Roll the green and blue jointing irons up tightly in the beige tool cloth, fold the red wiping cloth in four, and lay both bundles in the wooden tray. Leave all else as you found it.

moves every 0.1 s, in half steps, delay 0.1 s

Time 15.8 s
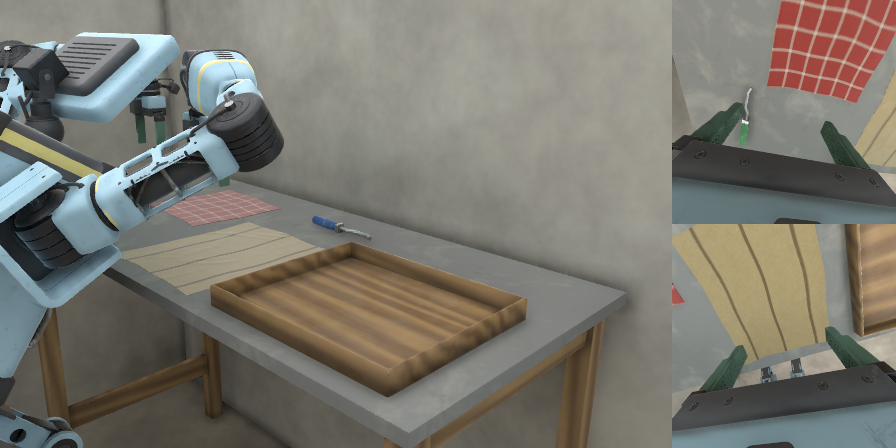C517 R438581573499600499564500424110e468545505 L379582674500600500564500423110e303531656

hold
R500494500e511522512 L500494500
R499478498e520546535 L499478498e499476493
R500464500502500499500e520550547 L500462500e499460490
R500458500e507526539 L500456500502500499500e501454492
R500464500e500492518 L500462500e500456494
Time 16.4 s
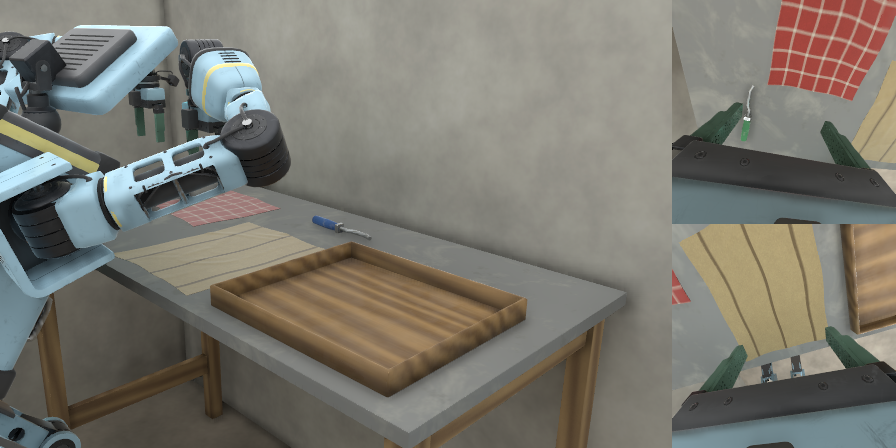C517 R438575573500600500565501424110e471552511 L379576674501600501564500423110e303526655

R501476502498500501500e498480504 L500476500498500501500e503470497
L501494502e504488499
L501504502
R500500500
hold
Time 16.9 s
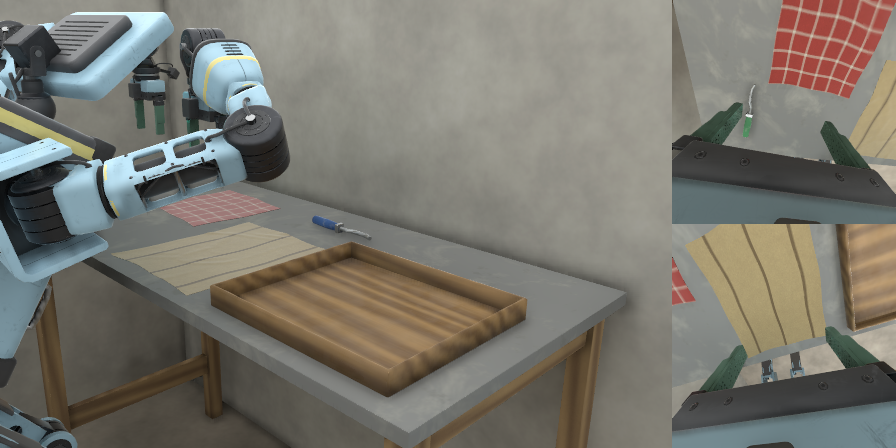C517 R438571573499600500564500423110e471551513 L379572674500600500564500423110e304520654

hold
B501499502
B504493509
B508485519
B511479527
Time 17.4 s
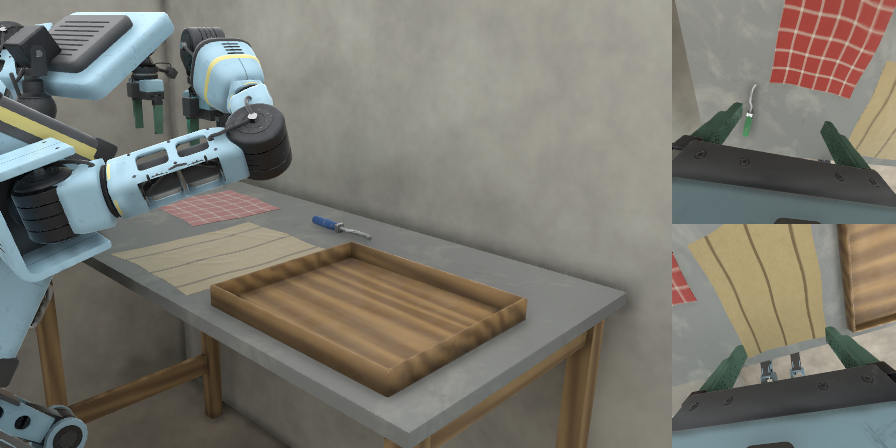C517 R438570575499600500566500425110e473550514 L377572674500600500565500424110e304520654

B513477530
B511480526
B507488516
hold
hold
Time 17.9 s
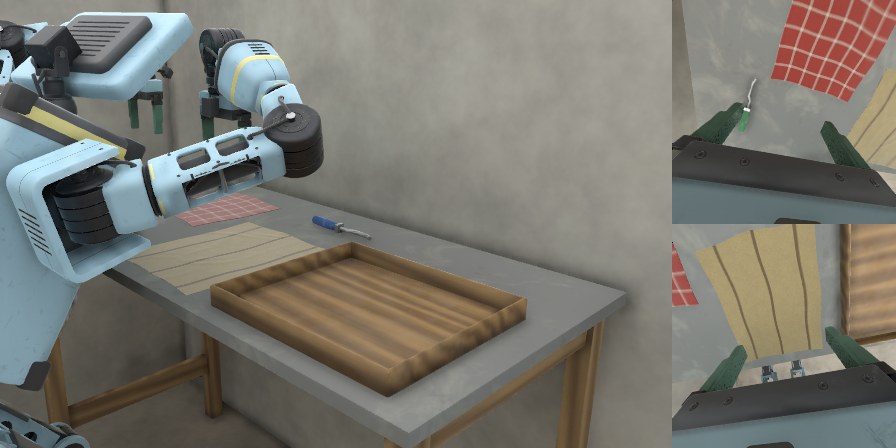C517 R446571579499600500572501431110e485550522 L377572673500600500572500430110e303520646

hold
hold
hold
hold
hold
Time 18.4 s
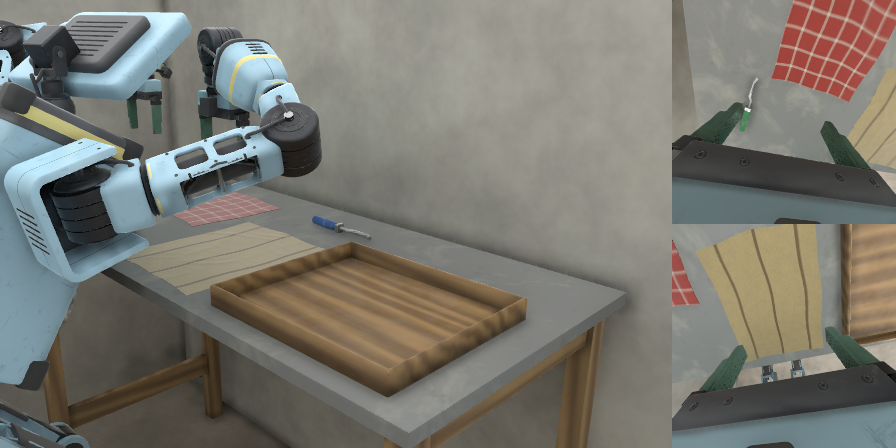C517 R445571579499600500572500431110e484550522 L376572673500600500572500430110e303520646

hold
L498500501
L494498502500502500500
L488496505
L483494507503504500500e488496495
L477492510503508500500e484494490
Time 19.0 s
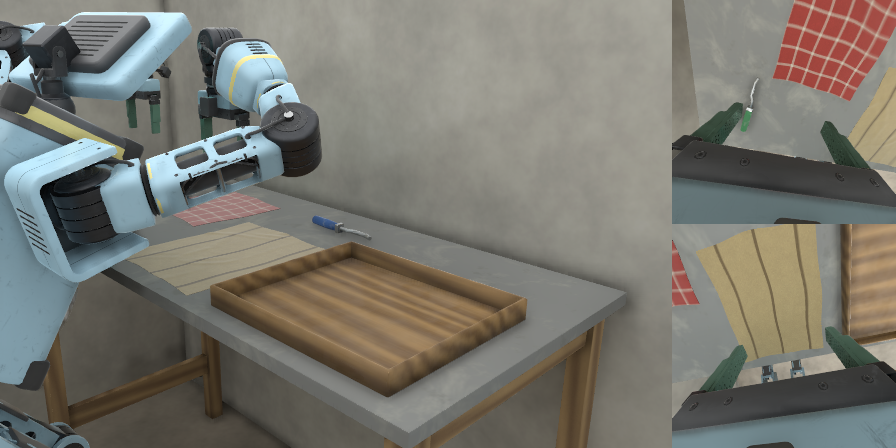C517 R445571579499600500572500431110e484550522 L375572674500600500571500429110e302520646

L471490512503510500500e478496490
L464490513504510502500e474498488
L457488514504512502500e470498487
L452488515504514502500e466500485
L448488517503516500500e463500485
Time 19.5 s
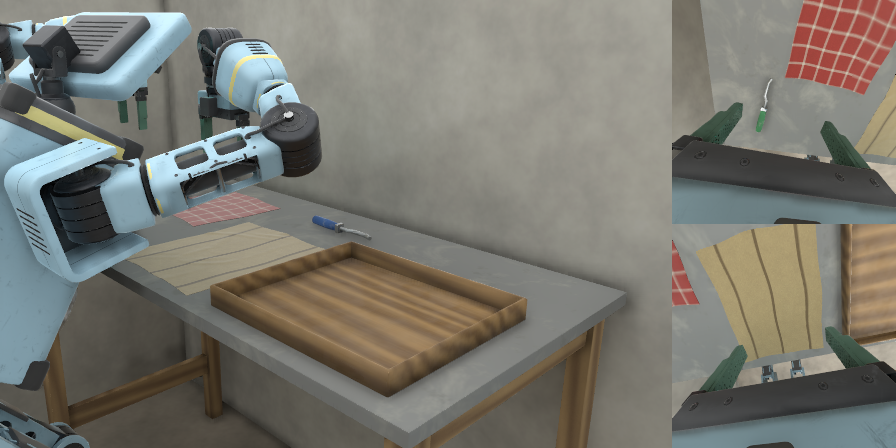C517 R445571579499600500572500431110e484551522 L366569677500600504564503423110e296519643

L444490515503518500500e459502483
L438490514504520502500e456506483
L434494513503522503500e454510482
L434496510501524502500e452512481
L433500508500526500500e450514480
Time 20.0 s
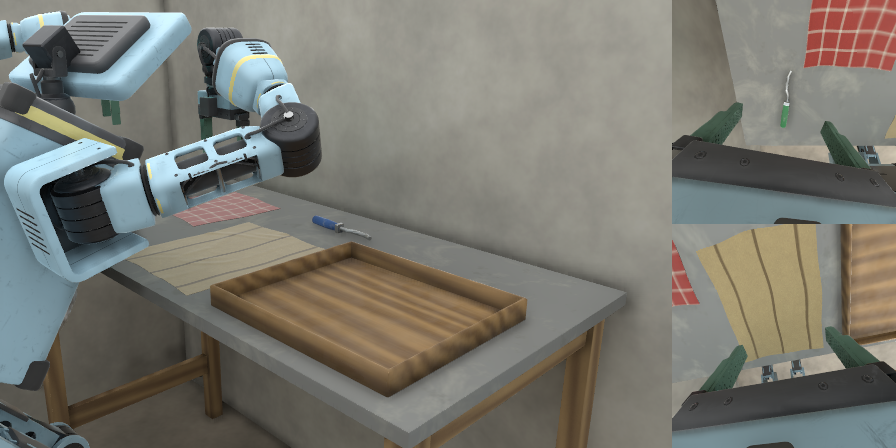C517 R445571579499600500572500431110e484551522 L349566682500600507549506413110e284521638

L432504507500528500500e450518480
L433508503500530500500e452524481
L436512500498532501500e453528483
L439518498497536500500e454534484
L444524496496538498500e456538486
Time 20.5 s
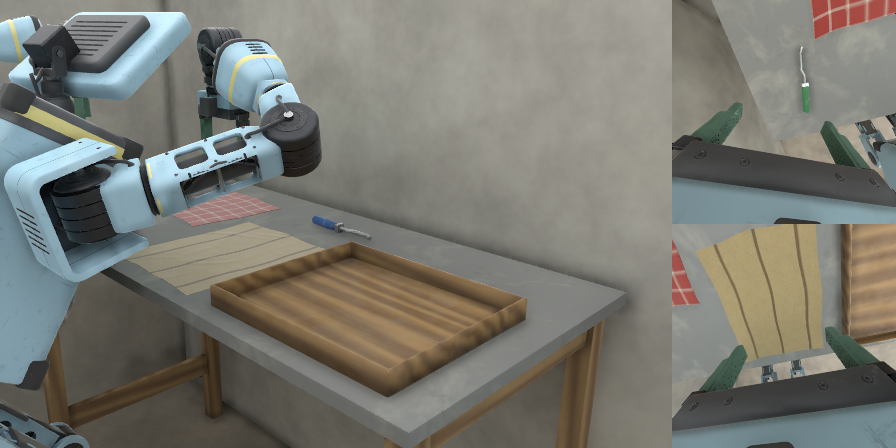C517 R445571579499600500572500431110e484550522 L331568683502600506523506403110e269527633

L449528494496542498500e460540488
L457532493497544497500e462542491
L464534492497546497500e465548494
L472536490496550495500e472548498
L481540487496552495500e476550500
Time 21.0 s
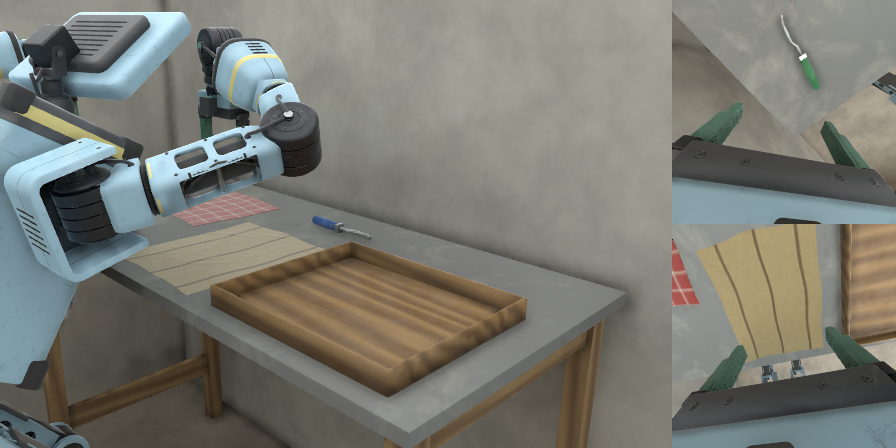C517 R445571579499600500572501431110e484550522 L317576682507600502482503402110e258539630

L488540486498554494500e481550503
L495538488498556494500e487548506
L504536489500558494500e492550512
L511536488500558494500e496546514
L516534488500560494500e502544517
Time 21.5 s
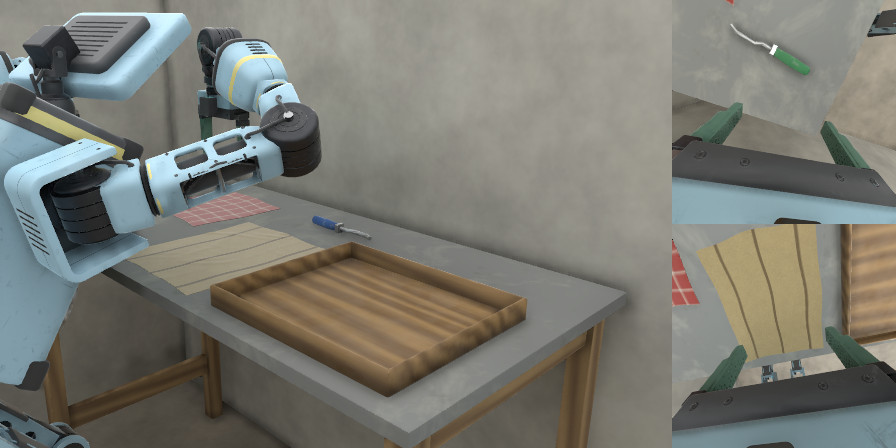C517 R445571579499600500572500431110e484550522 L315586679512599495435504424110e253553632

L519530488502562493500e507542520
L525526489503562495500e507542520
L528520489505560496500e511536522
L529518491506560495500e514530522
L530514489506560498500e517524522
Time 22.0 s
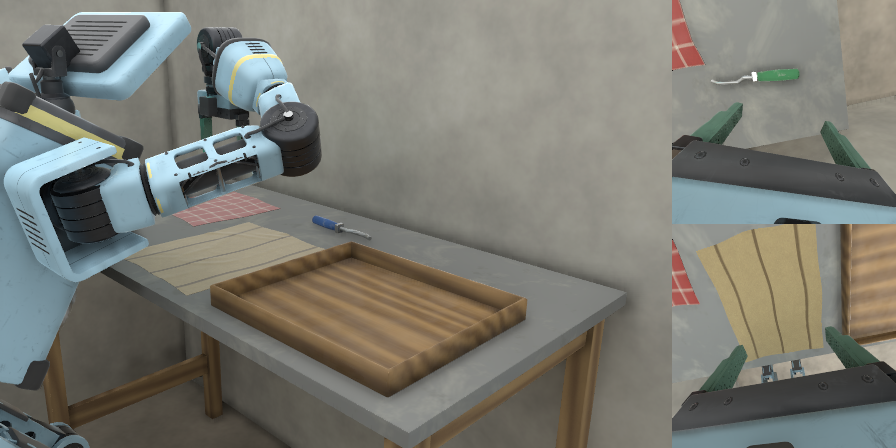C517 R445571579499600500572500431110e484550522 L320594675512599490404509472110e255564637

L530510492506558498500e518516524
L530508492506556498500e518514524
L529504493507552499500e520512520
L527502492508550501500
L526500493508548501500
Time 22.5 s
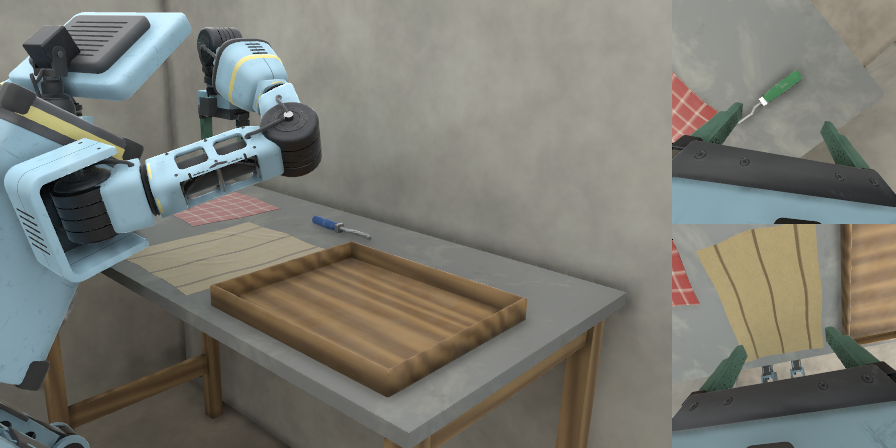C517 R445571579499600500572500431110e484551522 L328597673509599490404511527110e261569643

L524498494507546502500
L520496496507542502500e520500517
L517496495507538502500e516498512
L516496497507532502500
L514496498505528503500
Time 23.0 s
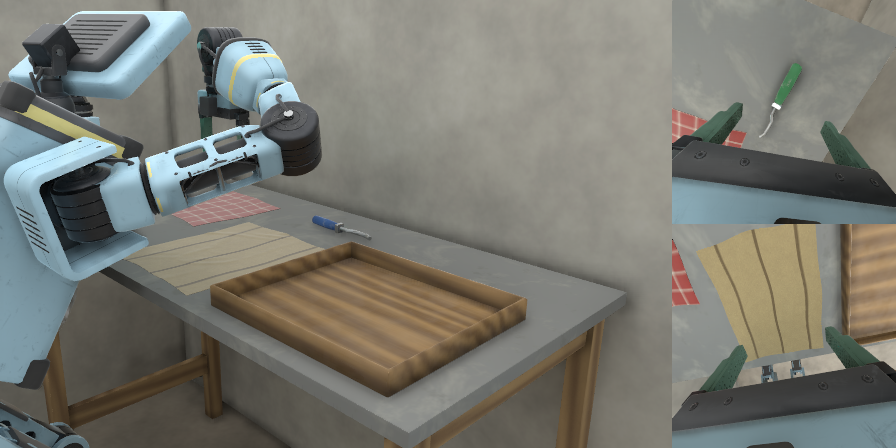C517 R445570579499600500572500431110e484550522 L335597671504600495424506565110e266570648

L513496497504526502500
L510496496504522502500
L507496499504518502500
L507496499503514503500
L504496499501510502500
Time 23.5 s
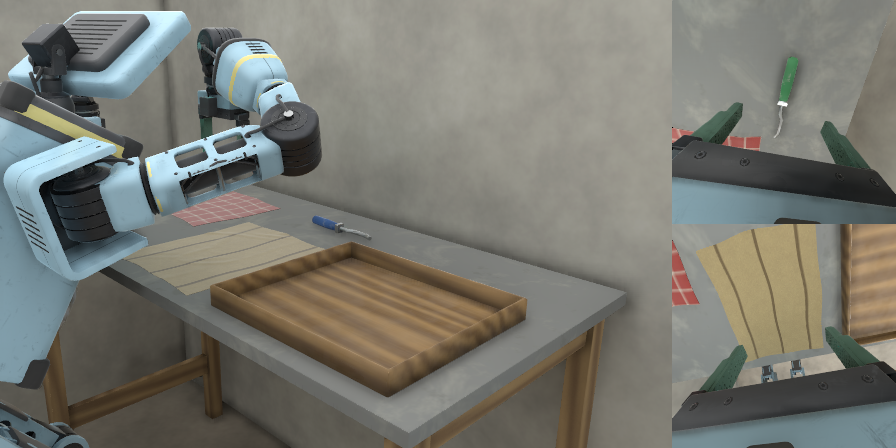C517 R445571579499600500572500431110e485550522 L338596671501600499442501581110e270571651

L503498500501506502500
L500500500
hold
hold
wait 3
R498502501500500503500
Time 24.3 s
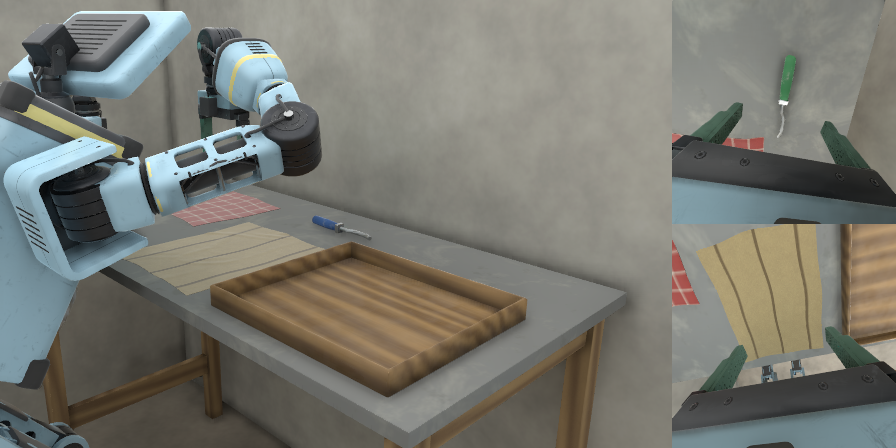C517 R445571579499600500572500431110e485550522 L338595671500600500446500584110e271571652

R493504504500502506500
R485504508501502510500
R480506510500502516500
R474508512499504520500
R468510515500506524500e499512508
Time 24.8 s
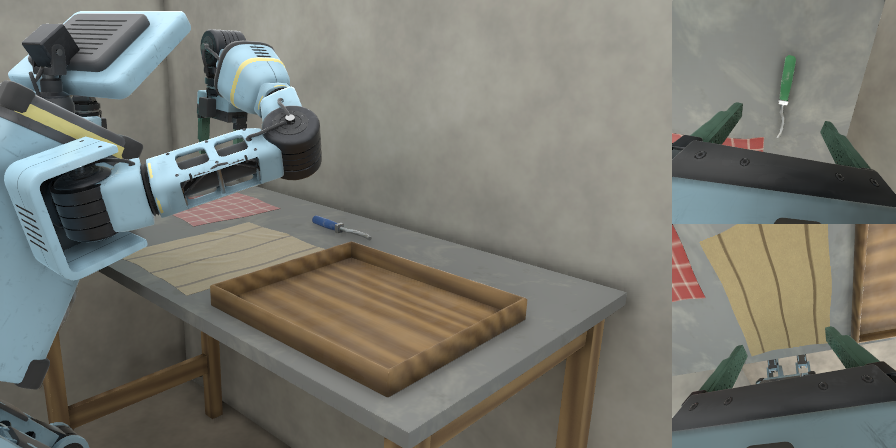C517 R441572581490599500570507429110e485552523 L338595671500600500446500584110e271571652

R461508519500508530500e501512504
R458508521498510534500
R452504524496512538500
R449498527494514542500e501530513
R447492531494516548500e501530510
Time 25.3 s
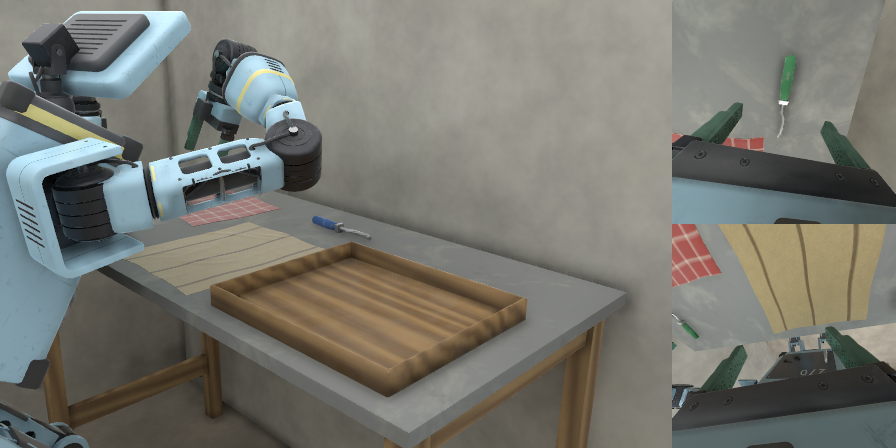C517 R429573587459591500558526423110e485558526 L338595671500600500446500584110e271571652

R445486535491520553500e501536510
R447480539488522556500e498540515
R452470545485524559500e498544513
R459462550482528564500e498546510
R470456556477530568500e495554512
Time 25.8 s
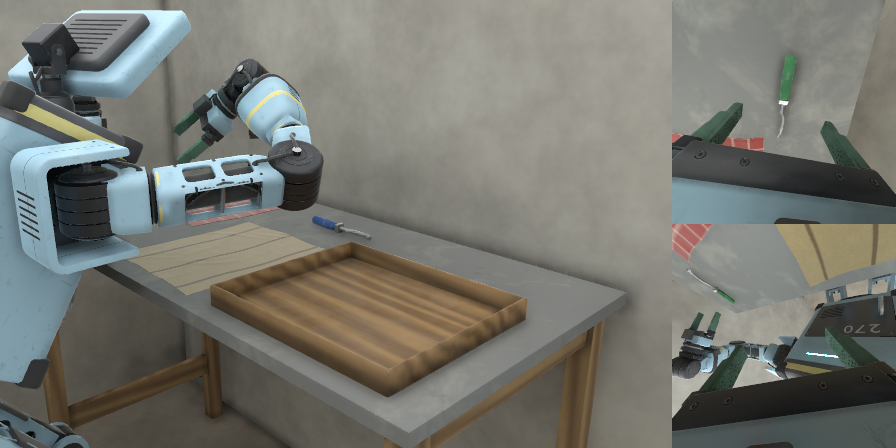C517 R415568598419559504522537410110e484567530 L338595671500600500446500584110e271571652

R485450564473532569500e492554515
R499452575468534573500e492554509
R520454583464534577500e491556508
R541460592458536580500e487560509
R563472599454536581500e484564506
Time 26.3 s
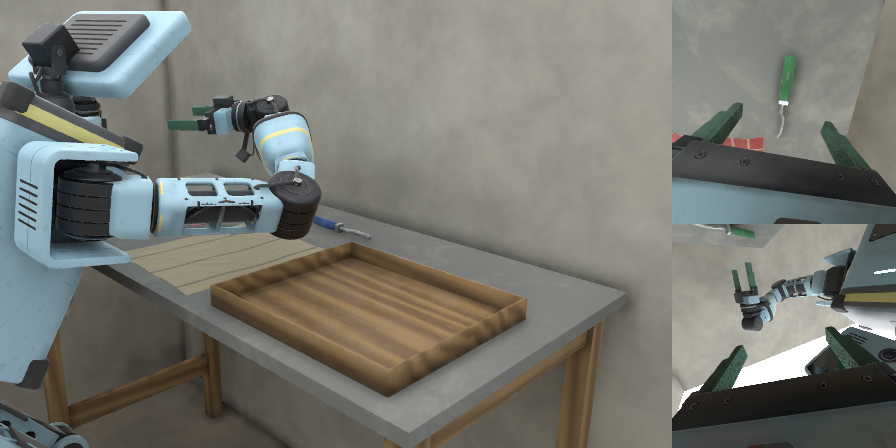C517 R416555618403499526474506404110e482582533 L338595671500600500446500584110e271571652

R585488606451536583500e484558503
R606498609452540579500e489542502
R627494604456544568500e497512500
R645488599462546557500e504482499
R658486585466550549500e510462499
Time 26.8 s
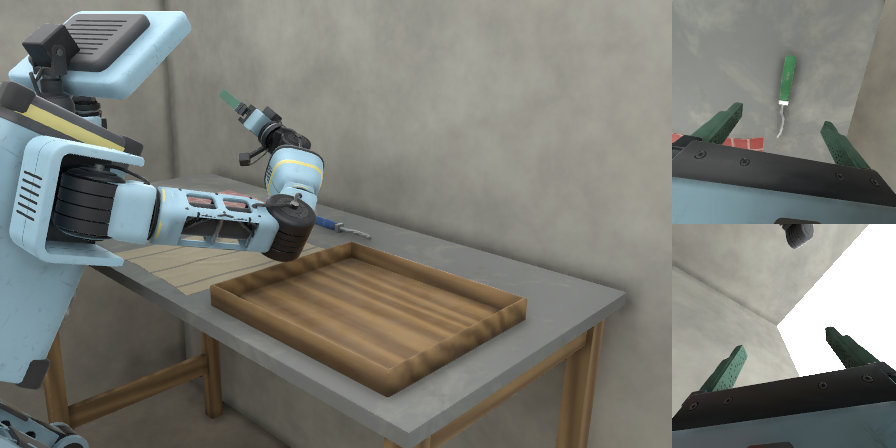C517 R444551647439459568461441429110e479593535 L338595671500600500446500584110e271571652

R663492573465552545500e512456495
R647502557462548539500e513444497
R589510544459538526500e512432495
R521516530460524509500e509424495
R486526518459518499500
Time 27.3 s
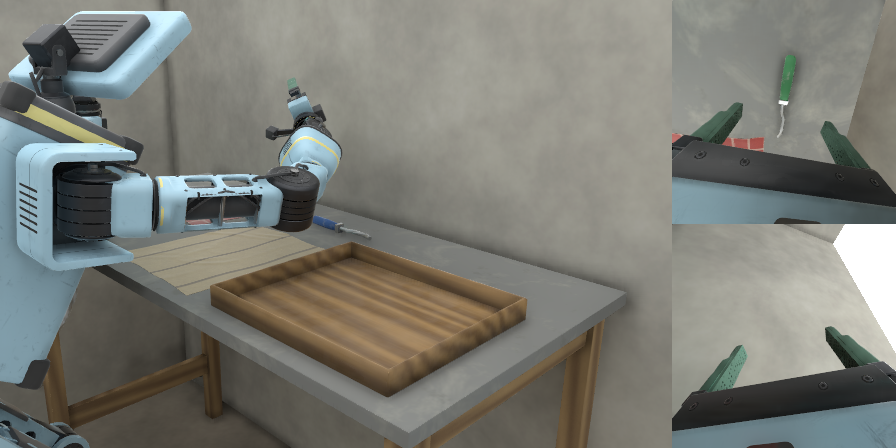C517 R478552664485476596465411472110e482579535 L339595671500600500446500584110e271571652

R487542506456518496500
R503552495456522496500e501418486
R523556487456530496500e495432488
R533546492460534497500e487444503
R528522502469534501500e480462526
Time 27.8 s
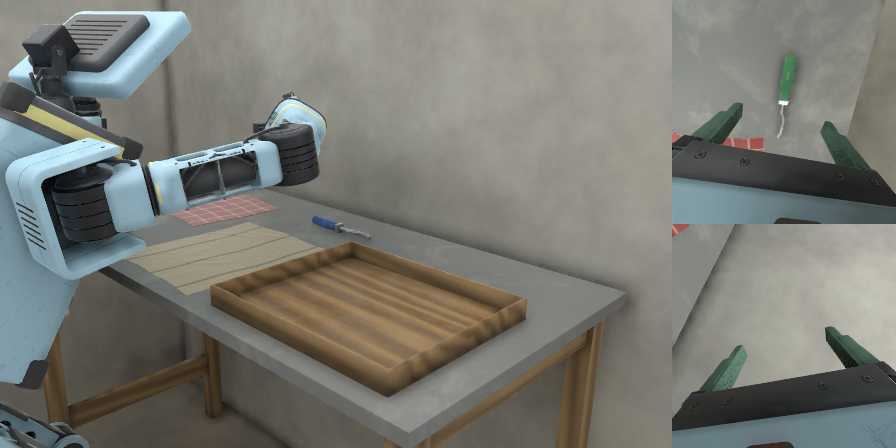C517 R479565663507516599462409517110e482559532 L338595671500600500446500584110e271571652

R518522508470534502500e477482531
R511510506473532503500e473484539
R507516499473530503500e474488537
R502516493473528503500e474490534
R494518487474526504500e475494532
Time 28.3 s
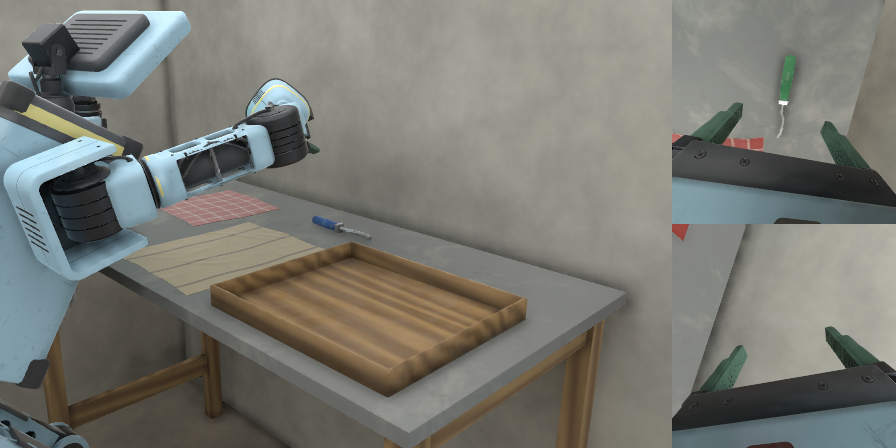C517 R483570664534542584474418551110e476552540 L338595671499600500446500584110e271571652

R490518482474524504500e475492530
R487520477471522504500e475496530
R485516474471520504500e476494527
R486522469471520507500e476494527
R501526459472524517500
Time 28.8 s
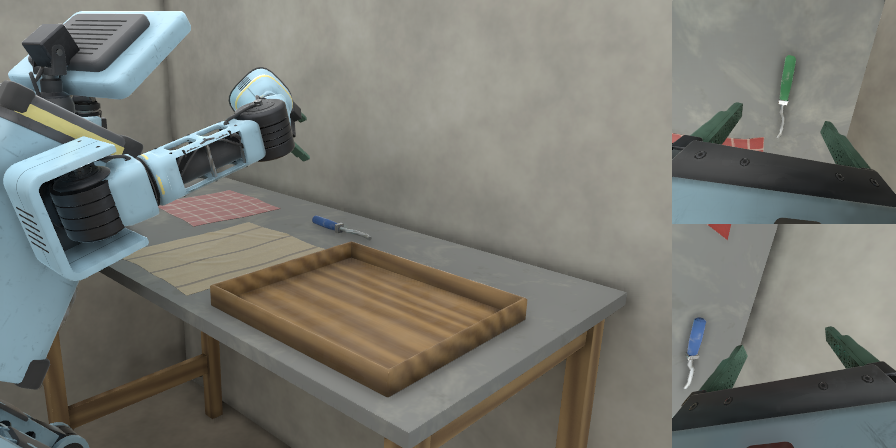C517 R479575658547563562491434574110e470551548 L338595671500600500446500584110e271571652

R525540443475532530500
R545544436481538538500
R553546440485538540500e514508485
R549540444489536539500e515504481
R539532447492532536500e517506483
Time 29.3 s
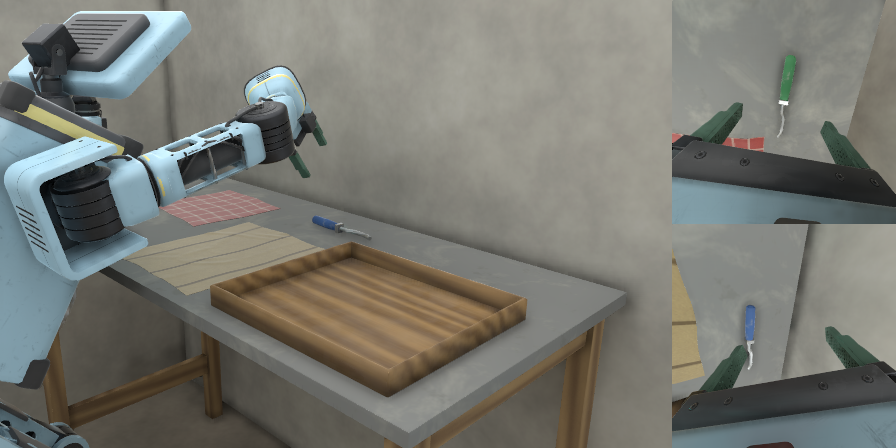C517 R488586642538586533534453582110e470552548 L339595671500600500446500584110e271571652

R530530452494528532500e517508483
R525524459495526528500
R521518466496522525500
R516516470494518521500
R511512477496514517500
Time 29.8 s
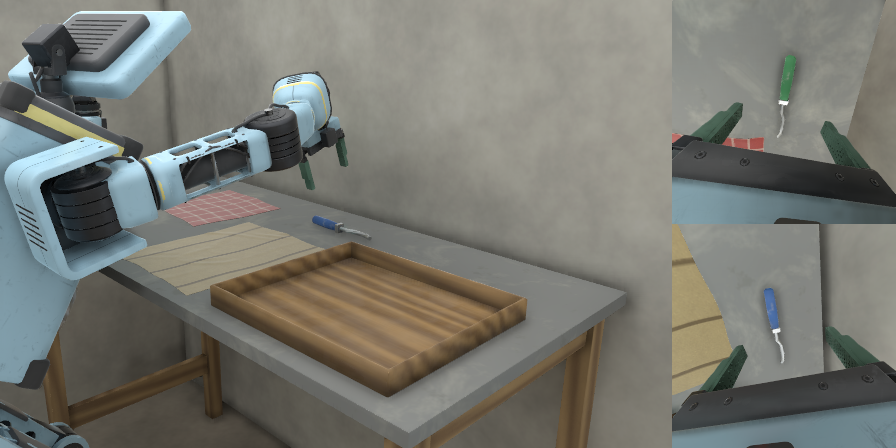C517 R496593630519596521564471571110e474554544 L338595671500600500446500584110e271571652

R508508482496512514500e502500493
R507506486498508510500e503496495
R505502490500504506500
R502502496500502503500
hold
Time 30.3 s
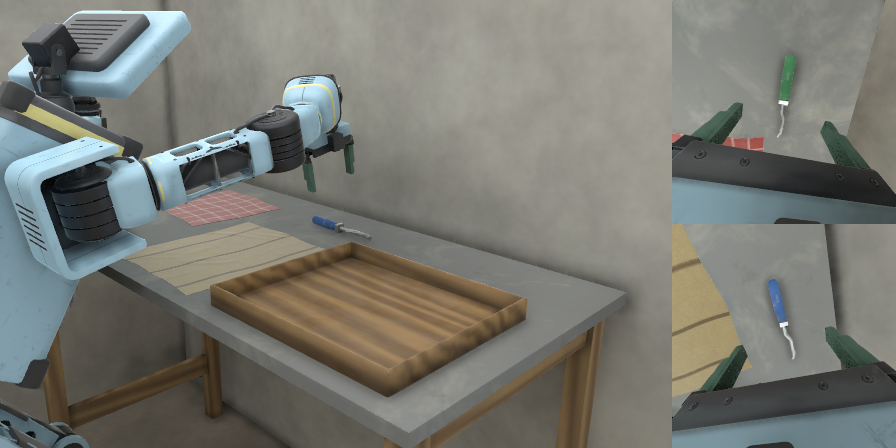C517 R498595626511598518572479566110e476555542 L338595671500600500446500584110e271571652

hold
hold
hold
R498512504500500500490 L497512497500500500490
R496526511500500500468 L493528495500498500468
R493542517 L486544493500496500500
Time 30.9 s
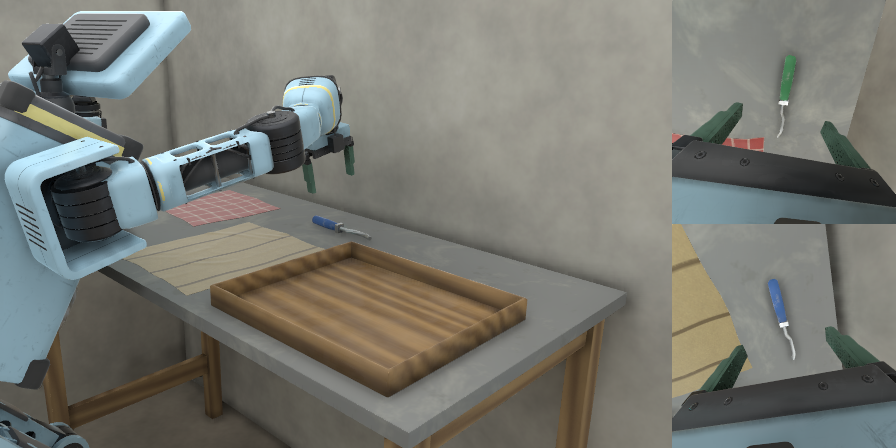C517 R497596627511598518572480566107e475555542 L338596670500600500446500584105e270571651

R492552521500500500464 L482554492500496500467
R493556522 L482560489499496498500
R494556524500500500476 L482560489499494498476
R493558522 L484560490500494500500
R496556520 L488556492
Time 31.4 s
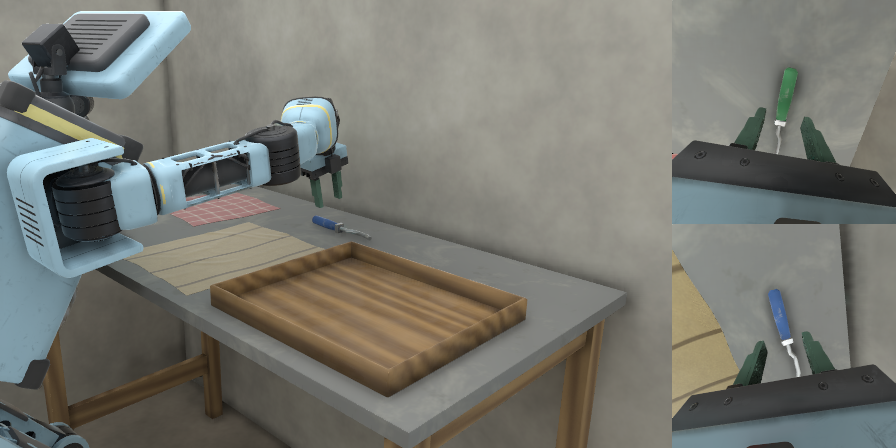C517 R496610632511598517572480566043e473563547 L334611668500600500442500582043e262570645

R500556516 L493556495
R503550513 L496552498
R504534507e494510508 L499536498
R503518503 L500518500
R501506502 L500512500
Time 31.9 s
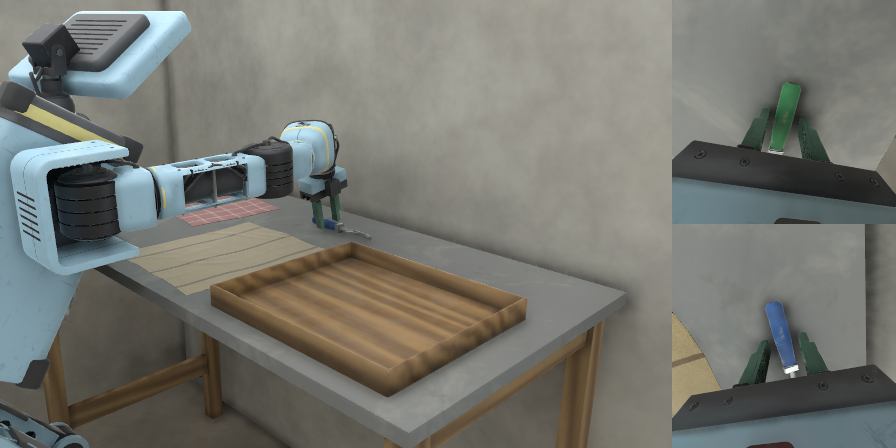C517 R495624636511598517572480566041e470570552 L332624667500600500441500581040e259569642

L500512500500498500500
hold
hold
R501504502
R501506502
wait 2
R501506502500500500481 L501508502498500501481
R500504503500500500460 L501506502498500501460
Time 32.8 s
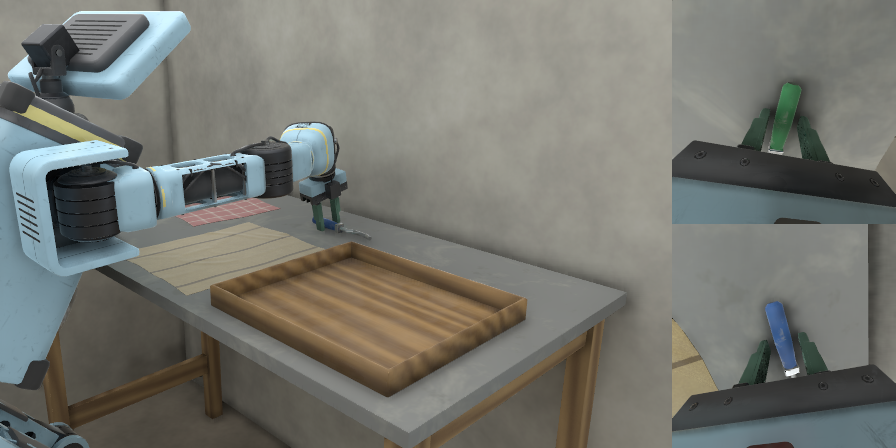C517 R495624636511598518572480566040e470570552 L332624667501600500441500581040e259569642

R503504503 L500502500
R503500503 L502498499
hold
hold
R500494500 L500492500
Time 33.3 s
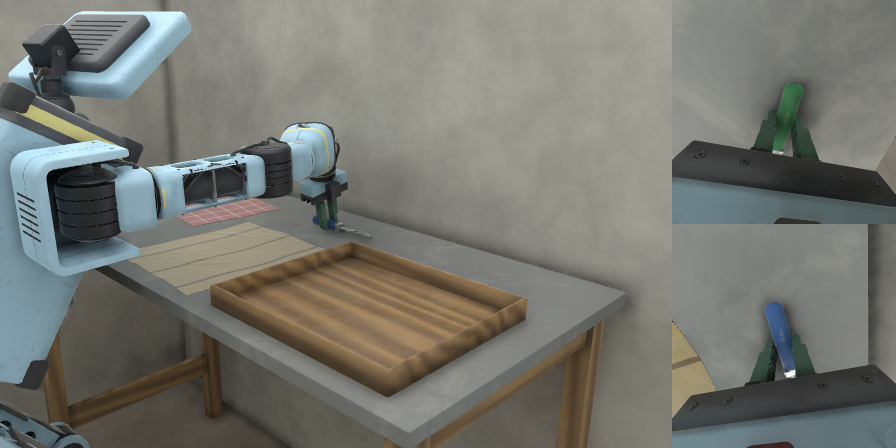C517 R496625636511598518572480566022e470570552 L332624667500600500441500581022e259569642

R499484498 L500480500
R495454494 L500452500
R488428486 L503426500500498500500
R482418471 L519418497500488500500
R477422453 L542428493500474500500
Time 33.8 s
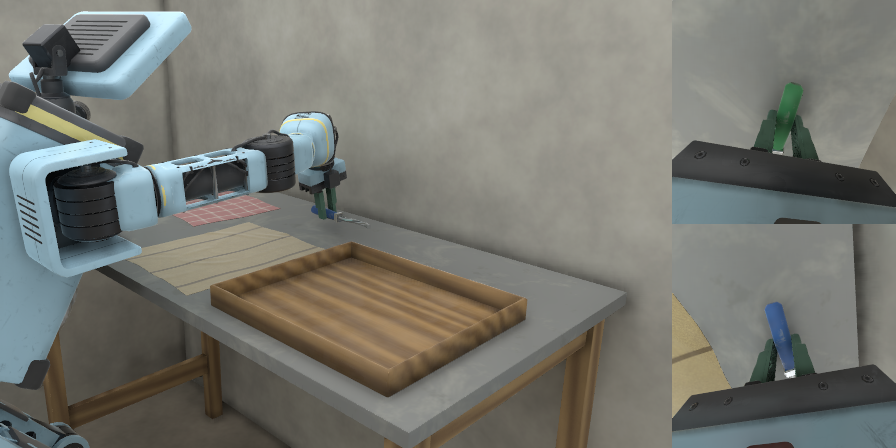C517 R494615635511598518572480566022e471565550 L332614667500600500440500580021e260569643

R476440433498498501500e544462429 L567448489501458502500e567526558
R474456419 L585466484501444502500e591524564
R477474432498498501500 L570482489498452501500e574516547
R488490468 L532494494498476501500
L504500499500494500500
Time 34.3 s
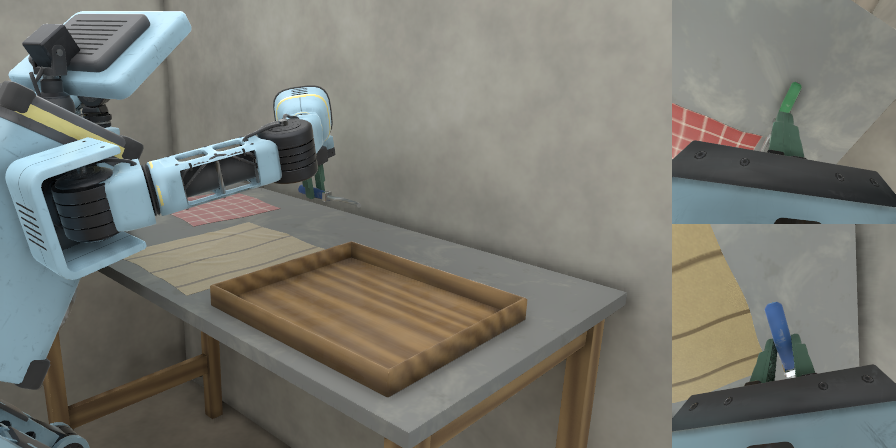C517 R488600618511598518571479567022e482557532 L349601664500600500415500552000e278574656

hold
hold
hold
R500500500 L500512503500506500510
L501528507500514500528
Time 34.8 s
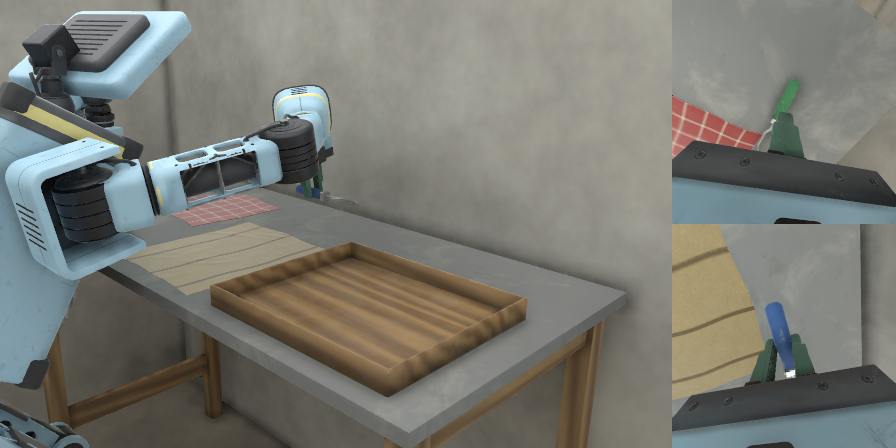C517 R488600617511598517571480567022e482557531 L350601664500600500413500550000e279574656

L501548510500522500500
L502560511500528500524
L502564511500526500500
L502562509500520500500
L501556504
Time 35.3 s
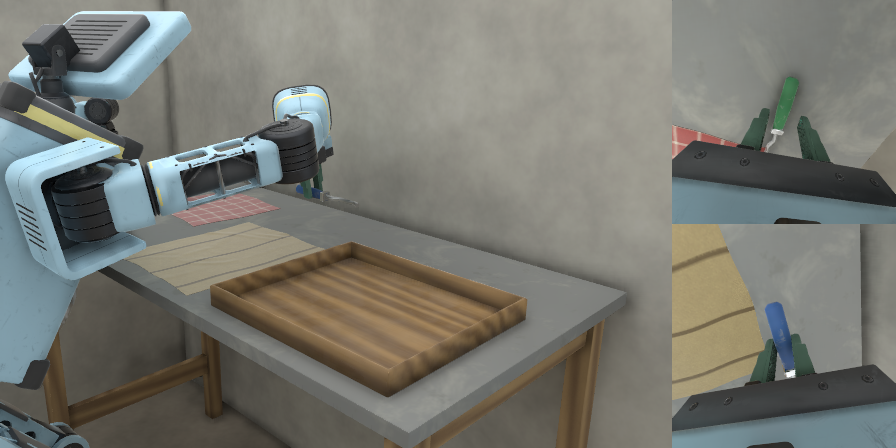C517 R488600618511598517571480567022e482557531 L350614666500600500425500566041e277577655

L498546501
L497530500
L500516500
hold
hold
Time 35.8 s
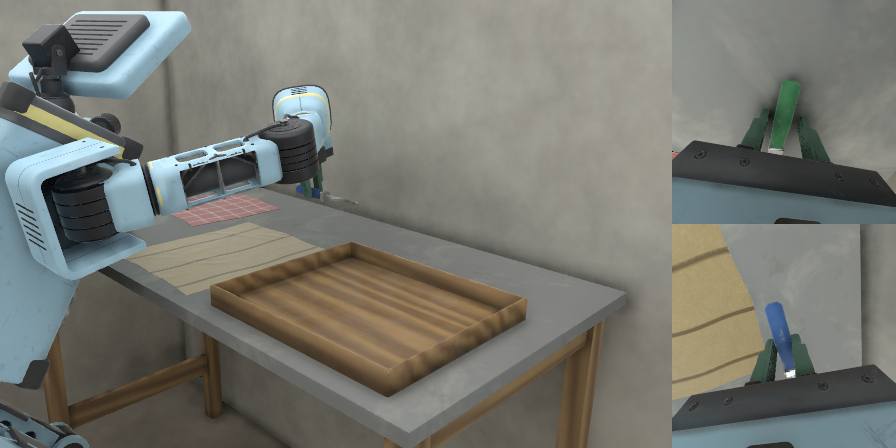C517 R487600617511598517571480567022e482557531 L350624667500600500428500569040e275579654

hold
L502504499500502500480
L502502499500502500460
L500500500
R500498500
hold
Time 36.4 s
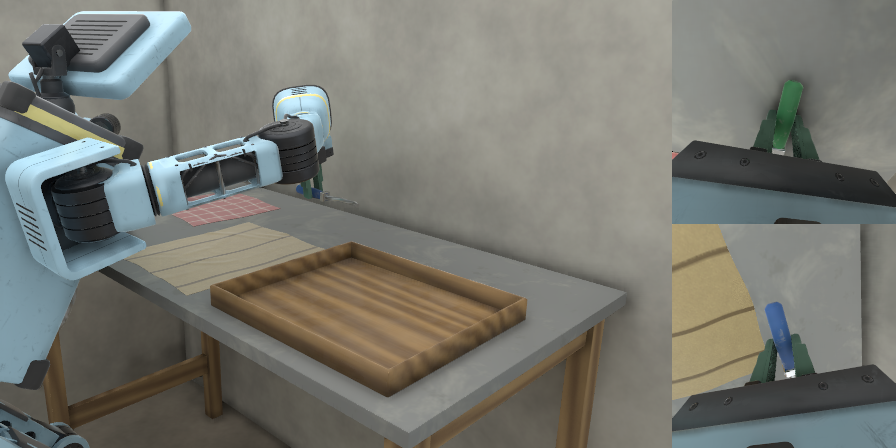C517 R488600617511598517571480567022e482557531 L350624667500600500429500570022e275578654

L500498500
L500490500
L500476500
L501446502
L506418500500496500500
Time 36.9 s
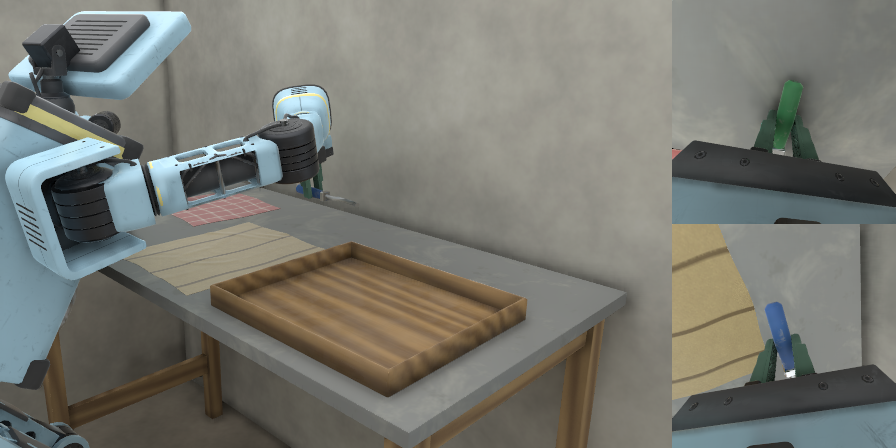C517 R488600618511598517571480567022e482557531 L350622667500600500428500570021e275578654

L524416494500482500500
L543430489501466502500e559494531
L562452486501452502500e572488533
L573466483500440500500e575478530
L579474481500434500500e576468526
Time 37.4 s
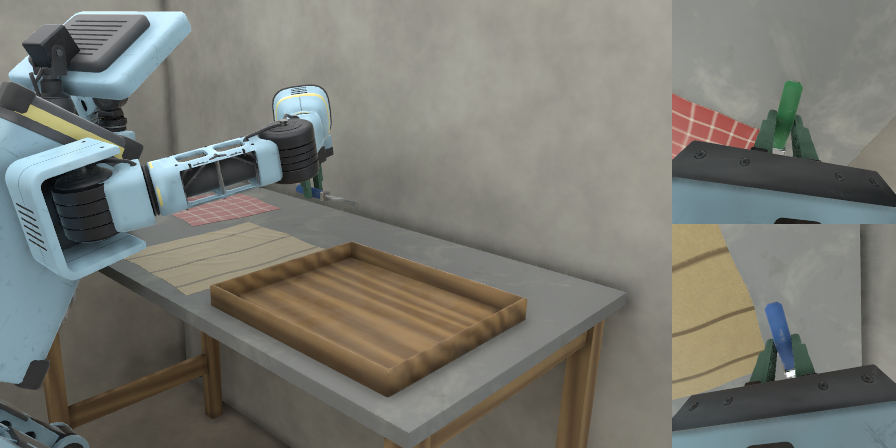C517 R488600617511598517571480567022e482557531 L359603665500600500414500551021e288576661

L582478481500432500500e574456520
L583480480502432499500e573444513
L582484481502432499500e572450509
L582488481502432499500e578468506
L582494481500432500500e582486505
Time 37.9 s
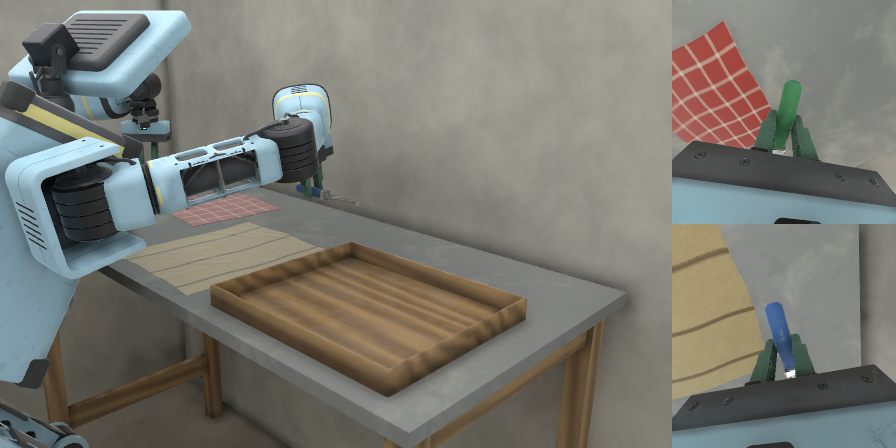C517 R488599618511598518571480567022e482556531 L382597660500600500401500489021e309564665

L583494480502432499500e584488501
Re500500500 L579496481502434499500e577486494
L563496484502448499500e560486492
L543496489502464499500
L523498493500480500500
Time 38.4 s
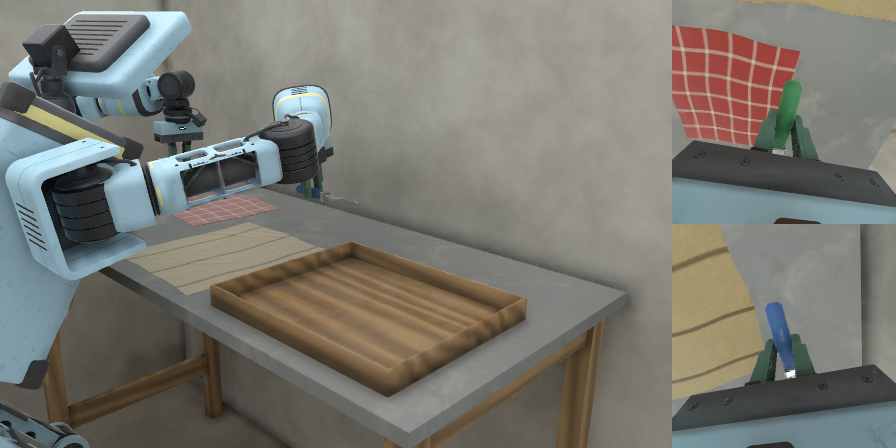C517 R488600617511598517571480567022e482557531 L403595654500600500424500435021e329560665

L506500498500494500500
hold
L498500501
hold
hold
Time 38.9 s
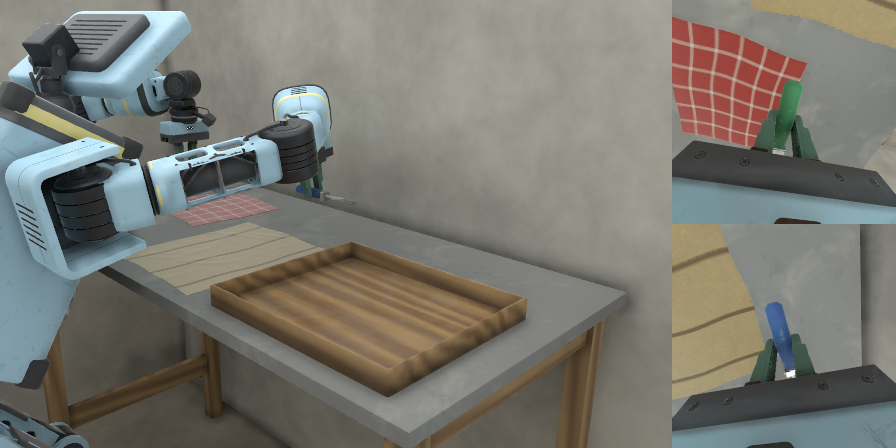C517 R488600617511598517571480567022e482557531 L406595654500600500430500428021e332559664

B499498500
B497492499
B495484498
B493477497
B491472497
B490471497
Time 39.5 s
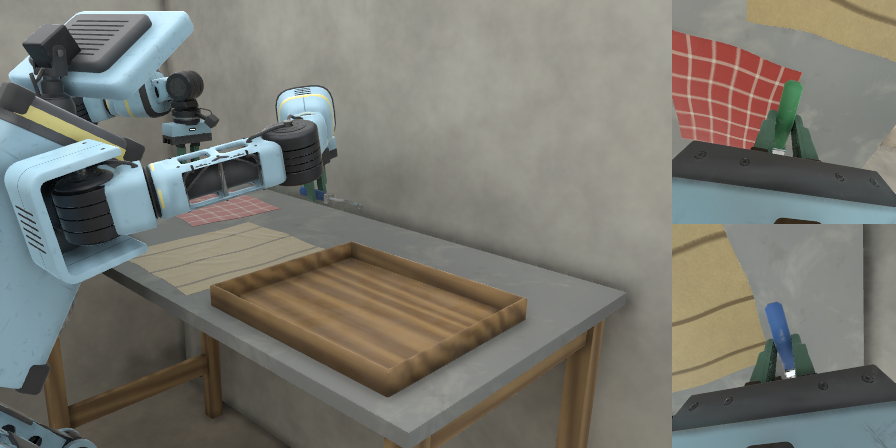C517 R491600611511598517572480567022e485557525 L409595648500600500430500429021e336559659

B490472497
B492476497
B494483497
B497491498
hold
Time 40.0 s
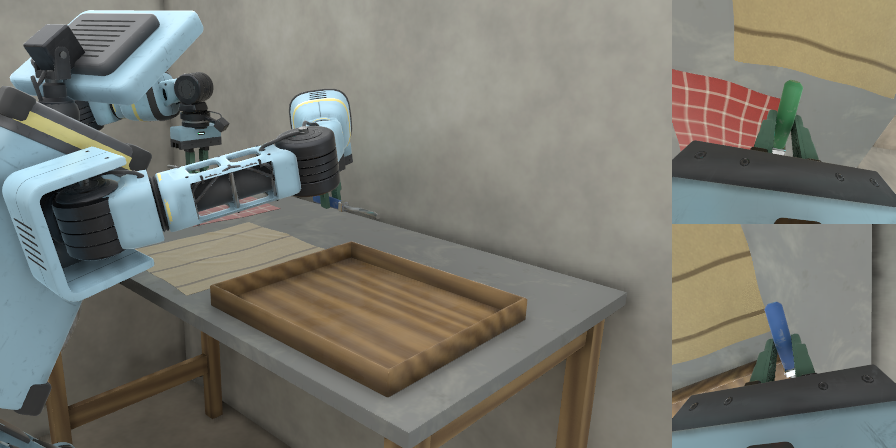C517 R499600596511598517573480566022e492557510 L418595633500600500429500430021e344559646

hold
hold
hold
hold
hold
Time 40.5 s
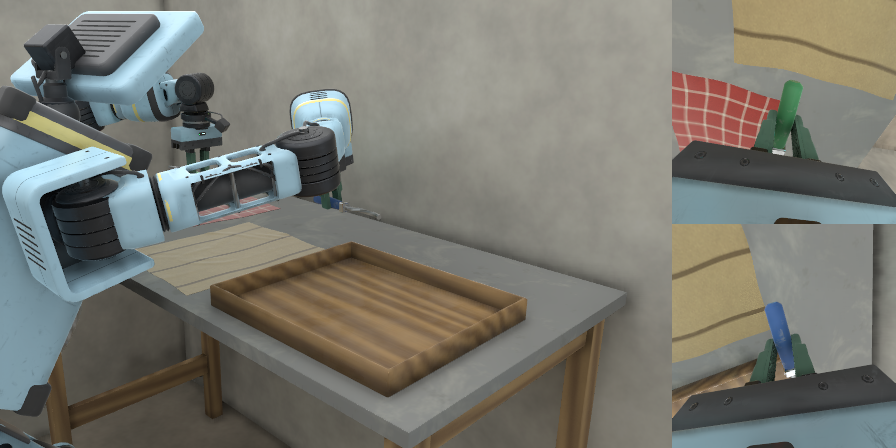C517 R499600596511598517573480566022e492557510 L418595634500600500429500430021e345559645

hold
R493496480 L514506485
R484494455500498500500 L531514465
R478490426 L550522445
R472488408500496500500 L564526433
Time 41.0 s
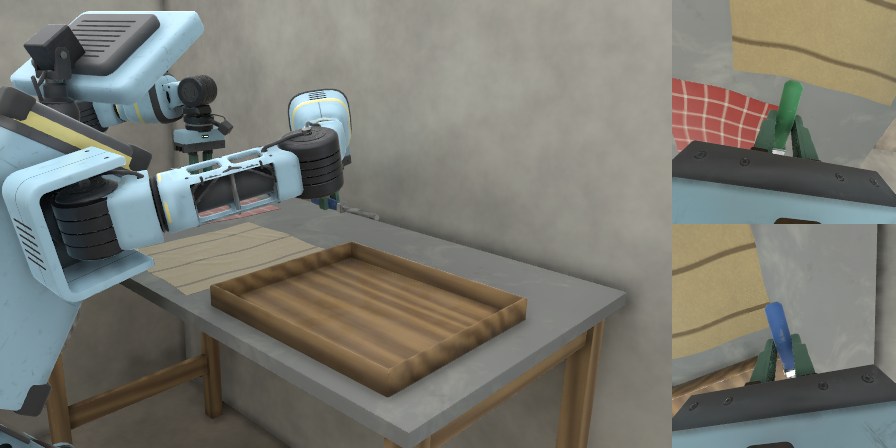C517 R497599591511598517572480566022e494557505 L421597630500600500429500430021e348560644

R467486399e523492408 L568530426e575504476
R468486403498496501500e516492412 L569530424e573504471
R472488423e510496433 L568530426e577508467
R481492448498498501500 L567532428e576508459
R490496474 L570530428
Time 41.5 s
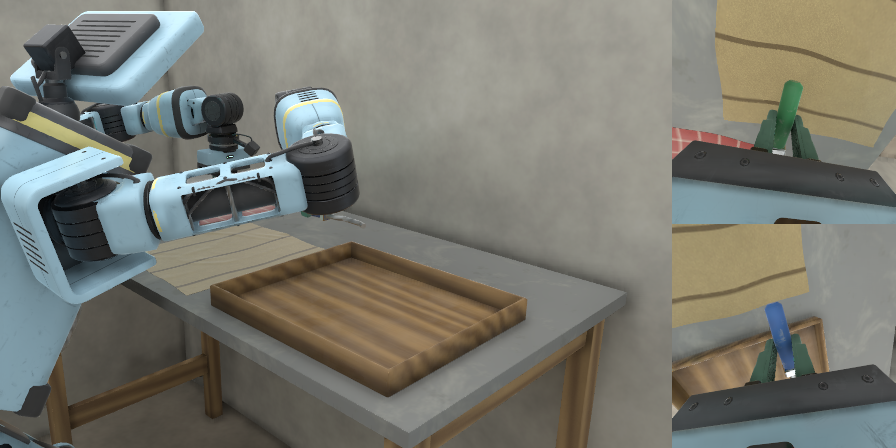C517 R489596566511598518570479568022e500556482 L439605610499600500429499430021e369562637

R498498491 L565534432
L553554442500500497500
L537568460
L518560478
L505540493
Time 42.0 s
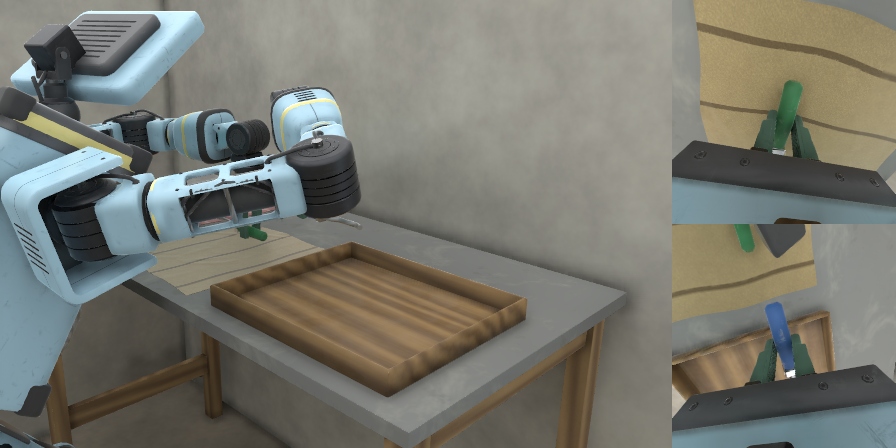C517 R488595563510598518570480569022e500556479 L455618593500600500429500430021e386568625

L498518501
L497500503500500500510
R500500500 L498474501500500500507
R498502501 L498452504500500500510e500470500
R487504509 L481444527e478462517
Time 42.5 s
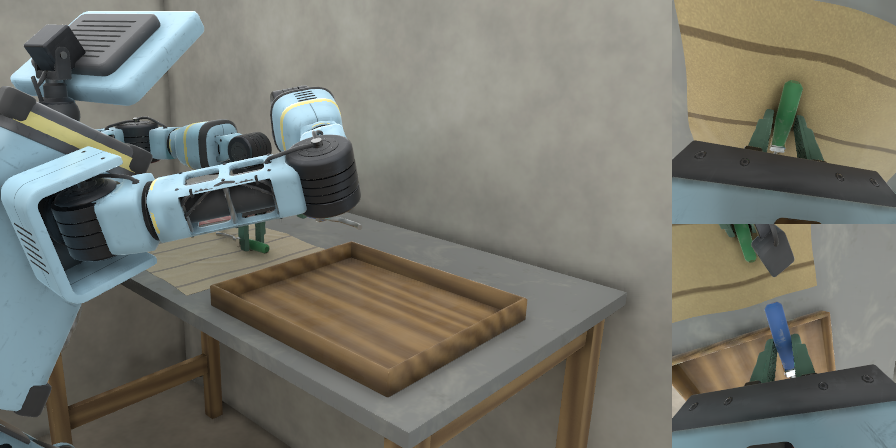C517 R488595563510598518570480569022e500556479 L456621593500600500429500430028e386570625

R468510521 L461446553500500500507
R444520539 L446460572
R425528550 L438478581498500501504
R417530557 L438482584
R417530557e479498579 L438482584498500501505
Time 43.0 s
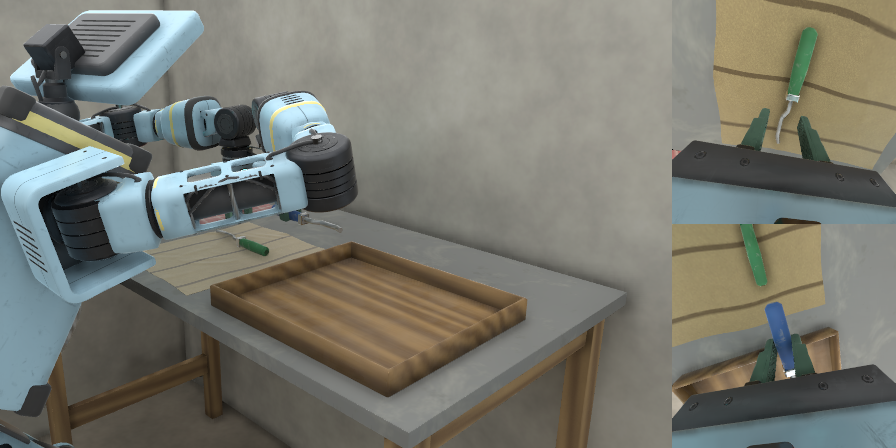C517 R477599571511598518570480569022e499556490 L445609607501600500429500430041e373564634

R416530556e474498579 L439482583e427490532
R416530556e469500580 L439482583501500502503
R416530556 L447486570
R419532553 L460490551
R427544551 L480492528
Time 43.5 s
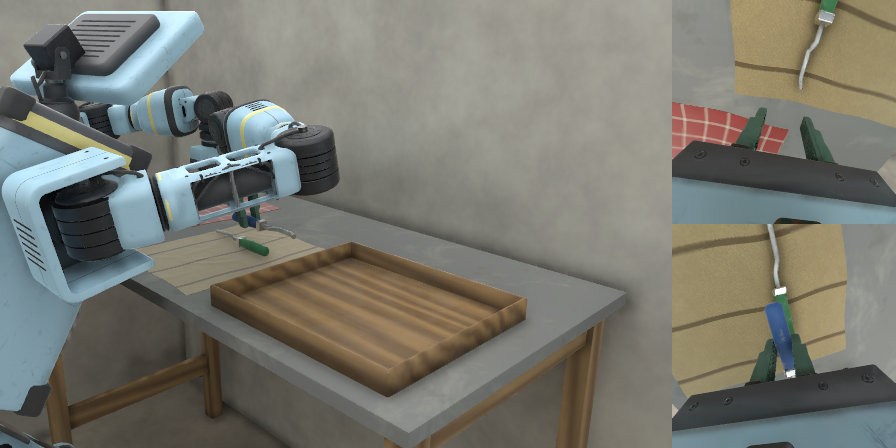C517 R453608586511598517570480569022e491557513 L428605630500600500429500430049e354563643

R441558542
R466558522 L500500500
R490552506
R500532500e500514503
R500512500501500502510e500502500
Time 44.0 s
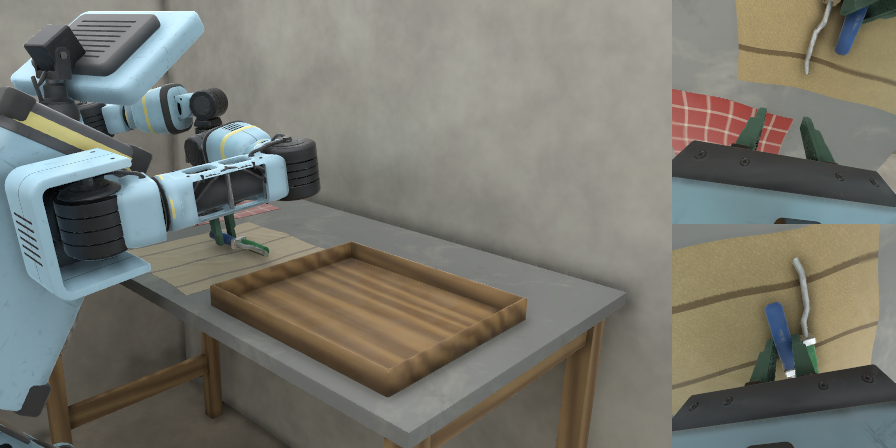C517 R440622595511598518570480569022e484564526 L426604633500600500429500430049e351563644

R497488497500500500507e502488496 L500500500
R502472493500500500507 L503502500
R522454494497500503500 L510506499
R545442500494500502507 L527506497
R572458509491500505500 L558514494
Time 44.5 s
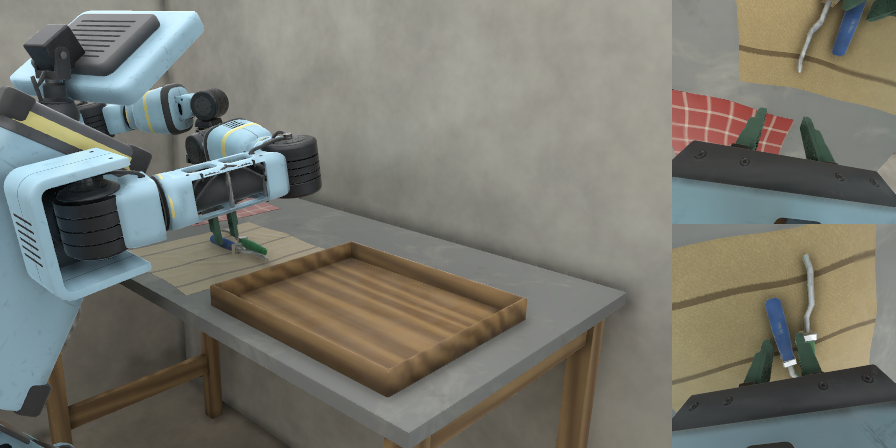C517 R442618594510598517570481569032e485561524 L427604633500600500429500430049e352563644

R592482517490500506505 L588522491
R602496519487500506500 L601526491
R602498519487500506505e502502499 L600524492e592500451
R599496522490500506500e495500507 L580518494
R595494520491500505500e491504514 L554510495
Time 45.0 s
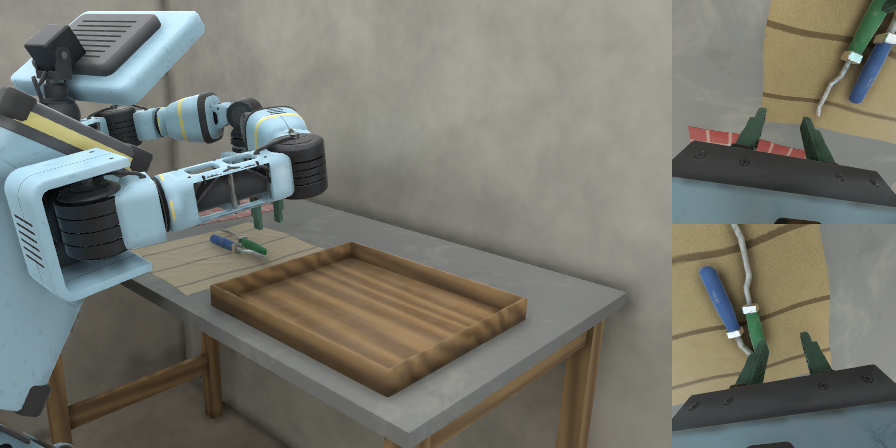C517 R467612598504600507571493570046e487561521 L449610631499600499429499430049e374565634

R578496516491500502500e486502520 L528506499
R555498511493500501500
R527500506
R507498502500500500503
hold
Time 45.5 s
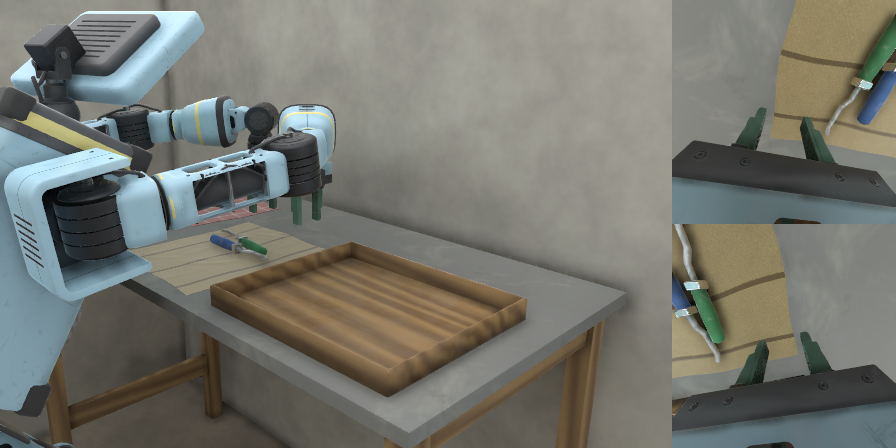C517 R485611602500600500571500571046e484561525 L457612631500600500429500430049e380565629

hold
hold
hold
R496514498 L496512495
R490530495 L492528494
R486550491 L488546492
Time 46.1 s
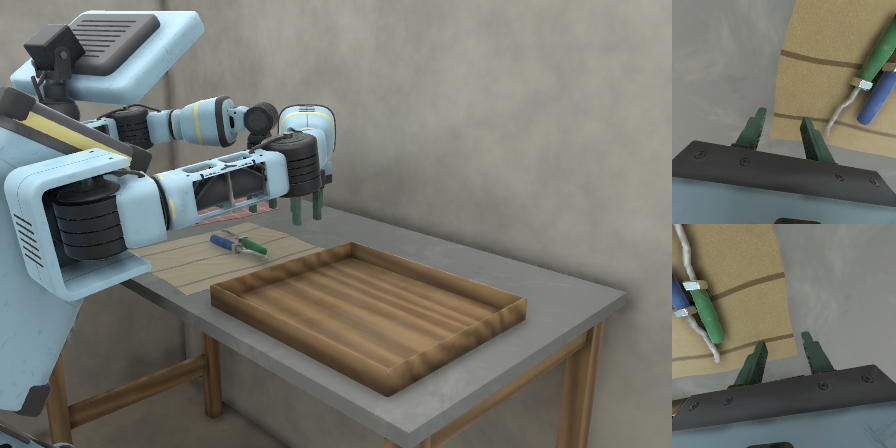C517 R484612602500600500571500571049e484562525 L456612630500600500429500430049e380565630

R486558491498500501500 L488552492498500501500
R492552494 L490546495
R496536498 L497532497
R500520500 L500518500
R500510500 L500508500
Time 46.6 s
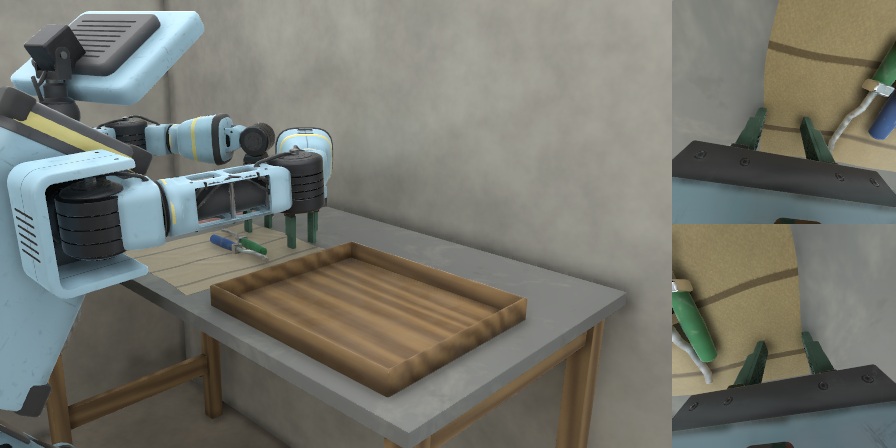C517 R482625600499600499571501571049e486569523 L454624629499600499429499430049e378572632

R500508500500500500497
R500508500500500500496
hold
R503508500500500500503
hold
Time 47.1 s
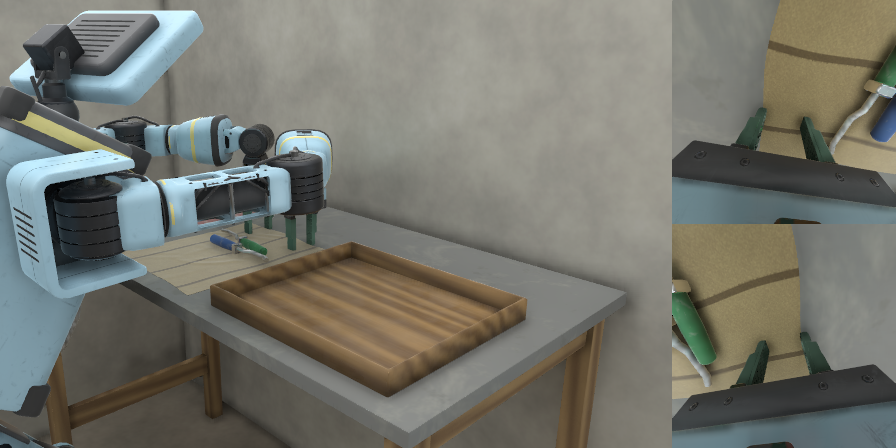C517 R481626600499600500571501571045e486569523 L454624629500600500429500429049e377572632

hold
hold
L500508500500500500500
L500508500502500499500
L500508500502500499500
hold
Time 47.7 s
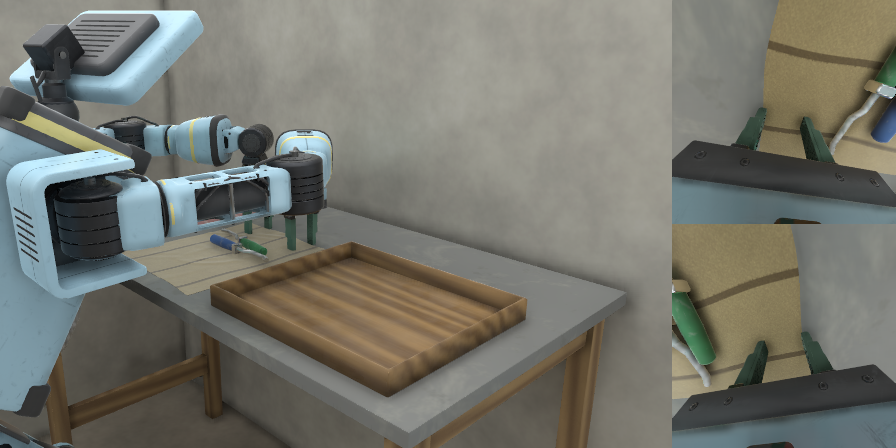C517 R482626600499600500571501571048e486569523 L454624629501600501429501429048e377572632

hold
R500510500499500498495 L500510500500500500494
R500510500499500498490 L500510500498500501490
R503510500500500500490 L501510502500500500490
R503510500500500500490 L501510504500500500490
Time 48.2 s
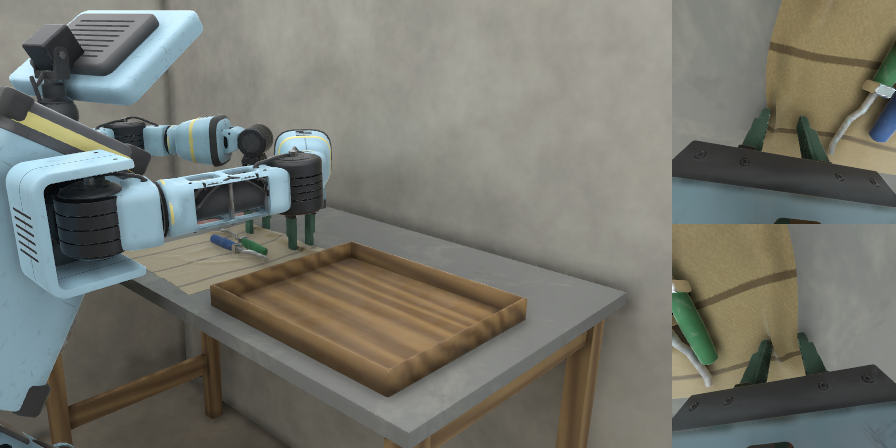C517 R481626600500600500571500571034e486569523 L454624628501600500429501430034e377572632

R503510500 L501510504500500500492
R501510502500500500490 L503510503501500502490
R503510500500500500490
R503510500498500501491 L500510503500500500491
R503510500498500501491 L500510503500500500491
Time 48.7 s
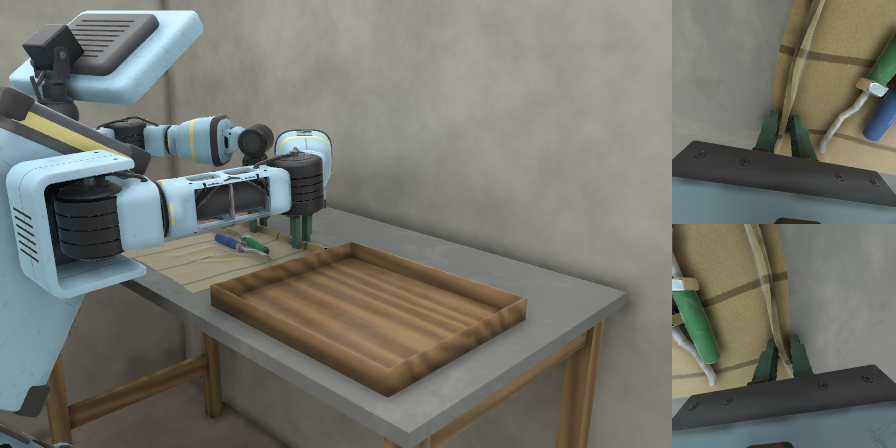C517 R481626600499600500571500571011e486569523 L454624628501600500429501430012e377572632

R501510502499500498495 L501510502500500500495
Re498494501 L500510503500500500495
R502510499
hold
R500510500 L500510500
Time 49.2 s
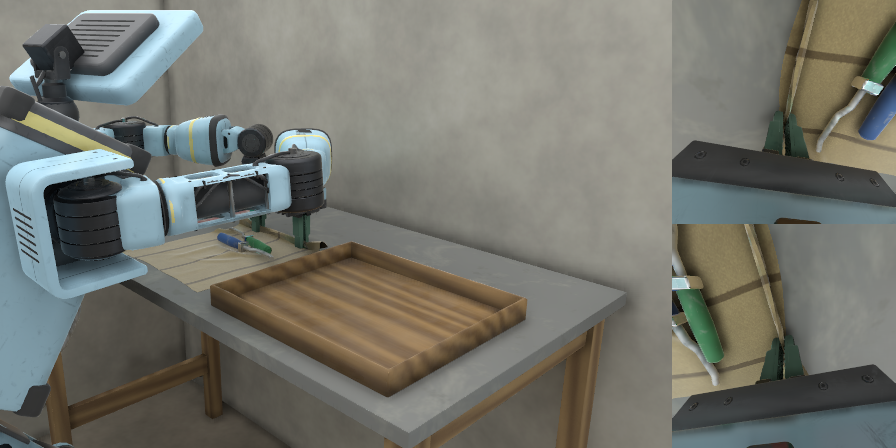C517 R482626600500600500571500571005e486568523 L454624628502600500429501430006e377572633

L500510500501500502490
hold
hold
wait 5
R493492492502500499500 L493492495502500499500
R485472486506500495500 L485472486505500496500
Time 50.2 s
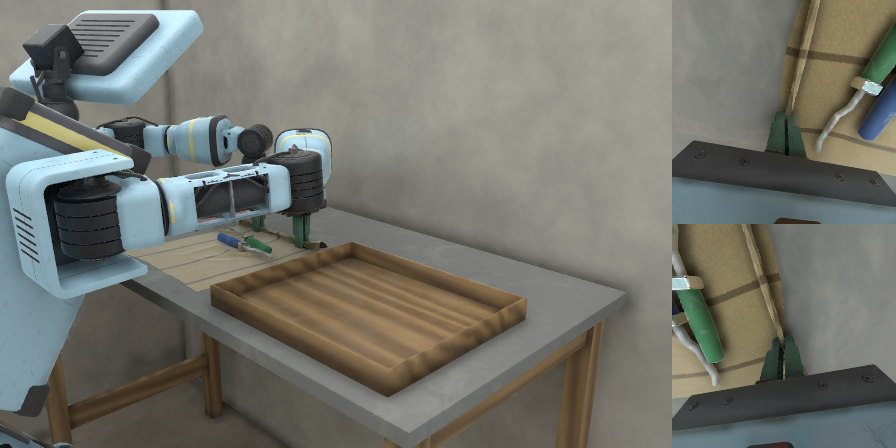C517 R482626600500600500571500571005e486568523 L454624628501600501429502430002e377572632

R476442476511500491500 L476440476509500492500e471464518
R464426465515500487500 L465426467511500488500e460454522
R459440459518500481500 L460440461517500483500
R460464461521500479500 L460462461523500477500
R461484459524500476500 L460482461524500476500
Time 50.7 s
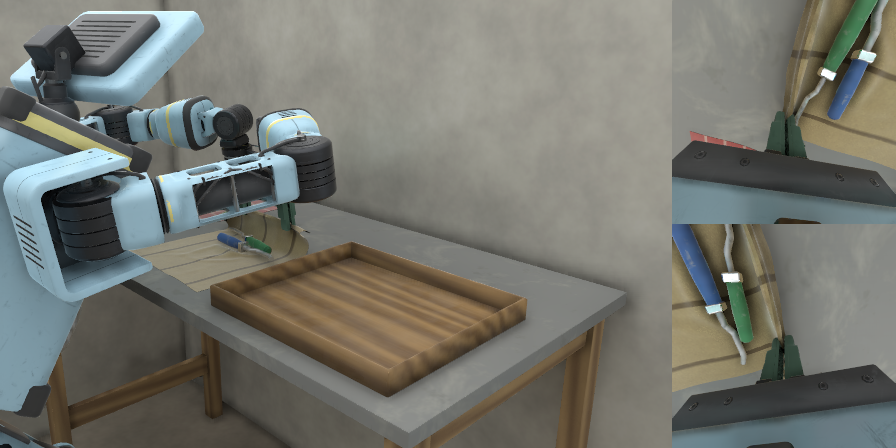C517 R474612593511599512570484570005e491560513 L446610621512599511430516431002e367564638

R460494458524500476500 L459494459524500476500
R459504459524500476500e509486474 L459504459524500476500
R461512462524500476500e504492486 L461510462524500476500
R468518467523500475500e500500500 L467518468524500476500
R473520473523500475500e496506511 L473522473524500476500
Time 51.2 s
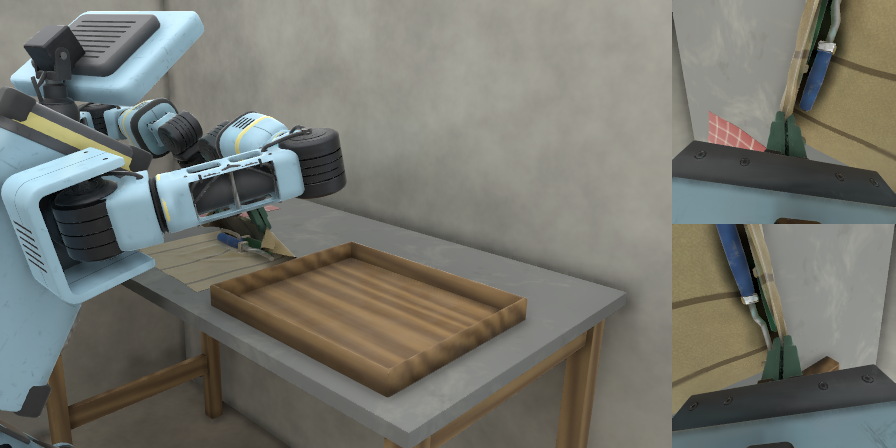C517 R463611582534588534562452562002e494556504 L435609610534588533438548438002e358562642

R476522476523500477500e495512518 L476524476524500476500
R477528477521500479500e494518524 L476526476524500479500
R476530479515500487500e493518525 L476528476515500487500
R477532477 L477532477
R484520485 L484520485
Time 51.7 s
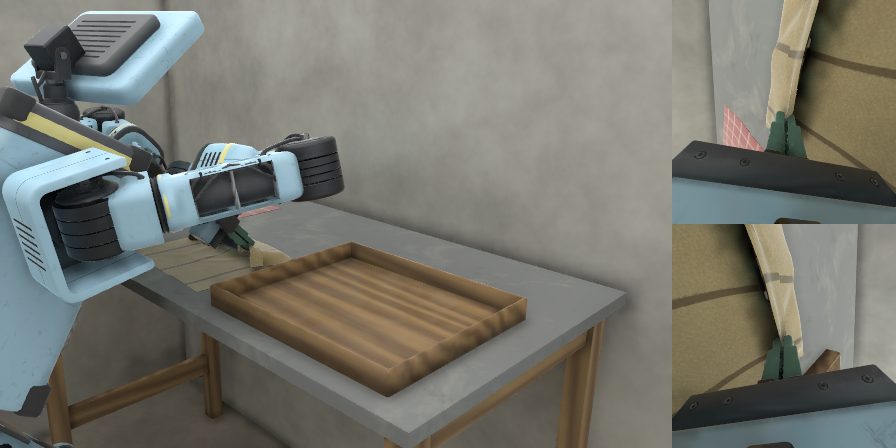C517 R456618575550571550550430550002e493560509 L428616603550571550450570450002e361567641

R491512489499500498511 L491512489500500500511
R495502494 L495504494e503496497
R495498494498500501527 L495498494500500500526
R492494491495500504500 L492492491495500504500
R488490486491500508512 L488490489492500509513
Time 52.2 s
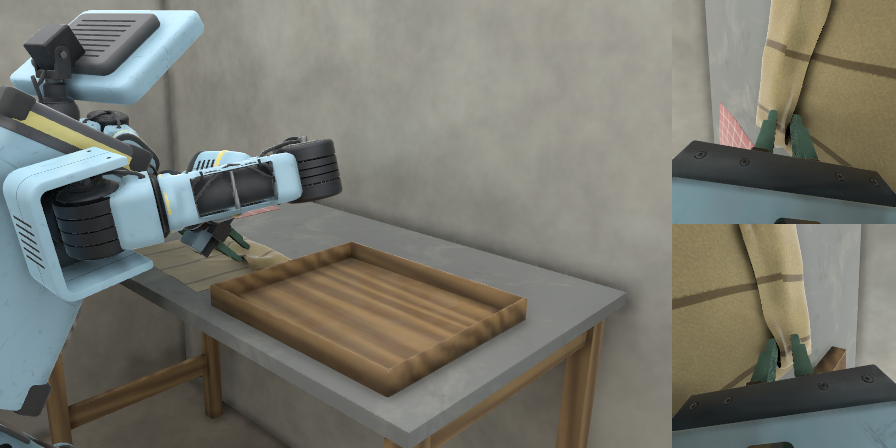C517 R453620572550571550550429550028e492561511 L425618600551570550450571450027e363568640

R483480483486500515500 L484480485486500515500
R479478479479500521509 L479478479479500521508
R475478474474500525500 L473478473474500525500
R469482471474500525500 L469482471474500525500
R464486465474500525500 L465488467474500525500
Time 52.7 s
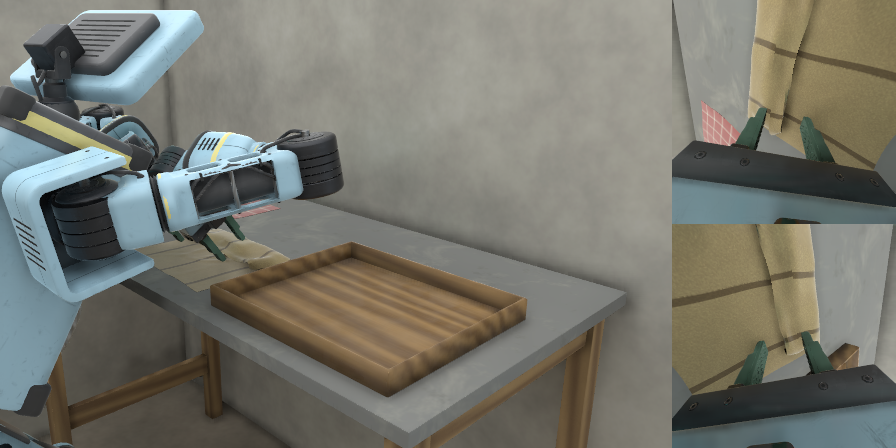C517 R448615567538585538560447560049e493558508 L420614595538584538440553441048e361565641

R460490461476500524500 L461494459474500525500e500494500
R457494458476500524500 L458496455474500525500e502494499
R458496455474500525500 L456496456476500524500
R456496456474500525500 L456500456476500524500
R456498456476500524500 L457504458476500527500
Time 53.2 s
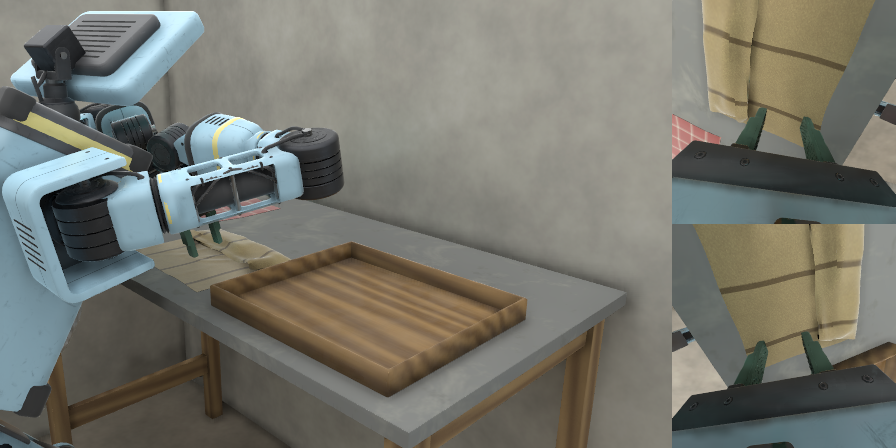C517 R437612556516597516569477569049e494557506 L409611584516597516431523432048e361563641

R465498467480500520500 L467500468480500520500
R476498476485500513500 L476500476485500513500
R487498488492500507500 L487500488
hold
L500500500
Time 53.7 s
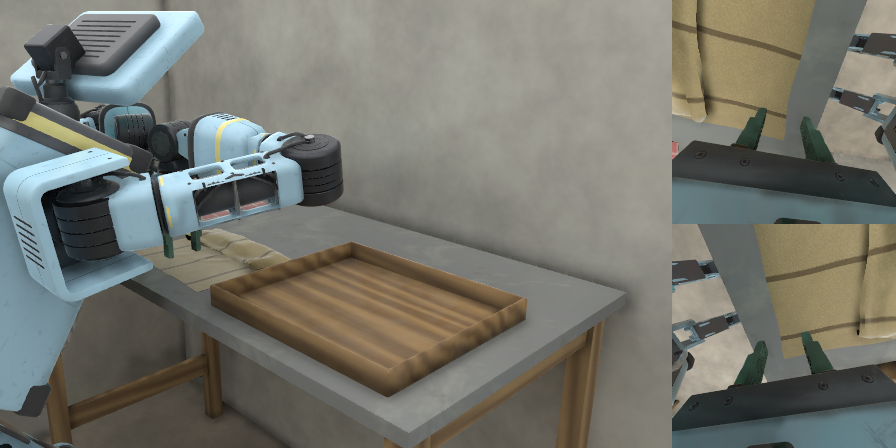C517 R428611548500600500571500571049e494560507 L401611576501600500429500430048e361567641

hold
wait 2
R507514505 L505512506
R512530511498500501500e505514496 L513526512e497508500
R517546517 L517542517e496522501
R519556518 L517552520e493538504
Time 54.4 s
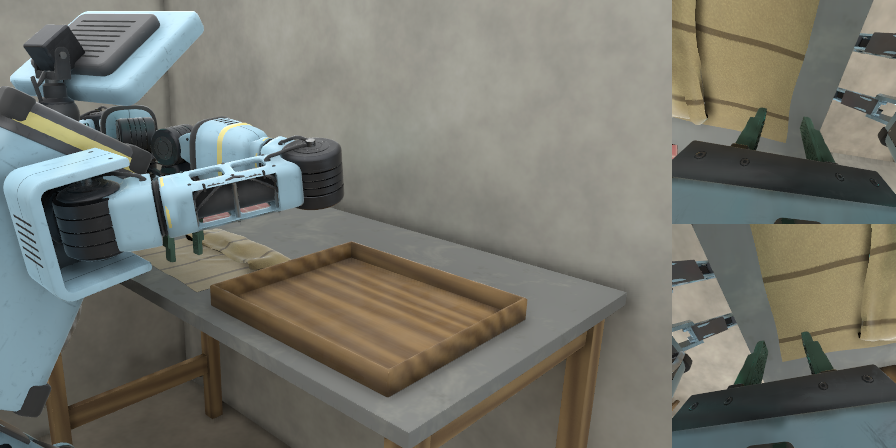C517 R430614549500600500571500571049e494561507 L402614577501600500429500430048e361568641

R512552511 L512548514e494534502
R505536503 L504534505502500499500
R500520500 L499518498
R500510500 L499508498
R500510500 L500508500
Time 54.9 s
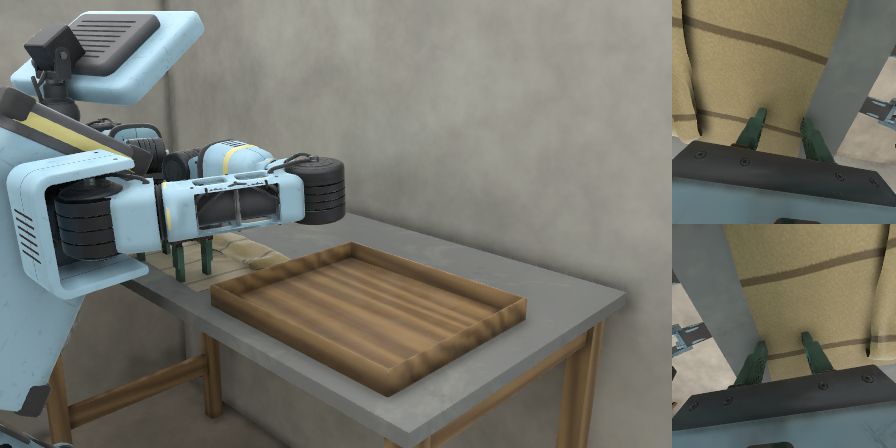C517 R432625551500600500571501571048e495568506 L404624580501600500429501430048e359574642

hold
hold
R500508500 L500506500498500501500
hold
hold
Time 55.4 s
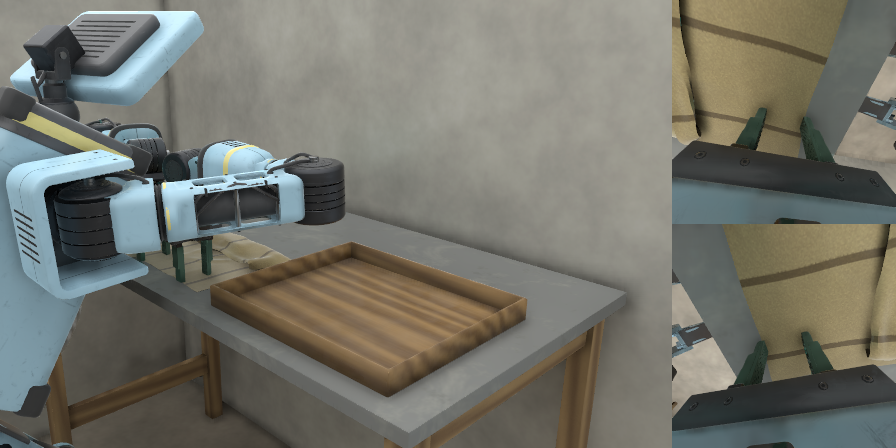C517 R432625551499600499571501571048e495568506 L404624580500600499429500430048e359575642

R500506500500500500494 L500506500500500500494
R500506500500500500490 L500506500500500500490
R500506500500502500490 L500506500500500500490
R500506500500502500490 L498506501500500500490
R500506500500500500500 L500506500
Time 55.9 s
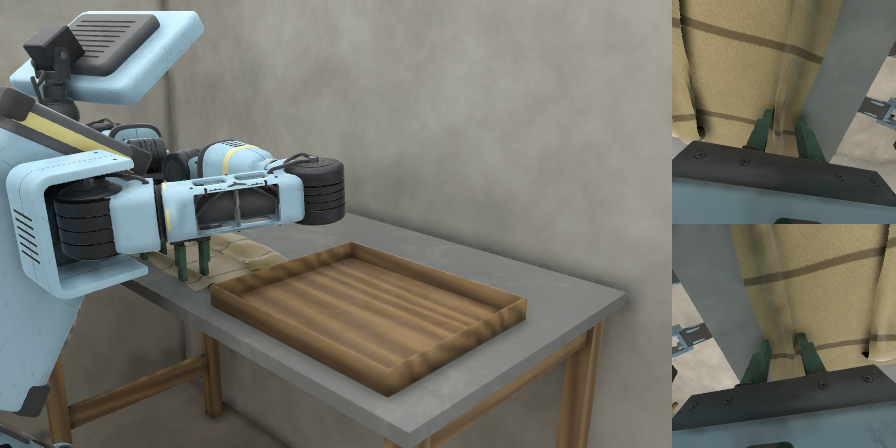C517 R432625551499600499571501570031e495568506 L404624579500600499429500430029e359575642

R500506500500500500490 L500506500501500502490
hold
R503506500500500500490 L500506503500500500491
R501506502500500500491 L501506502500500500491
R500506500500500500495 L501506502500500500495
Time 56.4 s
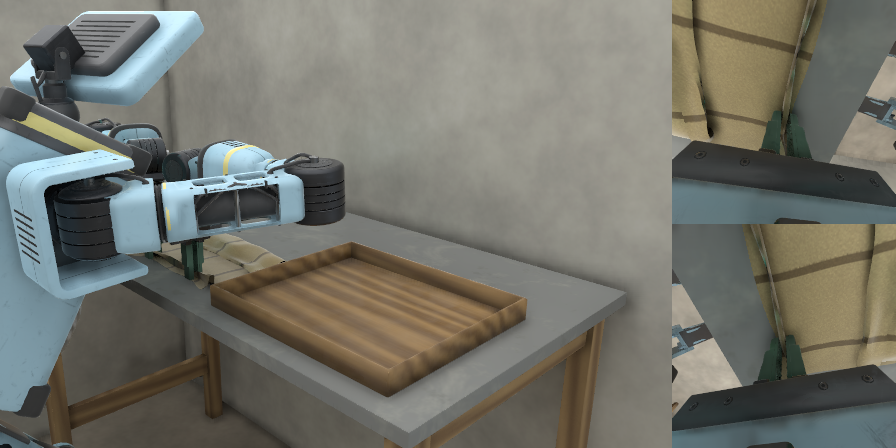C517 R432625551499600499571501570008e495568506 L404624580500600499429500430010e359575642

R500506500500500500495 L501506502500500500495
L498506501
L500506500
hold
hold
R507488508 L508486506
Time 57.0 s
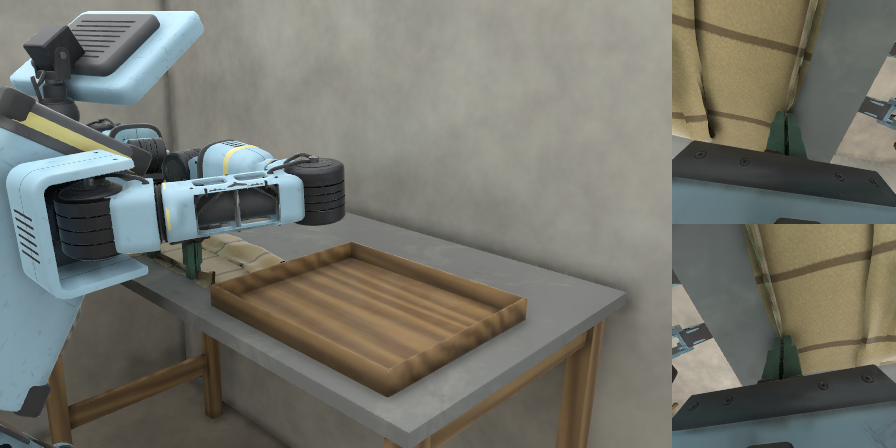C517 R432625551499600499571501570002e495568506 L404624580500600500429500430002e359575642

R515468517498500501500 L517462517498500501500
R524442524 L527434527498500501500
R532424530498500501500 L533418535498500504500
R537420536 L541416541498500504500
R543424542497500503500 L549422547495500504500e503452495
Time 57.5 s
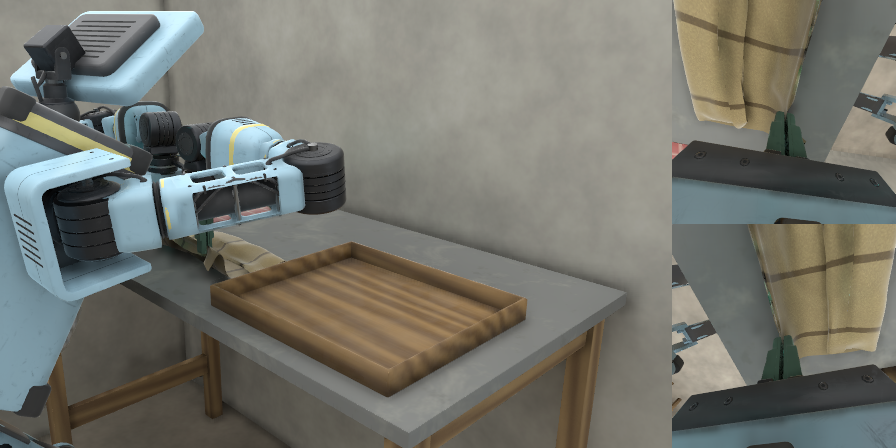C517 R438611557498600498571502570002e495562505 L411609586498600498429498430002e359568642

R549438550495500504500 L557438556494500505500e506448492
R556452557494500505500e495486507 L564456566494500508500e516462488
R563472562492500507500e489494523 L569480570494500508500e525484486
R567484567492500507500e485498532 L573494571492500507500e529480482
R567500567494500505500e484506536 L571512571492500507500e538492480
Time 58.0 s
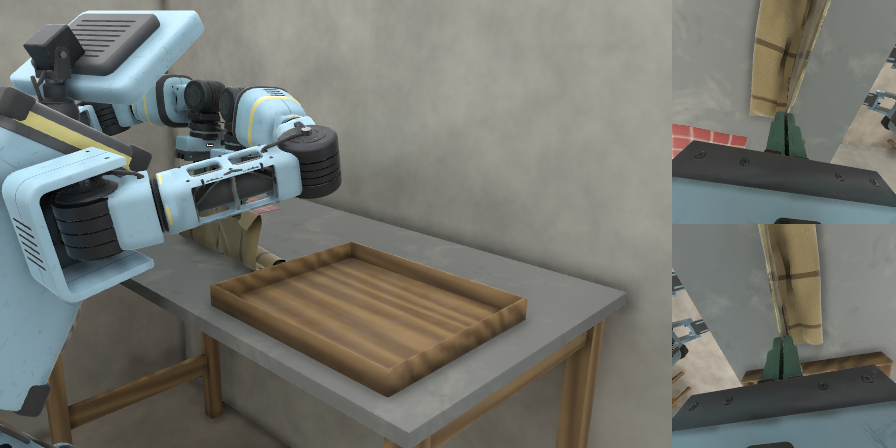C517 R454598573492599493571510570002e493556508 L428596603492599492429488430002e363558639

R565512565494500505500e480510541 L568526568494498505500e545512479
R561526561494500505500 L557540559495498507500e545522479
R553538554494500505500 L545546545497500505500e540520478
R541546544495500504500 L535552533497500505500
R533546535497500503500 L529554530495500504500
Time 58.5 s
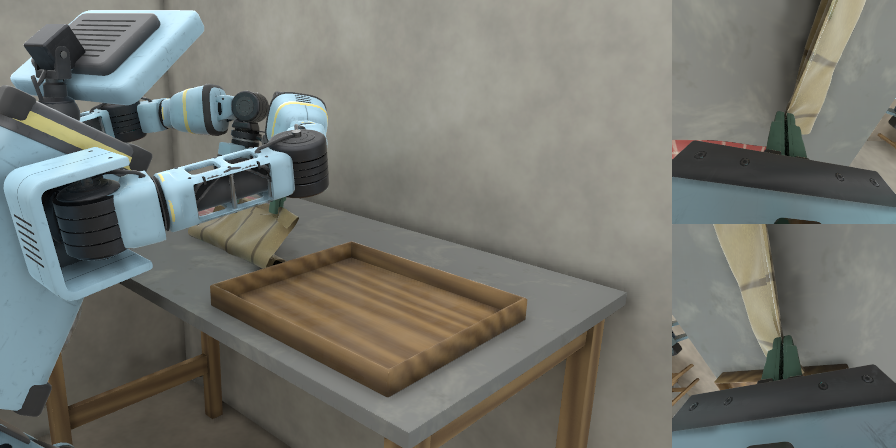C517 R470603589486598486570520569002e488560519 L444605619486598485431479431002e375560633

R528550529497500503500 L527558527495500504500
R525550526497500503500 L525552526497500503500
R524552524495500504500 L520540520498500504500
R523546523495500504500 L513524512500500503509
R517530517 L509510508500500500500
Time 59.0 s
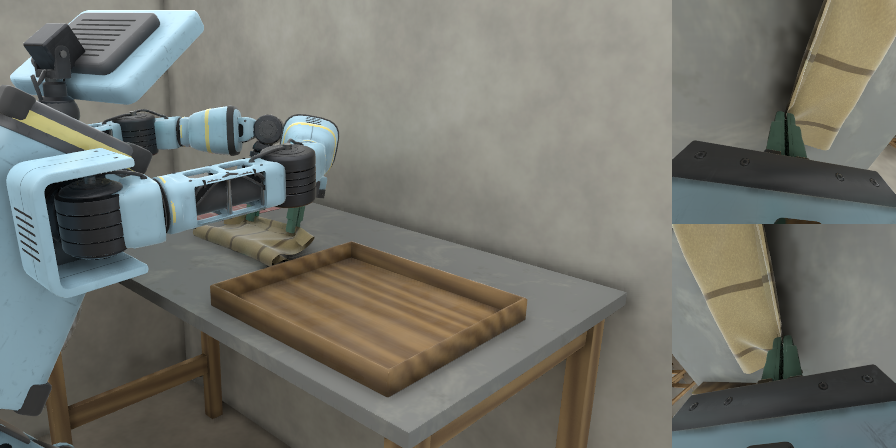C517 R477617596481597482569526568002e482567528 L451618625481596481432474432002e384567626

R508514509499500498511 L505500506500500500525
R504502505 L503492503
R503498503500500500529 L503486503502500499525
R505492503 L494466508503500497500
R504484505502500499524 L479450513503500497504
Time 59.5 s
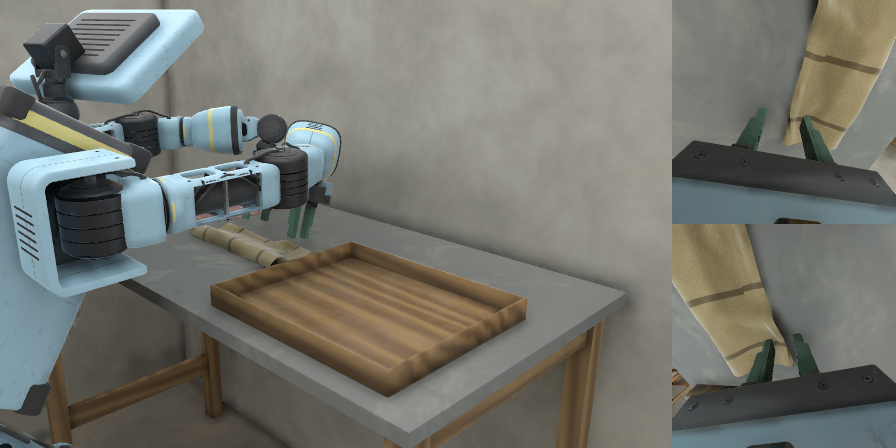C517 R480619598481596481568527568033e479569532 L452616627482597482431474432051e386567624

R498466501 L457458514505500493500
R495452497503500497500 L436478511508500491500e413480561
R486454491505500496511e517472477 L426486509511500491500
R472466477508500491500 L427488505509500492500
R461478465511500488500 L432486507506500492500
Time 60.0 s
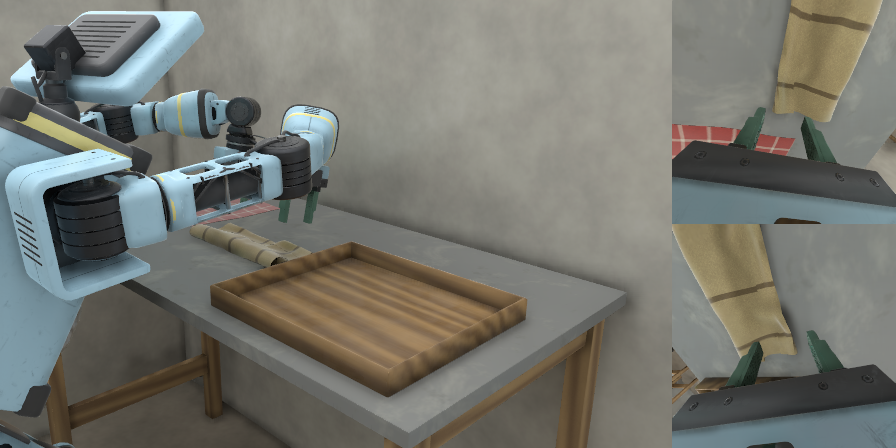C517 R478609597485598484569522569063e480564530 L437607630489599489430485431051e369562637

R453482459512500489510 L429488510506500492503
R443480454515500487500 L417486512511500491500
R441478451517500485505e529480451 L411484511511500491500
R450482459512500489500e518480463 L426486507508500491500
R468490472508500493500 L451492505505500493500
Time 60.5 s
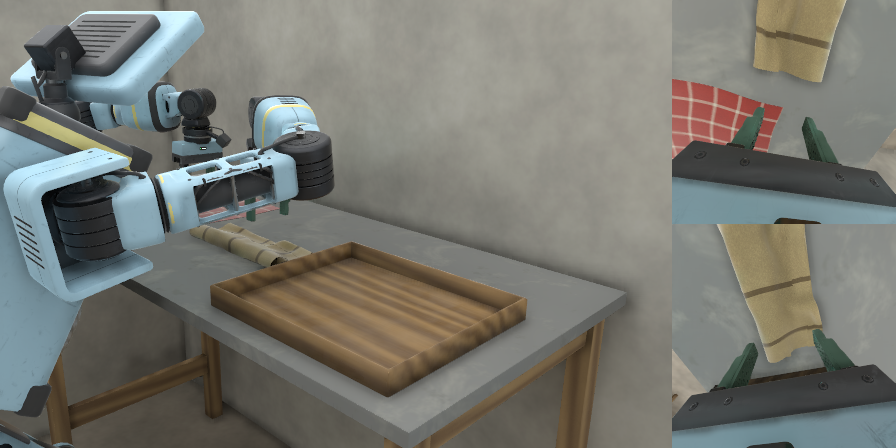C517 R463604585498600498571503571078e490559515 L415603633498600498429498430054e344560645

R487498488 L477498504
hold
R500500500
hold
hold
R486510512
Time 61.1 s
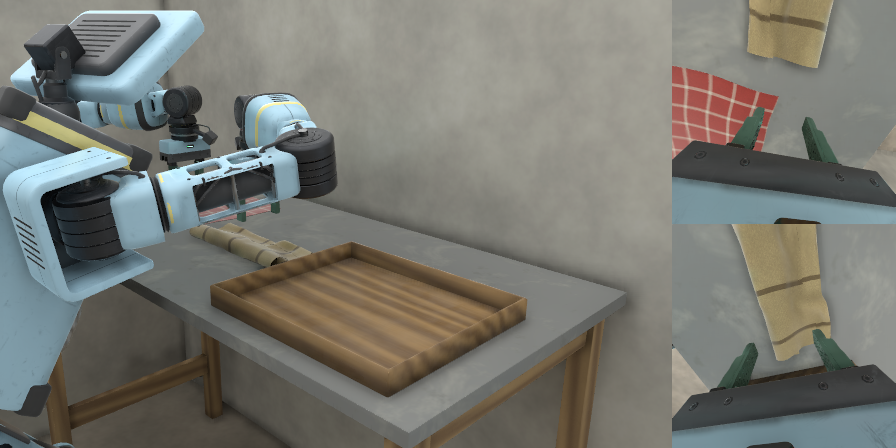C517 R461603583500600500571500570078e491558512 L411603633500600500429500430054e336560646

R473522527
R455536542500502500500
R444546549
R455556540
R474560522e486522523
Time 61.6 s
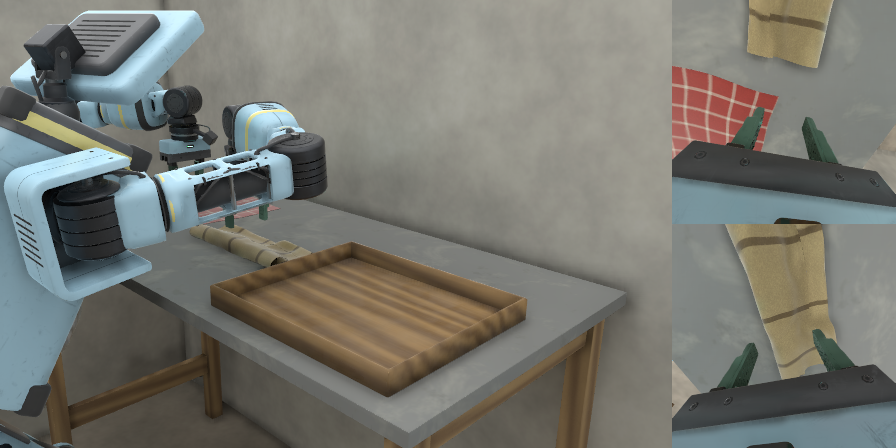C517 R451610591500600500572500570078e486562522 L411603633500600500429500430054e336560646

R489556509
R498546501
R500530500
R500516500
R500506500
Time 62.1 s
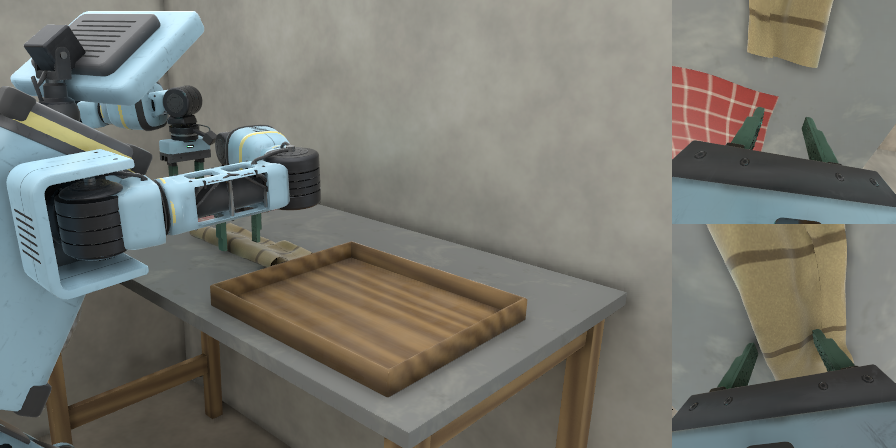C517 R448624594500600500572500570078e484568525 L411603633500600500429500430054e336560646

hold
hold
R500500500500500500496
hold
R500500500500500500496
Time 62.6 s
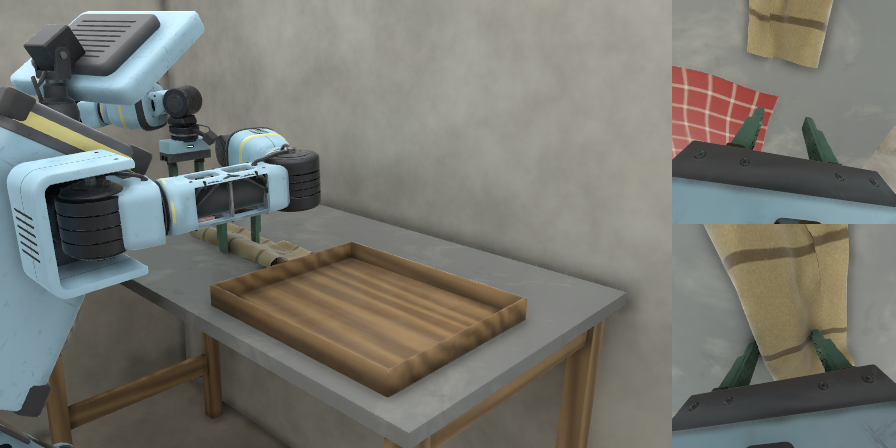C517 R448624594500600500572500570074e484568525 L411603633500600500429500430054e336560646

hold
R500500500500500500496
hold
R500500500500500500496
hold
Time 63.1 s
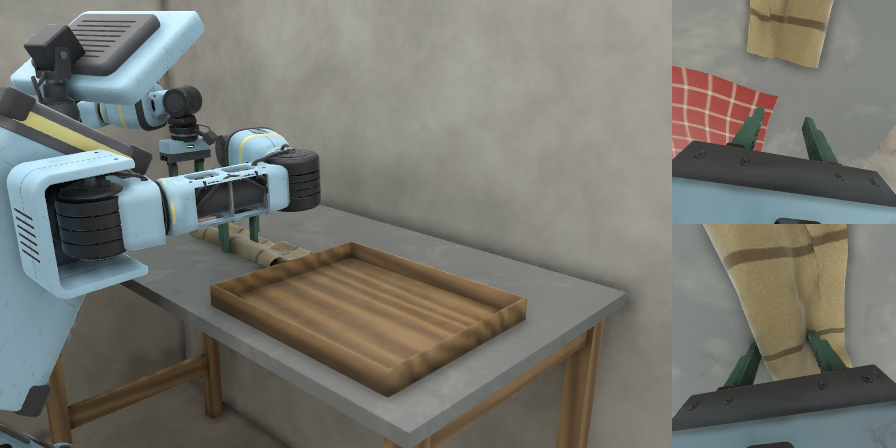C517 R448624594500600500572500570062e484568525 L411603633500600500429500430054e336560646

R500500500500500500497
hold
hold
hold
R500500500500500500496
hold
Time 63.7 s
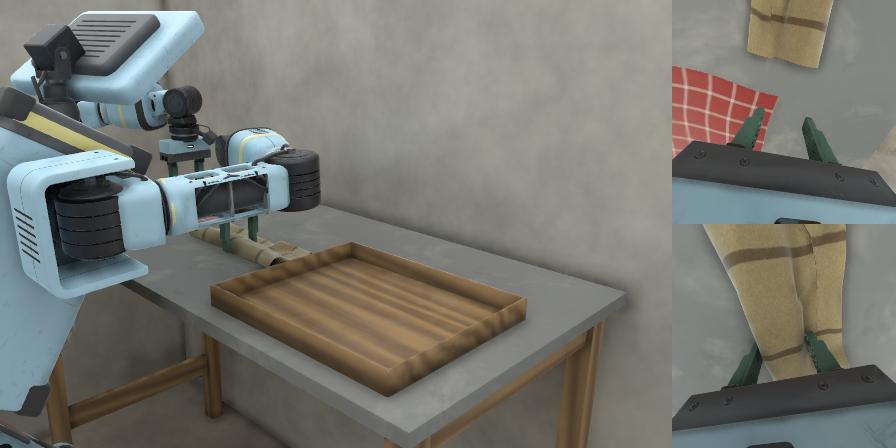C517 R448624594500600500572500570055e484568525 L411603633500600500429500430054e336560646

R500500500500500500496
hold
R500500500500500500496
hold
R500500500500500500496
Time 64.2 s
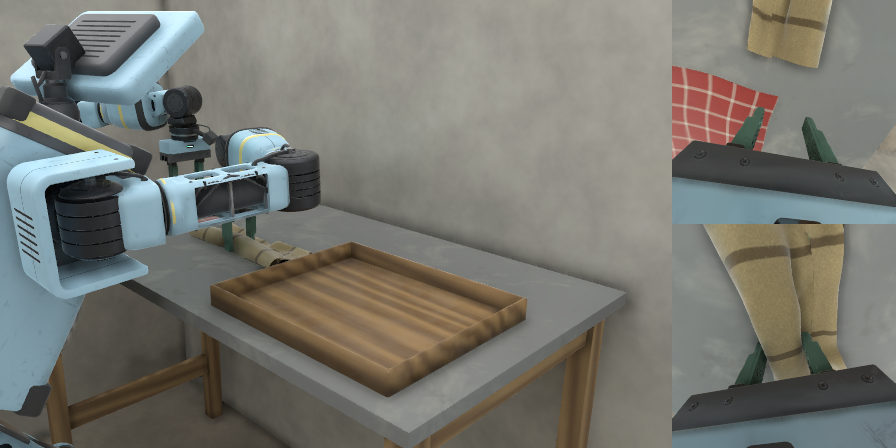C517 R448624594500600500572500570047e484568525 L411603633500600500429500430054e336560646

hold
R500500500500500500496
hold
R503500500498500501496
hold
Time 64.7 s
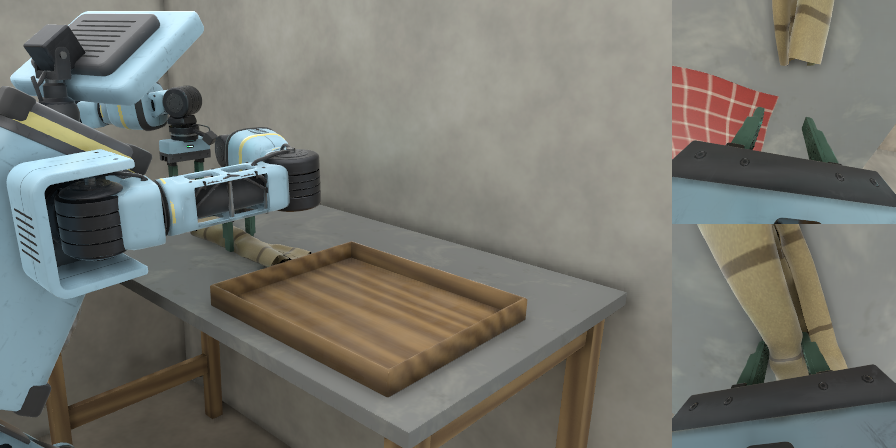C517 R448624594500600500572500570043e484568525 L411603633500600500429500430054e336560646

R500500500500500500496
hold
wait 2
R500498500
R500492500
R499482498
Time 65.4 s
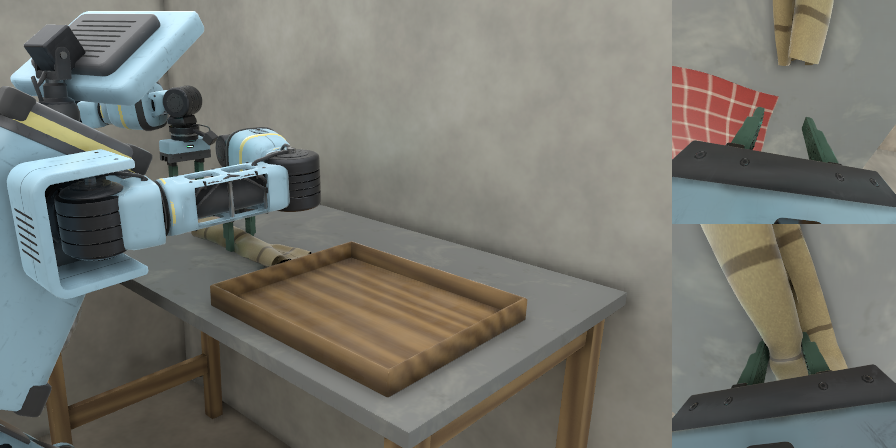C517 R448624594500600500572500570043e484568525 L411603633500600500429500430054e336560646

R488460489
R477440480
R466426471
R457420463e499452493
R453426456e496452493
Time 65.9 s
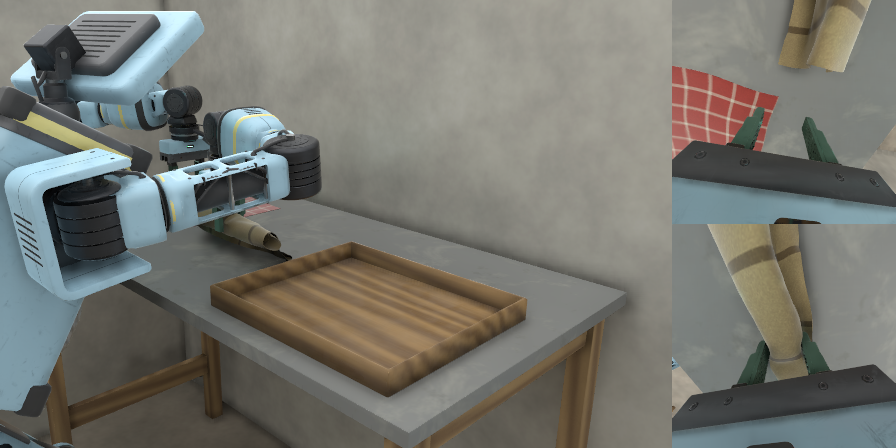C517 R442610589500600500572500570043e484562524 L411603633500600500429500430054e336560646

R449434451e495458494
R448442450e495464494
R457456458498498501500e495474497
R496496495e500500500
R536540535e504526505
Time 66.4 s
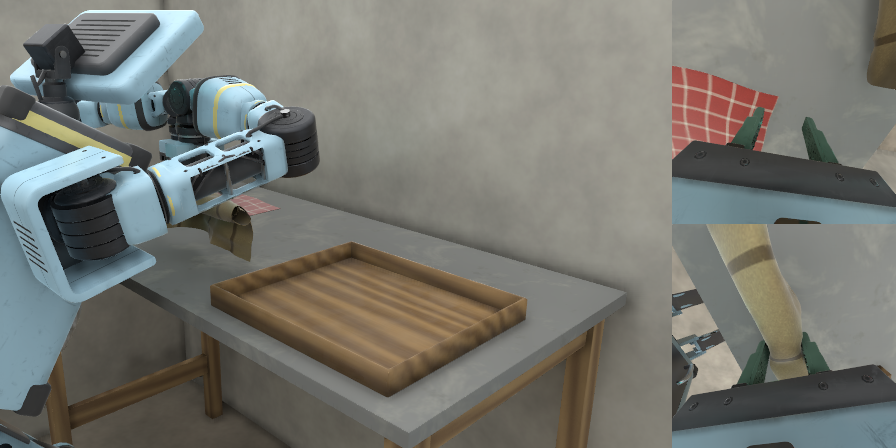C517 R430594577500600500571500571043e483551522 L411603633500600500429500430054e336560646

R555562553e505536506
R556562557
R553560554
R553560554
R556556557
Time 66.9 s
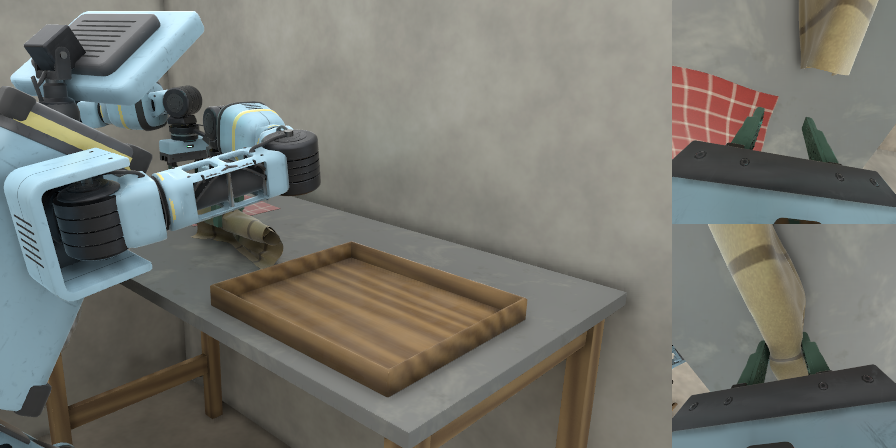C517 R444611591499600499571501570043e484560525 L411603633500600500429500430054e336560646

R557548559
R560536559
R557526559e476508527
R549520550
R540514539
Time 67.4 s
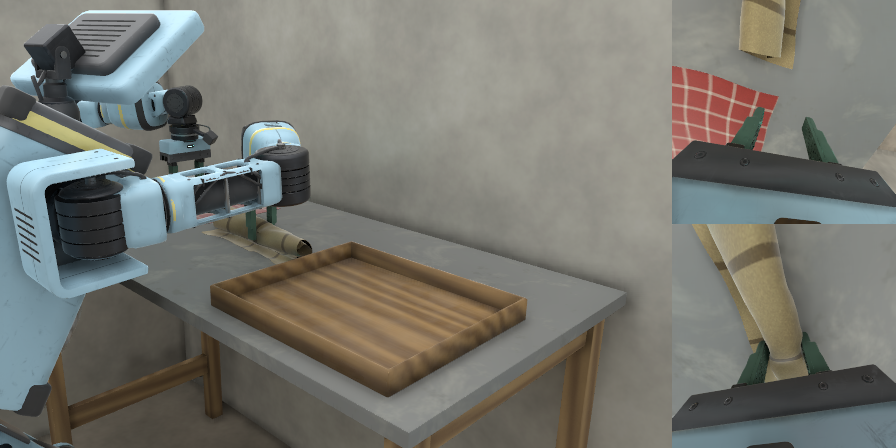C517 R460622607499600499571501570043e479568531 L411603633500600500429500430054e336560646

R524512524
R510508515502500499523
R504504507
hold
hold
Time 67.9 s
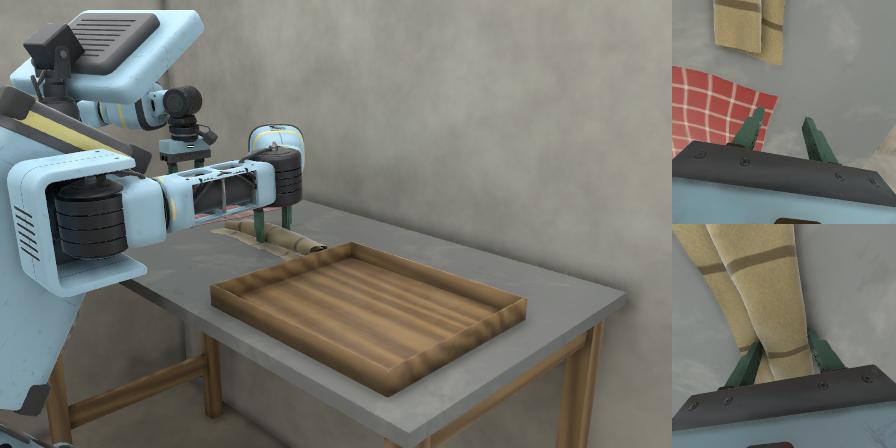C517 R464625612500600500571500570066e476569535 L411603633500600500429500430054e336560646

R500498500
R500484500
R500466500500500500496
R502456499
R502456499500500500496
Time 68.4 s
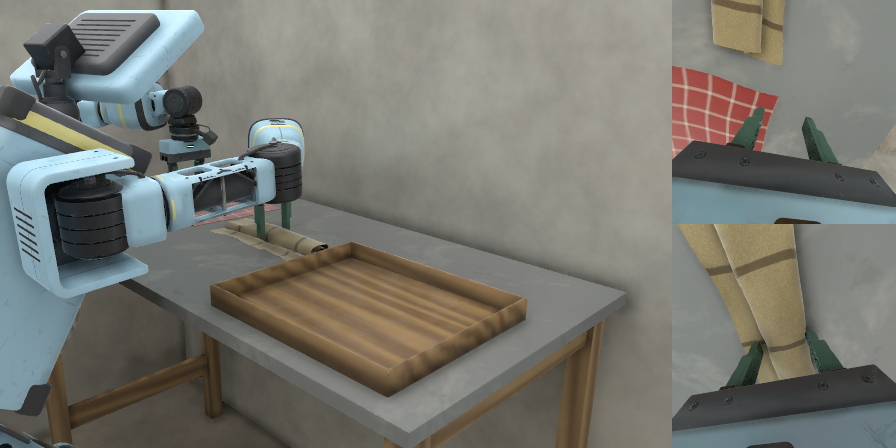C517 R465620612500600500571500570062e476567535 L411603633500600500429500430054e336560646

R503472503
R503492503500500500496
R503500503
R503502503500500500496
R501514502
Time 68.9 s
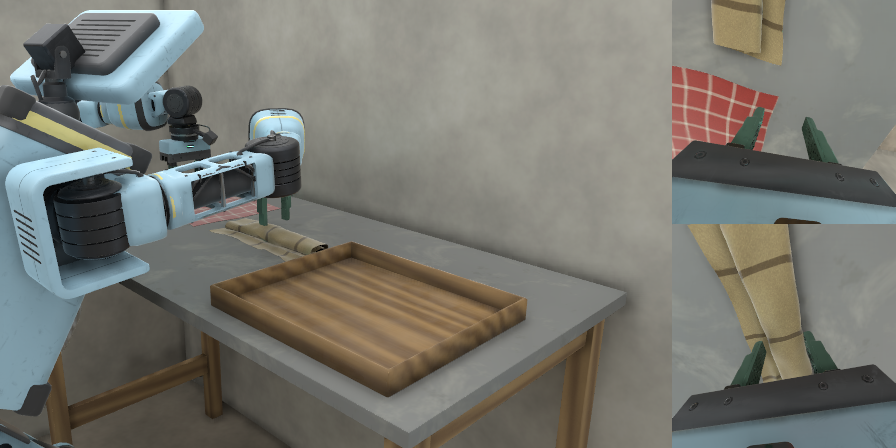C517 R465615612500600500571500570050e475565535 L411603633500600500429500430054e336560646

R501526502499500498496
R503526500
R500516500500500500496
hold
R500500500500500500496
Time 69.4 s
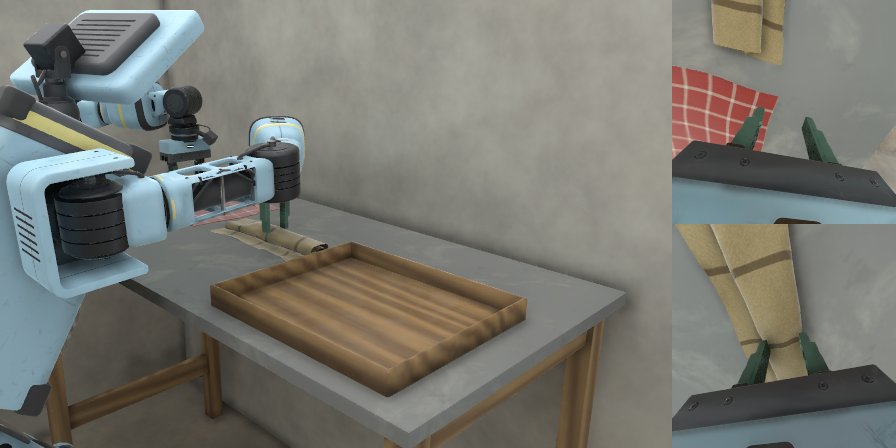C517 R465620612500600500571500570042e475567536 L411603633500600500429500430054e336560646

hold
R500500500500500500496
hold
R500500500500500500496
hold
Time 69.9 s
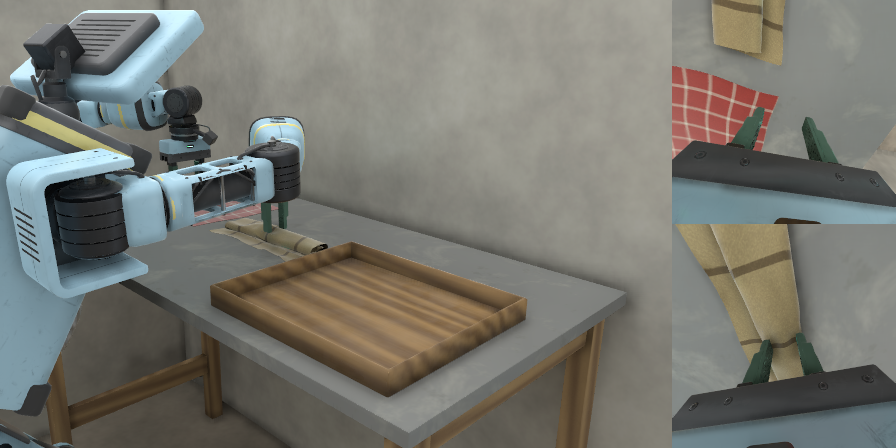C517 R465620612500600500571500570030e475567536 L411603633500600500429500430054e336560646

R500500500500500500496
R501498502500500500508
R503484503
R503472503500500500490
R501474502500500500483
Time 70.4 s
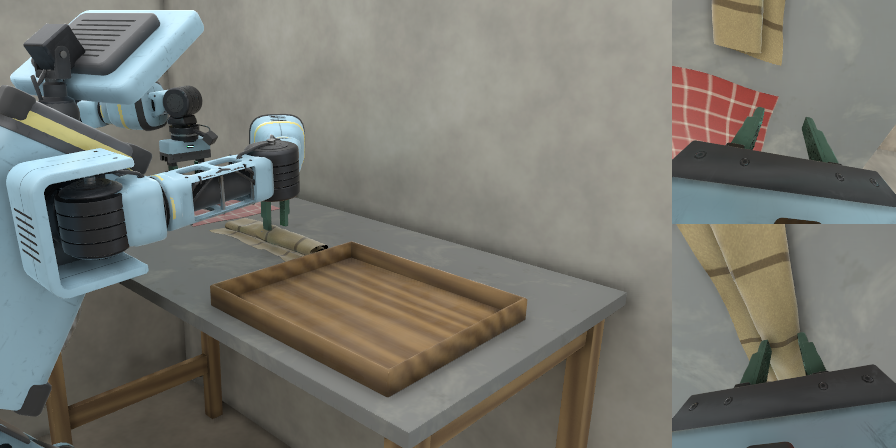C517 R466617613500600500571500570038e474567536 L411603633500600500429500430054e336560646

R499486498500500500472e500486497
R497498497
R499508498
R499520498
R499526498
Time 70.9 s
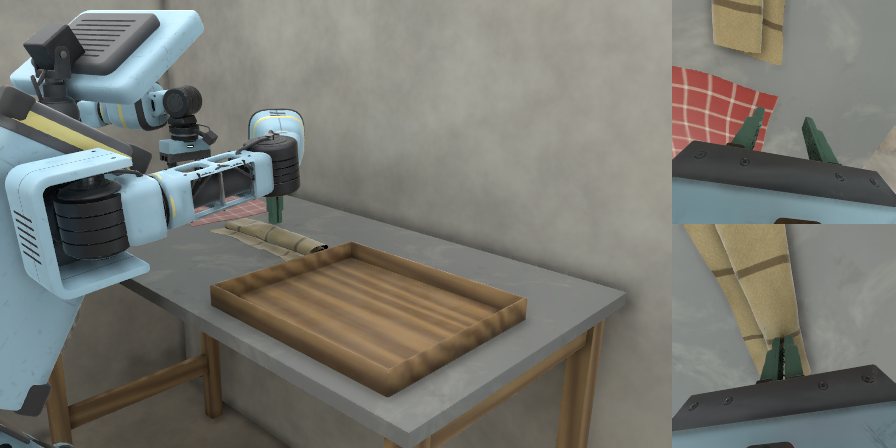C517 R465616612500600500571500570004e474564536 L411603633500600500429500430054e336560646

R500520500
R500510500
R500504500500500500497
hold
R500502500500500500507
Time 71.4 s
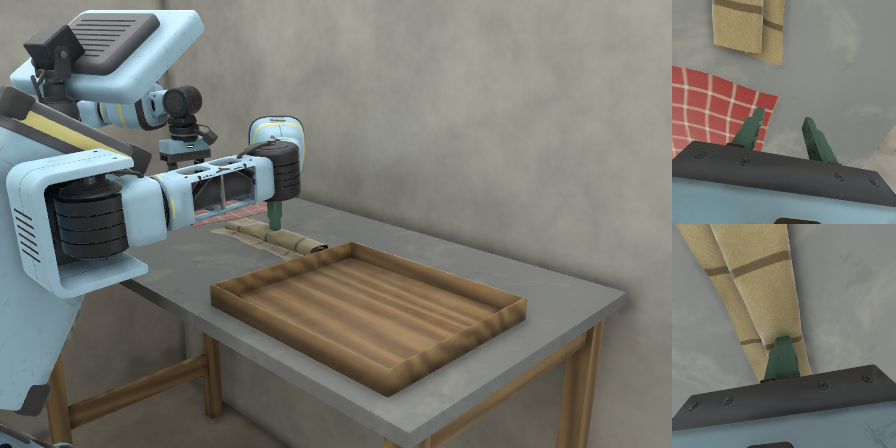C517 R465620612500600500571500570000e475567536 L411603633500600500429500430054e336560646

hold
hold
R500500500500500500497
hold
R501502502500500500505
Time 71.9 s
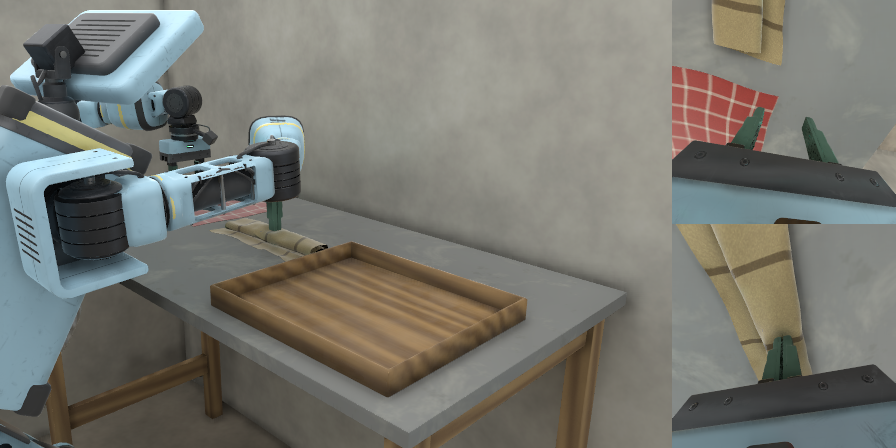C517 R465620612500600500571500570000e475567536 L411603633500600500429500430054e336560646

hold
R500500500
hold
R500502500
R499502498
R493502492
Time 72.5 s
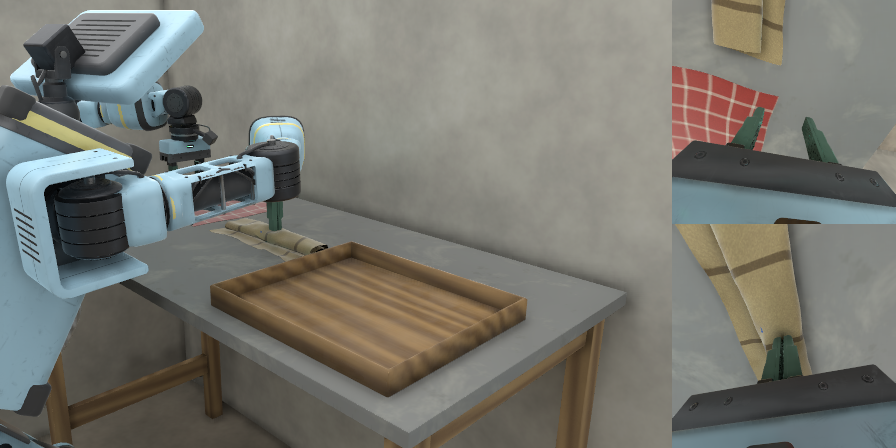C517 R465620612500600500571500570002e475567536 L411603633500600500429500430054e336560646

R487502488
R481502482
R477504477
R476502476
R475502474
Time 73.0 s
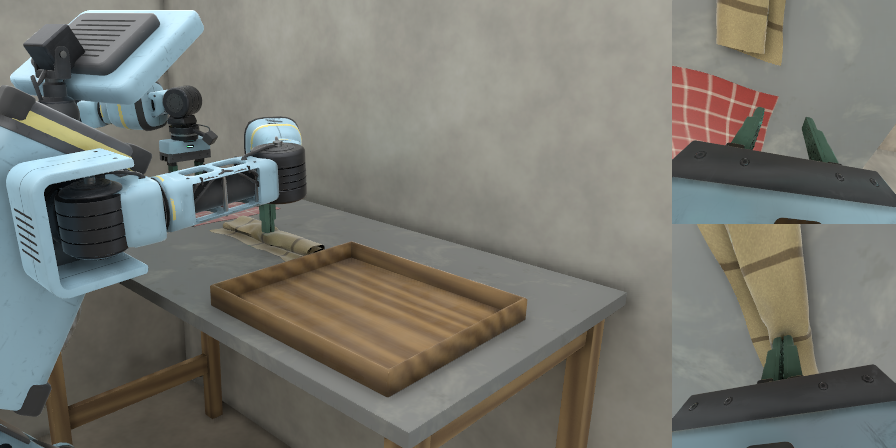C517 R461620608501600500571499570003e478567533 L411603633500600500429500430054e336560646

R475504474
R476502476
R480502480
R484502485
R489502491
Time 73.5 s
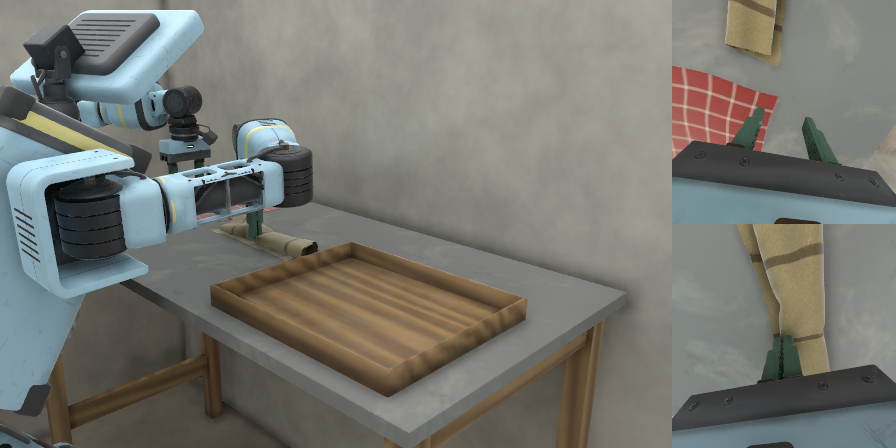C517 R455620602501600500571500570003e481567529 L411603633500600500429500430054e336560646

hold
hold
R504482505
R512468511
R531474529
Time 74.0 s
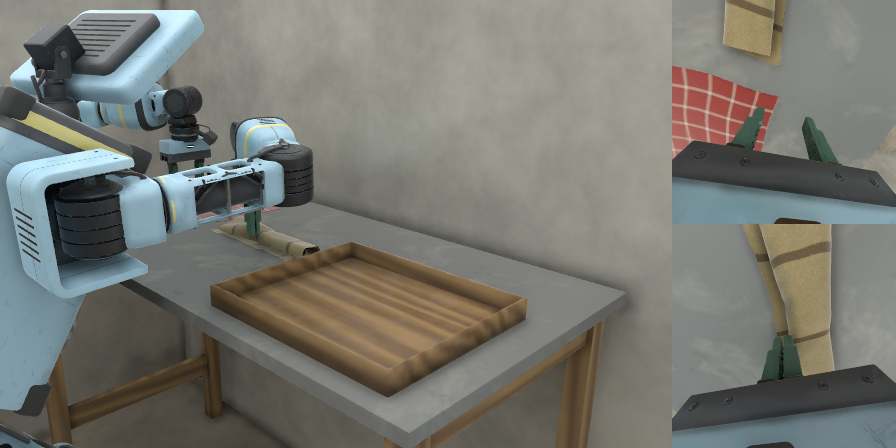C517 R455617602500600500571500570003e481567529 L411603633500600500429500430054e336560646

R545492545501498502500
R535514536
R512528514
R501522502
R502512499
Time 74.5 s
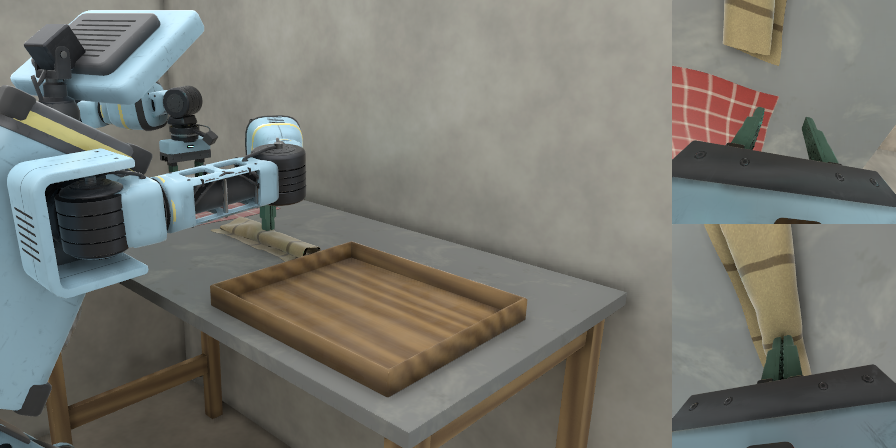C517 R462619609499600500571500571003e478568533 L411603633500600500429500430054e336560646

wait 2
R500502500
hold
R499502498
R497504497
R492504491
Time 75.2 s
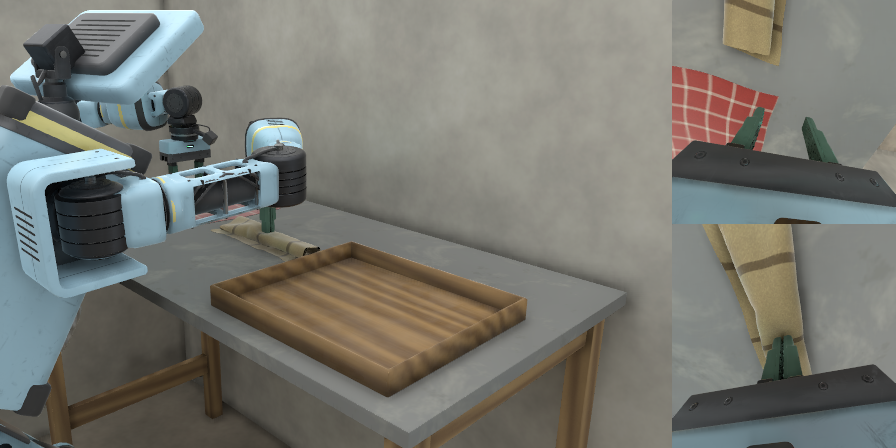C517 R462620608500600500571500571002e478568533 L411603633500600500429500430054e336560646

R484502485
R480502480
R477504477
R476502476
R476502476
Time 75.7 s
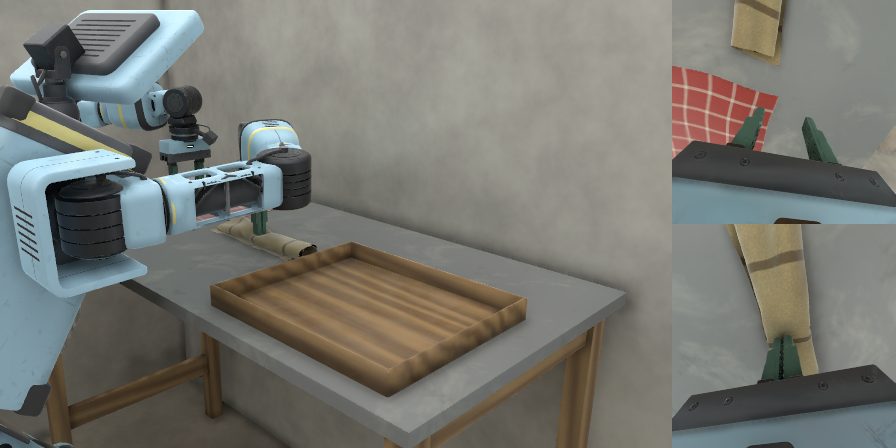C517 R457620604500600501571500571003e480569530 L411603633500600500429500430054e336560646

R476502476
R476502476
R483502480
R488500486
R492500494
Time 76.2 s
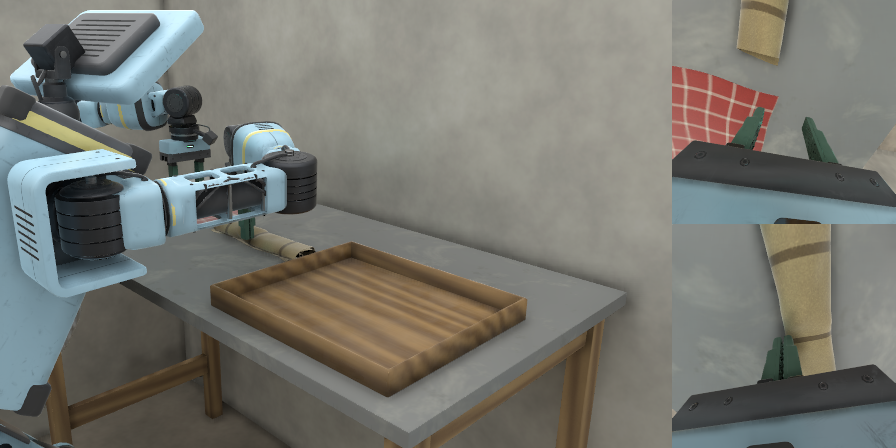C517 R451620598500600500571500571003e483570527 L411603633500600500429500430054e336560646

hold
hold
hold
R502480499 L507496496
R508458493500500500515 L515494490
R529446475 L529488482
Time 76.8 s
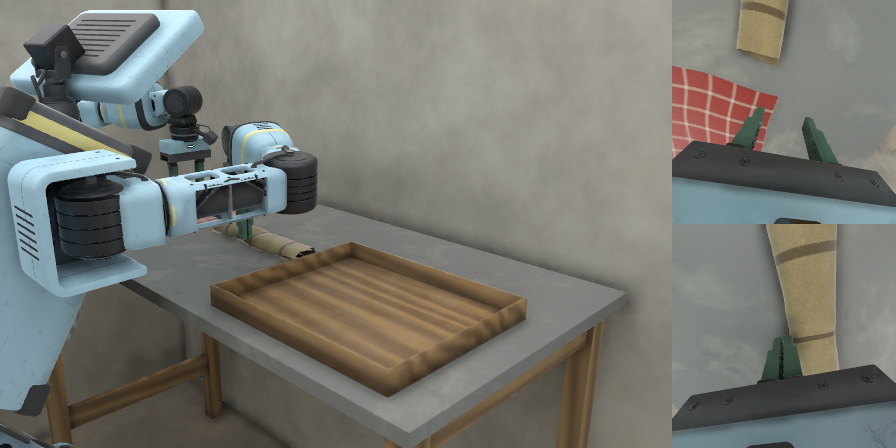C517 R451619597500600500571500571003e483569527 L411603633500600500429500430054e337560646

R551446455500500500526 L543484476
R564446446e538474440 L550482469
R566450442497500500516e534470438 L552480468
R566450442 L549480470
R563454444500502500508 L546482473
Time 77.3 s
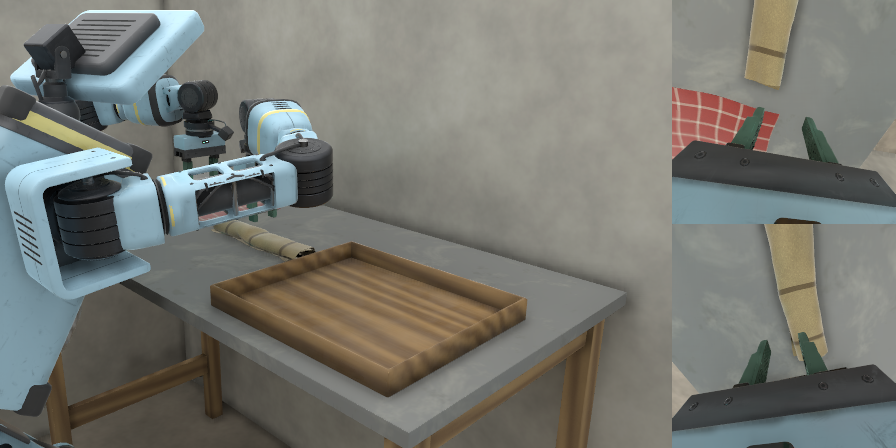C517 R464604586500600500571500571047e491562514 L422598626500600500429500430054e349557644

R551464455 L532488479
R535474470e511480467 L519492488e513496494
R517486485e504480483 L509498495e509494495
hold
hold
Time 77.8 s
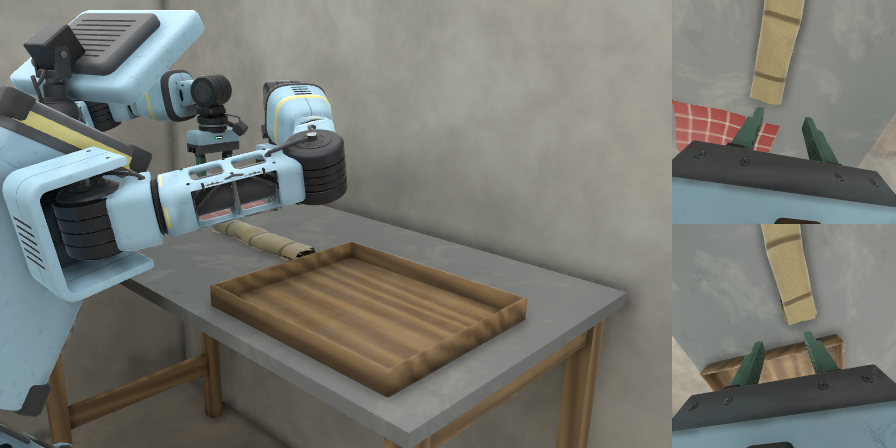C517 R476595575500600500571500570055e495557502 L430595621500600499429500430054e357555641

hold
hold
B500502500
B501505500
B502509499
B503512498
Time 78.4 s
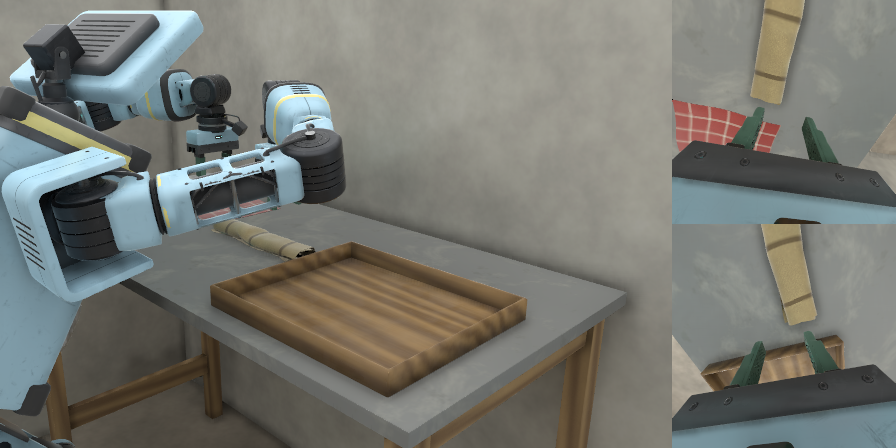C517 R475595576500600500571500570055e495557503 L429595622500600500429500430054e357555641

B503515498
B503518499
R500500500 B504522498
B505525497
B505527497
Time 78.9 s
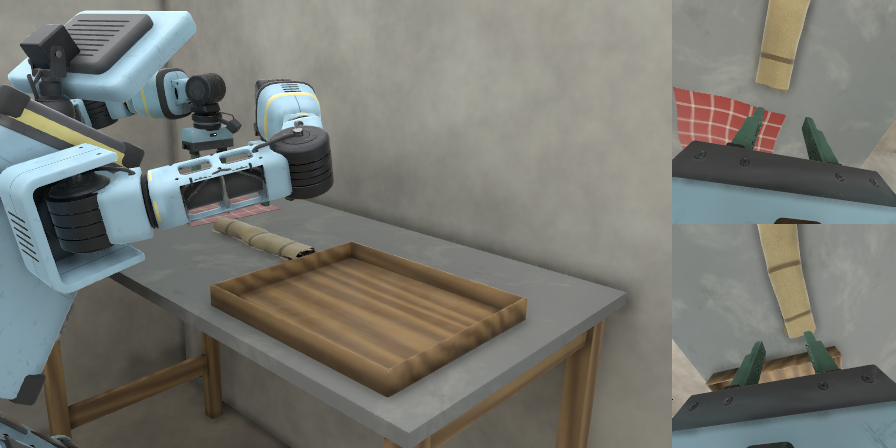C517 R470595584500600500572500570055e490557510 L425595630500600500428500430054e352555649

B506529498
B506531497
B507533497
B507535496
B507536496
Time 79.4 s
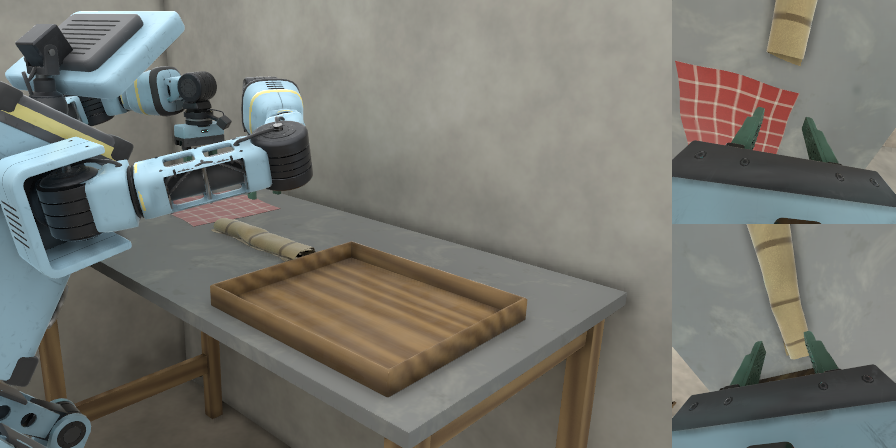C517 R461595597500600500573500569055e480557523 L416595644500600500428500431054e345555663

R500500500 B507538496
B508538497
B508538497
B508538496
B507538496
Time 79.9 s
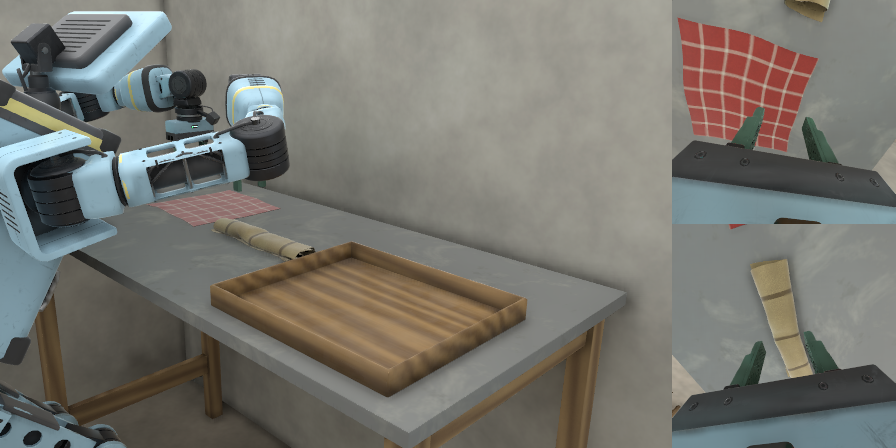C517 R451595614500600500574500568055e469557539 L407595661500600499427500432054e335555681

B507537496
B507536496
B507535497
B507533497
B506531497
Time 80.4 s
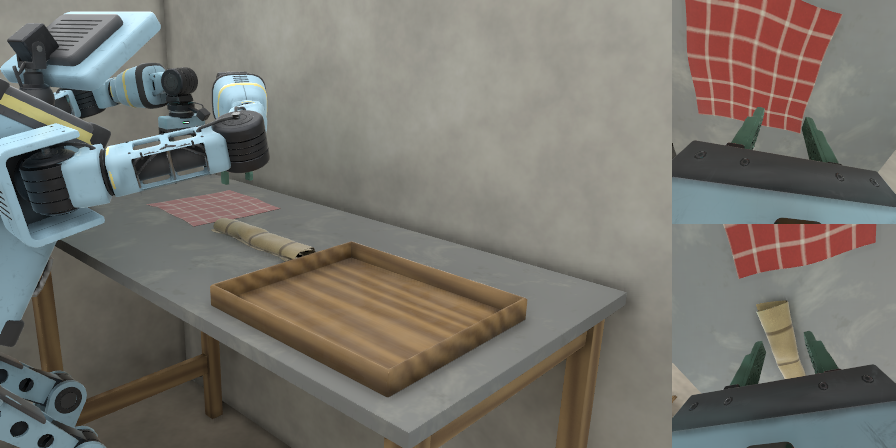C517 R441595630500600500575500567055e458557554 L397595678500600499426500433054e326555699

B506530497
B505528497
B505525497
B504521498
B504518499
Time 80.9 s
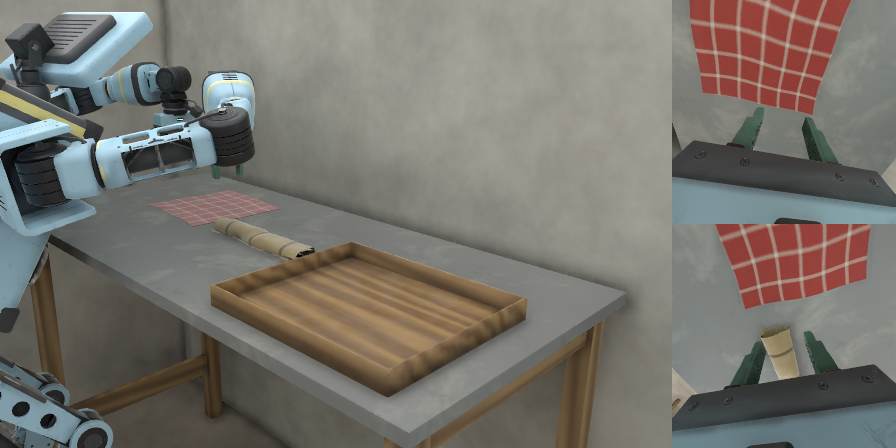C517 R433595642500600500575500566055e449557567 L390595691500600499425500434054e320555713

B503515499
B502512499
B502509499
B501505499
hold
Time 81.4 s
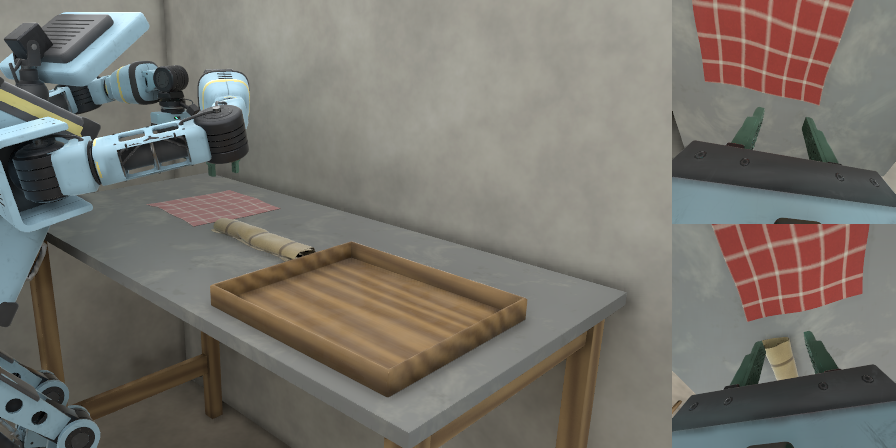C517 R430595648500600500576500566055e445557573 L387595696500600499425500434054e316555720

hold
hold
hold
R500504503 L501504502
R501518513 L511518501
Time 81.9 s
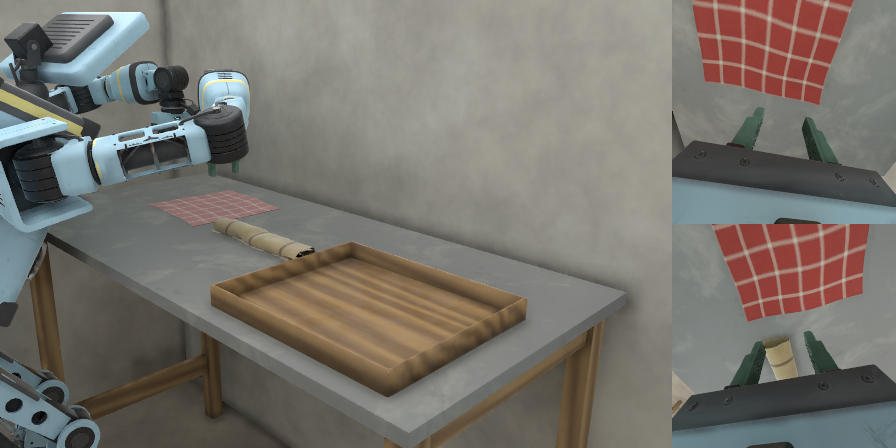C517 R430595647500600500576500565055e445557573 L388595696500600499425500434054e316555720

R501538526 L523536499
R503562543 L537560500
R505580554498498501497 L547578502500498500497
R505588560 L551586503
R504586555e483536547 L547584502e538534483
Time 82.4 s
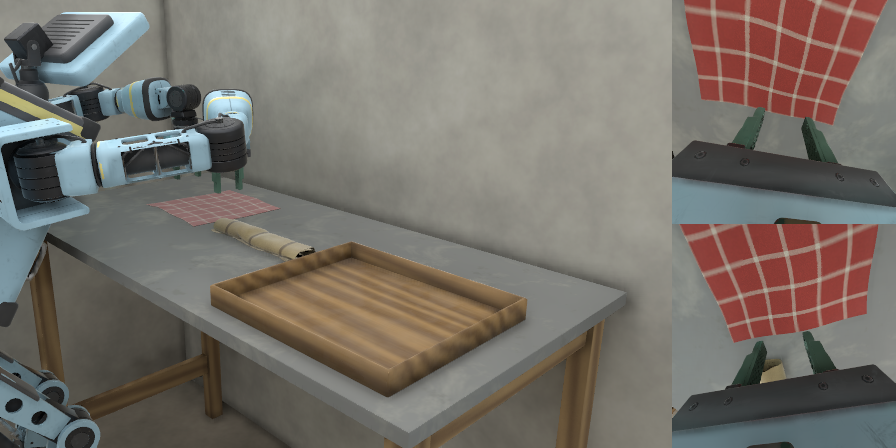C517 R431610658499600499575502566052e443564581 L397610696500600499425499434051e322561718

R502574536 L530570500502500499500
R500554516 L511548501
R498534504 L502528499
R498516501 L500514500
R500508500 L500508500
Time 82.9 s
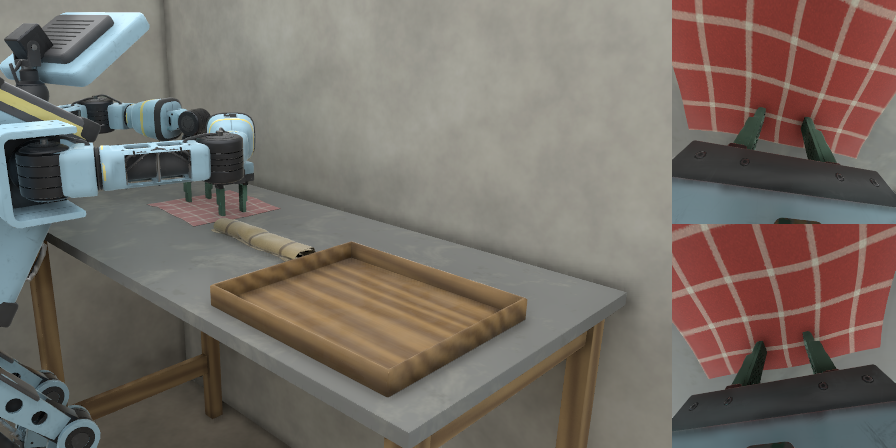C517 R431625664499600499575501566052e441572588 L402624696500600500425500434051e328569716

hold
hold
R500508500500498500494 L500508500500500500495
R500508500500500500490 L500508500500500500490
R500508500500500500490
R503508500500500500490 L498508501501500502490
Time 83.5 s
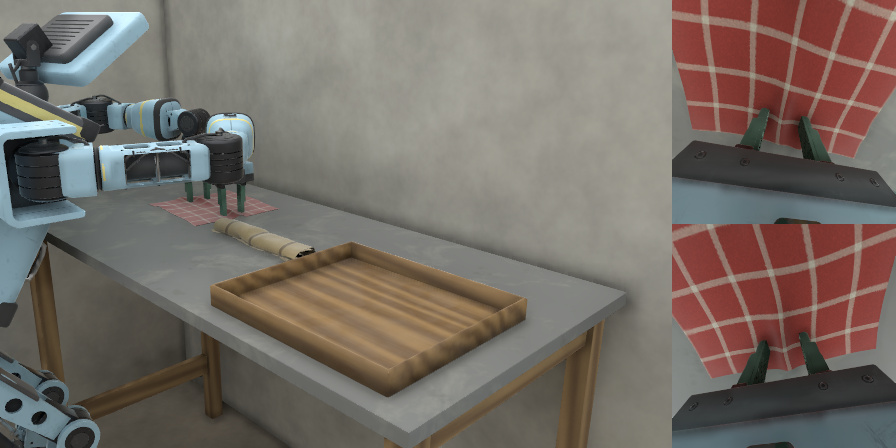C517 R431625664499600499575501566042e441572588 L402624696501600500425500434042e328569716

L500508500
R501508502500500500490 L501508502500500500490
R502508499500500500490 L501508502500500500490
R502508499500500500490 L498508501500500500490
R503508500500500500490
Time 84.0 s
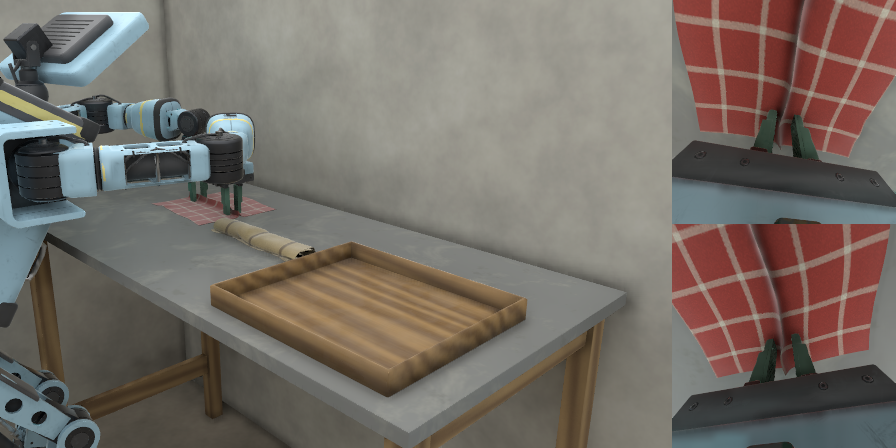C517 R431625664499600500575501567022e441572588 L402624696501600500425501434022e328569716

R501508502500500500493 L501508502500500503494
R500508500499500498494 L500508503500500503494
R502508499497500500495
R500508500498500501500 L498508501500500500495
L500508500
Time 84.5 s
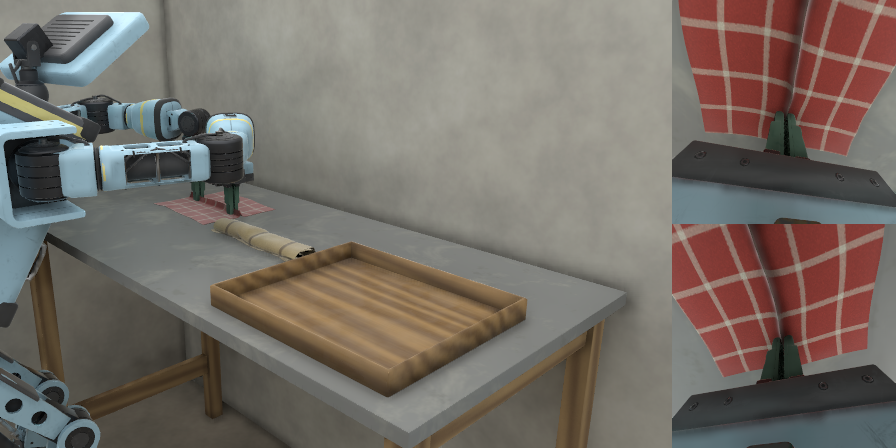C517 R431625664500600499575501567003e441572588 L402624696500600500425500434004e328569716

hold
hold
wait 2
R503486503500500500500 L501486502
R505460506 L504462505
R508424509 L509426508
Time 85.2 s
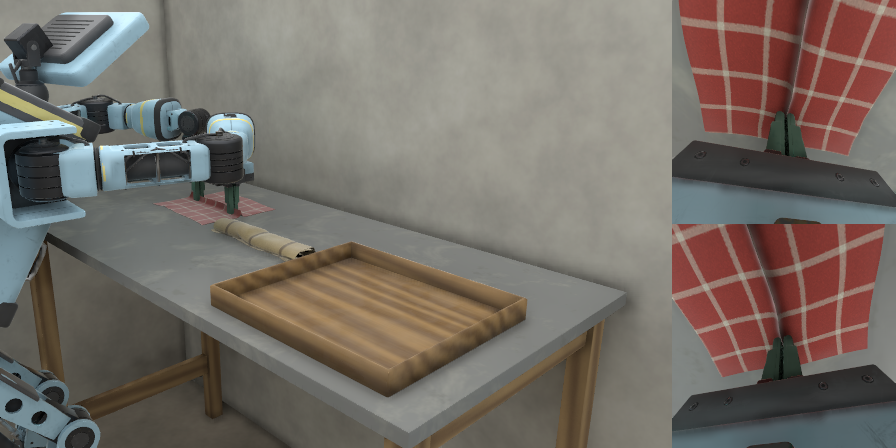C517 R431625665499600499575501567002e441572588 L402623696500600500425500434002e328569716

R509402508e491444511 L511402509500498500500e509450486
R509394508e486438512 L511396509e510442484
R504408505502498496500 L508408506502500499500
R488464489509498489500 L489460491509500492500
R469522471515500484500 L468518472515500484500
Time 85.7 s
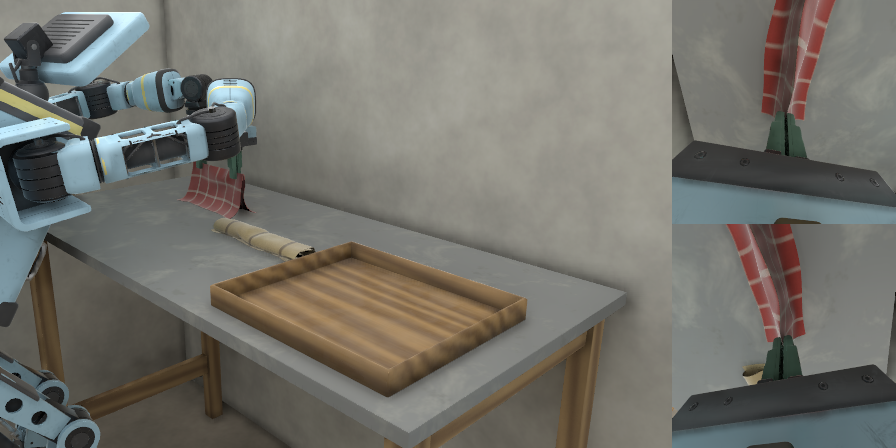C517 R434600667500600500574500567002e438559591 L405599699501600500426501433002e330556713

R458552462518500481500 L458548462515500481500
R456556459518500481500 L456556459515500481500
R455558457518500481500 L454556460518500481500
R455556457518500481500e512516468 L454554460518500481500e472510517
R453548459517500483500 L456548459515500481500
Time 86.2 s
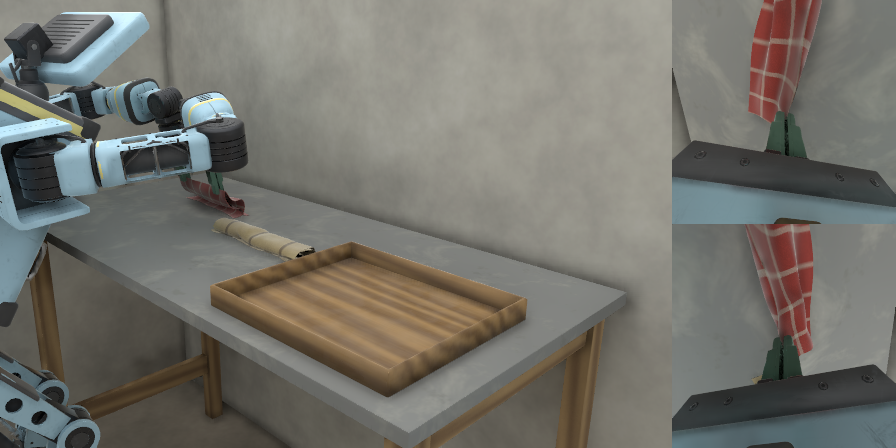C517 R423611657518597517572475565002e445564577 L394610689518597516428524435002e319560720

R453540459515500484500 L455540457515500481500
R456532459514500485500 L456532459514500485500
R457522460511500488500 L458522462511500488500
R467512468506500492500 L467514468509500492500
R477506480503500495511 L475508477506500495510
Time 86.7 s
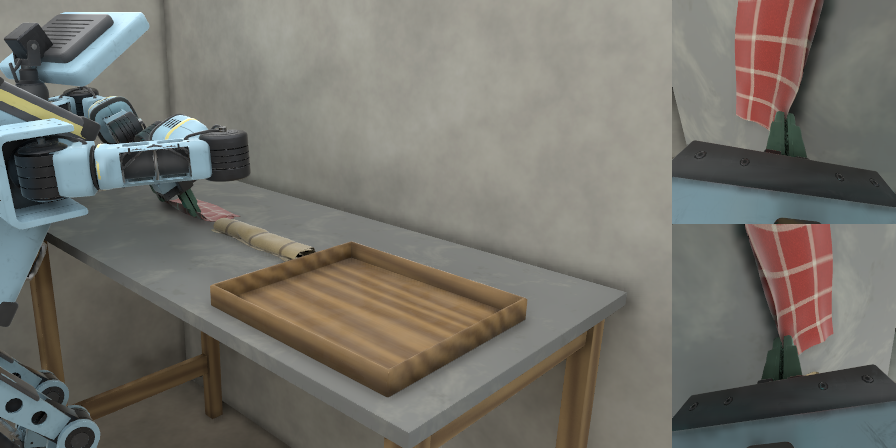C517 R410621646533590530567456560002e446568574 L382620678533590529434544439002e316563721

R485500486 L482500486503500497508
R485492486500500500517 L487494488500500500518
R477478480 L480482480
R472468474498498501506e495470504 L473472476498500501522e507472496
R485466489493490504500e500468494 L479464479494492502500e508472493
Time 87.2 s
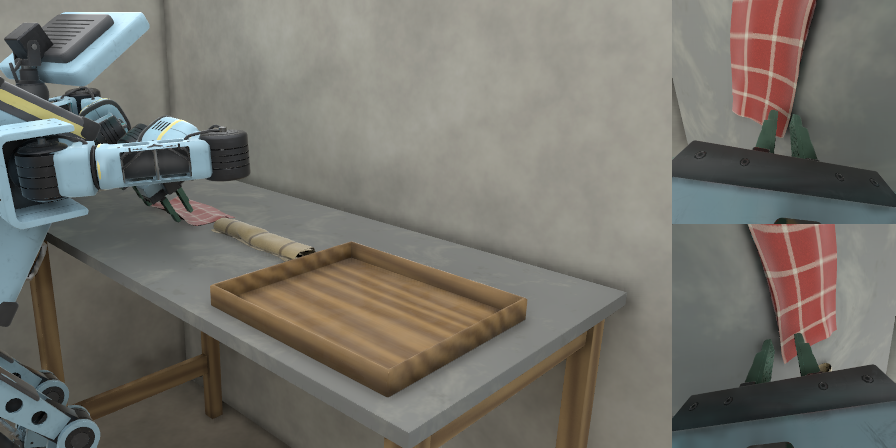C517 R405620640535588532566453559030e446567575 L376619673535588531435547440026e318562721

R506470510488480508500e505484482 L490466485488484505500e506484498
R526478530485474513500e506496479 L503476495483478507500e504494499
R537484542485472516500e505498482 L514484504480474510500e501498502
R541488547485472516500 L518488508480472510500
R540488545483470515500 L518488508478472509500
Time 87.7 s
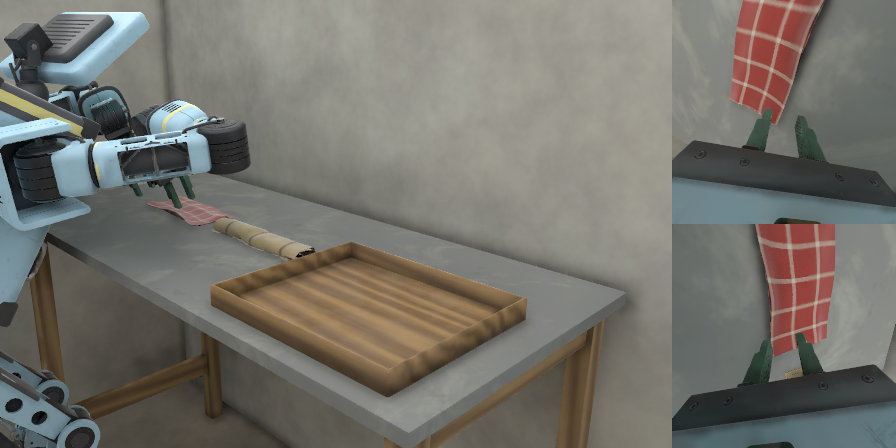C517 R407612644521594527557466575034e447563571 L374611670525593525443535426033e318558720

R540488545483470515500 L519488507478472509500
R538488544483470515500 L518492505478472509500
R531490542483470515500 L517494501478472509500
R523494541485470513500 L516494500481470506500
R512498535488468508500 L516494494486468502500
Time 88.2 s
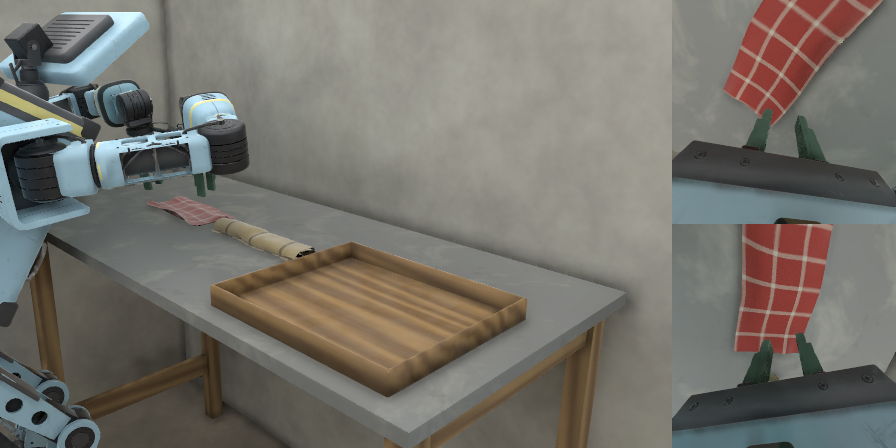C517 R418609656500599514537487592034e445564577 L379608671512599510464514408033e319560720

R505500530493466504500 L515498490492466497500e510492494
R498500525495464504500 L515502484495466497500e513492494
R494502524494464505500 L515502481493466495500
R490504522494466505500 L513504481495466494500
R487504522495464504500e482500531 L513504481495464494500
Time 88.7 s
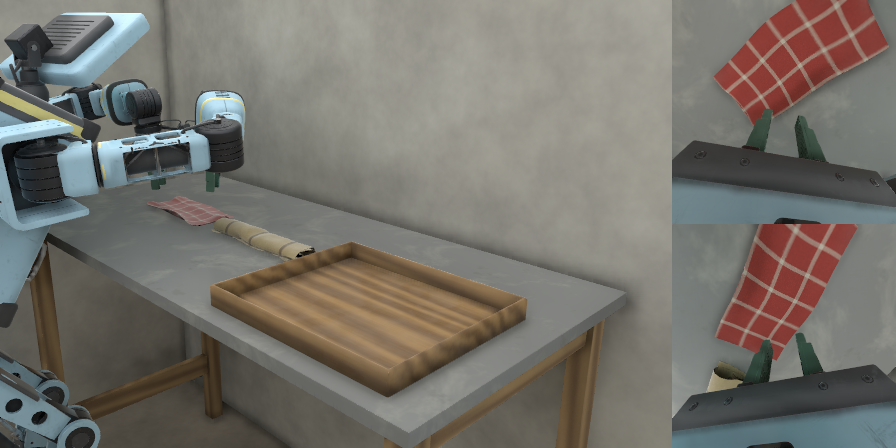C517 R419609665490599504505497600034e441565588 L384608668511599504495504400033e322560718

R486506518495464504500e483498529 L514506482496464495500
R485506516495464504508 L515506484496464495508
R483508515495464504500 L517506485498466494500
R482508513497464503512 L519506488500466494507
R482506510498466504500 L519506491503464495500
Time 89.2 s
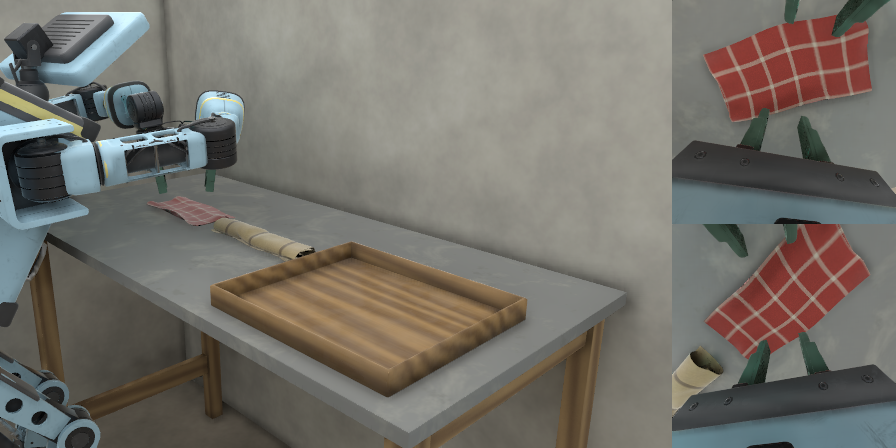C517 R415611670486599495471500596042e435566597 L388609663514599504530500404041e327560716

R480506507498464504507 L519506491503464495507
R480508507498464504500 L519506491502464496500
R481508506497466503503 L519508494502466496503
R486506505497472503500 L516506494503474497500
R490504504498480501500 L510504496503480497500
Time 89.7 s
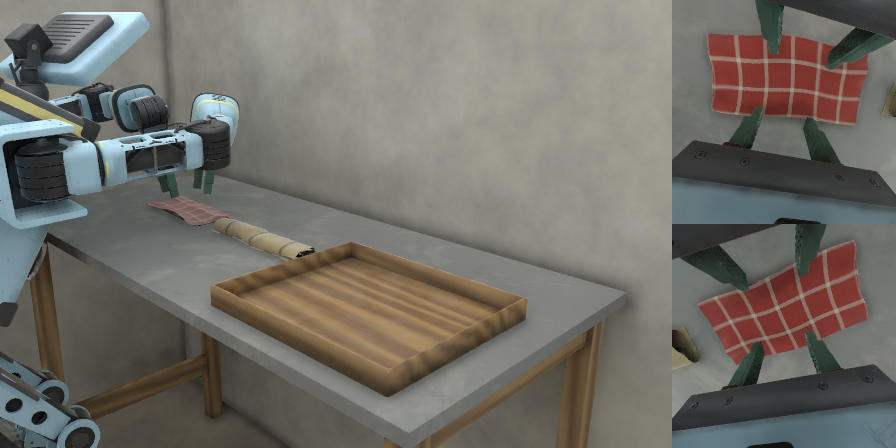C517 R409612672485598488440500580058e431568603 L393611661516598512560500420058e333560711

R493502501498490501500e494494508 L506502498
hold
hold
hold
hold
hold
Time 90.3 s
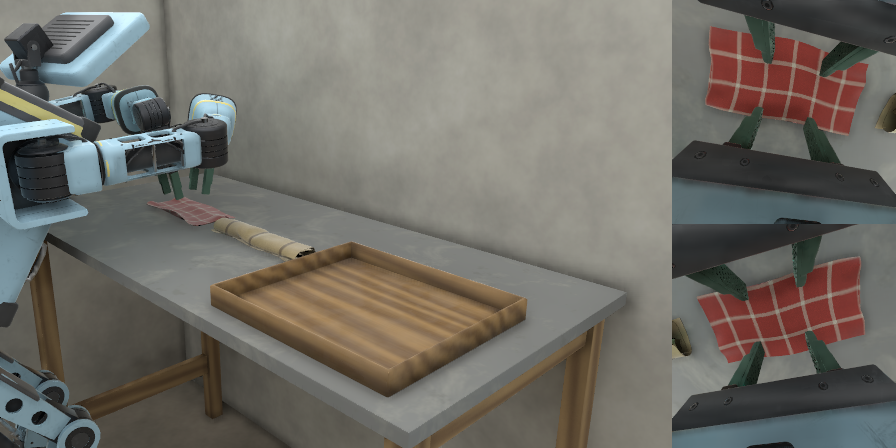C517 R408613672485598485433501574058e430567605 L394612660515598514567500426058e335560710

R505520509 L508520509500498500500e498504501
R509542513500498500500 L512542516
R506554510 L510554515
R505554506 L507554508
R501534502 L503534503
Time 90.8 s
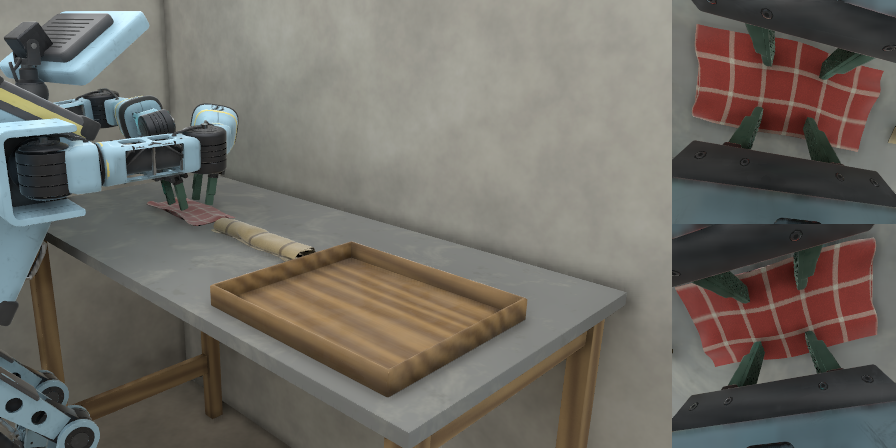C517 R409622674485598485432501574058e429571606 L397621663515598514568500426058e335563710

R500514500 L500516500
R500506500
R500506500500500500500
hold
hold
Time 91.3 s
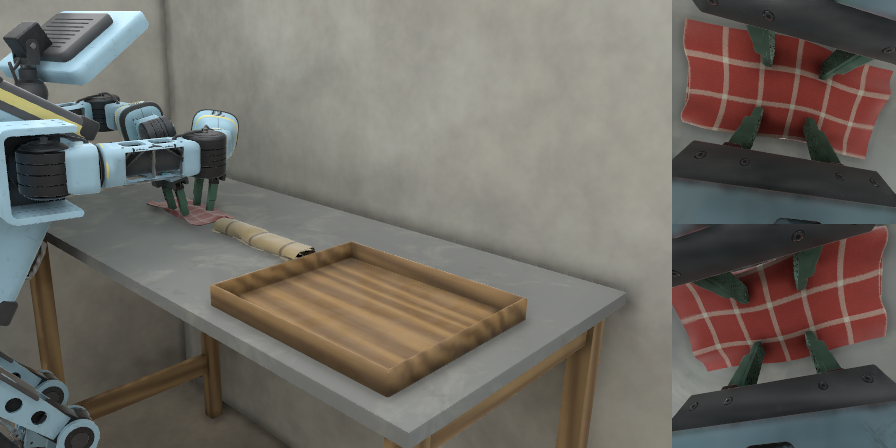C517 R409625675485598486432500574058e429573606 L397623663516598514568500426058e335566710

R500506500500500500494 L500506500498500501494
R499508498500500500490 L500508500498500501490
R500508500500500500490 L498508501500500500490
R500508500498500501490 L497508500500500500490
L498508501
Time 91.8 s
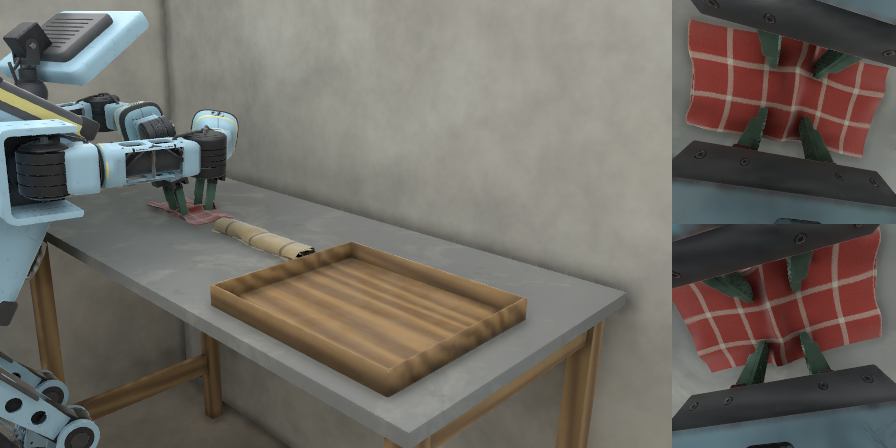C517 R409625675485598487432500574039e429573605 L397623663516598514568499426040e335566711

R500508500498500501490 L501508502500500503490
L500508500500500503490
R502508499500500500490 L500508500500500500490
R502508499499500498490 L498508501500500500490
R500508500499500498492 L498508501500500500490
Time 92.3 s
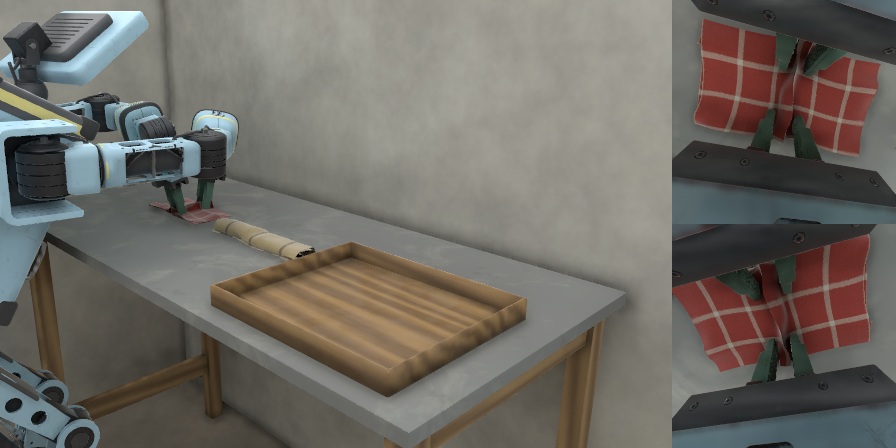C517 R409625675485598486432500574020e429573606 L397623663516598514568499426020e335566710

L498508501500500500492
R503508500500500500493 L500508500498500501492
R502508499500500500493 L500508500500500503493
R500508500500502500495 L500508500500500503495
R500508500500500500495
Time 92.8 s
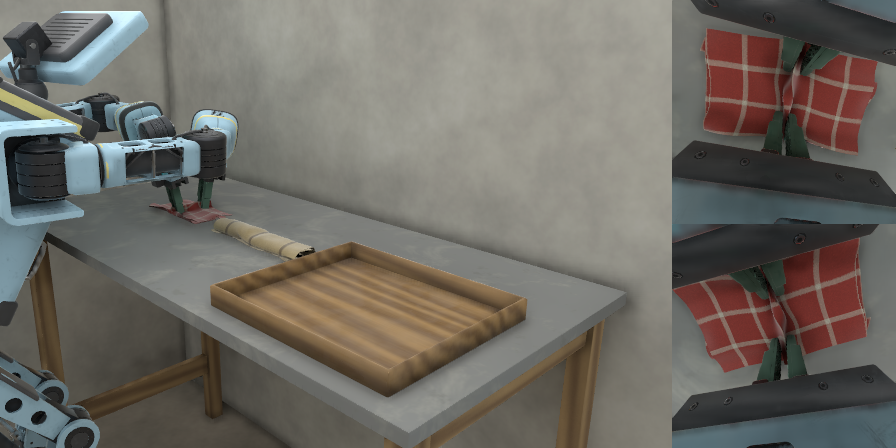C517 R409625674485598486432500574008e429573606 L397623663516598514568499426004e335566711

R501508502
hold
hold
R501486502 L497486500498500501490
R501460502 L497460500
R500424500 L499424498e497454497
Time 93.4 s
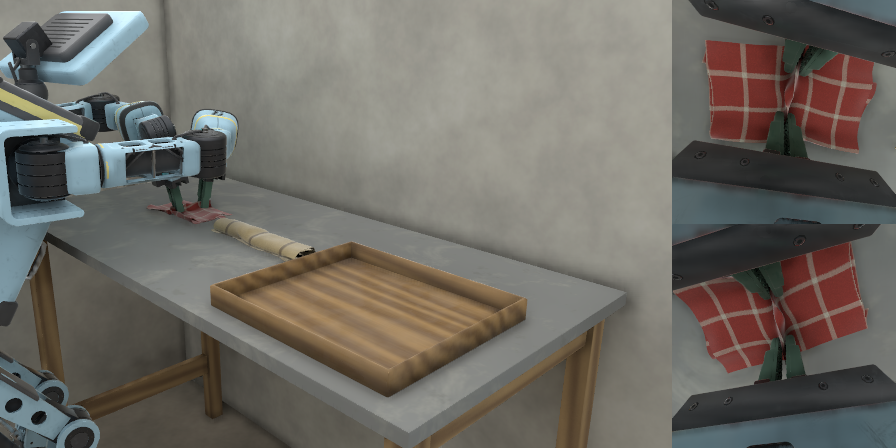C517 R409624674485598486432500573007e429573606 L397622663516598514568499427004e335566711

R500402497500502500500e496442501 L499404498501502502500e496442493
R502404496500512500500 L497406500501510502500e492452497
R505418496500520500500 L497422503500520500500e486462502
R508438493500530500500e505456485 L495442507498530501500e483472505
R509450492500536500490e507460481 L497452508500534503500e483482507
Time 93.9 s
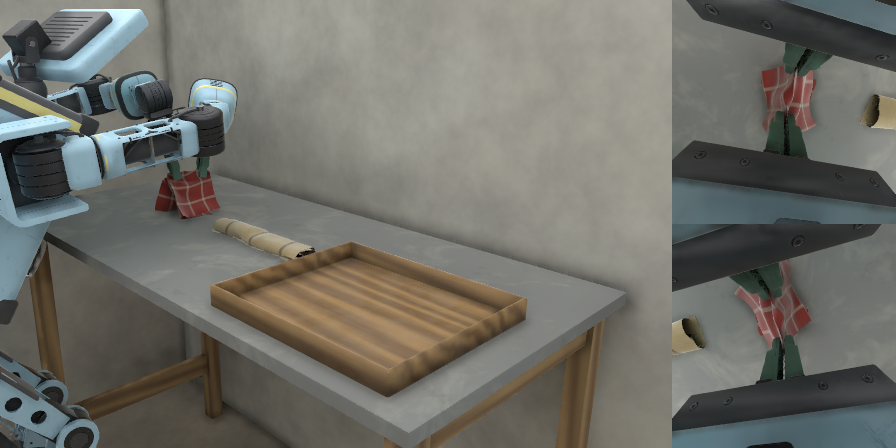C517 R409601674484598487438500579005e428560605 L396600663517598513562500421004e333553710

R508458491500538500500 L497460508500536500500
R506474489500538500500 L497476508500538500500
R506482489500538500500 L498486510500538500500
R506486489500538500500 L498488510500536500500
R506486489501538502500 L498490510498536501500
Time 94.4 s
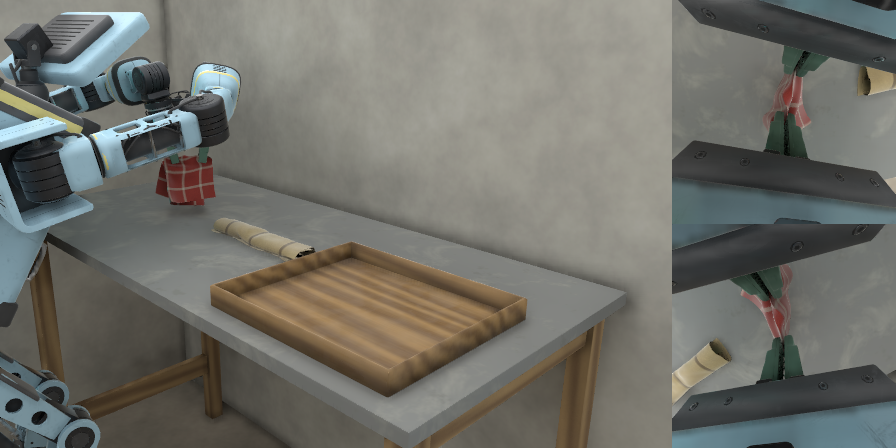C517 R411592671481598493469500595004e431554600 L396590666520598506531500405004e328552712

R505488488501538502500e516486473 L498490510500538503500
R504488489500538500500 L501490510501538502500
R504488489500538500500 L501490510500536500500
R502490487500538500500 L501490510500536500500
R501488489500536500500 L502490511500538500500
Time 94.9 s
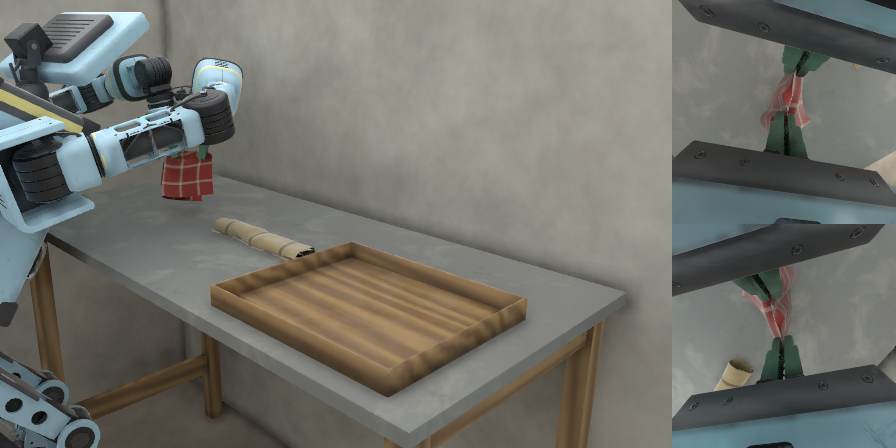C517 R412589668479598501504500600004e435551593 L396587669521598499496500400004e326554715

R501488489500536500500 L504490510498538501500
R499488487500538500500 L504490510498536501500
R498488489500538500500 L505490509500536500500
R496488490500536500500e506484479 L505488509500538500500e500496497
R496488490500538500500e504480478 L505488509501538502500
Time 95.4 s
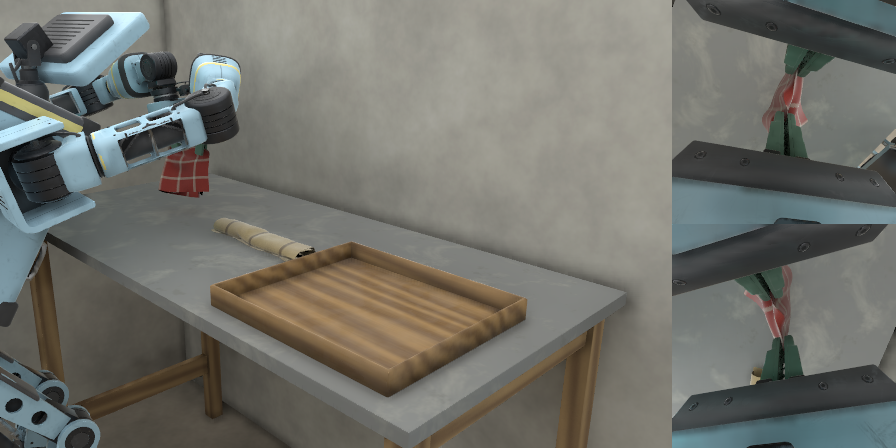C517 R412586665481598508539500592004e438549587 L397584671520598491462499408004e325556716

R496490490500538500500 L505488509500536500500
R496490490500536500500 L508490509500538500500
R498490491500536500500e505498488 L509492508500536500500
R496490493500530500500e504498489 L507492505500530500500
R498494494500520503500e501492492 L504494505500522500500
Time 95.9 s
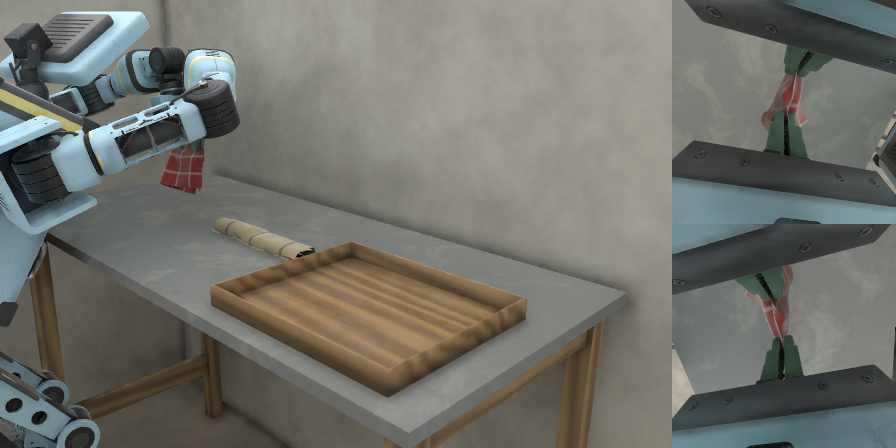C517 R411583662486598514568499573004e439546582 L399581674515598485432500427004e327556715

R497496497498510501500
R500498500500504500500
hold
hold
hold
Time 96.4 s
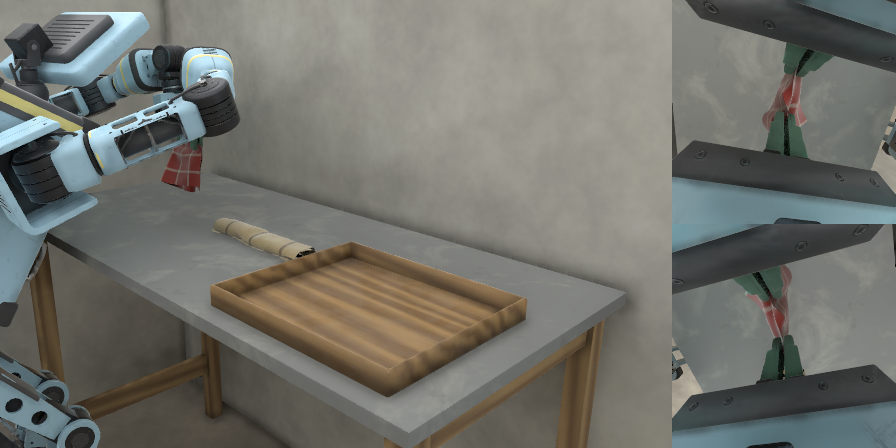C517 R410582662486598516575500566004e439545581 L399580674514598484425500434004e328556714

hold
hold
hold
hold
hold
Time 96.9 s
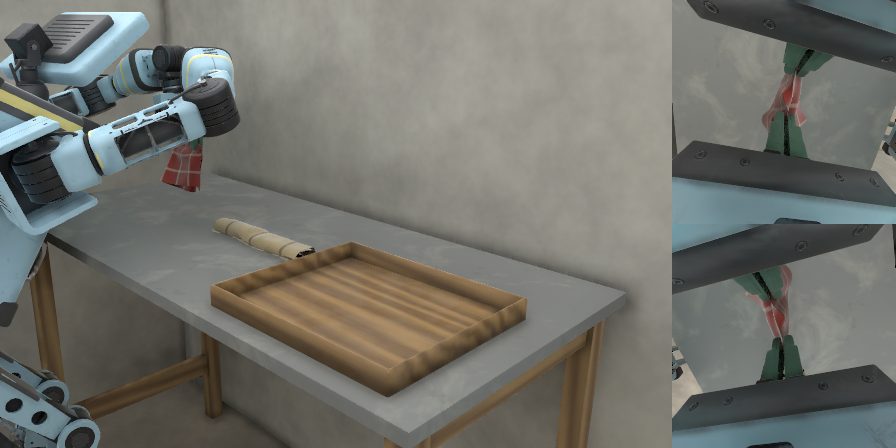C517 R410582662486598516575500566004e439545581 L399580674514598484425500434004e328556714

hold
hold
B500499500
B500497500
B499496500
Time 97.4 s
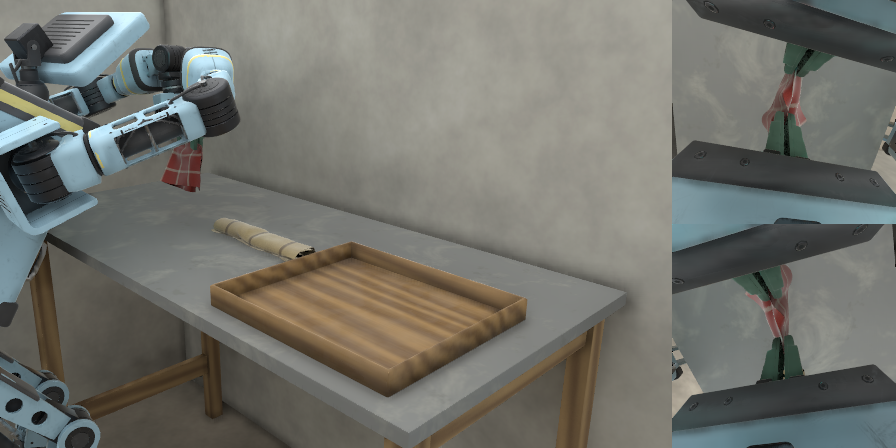C517 R410582662486598516575500566004e439545581 L399580674514598484425500434004e328556714

B499494500
B499492501
B499491501
B498489501
B498487501
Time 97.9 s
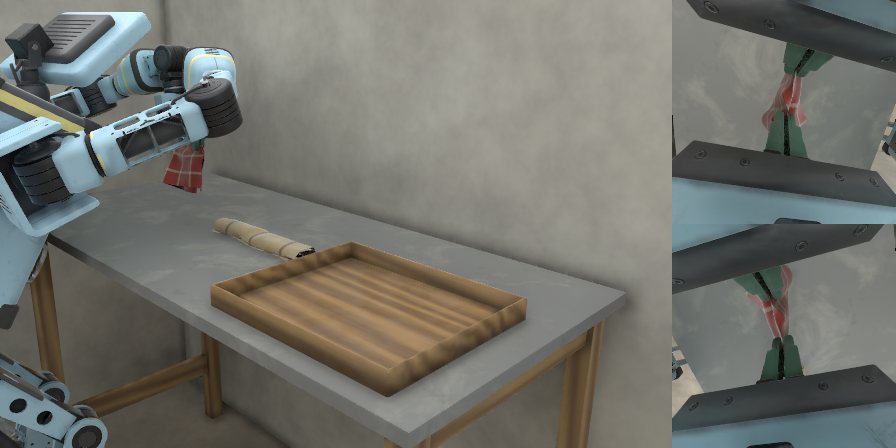C517 R412582659486598516575500566004e441545578 L401580671514598484425500433004e330556711

B498485501
B498484501
R502500499 B497483501
B497481501
B497480501
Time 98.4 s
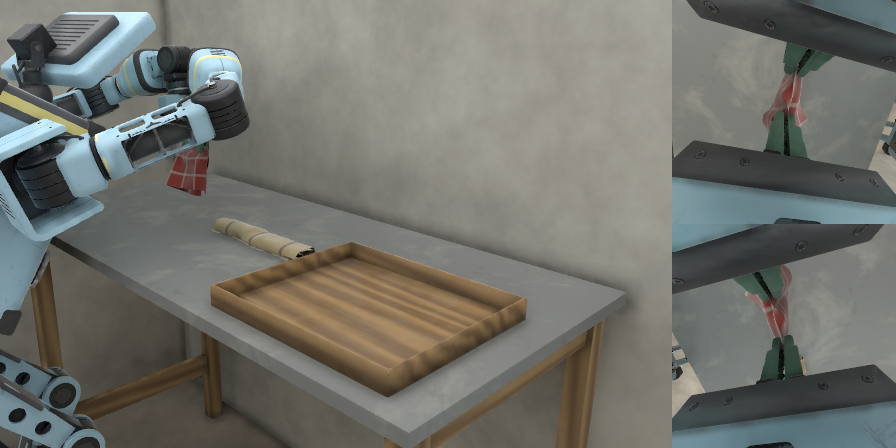C517 R417582652486598515575500567004e446545571 L405581665514598484426500433004e334556704

B497478502
B496476502
B496475502
B496474502
B496473502
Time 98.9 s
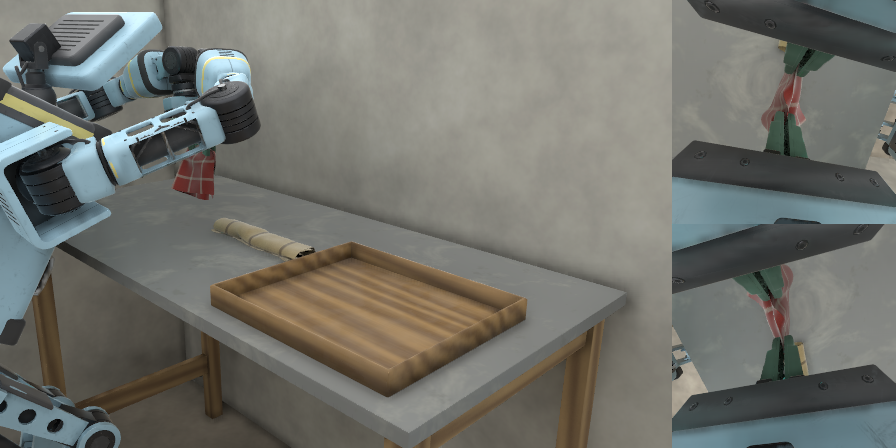C517 R423582642486598515574500567004e453545561 L412580655514598484426500433004e340556693

B496471502
B496470502
B495469502
B495468502
B495467502
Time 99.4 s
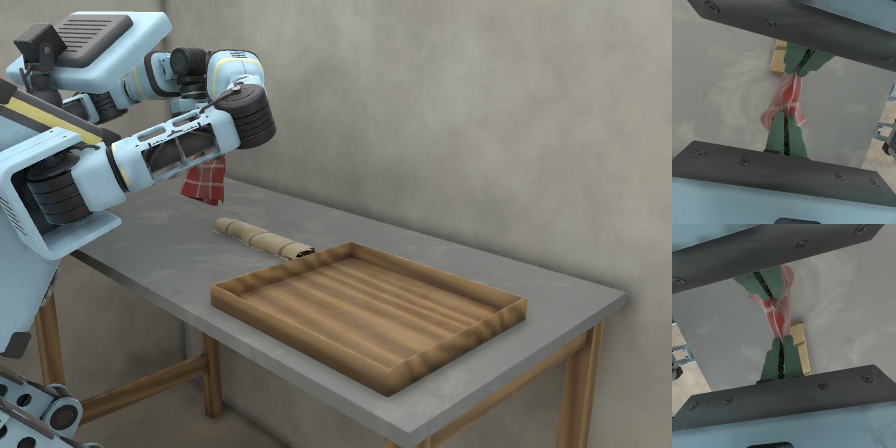C517 R431582629486598515574500568004e462545549 L420580642514598484427500432004e348556680

B495466502
B495465502
B495465503
B495464503
B494463502
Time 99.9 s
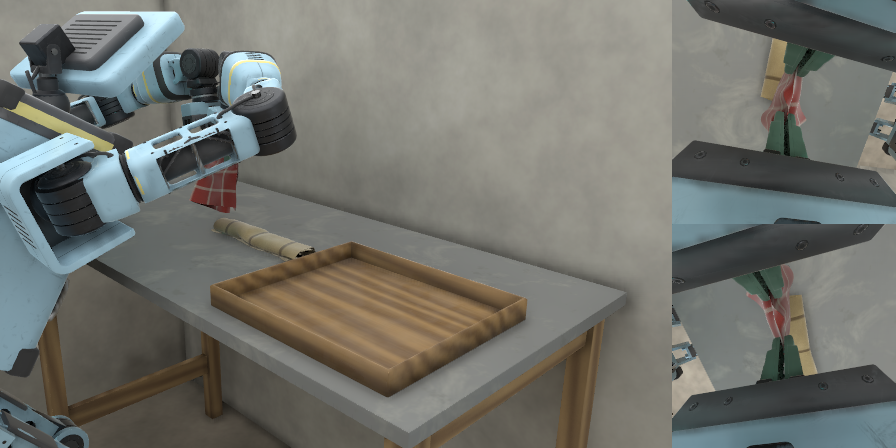C517 R442582614486598515573500568004e473545534 L430580626515598484427500431004e357556664

B494462502
B494461503
B494461503
B494461503
B495461503
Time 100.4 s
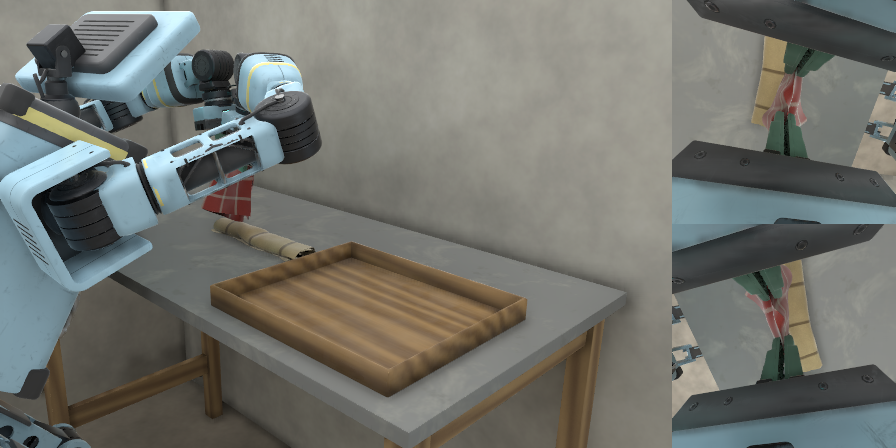C517 R453582597486598515572500569004e485545517 L441580609515598484428500431004e368556646

B495460503
B494460502
B494459502
B494460503
B494460503
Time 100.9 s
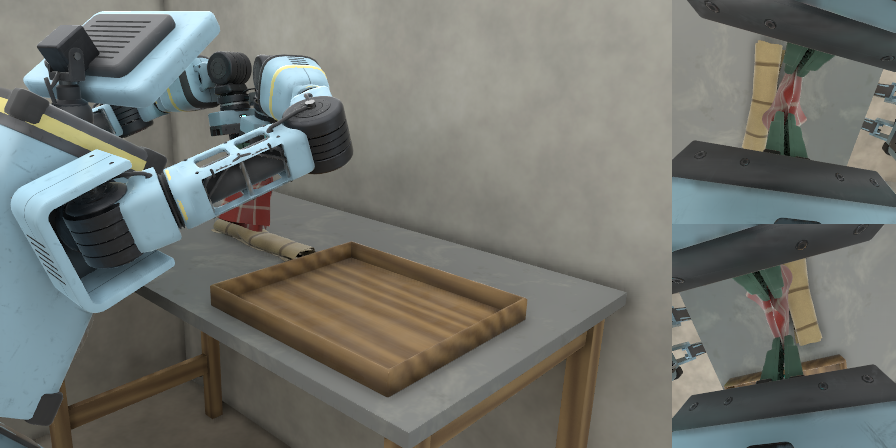C517 R465582580486598515572500570004e498545500 L453580592515598485429500430004e380556628

B494460503
B494460503
B494460503
B494461503
B494461503
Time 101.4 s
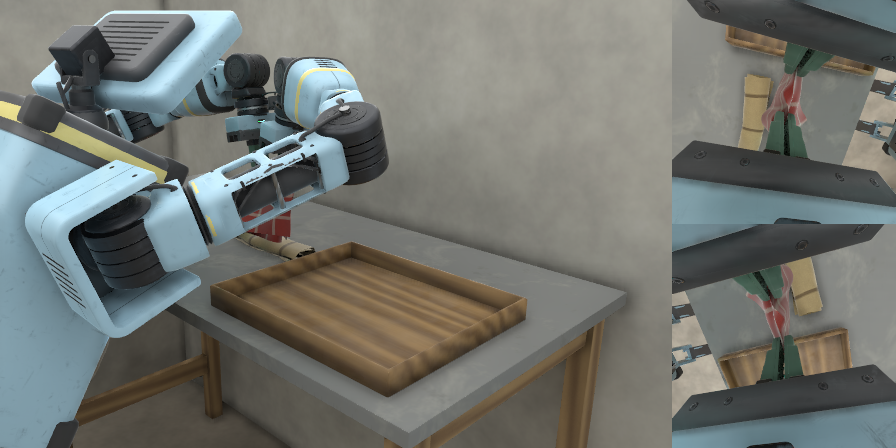C517 R477582563485598515571500571004e511545484 L466580575515598485429500429004e392556610

B494461502
B494462502
B495462503
B495463503
B495464502
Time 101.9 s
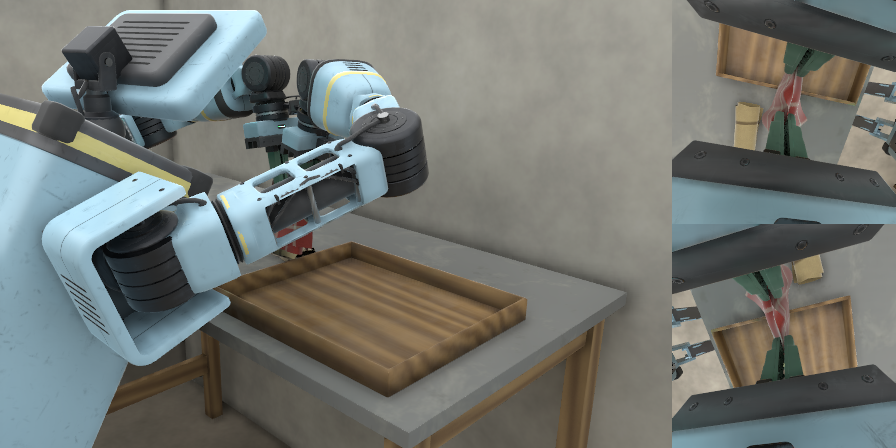C517 R489582547485598515570500571004e524545468 L477580558515598485430500428004e403556593

B495465502
B495466502
B495467503
B495467503
B495469502
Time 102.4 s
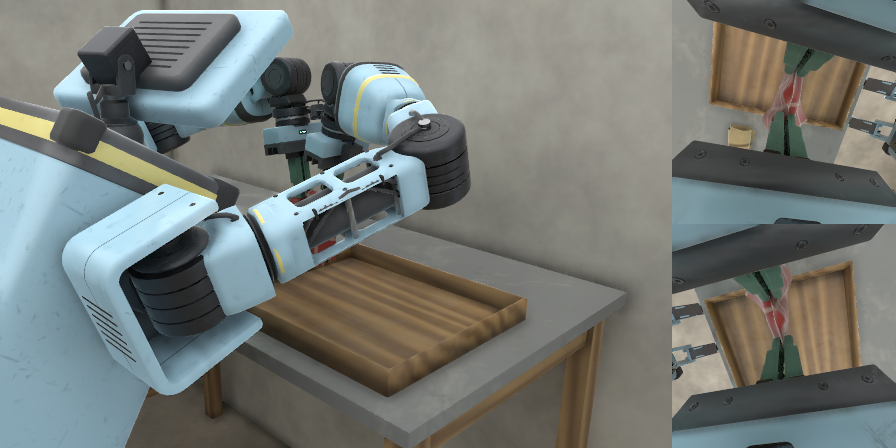C517 R500582532485598514570500572004e535545453 L488580543515598485431500428004e414556577

B495470501
B496471502
B496472502
B496473502
B496475502
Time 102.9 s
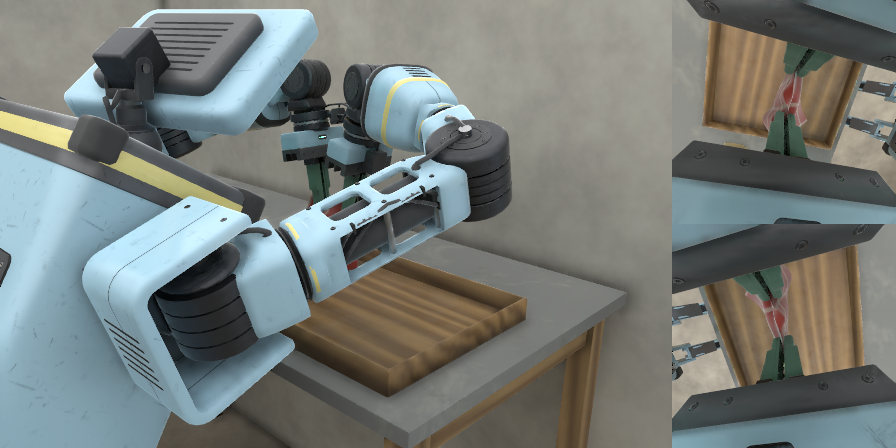C517 R510582519485598514569500572004e546545441 L498580531515598485431500427004e423556564

B497477502
B497478501
B497480501
B497481501
B497482501
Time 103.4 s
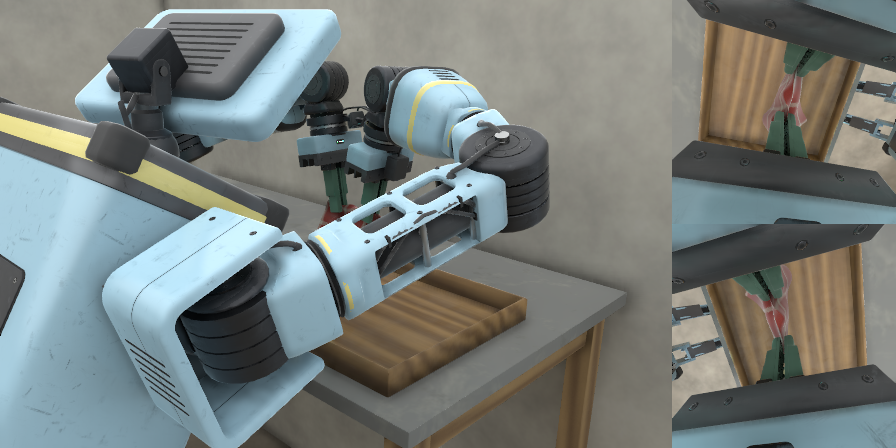C517 R517582510485598514569500573004e553545432 L505580521515598485432500427004e430556554

B497484501
B498486501
B498487501
B498489501
B499491501
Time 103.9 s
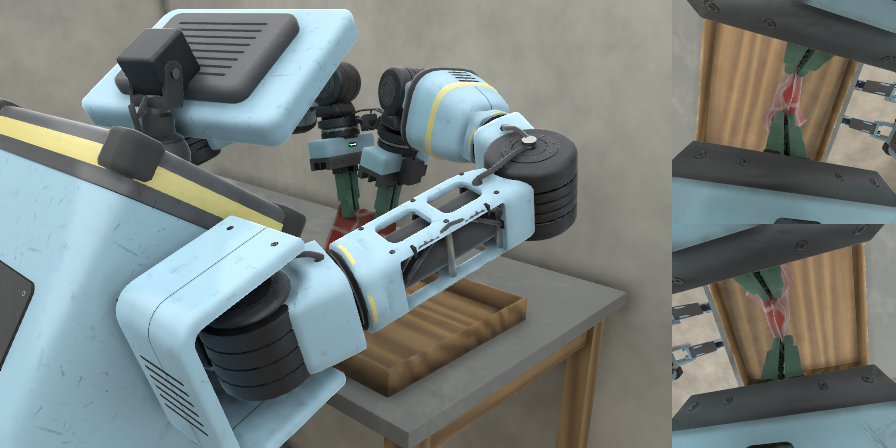C517 R522582503485598514568500573004e559545425 L510580514516598485432500427004e435556547

B499492501
B499493501
B499495500
hold
hold
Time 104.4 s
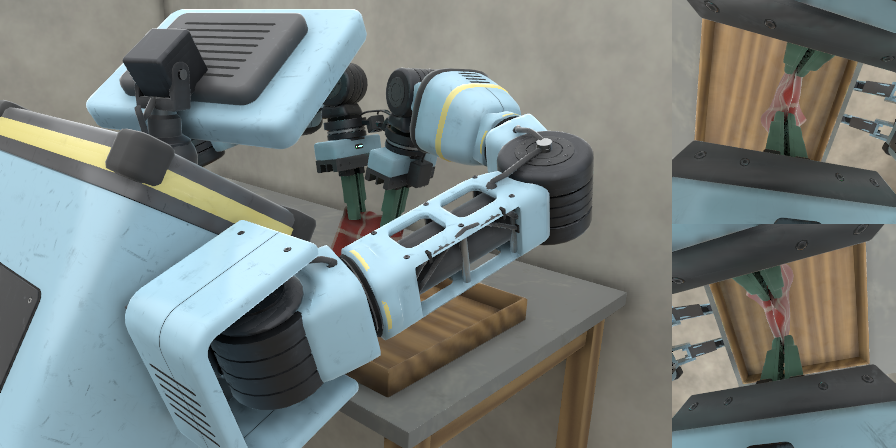C517 R525582500485598514568500573004e561545422 L513580511516598485432500426004e437556544

hold
hold
hold
hold
R500500500
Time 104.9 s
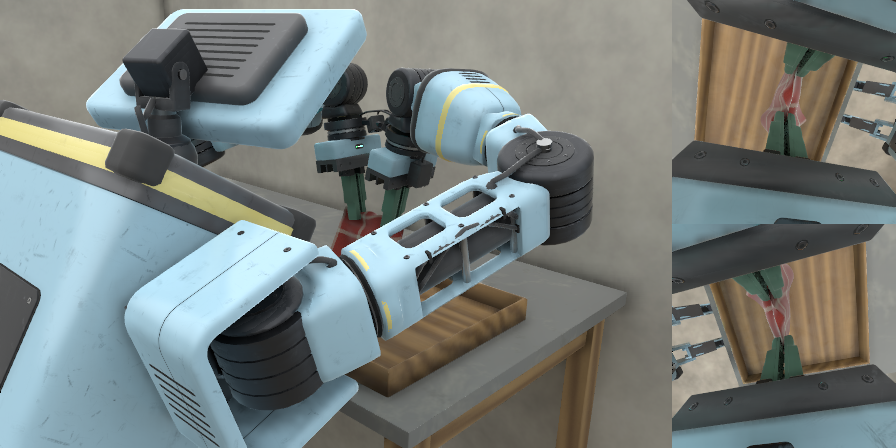C517 R525582500485598514568500573004e561545422 L512580511516598485432500426004e437556544

hold
L500500500
hold
hold
hold
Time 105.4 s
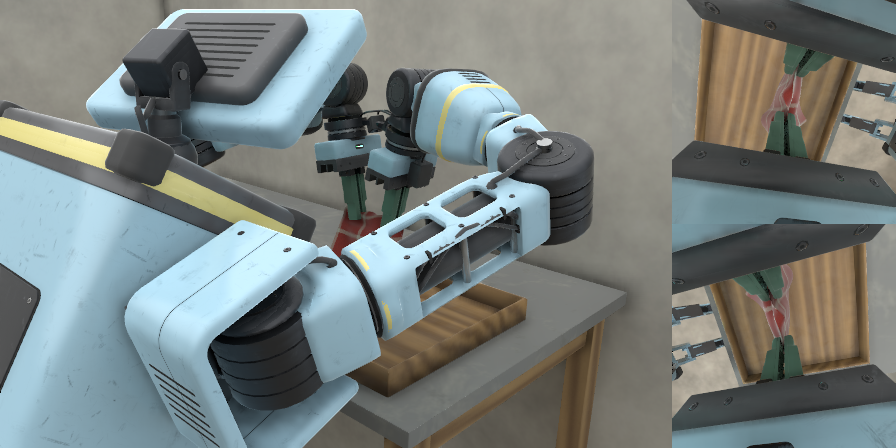C517 R525582500485598514568500573004e561545422 L512580511516598485432500426004e437556544

hold
hold
hold
R516508515503500497500 L515510517503500497500
R535520533506500495500 L533520535506500495500
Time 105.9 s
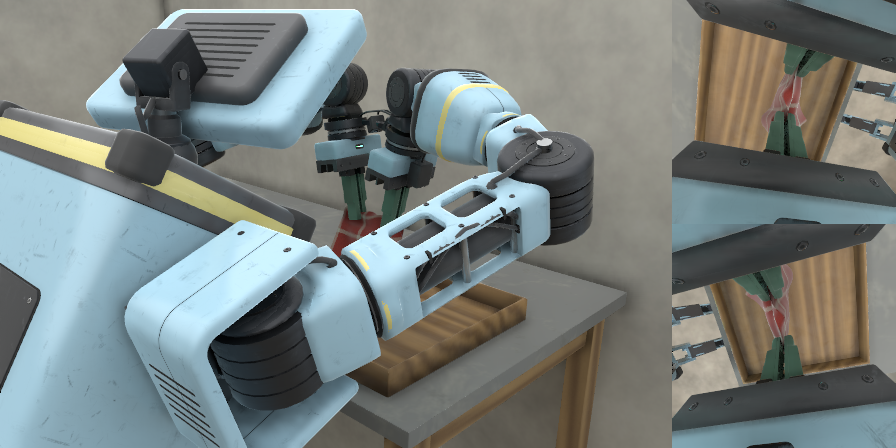C517 R525582500485598514568500573004e561545422 L512580511516598485432500426004e437556544

R553532552511502491500 L553532552509502492500
R567540564514502488500e498520515 L567542564514502488500
R564550561515502487500e499522514 L563552562517502485500
R547554544517502485500e505526506 L547556547517502485500
R510556505512502487500e515522484 L508556509514502488500
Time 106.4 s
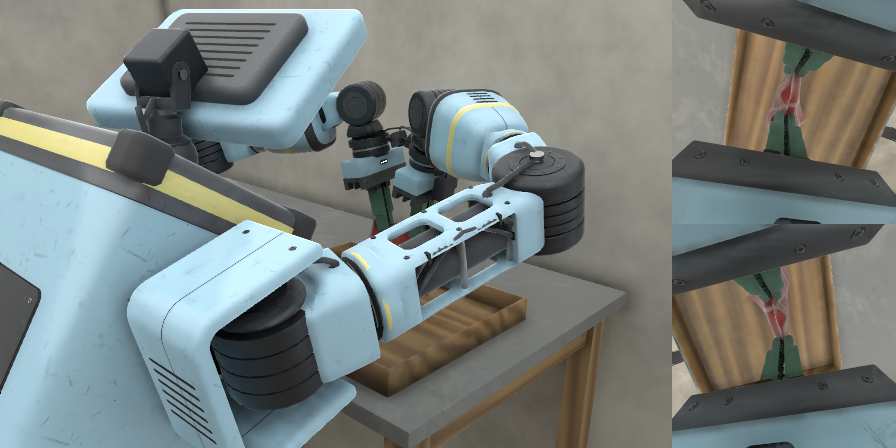C517 R539591513493597523568488572004e561550426 L526590525524597494432512428004e442560542

R472554466511500491500e523516466 L471554470511500491500
R454550450511500491500e524510460 L453550453511500491500
R452552449512500489500 L451554450512500489500
R454556450512500489500 L452554452512500489500
R454556450514500488500 L452556452512500489500e469522514
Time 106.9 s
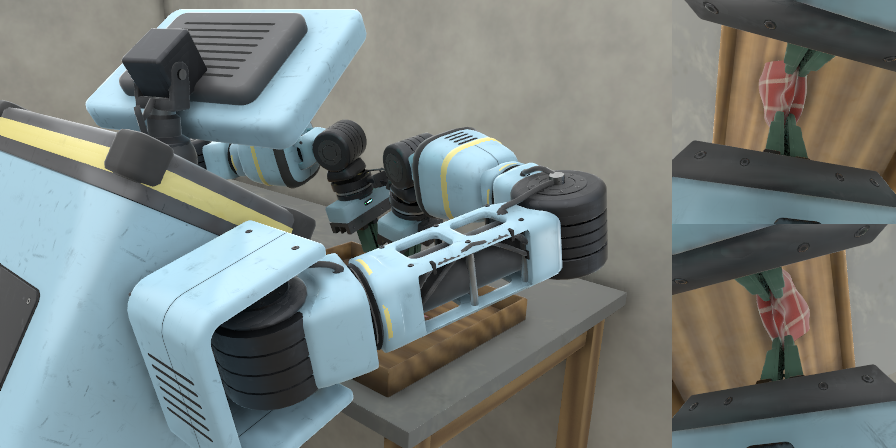C517 R533606507504594534566472569004e566554419 L521604518534594505434528430004e434568547

R455546452514500488500 L453546453514500488500e477516510
R454540450511500488500 L452540452512500489500e483518507
R458530452509500489500 L456530453511500491500e493516504
R459522456509500492500 L460522458509500492500e498510501
R468516464506500495500 L467516465506500495500
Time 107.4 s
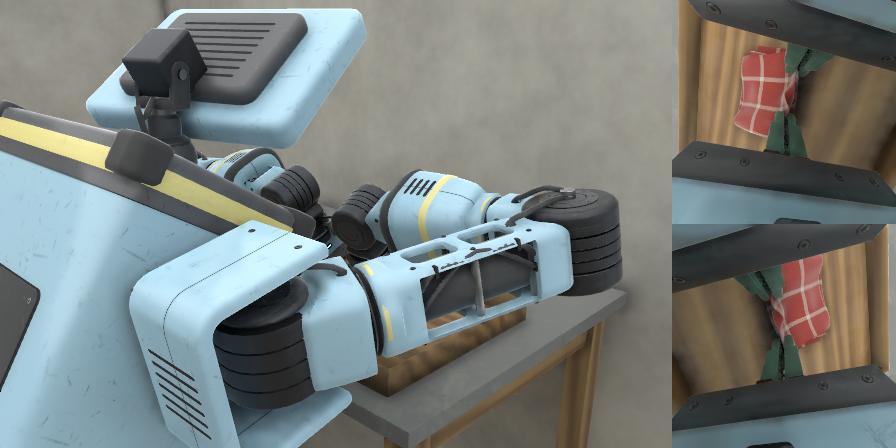C517 R520618493514588545562457565004e568558416 L508617505544589516438542434003e429573549

R476508473503500495510 L475508474505500496510
R484502482500500497506 L483502483503500497507
R487494485500500500521 L487494485500500500520
R480482480 L481482479
R475470471498500501517 L473468473500500503516
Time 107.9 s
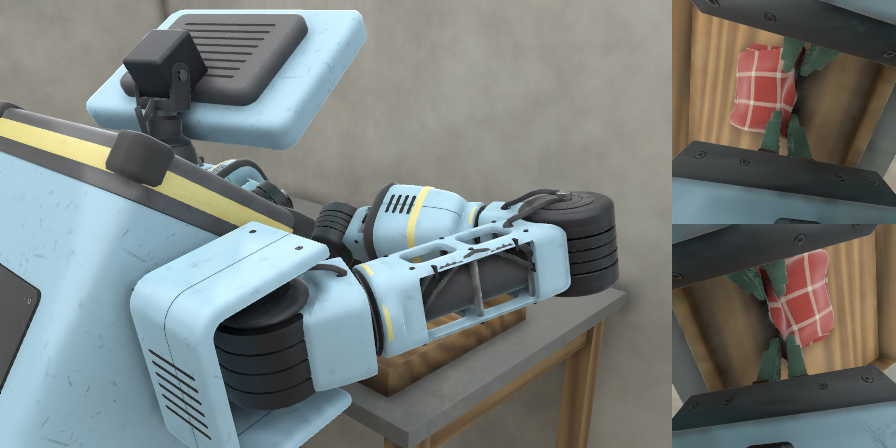C517 R514620486517586548561453564016e568558417 L501618498547586519439547436018e429574549

R482456468490502504500e493458492 L467454481497500508500
R498446467481504506500 L469446495492498518500
R519444476474504510500 L475446517490496528500
R532450482468504512503 L481450533487496530500
R539466484475502511500 L485470540489498521500
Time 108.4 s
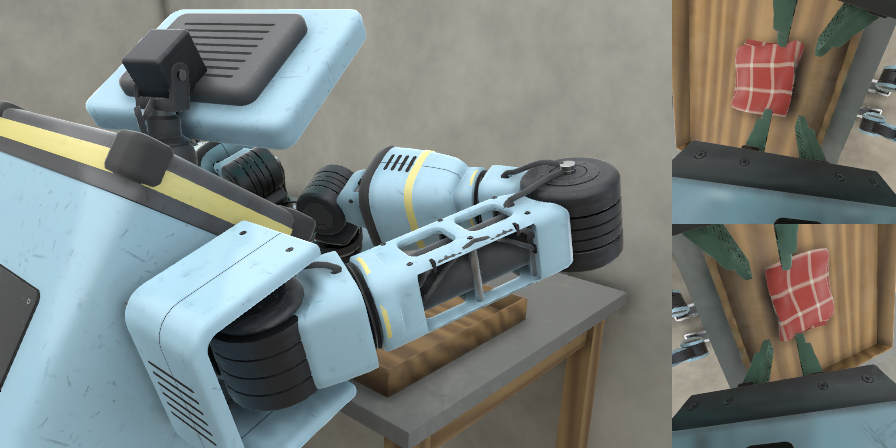C517 R512607478514592536564464568033e567549413 L493606496535592515435536433034e429566549

R545480482484502506506 L481490548495498510505
R565482474486502505500 L473500566498500507500
R583478467484502506505 L466500586498500507505e422506518
R593476463484502506500 L464502596497500505500e414506514
R595476462481500506506 L463502597497500505504
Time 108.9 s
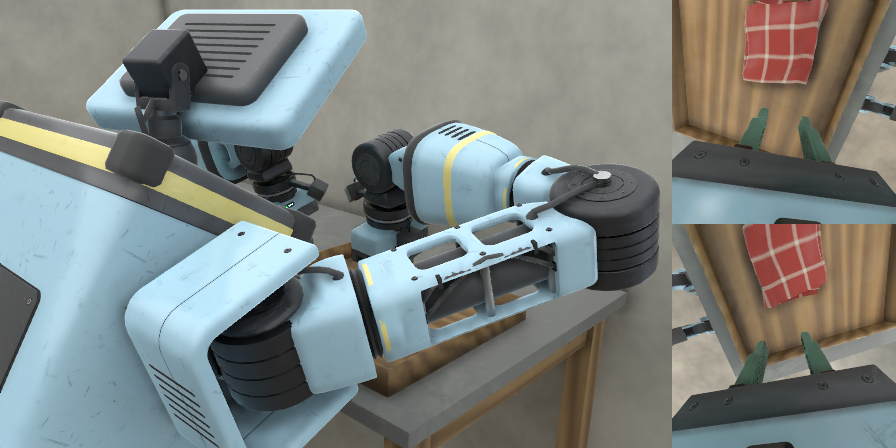C517 R528600472506598518568482571047e571550400 L487602512523597510432524430044e415565553

R590476463481500506500 L461500595498500507500
R589478465481502506500e503498460 L461500595498500507504
R571482472486502505500e500496473 L463502594498500507500
R549488480489502502500 L464502596498500507504
R526494490494500500500 L463500594498500507500
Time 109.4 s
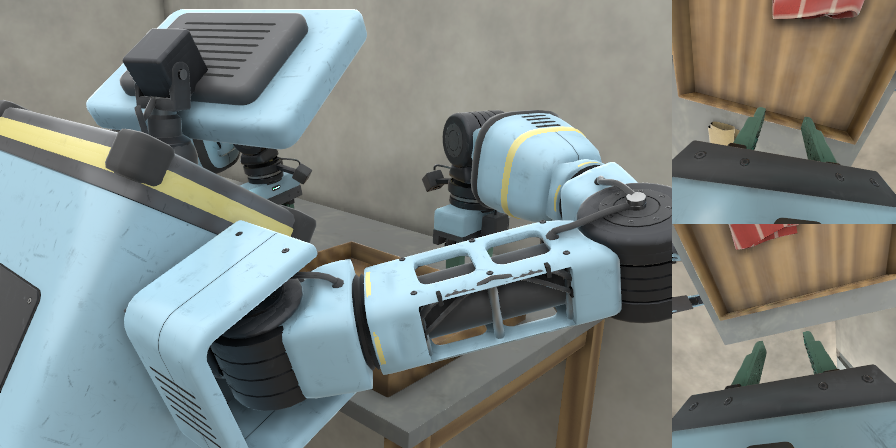C517 R552594462500600503569498572053e572551387 L476602539518598507431518430052e395568554

R509498498499500498503 L463500597498500507504
L463500594498500507500e476498497
L463500594498498507504e482492497
L463500594498498507500
L463500594500500506504
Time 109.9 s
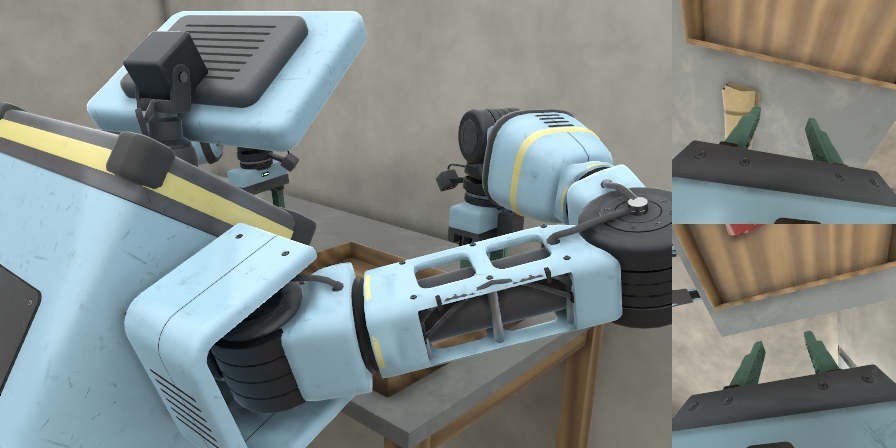C517 R555593461500600500569500572056e573551386 L466602566511599504430511430064e387568553

L463502594498500507500
L463500594498500507504
L464500596500500506500
L464500596500500506504
L466500594498500507500e542482503
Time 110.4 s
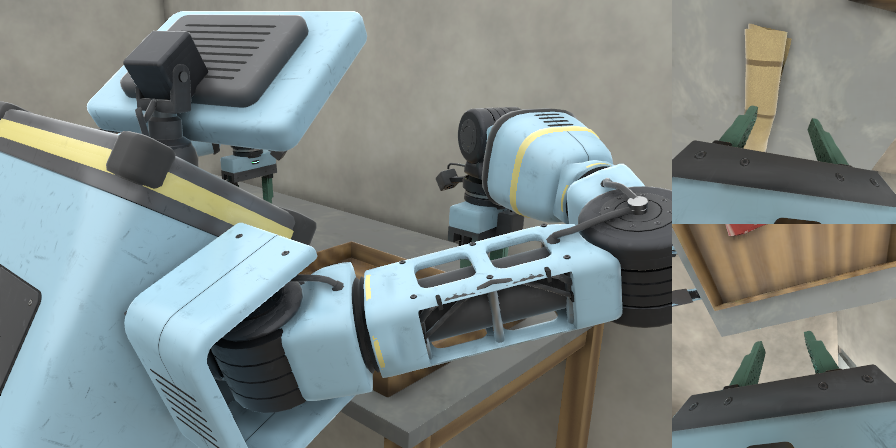C517 R555593461500600500569500572056e572551386 L456603592505600502429505429072e389568554

L467500590498500507500
L474498573500500506500
L481500551501500504500
L491500526
hold
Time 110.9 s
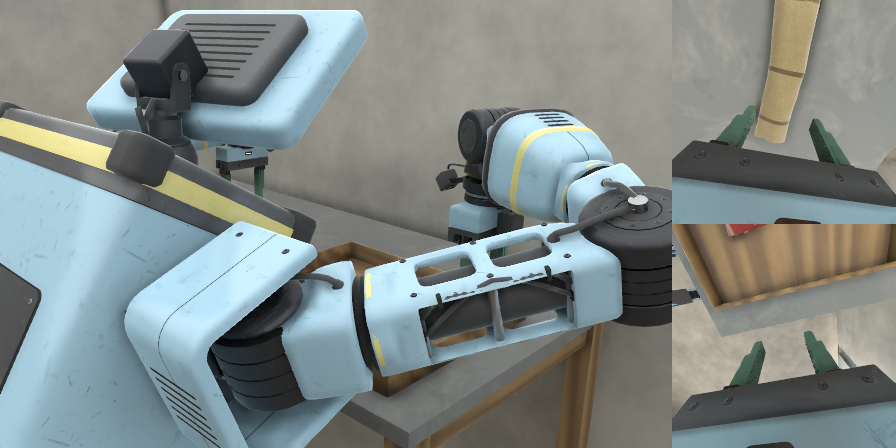C517 R555593461500600500569500572056e572551386 L447603614501600499429500430076e403564554

hold
hold
L515508490
L527520476
L542536463
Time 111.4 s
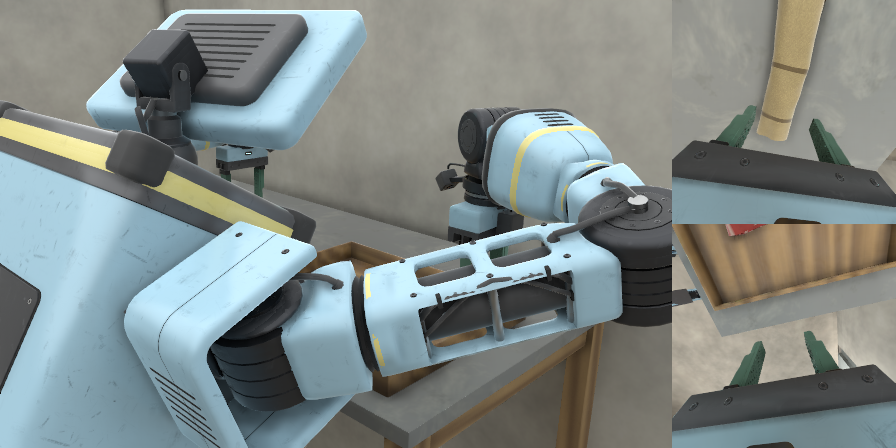C517 R555593461500600500569500572056e573551386 L448603614500600500429500429076e403565554

L551546455
L539554466
L520556483
L508554493e494518500
L502544499
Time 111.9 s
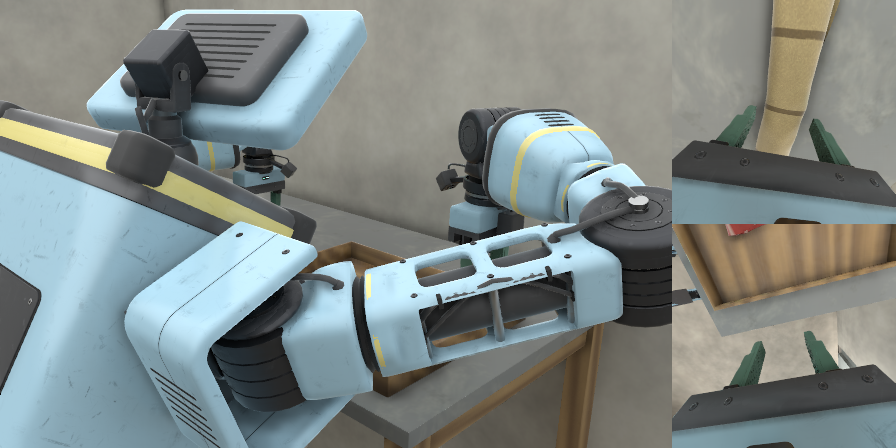C517 R555593461500600500569500572056e572551386 L458616605500600500429500429076e402572554

L500530500
L500516500
L500506500
hold
hold
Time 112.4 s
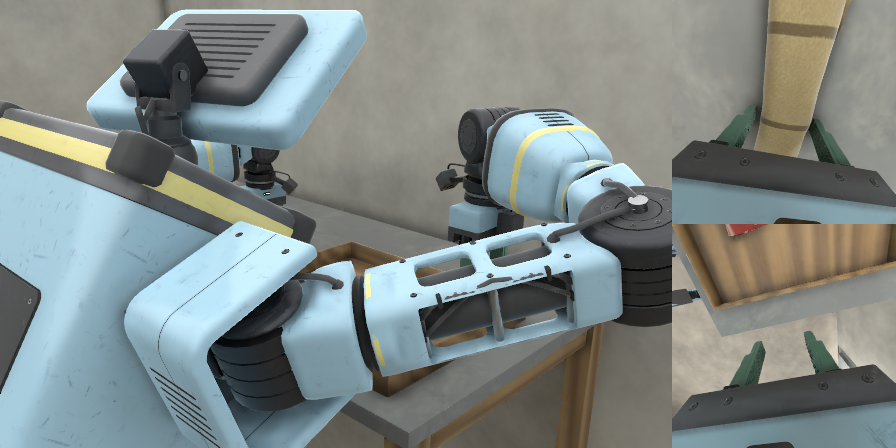C517 R555593461500600500569500572056e572551386 L458623605500600500429500429076e401574554

L500500500500500500496
hold
L502500499500500500496
hold
L500500500500500500496
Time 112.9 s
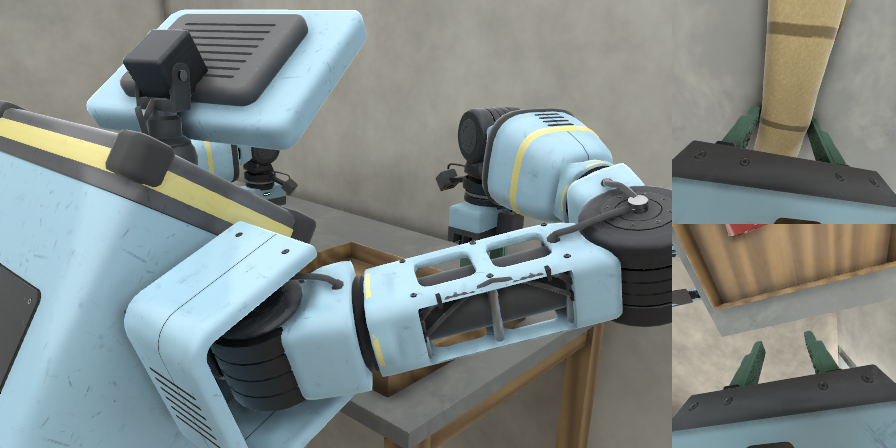C517 R555593461500600500569500572056e572551386 L458623605500600500429500429068e401574554

hold
L500500500500500500496
hold
L498500501500500500496
hold
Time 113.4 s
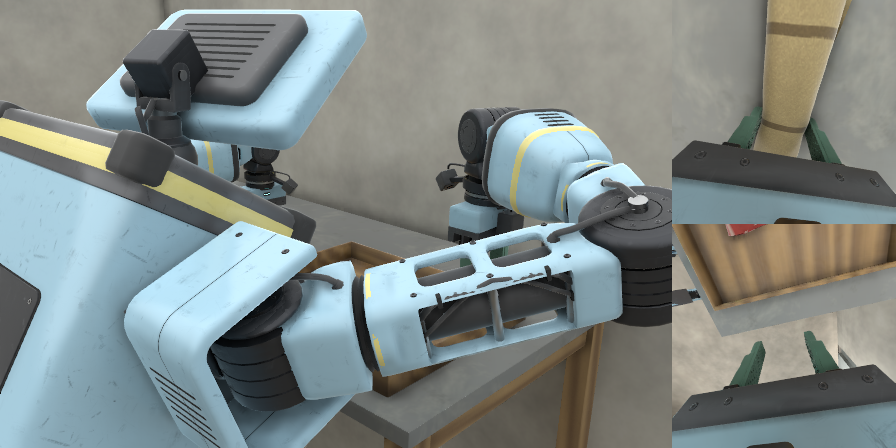C517 R555593461500600500569500572056e572551386 L458623605500600500429500429056e401574554

L500500500500500500496
hold
L500500500500500500496
hold
L502500499500500500496
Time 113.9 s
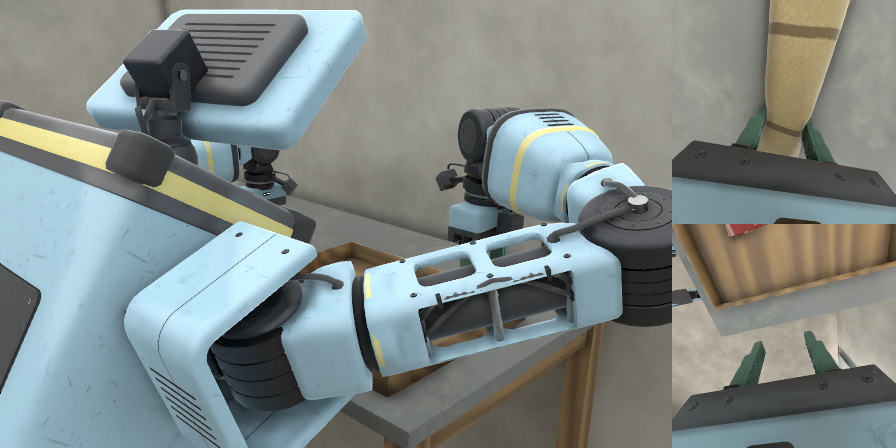C517 R555593461500600500569500572056e572551386 L458623605500600500429500429048e401574554

L500500500
L498500501500500500496
hold
L496502498497502503496
R500500500
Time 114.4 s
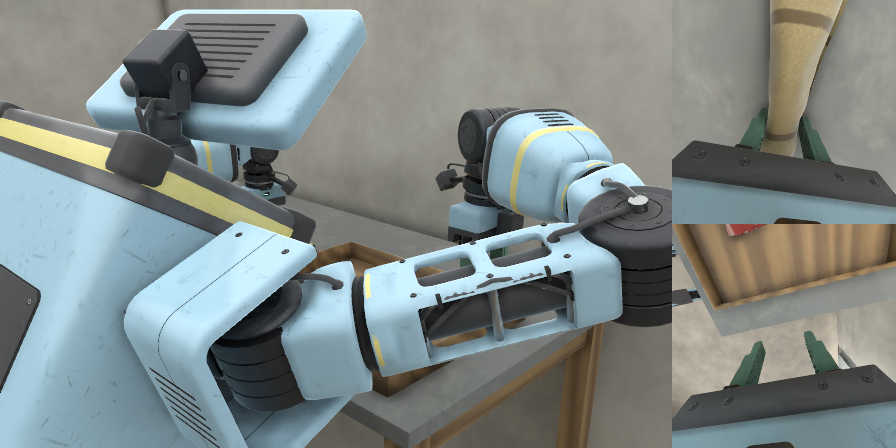C517 R555593461500600500569500572056e572551386 L458623605500600501429501429039e400574554

hold
hold
L502500499499500498496
hold
L500500500500500500496
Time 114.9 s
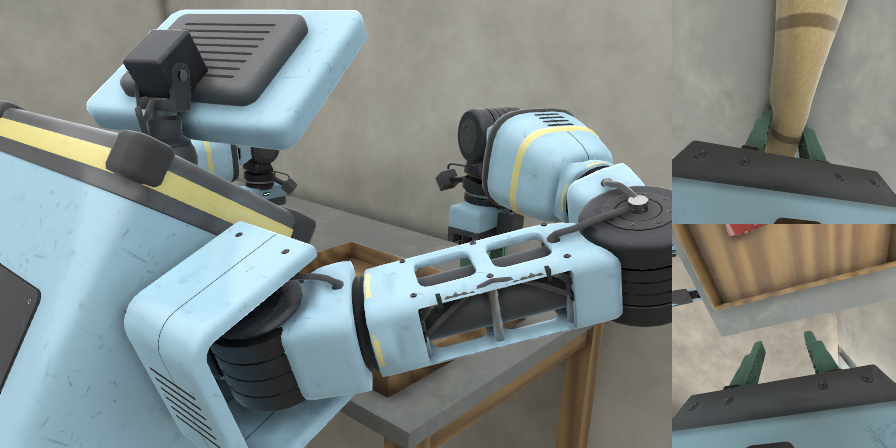C517 R555593461500600500569500572056e572551386 L458623605500600500429500430035e401574554

hold
L500500500500500500496
L502500499
L500500500500500500496
hold
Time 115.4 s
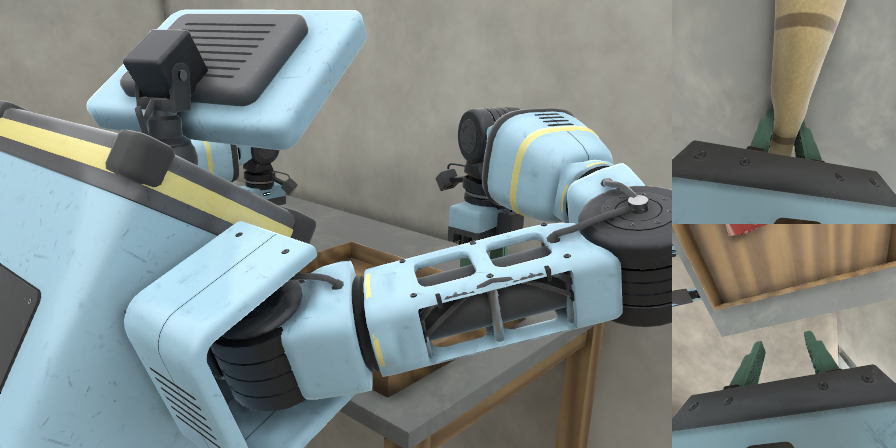C517 R555593461500600500569500572056e572551386 L458623605500600500429500430024e401574554

L500500500500500500496
hold
L500500500500500500496
hold
L498500501
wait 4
L500494500
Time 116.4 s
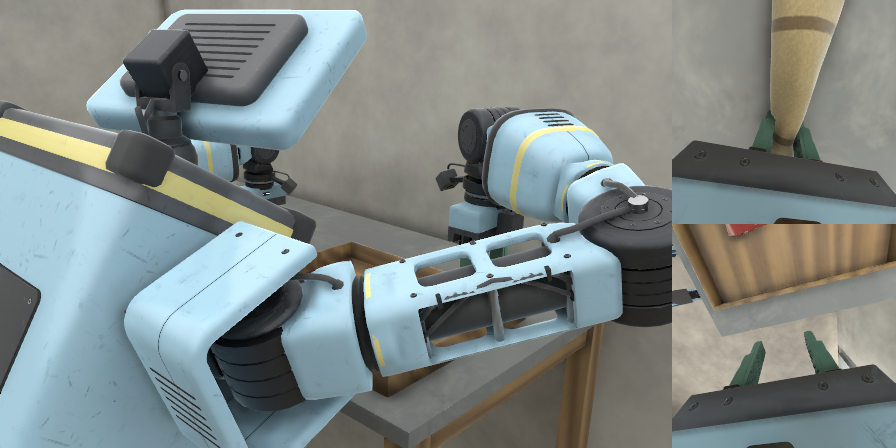C517 R555593461500600500569500572056e572551386 L458623605500600500429500430024e401574554

L500480500
L500448500
L502418499
L503400497
L506394492
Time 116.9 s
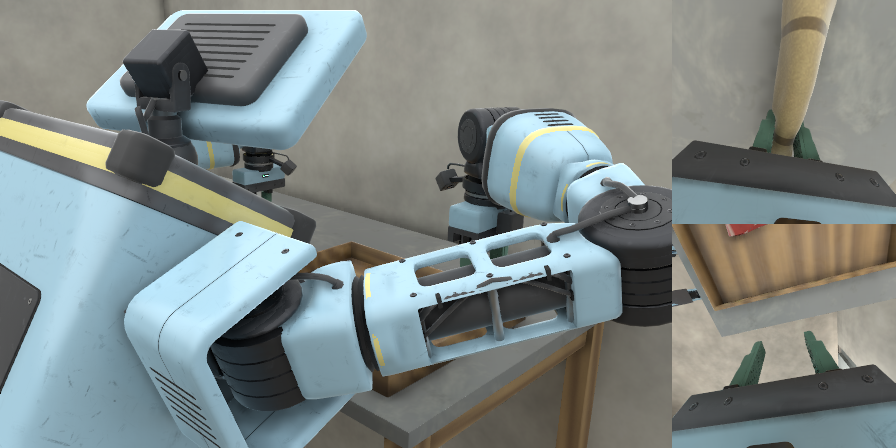C517 R555593461500600500569500572056e573551386 L458610605501600500429501430023e401570554

L519408470e513452497
L535432446
L549464425
Re500500500 L557488413500498500500e504494499
L558500409e506488498
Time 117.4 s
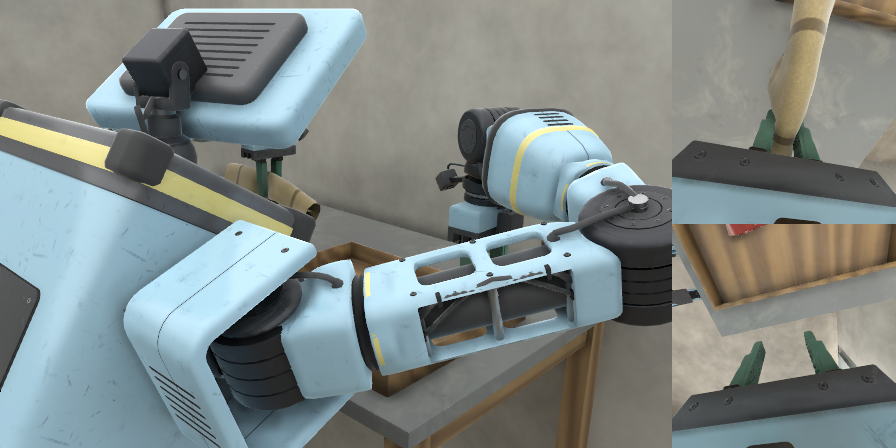C517 R555593461500600500569500572056e572551386 L467592591500600501429500430023e404561553

L557502407e514490498
L555502409e526496499
L558500409e530486495
L558500409e536476492
L557502407498498501500
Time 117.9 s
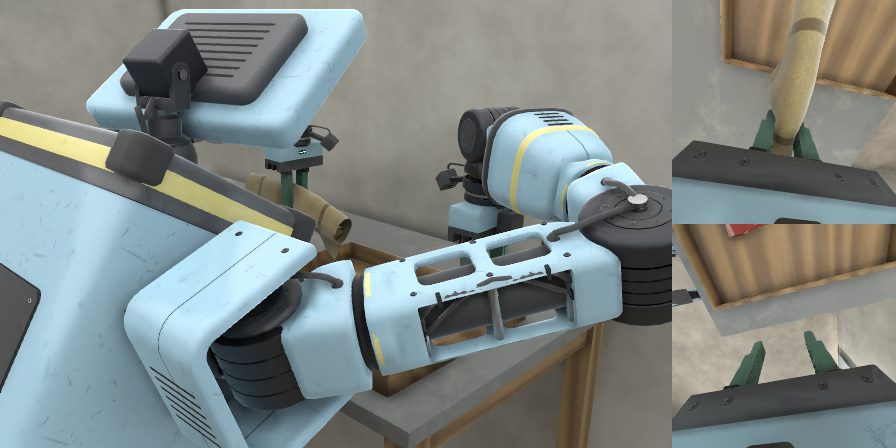C517 R555593461500600500569500572056e572551386 L482593566500600501430500429023e409558553

L558500409
L557500410
L557502410
L558500409e558492481
L558500409502498499500e560488477
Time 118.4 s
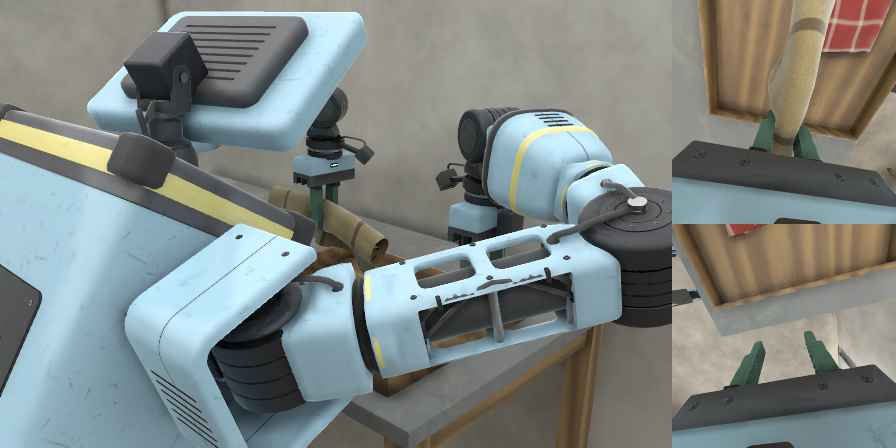C517 R555593461500600500569500572056e572551386 L498594541499600500430499428023e423557549

L558502409e566490472
L558514414e566496469
L558524430
L549544468499500498500
L537566505
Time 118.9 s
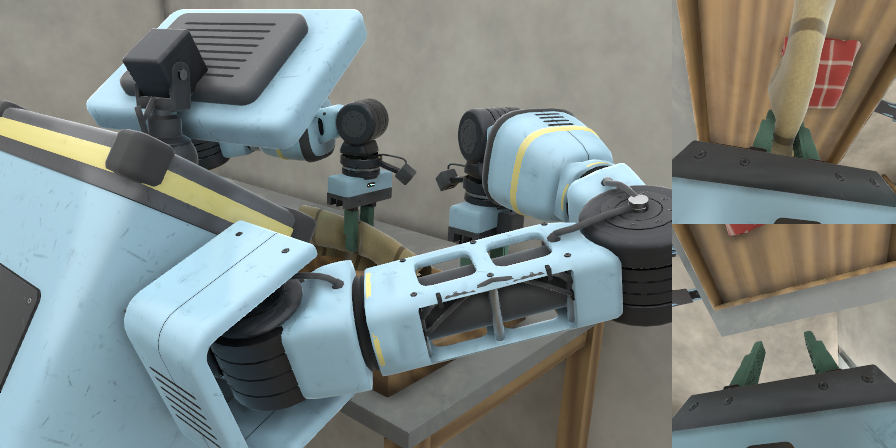C517 R555593461500600500569500572056e572551386 L514598518500600501431500428023e441555541

L532566530
L534556539
L539550541
L539546541e528520483
L536540538e527514482
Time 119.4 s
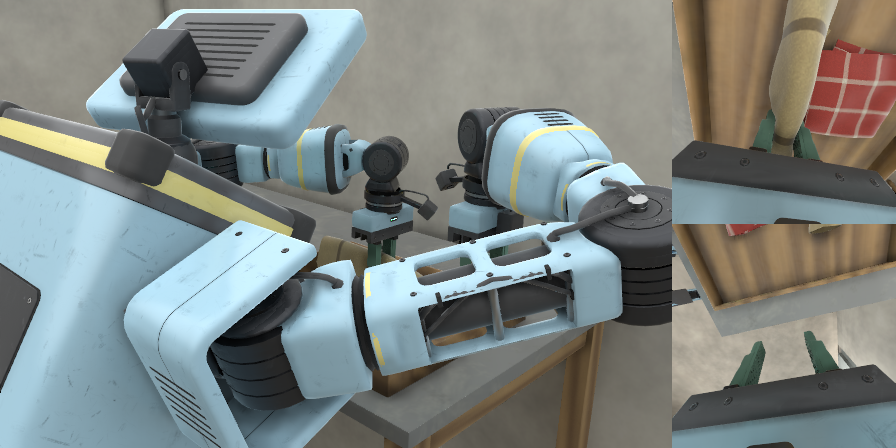C517 R555593461500600500569500572056e572551386 L525614527500600500431500428023e448565538

L530532535
L521524524
L513514515500500500540
L504506507500500500540
L500500503502500499538
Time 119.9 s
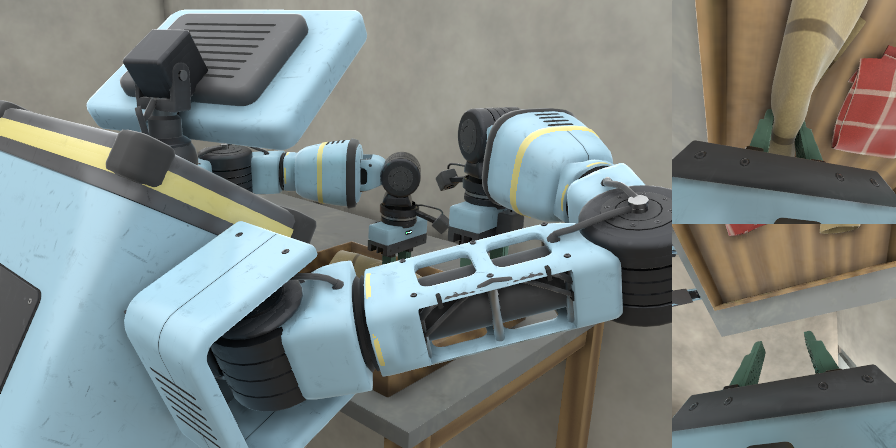C517 R555593461500600500569500572056e572551386 L531622534500600500431499428035e454568534

L497490503
L495476504
L485444508
L472414511
L448412511e457452527
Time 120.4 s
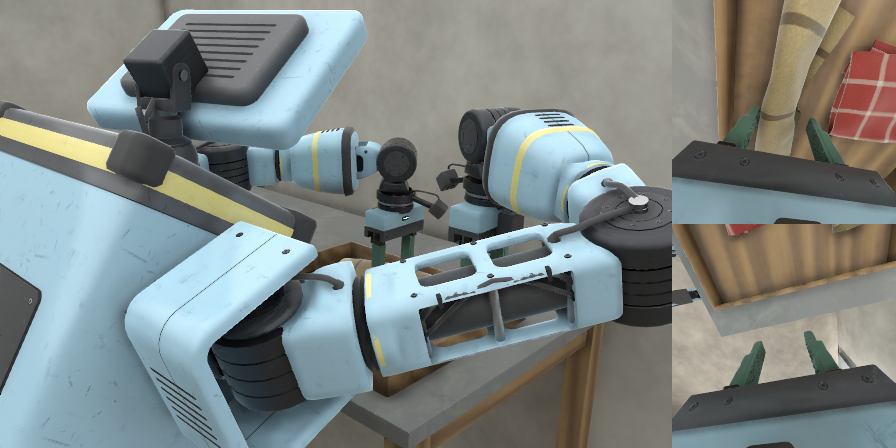C517 R555593461500600500569500572056e572551386 L528612536500600500431501428066e452566535

Re498496501 L427426508498500501500e437458537
L416434507e425466539
L412438506
L413436504
L415440506e423468522
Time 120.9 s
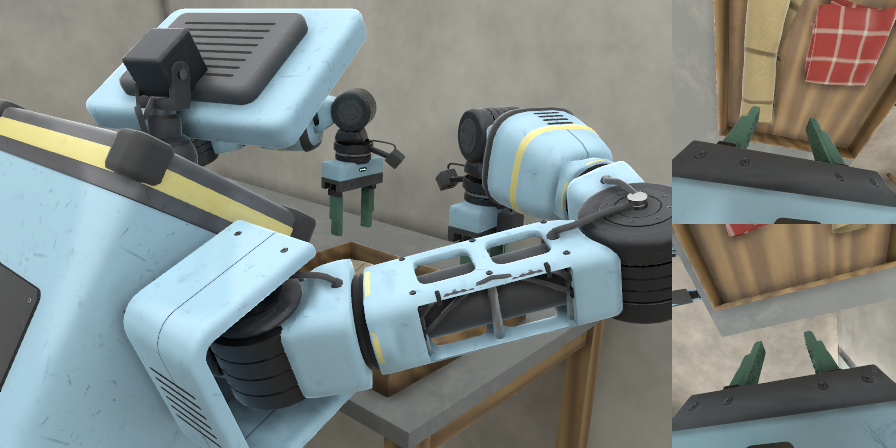C517 R555593461500600500569500572056e572550386 L507592538501600500431501428066e435555544

L430450505e436460511
L450466501e453466504
L476484500e480486502
L493496501
hold
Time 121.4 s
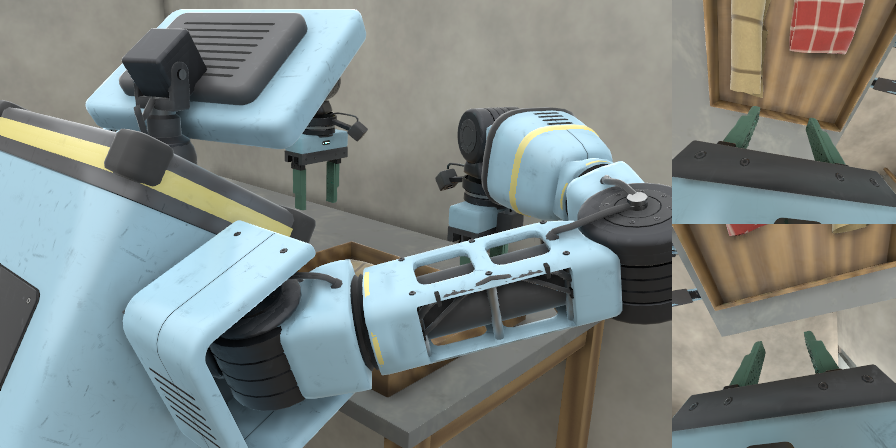C517 R555593461500600500569500572056e572550386 L494583538500600500431500428066e420547548

hold
L514510498500500500495
L533524498500500500482
L553540496
L568550496500500500485
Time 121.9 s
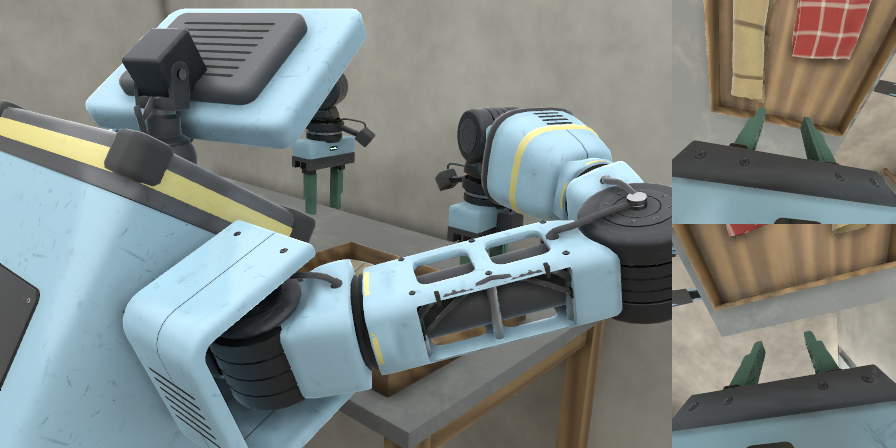C517 R555593461500600500569500572056e572550386 L498586538500600500431500428048e423549547

L575554495
L575554495502500499487
L575556495
L575558495502500499488e566524466
L575556495e569522460
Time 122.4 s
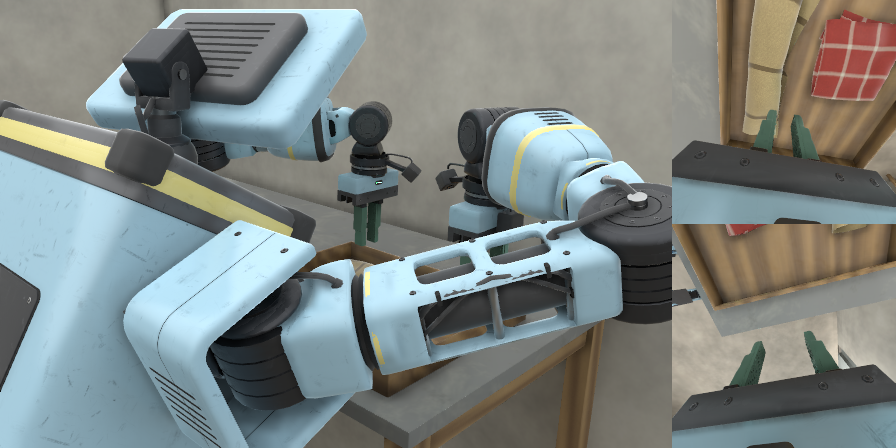C517 R555593461500600500569500572056e572550386 L519601537500600500431500428015e441556541

L573554495500500500497
L560554495
L543554497502500499500
L521534500
L506516500
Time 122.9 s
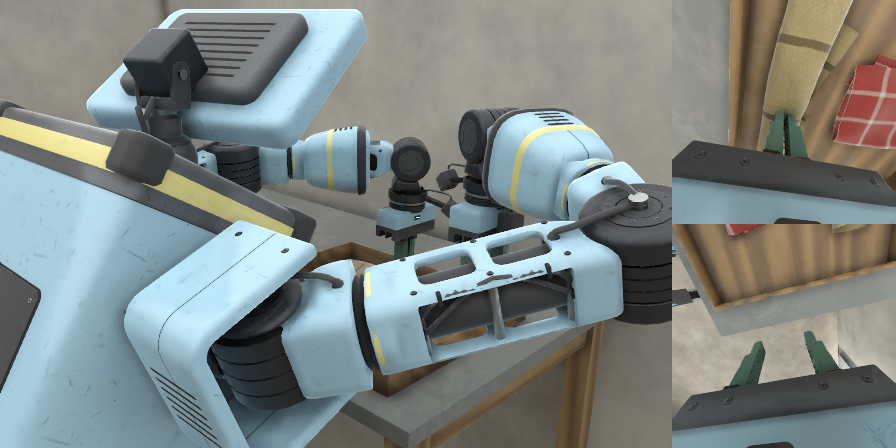C517 R555593461500600500569500572056e572550386 L535616536499600500431499428004e458564530

hold
L501502502500500500497
hold
L500502500500500500507
hold
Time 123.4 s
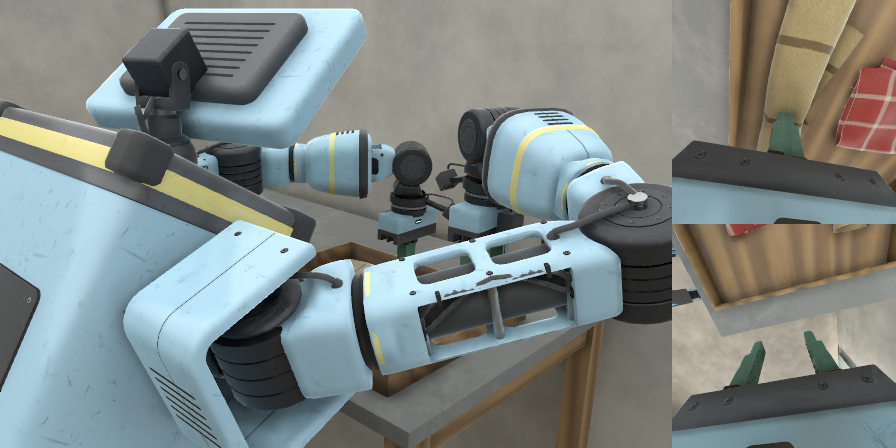C517 R555593461500600500569500572056e572550386 L535617536499600500431500428000e459565529

hold
L500502500500500500497
hold
L500502500500500500507
hold
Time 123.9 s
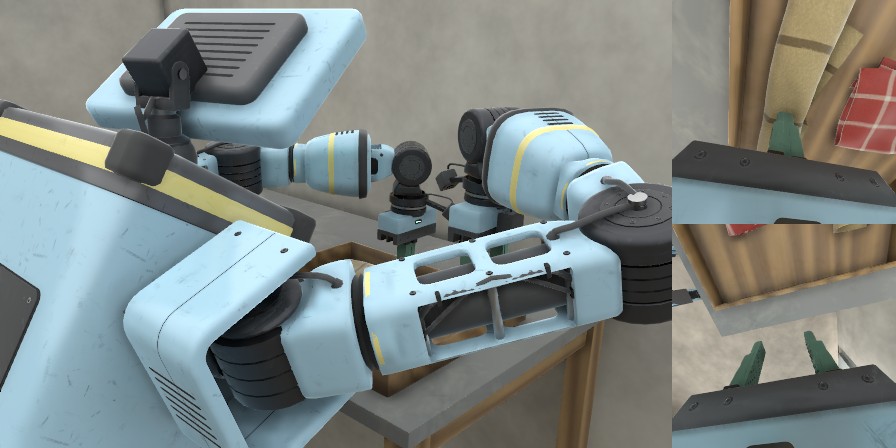C517 R555593461500600500569500572056e572550386 L535617536500600500431500428000e459565530

hold
L499502498500500500497
L497502497
L491502492500500500507
L484502485
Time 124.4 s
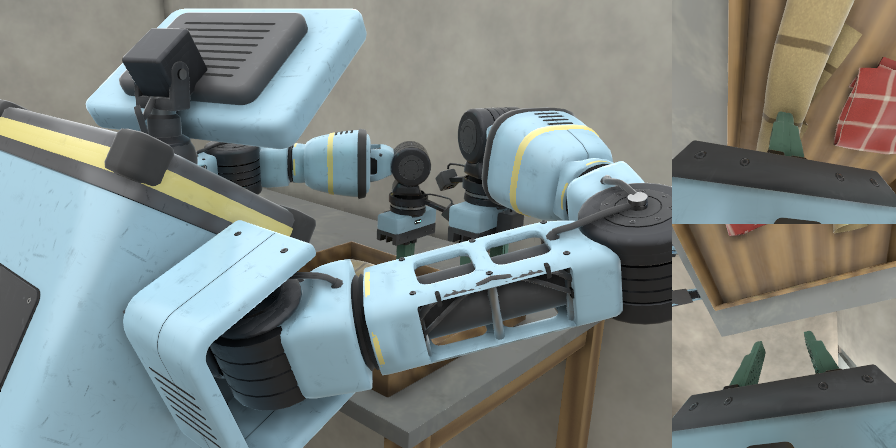C517 R555593461500600500569500572056e572550386 L534617535500600500431500428000e458565530

L479502479
L477502477500500500497
L478502474
L476502476500500500507
L476502476
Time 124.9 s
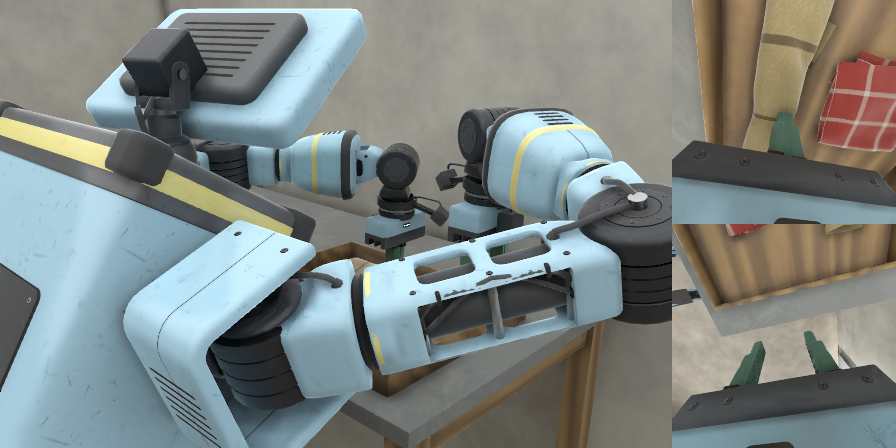C517 R555593461500600500569500572056e572550386 L529617529500600500431501428000e453564535

L476502476498500501500
L481502482498500501497
L488502486
L495500494500500500507
hold
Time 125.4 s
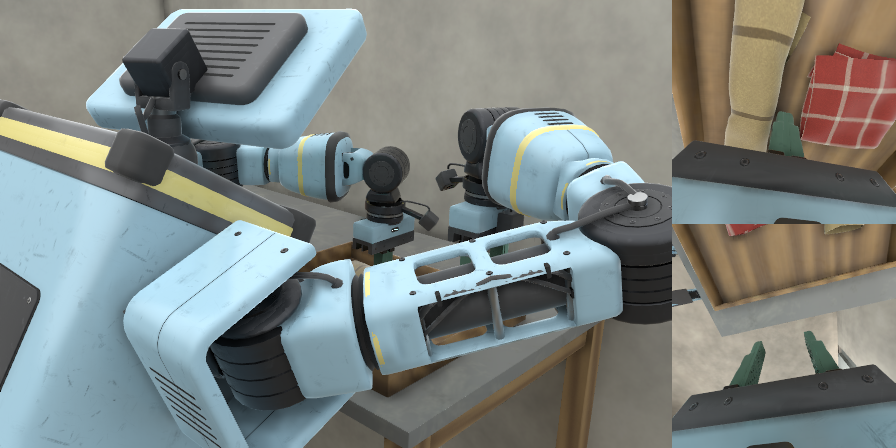C517 R555593461500600500569500572056e572550386 L524617524500600500431500428000e449565538

hold
hold
hold
L500484500
L500462500
L496438501
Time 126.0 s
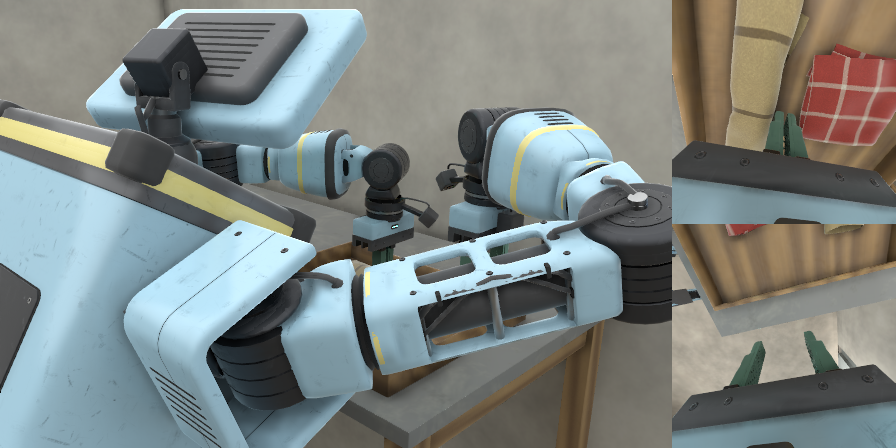C517 R555593461500600500569500572056e572550386 L524614524500600500431500428004e448564538

L488422505498500501513
L474418515
L455430524500500500522e462460517
L440442529
L431450534500500500517
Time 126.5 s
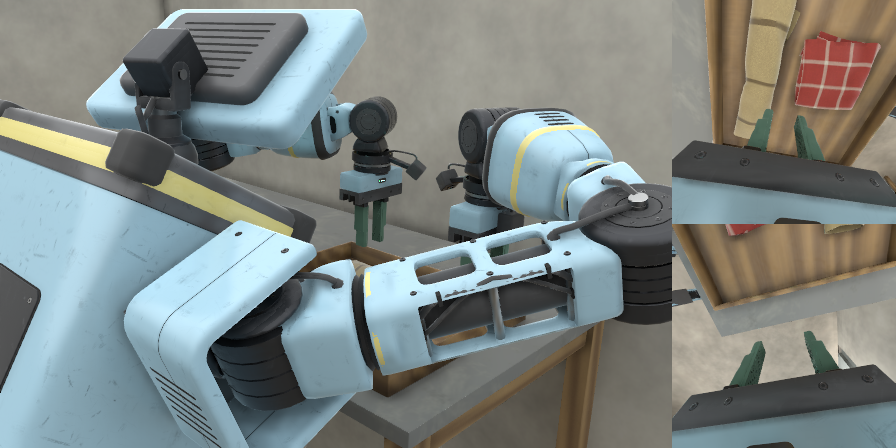C517 R555593461500600500569500572056e572550386 L516595528500600500431500428033e443555540

L430454535
L434456534500500503508e441482520
L449466527e451474511
L465478518e463470503
L484488509e479480500
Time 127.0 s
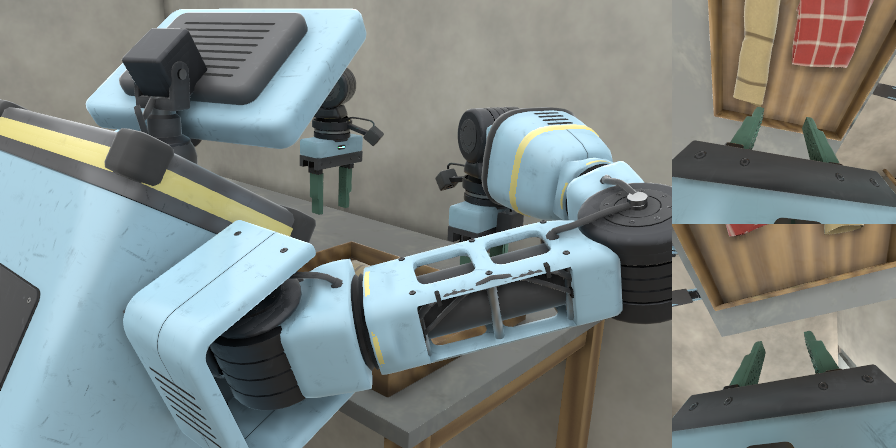C517 R555593461500600500569500572056e572550386 L499584537500600500431500428056e427549546

L495496504
hold
hold
hold
hold
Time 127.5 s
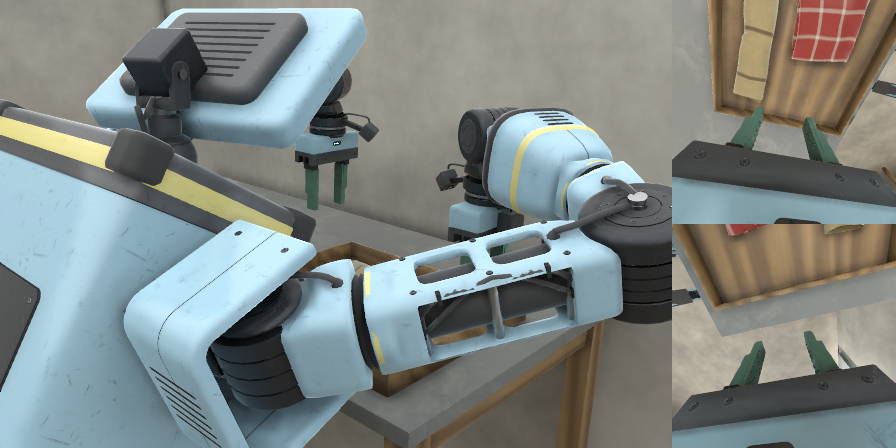C517 R555593461500600500569500572056e572550386 L498583537500600500431500428056e425546546

hold
hold
hold
hold
hold
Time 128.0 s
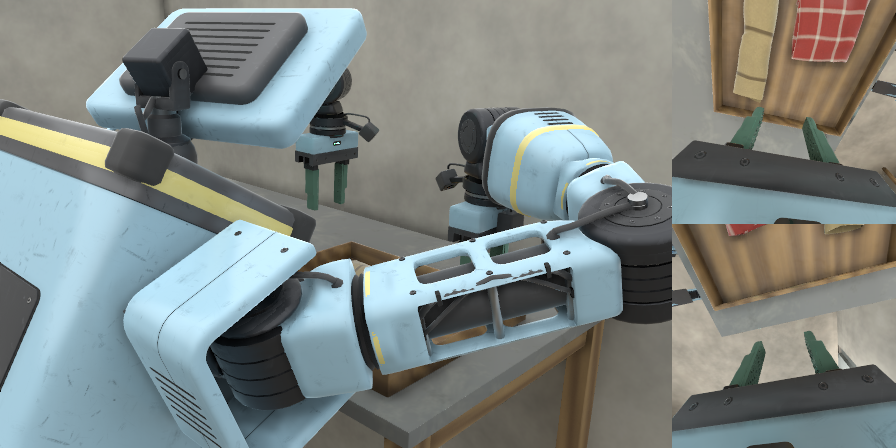C517 R555593461500600500569500572056e572550386 L498583537499600500431500428056e425546546

done
